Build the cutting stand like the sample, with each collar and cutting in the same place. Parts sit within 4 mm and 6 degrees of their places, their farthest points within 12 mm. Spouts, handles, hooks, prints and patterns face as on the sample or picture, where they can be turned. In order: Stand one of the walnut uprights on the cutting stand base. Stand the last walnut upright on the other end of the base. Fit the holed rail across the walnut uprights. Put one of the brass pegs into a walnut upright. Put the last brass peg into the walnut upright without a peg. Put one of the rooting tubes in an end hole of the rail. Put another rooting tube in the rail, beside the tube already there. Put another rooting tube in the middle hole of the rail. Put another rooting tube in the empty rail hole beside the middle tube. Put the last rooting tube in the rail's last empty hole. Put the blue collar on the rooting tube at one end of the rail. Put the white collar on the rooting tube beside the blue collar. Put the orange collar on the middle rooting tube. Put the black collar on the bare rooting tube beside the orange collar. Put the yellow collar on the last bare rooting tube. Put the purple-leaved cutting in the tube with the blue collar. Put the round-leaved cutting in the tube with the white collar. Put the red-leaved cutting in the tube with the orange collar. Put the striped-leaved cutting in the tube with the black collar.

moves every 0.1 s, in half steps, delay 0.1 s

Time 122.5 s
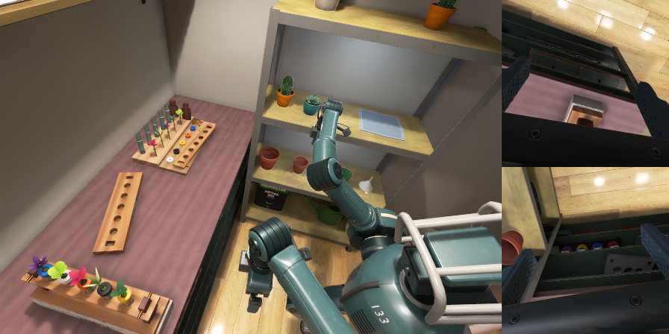C546 R582664441500600500485500401110e561621370 L512652306500600499485499401110e554610245

hold
R500496500 L500496500
R500484500e500484500 L500484500e500484500
R500468500e500466500 L500468500e500466500
R500454500e500454500 L500454500e500454500
R500446500e502452501 L500446500e501454503
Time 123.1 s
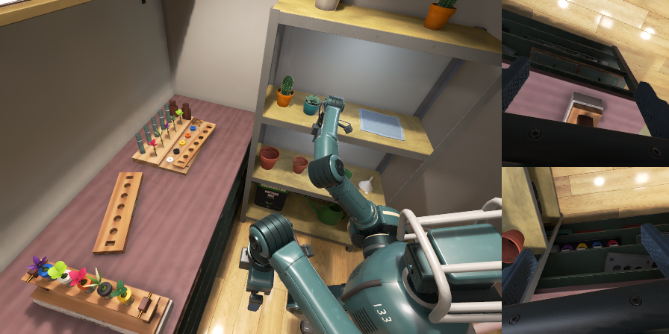C546 R582661441500600500485500401110e561618370 L512648306500600499485499401110e554607245

R500446500e502454501 L500446500e501456503
R500454500e502456501 L500454500e500458500
R500458500e500458500 L500458500e500458500
R500458500e500458500 L500458500e500458500
R500460500e500458500 L500460500e500458500
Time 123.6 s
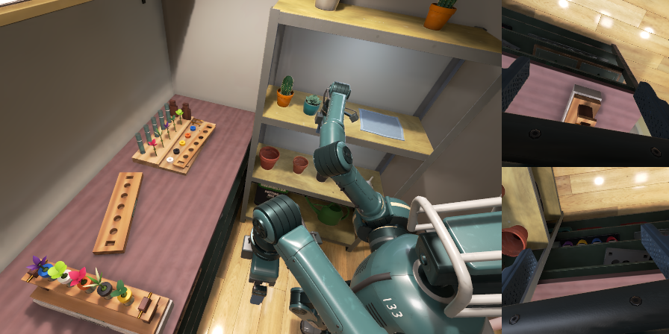C546 R582646441500600500485500401110e562606370 L512634306501600499485499401110e554596245

R500462500e500458500 L500462500e500458500
R500466500e498460499 L500466500e499458497
R500474500e496466500 L500474500e498464495
hold
hold
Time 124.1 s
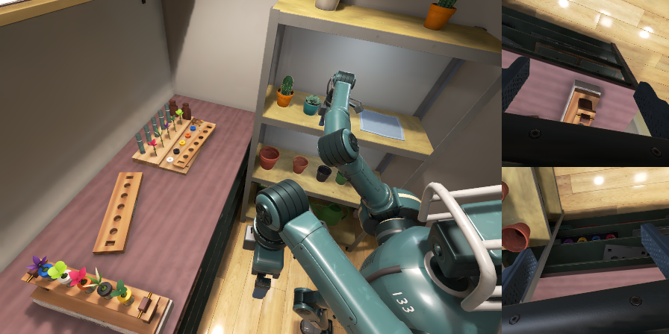C546 R582638441500600500485500401110e561596370 L512626306500600499485499401110e554585245

hold
hold
hold
hold
B500498502
B501495504
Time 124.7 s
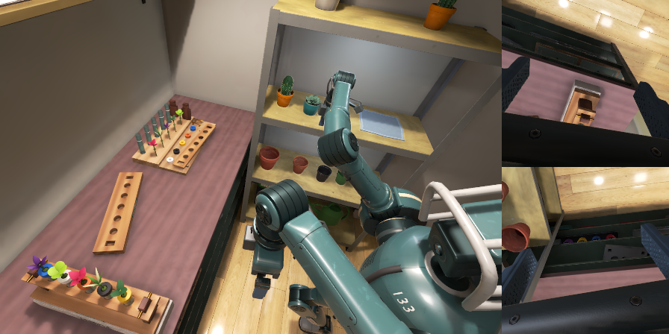C546 R582638441500600500485500401110e561595370 L512626306501600499485499401110e554585245

B502492507
B503490509
B504487512
B505484514
B505481517
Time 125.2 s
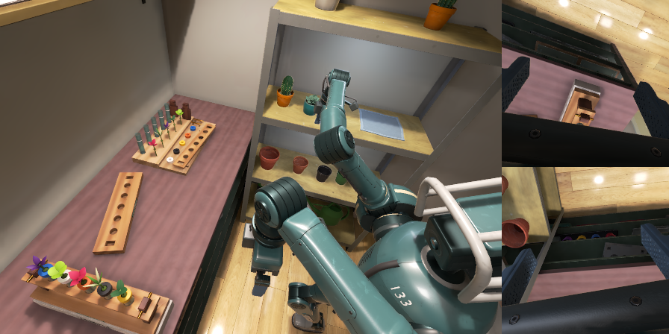C546 R578638444500600500488500401110e559595373 L511626307500600499487499401110e555585247

B506479519
B506476522
B507474524
B508471525
B509469527
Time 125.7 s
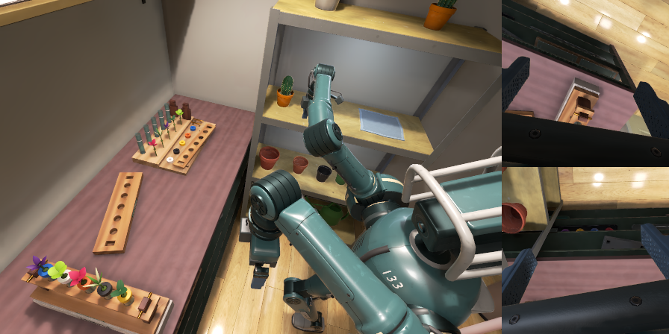C546 R566638452500600500495500400110e552595380 L510626310501600499494499400110e558585254

B509468529
B510466531
B510465532
B511463533
B511462534
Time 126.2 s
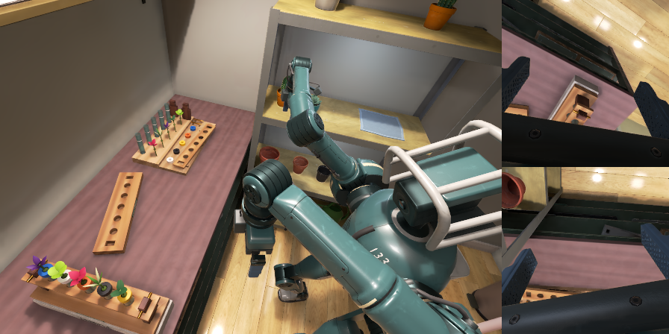C546 R548638463500600500506500400110e541595389 L507626316501600500505500400110e560585265

B511460536
B511460536
B512459537
B512459537
B512459537
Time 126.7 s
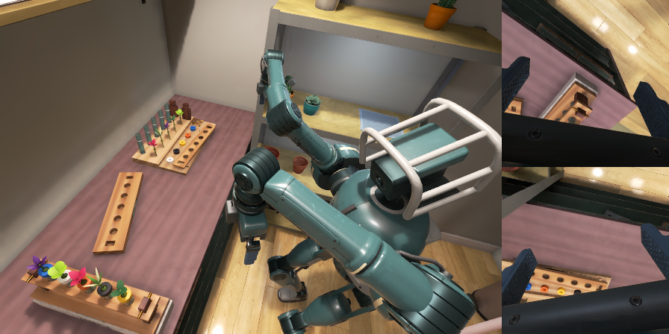C546 R524638473500600500518500402110e528595399 L502626322501600500518499402110e562585278

B512459537
B512459537
B512459537
B512460536
B512461535
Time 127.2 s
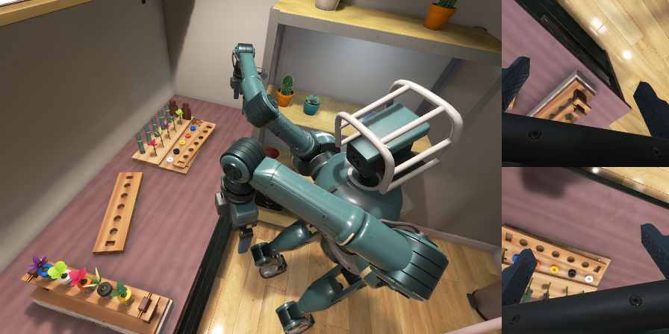C546 R498638480500600500531500405110e512595408 L497626328501600500531499405110e562585292

B511462534
B510463533
B510465532
B510467531
B509468529
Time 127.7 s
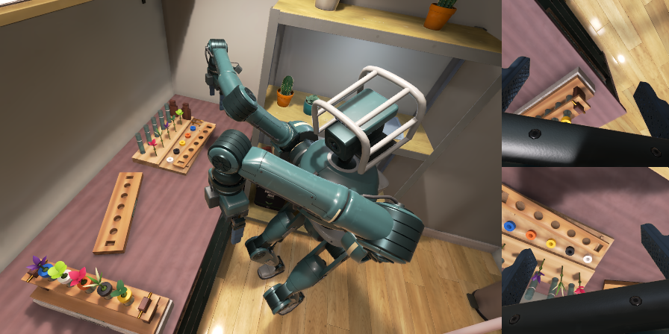C546 R476638484500600500542500409110e496595413 L492626332501600500541499409110e560585305

B508470527
B508472525
B507474523
B507476521
B506479519
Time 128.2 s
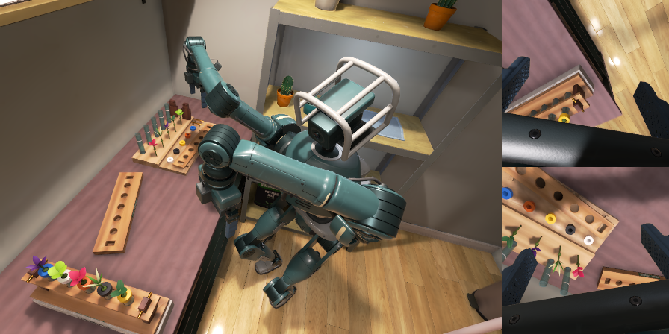C546 R455638484500600500551500414110e483595416 L487626335501600500551499414110e558584315

B505482516
B504485514
B503488511
B503490509
B502493506
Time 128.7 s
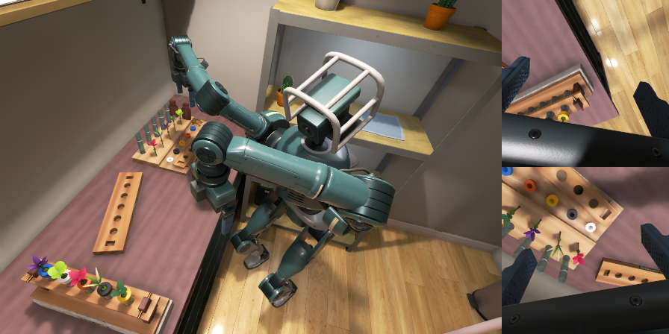C546 R443638484500600500556500417110e476595417 L484626337501600500556499417110e556585320

B501496504
hold
hold
hold
hold
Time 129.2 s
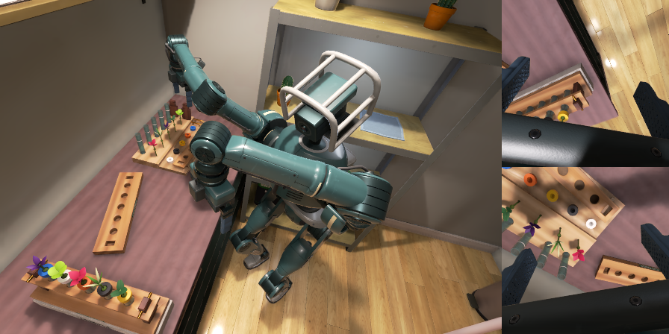C546 R441638484500600500557500418110e474595418 L483626337501600500557499418110e556585322

R500500500500472500460 L508500493
R500500500500446500460 L518500484
R500500500500432500460 L531500470
R499500502500432500460e524474511 L543500460
R494506513501444503460 L553500447
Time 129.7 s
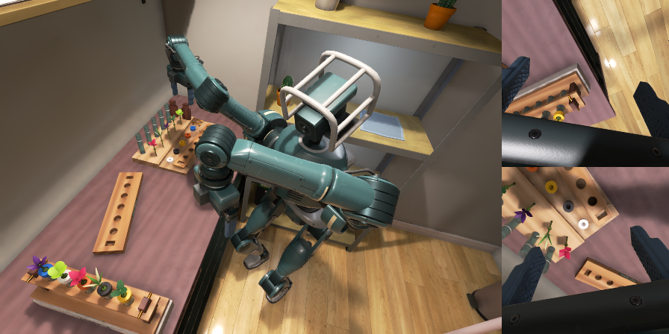C546 R441638484500600500575500434090e477593419 L486626335501600500557499418110e559584319

R489512528502460505464 L563500441e564502461
R482520543503468508500 L569500437e570504462
R476522551505466509500 L572500434e573510461
R475524554505462509500 L570500433e570516462
R476522553505462509500 L568500434e566518467
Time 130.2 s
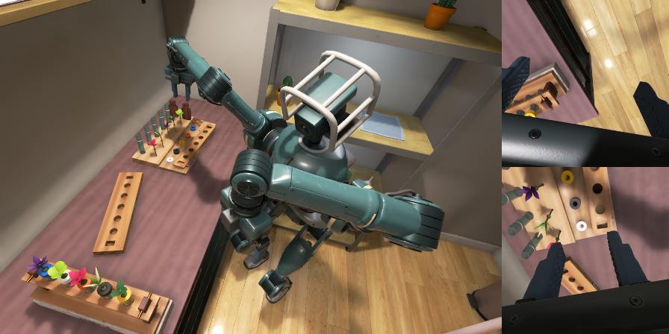C546 R438641490496600501596504472045e477588426 L501626320501600500557500418110e576586308

R476522553507462510500 L563500441e557524467
R477522553507462510500 L557500449e545534464
R477524553507462508500 L543500460e534530469
R477524555509462509500 L531500470e524518482
R475524554509462509500 L516500485
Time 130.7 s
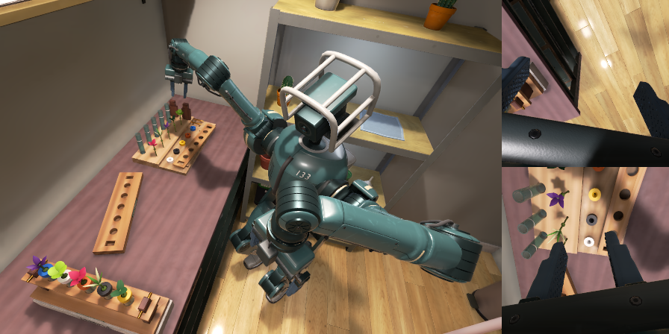C546 R431648505487599503599513510041e475586439 L518626304500600500557500418110e590593299

R475524554509462509500 L507500494
R475522554510462507500
R475524554512464508500
R476524557512464508500
R475526559512464508500
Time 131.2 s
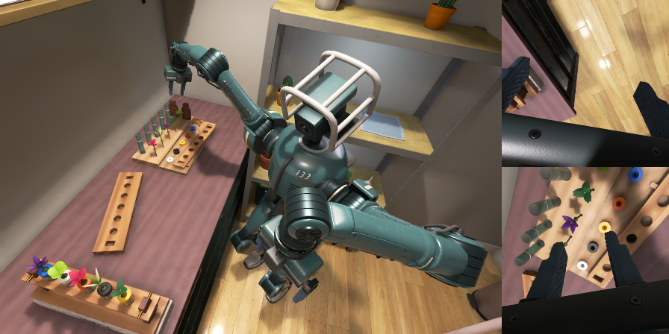C546 R425653518480598505590517541041e474586454 L520626302501600500557499418110e592594298

R474528561512462508500
R474530561514462509500e504514568
R474530561515464507500e504518568
R473530563515464507500
R472534564515464507500
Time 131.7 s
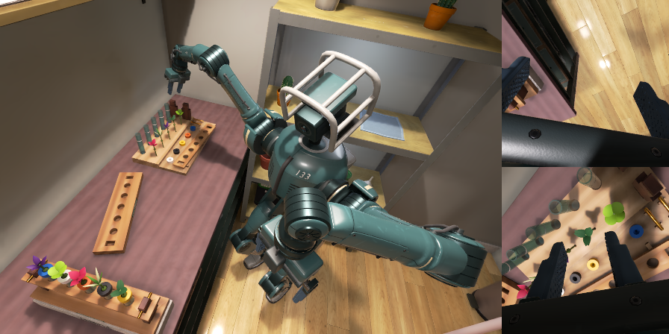C546 R418661535470595508567515573041e474590471 L520626302501600500557499418110e592594299

R471540568516464508500e489544561
R469544572517464506500e481556560
R468548573517466506500
R470554570515470505500
R475558563514474504500
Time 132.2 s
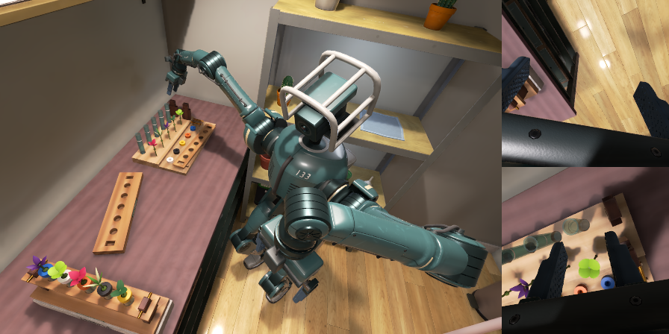C546 R410672553463592510539506592041e471602488 L520626302501600500557499418110e592593298

R482550543509482504500
R491538524505490503500
R496518509504496502500
hold
hold
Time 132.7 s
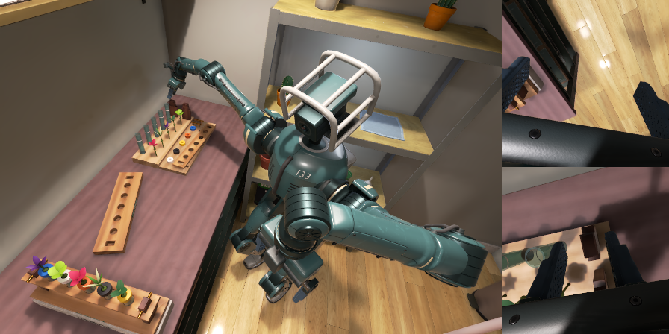C546 R406683563459591511525500597041e471615498 L520626302501600500557499418110e592594298

hold
R497518501
R497536503
R497550501
R497550501
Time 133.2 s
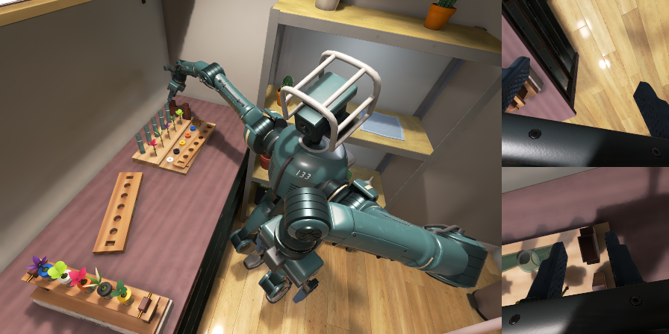C546 R405688563459591511526500597041e470617499 L520626302501600500557499418110e592594298

R500546500
R502536501
R500520500
hold
hold
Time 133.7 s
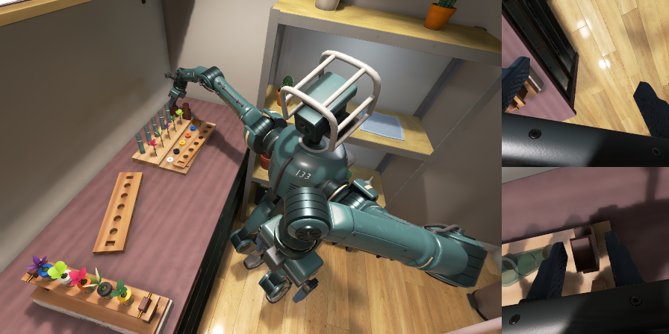C546 R405697563459591511526500597041e469622500 L520626302501600500557499418110e592594298

R500500500500500500460
hold
hold
hold
hold
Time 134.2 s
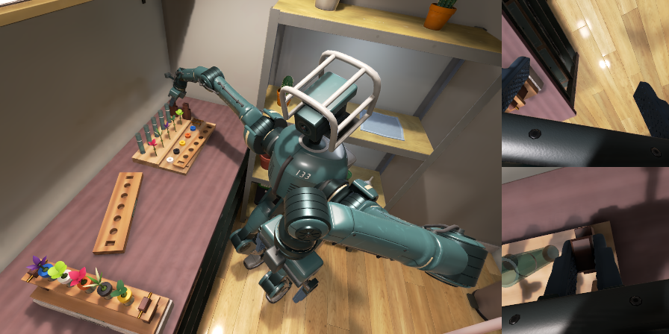C546 R405697563459591511526500597018e469622500 L520626302501600500557499418110e592594298

hold
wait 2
R500476500
R500452500
R499430497
R498422495
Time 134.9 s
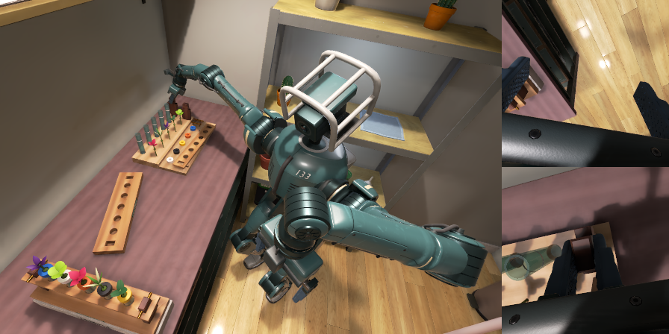C546 R405692563459591511526500597018e470620499 L520626302501600500557499418110e592593298

R496408485500498500500
R496396476
R493392462500496500500
R491400447500494500500
R488416431500492500500
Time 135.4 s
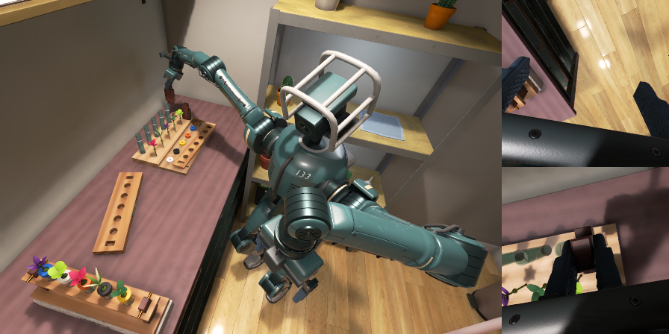C546 R404665557459590510524500597018e471608493 L520626302501600500557499418110e592593298

R487428414501492498500
R485446403499492497500e510444432
R483462393498490499500
R484478391498490499500
R483488389500490500500
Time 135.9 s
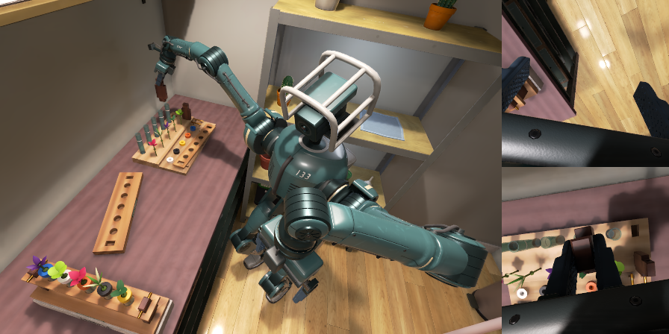C546 R401650533458591507516500599018e473593476 L520626302501600500557499418110e592594298

R482500386500490500500
R480508385498490499500
R481514388498490499500
R481520390500490500500
R481526390500490500500
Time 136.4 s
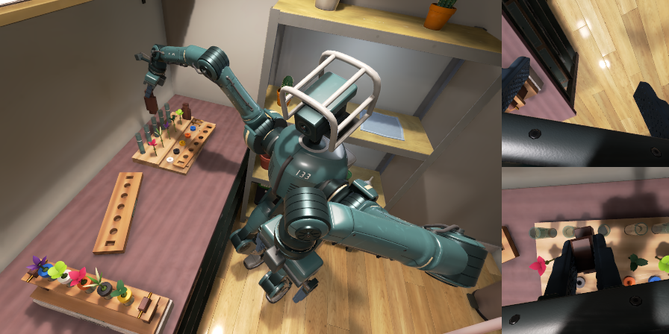C546 R396652504458591504508500600018e474586457 L520626302501600500557499418110e592593298

R478530391498490499500
R479534393498490499500
R478538395500492500500
R477542397500492500500
R476546399500492500500
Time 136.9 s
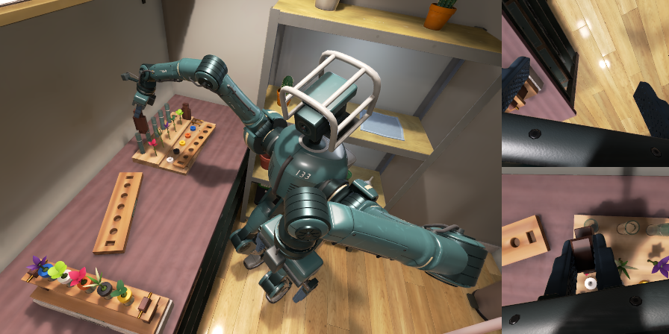C546 R391659479458591500500500600018e474587441 L520626302501600500557499418110e592593298

R476550401499492502500
R475554402499492502500e489524462
R476558405500492500500
R475562411500494500500
R477566421499494502500e478544457
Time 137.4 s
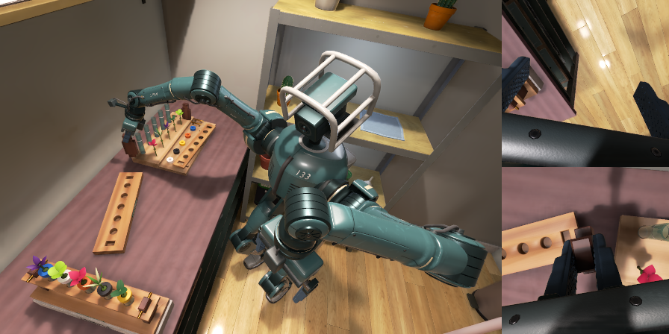C546 R383674451458591498492499600018e471593429 L520626302501600500557499418110e592594299

R481564436e479552451
R487552457e483550455
R492538474500498500500e488540468
R495520491e493522486
Re497506497
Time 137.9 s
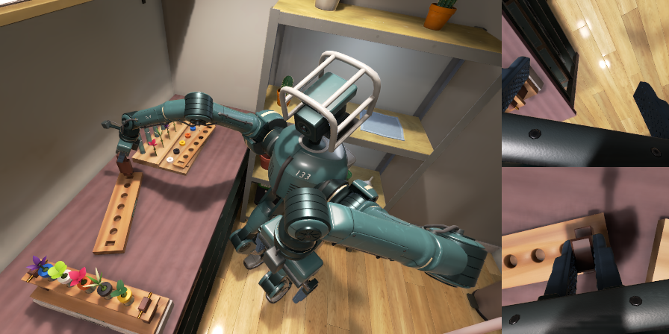C546 R379688438457590496489499599018e466605418 L520626302501600500557499418110e592594299

R502498501 L500500500
hold
hold
R500512500e496512494
R501526503e492522490
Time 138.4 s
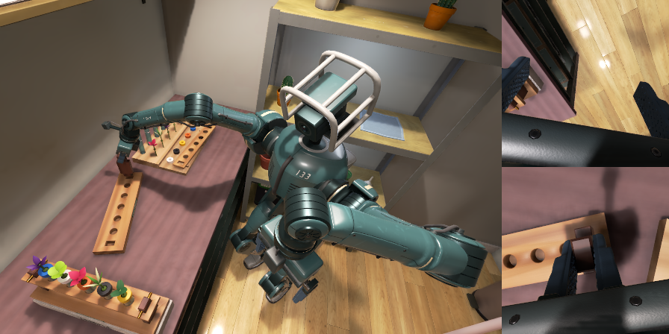C546 R379688438457590496489499599018e466606417 L520626302501600500557499418110e592594298

R501536503e491524491
R501534503e491524491
R502536501e490528489
R500544500e489528490
R500552500498500499500e485532493
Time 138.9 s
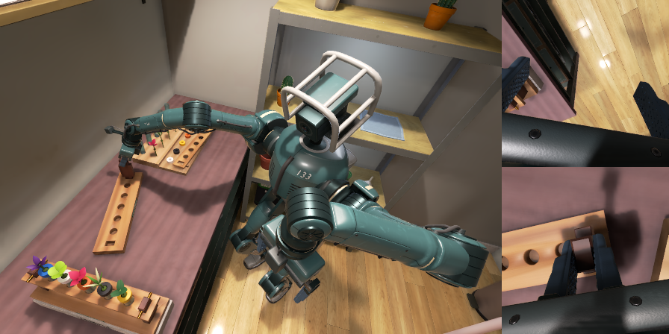C546 R380694438456590496489499599018e464611414 L521626302501600500557500418110e592594299

R497554501e486532496
R498544499
R498542499
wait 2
R498532499
R498522499
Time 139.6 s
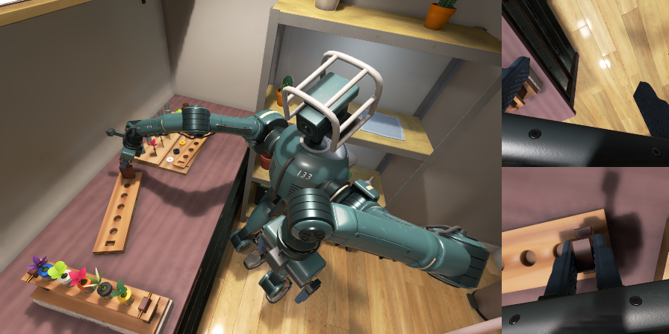C546 R380696438456590496489499599018e463615413 L521626302500600500557500418110e592594298

R498514499
R498508499499500497517
hold
hold
hold
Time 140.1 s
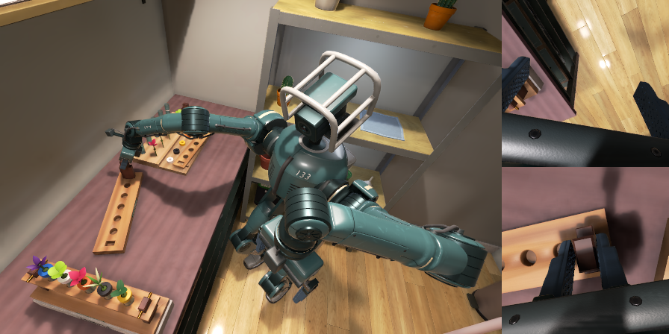C546 R380697438457590496489500599028e463615412 L520626302501600500557499418110e592594299

hold
hold
R500500500
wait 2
R500496500 L500496500
R500482500e500482500 L500482500e500482500
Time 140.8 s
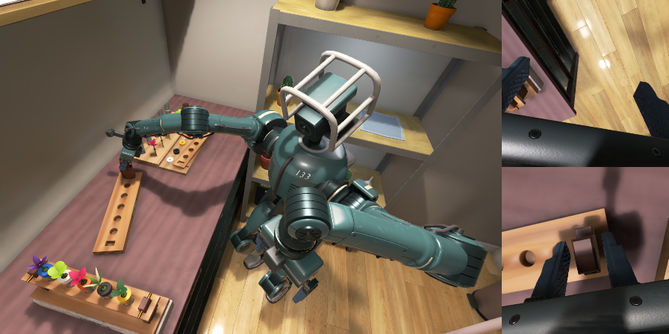C546 R380697438457590495489500599035e463614413 L520626302501600500557499418110e592594299

R500464500e500464500 L500466500e500464500
R500450500e500452500 L500452500e500452500
R500448500e502452501 L500448500e499452502
R500450500e503452499 L500450500e499454502
R500460500e500458500 L500460500e501458498
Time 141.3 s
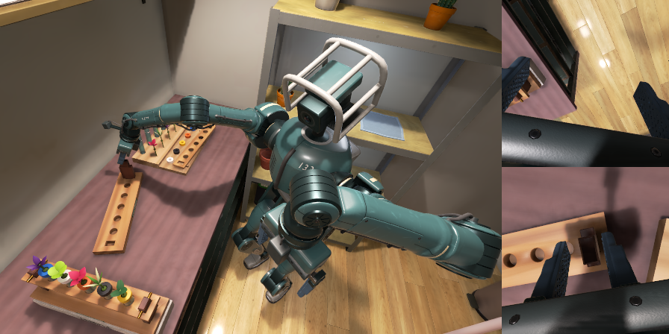C546 R380687438457590495489500599035e464606413 L520615302501600500557499418110e592585299

R500476500e497468501 L500474500e503466497
R500492500
hold
hold
hold
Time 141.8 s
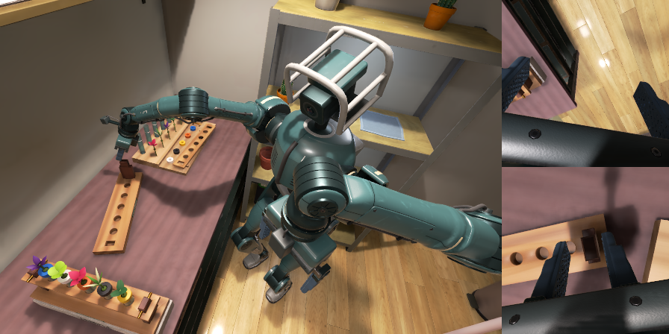C546 R380682438457590495489500599035e463599413 L520611302501600500557499418110e592578299

hold
B499501503
B497502515
B494504532
B491505549
B488507560
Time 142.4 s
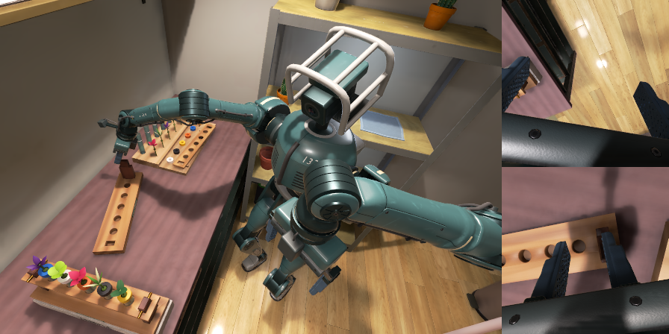C546 R380682434458590494487500599035e465599409 L524611301501600500559499419110e598578300

B487508567
B487508569
B487507565
B489506556
B492505542
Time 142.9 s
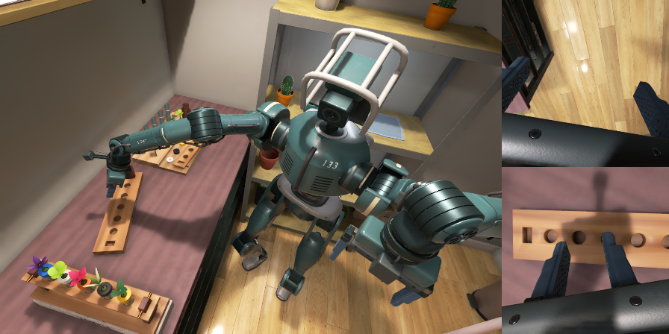C546 R388682388460590484463500593035e475599386 L560611294501600500577500436110e630578311

B496503524
hold
hold
hold
hold
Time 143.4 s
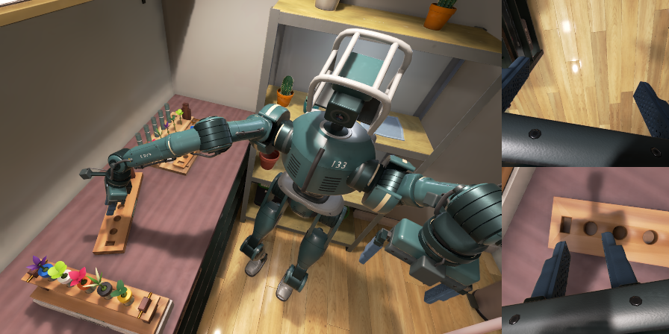C546 R393682374462590481455500589035e480599379 L572611295501600500582499443110e641578317

hold
hold
hold
R504500520500502500506
R507498543500506500500
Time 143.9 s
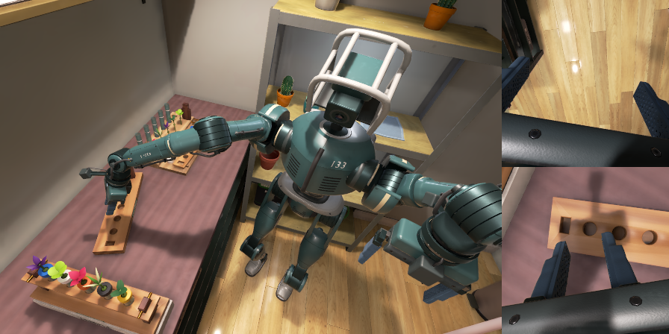C546 R393682374462590481455500589035e480599379 L572611295501600500582499443110e640578317

R511498571501510498500
R514496593501512498500
R518494610501514498500
R520494615501514498500
R519494617501516498500
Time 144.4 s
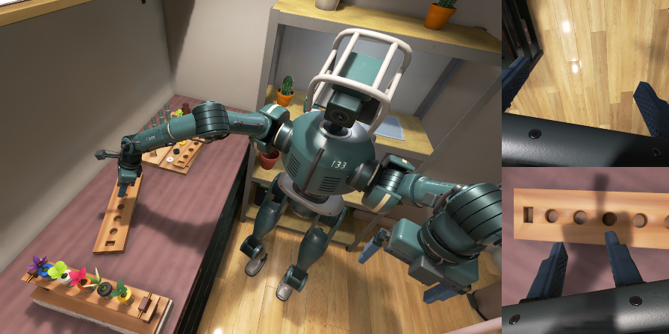C546 R396681396461591485464500593041e479593384 L572611295501600500582499443110e640578317

R519492617501516498500
R519492617501514498500e480470552
R520492615501514498500e478472556
R520492615501516498500
R520490615502516501500
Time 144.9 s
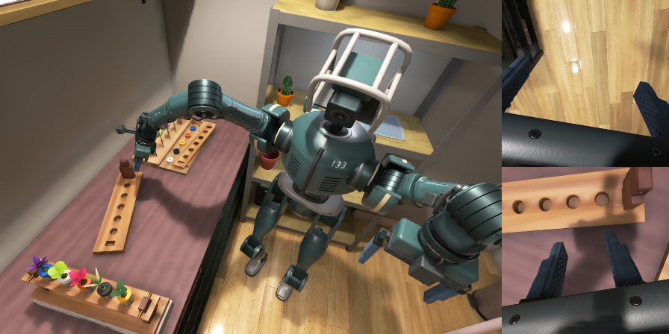C546 R402679426461591490477501597041e473585397 L572611295501600500582499443110e640578317

R519492617502514501500
R519492617501514498500
R519492617501514498500
R520492615500514500500
R520494615502514501500
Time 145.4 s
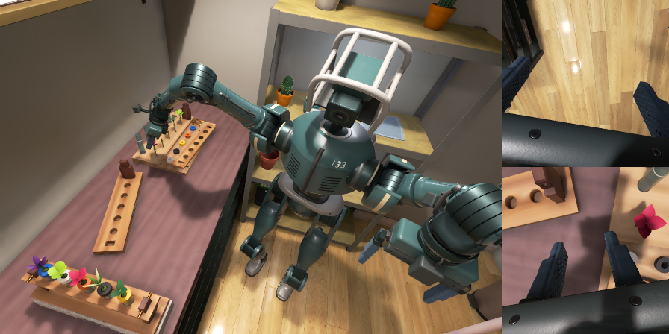C546 R406678453460592495489501599041e468581412 L572611295501600500582499443110e640578317

R519494617502514501500
R519494617502514501500
R520496615500514500500
R520496615500514500500e484512572
R519496617502512501500
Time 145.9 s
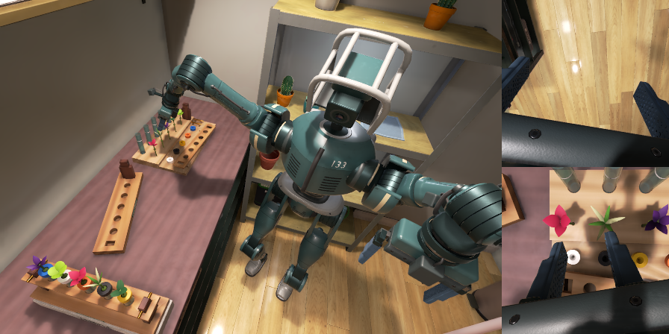C546 R412676483460592500501501600041e462583429 L572611295501600500582499443110e640578317

R519498617502512501500
R521500617502512501500
R520502615502512501500
R520504615501512503500
R520506615501512503500
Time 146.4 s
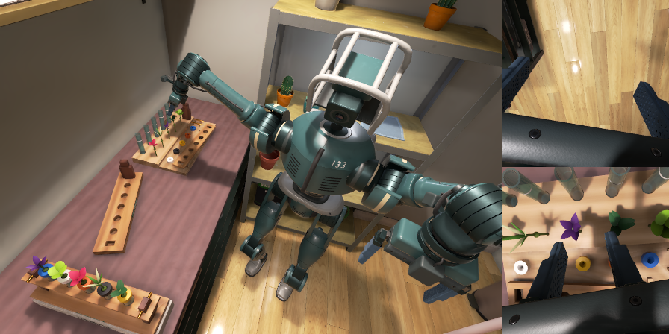C546 R417676513460591505512500599041e459589448 L572611295501600500582499443110e640578317

R520508615500512500500
R518510614500510500500e493574572
R518514614501510503500e496588571
R518520608503508503500e501598569
R516524593501508503500e512594565
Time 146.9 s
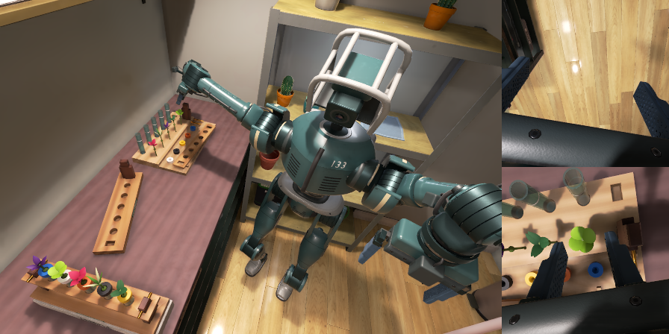C546 R422679543460591509522500598041e458606468 L572611295501600500582500443110e640578317

R512526565e514576551
R505524537
R501512518502502501500
R499504506
hold
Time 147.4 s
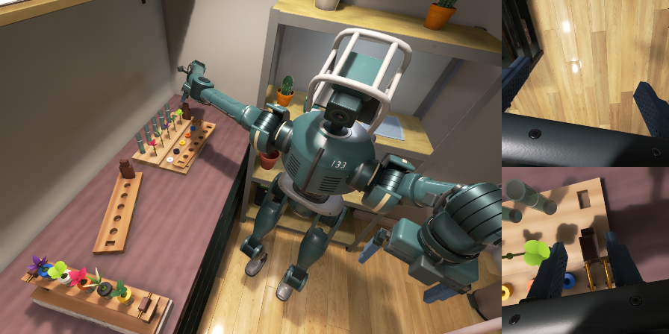C546 R424685558460591510526500597041e460624479 L572611295501600500582499443110e640578317

R500500500
R500502500
R500516500
R500530500
R500544500
R500548500
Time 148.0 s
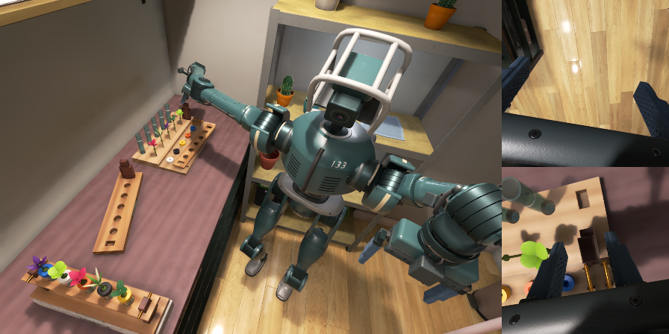C546 R424688558459591511526500597041e461624480 L572611295501600500582499443110e640578317

R502544501
R502532501
R502518501
hold
hold
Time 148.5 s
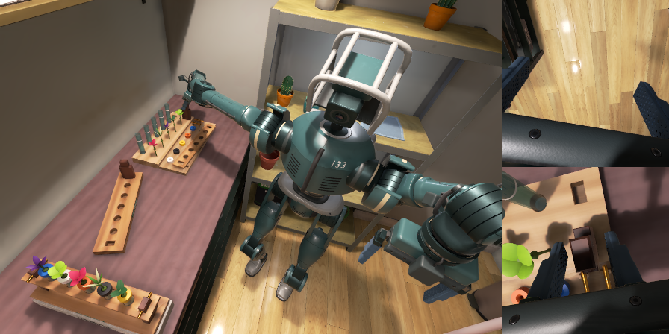C546 R425697558460591511526500597041e461628481 L572611295501600500582499443110e640578317

R500500500502500501460
hold
R498500499500500500500
hold
hold
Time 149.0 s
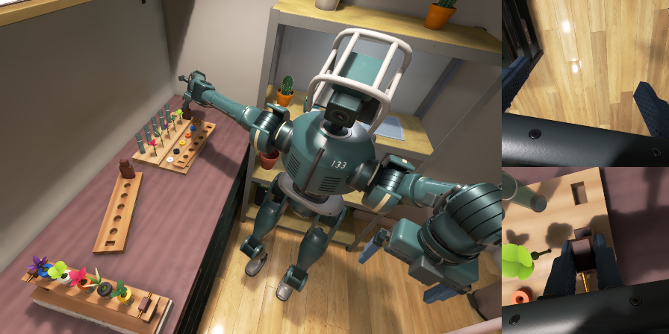C546 R424697558459591511526500597018e461628481 L572611295501600500582499443110e640578317

R502500501
hold
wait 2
R500478500
R500454500
R499430497
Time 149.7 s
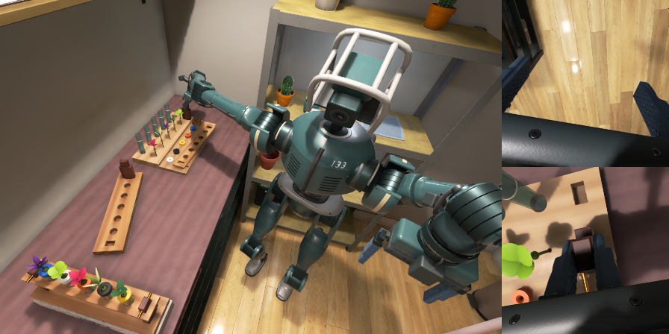C546 R424696558459591511526500597018e461627481 L572611295501600500582499443110e640578317

R500420496
R499406488500498500500e489474477
R496396480e488464473
R494394466500498500500e486452463
R493398453500496500500
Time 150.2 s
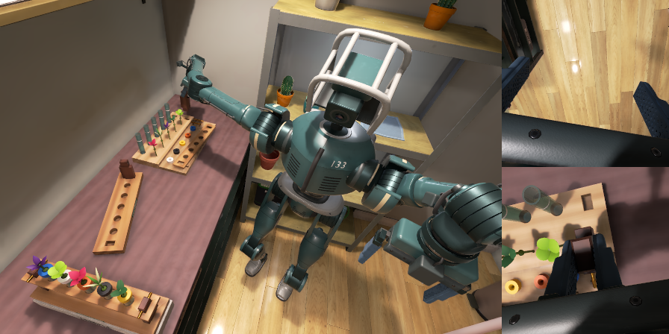C546 R424674556459591511525499597018e459619476 L572611295501600500582499443110e640578317

R492410437
R488422422500496500500
R484442407500494500500
R484458396498492499500
R482476390499494497500
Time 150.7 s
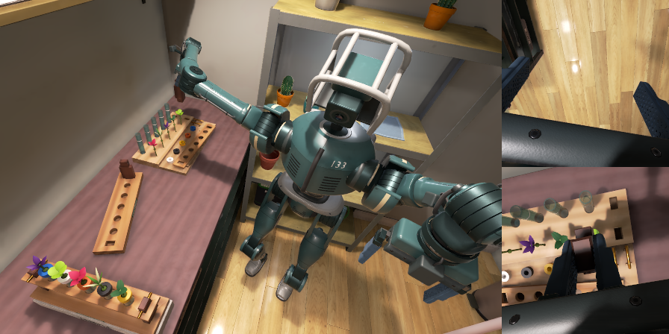C546 R422652539458590510522499598018e455604459 L572611295501600500582499443110e640578317

R481488388499494497500
R480498387498492499500
R481506388498492499500
R481510390500494500500e504502401
R479514389500494500500
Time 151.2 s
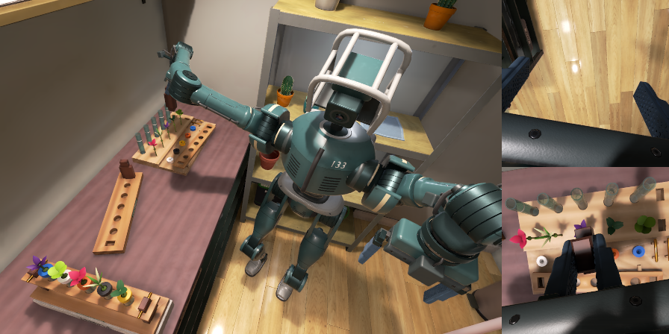C546 R417649510458591507516500599018e454597432 L572611295501600500582499443110e640578317

R479518389498494499500
R479520389498492499500
R478520391
R478522391500494500500
R478524391500494500500
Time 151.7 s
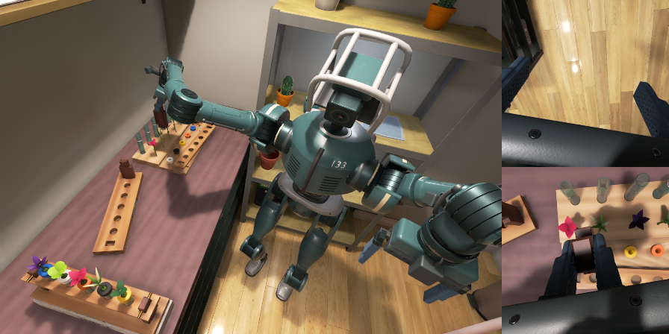C546 R411654481458591505510500599018e458600407 L572611295501600500582499443110e640578317

R478524391498492499500
R480524391498492499500
R480524391500494500500
R479526389500494500500
R478526391500494500500
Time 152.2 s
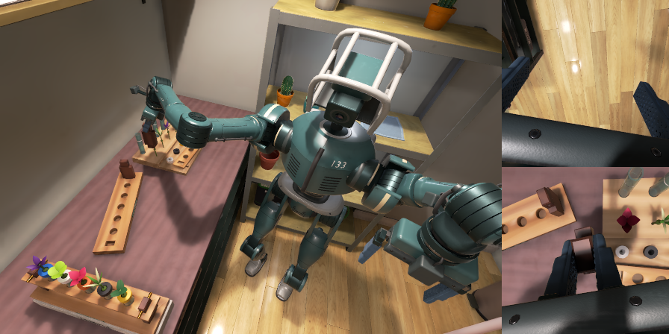C546 R406660452458591502505500600018e468606387 L572611295501600500582499443110e640578317

R478528391500494500500
R478526391499494502500
R479526389497494501500
R480528391498494499500
R480528391500494500500
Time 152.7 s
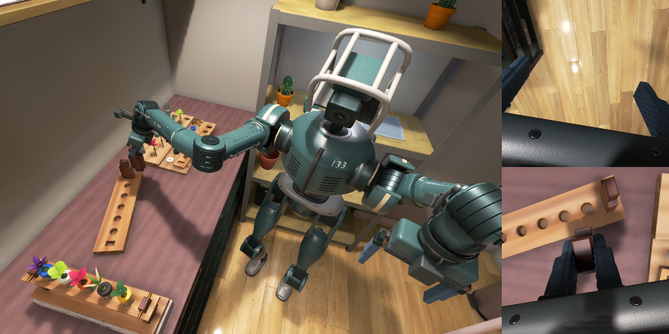C546 R400667424458591500499500600018e479613374 L572611295501600500582499443110e640578317

R480528391500494500500
R480526391500494500500
R480528391
R480530391499496502500
R480530391499494502500
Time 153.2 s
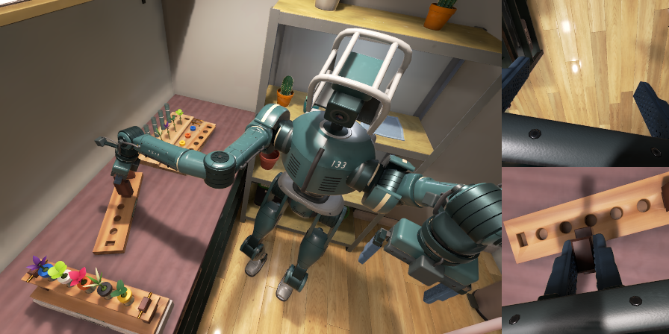C546 R394674396458591498495499600018e486621368 L572611295501600500582499443110e640578317

R480530391
R481532394500494500500
R483534404
R486536416497496501500
R490534440
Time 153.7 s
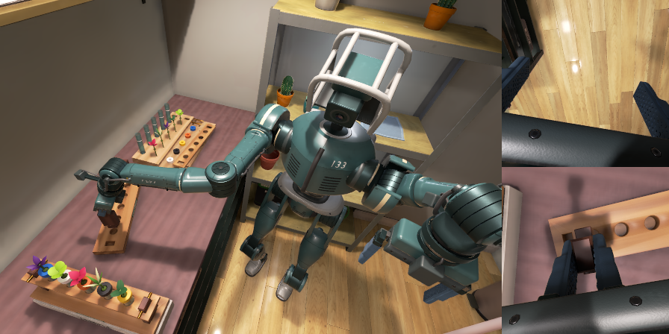C546 R389682368458591497490499600018e487629366 L572611295501600500582499443110e640578317

R494528464
R498514486
hold
hold
hold
hold
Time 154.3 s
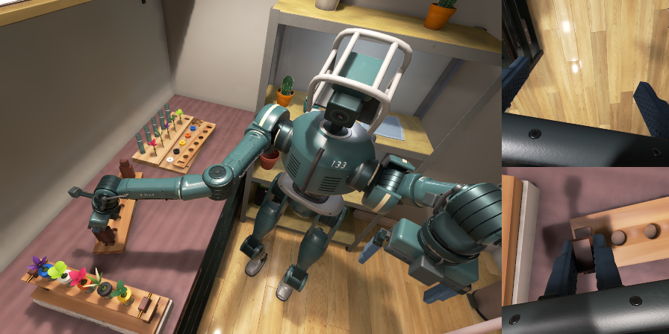C546 R387688359457590495490500599018e485633367 L572611295501600500582499443110e640578317

R498512499502498501500
R498526499
R498536499
R498536499499500502500
R500536500
R500546500
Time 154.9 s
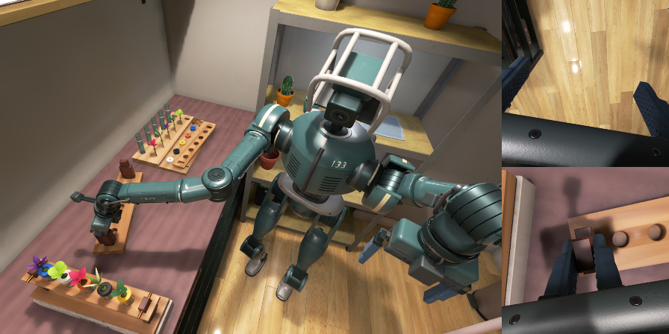C546 R387693359457590496489499599018e485636368 L572611295501600500582499443110e640578317

R498556499
R497552501
R497542501
hold
hold
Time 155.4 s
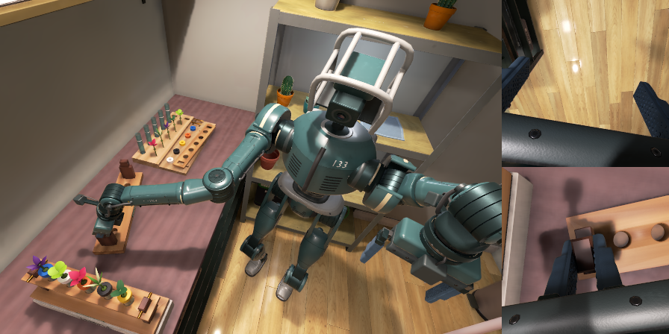C546 R387696359456590496489499599018e485638368 L573611295500600500582500443110e640578316

R497534501
R497524501
R497516501
R497510501500500500517
hold
hold
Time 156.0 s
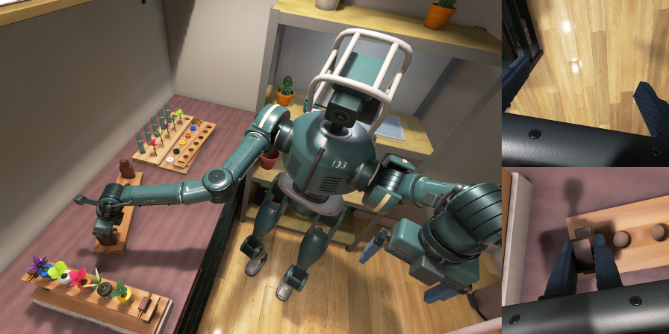C546 R387696359456590496489499599019e485638368 L572611295501600500582500443110e640578317

R500498500500500500500
hold
hold
hold
R500488500
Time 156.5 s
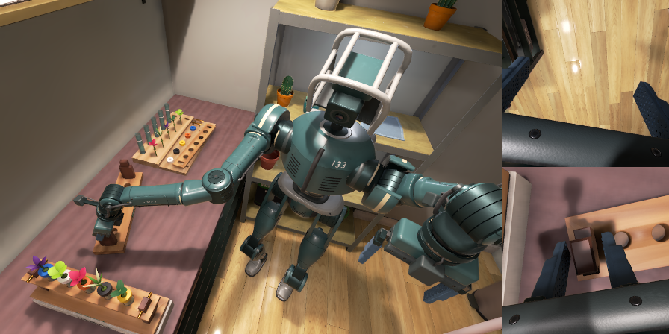C546 R387697359456590496489499599035e485638368 L572611295501600500582499443110e640578317

R500472500
R500458500
R503452503500500500540
R510452522496508498540
R518458546494516495540
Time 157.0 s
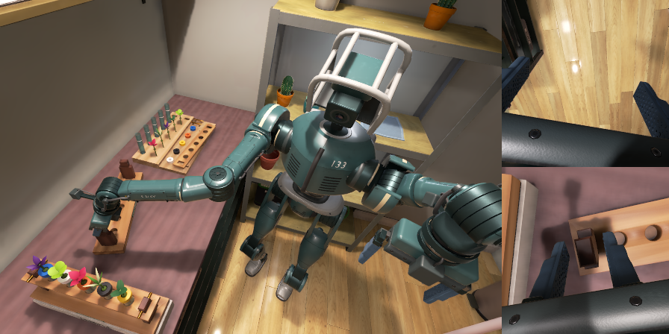C546 R387688360456590496489499599042e486634367 L572611295501600500582499443110e640578317

R529468575490524493536e515464491
R538478595489530490500e514462493
R542486603487534490500
R542490603485536489500
R542496601487538490500
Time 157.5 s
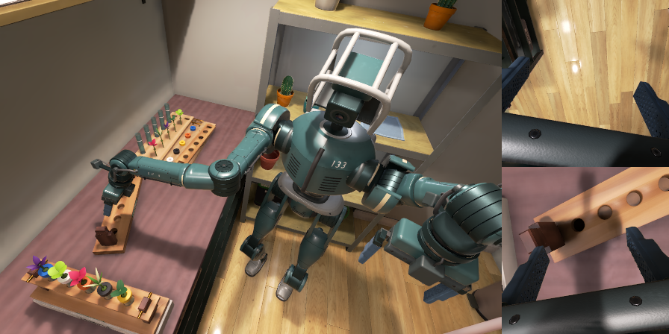C546 R396681381462592496514510598082e490625365 L572611295501600500582499443110e640578317

R541498598487538490500
R540502595490538489500
R539502593490536489500
R538504590490538489500
R537506587489538490500
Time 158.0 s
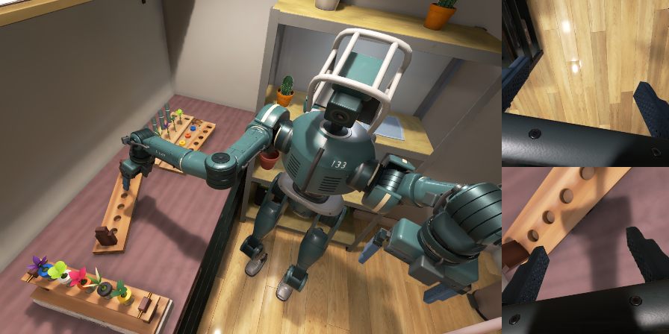C546 R406681404469595497544517588082e487621367 L572611295501600500582499443110e640578317

R535508587492538490500
R535508587492538490500
R535510587492538490500e462484529
R534512584492538490500
R534512584493538490500
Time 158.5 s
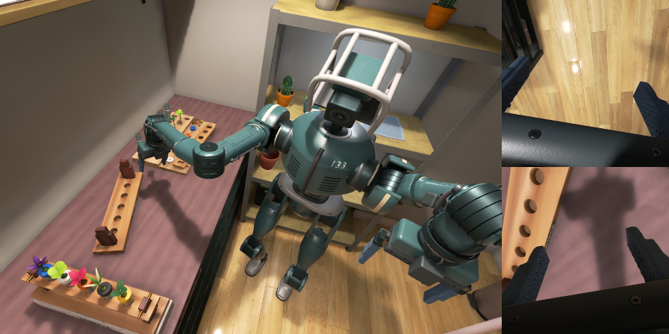C546 R416684426477597497572519566082e478617373 L572611295501600500582499443110e640578317

R536512585495540491500
R536514585495540491500
R536516585495538491500
R537520587495538491500
R538520590496538489500
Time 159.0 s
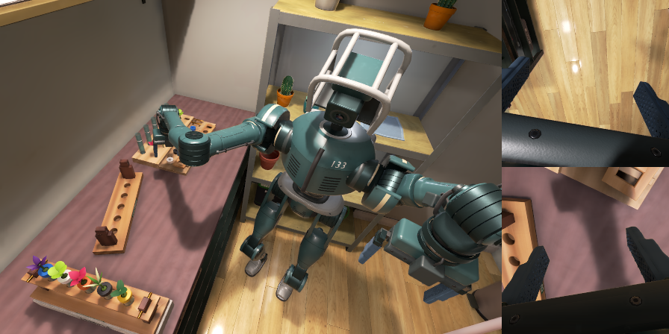C546 R425687448484599498592515536082e467617384 L572611295501600500582499443110e640578317

R539522593496540489500
R538522595497540492500
R539526597497538492500
R542528601498538490500
R542532603500538491500
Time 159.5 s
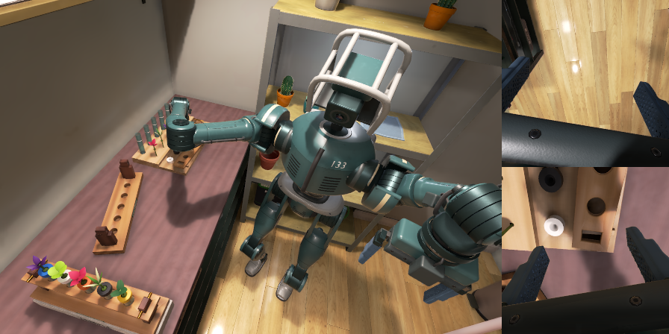C546 R436694475493600499600507498082e454620402 L572611295501600500582500443110e640578317

R542534603502536492500
R540538595501530494500
R535540582501526494500
R523536559502518496500
R513528535501510498500
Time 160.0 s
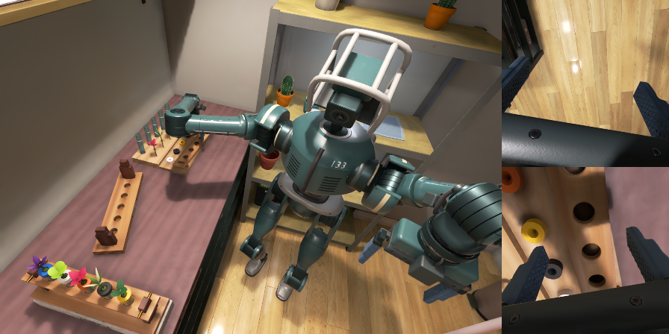C546 R446704499500600499595500470082e447627426 L572611295501600500582499443110e640578317

R505516513
hold
hold
hold
R501514498
R503530497
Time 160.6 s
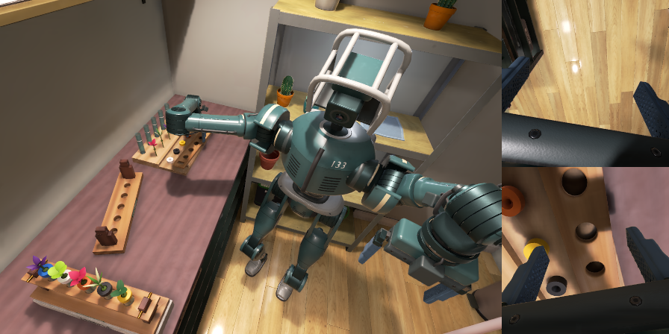C546 R447707501500600499595500467082e446629431 L572611295501600500582499443110e640578317

R503542499
R500544500
R500538500
R500530500
R501516498
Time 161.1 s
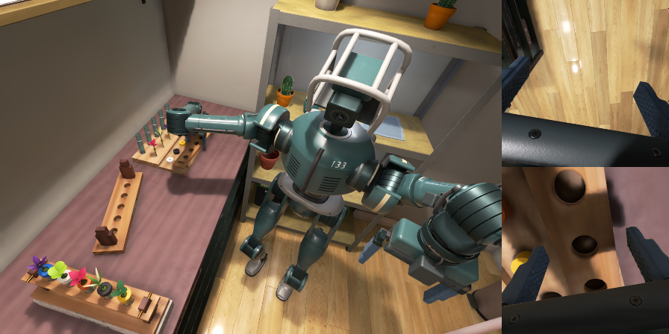C546 R447716501500600499595499468082e446631433 L572611295501600500582499443110e640578317

hold
hold
R500500500500500500460
R500500500500500500460
R500500500500500500460
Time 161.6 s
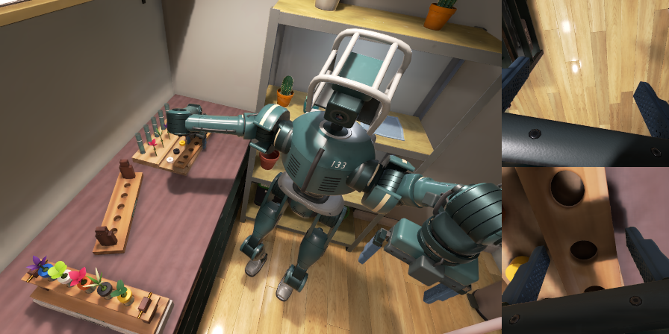C546 R447719501500600500595500468076e446631434 L572611295501600500582499443110e640578317

R500500500500500500460
R500500500500500500460
R500500500500500500490
R500500500500500500490
R500500500500500500490
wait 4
R500490500
R497478497
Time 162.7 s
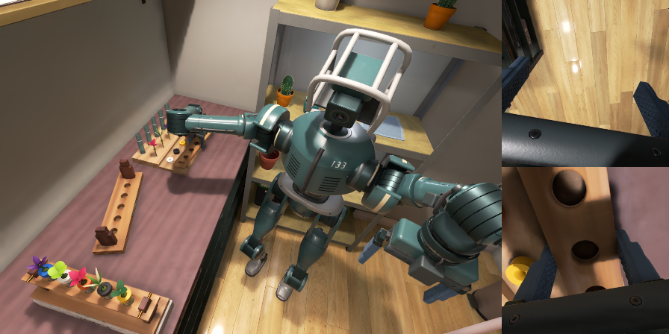C546 R447718501500600500595500468059e446631434 L572611295501600500582499443110e640578317

R489462482500498500500
R477448463500496500500
R464442439500492500500
R455444422500490500500
R448448412500490500500
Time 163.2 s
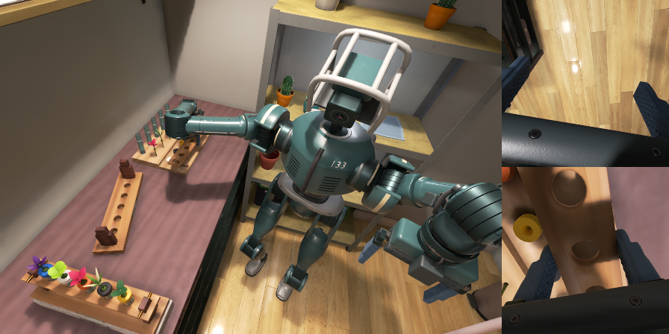C546 R442707492500600500596500471059e447627424 L572611295501600500582499443110e640578317

R447450409500490500500e525480417
R447452409500488500500e529486419
R445456409500488500500e531486428
R446458407498488499500
R444460406498486499500
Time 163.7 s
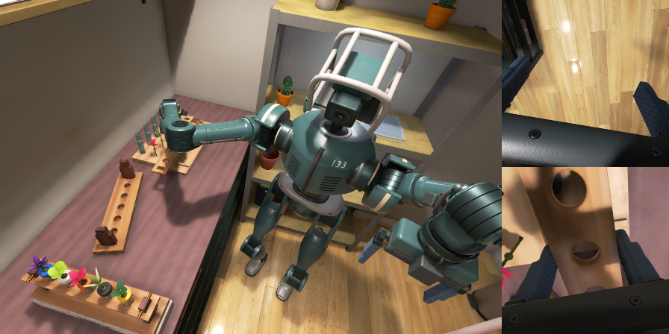C546 R429695471500600500598500480059e454622402 L572611295501600500582499443110e640578316

R444462406500486500500
R444464408500486500500
R443468405499486502500
R443472405500486500500
R442478402500486500500
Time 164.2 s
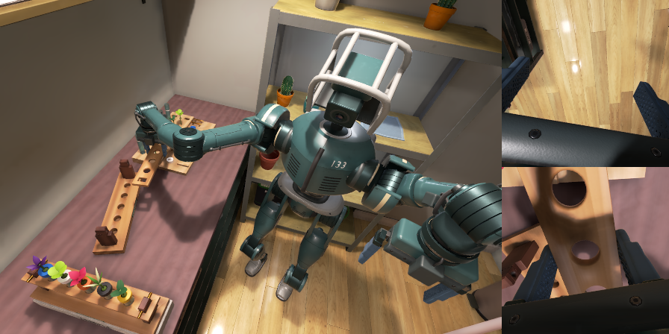C546 R413685444500600500600500493059e462619390 L572611295501600500582499443110e640578317

R442482402500486500500
R442488402497488501500
R440492402497488501500
R439500403499490502500
R441508404500490500500
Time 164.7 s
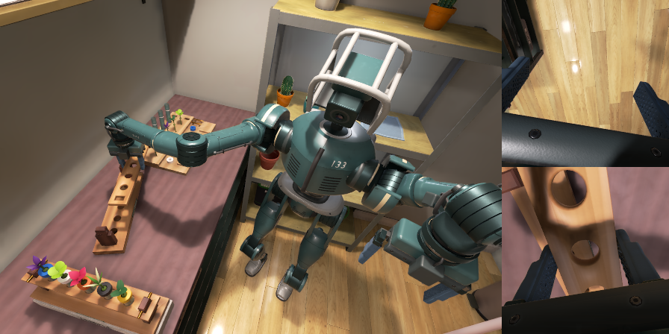C546 R398681419500600501600500505059e465620386 L572611295501600500582499443110e640578317

R446518411500490500500
R452524423497492501500
R465528446497496501500
R480526471
R492516490
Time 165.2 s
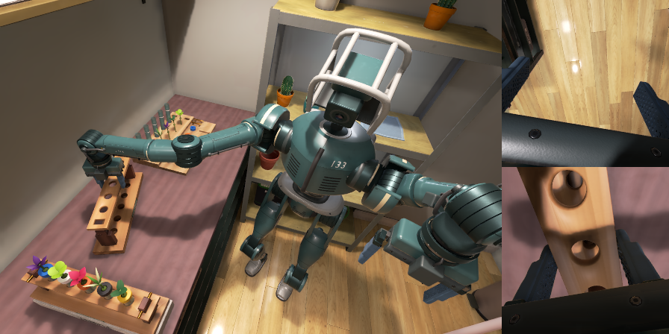C546 R386686400500600501599500511059e460626390 L572611295501600500582499443110e640578317

R496506498
hold
hold
R502514501500498500500
R502528501
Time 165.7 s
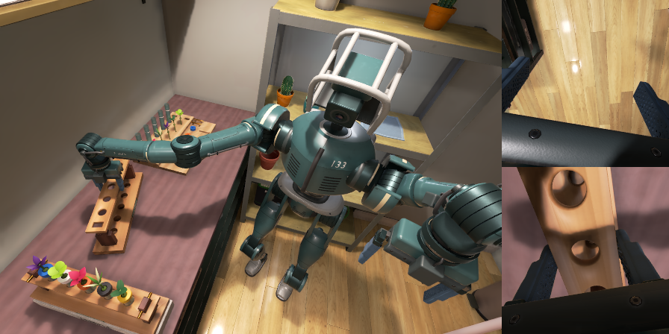C546 R385688399500600500599500511059e459627391 L572611295501600500582499443110e640578317

R500538500
R499540502
R500546500
R499550502
R501548498
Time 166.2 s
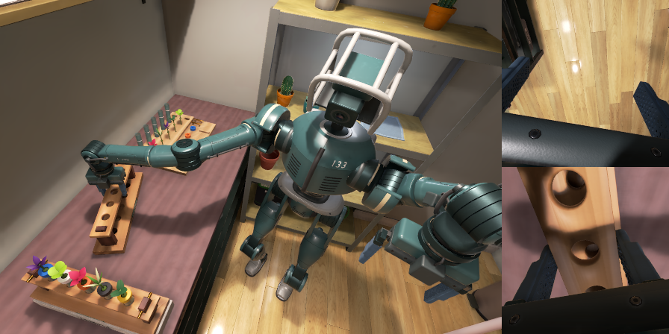C546 R385697399499600501599500511059e459632392 L572611295501600500582499443110e640578317

R500542500
R501538503500500500500
hold
hold
hold
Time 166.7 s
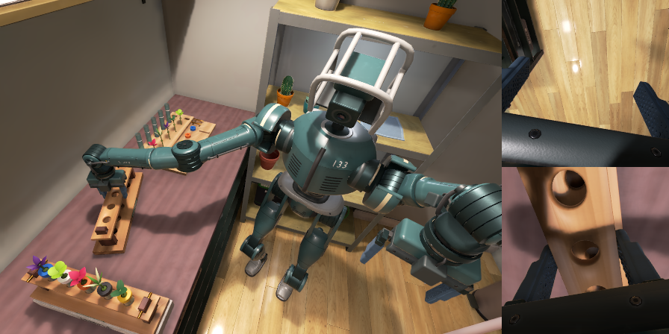C546 R385699398499600500599501511059e458634393 L573611295500600500582500443110e641578316

R499528502
R499520502
R499512502
R501508503500500500519
R501506503
hold
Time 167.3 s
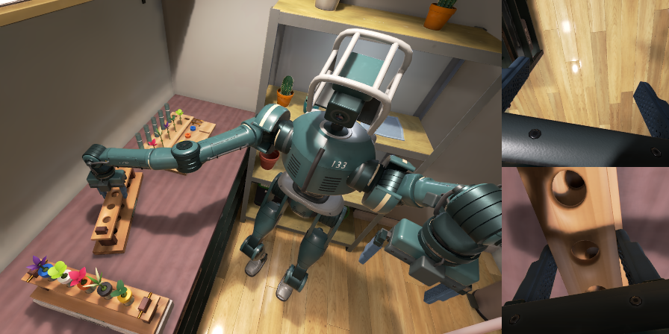C546 R385700399499600500599501511063e459634392 L572611295501600500582499443110e640578317

hold
hold
hold
hold
R500482500
R503462503500498500460
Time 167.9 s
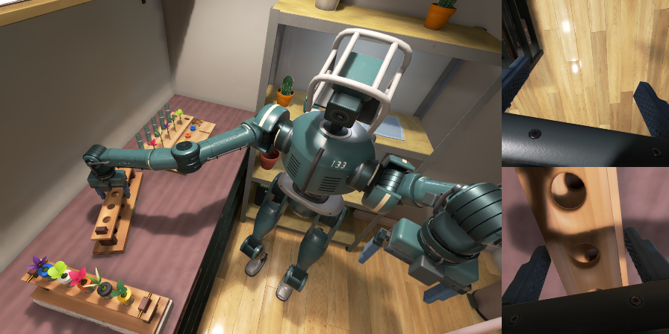C546 R385700399499600500599501511078e459634392 L572611295501600500582499443110e640578317

R510454522501494503460
R518458546501490503460
R530464573501486503460
R539468593502482505466
R543476602504478506500
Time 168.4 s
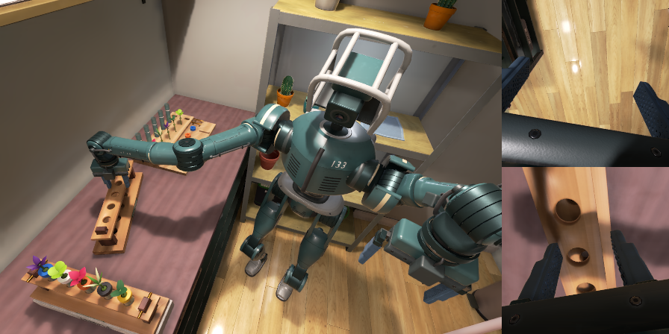C546 R389690407498600500598502518048e462627388 L572611295501600500582499443110e640578317

R544480604504476506500
R543486606505476504500
R543488608504476506500
R542492610506474507500e487474523
R542494610506472507500e481478531
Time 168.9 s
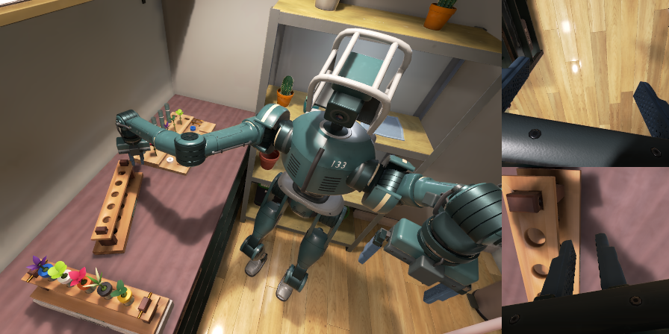C546 R399685432492600502593507535023e463620388 L572611295501600500582499443110e640578317

R543498608506472505500e480482535
R541500607506472505500
R541502607506472505500
R540504609508472506500
R540506609508472506500
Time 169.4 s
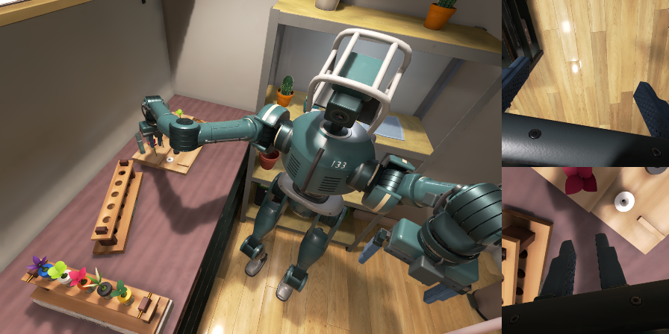C546 R410685460486599503581510557023e457615398 L572611295501600500582499443110e640578317

R540510609508470506500
R540512609507470508500
R538514608508472506500
R538516608508474506500
R538518608508474506500
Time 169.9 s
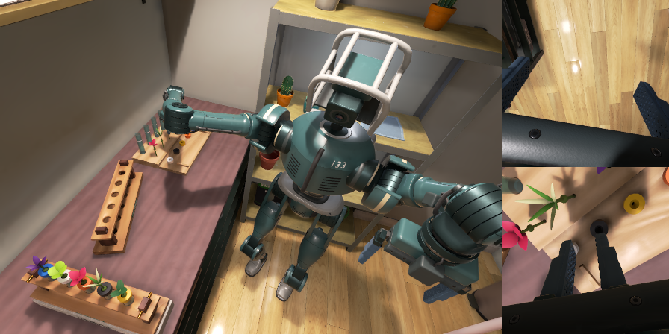C546 R422688491478598505562510578023e450615417 L572611295501600500582499443110e640578317

R538520608510474507500
R536524607511474505500
R535526605509476504500
R535528605509478504500
R538532604508480506500
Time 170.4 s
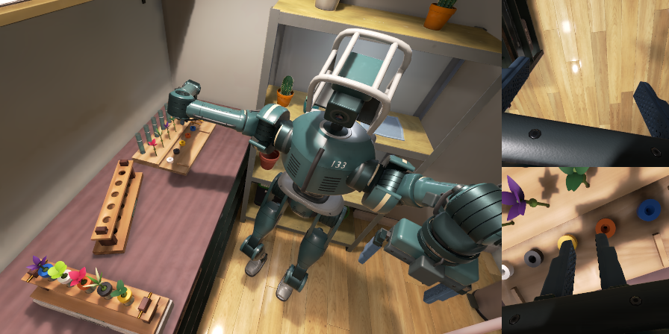C546 R431694518472596507542506591023e447619443 L572611295501600500582500443110e640578317

R536534603508482506500
R531538594507484503500
R527540581507486503500
R520536556505490503500
R513530535
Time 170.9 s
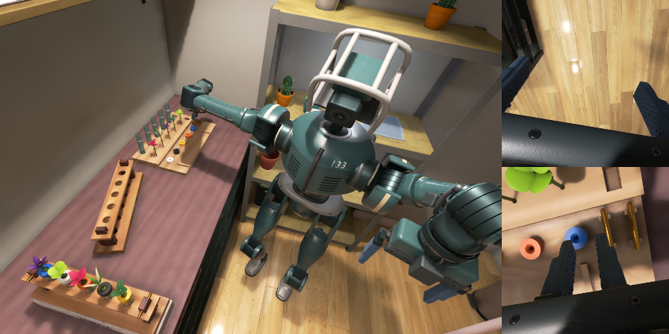C546 R439702541468595507528502596023e454627469 L572611295501600500582499443110e640578317

hold
R501506503
hold
R500500500
R500502500
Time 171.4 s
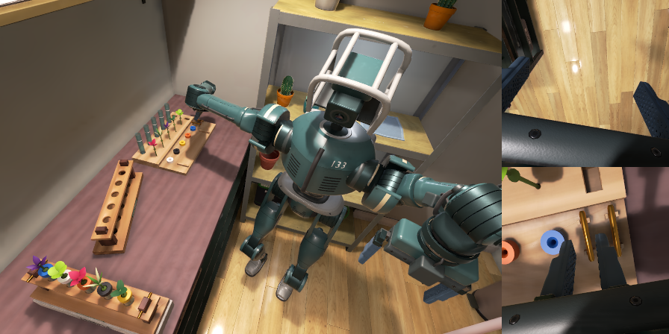C546 R442708548467594508525500597023e456629474 L572611295501600500582499443110e640578317

R500510500
R500522500
R502532501
R502536501
R502530501
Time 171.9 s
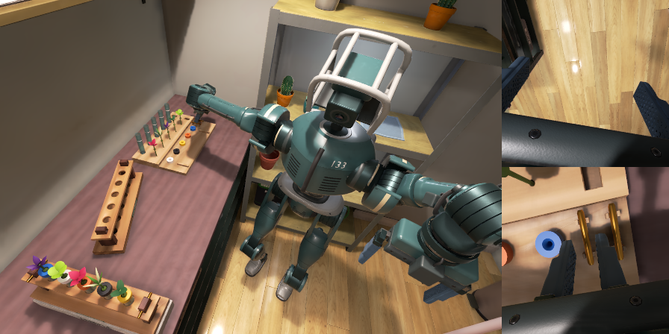C546 R442713548467594508525500597023e457629475 L572611295501600500582499443110e640578317

R498522499
R500512500
hold
hold
R500500500500500500484
hold
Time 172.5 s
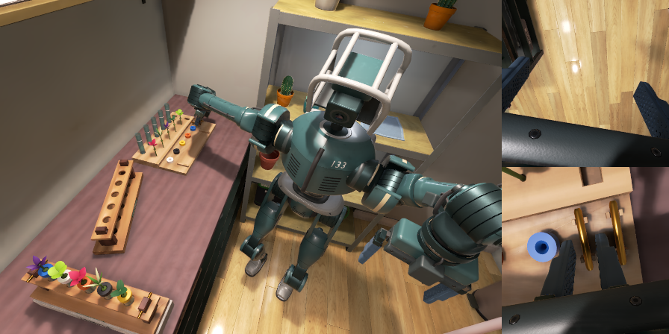C546 R442717548467594508525500597023e458630477 L572611295501600500582499443110e640578317

hold
hold
hold
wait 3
R500486500
R497472497
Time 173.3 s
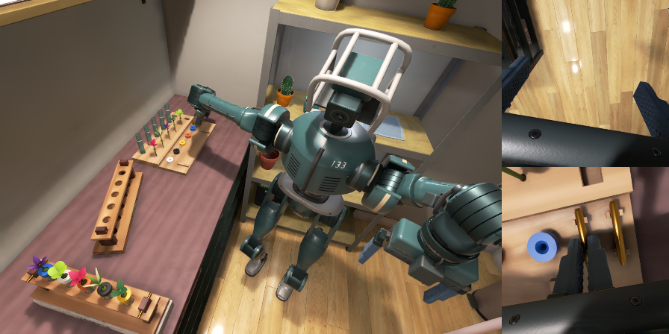C546 R442717548467594508525500597007e458630477 L572611295501600500582499443110e640578317

R494460475500498500500
R492458450500496500500
R489460420500496500500
R485466398500494500500
R484472387500494500500
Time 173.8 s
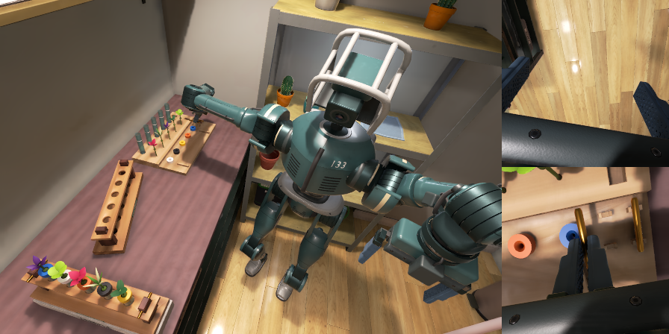C546 R440707538467594508523500597007e453625466 L572611295501600500582499443110e640578317

R485476385498494499500e477470397
R485480385498494499500e485470394
R486484383499494497500
R485484381498492499500
R484486382498492499500
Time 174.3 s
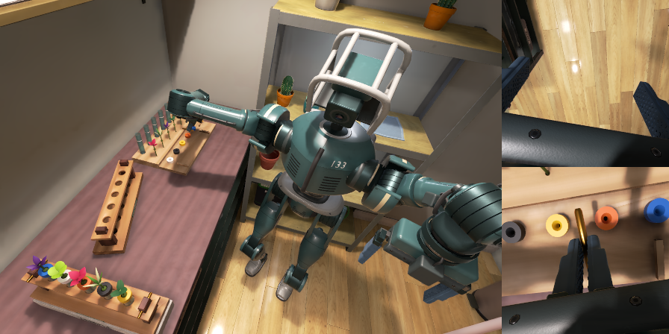C546 R437701512466594506518500598007e447616439 L572611295501600500582499443110e640578317

R486488383500494500500
R486490383500494500500
R486490383498492499500
R486490383498492499500
R487492381498492499500e551472405
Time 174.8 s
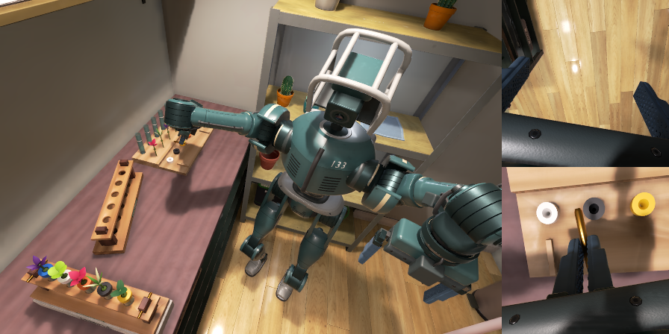C546 R433697478466594504511500599007e453609411 L572611295501600500582499443110e640578317

R484492382500492500500e557474410
R484494382500494500500e563478417
R484494382500494500500e569478422
R486494383498492499500
R484494382498492499500
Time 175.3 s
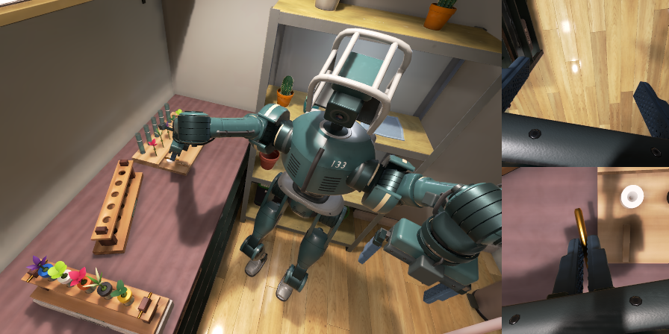C546 R429695448466594502505500600007e468603388 L572611295501600500582499443110e640578317

R482494382500492500500
R482496382500492500500
R481496383500494500500e563496459
R480496385498494499500e555498468
R479496384498494499500e551504471
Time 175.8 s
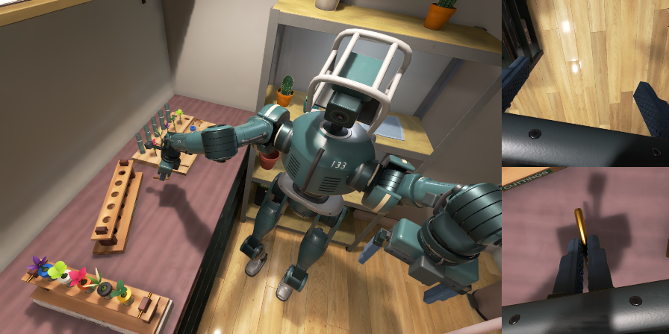C546 R425694421466594500499500600007e487601373 L572611295501600500582499443110e640578317

R479496383500494500500e548512472
R477496383499494502500
R476496385499494502500
R471498385500494500500
R468496388500494500500
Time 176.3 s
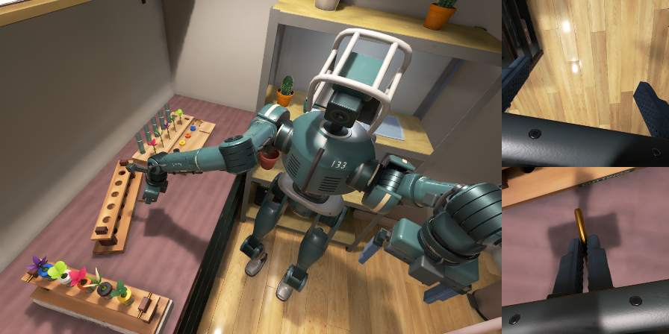C546 R418692388466594498493499600007e498605366 L572611295501600500582499443110e640578317

R466498396
R465500409497496501500
R466502436
R471502462
R482502483
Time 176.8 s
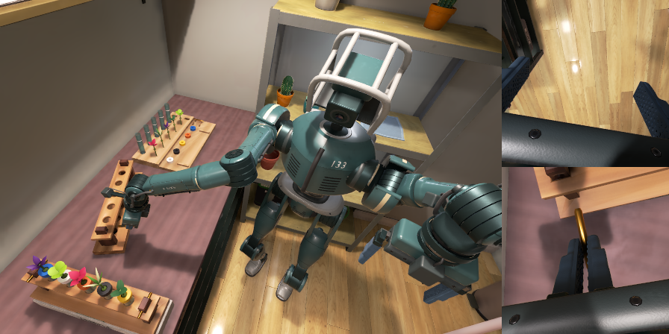C546 R410692364465594497489499599007e498614364 L572611295501600500582499443110e640578317

hold
hold
hold
R491502500
R481504498
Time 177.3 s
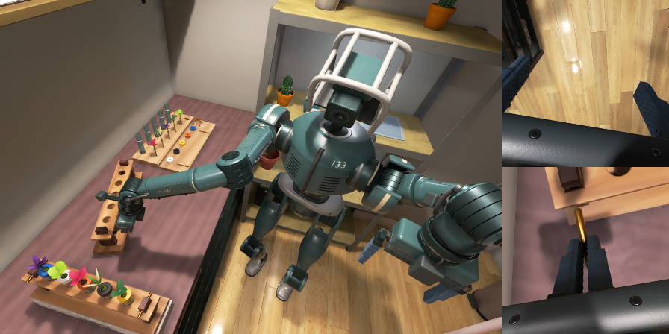C546 R407692361465594496489500599007e496615364 L572611295501600500582499443110e640578317

R474504499
R472504498
R475502497
R479500497
hold
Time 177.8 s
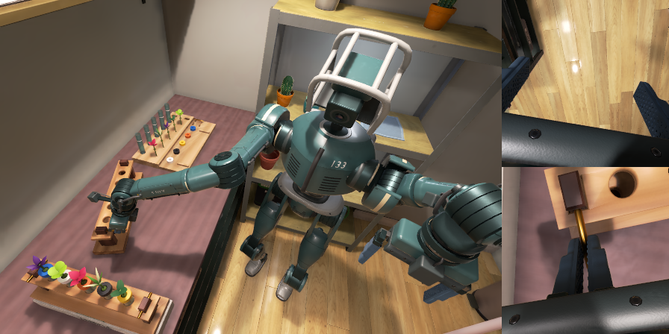C546 R401693360465594496489500599007e491618366 L572611295501600500582499443110e640578317

R496500500
hold
hold
R492500498
R484500497
R479500497
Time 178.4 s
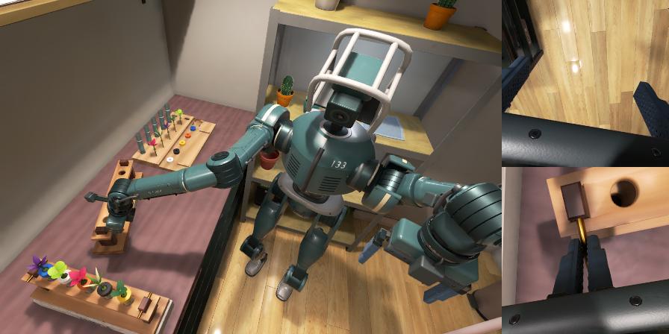C546 R400693360465594496489500599007e489619366 L572611295501600500582499443110e640578317

R483498499
R489498499
hold
hold
hold
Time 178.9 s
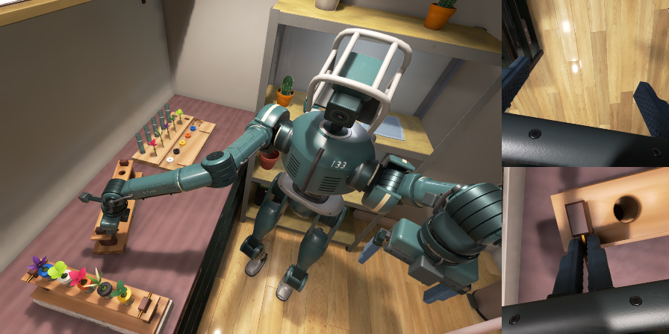C546 R396693360465594496489500599007e486620368 L572611295501600500582499443110e640578317

R500500500500500500508
hold
hold
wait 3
R513500501
R525500503
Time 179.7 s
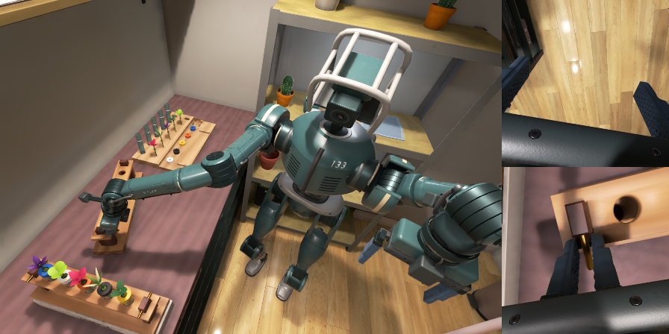C546 R396693360465594496489500599015e486620368 L572611295501600500582499443110e640578317

R539502502
R542506504
R538508504
R527508504
hold
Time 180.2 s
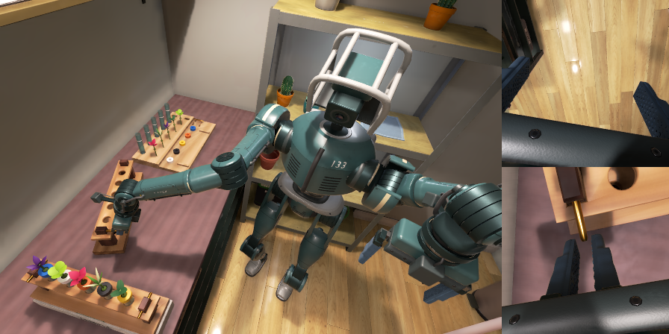C546 R404694361465594496489500599015e493617365 L572611295501600500582499443110e640578317

hold
R500500500
R500500500500500500485
hold
hold
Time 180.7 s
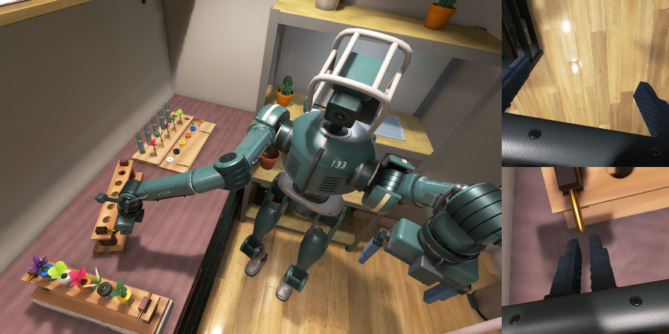C546 R406695361465594496489500599011e495617364 L572611295501600500582499443110e640578317

hold
R496500500
R487500499
R480500500
R477500498
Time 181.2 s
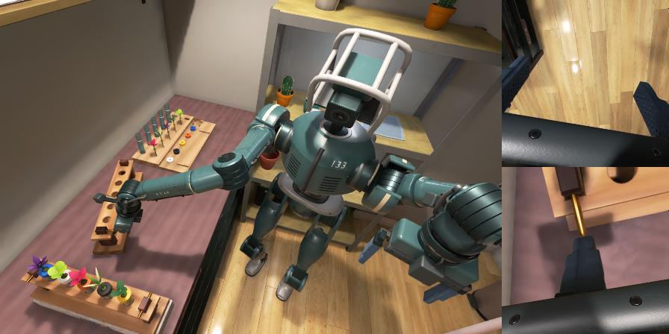C546 R404695361465594496489500599000e494617364 L572611295501600500582499443110e640578317

R478500499
R481500498
R486500498
R492500498
hold
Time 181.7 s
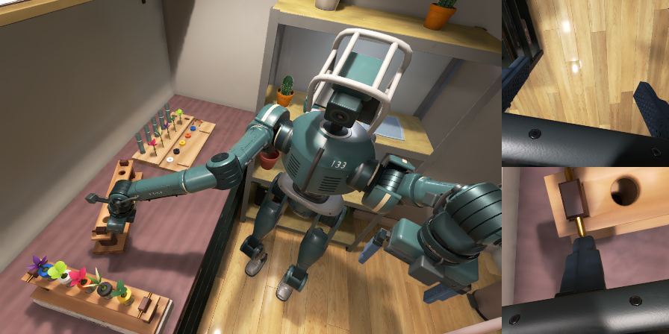C546 R399695360465594496489500599000e489619366 L572611295501600500582499443110e640578317

hold
R511496501
R522492506500500500522
R534488527e528470493
R542490552500502500500e528456497
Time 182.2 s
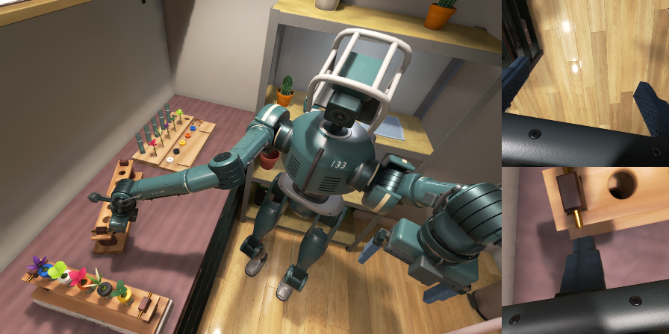C546 R402694361465594496489500599002e491618365 L572611295501600500582499443110e640578317

R542492581500504500500e521452503
R540494600500506500500
R535496611501506498500
R530498611501506498500
R528500612501506498500
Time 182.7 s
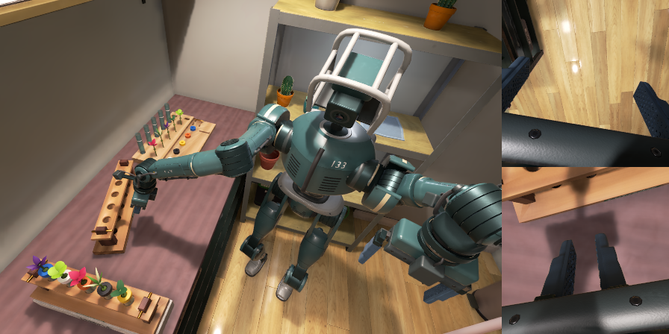C546 R412692384465594497493500600022e495607367 L572611295501600500582499443110e640578317

R527500614500506500500
R526498616500506500500
R524500615503506499500e457476535
R522500614503506499500
R522500614500508500500
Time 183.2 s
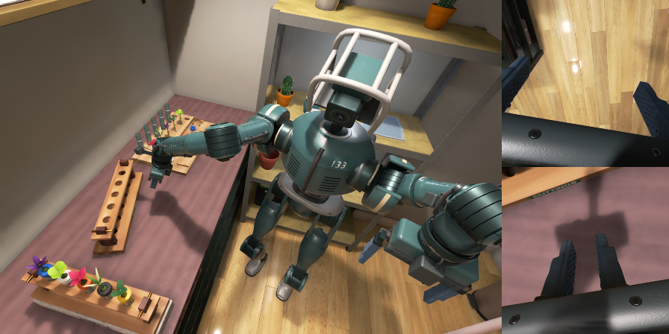C546 R419692411466594499498500600022e487599374 L572611295501600500582499443110e640578317

R522500614500508500500
R520500615500506500500e441496552
R520500615503506499500e439498560
R519500617500506500500
R520502615500508500500
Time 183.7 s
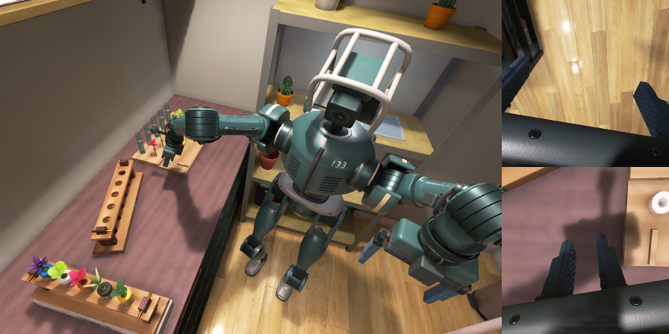C546 R425692443466594501504500600022e473597387 L572611295501600500582499443110e640578317

R520504615500508500500
R518504614502506501500e446514579
R519502617502506501500e451514587
R519502617500508500500e456518590
R518504614500508500500e462522592
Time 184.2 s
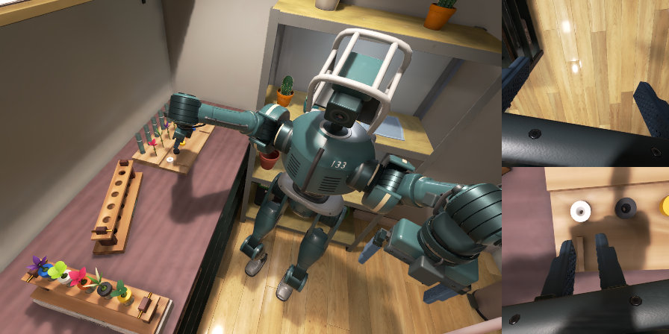C546 R430693473466594503511501599022e458601407 L572611295501600500582499443110e640578317

R518506614500506500500e466524597
R517506616502506501500
R517508616502506501500
R520508615502506501500
R519510612500506500500
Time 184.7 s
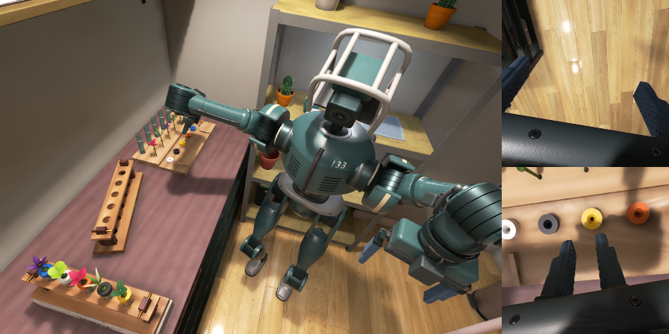C546 R435695503466594505516501599022e450607432 L572611295501600500582499443110e640578317

R519512612500506500500
R518514614502506501500
R518514614502506501500
R519518612502506501500
R519522610500506500500
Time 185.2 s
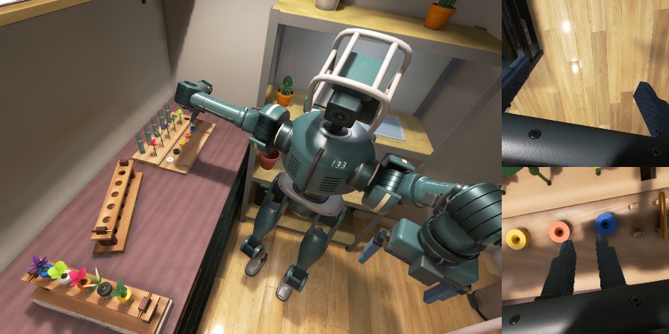C546 R440699533467594507521501598022e450618457 L572611295501600500582500443110e640578317

R518526603
R515528591502504501500
R510528564
R505524537
R501514516
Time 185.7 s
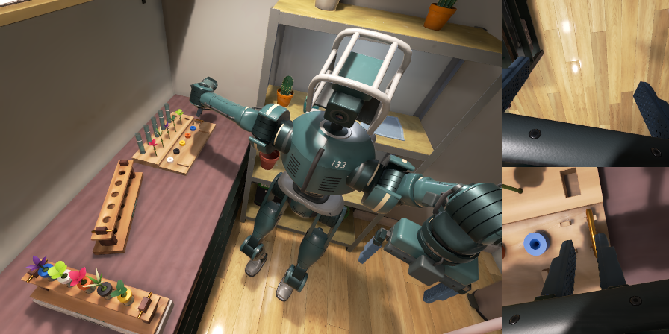C546 R444706555467594508524500597022e460630479 L572611295501600500582499443110e640578317

hold
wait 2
R498500499
R498502499
R500512500500502500500
R500522500
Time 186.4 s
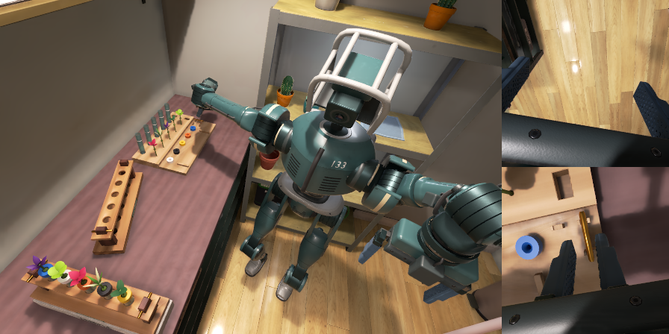C546 R444708556467594508525500597022e461631481 L572611295501600500582499443110e640578317

R500532500
R500534500
R502532501
R500524500
R500512500
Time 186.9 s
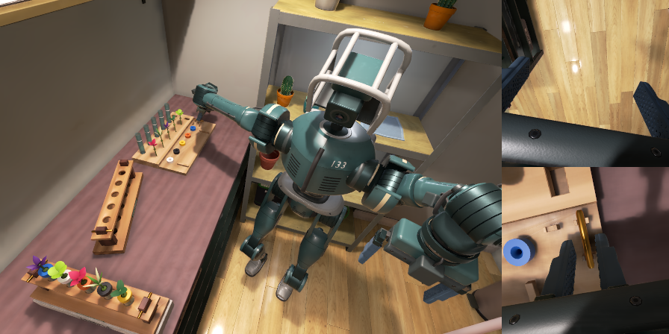C546 R444714556467594508525500597022e463633483 L572611295501600500582499443110e640578317

hold
hold
R500500500500502500485
hold
hold
hold
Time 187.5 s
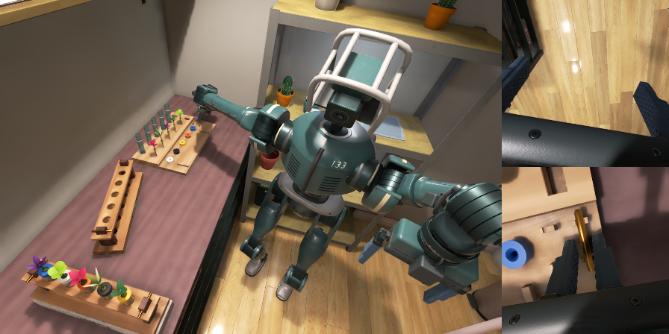C546 R444717556467594509526500597012e463633483 L572611295501600500582499443110e640578317

hold
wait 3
R499486502
R496472498
R492458479500498500500
R488452455500496500500
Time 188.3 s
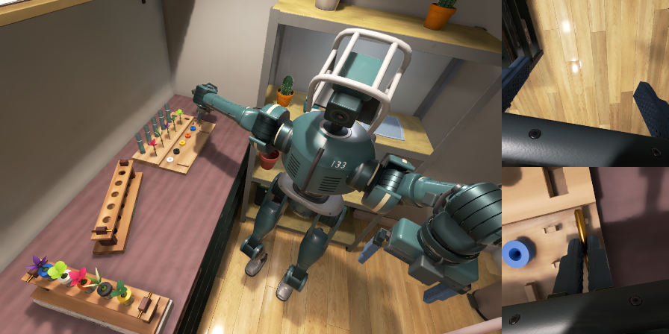C546 R444714556467594509526500597007e462632482 L572611295501600500582499443110e640578317

R481452427500494500500
R477456408500492500500
R472464394500492500500
R472470390498490499500
R474476389499490497500
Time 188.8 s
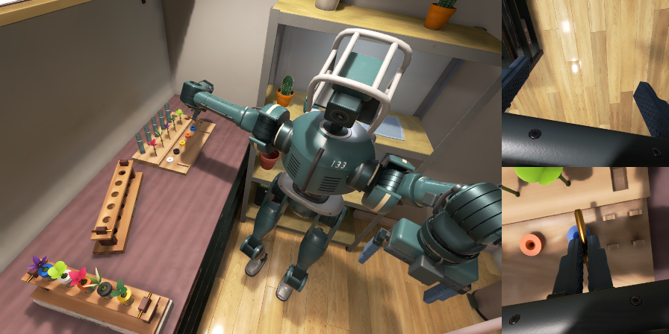C546 R439703540466594508522500598007e453621464 L572611295501600500582499443110e640578317

R475478387499490497500
R473482386498490499500
R471484385498488499500
R471488387500488500500
R471488387500488500500
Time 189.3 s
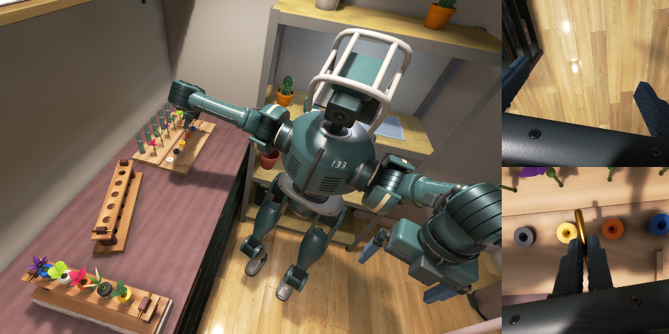C546 R432696508466594504512500599007e449609440 L572611295501600500582499443110e640578317

R470490389498488499500
R465492389498488499500
R463494390500488500500
R460494391500490500500
R456494391498490499500
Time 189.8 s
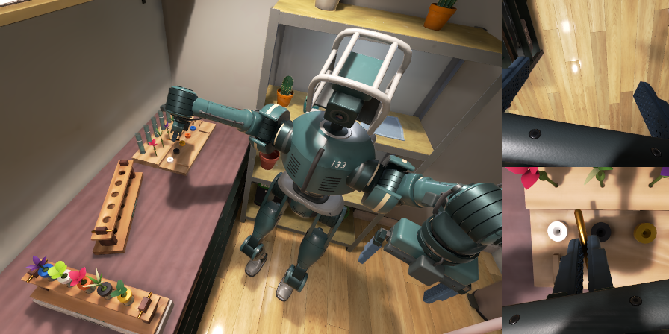C546 R423694479466594501501499600007e454602417 L572611295501600500582499443110e640578317

R452496394498490499500
R447496396499490502500
R442496401499490502500
R438498410500492500500
R439500428500494500500
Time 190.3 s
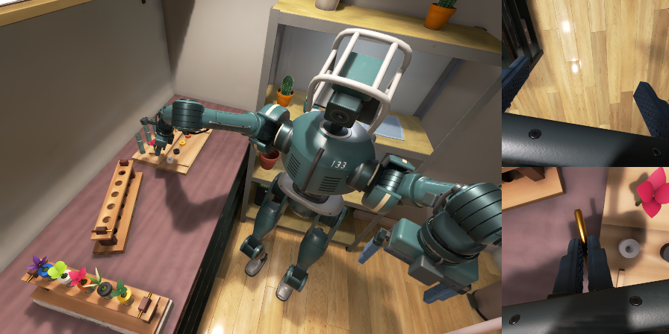C546 R410692452466594498492500600007e461601399 L572611295501600500582499443110e640578317

R448502450
R462502472499498502500
R479502488
R493500497500498500500
hold
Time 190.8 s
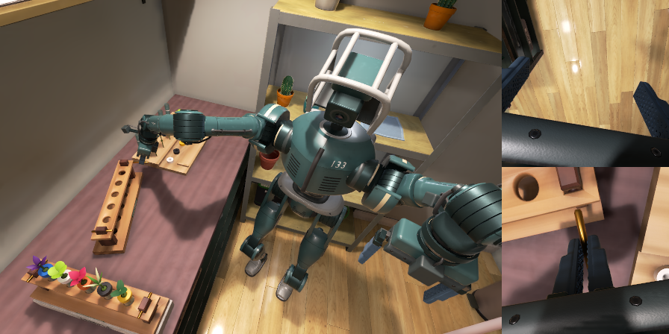C546 R399693440466594497489499599007e462605394 L572611295501600500582499443110e640578317

hold
R485506500
R472510498
R466510497
R469504496
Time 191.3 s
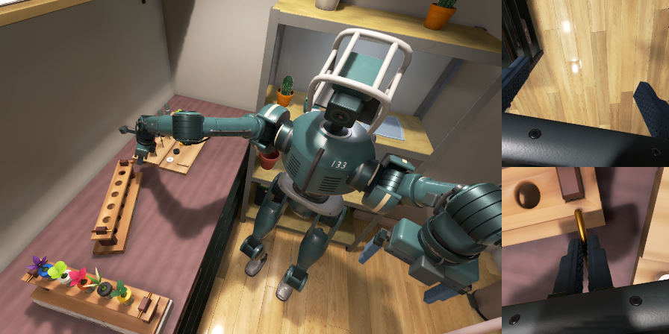C546 R396694440466594497489499599007e461607395 L572611295501600500582499443110e640578317

R481500498
hold
hold
hold
R492500498
R484500497
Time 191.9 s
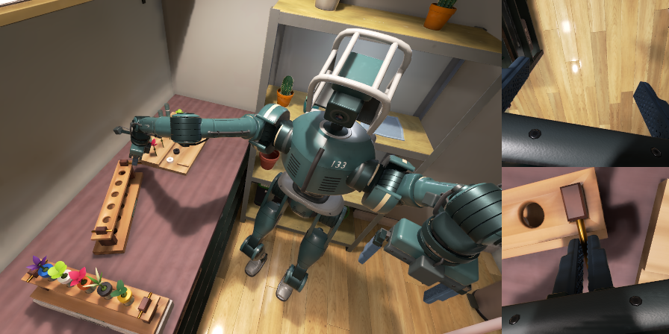C546 R391694440466594497489499599007e460609396 L572611295501600500582499443110e640578317

R481500498
R485500500
R491500500
hold
hold
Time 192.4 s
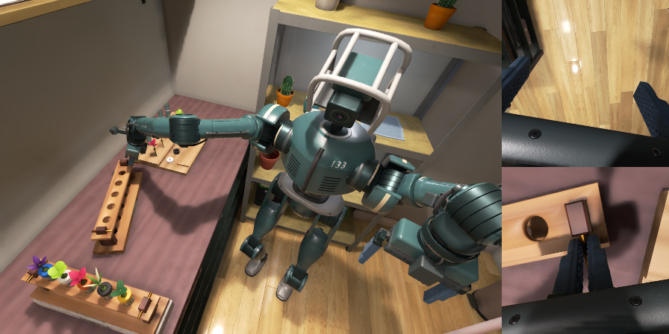C546 R388694439466594497489499599007e458611397 L572611295501600500582499443110e640578317

R500500500498500499508
hold
hold
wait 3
R513500501
R525500503
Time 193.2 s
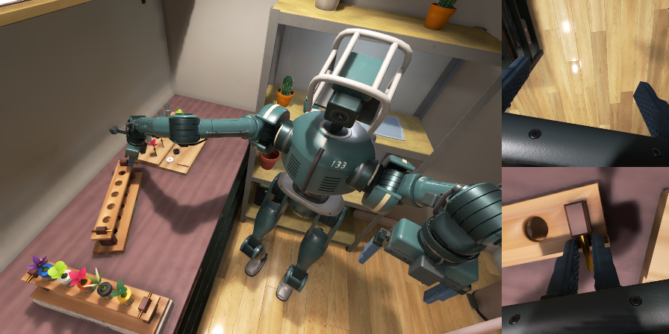C546 R388694439466594496489500599015e458611398 L572611295501600500582499443110e640578317

R538504504e511478494
R543506507
R538506504
R528506502
R515504500
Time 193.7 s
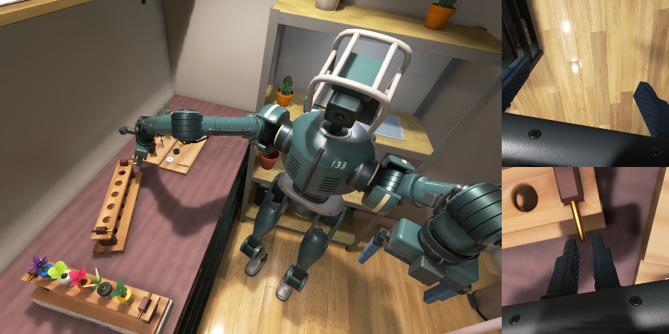C546 R396695440466594496489500599015e461607396 L572611295501600500582499443110e640578317

hold
hold
R500500500500500500485
hold
hold
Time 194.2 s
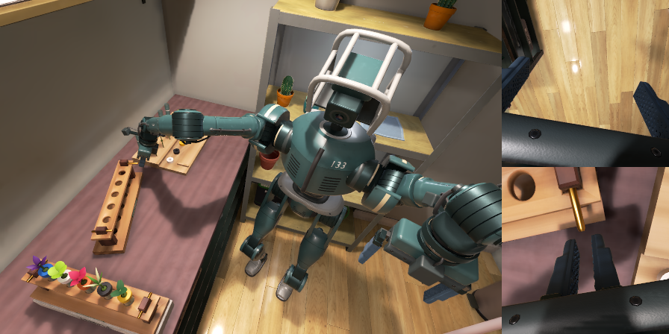C546 R398695440466594496489500599013e461606396 L572611295501600500582499443110e640578317

hold
R497500501
R489500499
R483500499
R478500499
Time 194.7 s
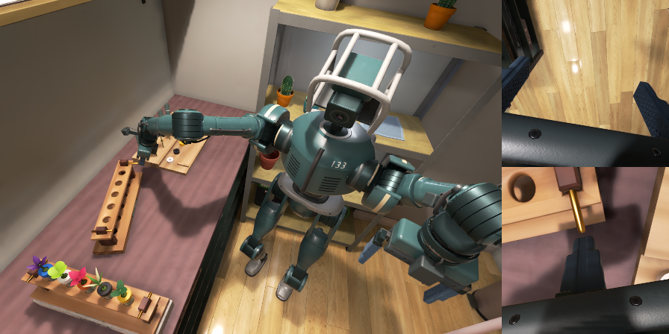C546 R398695440466594496489500599000e461606396 L572611295501600500582499443110e640578317

R477500498
R477500498
R481500498
R487500499
hold
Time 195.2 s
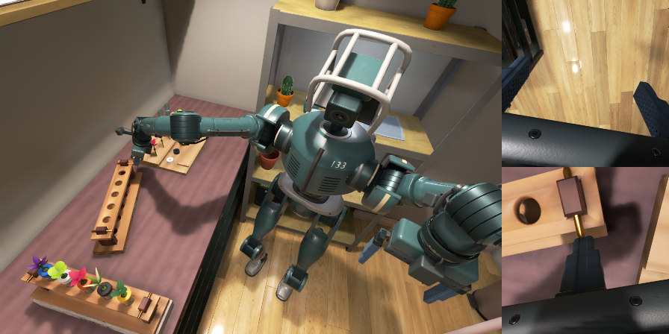C546 R392695440466594496489500599000e459609397 L572611295501600500582499443110e640578317

hold
hold
R511496501
R518490504500500500540
R522480519500502500540
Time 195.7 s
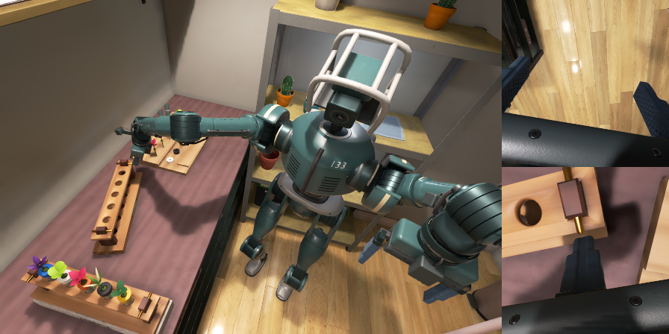C546 R393695440466594496489500599000e459609397 L572611295501600500582499443110e640578317

R523470537500506500540
R513458557501512503500
R500448572500518504500
R482444582502524505500
R469448585502526505500
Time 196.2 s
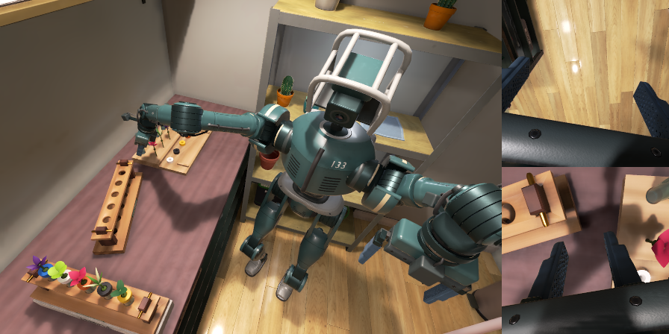C546 R396685453464593500499500600043e460603400 L572611295501600500582499443110e640578317

R457458588501528507500
R454470589501526507500
R458490582501522507500
R465508570500518504500
R476520548500512504500
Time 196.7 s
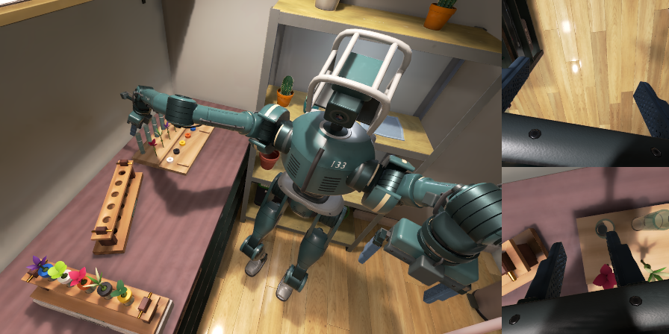C546 R385678475460591509521500598043e454606413 L572611295501600500582499443110e640578317

R487522527
R496514509
hold
hold
R500514500500502500500
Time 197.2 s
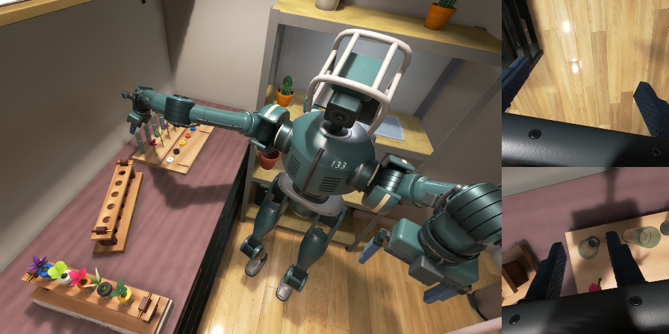C546 R383681480459591511525500597043e451610419 L572611295501600500582499443110e640578317

R501530498
R502542501
R502542501
R500538500
R501528498
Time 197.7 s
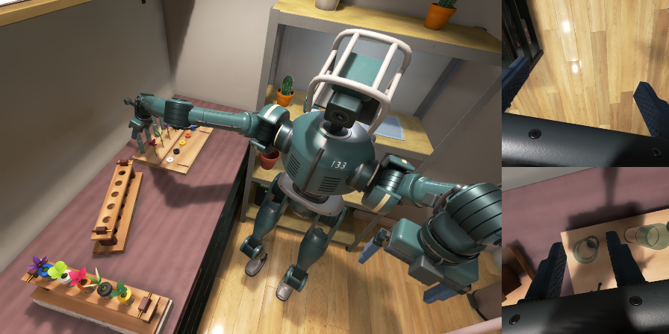C546 R383688480459591511525500597043e450613420 L572611295501600500582499443110e640578317

R500516500
hold
hold
R501500498500500500478
hold
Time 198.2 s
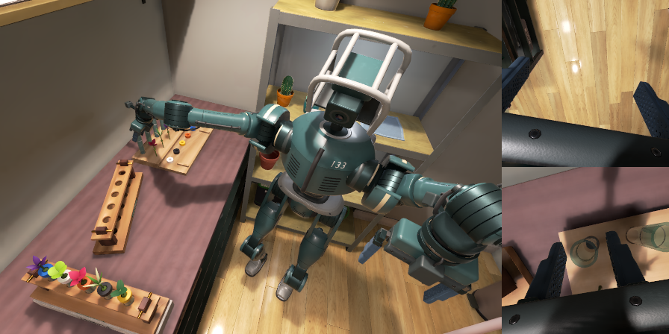C546 R383692480459591511525500597043e449615420 L572611295501600500582499443110e640578317

hold
hold
hold
hold
R500476500
R499452497
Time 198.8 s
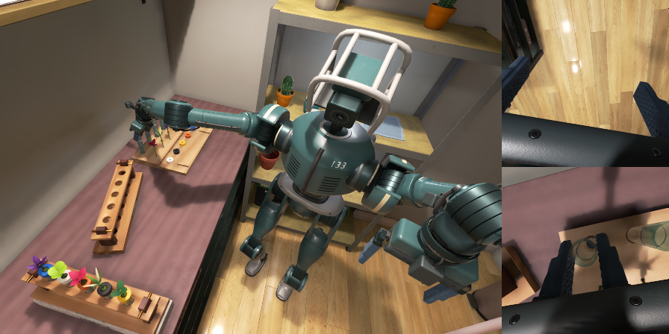C546 R383692480459591511525500597024e449614420 L572611295501600500582499443110e640578317

R505438480500498500500
R510436460500496500500
R512432435500494500500
R517432415500492500500
R519436403500490500500
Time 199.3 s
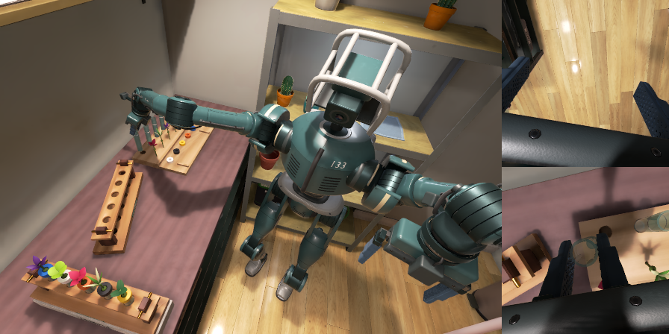C546 R385676470458590510522500597024e454606412 L572611295501600500582499443110e640578317

R517442397501488498500
R513446396501488498500
R510452392498488499500
R508460391498488499500
R506464388500488500500
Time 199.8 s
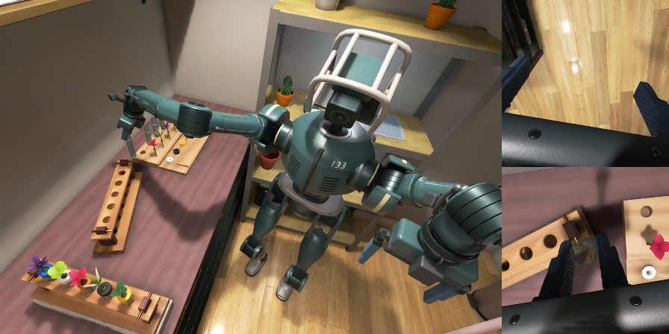C546 R389661443458591505512500599024e466599393 L572611295501600500582499443110e640578317

R503470384500488500500
R499476383500486500500e544498457
R497484382500486500500
R497490382500488500500
R497498382500490500500
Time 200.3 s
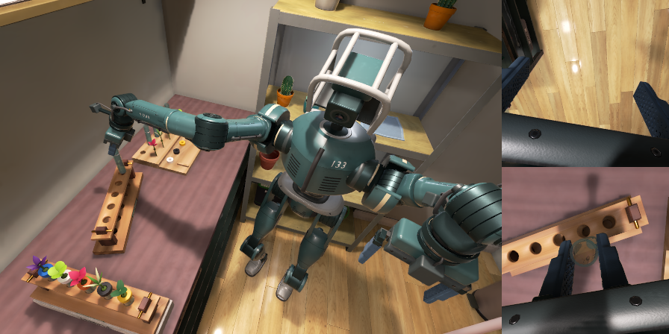C546 R389655416457590502502499600024e478598381 L572611295501600500582499443110e640578317

R496502381500490500500
R493510382499490502500
R492518384499490502500
R494526394500492500500
R496532408500494500500
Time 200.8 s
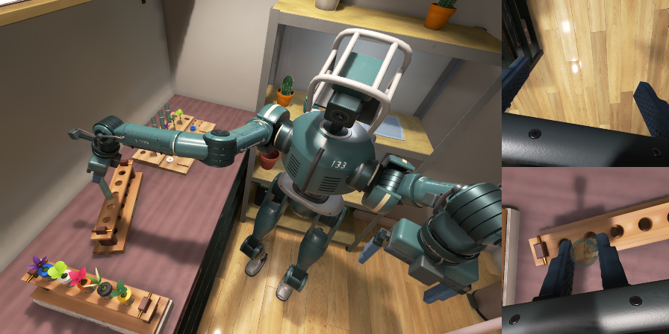C546 R388656386457590498493499600024e485605373 L572611295501600500582499443110e640578317

R497532435
R498528462497498501500
R498518486
R499506497500498500500
hold
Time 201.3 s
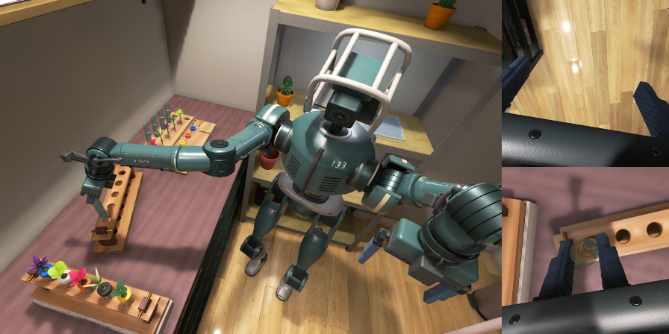C546 R387663371457590496490499600024e485612370 L572611295501600500582499443110e640578317

hold
hold
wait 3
R501514503
R501530503
R502542501
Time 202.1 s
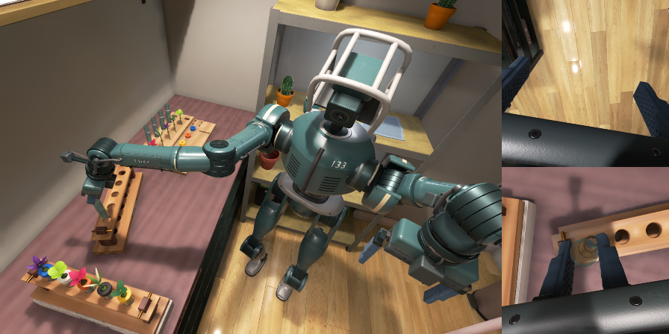C546 R387665371457590497490499599024e485612370 L572611295501600500582499443110e640578317

R501544498
R500556500
R499572502
R499572502
R499564502
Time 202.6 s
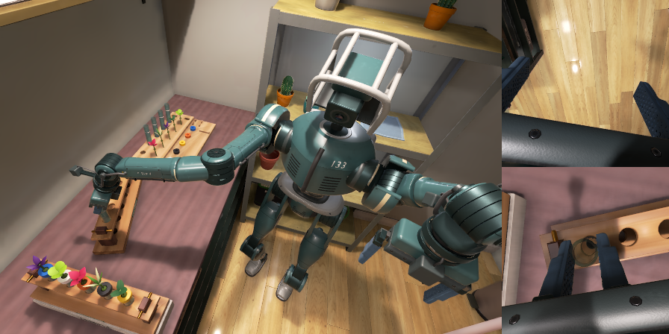C546 R387678371457590496489499599024e485618369 L572611295501600500582499443110e640578317

R500552500
R499544502e492514503
R499536502501500498500e491510505
R498532504e494514504
R497522501501500498500
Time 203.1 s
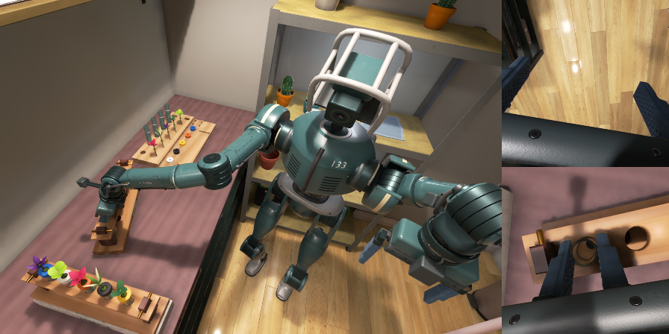C546 R387691371457590496489499599024e483624369 L572611295501600500582499443110e640578317

hold
hold
hold
R499508502500500500514
hold
hold
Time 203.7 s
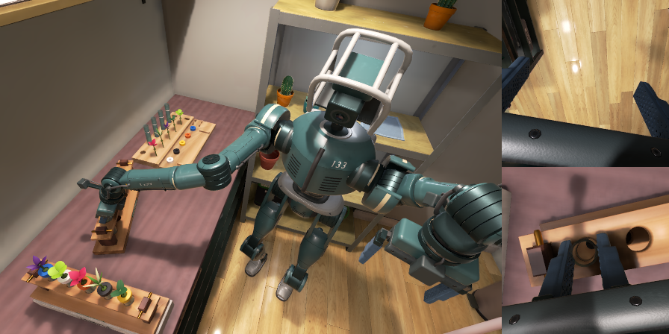C546 R387693371457590496489500599029e482625370 L572611295501600500582499443110e640578317

hold
hold
hold
hold
hold
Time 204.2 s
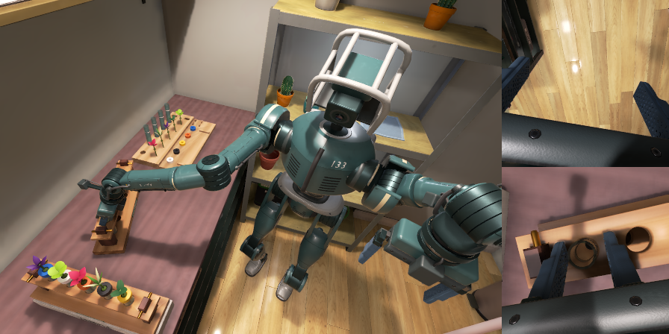C546 R386693371457590496489499599038e482625370 L572611295501600500582499443110e640578317

R501500498
hold
R501500498
hold
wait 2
R498474499
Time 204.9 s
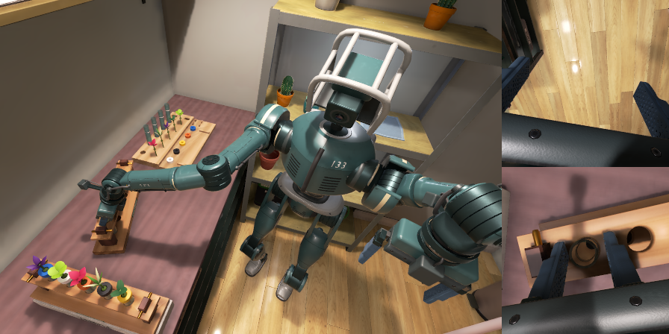C546 R386693371457590496489499599038e482625369 L572611295501600500582499443110e640578317

R498448504500500500504
R500436520500502500500
R501442540500504500500
R499448570500506500500
R499456597500508500500
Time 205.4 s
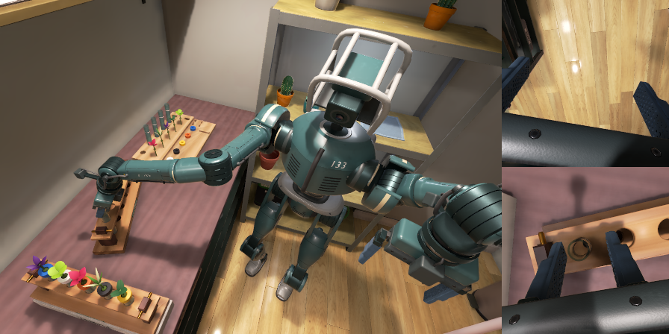C546 R386682375457590496491500600042e483619370 L572611295501600500582499443110e640578317

R501464613501510498500
R500470615501510498500
R500476615500510500500
R502480615500510500500
R501482617500512500500
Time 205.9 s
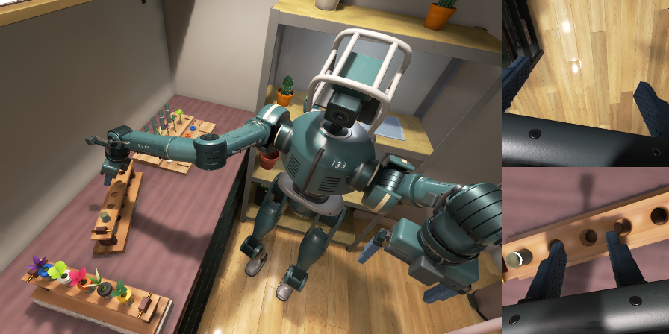C546 R387673402458591500499500600042e478610375 L572611295501600500582499443110e640578317

R500486619500512500500
R500490619500512500500e459478550
R500492619501510498500e460480554
R500494619503510499500e458486558
R501498617502510501500
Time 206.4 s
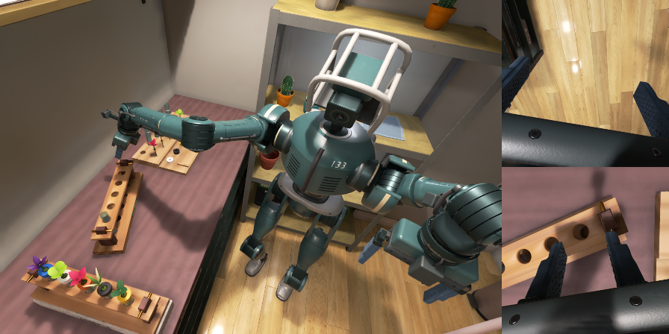C546 R387670433458591503509500600042e468604387 L572611295501600500582499443110e640578317

R501502617500512500500
R501504617500512500500
R500508619500510500500
R500512619502508501500
R499516616502508501500
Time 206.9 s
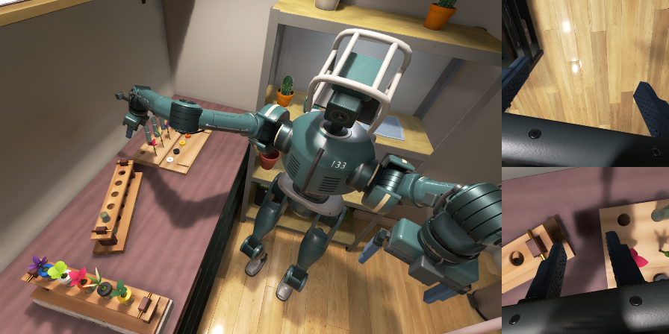C546 R387671464459591508518500598042e457603405 L572611295501600500582499443110e640578317

R501520613501508503500
R502528605499506502500
R501532593500506500500
R500532566
R500528538
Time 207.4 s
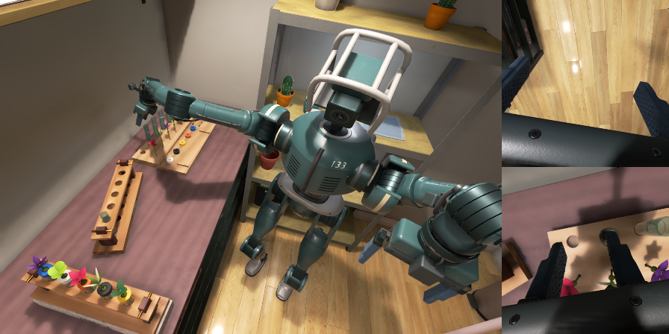C546 R388676490459591510523500597042e450608426 L572611295501600500582499443110e640578317

R500518513501502503500
hold
R500500500500500500500
hold
hold
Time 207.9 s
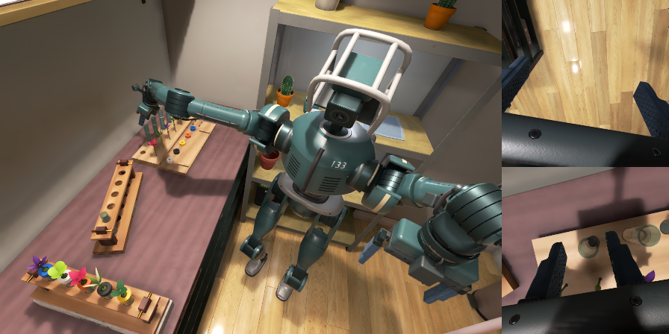C546 R388681497459591511525500597042e449610430 L572611295501600500582499443110e640578317

R500514500
R498528499
R500540500
R500544500
R500538500
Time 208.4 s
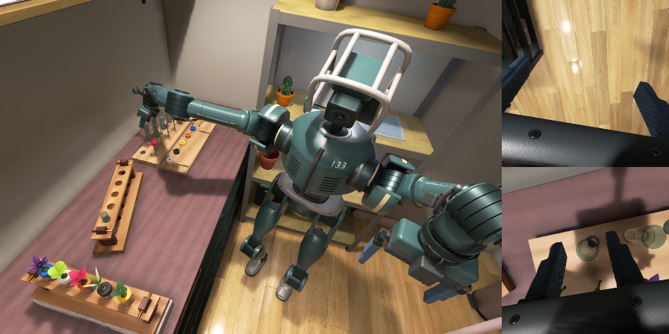C546 R387686497459591511525500597042e448612431 L572611295501600500582499443110e640578317

R500528500
R500516500
hold
R500500500
R500500500500500500478
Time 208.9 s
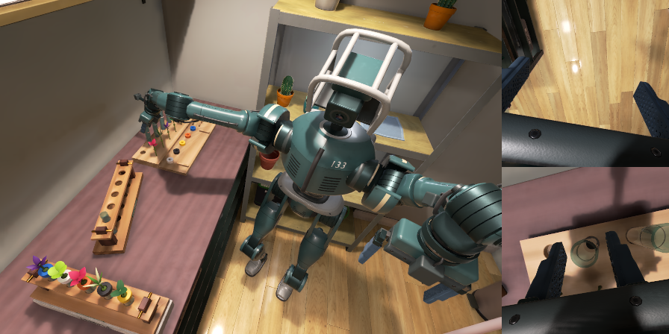C546 R387692497459591511525500597042e448615433 L572611295501600500582499443110e640578317

hold
R500500500
hold
hold
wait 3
R500476500
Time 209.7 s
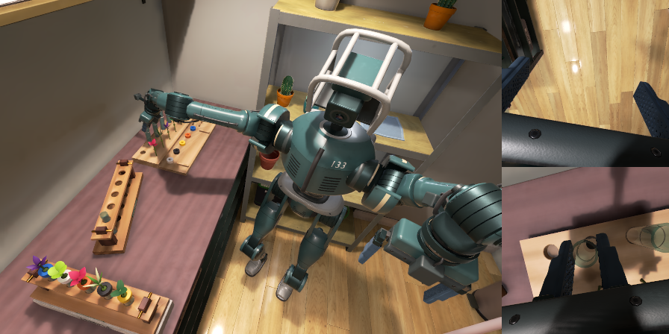C546 R387693497459591511525500597024e448615433 L572611295501600500582499443110e640578317

R499452497
R500442480500498500500
R501444461
R499444436500494500500
R500446419501492498500
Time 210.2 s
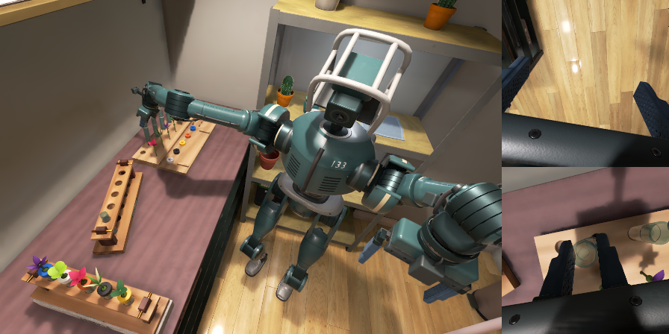C546 R387682493459591510524500597024e449610428 L572611295501600500582499443110e640578317

R502450406501490498500
R502452402500490500500
R501456399498490499500
R501458399498490499500
R501462399501490498500
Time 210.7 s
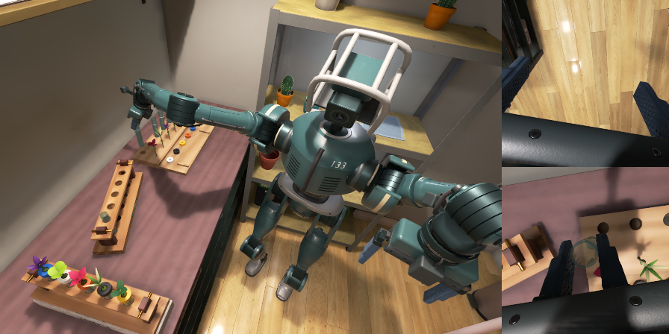C546 R388669469459591507516500599024e456602409 L572611295501600500582499443110e640578317

R501464397500488500500
R500468394500488500500
R500472394498488499500
R499476394498488499500
R497480393500490500500
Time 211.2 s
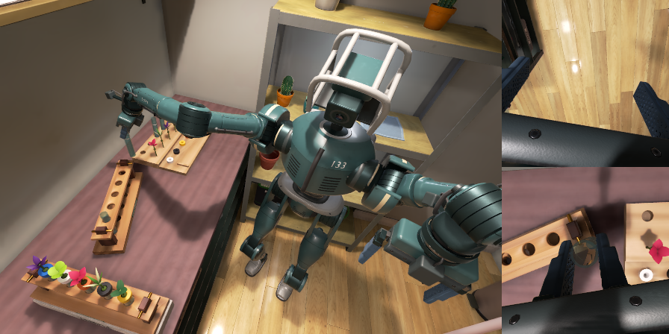C546 R388660445458591504507499600024e467599392 L572611295501600500582499443110e640578317

R497484393500490500500
R498488391500488500500
R496494390500490500500
R494500389500490500500
R493508391500490500500
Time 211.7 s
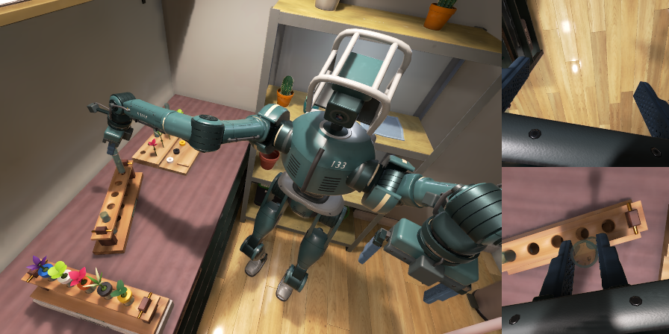C546 R387655415458591499497499600024e477601381 L572611295501600500582499443110e640578317

R495514396500492500500
R495522405497494501500
R496528419497494501500
R494528446
R496526470500498500500
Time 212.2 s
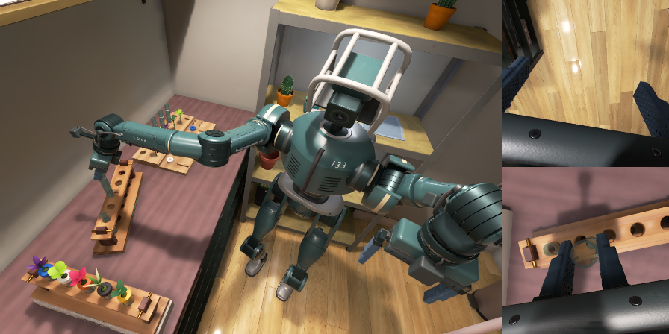C546 R386659389458591496490500600024e481608374 L572611295501600500582499443110e640578317

R499516488
hold
hold
hold
hold
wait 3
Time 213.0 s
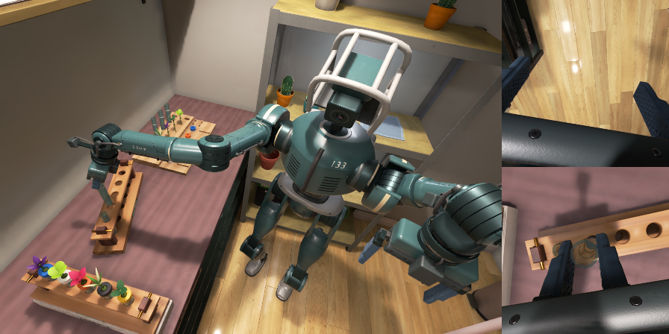C546 R385663385458591496489500599024e482610373 L572611295501600500582499443110e640578317

R499514502
R500530500
R500542500
R500544500502500501500
R500558500
R500570500e492526498
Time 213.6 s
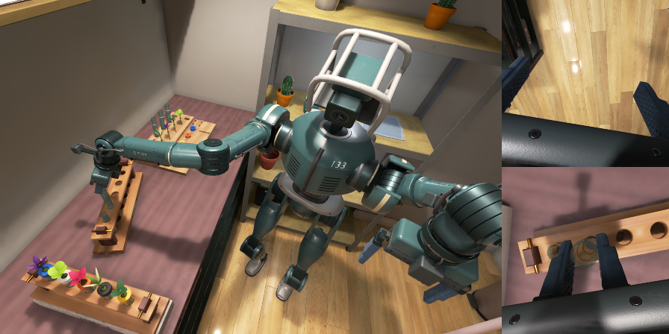C546 R385670385458591496489499599024e481614372 L572611295501600500582499443110e640578317

R500574500
R500564500
R500552500
R500544500
R500536500
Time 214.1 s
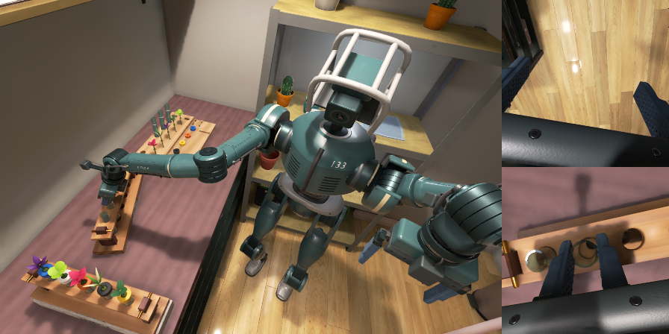C546 R385687385458591497489499599024e479621372 L572611295501600500582499443110e640578317

R501532503
R499520502
hold
hold
hold
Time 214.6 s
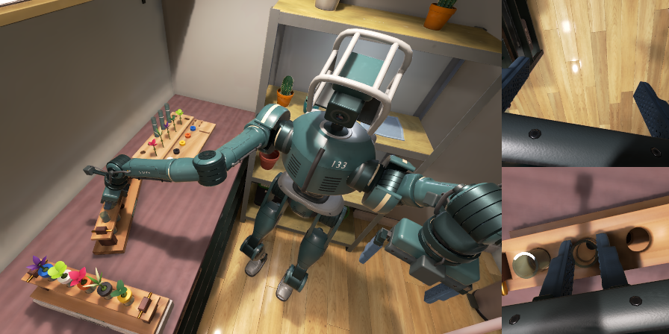C546 R385692385457590496489499599024e479624372 L572611295501600500582499443110e640578317

R499510502501500498515
hold
hold
hold
hold
hold
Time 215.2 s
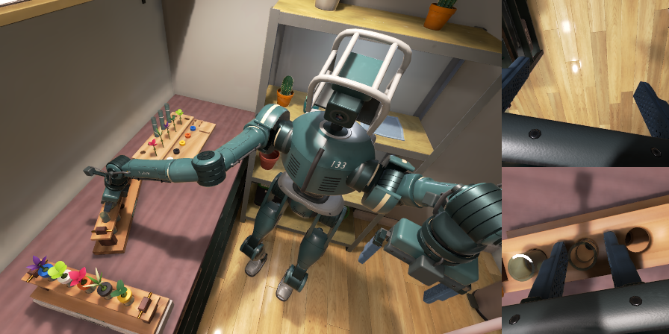C546 R385694385458591496489499599039e478624372 L572611295501600500582499443110e640578317

hold
hold
R499474502
R497450505500500500504
R499438517500502500500
R503444537
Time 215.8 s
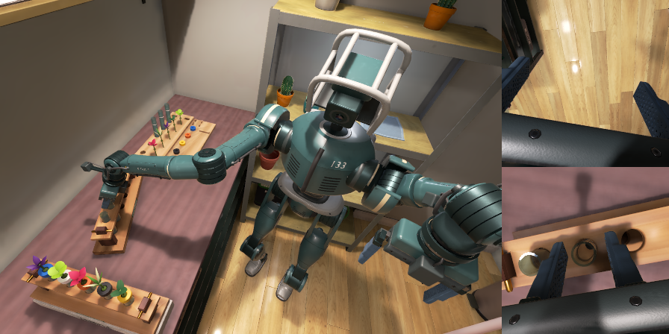C546 R385687386458591496489499599043e479622372 L572611295501600500582499443110e640578317

R504450563500506500500
R503456589500508500500
R505464604500508500500
R506470606500508500500
R505476608500510500500
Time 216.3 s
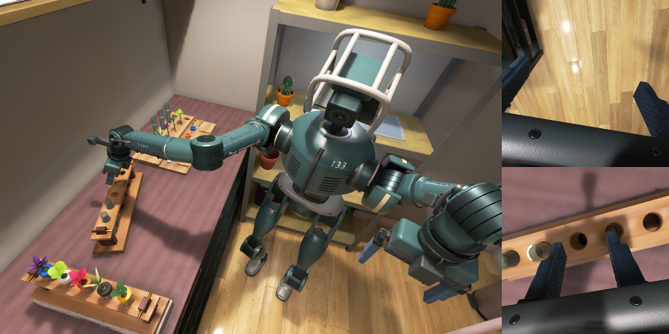C546 R386676403458591498494499600043e477613376 L572611295501600500582499443110e640578317

R504480610501510498500
R506484611501510498500
R506486611500510500500e466476546
R506488611500510500500e466478550
R505490613500512500500
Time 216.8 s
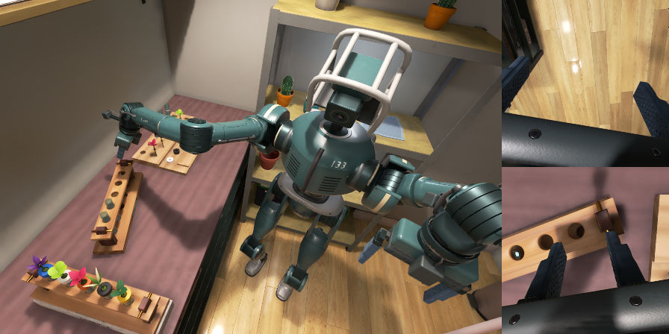C546 R388671434458591502504500600043e468607386 L572611295501600500582499443110e640578317

R506494611500512500500
R504494610500510500500
R506496611502510501500
R505500613502510501500
R506504611499510502500
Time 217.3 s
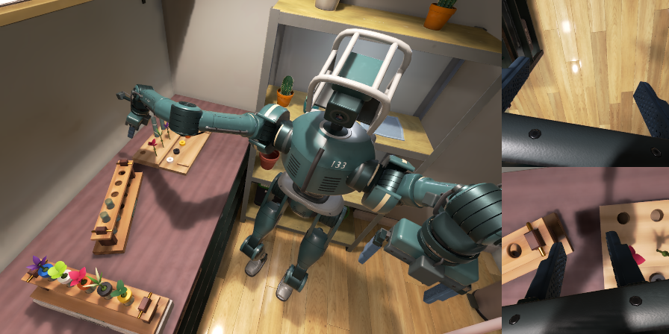C546 R389670461459591506512499599043e459604401 L572611295501600500582499443110e640578317

R506506611499508502500
R506510611502508501500
R506512611502508501500
R507516609500508500500
R506520606500508500500
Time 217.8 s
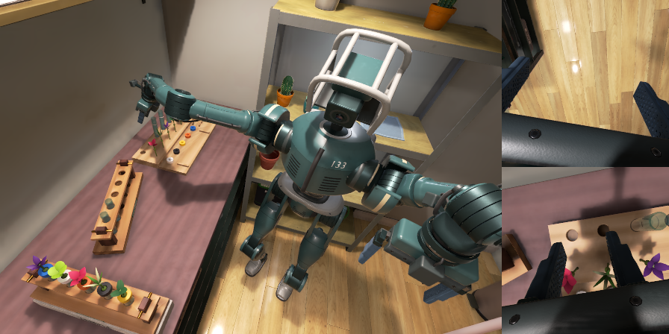C546 R391673492459591509521500598043e451607422 L572611295501600500582499443110e640578317

R506526597502506501500
R505532584501506503500
R502530558
R500526533
R500516513
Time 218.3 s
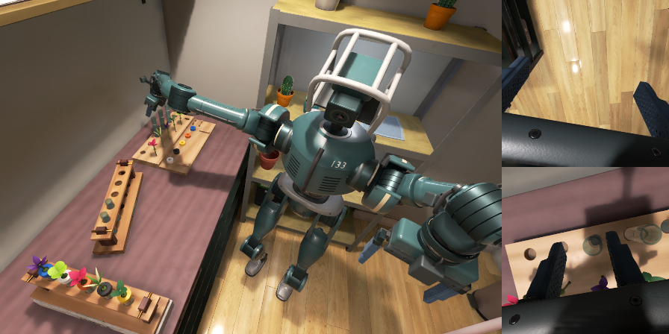C546 R392680513459591511525500597043e448613442 L572611295501600500582499443110e640578317

hold
hold
hold
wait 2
R499514497
R499528497
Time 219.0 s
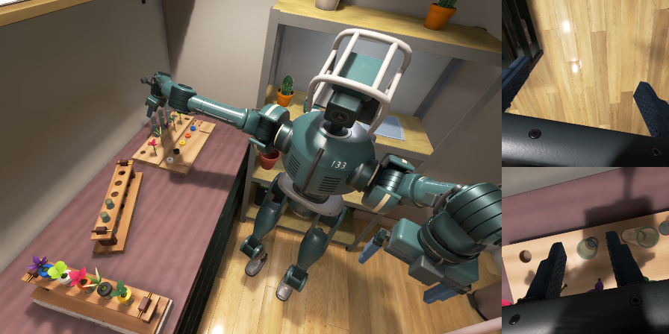C546 R392681514459591511525500597043e448614444 L572611295501600500582499443110e640578317

R501540498
R501542498
R503540499499500497500
R502530501
R500516500500500500500
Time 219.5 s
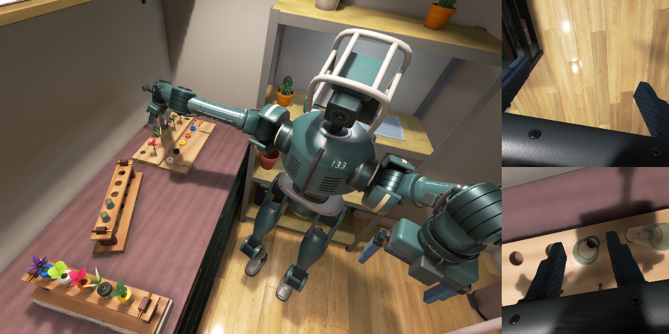C546 R392691513460591511525500597043e448617445 L572611295501600500582499443110e640578317

hold
hold
R500500500500500500478
hold
hold
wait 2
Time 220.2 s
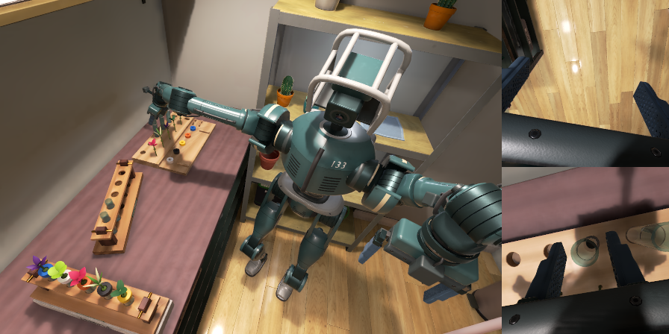C546 R392693513460591511525500597043e448617446 L572611295501600500582499443110e640578317

hold
hold
hold
hold
hold
R500476500
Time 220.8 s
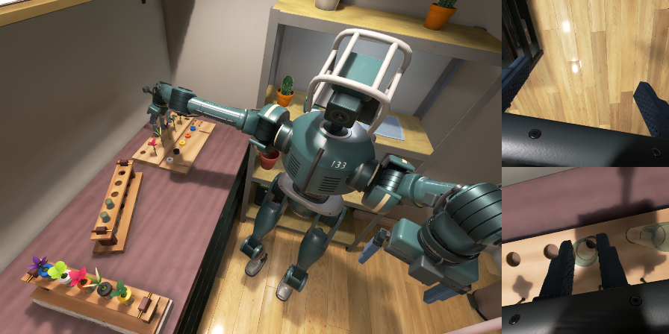C546 R392693513460591511525500597024e448617446 L572611295501600500582499443110e640578317

R499452497
R496442480500498500500
R494444460500496500500
R491448434500494500500
R489448414501494498500
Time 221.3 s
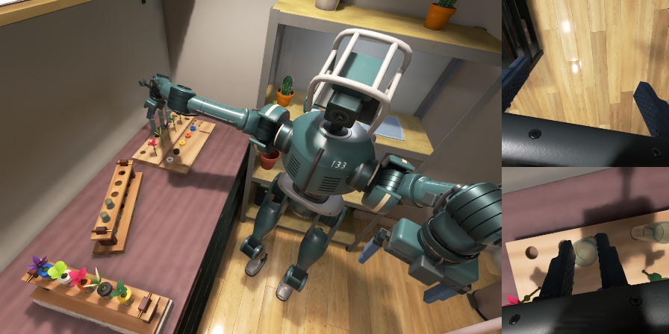C546 R391682510459591510524500597024e448613440 L572611295501600500582499443110e640578317

R488452402501492498500
R490456398501490498500
R490460398498490499500
R491460396498490499500
R491464396500488500500
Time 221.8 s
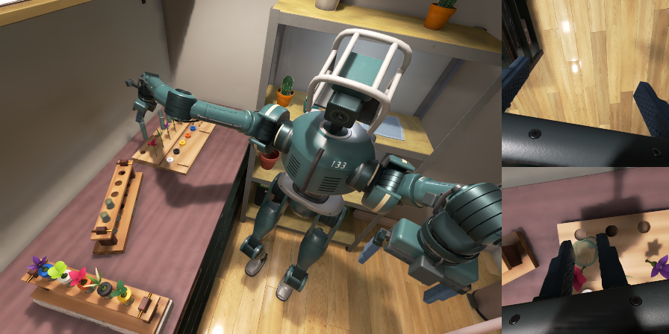C546 R389670485459591508517499599024e452605420 L572611295501600500582499443110e640578317

R491466395500488500500
R492470393498488499500
R492472393498488499500
R493474391500488500500
R493478391500490500500
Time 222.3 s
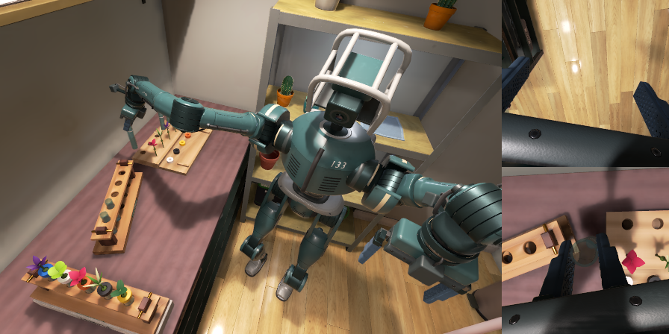C546 R386660455458591503505500600024e460601402 L572611295501600500582499443110e640578317

R494484389500490500500
R496488390500490500500
R496492390500490500500
R496496390498490499500
R494504389498490499500
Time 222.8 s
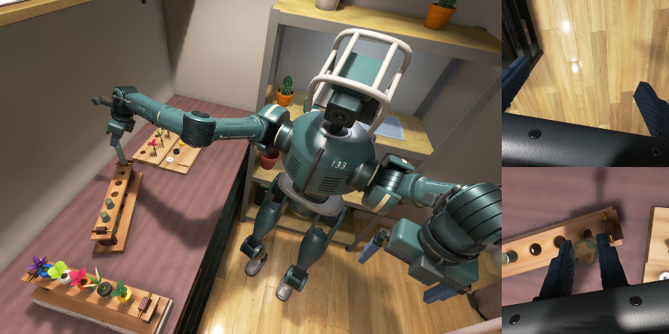C546 R385656427458591499497499600024e470602387 L572611295501600500582499443110e640578317

R495512392500490500500
R495518401500492500500
R497524415500494500500
R498526442
R497526468
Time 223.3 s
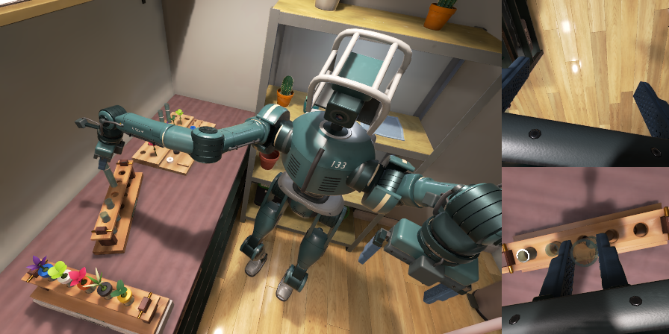C546 R384660401459591497489499599024e476607378 L572611295501600500582499443110e640578317

R498516486
R500506496
hold
hold
R502514501
R502528501
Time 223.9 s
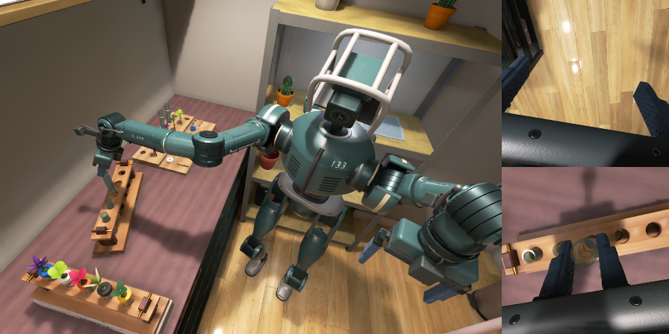C546 R384663399458591496489499599024e477610376 L572611295501600500582499443110e640578317

R502540501
R500544500
R500560500
R499570502
R499572502
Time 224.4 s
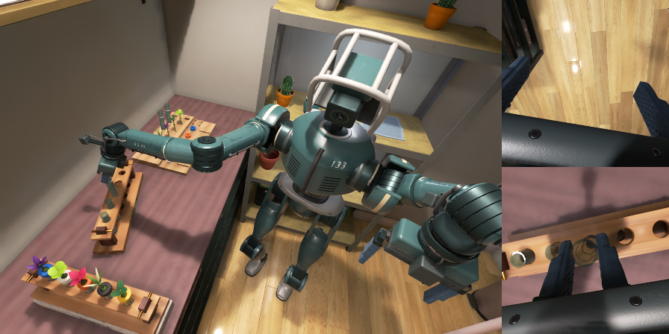C546 R384674399458591496489499599024e476615375 L572611295501600500582499443110e640578317

R502564501
R502552501499498502500
R502542501e495512502
R500536500
R500530500
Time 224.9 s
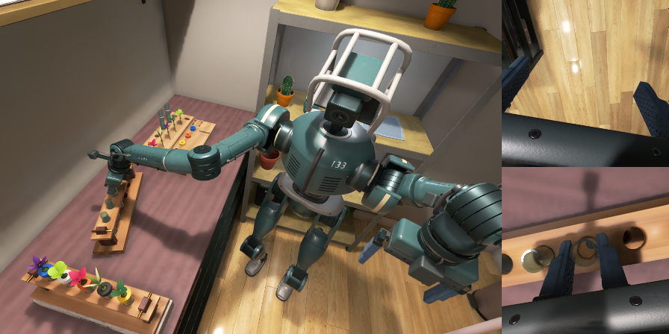C546 R384688399458591496488499599024e475622375 L572611295501600500582499443110e640578317

R499518502
hold
hold
hold
R500508500500500500515
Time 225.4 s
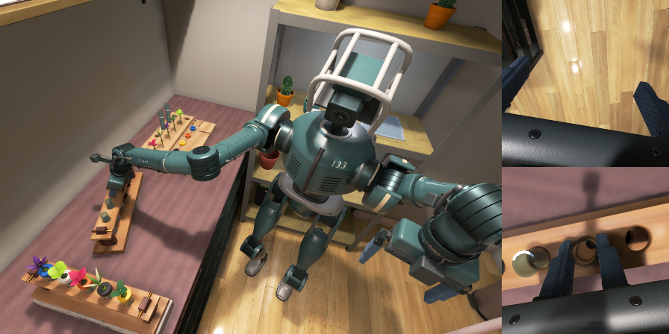C546 R384692399458590495488499599024e474623376 L572611295501600500582499443110e640578317

hold
hold
hold
hold
hold
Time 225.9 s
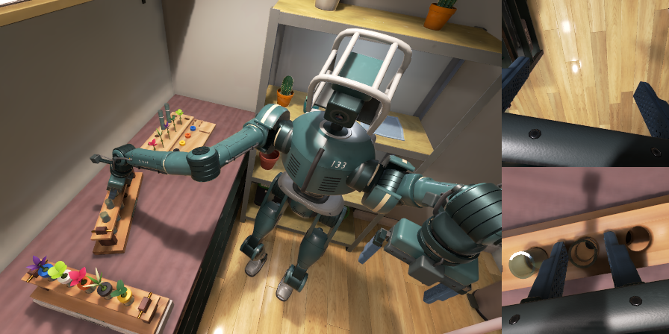C546 R384693399458590496488499599039e474623375 L572611295501600500582499443110e640578317

hold
R500474500
R498450504500500500504
R500438520500502500500
R504444539500504500500
R506450569500506500500
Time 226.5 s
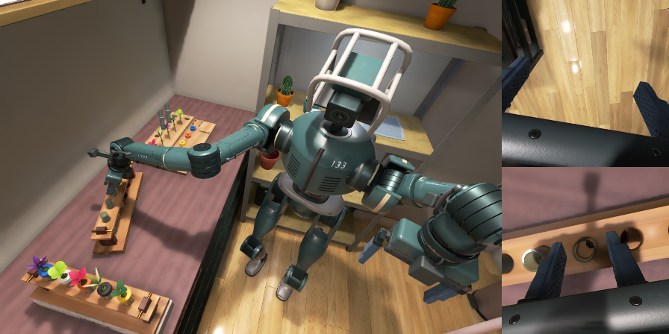C546 R384685400458590496489500599043e475619376 L572611295501600500582499443110e640578317

R508458592500506500500
R510466606500508500500
R511472609501510498500
R510476611501510498500
R510480612500510500500
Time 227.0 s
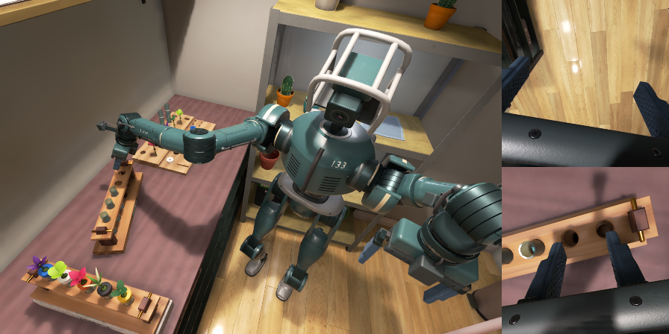C546 R386675423458591498495500600043e470611382 L572611295501600500582499443110e640578317

R509482614500510500500
R510486612500510500500
R510488612500510500500
R511490613500512500500e465486565
R511494613500512500500
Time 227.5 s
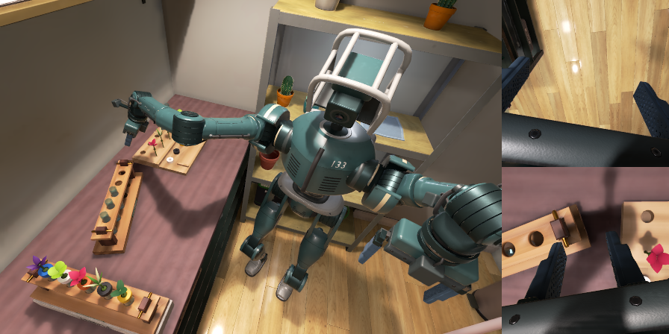C546 R389671452458591502504500600043e461607396 L572611295501600500582499443110e640578317

R511496613502510501500
R510498612502510501500
R509500614500510500500
R511504615500510500500
R511506613500510500500
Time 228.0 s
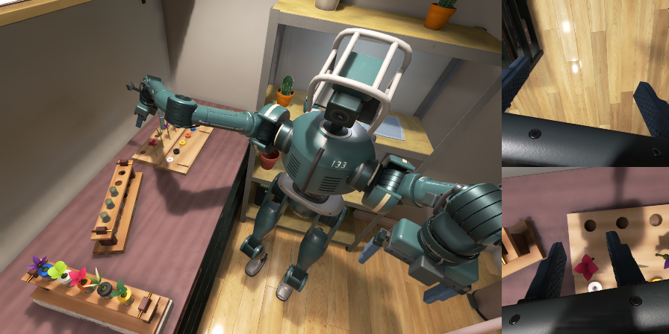C546 R392670482459591506514500599043e452606415 L572611295501600500582499443110e640578317

R510510611502508501500
R510512612502508501500
R510516612502508501500
R510522608499508502500
R509528599499506502500
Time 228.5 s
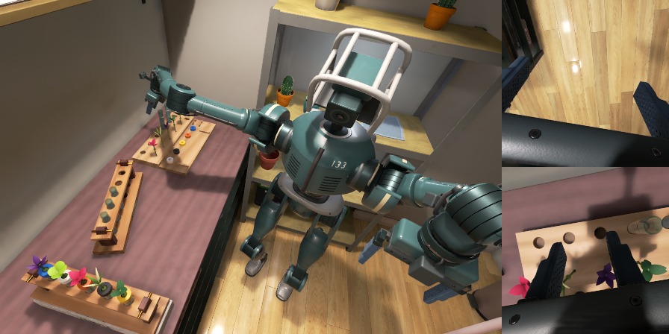C546 R394673508459591509520500598043e449611439 L572611295501600500582500443110e640578316

R509530586500506500500
R505530560502504501500
R504526535
R500516513
hold
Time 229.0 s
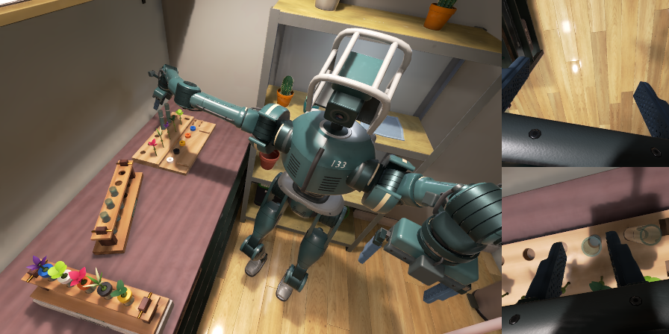C546 R397681530459591510525500597043e450618457 L572611295501600500582499443110e640578317

R500500500
hold
R500502500
R500514500
R500526500
R500538500
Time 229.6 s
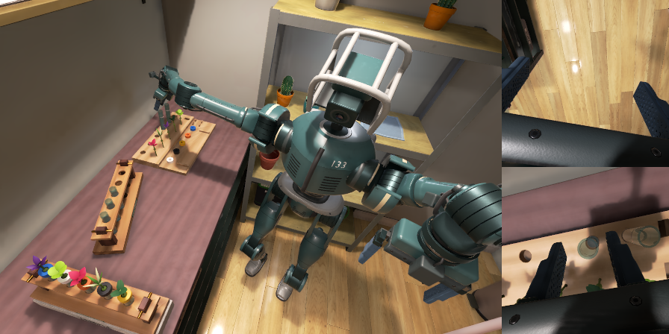C546 R396683531459591511525500597043e451619458 L572611295501600500582499443110e640578317

R500542500
R500538500
R500528500
R500516500
hold
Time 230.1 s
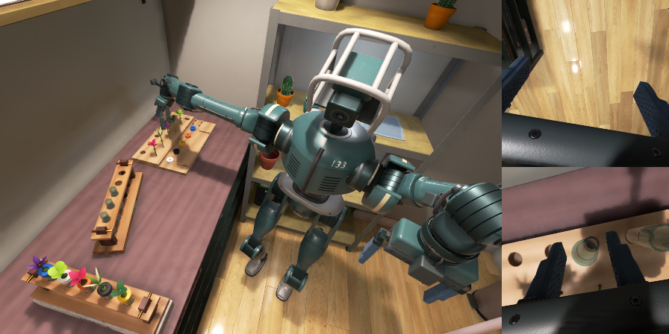C546 R396691530459591511525500597043e451621460 L572611295501600500582499443110e640578317

hold
R500500500500500500478
hold
hold
hold
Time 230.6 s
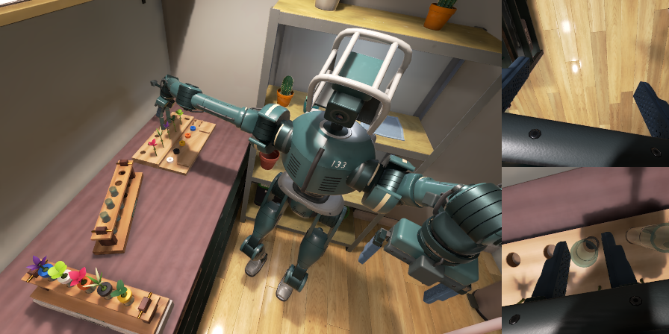C546 R396693530459591511525500597034e451621460 L572611295501600500582499443110e640578317

hold
hold
R500476500
R499452497
R494442480500498500500
R492446456500496500500
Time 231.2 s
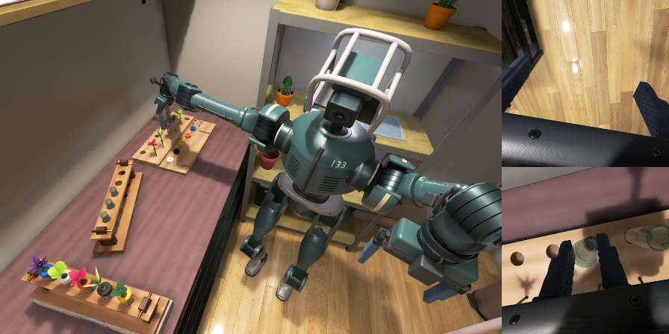C546 R396688530459591511525500597025e451620459 L572611295501600500582499443110e640578317

R486448430500494500500
R484450411500494500500
R483452399501492498500
R483456395501490498500
R483458395499490497500
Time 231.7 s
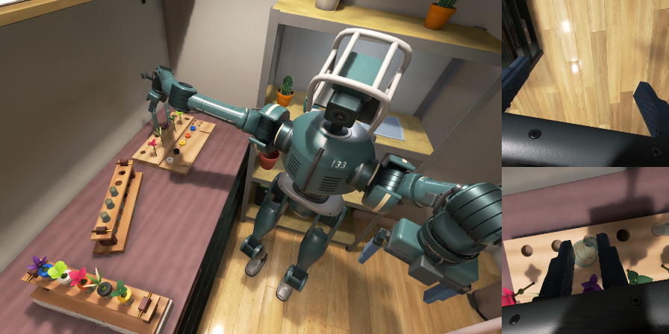C546 R393674512458591509520499598025e449611441 L572611295501600500582499443110e640578317

R483462393498490499500
R483462393498490499500
R484464391500490500500
R486468392501488498500
R486470392500488500500
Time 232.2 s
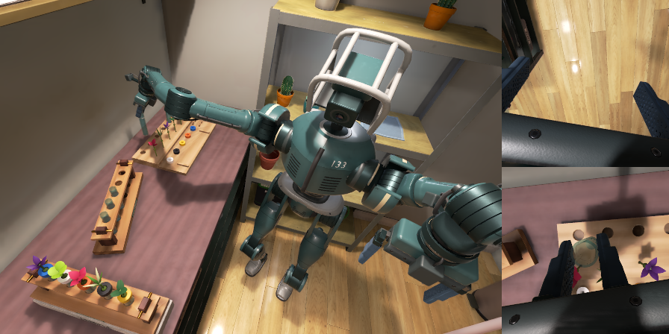C546 R389665487458591505512500599025e452604419 L572611295501600500582499443110e640578317

R486474392498488499500
R486476388498490499500
R489482387500490500500
R489486385500488500500
R490492388500488500500
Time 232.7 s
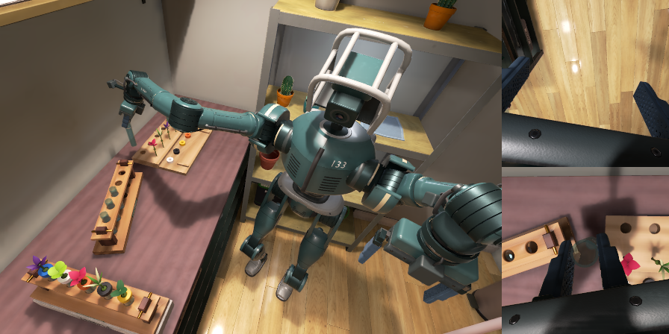C546 R386657459458591501502500600025e460602401 L572611295501600500582499443110e640578317

R490496388500490500500
R492504388500490500500
R492510388500492500500
R493520396500492500500
R495528410498494499500
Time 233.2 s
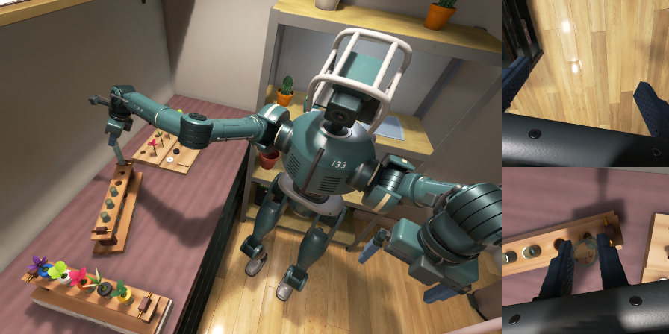C546 R383657427458591498492499600025e468605387 L572611295501600500582499443110e640578317

R497530439497496501500
R498526466
R498516486
hold
R500500500
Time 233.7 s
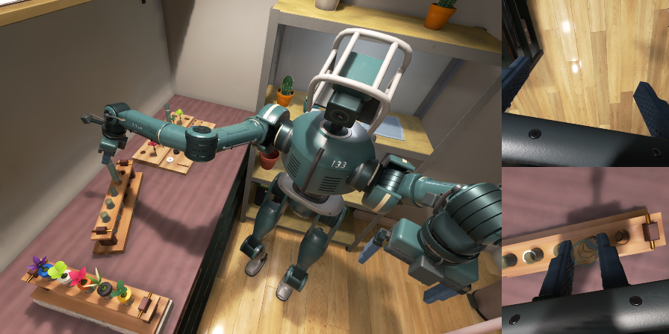C546 R382663412458591496489500599025e472610381 L572611295501600500582499443110e640578317

hold
R502502501
R502514501503500499500
R502528501
R500538500
R502544501
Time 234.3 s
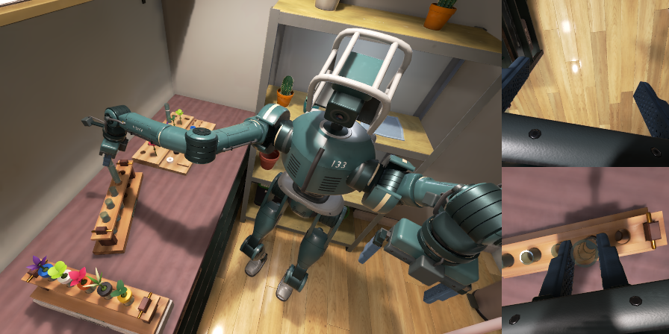C546 R382665412458591497489499599025e472611380 L572611295501600500582499443110e640578317

R501558503
R499572502
R499572502
R500564500
R502552501
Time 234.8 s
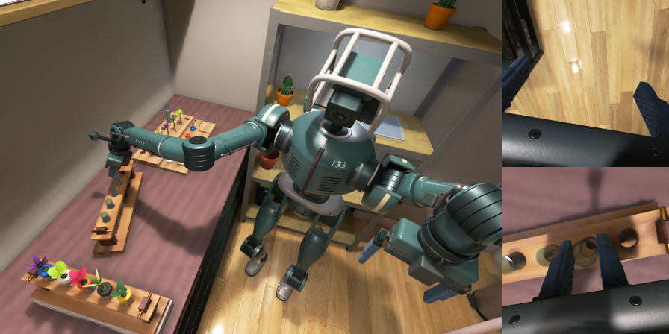C546 R382681412458591497489498599025e470619380 L572611295501600500582499443110e640578317

R502544501
R502536501
R502530501500500500500
R500518500
hold
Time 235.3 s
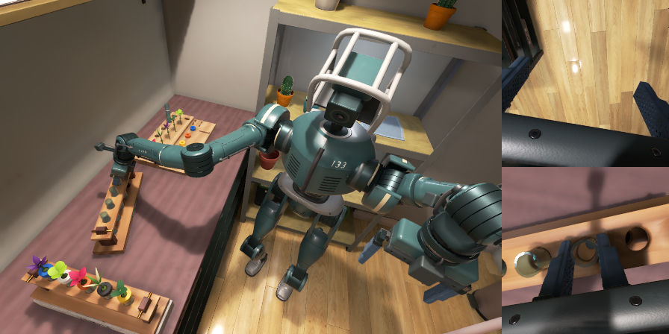C546 R382692412458591496489499599025e469625380 L572611295501600500582499443110e640578317

R500508500
hold
R500508500500498500514
hold
R499502502500500500500
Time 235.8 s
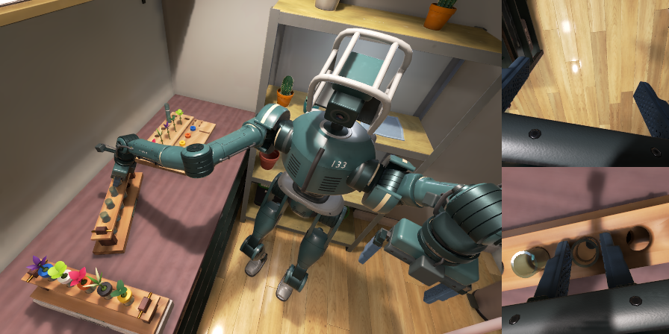C546 R382693412457590496488499599035e469625380 L572611295501600500582499443110e640578317

hold
hold
hold
hold
hold
R500474500
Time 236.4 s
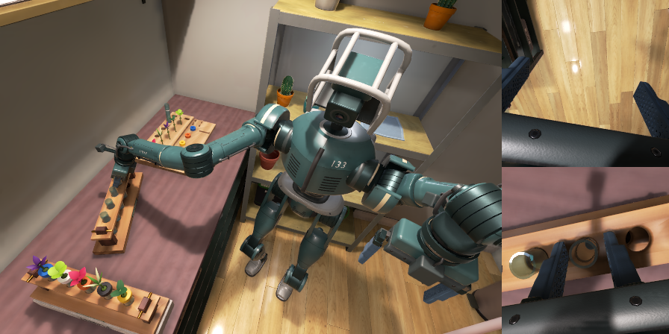C546 R382693413458590496489499599039e469625380 L572611295501600500582499443110e640578317

R500450504500500500504
R502438521502502501500
R506444540501504503500
R509450570501506503500
R511456595500508504500
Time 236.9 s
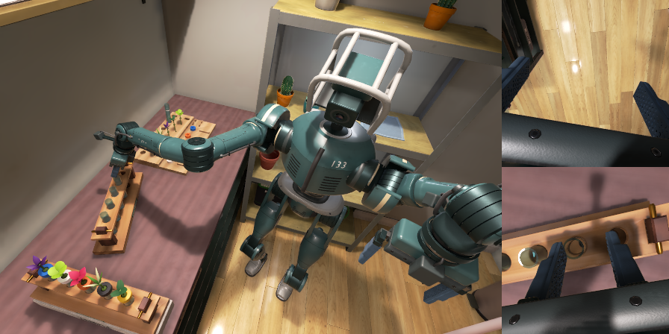C546 R383681418456590497491498600043e470619380 L572611295501600500582499443110e640578317

R514464608500508504500
R514472612501508507500
R514476612501510507500
R515480615501510507500
R515482615501510507500e466482559
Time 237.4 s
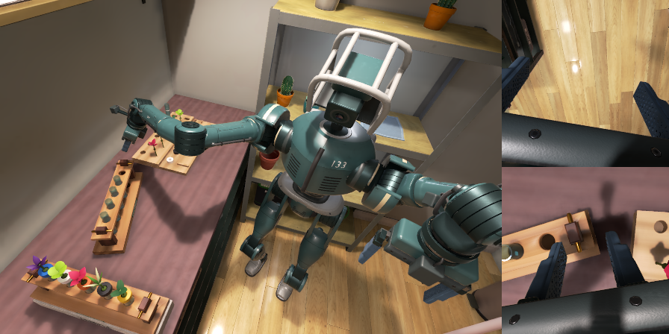C546 R387673446452588501499498600043e463613389 L572611295501600500582499443110e640578317

R515486615501510507500e469480563
R513488614501512507500
R514490617501512507500
R515494615501510507500
R515494615501510507500
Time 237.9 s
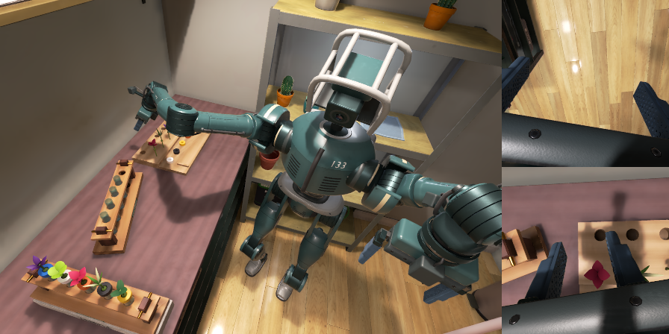C546 R391670477447585507508497600043e455609406 L572611295501600500582499443110e640578317

R515498615501510507500
R514500617501510507500
R514504617501510507500
R515506615501508507500
R514508612501508507500
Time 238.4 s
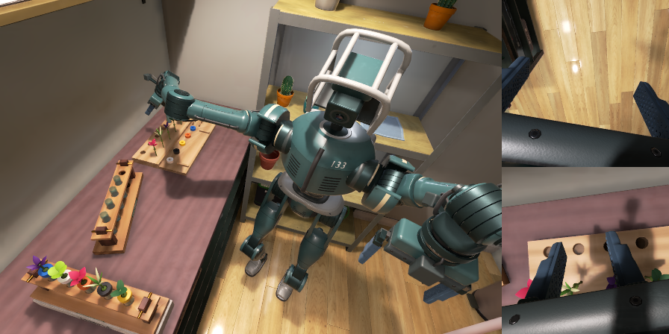C546 R395670507443581512517498599043e449611428 L572611295501600500582499443110e640578317

R516512613499508506500
R516516613499508506500
R514520612501508507500
R512524603501506507500
R512530589500504504500
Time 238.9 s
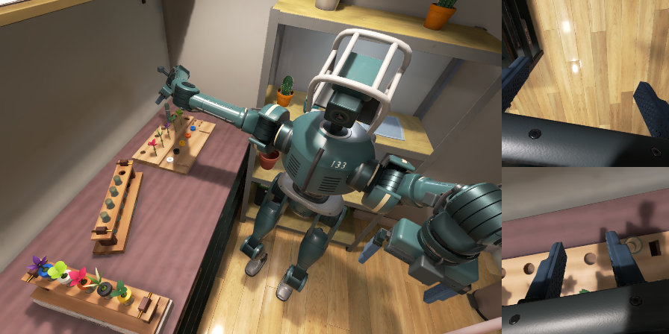C546 R398674533440578515523499597043e450617454 L572611295501600500582499443110e640578317

R508530563500504504500
R505526537
R502516514
hold
hold
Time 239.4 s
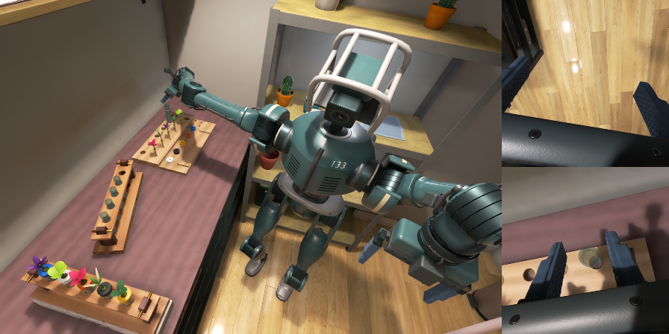C546 R400681548438577516525500597043e454624468 L572611295501600500582499443110e640578317

hold
hold
hold
R499500497
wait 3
R502514501
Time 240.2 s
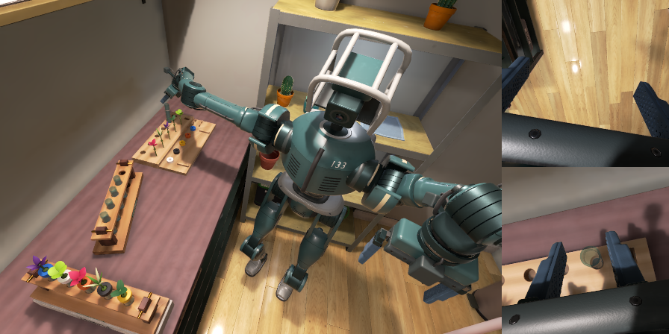C546 R400681547438577516525500597043e454623468 L572611295501600500582499443110e640578317

R502530501
R502542501
R499544502
R502538501
R500528500
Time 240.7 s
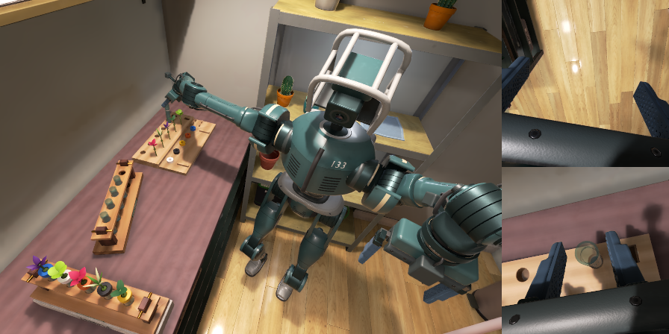C546 R400687547438577516525500597043e455625470 L572611295501600500582499443110e640578317

R500516500
hold
hold
R500500500500500500478
hold
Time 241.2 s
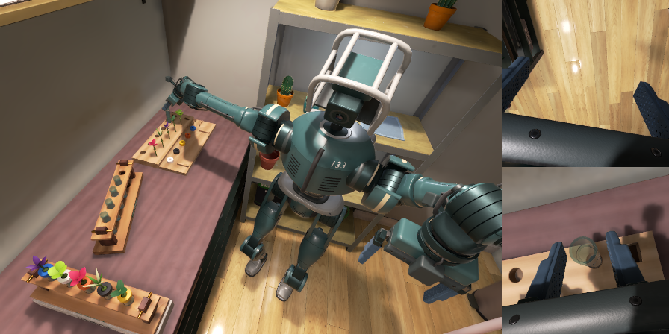C546 R400693547438577516525500597043e455626471 L572611295501600500582499443110e640578317

hold
hold
hold
hold
R500500500500500500496
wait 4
R500476500
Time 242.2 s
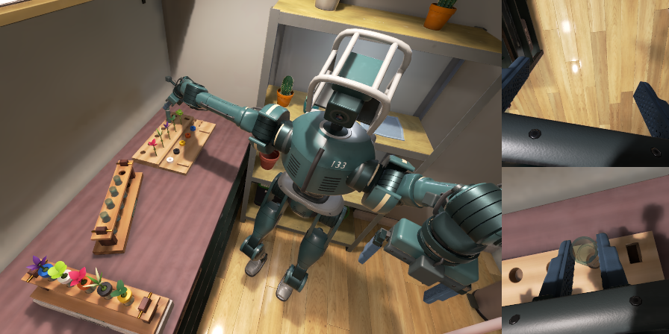C546 R400693547438577516525500597024e455626471 L572611295501600500582499443110e640578317

R500452496
R496440476500498500500
R491442454500496500500
R485446427500494500500
R483450408501492498500
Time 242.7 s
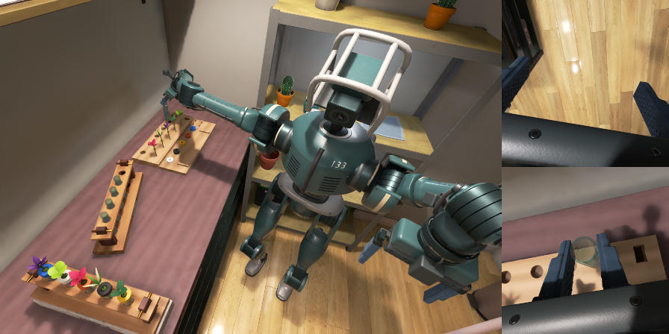C546 R399680541438577515524500597024e452621464 L572611295501600500582499443110e640578317

R483454395501492498500
R483456393499492497500
R482458390498490499500
R481460390498490499500
R481464388500490500500
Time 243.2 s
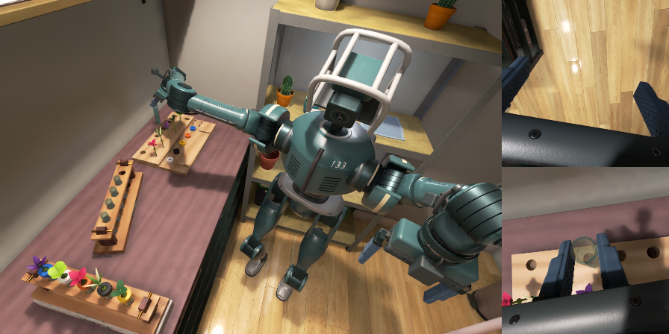C546 R395668514437577511516499599024e449611440 L572611295501600500582499443110e640578317

R481464388500490500500
R483466389500488500500
R483468389498488499500
R481472388499488497500
R482474386500488500500
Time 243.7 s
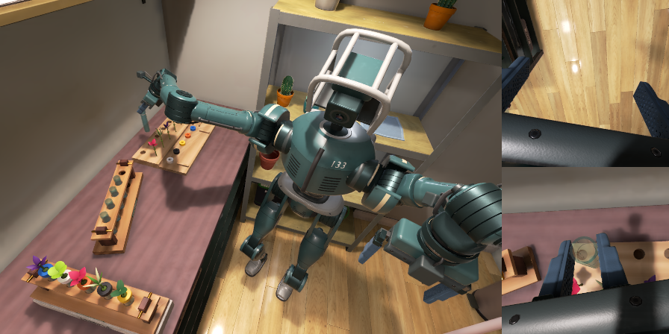C546 R391660488436577505508499600024e453605416 L572611295501600500582499443110e640578317

R480480385500488500500
R482484386500490500500
R480490385500490500500
R481496383500490500500
R481504383500490500500
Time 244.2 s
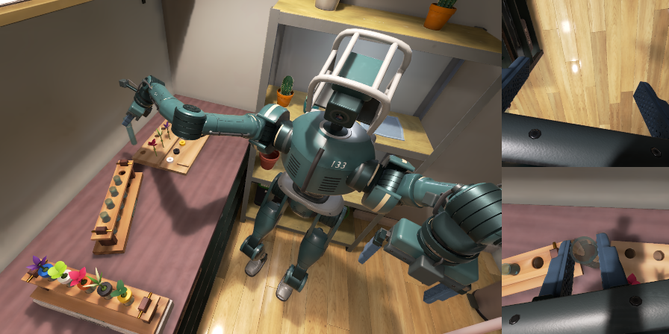C546 R386655458436577500498499600024e462604396 L572611295501600500582499443110e640578317

R480512385499490502500
R482522397497490501500e532514455
R484530411498492499500e525516465
R489534438e515518476
R494532464500498500500
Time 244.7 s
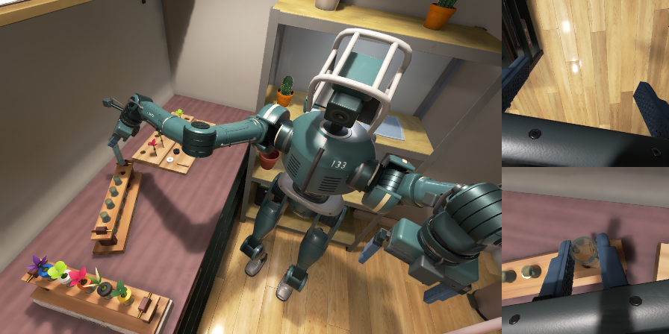C546 R381659429436577494489499599024e470608383 L572611295501600500582499443110e640578317

R498518486
hold
hold
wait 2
R499514502
R499530502
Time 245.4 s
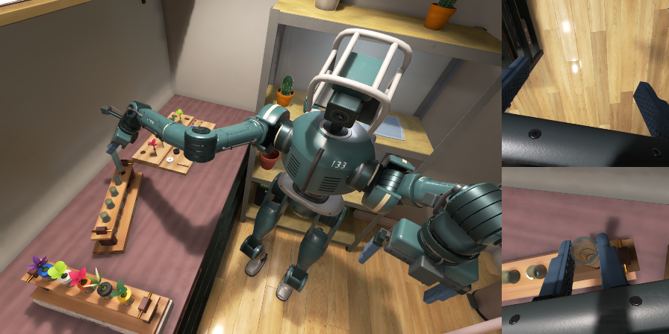C546 R380663426436577493489499599024e472610381 L572611295501600500582499443110e640578317

R499540502502500501500
R500546500
R502558501
R501570503
R499572502
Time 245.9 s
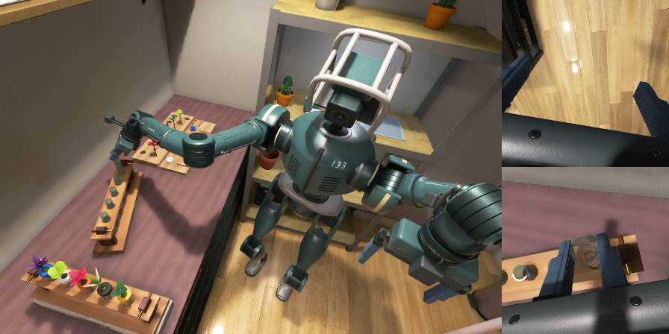C546 R380673426436576494489498599024e470616380 L572611295501600500582499443110e640578317

R500566500e489532506
R502554501
R502542501
R500536500
R502532501
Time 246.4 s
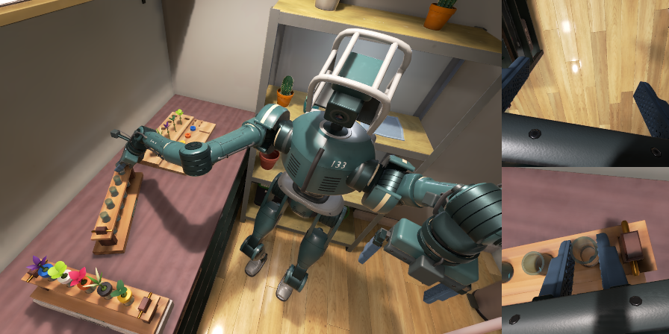C546 R380689426436576494489499599024e468625381 L572611295501600500582499443110e640578317

R500520500
hold
hold
hold
R500508500498500499514
hold
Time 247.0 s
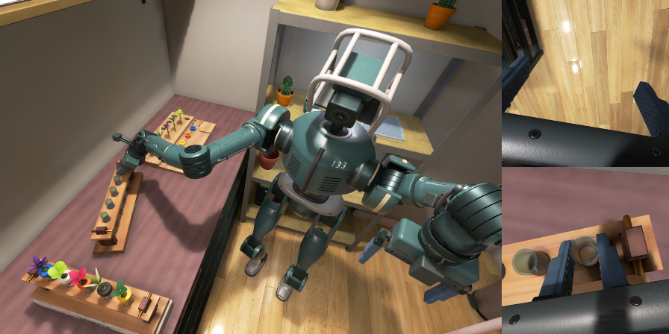C546 R380692426435576494489499599024e468627381 L572611295501600500582499443110e640578317

hold
hold
hold
hold
hold
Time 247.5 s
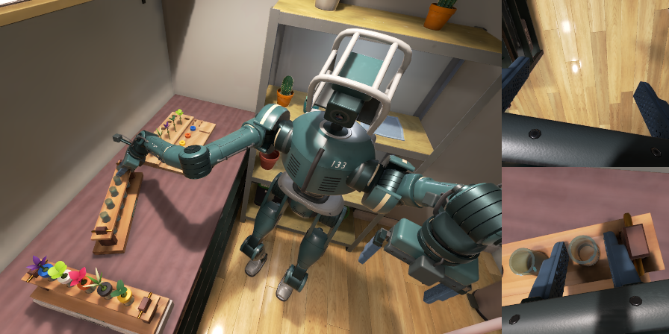C546 R380693426436576493489499599038e467628381 L572611295501600500582499443110e640578317

R500474500
R501450503500500500511
R509440515
R518448533499502497500e499460506
R531458556500506496500e493460515
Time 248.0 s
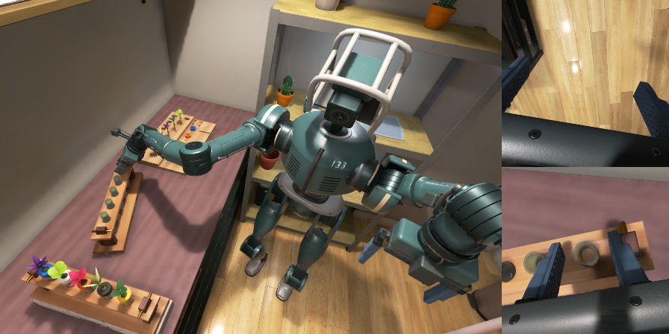C546 R381685427436576493489499599049e468623381 L572611295501600500582499443110e640578317

R541468578499508493500
R550480592499508493500
R552488597499508493500
R554496598499508493500
R552502597499510493500e467492548
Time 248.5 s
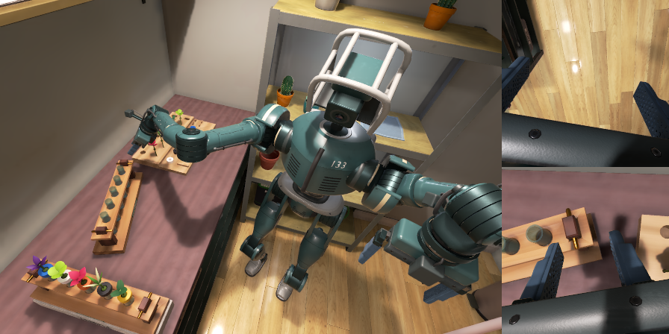C546 R392678447439579496495501600049e464616388 L572611295501600500582499443110e640578317

R552506597500510491500e467492553
R554510598500510491500e466498559
R553514600500510491500e465502565
R551516599499510493500e466508568
R549520598499510493500e468512569
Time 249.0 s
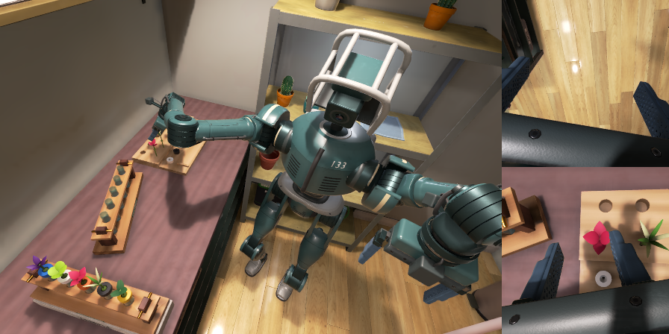C546 R406680472445584501504502600049e455615402 L572611295501600500582499443110e640578317

R550522596502510492500e472516575
R549524598502510492500
R548528597501510494500
R548530597501510494500
R544534595501510494500
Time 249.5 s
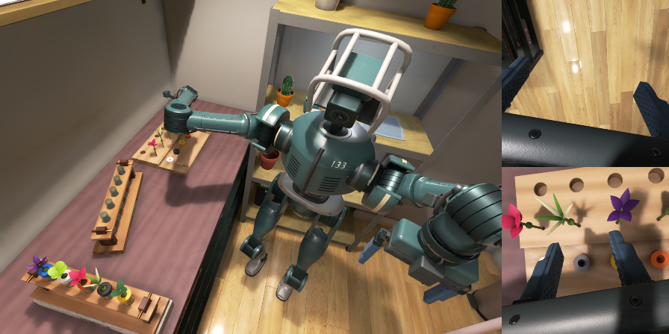C546 R418685495451587504512502599049e448619423 L572611295501600500582499443110e640578317

R544536595501510494500
R542538594501508494500
R542542594500508496500
R539546591500508496500
R535548582500508496500
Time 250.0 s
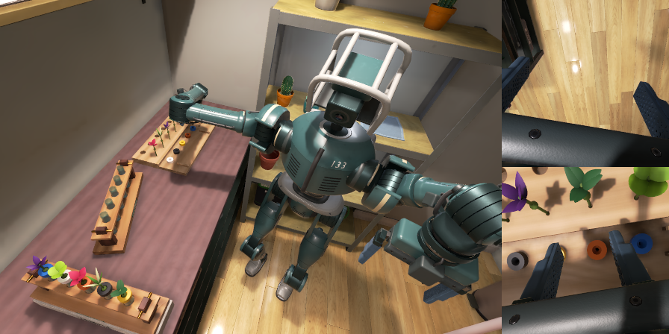C546 R429695520456590508520501598049e447625446 L572611295501600500582500443110e640578317

R526548567502506496500
R518542546
R511532525
R504518511
hold
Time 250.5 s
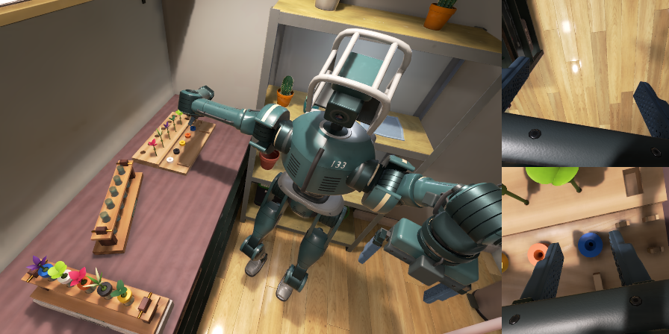C546 R436707537459591510524500597049e451629463 L572611295501600500582499443110e640578317

hold
hold
R499512497
R499524497500502500500
R499536497
R501538498
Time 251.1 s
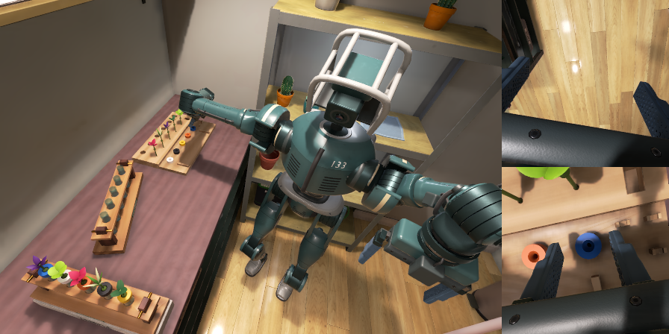C546 R436711537459591510525500597049e452629464 L572611295501600500582499443110e640578317

R501534498
R500526500
R500514500
hold
hold
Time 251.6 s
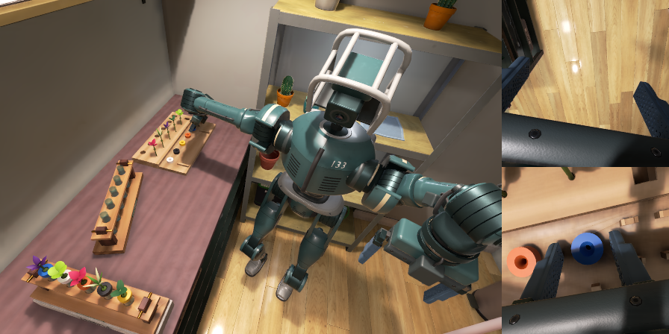C546 R436718537459591510525500597049e453630467 L572611295501600500582499443110e640578317

R500500500500500500477
hold
hold
hold
hold
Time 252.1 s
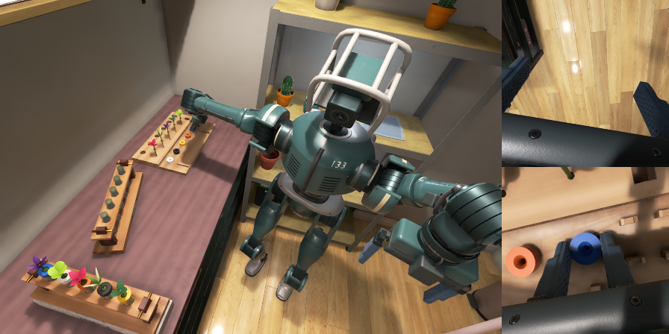C546 R436718537459591510525500597031e453630467 L572611295501600500582499443110e640578317

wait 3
R500482500
R497464497
R493452477500498500500
R485450451500496500500
R477450426500496500500
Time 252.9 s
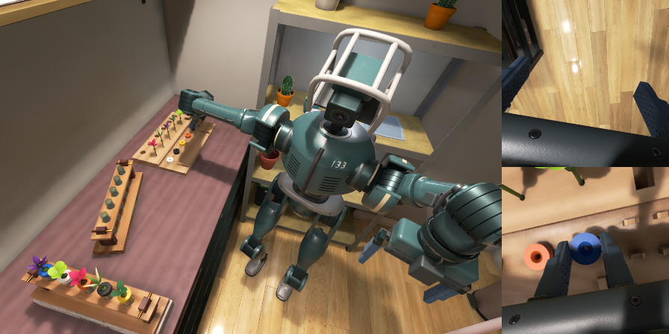C546 R435711534459591510524500597031e451629463 L572611295501600500582499443110e640578317

R470454407500494500500
R469458395500494500500
R468460393498494499500
R468462393498494499500
R468464393498492499500
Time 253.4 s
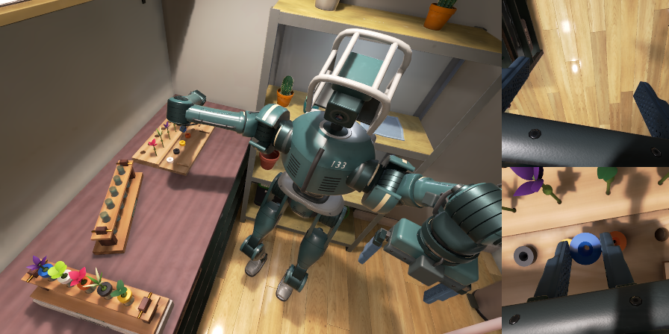C546 R428699509459591508520500598031e447622438 L572611295501600500582499443110e640578317

R468466393500492500500
R469466391500492500500
R469468391499492497500
R469468391499492497500
R467468390500492500500
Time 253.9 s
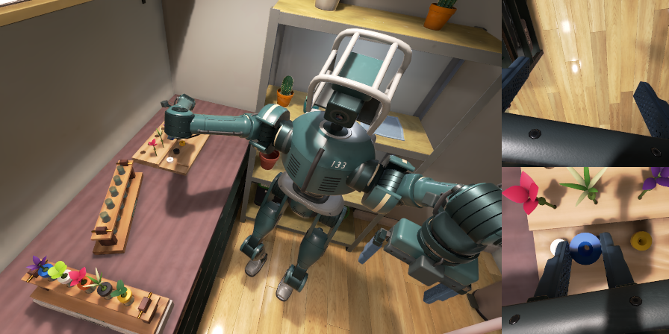C546 R421691484459591506514500599031e451615411 L572611295501600500582499443110e640578317

R467470390500492500500
R469472391500492500500
R469472391498492499500
R467474390498492499500
R465474389499492502500
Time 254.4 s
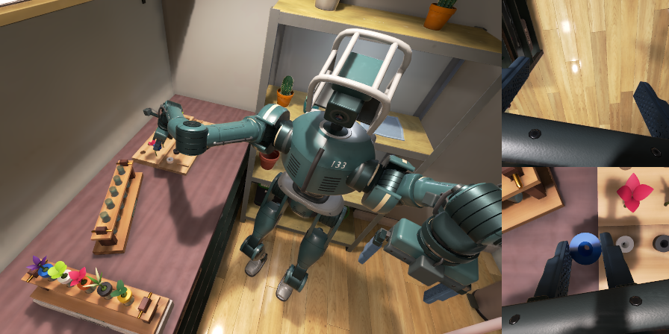C546 R413683456459591503507500600031e465611388 L572611295501600500582499443110e640578317

R466478387499492502500
R468480388500492500500
R468482388500492500500
R466482387500492500500
R466486387498492499500e536502475
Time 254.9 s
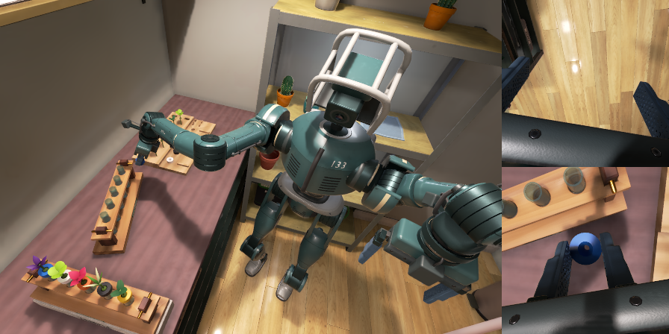C546 R403676424458591500499499600031e479611375 L572611295501600500582499443110e640578317

R468488388498492499500
R468490388499494502500
R466494387499494502500
R466498387499494502500
R467504390500494500500
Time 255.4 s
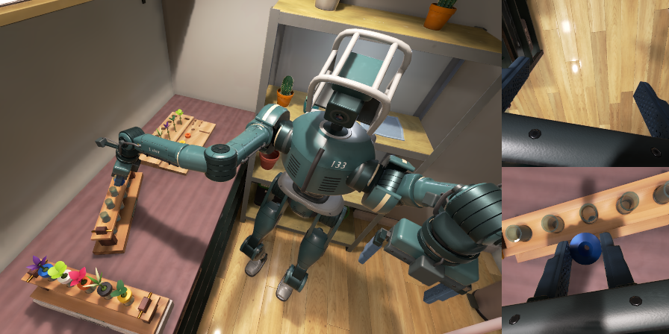C546 R395673398458591498494500600031e486614369 L572611295501600500582499443110e640578317

R468510397500494500500
R472516408
R480520433497496501500
R489522462
R494514484
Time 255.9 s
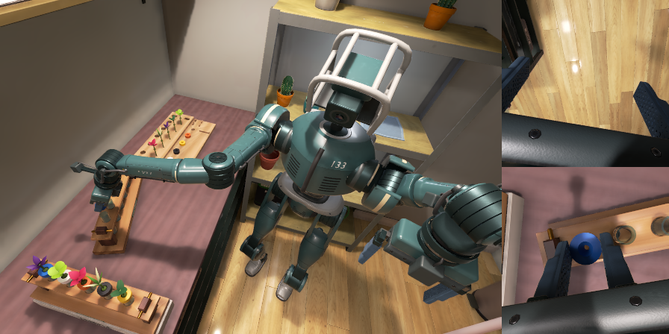C546 R387676372458590496489500599031e485621368 L572611294501600500582499443110e640578317

hold
hold
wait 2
R502512501503500499500
R502526501
R502534501
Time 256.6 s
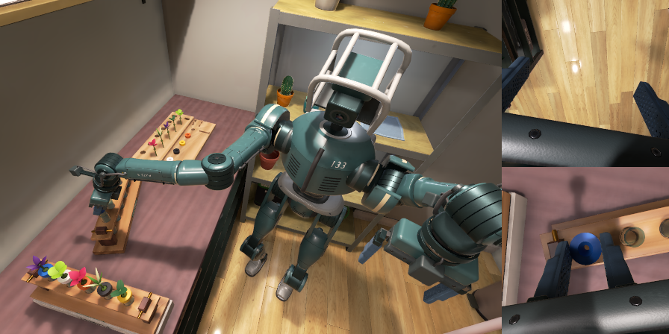C546 R387678371458590496489500599031e485623368 L572611295501600500582499443110e640578317

R500532500
R500528500
R502526501
R502524501
hold
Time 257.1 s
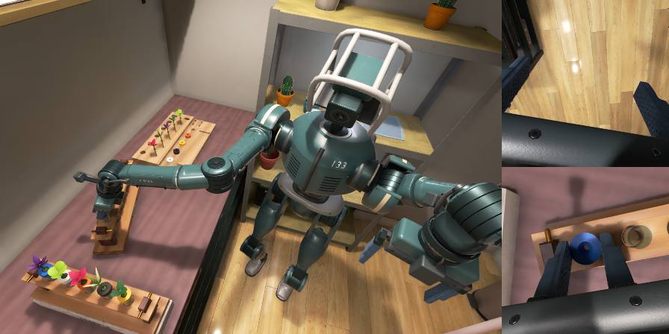C546 R387685371457590496489499599031e485626368 L572611295501600500582499443110e640578317

hold
hold
R500516500502500496514
hold
hold
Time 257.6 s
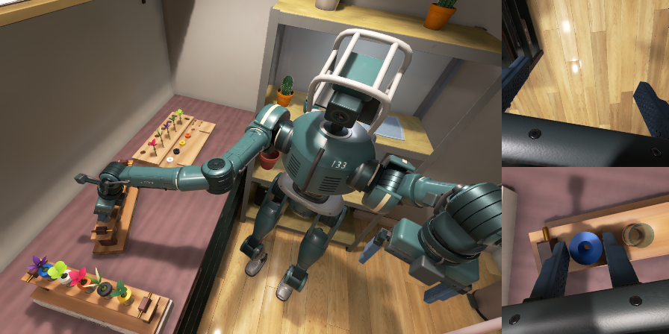C546 R387686371457590497489499599036e485627368 L572611295501600500582499443110e640578317

hold
hold
hold
hold
R500482500
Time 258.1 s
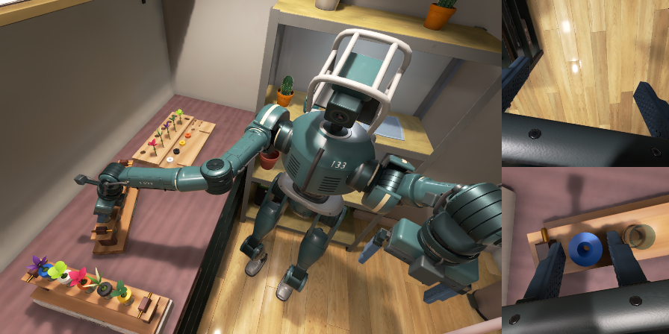C546 R387687371458591497489498599045e484627368 L572611295501600500582499443110e640578317

R501464503500500500504
R505454518500502500500
R513456539500504500500
R522462567500508500500
R527472590500510500500e512464499
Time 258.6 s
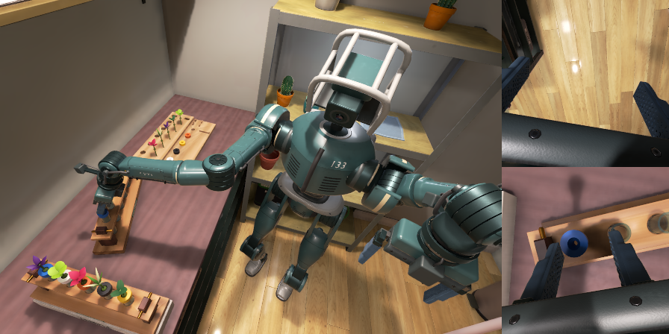C546 R388679375458591497491498600049e486623368 L572611295501600500582499443110e640578317

R532486603501510498500
R534498608501512498500
R534508608500512500500
R534514608500512500500
R532520607500512500500
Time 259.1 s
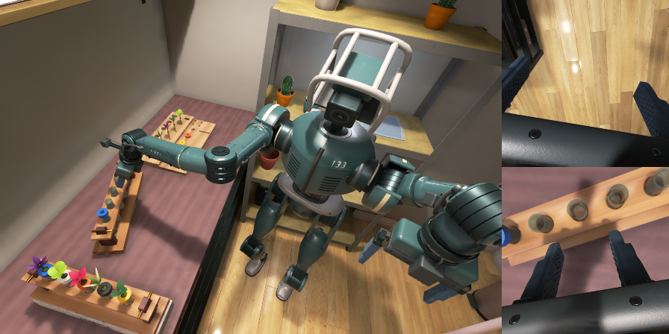C546 R397676400458591501500499600049e487616368 L572611295501600500582499443110e640578317

R533526605500514500500
R533532605500514500500e465500523
R532536603500512500500e461500526
R532538603500512500500
R530540602500512500500
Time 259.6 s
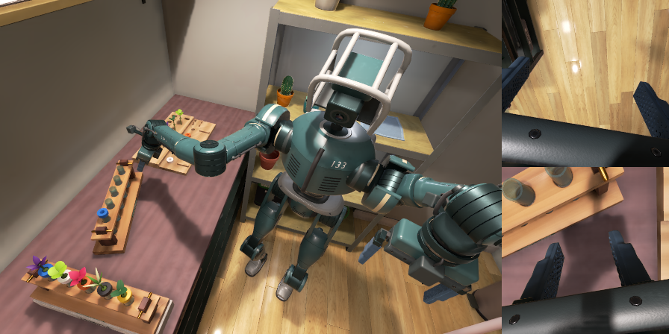C546 R406684430458591505512500599049e479615373 L572611295501600500582499443110e640578317

R531544600500510500500
R531546600502510501500
R532548598502510501500
R531550596500508500500e446530559
R528550588500508500500
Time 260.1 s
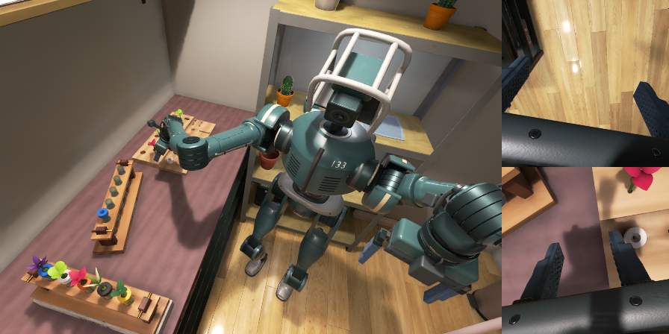C546 R414696456459591509521500598049e466622384 L572611295501600500582499443110e640578317

R523550574500506500500
R515542549
R510534527500502500500
R504518511
hold
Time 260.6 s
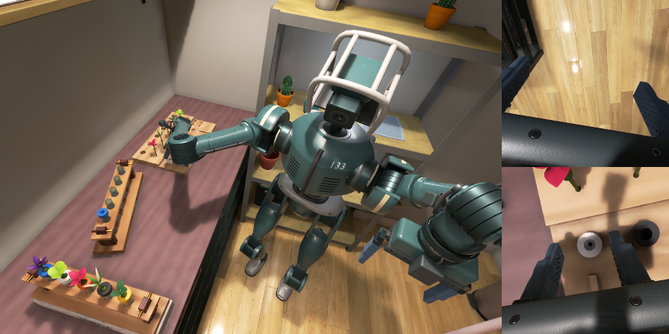C546 R419707470459591510525500597049e456630396 L572611295501600500582499443110e640579317

hold
hold
R498512499
R499526497
R501536498
R500540500
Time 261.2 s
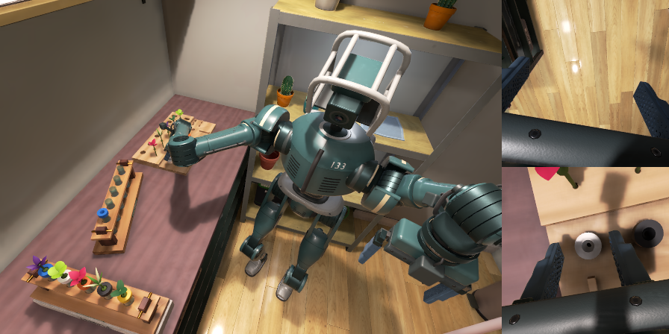C546 R418711470459591511525500597049e456632397 L572611295501600500582499443110e640579317

R500536500
R500526500
R500514500
hold
hold
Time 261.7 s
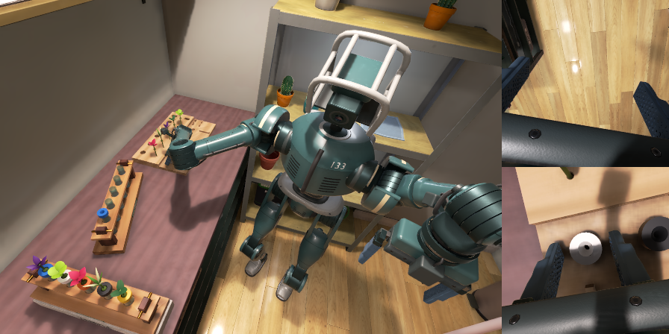C546 R418718470459591511525500597049e456637398 L572611295501600500582499443110e640579317

R500498500500500500478
hold
hold
hold
hold
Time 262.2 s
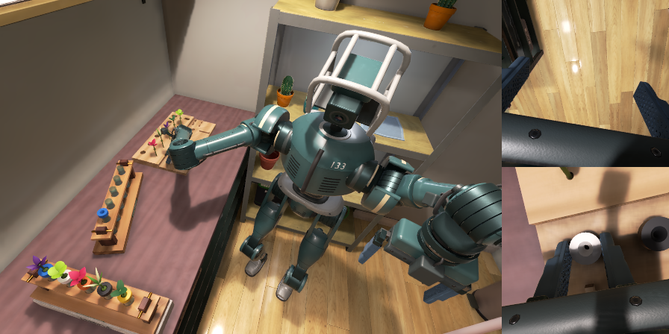C546 R418718470459591511525500597031e456637398 L572611295501600500582499443110e640579317

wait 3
R500482500
R499462497e502472496
R493446481500498500500e508458482
R486440465500496500500e518454471
R479436442501494498500e531452453
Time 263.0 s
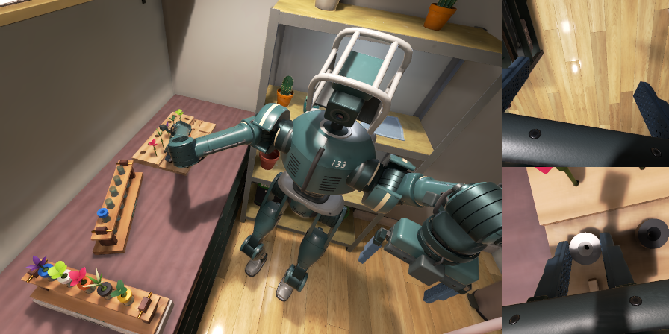C546 R418712469459591511525500597031e456632396 L572610295501600500582499443110e640578316

R470432422501492498500
R466436412500490500500
R465438409500488500500
R465440409500488500500
R466442407500488500500
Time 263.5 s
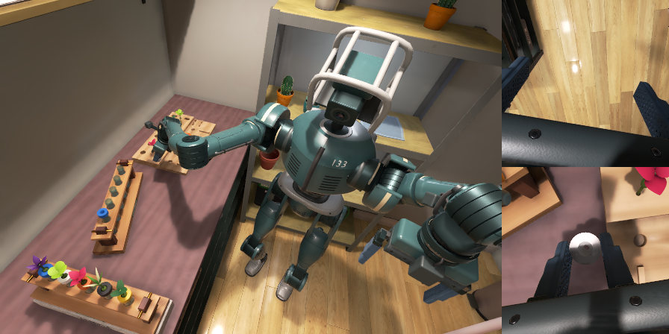C546 R411694449459591508517499599031e467620383 L572611295501600500582499443110e641578316

R464444406498488499500
R463446404498486499500
R461452403500486500500
R462456401500486500500
R461462398500486500500
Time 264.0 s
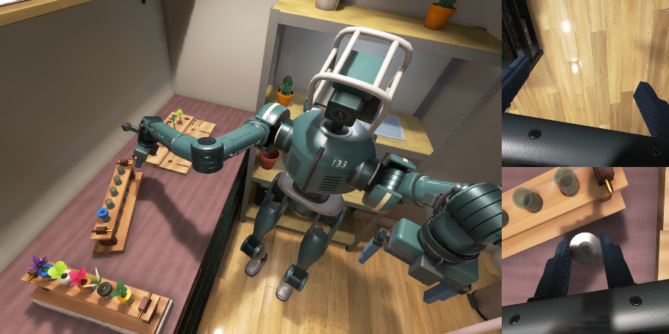C546 R402681428459591503507499600031e478614374 L572611295501600500582499443110e641578316

R462468396499486502500
R461480394499486502500
R460492396499488502500
R461506403500490500500
R468520417498492499500
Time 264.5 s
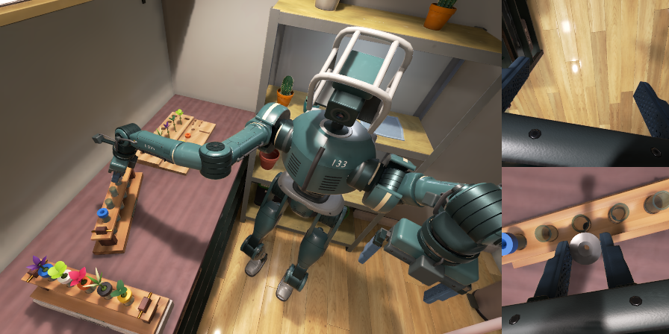C546 R392672401458591499495499600031e483615370 L572611295501600500582499443110e641578316

R478528443497494501500
R488528468499496502500
R495518487
hold
R500502500
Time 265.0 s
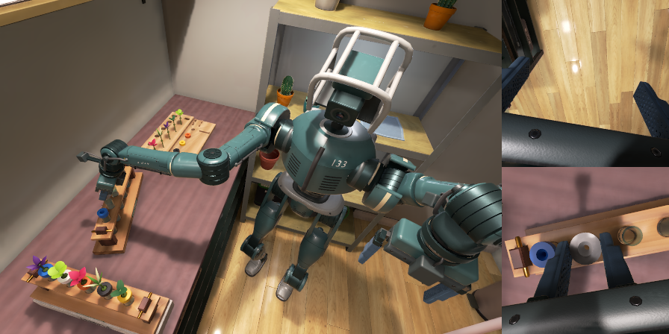C546 R386678385458591496489499599031e482620370 L572611295501600500582499443110e641578316

hold
hold
hold
R500512500
R500524500
R500532500
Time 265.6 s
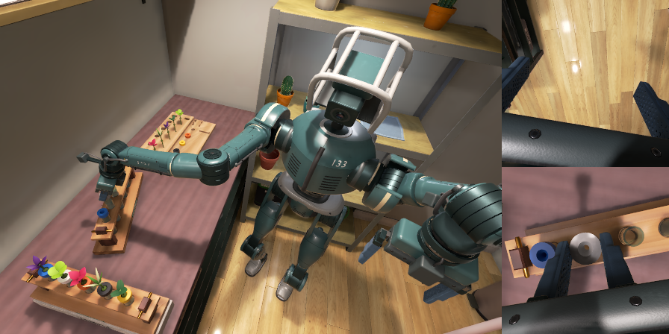C546 R386679385458591496489499599031e481621370 L572611295501600500582499443110e641578316

R500530500
R502528501
R502526501
R500522500
hold
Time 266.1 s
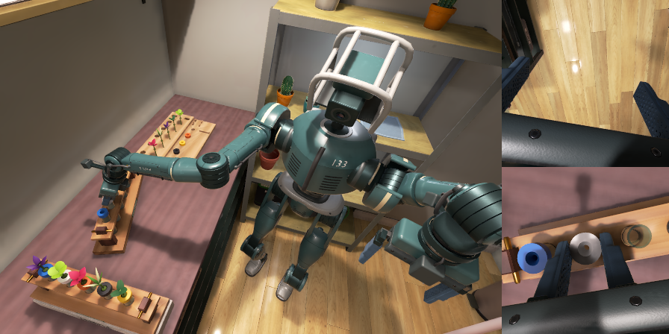C546 R386685385457590496489499599031e481624370 L572611295501600500582499443110e641578316

R500516500499500497500
hold
R500516500499500497514
hold
hold
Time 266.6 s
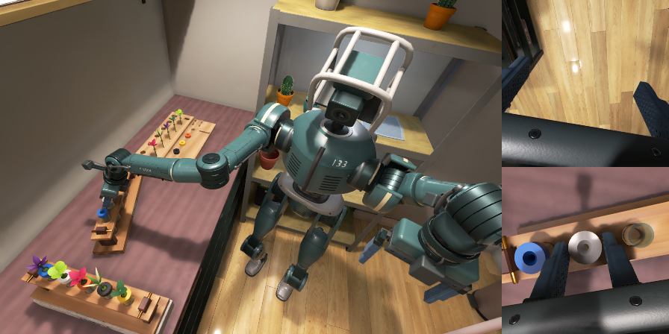C546 R386686385458591496489500599036e481625370 L572611295501600500582499443110e641578316

hold
hold
hold
hold
R500482500
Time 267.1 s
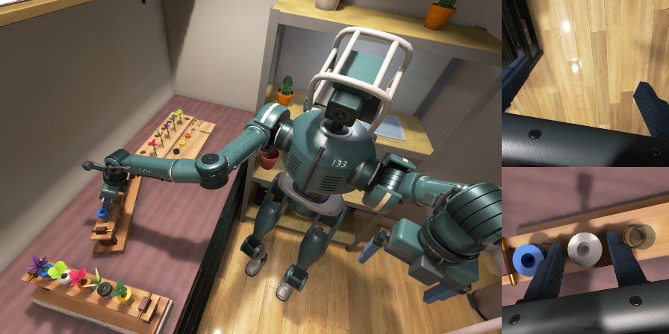C546 R386687385458591496489500599045e481625370 L572611295501600500582499443110e641578316

R501464503500500500504
R507454519500502500500
R516458541
R525466571500504500500
R530474591500506500500
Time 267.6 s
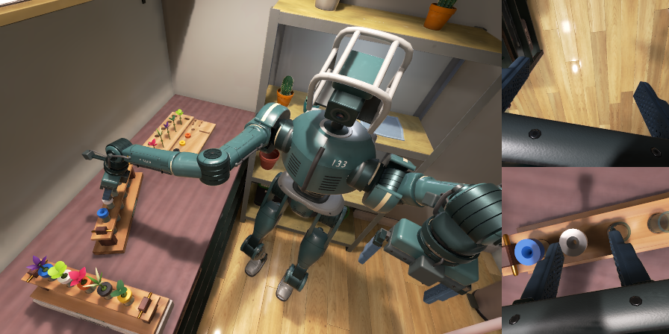C546 R387679389458591496490500600049e482620370 L572611295501600500582499443110e641578316

R535482605500508500500
R536490607501508498500
R535498609501510498500e480478519
R535504609501510498500e473480525
R537508610500510500500
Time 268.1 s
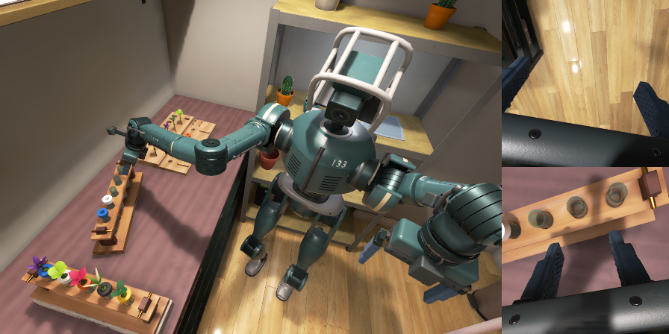C546 R396675415458591499497500600049e480614373 L572611295501600500582499443110e641578316

R538512608500508500500
R535516609500510500500
R535518606503510499500
R536520607503510499500
R536522607500510500500
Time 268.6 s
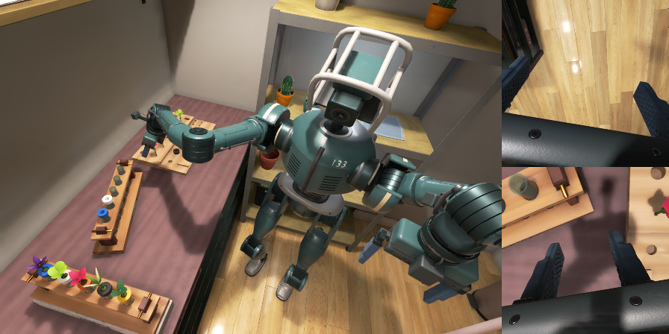C546 R407679445459591503506500600049e470612382 L572611295501600500582499443110e641578316

R535526606500510500500e448502564
R535528606500508500500
R535528606500508500500
R536530607500508500500
R535532605502508501500
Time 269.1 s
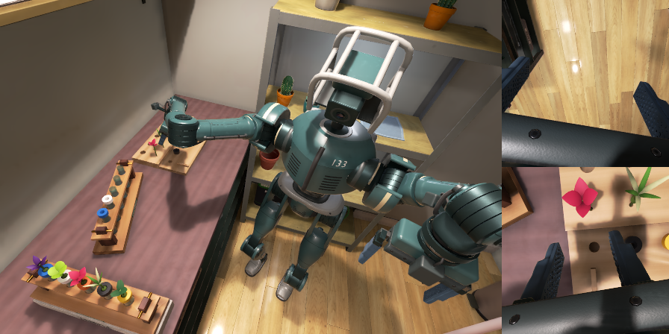C546 R416686473459591505514500599049e457614399 L572611295501600500582499443110e641578316

R534534604502508501500
R534536604502508501500
R534538604500508500500
R534538602500508500500
R533540599500508500500
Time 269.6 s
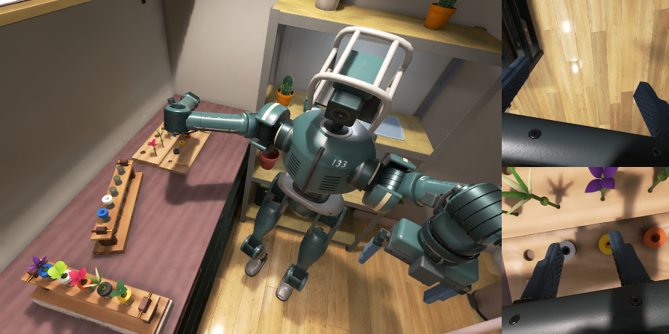C546 R424695497459591508520500598049e448620422 L572611295501600500582500443110e641578316

R532542592
R527542579502504501500
R519538555502504501500
R510530531
R505516513
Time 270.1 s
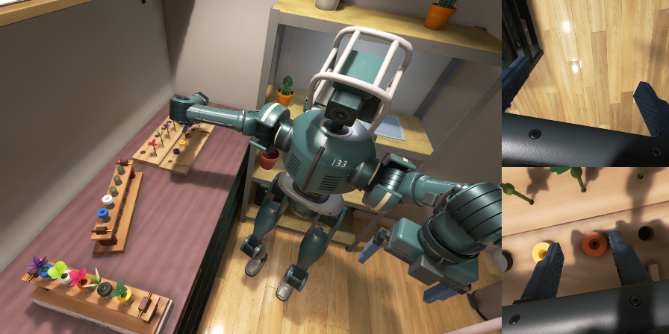C546 R432707519459591510525500597049e447626445 L572611295501600500582499443110e641578316

hold
hold
hold
R500514500
R501528498
R500538500497502501500
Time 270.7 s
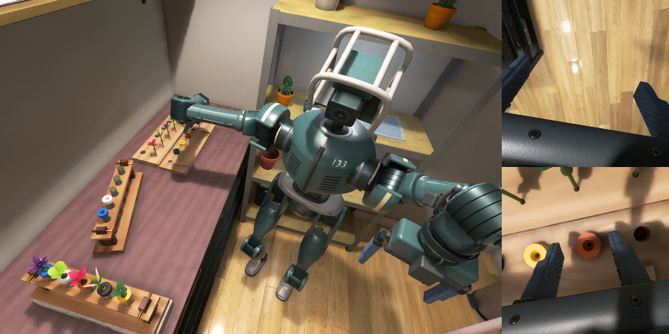C546 R432709520459591511525500597049e447627447 L572611295501600500582499443110e641578316

R500538500
R500534500500500500500
R500526500
R500514500
hold
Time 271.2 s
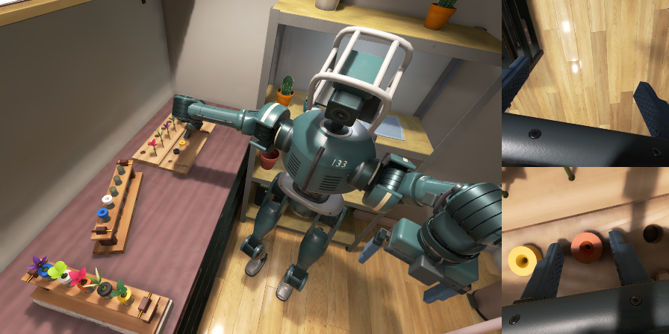C546 R432717520459591510525501597049e448628451 L572611295501600500582499443110e641578316

hold
R500500500500500500478
hold
hold
hold
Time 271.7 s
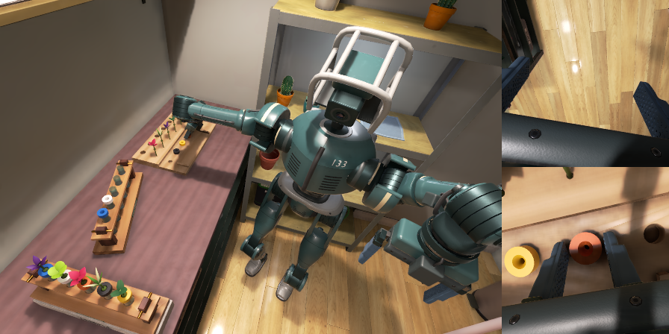C546 R432718520459591510525500597034e448629452 L572611295501600500582499443110e641578316

hold
hold
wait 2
R500482500
R497464497
R492450479500498500500
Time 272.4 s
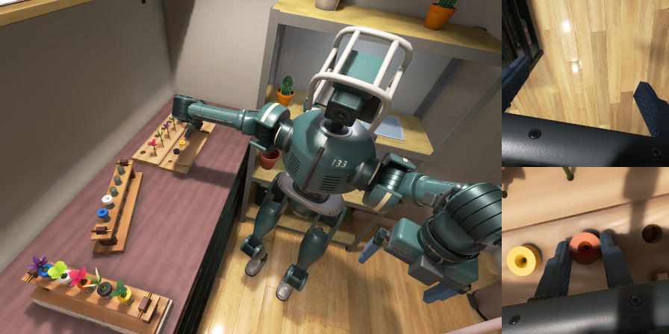C546 R432716520459591510525500597031e448628451 L572611295501600500582499443110e641578316

R484446458500496500500
R476444434500494500500
R471444416500494500500
R467446405500492500500
R466448403498492499500
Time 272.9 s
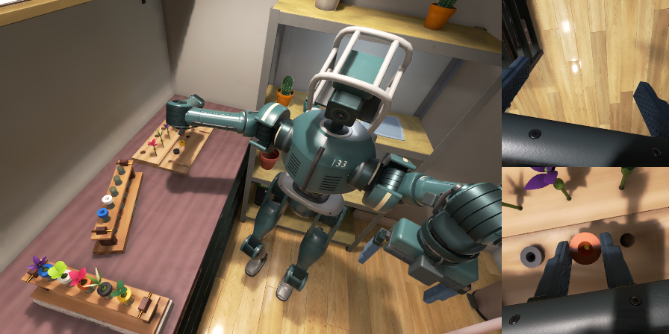C546 R428703508459591509522500598031e446624434 L572611295501600500582499443110e641577316

R464452402498490499500
R464454402500490500500
R464456402500490500500
R463456399500490500500e538468414
R461458398500490500500e542466423
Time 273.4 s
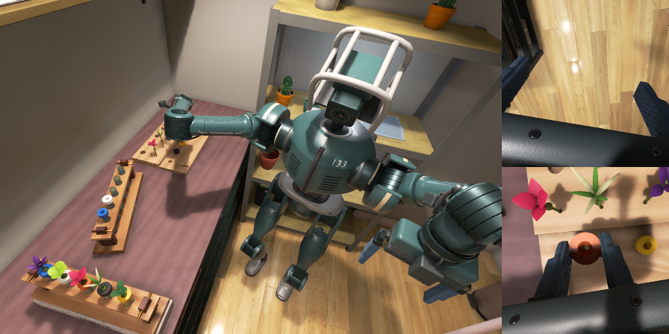C546 R418689480458591505513500599031e452616409 L572611295501600500582499443110e641577316

R461460398498490499500e544472430
R461462398498490499500
R459464397500490500500
R458470397500490500500
R456472396500490500500
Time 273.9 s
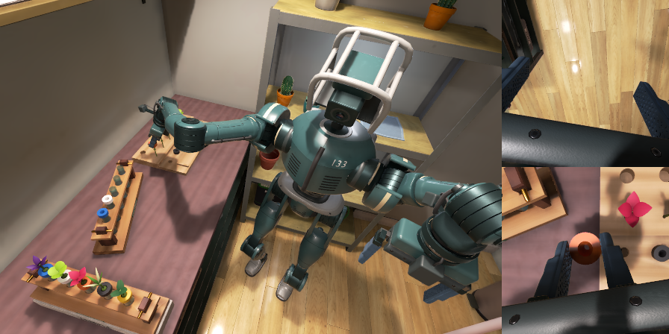C546 R408679456458591502505500600031e463610390 L572611295501600500582499443110e641578316

R458478395500490500500
R458482395500490500500
R457486394500490500500
R457490394499492502500
R457498394499492502500
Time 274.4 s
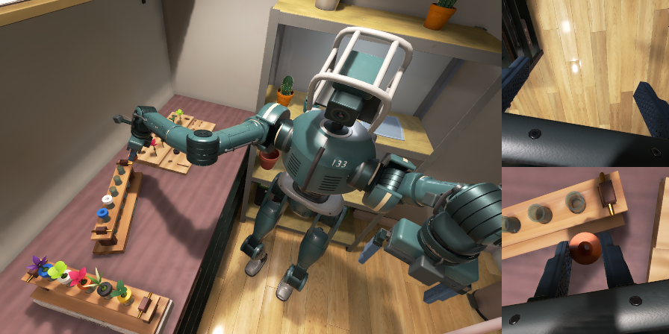C546 R396673426458591499495499600031e473611379 L572611295501600500582499443110e641578316

R458504395499492502500
R461512403500494500500
R464518415500494500500
R474524442
R485524466
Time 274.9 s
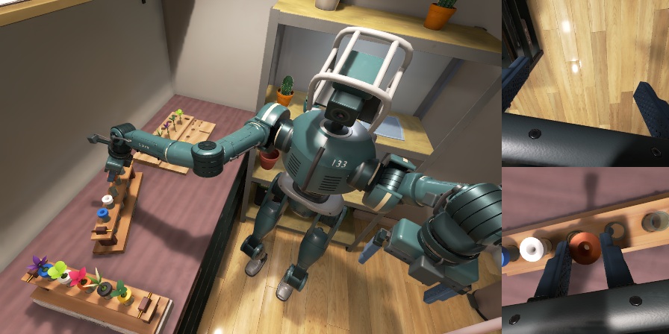C546 R387675403458591497490499600031e477617374 L572611295501600500582499443110e641578316

R494516484
hold
R500500500
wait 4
R499500502
hold
hold
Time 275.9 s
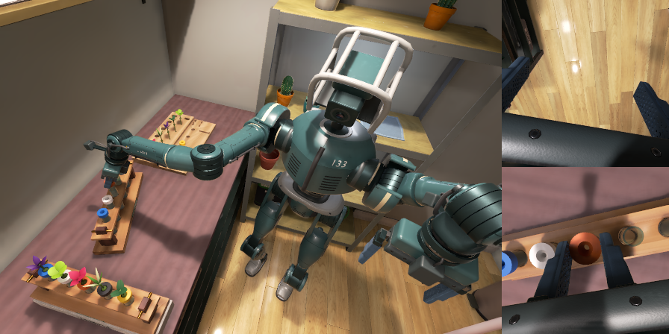C546 R384678399458590496490499599031e477619374 L572611295501600500582499443110e641578316

hold
R503512499498498499500
R503524499
R500532500
R500532500501500498500
R500530500
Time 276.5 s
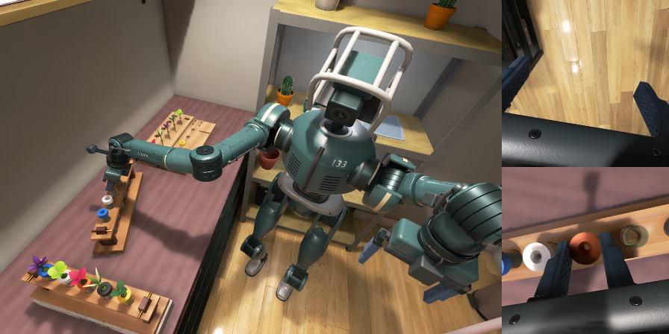C546 R385682399458591495489500599031e476621374 L572611295501600500582499443110e641578316

R501526498
R500520500
hold
hold
R500516500501500498514
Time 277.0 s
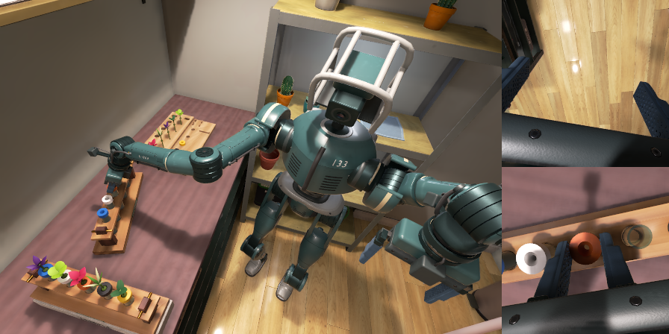C546 R384685399458590495489500599031e476623374 L572611295501600500582500443110e641578316

hold
hold
hold
hold
hold
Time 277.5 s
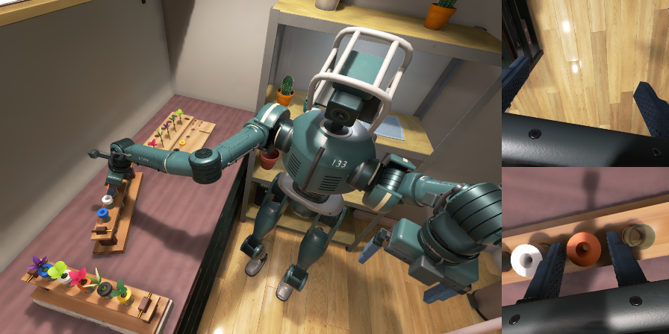C546 R385687399458591496489500599045e476624374 L572611295501600500582499443110e641578316

hold
hold
hold
R501500498
hold
R501500498
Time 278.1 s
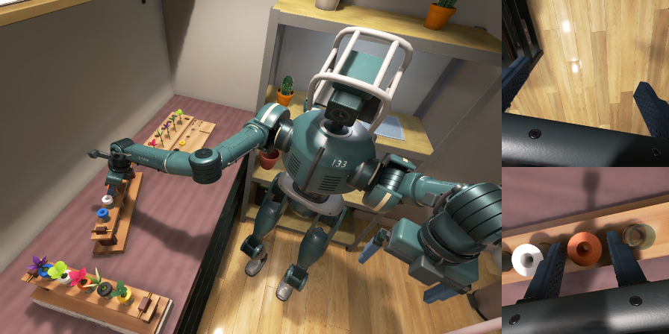C546 R385687399458591496489500599045e476624374 L572611295501600500582499443110e641578316

hold
hold
R500482500
R501464503500500500504e502476501
R508452517500502500500e504464502
R517454539500504500500
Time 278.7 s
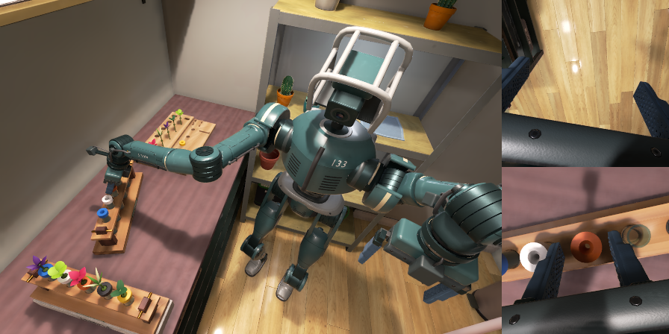C546 R385683399458591496489500599049e476622374 L572611295501600500582499443110e641578316

R530462569500508500500
R539474591500510500500
R544490604500514500500
R545502607501514498500
R544512609501514498500
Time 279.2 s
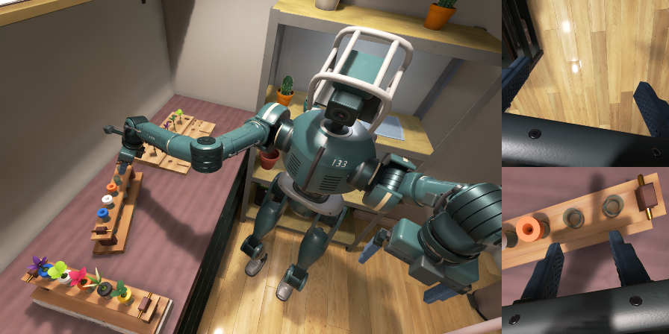C546 R394676420458591499498500600049e476614375 L572611295501600500582499443110e641577316

R545520607500514500500
R545530607500514500500
R546536605500514500500e460506539
R544540604500514500500e458506542
R543542602500514500500
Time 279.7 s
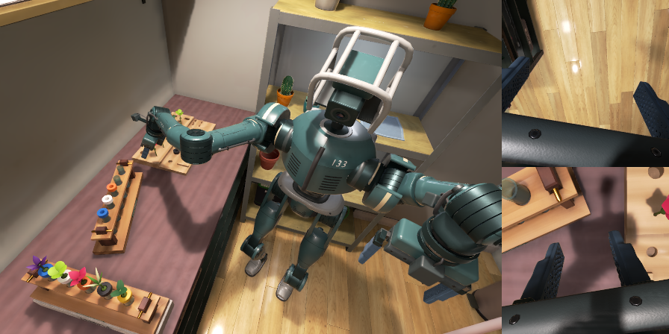C546 R406683447459591504510500600049e468614383 L572611295501600500582499443110e641578316

R542544601502514501500
R542548599502512501500
R542550599500510500500
R541554596500510500500
R537556587500508500500
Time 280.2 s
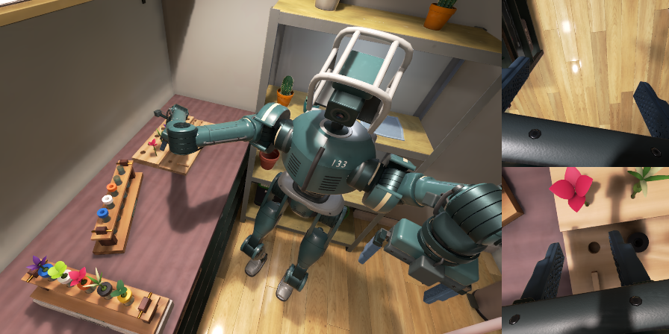C546 R417695473459591508520501598049e456620397 L572611295501600500582499443110e641578316

R531554572500506500500e471532564
R521546549500504500500e480522548
R513536528502504501500
R506520511
hold
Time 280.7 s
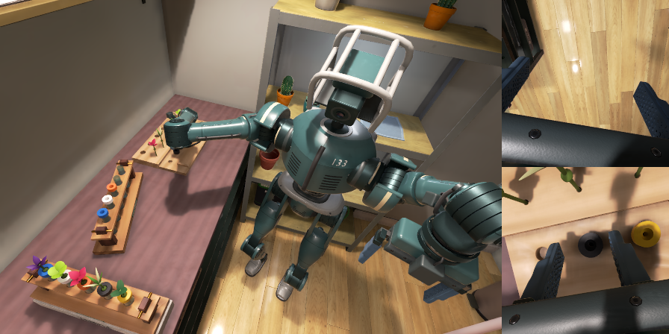C546 R423708487459591510525500597049e449628412 L572611295501600500582499443110e641577316

R500500500
hold
R500502500 Le497508503
R500512500
R500524500
R500534500
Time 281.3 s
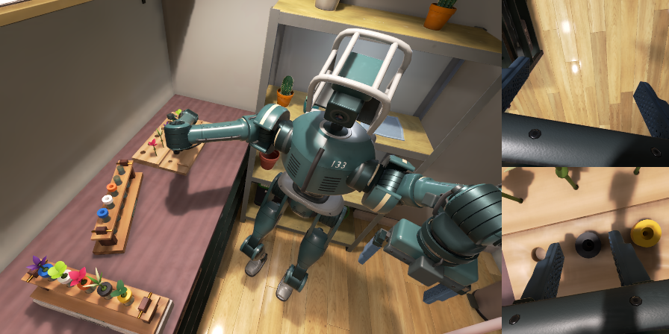C546 R423709487459591511525500597049e449630412 L572611294501600500582499443110e640578316

R500540500498500499500
R500534500
R500526500
R500514500
hold
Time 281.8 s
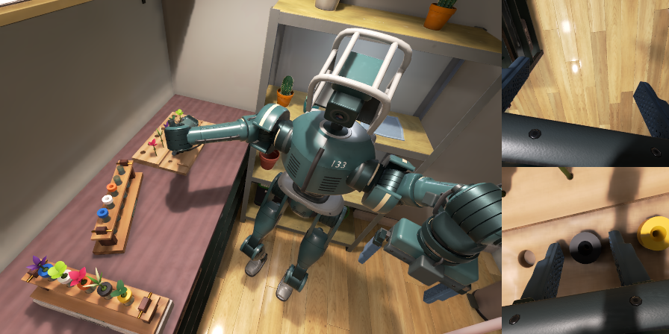C546 R423718487460591510525501597049e449634415 L572611295501600500582499443110e640578317

hold
R500500500500500500478
hold
hold
hold
hold
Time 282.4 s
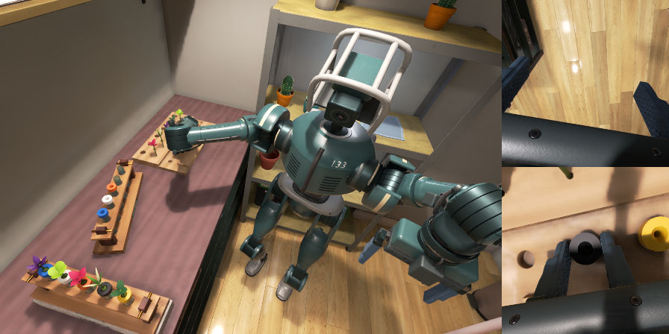C546 R423718487459591510525501597031e449634415 L572611295501600500582499443110e640578317

hold
R500500500500500500495
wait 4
R500482500
R499464497
R493448486500498500500
R486442469500496500500
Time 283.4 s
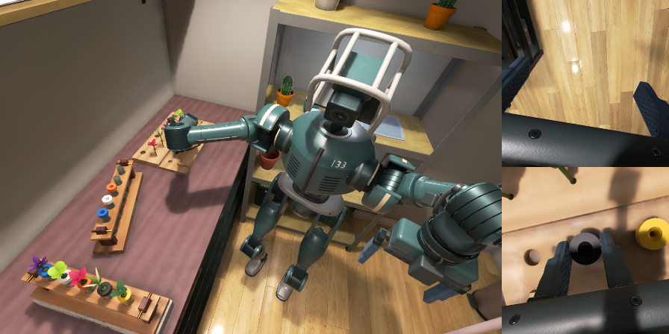C546 R423714487459591510525501597031e449632414 L572611295501600500582499443110e640578317

R476436447500494500500
R468434430500492500500
R462434421501490498500
R460436420499488497500e535454443
R458440419498488499500
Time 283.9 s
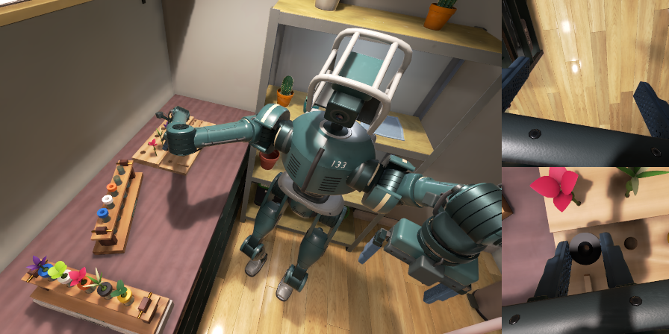C546 R417698473459591508519500598031e455623400 L572611295501600500582499443110e640578317

R458442419500488500500
R457444416500488500500
R455446415500486500500
R454450415500486500500
R450454413500486500500
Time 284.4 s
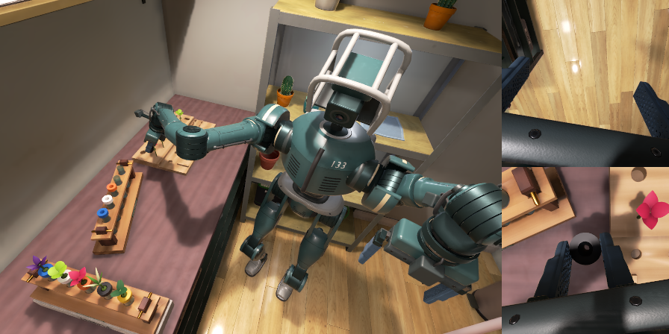C546 R404681449459591503507500600031e465615387 L572611295501600500582499443110e640578317

R449460410499486502500
R447468409499486502500
R448480408499486502500
R448492408500486500500
R451508416500488500500
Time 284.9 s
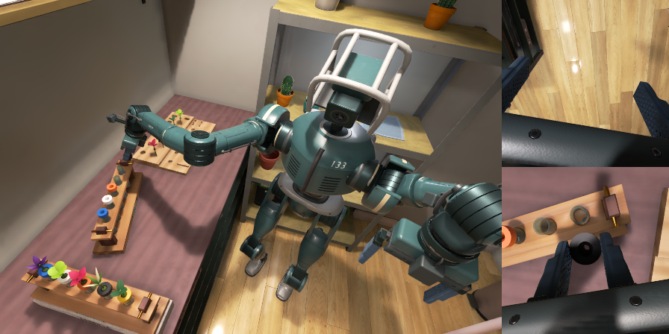C546 R391673426458591498495500600031e471613381 L572611295501600500582499443110e640578317

R458522428500492500500
R474528452499496502500
R486528474
R495518491
hold
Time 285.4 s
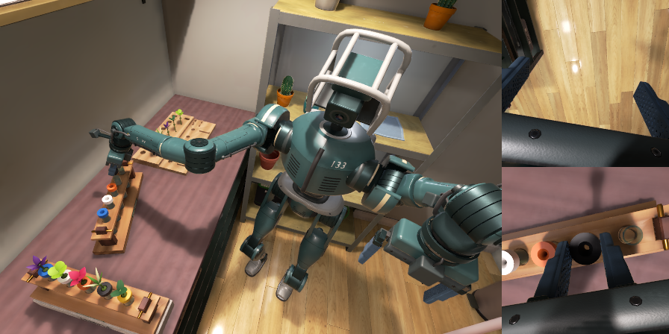C546 R383678412458591496489500599031e471619379 L572611295501600500582499443110e640578317

hold
hold
R499512502500498500500
R499524502501498498500
R499532502
R500530500
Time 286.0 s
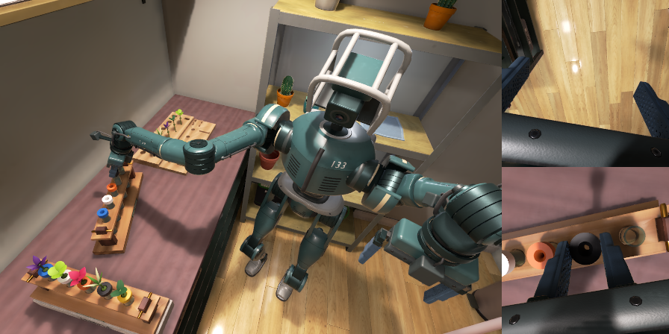C546 R383680413458591496489500599031e471621379 L572611295501600500582499443110e640578317

R500528500
R500526500e494506504
R500522500
hold
hold
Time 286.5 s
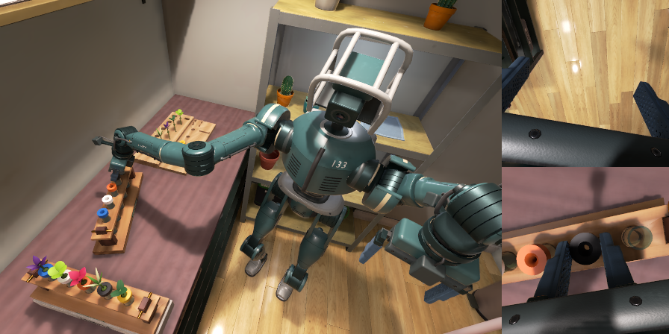C546 R383685413458591495488500599031e470622380 L572611295501600500582500443110e640578317

hold
R500514500501500498514
hold
hold
hold
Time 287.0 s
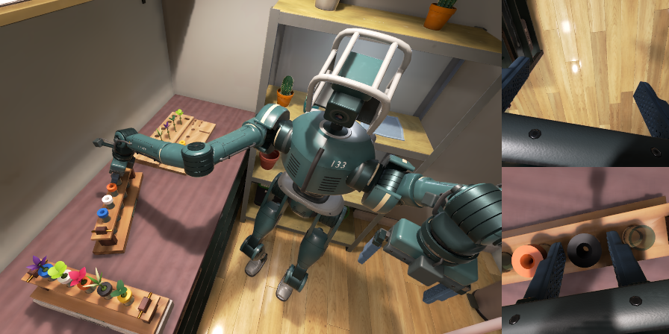C546 R383687413459591496488500599045e470623379 L572611295501600500582499443110e640578317

R502498501
hold
hold
hold
hold
R500482500
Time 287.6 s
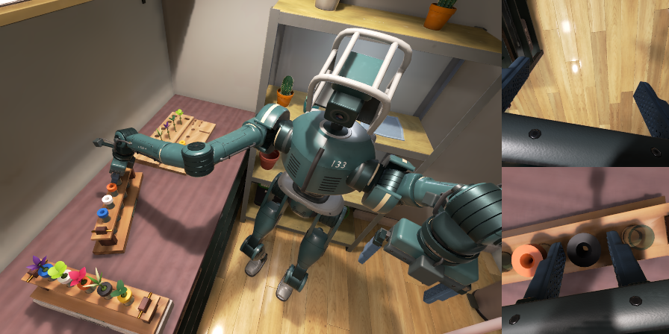C546 R383687413459591496489499599045e470623379 L572611295501600500582499443110e640578317

R501464503500500500504
R508454517500502500500
R518458537500504500500
R531464563500506500500
R541474583500508500500
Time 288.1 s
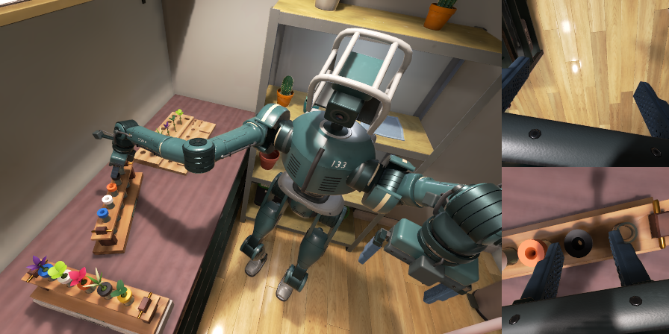C546 R385679416459591496490499599049e471618380 L572611295501600500582499443110e640578317

R547486594500510500500
R549496600500512500500
R549508600501514498500
R549514598501514498500
R549520598500512500500
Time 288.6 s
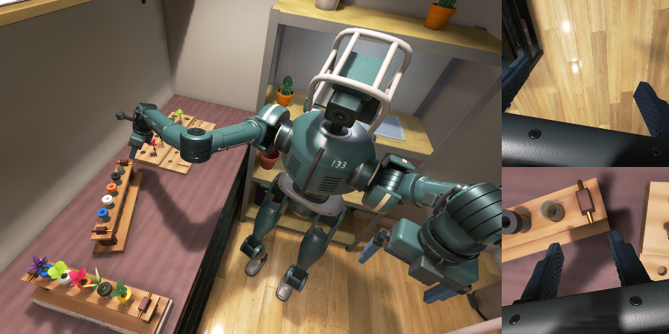C546 R395676437458591499498500600049e468614384 L572611295501600500582499443110e640578317

R548524597500512500500e466498546
R548532597500514500500e464502549
R548536597500514500500
R547540594500512500500
R545542593500512500500
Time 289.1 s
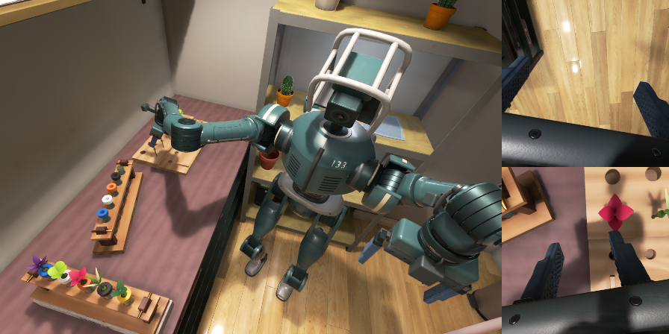C546 R409684465459591504511500599049e459614395 L572611295501600500582499443110e640578317

R543544593502512501500
R541544592502510501500
R542548590500508500500
R541550587500508500500
R536550579500508500500
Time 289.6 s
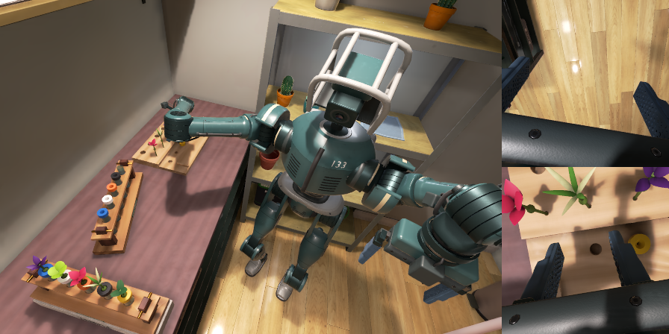C546 R421695489459591508520500598049e450621414 L572611295501600500582499443110e640578317

R530548569502506501500
R520542547502504501500
R511534525
R503518508500502500500
hold
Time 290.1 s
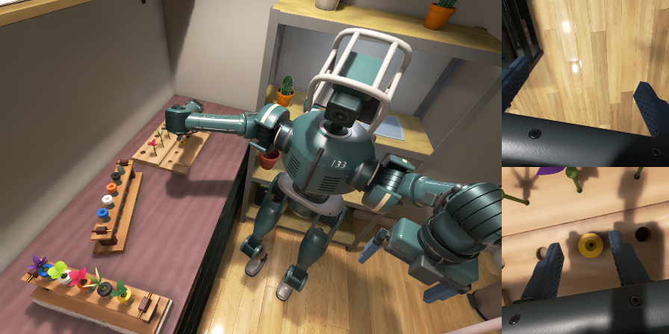C546 R427707503459591510524500597049e446627430 L572611295501600500582499443110e640578317

R500500500
hold
R500502500
R502512501
R503524499
R501534498
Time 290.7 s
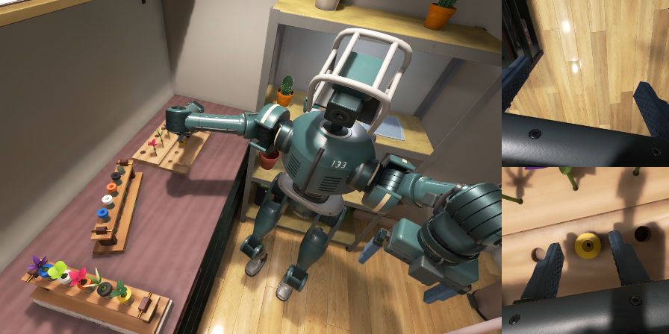C546 R428710504459591510525500597049e446627431 L572611295501600500582499443110e640578317

R500538500e500508515
R500534500e499506517
R500526500e499504511
R500514500
hold
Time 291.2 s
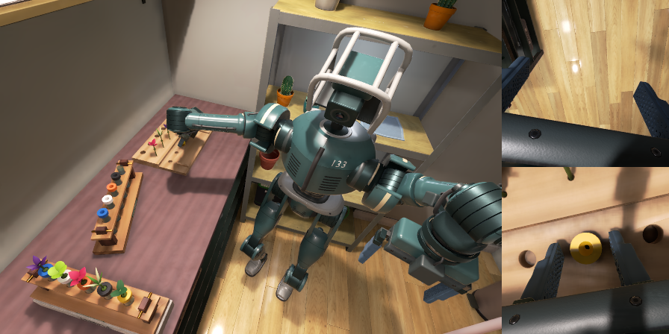C546 R427717503459591510525500597049e446629434 L572610295501600500582499443110e641578317

hold
R500500500500500500478
hold
hold
hold
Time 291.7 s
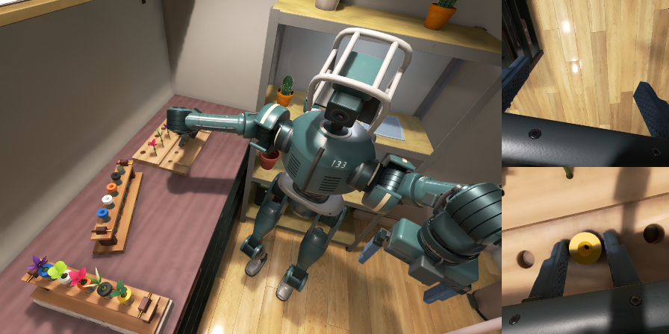C546 R427718503459591510525500597034e446630434 L572611295501600500582499443110e641578317

hold
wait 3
R500482500
R499464497
R492446483500498500500
R486438465500494500500
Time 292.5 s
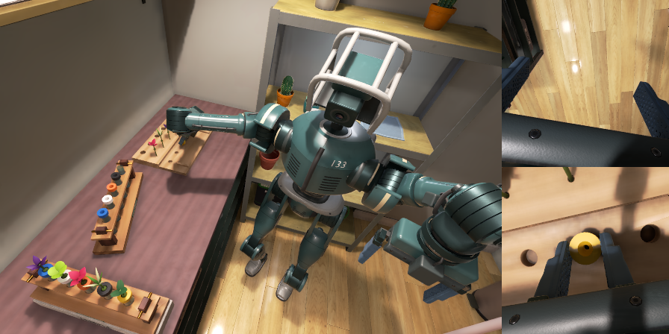C546 R428716504459591510525500597031e446628433 L572611295501600500582499443110e640578317

R478432443500492500500
R473430426500492500500
R466430416498490499500
R463432414498488499500
R461436413500488500500
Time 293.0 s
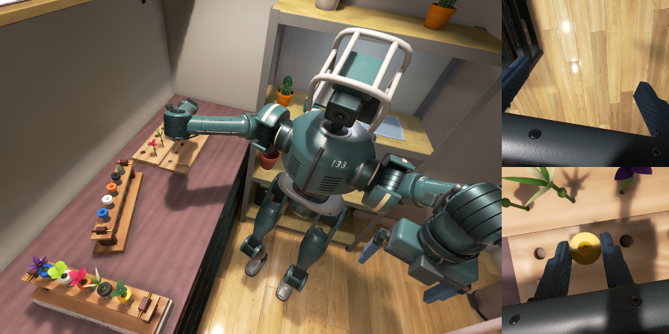C546 R422697488459591508519500598031e449620415 L572611295501600500582499443110e640578317

R457440412500488500500
R453442410500488500500
R451446411500486500500
R446452411500486500500
R442458411500486500500
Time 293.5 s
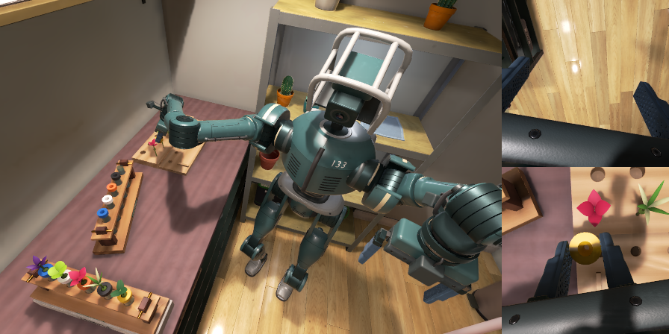C546 R410681466458591503508500600031e459613396 L572611295501600500582499443110e640578317

R438466410500486500500
R435472408500486500500
R433484407499486502500
R432496409499488502500
R438512416497490501500
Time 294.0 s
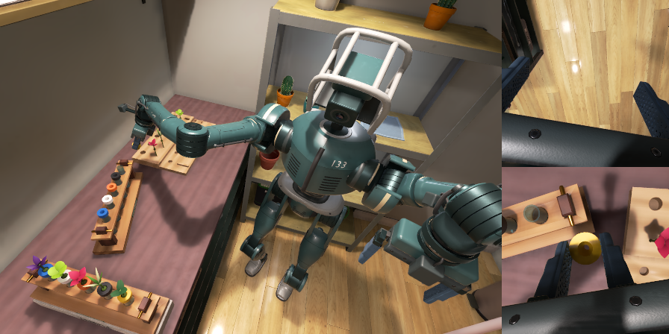C546 R394672442458591499495499600031e465612387 L572611295501600500582499443110e640578317

R445522428500492500500
R463530452500494500500
R479528473
R491518491
hold
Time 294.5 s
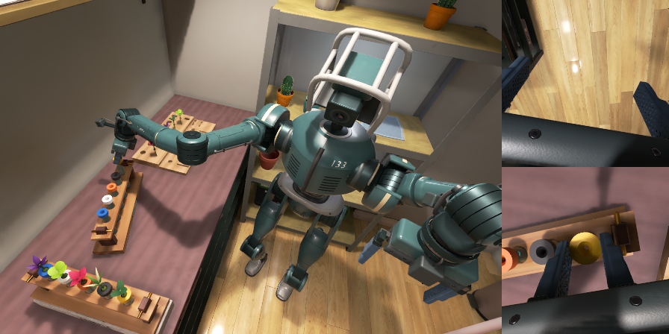C546 R382677427458591496489499599031e465618385 L572611295501600500582499443110e641578317

hold
hold
hold
R502512501e499498502
R502526501
R501532503
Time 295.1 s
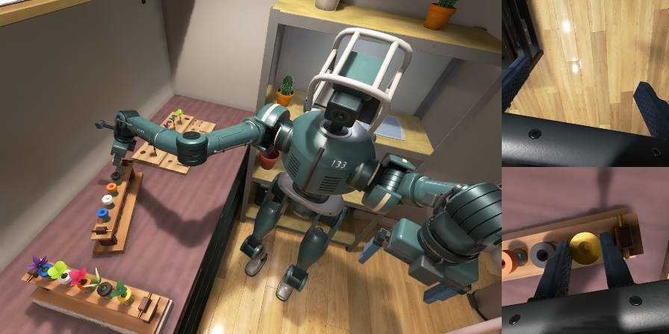C546 R382678426458591496489500599031e465619386 L572611295501600500582499443110e640578317

R500532500
R500530500
R500526500
R502520501
R502516501
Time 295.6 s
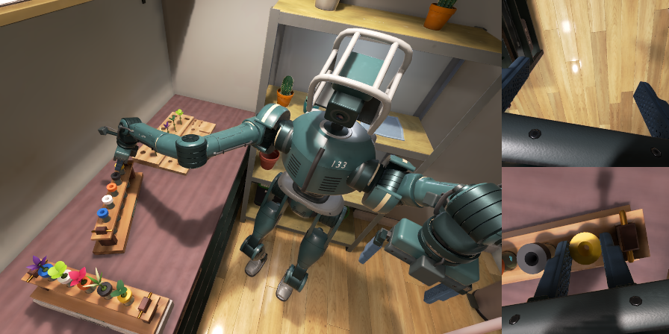C546 R382685426458590496489499599031e464622386 L572611295501600500582499443110e640578317

hold
hold
R500516500499500497514
hold
hold
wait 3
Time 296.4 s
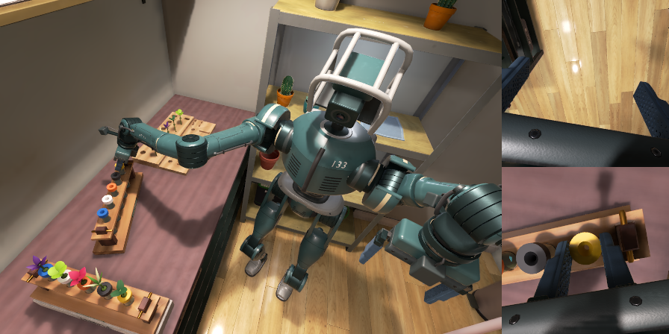C546 R382686426457590496489500599031e464622386 L572611295501600500582500443110e640578317

hold
hold
hold
hold
hold
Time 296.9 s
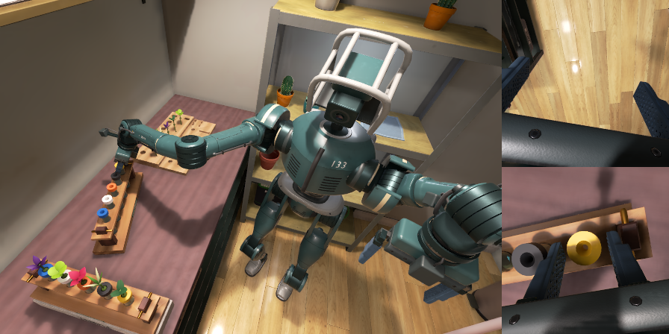C546 R382688426458591495489500599045e464622386 L572611295501600500582499443110e640578317

hold
R500482500
R501466503500500500479
R510458516499500502500
R522460534499500506500
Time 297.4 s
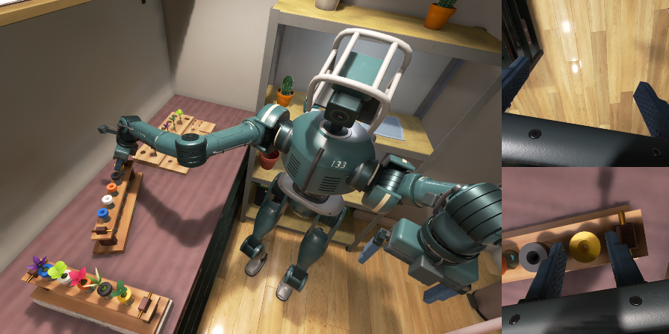C546 R382683427458591495489500599038e464621386 L572611295501600500582499443110e640578317

R533466557500500509500
R545474574499500511500
R554484584499500513500
R559492587498500514500
R564500585498500514500
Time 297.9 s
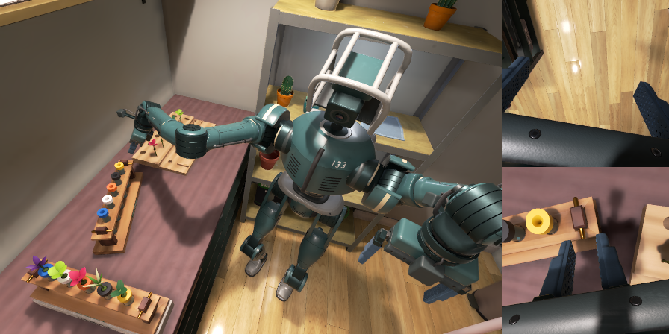C546 R393676444450586494489500599024e464614388 L572611295501600500582499443110e640578317

R564504585500502515500
R563508582500500515500e473492545
R563512582500500515500e468494556
R562518581499500517500
R562524581499500517500
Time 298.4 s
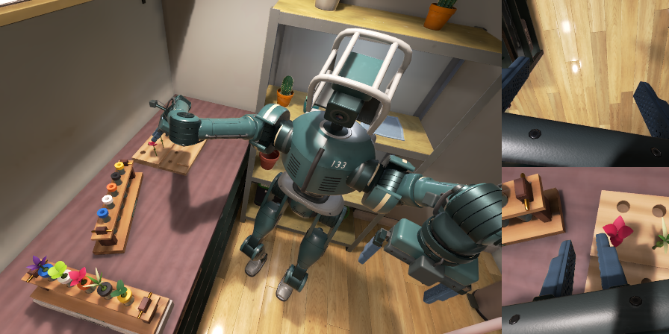C546 R410678465438578493489500599024e458611398 L572611295501600500582499443110e640578317

R559528582498500519500
R556530583498500519500
R550536587498502519500
R541538587498500519500
R532542588498500519500
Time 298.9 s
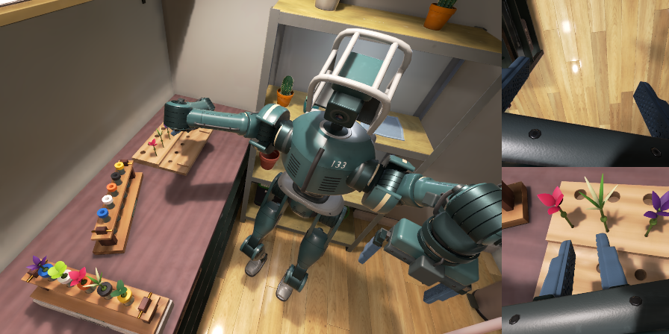C546 R423685485427567492490500600024e448617423 L572611295501600500582500443110e640578317

R521546589499500517500
R503544583500502515500
R490540570501502512500
R479530545501500507500
R477520525
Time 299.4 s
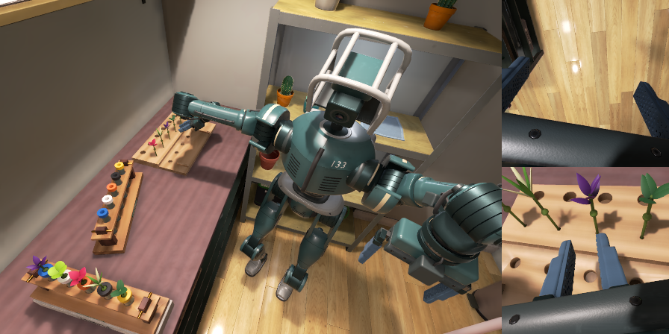C546 R426698507417555492490500600024e448625452 L572611295501600500582499443110e640578317

R485508509499500502500
hold
hold
R484510497500502496500
R464518497500502491500
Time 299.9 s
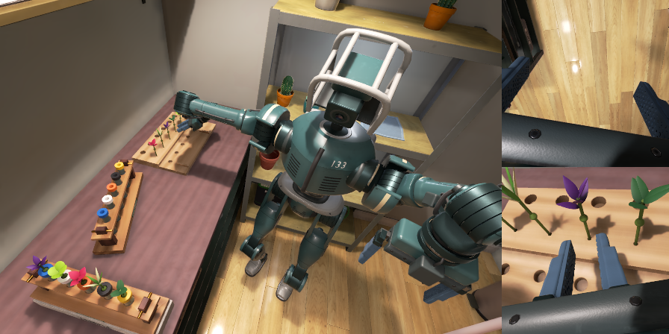C546 R423699509416554491490500599024e449626456 L572611295501600500582499443110e640578317

R450522494500500491500
R445518494499500493500
R450512494
R460506497
R477502498
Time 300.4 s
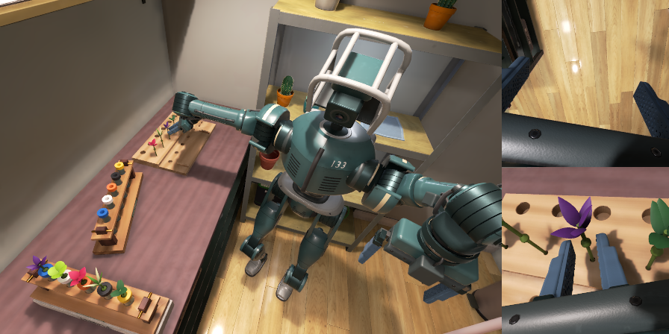C546 R412704508420559491490502600024e448626453 L572611295501600500582499443110e640578317

hold
hold
R502500501500500500487
hold
hold
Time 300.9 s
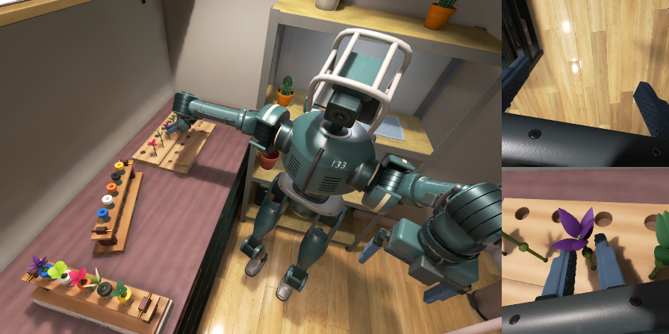C546 R409704508420559492491501600021e448626453 L572611295501600500582499443110e640578317

hold
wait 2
R500488500
R498474499
R496460500
R496454498
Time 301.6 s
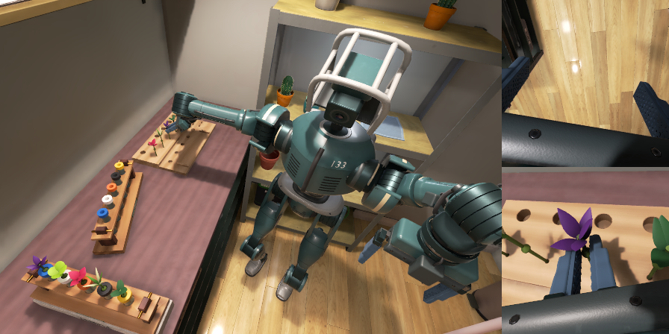C546 R409702508420559492491501600011e448625452 L572611295501600500582499443110e640578317

R507444485500498500500
R517438468500496500500
R526436444499494502500
R530438421499492502500
R526442406499490502500
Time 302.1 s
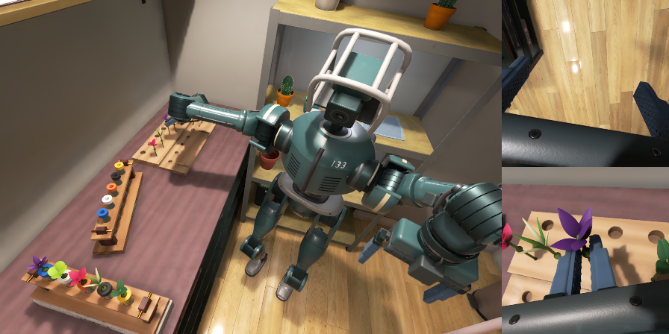C546 R412687502420559490488501599011e447621441 L572611295501600500582499443110e640578317

R517448397500488500500
R508454393500488500500e519462407
R498458391499490502500
R490462389499490502500
R484464391499490502500
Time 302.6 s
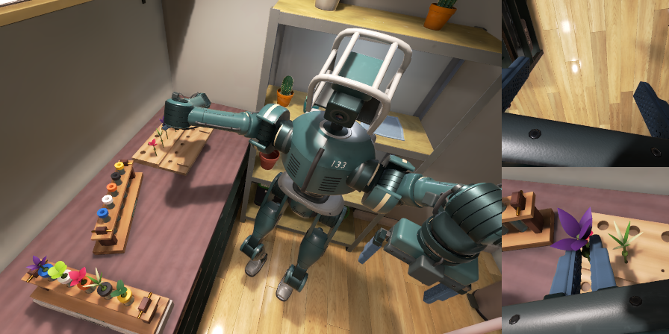C546 R415673476420558483480501598011e450612417 L572611295501600500582499443110e640578317

R480466391499490502500
R473468391499490502500
R472472390500490500500
R469476391500490500500e566478425
R467478390499492502500
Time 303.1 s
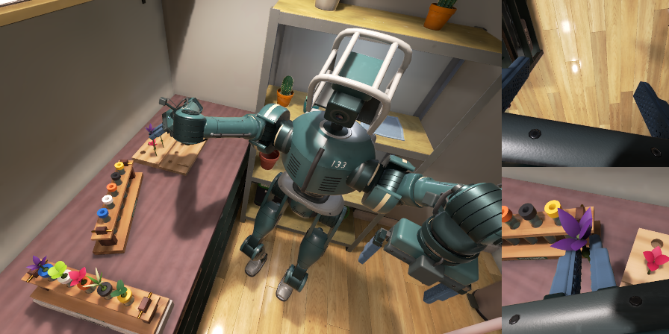C546 R410665450421557477472501596011e464606392 L572611295501600500582499443110e640578317

R466478392499492502500
R465480391499492502500
R463482390499492502500e558498456
R463486390499492502500e555498462
R465488391499492502500e551502466
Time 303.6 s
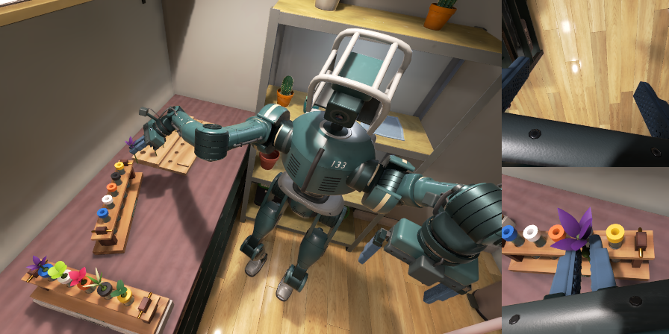C546 R402659422422556471465501594011e481604376 L572611295501600500582499443110e640578317

R467492390500494500500e544508472
R467496390500494500500e539510474
R467500390499494502500e532514478
R469504391499494502500e526518481
R475512398499494502500e520518485
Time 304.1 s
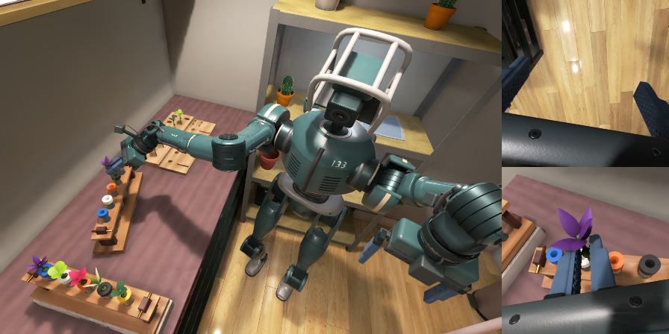C546 R392657391424555466459500591011e492605368 L572611295501600500582499443110e640578317

R479518411
R485522438499496502500
R492522461
R496514485
R500506496
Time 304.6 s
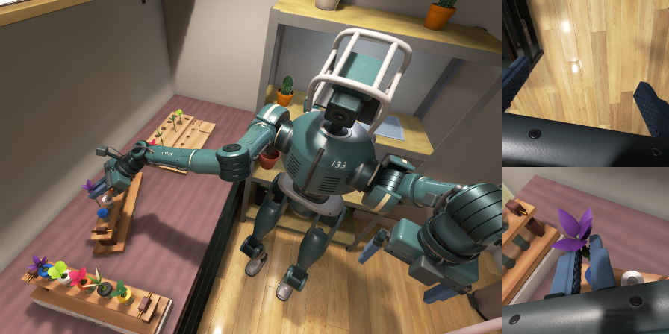C546 R386661371425554463456500590011e495611365 L572611295501600500582499443110e640578317

hold
hold
hold
R500512500
R500524500
R500532500
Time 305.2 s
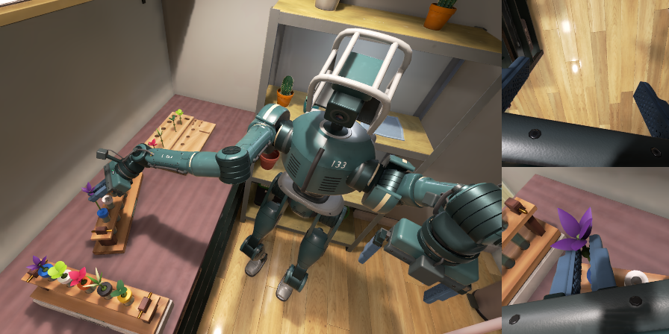C546 R386663370425554463456500590011e495612365 L572611295501600500582499443110e640578317

R499532502
R500536500e494516499
R502542501
R500546500
R500548500503500499500
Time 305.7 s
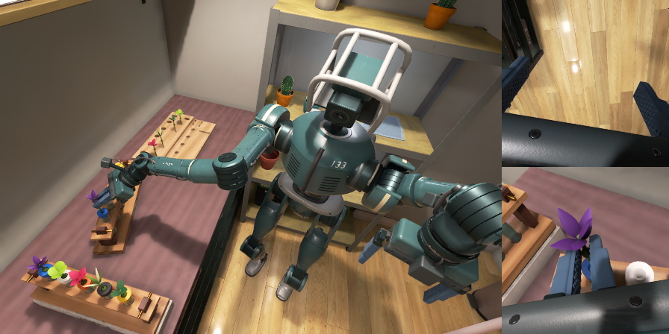C546 R386673370425554463456500590011e493618365 L572611295501600500582499443110e640578317

R500542500
R502532501
R502518501
hold
hold
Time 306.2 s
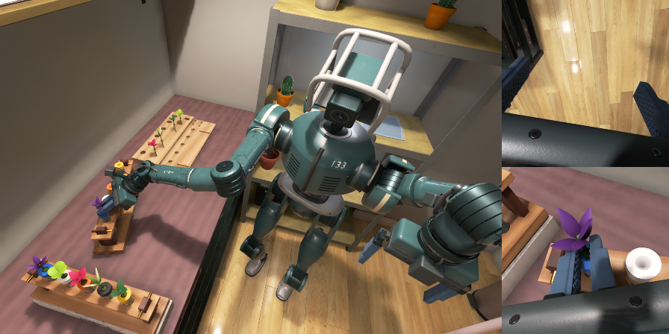C546 R386681370425555463456499590011e492625364 L572611295501600500582499443110e640578317

hold
R500500500500500500521
hold
hold
hold
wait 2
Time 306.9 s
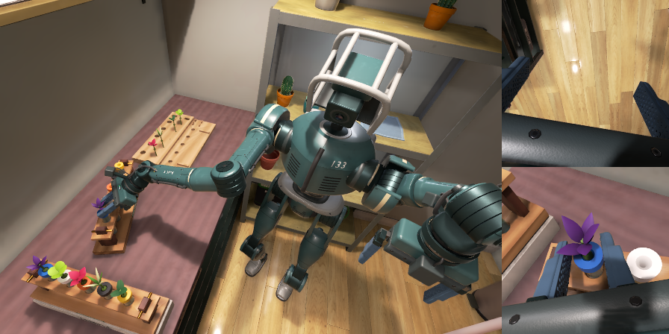C546 R386681370425555463456499590032e493625364 L572611295501600500582499443110e640578317

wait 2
R522498510
R542496524500500500492e524490491
R554496540e527490490
R551500557500502500500e516498494
R546504581500504500500e500506500
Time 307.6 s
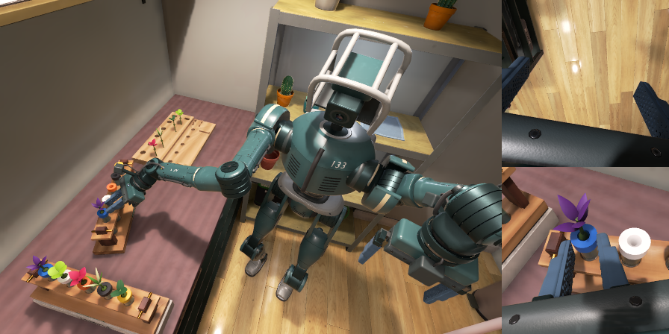C546 R394680375425555463456499590024e496624363 L572611295501600500582499443110e640578317

R541506598500506500500e484510506
R537508610501506498500e468514512
R535508611501506498500e457516517
R532510612500506500500e444518525
R532510612500506500500e440526530
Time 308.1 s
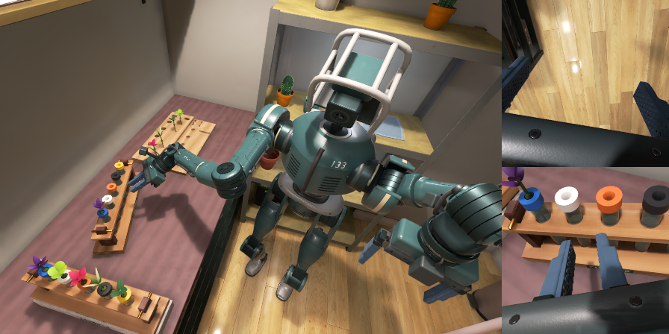C546 R405682400424555467460500592024e492626364 L572611295501600500582499443110e640578317

R534510613500506500500e432526537
R534510613500506500500e428528546
R532508612500508500500e426528554
R534508613500508500500e421520571
R535506611500508500500e412488589
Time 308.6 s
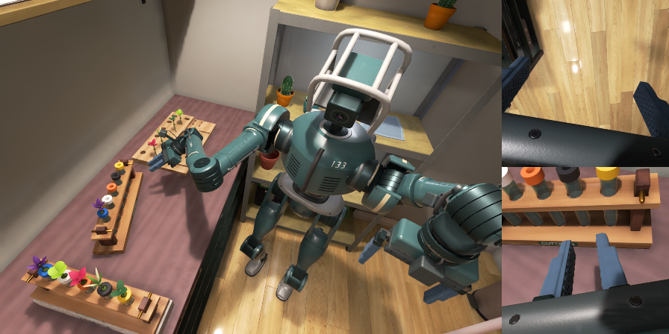C546 R413685429422555471465500594024e474633375 L572611295501600500582499443110e640579317

R534506613500508500500e409460610
R534510613501508498500e417460622
R533506610501506498500e430458633
R535508611500506500500e443462643
R534508613500508500500e459464646
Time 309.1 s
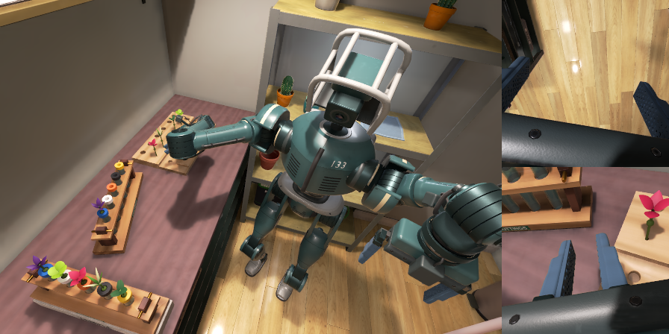C546 R421687454420555476471500596024e453626403 L572611295501600500582499443110e640578317

R531510614500508500500e475468645
R531510614501508498500e489486634
R529512613501508498500e497512616
R527512614500508500500
R524512615500506500500
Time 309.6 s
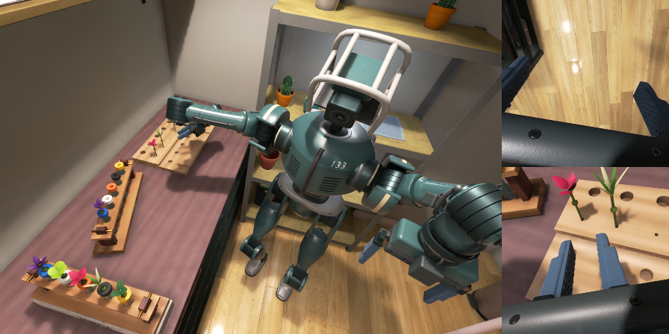C546 R430689483419555481477500597024e447621439 L572611295501600500582500443110e640578317

R523512617500506500500
R520512615502506501500
R515516615502508501500
R509518614500508500500
R503518612500506500500
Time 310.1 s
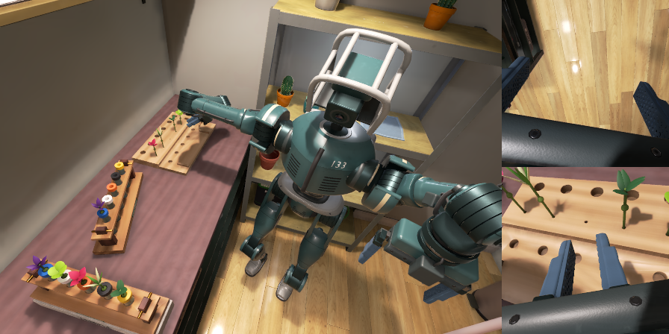C546 R436694516418555485483500598024e452628465 L572611295501600500582499443110e640578317

R496520604500506500500
R488522592
R481518564
R478514538502504501500
R483508514
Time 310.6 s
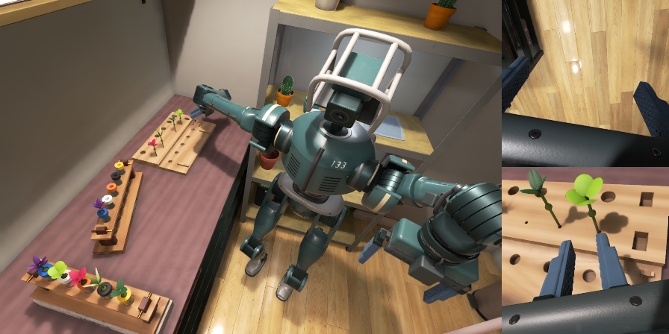C546 R435699541418555488486501599024e463633484 L572611295501600500582499443110e640578317

hold
R498500499500500500500
hold
hold
R484508497504500500500
R466516493507500499500
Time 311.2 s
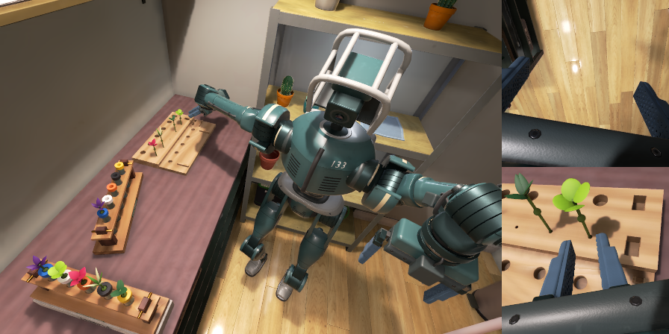C546 R432700543417555489487500599024e464634485 L572611295501600500582499443110e640578317

R450518490509500500500
R447516491507500499500
R452512493
R461506493
R478502496
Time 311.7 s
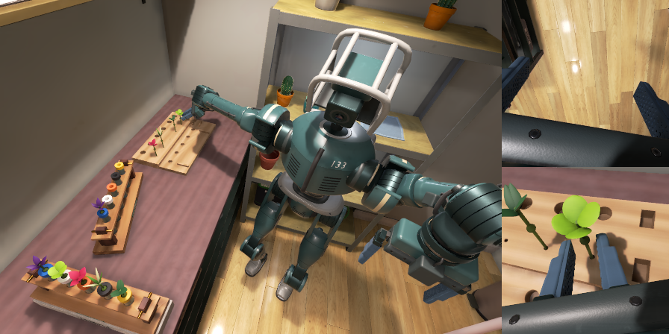C546 R421704541418556492487495599024e462633482 L572611295501600500582499443110e640578317

hold
hold
R502500501500500500487
hold
hold
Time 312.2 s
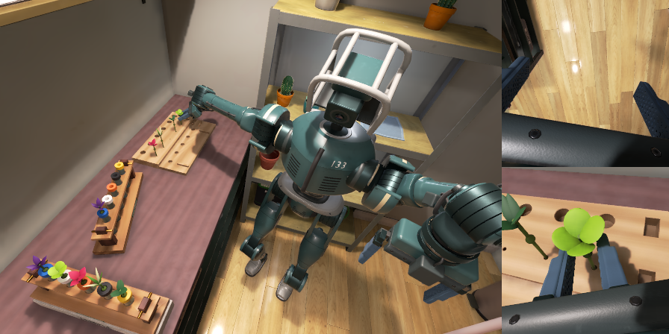C546 R418704540418556492487495599021e462633481 L572611295501600500582499443110e640578317

hold
hold
hold
R500488500
R501472498
R499458497
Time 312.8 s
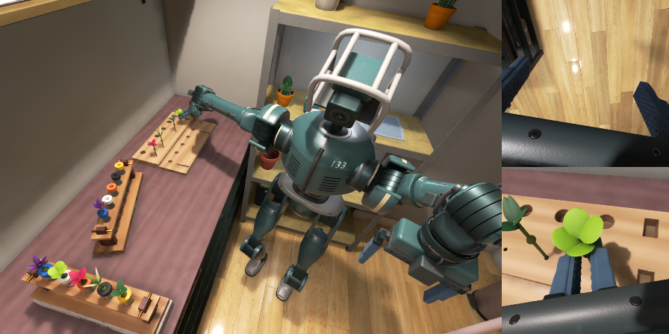C546 R418703540418556492487495599011e461633481 L572611295501600500582499443110e640578317

R498452495
R504444486
R513436471500498500500
R523434447498494499500
R528436425497492501500
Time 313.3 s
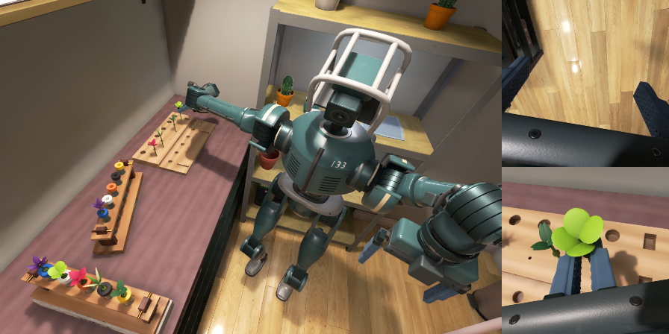C546 R420690537418556492487495599011e456630473 L572611295501600500582499443110e640578317

R525444408497492501500
R518454398498490499500
R508462391498490499500e479460417
R500466390498490499500e488438422
R491466390497490501500e497420421
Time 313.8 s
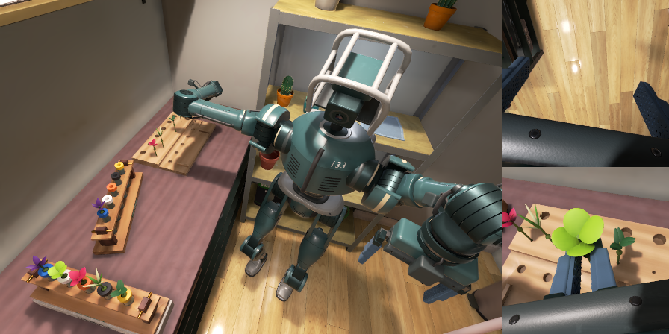C546 R425676514419557486480496598011e449625453 L572611295501600500582499443110e640578317

R485468389497490501500e505424418
R479472389498490499500e509442409
R475472392498490499500
R471474392498492499500
R468476393498492499500
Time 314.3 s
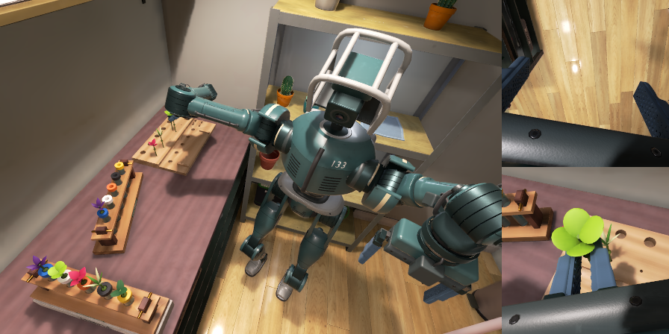C546 R420667483420556478472497596011e449608430 L572611295501600500582499443110e640578317

R466478392498492499500
R465480395497492501500
R463480395497492501500
R461480394498492499500
R459482393498492499500
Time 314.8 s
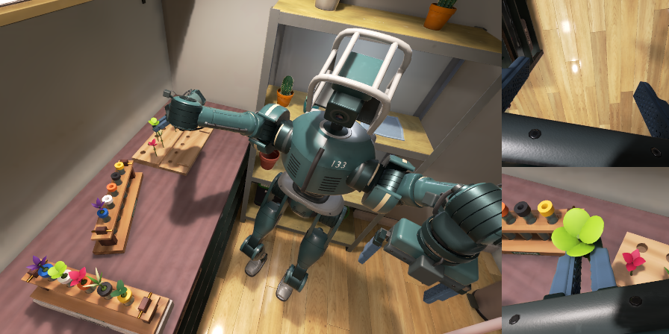C546 R412661459421555473466498594011e458602405 L572611295501600500582499443110e640578317

R458486395497494501500e554490426
R458488395499494502500e556488436
R458488395499494502500
R458488395498494499500
R458492395498494499500
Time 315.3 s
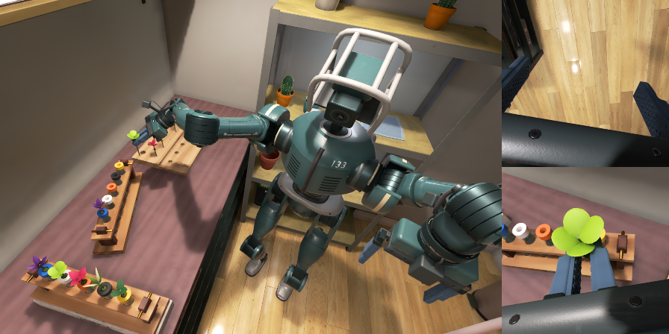C546 R401657428423555467460499592011e472599385 L572611295501600500582499443110e640578317

R461496394500494500500e546508457
R463500395499494502500e540508466
R462500392497494501500
R465506395498494499500
R468514402500494500500
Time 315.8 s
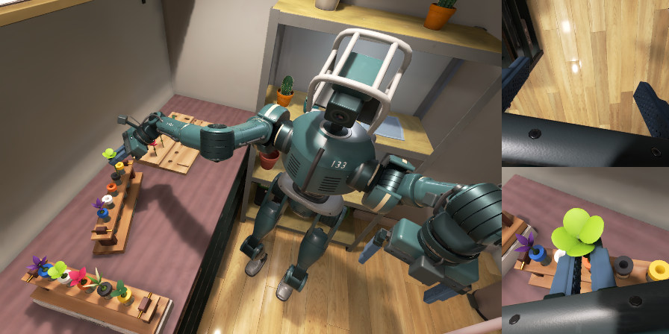C546 R391656404425554463456500590011e483602375 L572611295501600500582499443110e640578317

R475520416499496502500e515520483
R484524440
R492522465
R496516485500498500500
hold
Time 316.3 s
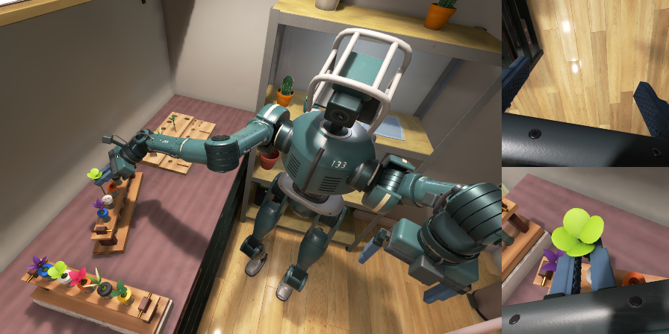C546 R385661385426554461453500588011e487607370 L572611295501600500582499443110e640578317

hold
hold
hold
R502512501
R502526501
R502532501
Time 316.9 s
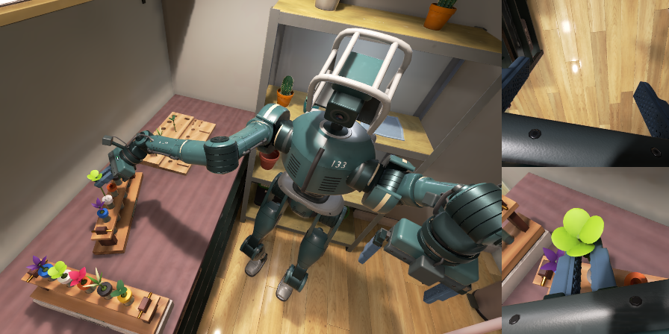C546 R385662384426554460453500588011e487609370 L572611295501600500582499443110e640578317

R500530500
R500536500
R500542500e492524498
R500548500e492526498
R500548500e492530498
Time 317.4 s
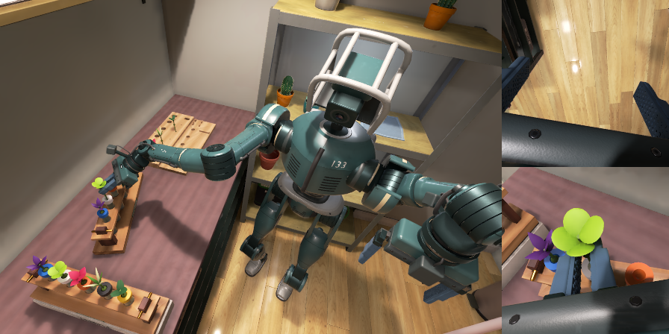C546 R385672384426554460452500588011e485615369 L572611295501600500582499443110e640578317

R500542500e491528500
R500532500
R500518500
hold
hold
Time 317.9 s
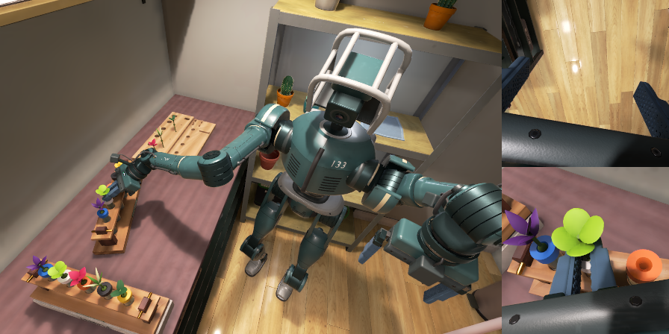C546 R385681384426554460452500588011e483621369 L572611295501600500582499443110e640578317

hold
R500500500500500500521
hold
hold
hold
hold
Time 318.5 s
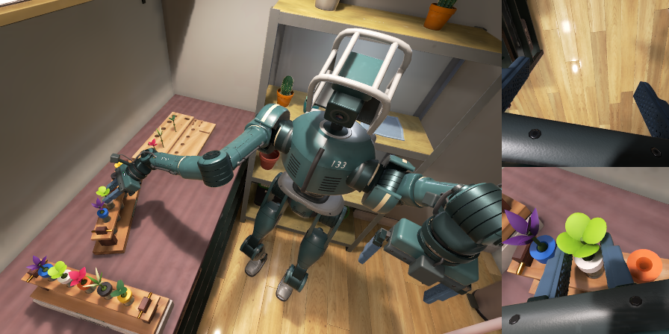C546 R385681384426554460452500588032e483621369 L572611295501600500582499443110e640578317

hold
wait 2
R521498512
R542496524500500500491
R553496538500502500500e517490492
R552500549
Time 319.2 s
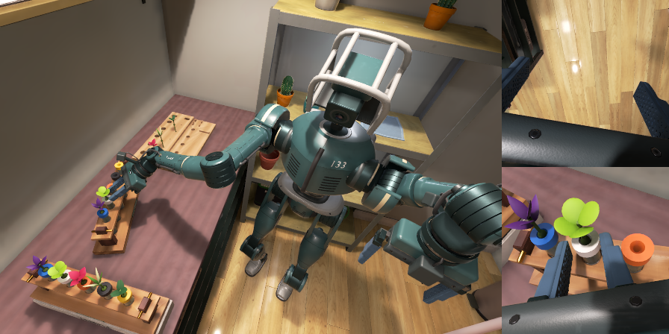C546 R391681387426554460452500588026e485621368 L572611295501600500582499443110e640578317

R552506568501506498500
R549512584502508496500e486506507
R546514596502510496500e471506515
R542516601501512498500e461512522
R541516603501514498500e456518528
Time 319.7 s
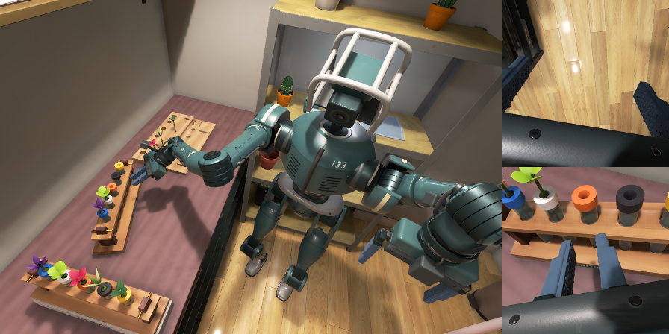C546 R403682405425555465458500591023e484621369 L572611295501600500582499443110e640578317

R540514600502514496500e454518532
R541514603502514496500e451522535
R539514602502516496500e449528543
R536516603502516496500e445530552
R534516604502516496500e444532555
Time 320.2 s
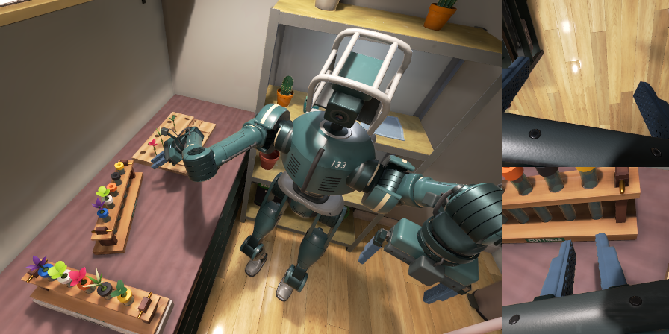C546 R414687434422558476471501596023e471626378 L572611295501600500582499443110e640578317

R531518605501516498500e442532568
R524522606501516498500e442528577
R513526605501514498500e439506593
R502528605501514498500e447508595
R490530592501512498500e462518582
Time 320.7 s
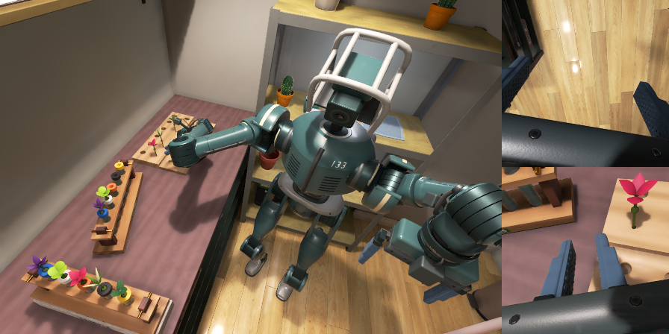C546 R420692458421559486483500599023e456633396 L572611294501600500582500443110e640578317

R478528576503510499500
R473524549
R475516526500504500500
R484508510
hold
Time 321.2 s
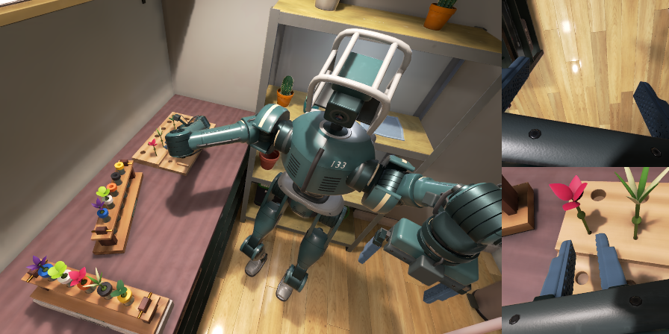C546 R415699475420560492491500600023e450637411 L572611295501600500582499443110e640578317

R498500499
hold
R496502498501500498500
R485508495503500497500
R467516491509500495500
R453520492509500495500
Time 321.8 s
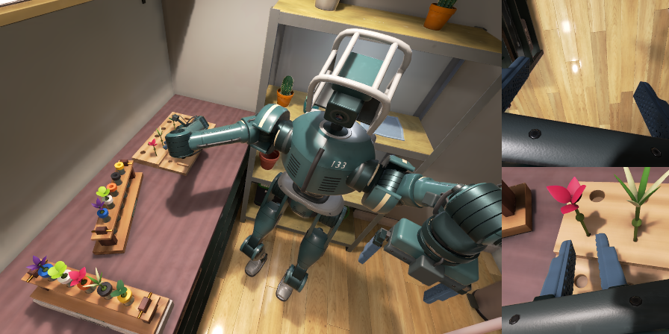C546 R413700475421561493491499600023e450637410 L572611295501600500582499443110e640578317

R447520491508500497500
R451514493505500498500
R460506495
R477502498
hold
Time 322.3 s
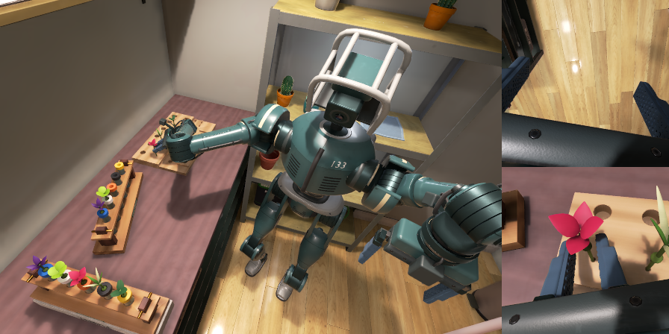C546 R401704473423563497490494599023e452638407 L572611295501600500582499443110e640578317

R500500500
R502500501500500500488
hold
R500500500
hold
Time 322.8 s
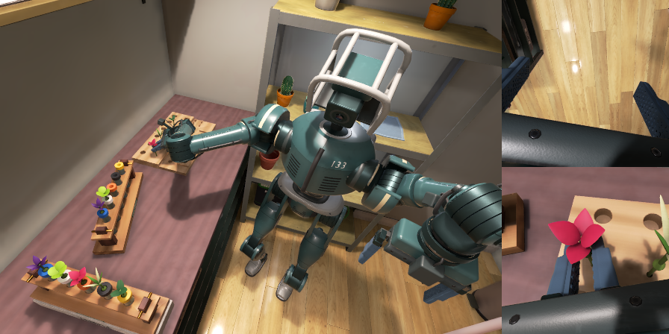C546 R400704473423563497490494599011e452638407 L572611295501600500582499443110e640578317

hold
hold
R500486500
R499472497
R499460497e501474494
R499454493e502468490
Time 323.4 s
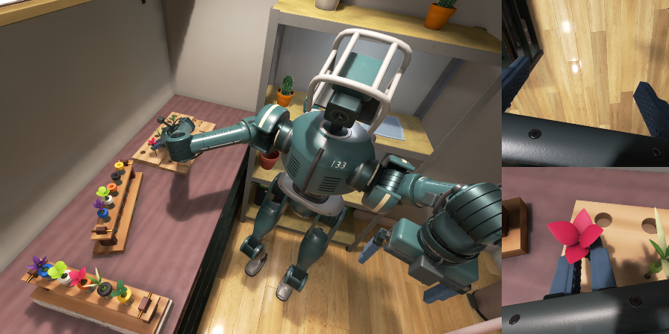C546 R400700473423563497490494599011e452637407 L572611295501600500582499443110e640578317

R497446483500498500500
R492438465500496500500
R485432442498494499500
R482432424498490499500
R481432412497488501500
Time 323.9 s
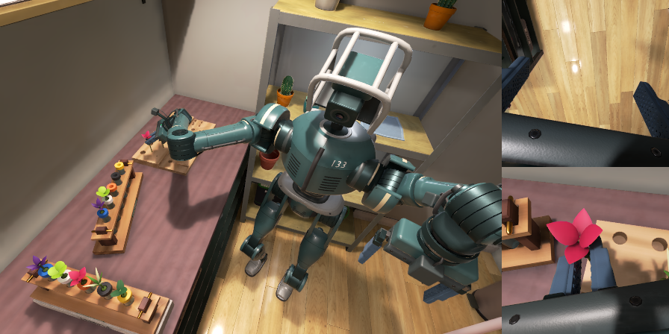C546 R398686466423564495488494599011e455628399 L572611295501600500582499443110e640578317

R480436409497488501500e542456442
R479436407497486501500e543456449
R479438407497486501500e544456457
R480442405496484500500
R479446402496484500500
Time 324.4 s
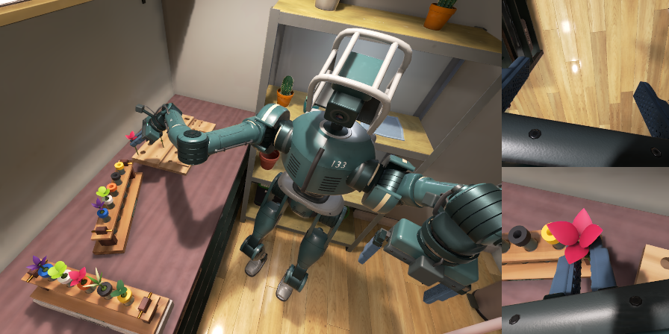C546 R393668440424563483476496597011e466617385 L572611295501600500582499443110e640578317

R478452400497484501500
R477458397497484501500
R477470392497484503500e540486470
R477484392495484502500
R479504402497488501500
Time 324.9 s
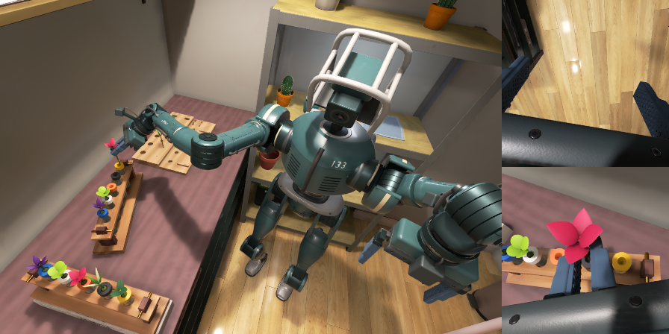C546 R387657414426561471462498593011e477611376 L572611295501600500582499443110e640578317

R481520416497490501500
R489530442
R495528469
R498518490500498500500
hold
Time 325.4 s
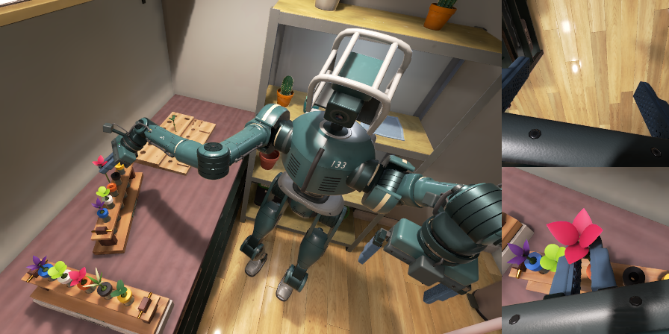C546 R384661398428560466457500590011e481616371 L572611295501600500582499443110e640578317

hold
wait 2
R500512500
R499524502
R499532502e496512500
R500530500499500502500
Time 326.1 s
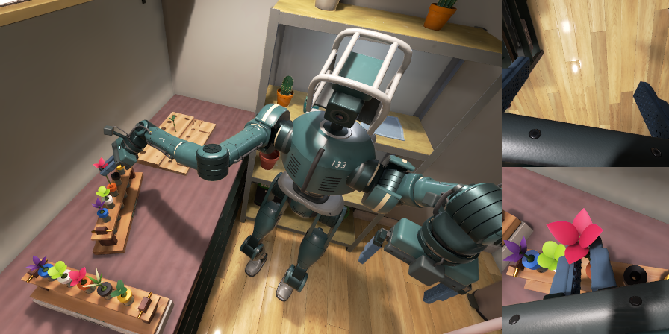C546 R384664398428561465456500590011e481618371 L572611295501600500582499443110e640578317

R501536498
R502542501
R500546500
R500548500
R500542500
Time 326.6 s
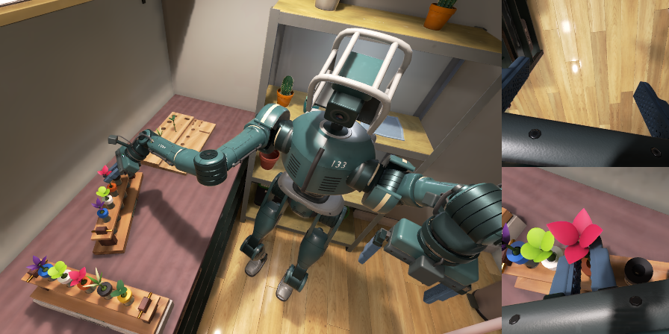C546 R384674398428560465456500590011e479623371 L572611295501600500582499443110e640578317

R500534500e494512504
R500518500e497502503
hold
hold
hold
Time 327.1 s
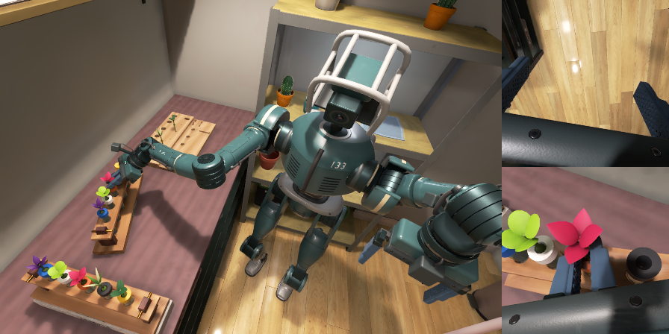C546 R384681398428560465456500590011e478627372 L572611295501600500582499443110e640579317

hold
hold
R500500500500500500520
hold
hold
hold
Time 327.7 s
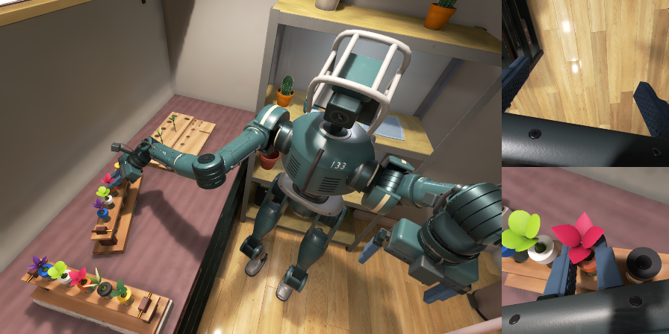C546 R384681398428560465456500590019e478627372 L572611295501600500582499443110e640579317

hold
hold
R522498510
R545496523500500500492
R556498537500502500500
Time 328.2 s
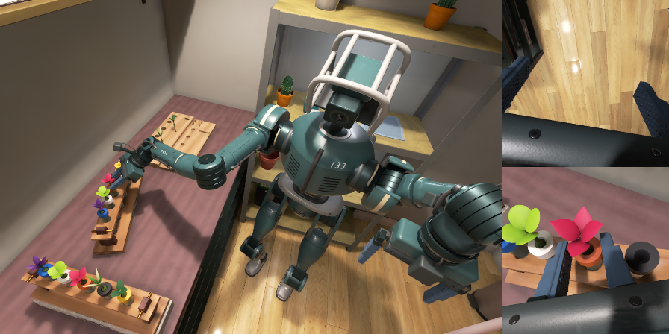C546 R387681399428560465456500590031e479627371 L572611295501600500582499443110e640579317

R556502550
R554508574500506500500e488504508
R555510591500508500500e475508517
R555512600499510502500e464516525
R552514601499510502500e456524533
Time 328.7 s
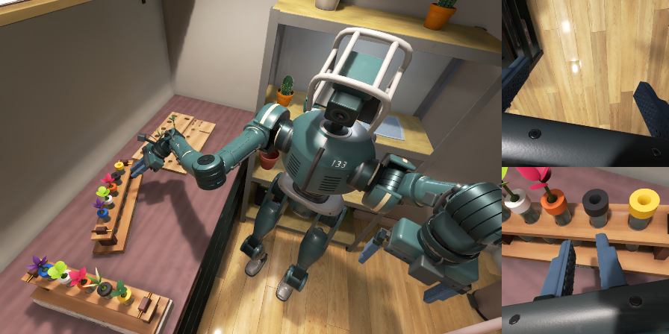C546 R401683417426560468460500592023e479627372 L572611295501600500582499443110e640578316

R550510602501510503500e449520543
R551514605502510501500
R549512604499512502500e439512564
R547512603499512502500e429480582
R544514604499512502500e426458602
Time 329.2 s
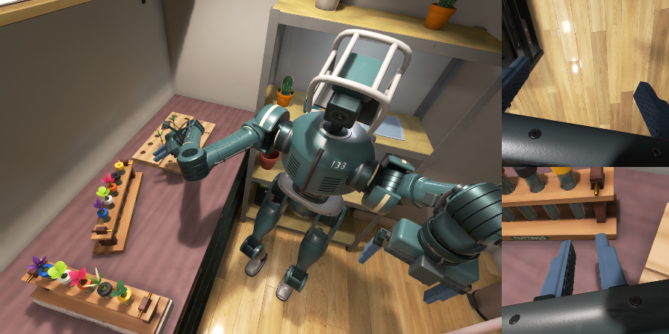C546 R414686443422558475470499595023e466633383 L572610295501600500582499443110e640579317

R543516606499512502500e429456624
R536518607499514502500e440454633
R529520608499514502500e454460642
R519526610499512502500e467482637
R510530611499510502500e478510618
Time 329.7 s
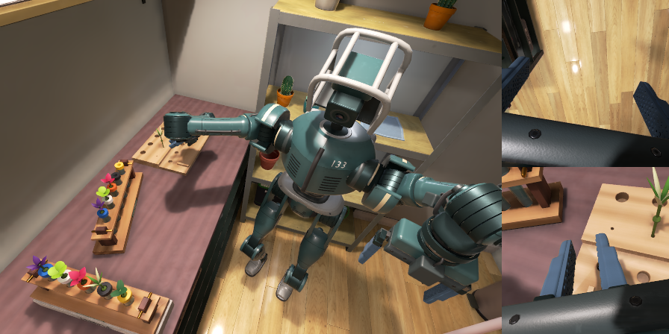C546 R424691471419556484480500598023e449622415 L572611295501600500582499443110e640578317

R495532601501510503500e489526594
R481532584501508503500e496522575
R472526555500506500500e500516544
R473518529e501508522
R482508509
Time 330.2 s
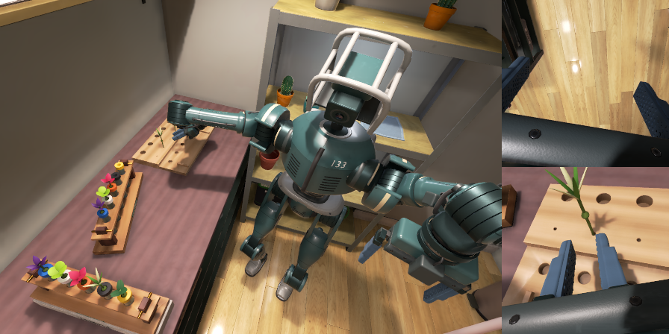C546 R420699492417555489487500599023e446626439 L572611295501600500582499443110e640578317

hold
R500500500
hold
R498502499
R483508494504500500500
R467516491512500499500
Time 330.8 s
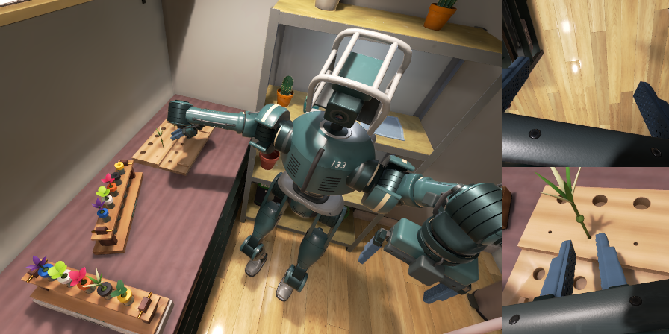C546 R419699492417555489487500599023e446626440 L572611295501600500582499443110e640578317

R452520489512500497500
R448518489510500498500
R451512491
R460506495
R478502496
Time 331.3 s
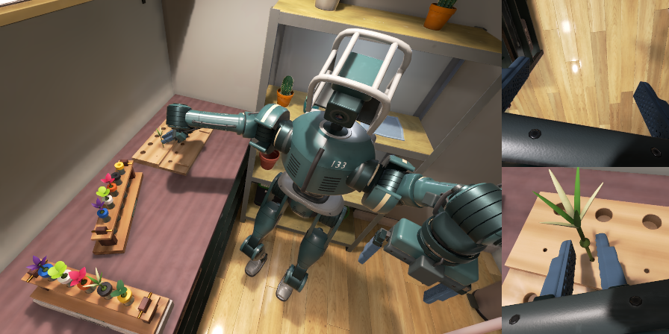C546 R407703490418557493487492599023e446627435 L572611295501600500582499443110e640578317

hold
R500500500
R502500501502500501488
hold
R500500500
hold
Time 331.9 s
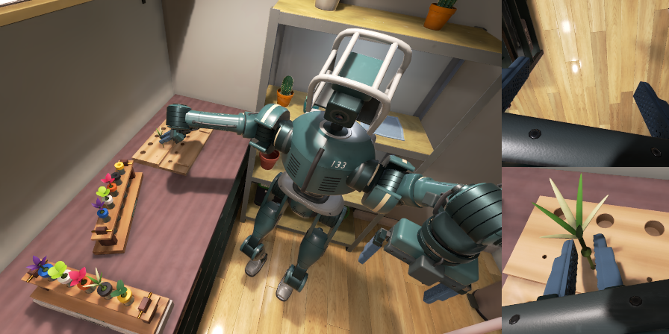C546 R405704490418556494487492599014e446627434 L572611295501600500582499443110e640578317

hold
hold
R500488500
R501474498
R500460496
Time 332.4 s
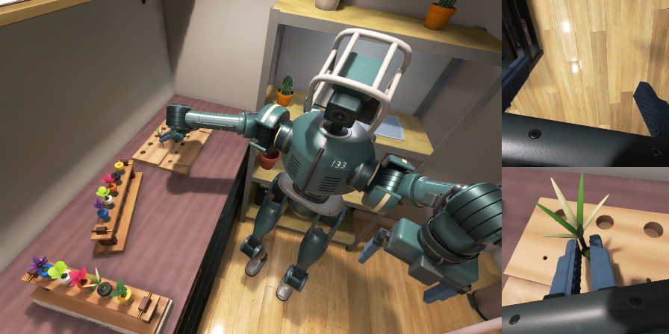C546 R405703490418556494487492599011e446627434 L572611295501600500582499443110e640578317

R497452492
R494444480500498500500
R489438462500496500500
R482434439498492499500
R477432421497490501500
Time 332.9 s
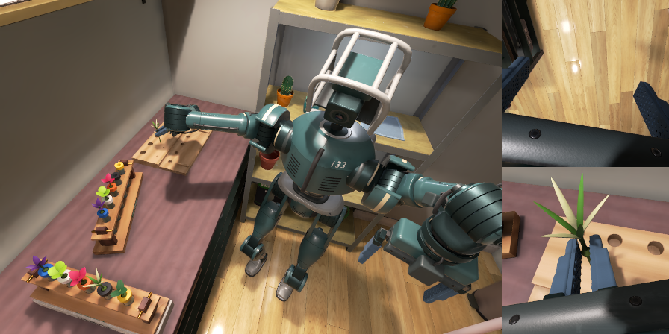C546 R403688484418557493485492599011e447621425 L572611295501600500582499443110e640578317

R474432409497488501500e528452425
R473434406497488501500
R471436405496486500500
R472440403496486498500
R470444402498484499500
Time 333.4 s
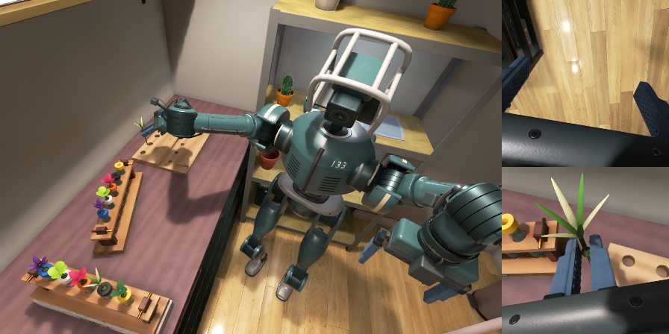C546 R397671461419556482474494597011e455610406 L572611295501600500582499443110e640578317

R472446399497484501500e544468443
R470450398495484502500e542470451
R470458394495484502500e543474456
R469472391496484500500e540486457
R469484391497486501500e536496461
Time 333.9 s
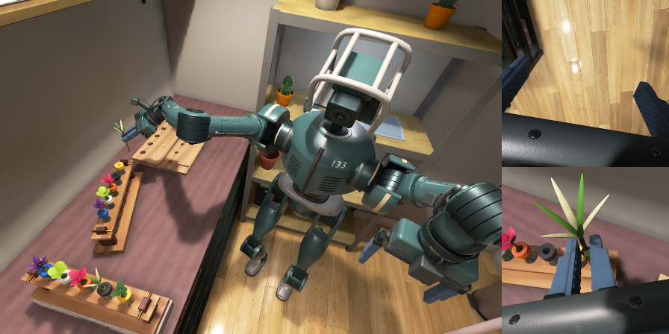C546 R390659437422555471463496593011e466603391 L572611295501600500582499443110e640578317

R472502399497488501500e527506466
R475518411497490501500
R483528441
R490530469500496500500
R496520489
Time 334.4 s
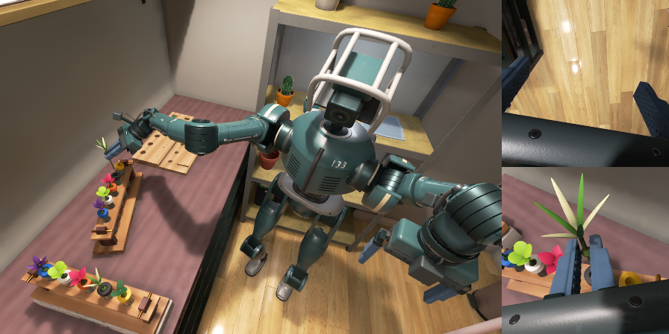C546 R383660413425554462454498589011e472605383 L572611295501600500582499443110e640578317

R499508497
hold
hold
hold
R500512500
R500524500497500501500
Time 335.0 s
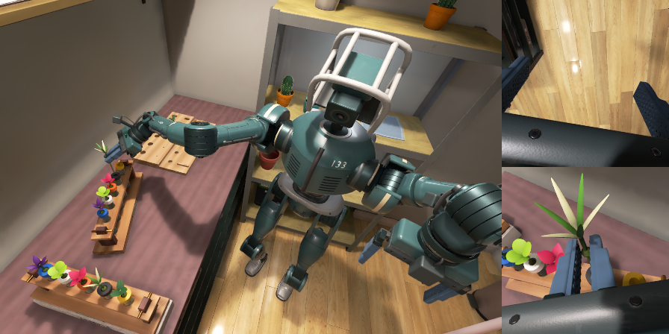C546 R383662412425554461453498588011e472606382 L572611295501600500582499443110e640578317

R500530500
R499530502
R500536500e492514503
R500542500
R500546500
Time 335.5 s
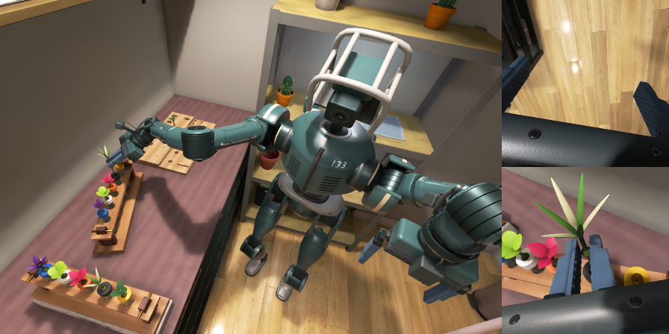C546 R382670412425553461453499588011e470611383 L572611295501600500582499443110e640578317

R502548501
R502542501
R500532500
R500518500
hold
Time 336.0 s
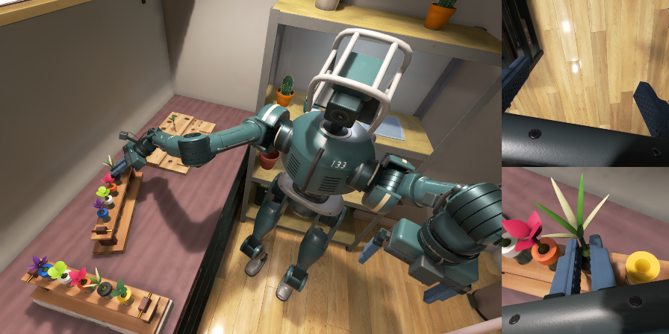C546 R382680412425553461453499588011e467618383 L572611295501600500582499443110e640578317

hold
hold
R500500500500500500520
hold
hold
hold
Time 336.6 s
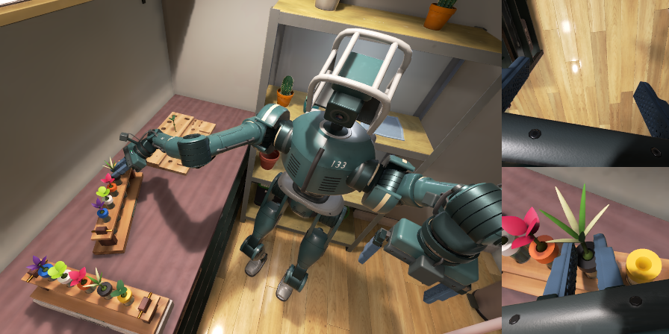C546 R382681412425553461453499588024e467618383 L572611295501600500582499443110e640578317

hold
hold
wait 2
R522498510
R542496524500500500492e506486496
R554496540500502500500e502486501
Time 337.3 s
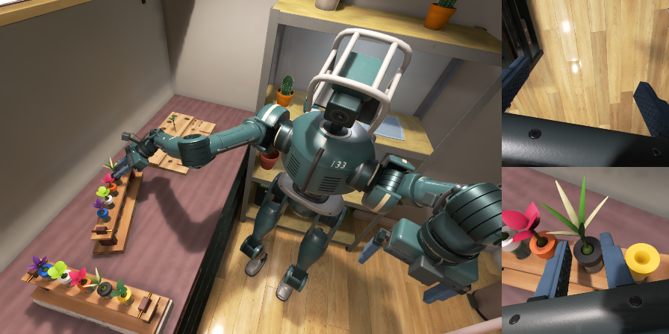C546 R385681413425553461453499588031e467618383 L572611295501600500582499443110e640578317

R555500552e490498511
R553506571500504500500e479506521
R555510587500506500500e469510534
R554510598500508500500e461514546
R553510600501508498500e459520551
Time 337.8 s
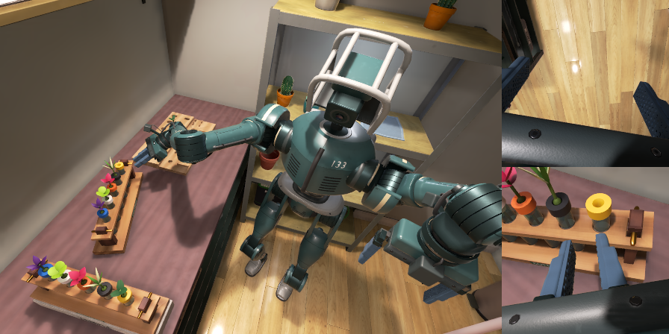C546 R400682430424553464456499590023e464618387 L572611295501600500582499443110e640578317

R550510600501510498500e458522558
R550510600501510498500e457506575
R550508600498510499500e455492592
R550508600498510499500e459478607
R550510600500512500500e468476613
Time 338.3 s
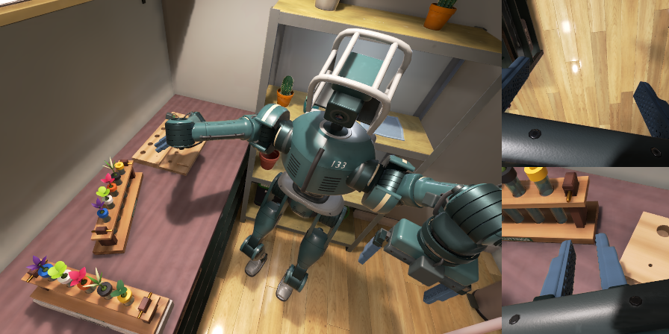C546 R413685456421554470464500593023e453620404 L572611295501600500582499443110e640578317

R550512600501512498500e477488613
R548510601501510498500e482510602
R545510602501510498500e489512601
R542514603500512500500e497510607
R540516604500512500500e504516605
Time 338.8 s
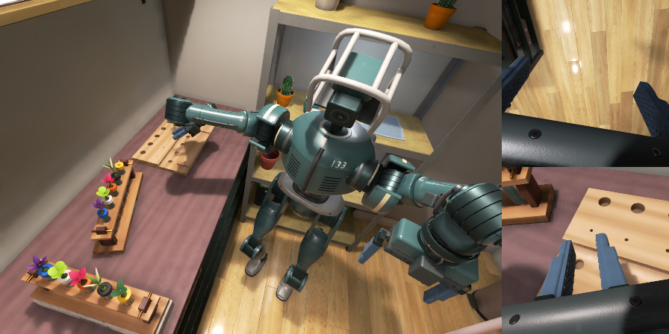C546 R425687480420555477472500596023e447619432 L572611295501600500582499443110e640578317

R535518606500510500500
R527520609500510500500
R518524610500510500500
R508526607500510500500
R495528597500510500500
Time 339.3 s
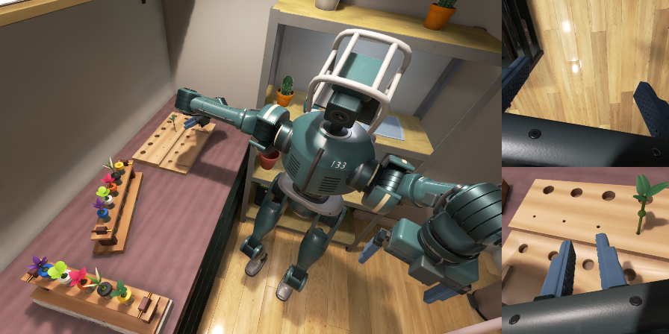C546 R433693508418554484481501598023e450625458 L572611295501600500582499443110e640578317

R482530582502508501500
R475524554502506501500
R473516529
R481508509
R492504503
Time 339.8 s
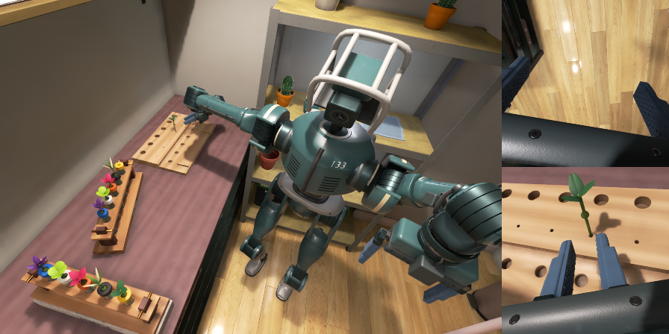C546 R428700526417554489487500599023e455629472 L572611295501600500582499443110e640578317

hold
R500500500
R496500498
R482508496500500496500
R465516495500500491500
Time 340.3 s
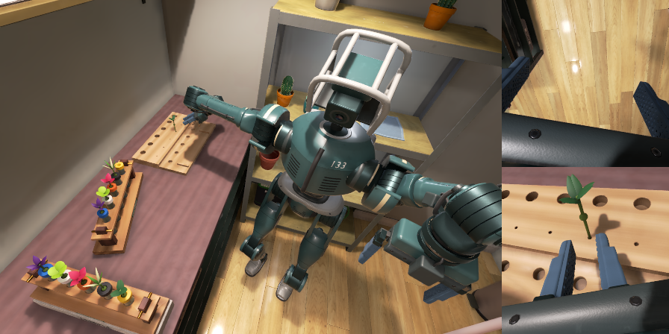C546 R427700526417555489487500599023e455629472 L572611295501600500582499443110e640578317

R450518494500500491500
R445516494502500492500
R450512494
R460506495
R478502496
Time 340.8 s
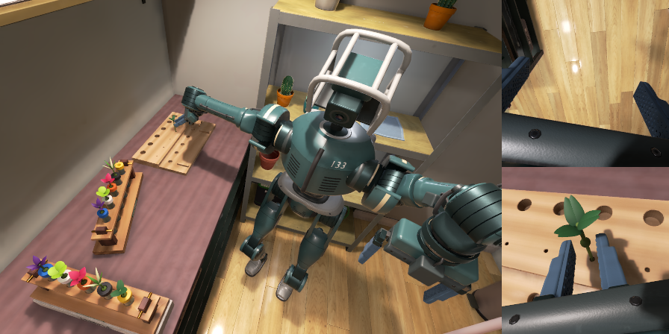C546 R415704525421560489487500599023e454629469 L572611295501600500582499443110e640578317

R490500498
hold
R500500500500500500488
hold
hold
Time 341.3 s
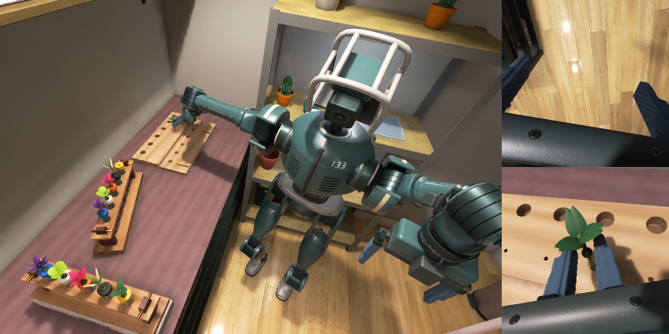C546 R413704524421560489487500599014e454628469 L572611295501600500582499443110e640578317

hold
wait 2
R500488500
R498474499
R496460498
R495452496
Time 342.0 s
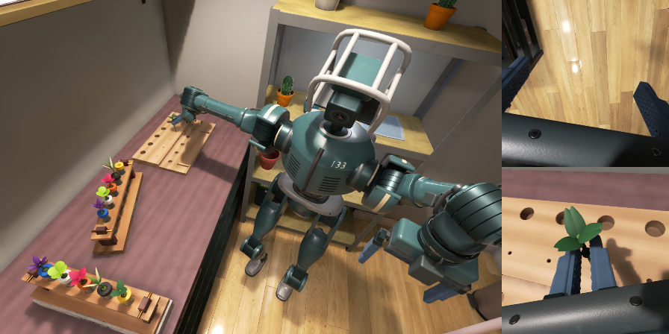C546 R413701524421560489487500599011e453628467 L572611295501600500582499443110e640578317

R491446481500498500500
R485444462
R477442436499494502500
R472442419499492502500
R468442408499490502500
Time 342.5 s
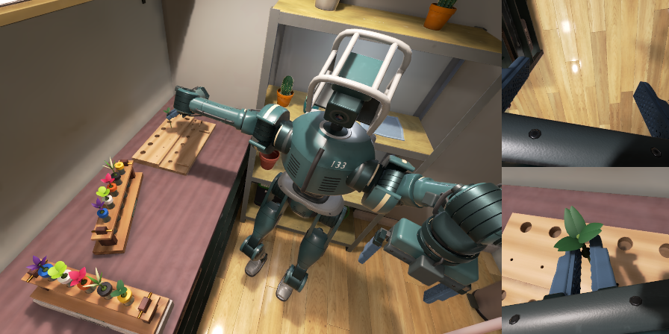C546 R409686515421559487484500599011e449624456 L572611295501600500582499443110e640578317

R469444406499490502500
R469446404498488499500
R470448402498488499500
R468450402499488502500
R468452402498488504500
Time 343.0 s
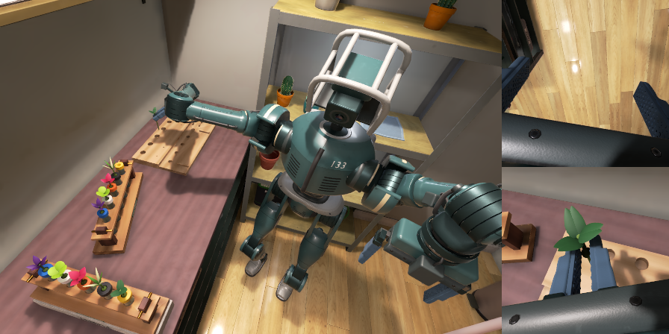C546 R401672490422559480475501597011e448615433 L572611295501600500582499443110e640578317

R467454401498488504500
R467456399499488502500
R468462397499488502500
R467466395499486502500
R467474395499486502500
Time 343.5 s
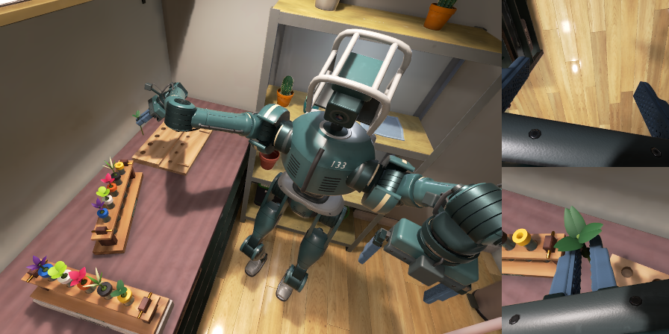C546 R393660464423557471465500594011e453609412 L572611295501600500582499443110e640578317

R466480392497488501500
R466490392497490503500
R465498394498490504500
R470512402499490502500
R473522415499492502500
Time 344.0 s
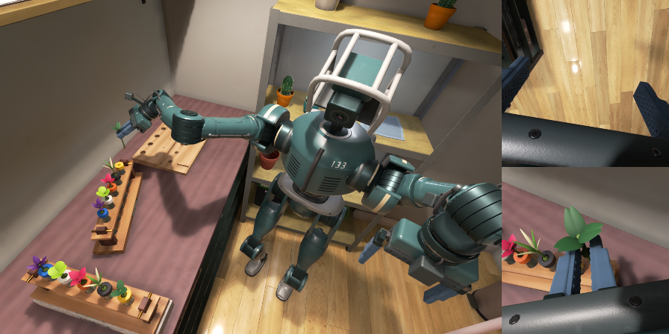C546 R384657436425555463456501590011e461608396 L572611295501600500582499443110e640578317

R482528443
R490526469500498500500
R496516489
R499506497
hold
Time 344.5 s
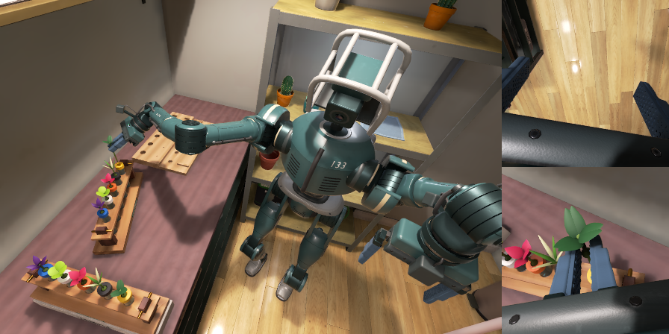C546 R381662426426555460453501588011e464611389 L572611295501600500582499443110e640578317

hold
R500512500
R500524500499498502500
R500532500
R500532500
R500536500
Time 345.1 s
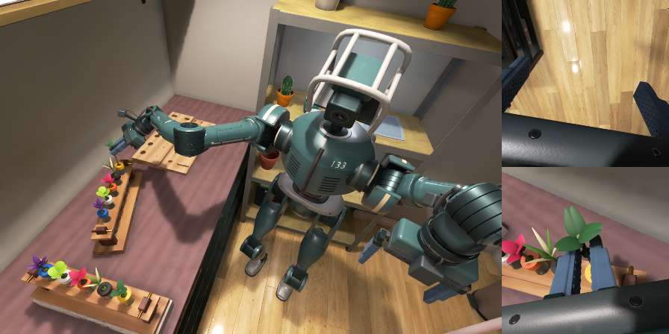C546 R381667425426554460452501588011e463614390 L572611295501600500582499443110e640578317

R500540500
R500546500e491522505
R500548500e490522507
R502542501e494520504
R500534500e497516501
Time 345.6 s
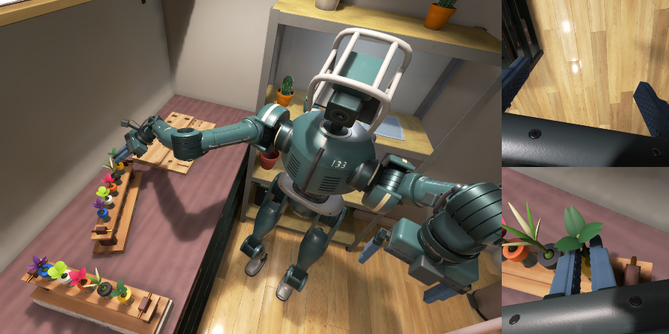C546 R381678425426554459452501588011e461619391 L572611295501600500582499443110e640578317

R500518500
R500506500
hold
hold
R500500500500500500520
hold
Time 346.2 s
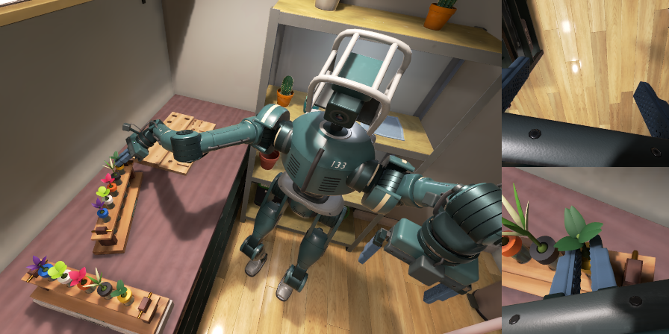C546 R381682425426554459452501588011e460622391 L572611295501600500582499443110e640578317

hold
hold
hold
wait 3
R514498509
R530496516
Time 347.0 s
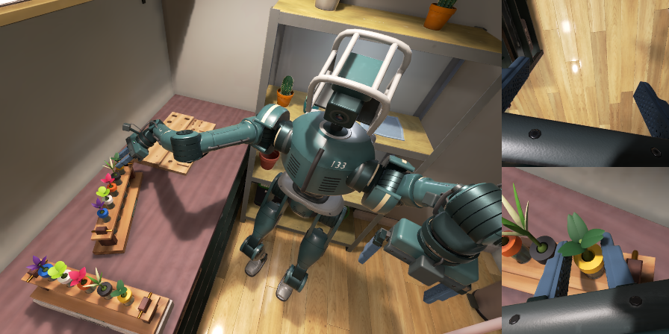C546 R381682425426554459452501588031e460622391 L572611295501600500582499443110e640578317

R547486526
R558476531
R565468535
R567464536
R565464535e498476508
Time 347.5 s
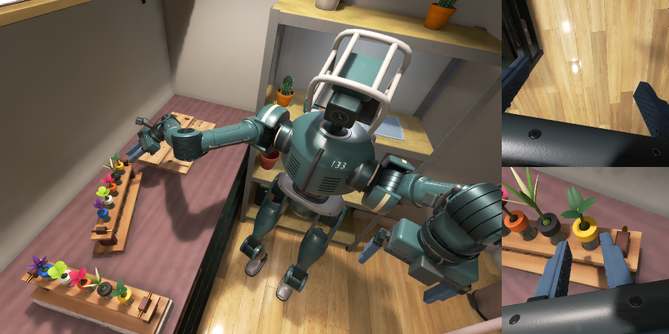C546 R393677432426554460453501588031e461619391 L572611295501600500582499443110e640578317

R559468534
R546474525
R529484518
R514492509
hold
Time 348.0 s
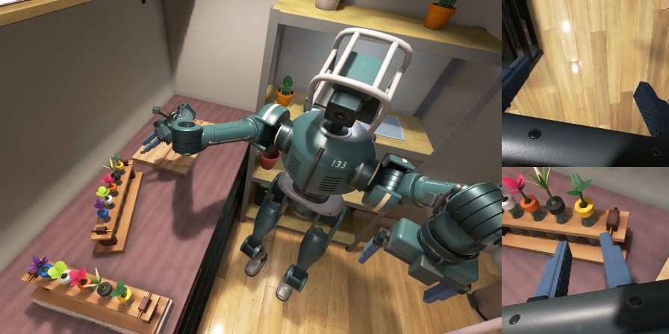C546 R407670439426554459452501588031e460615392 L572611295501600500582499443110e640578317

hold
hold
hold
hold
hold
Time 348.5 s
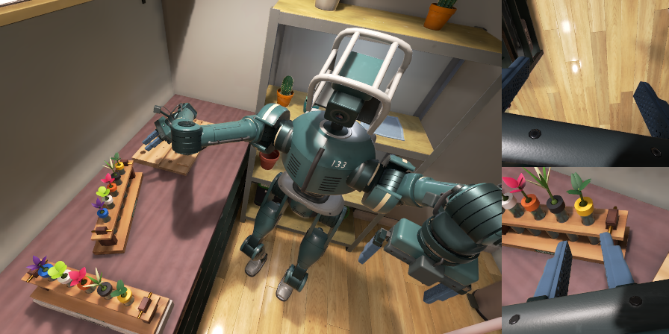C546 R407669440426554459452501588031e460615393 L572611295501600500582499443110e640578317

hold
hold
hold
hold
hold
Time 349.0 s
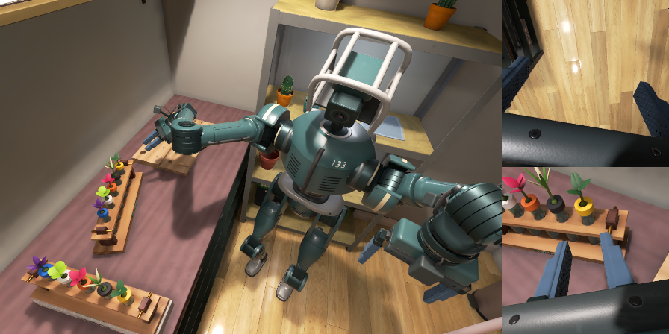C546 R407669440426554459452501588031e460615393 L572611295501600500582499443110e640578317

done
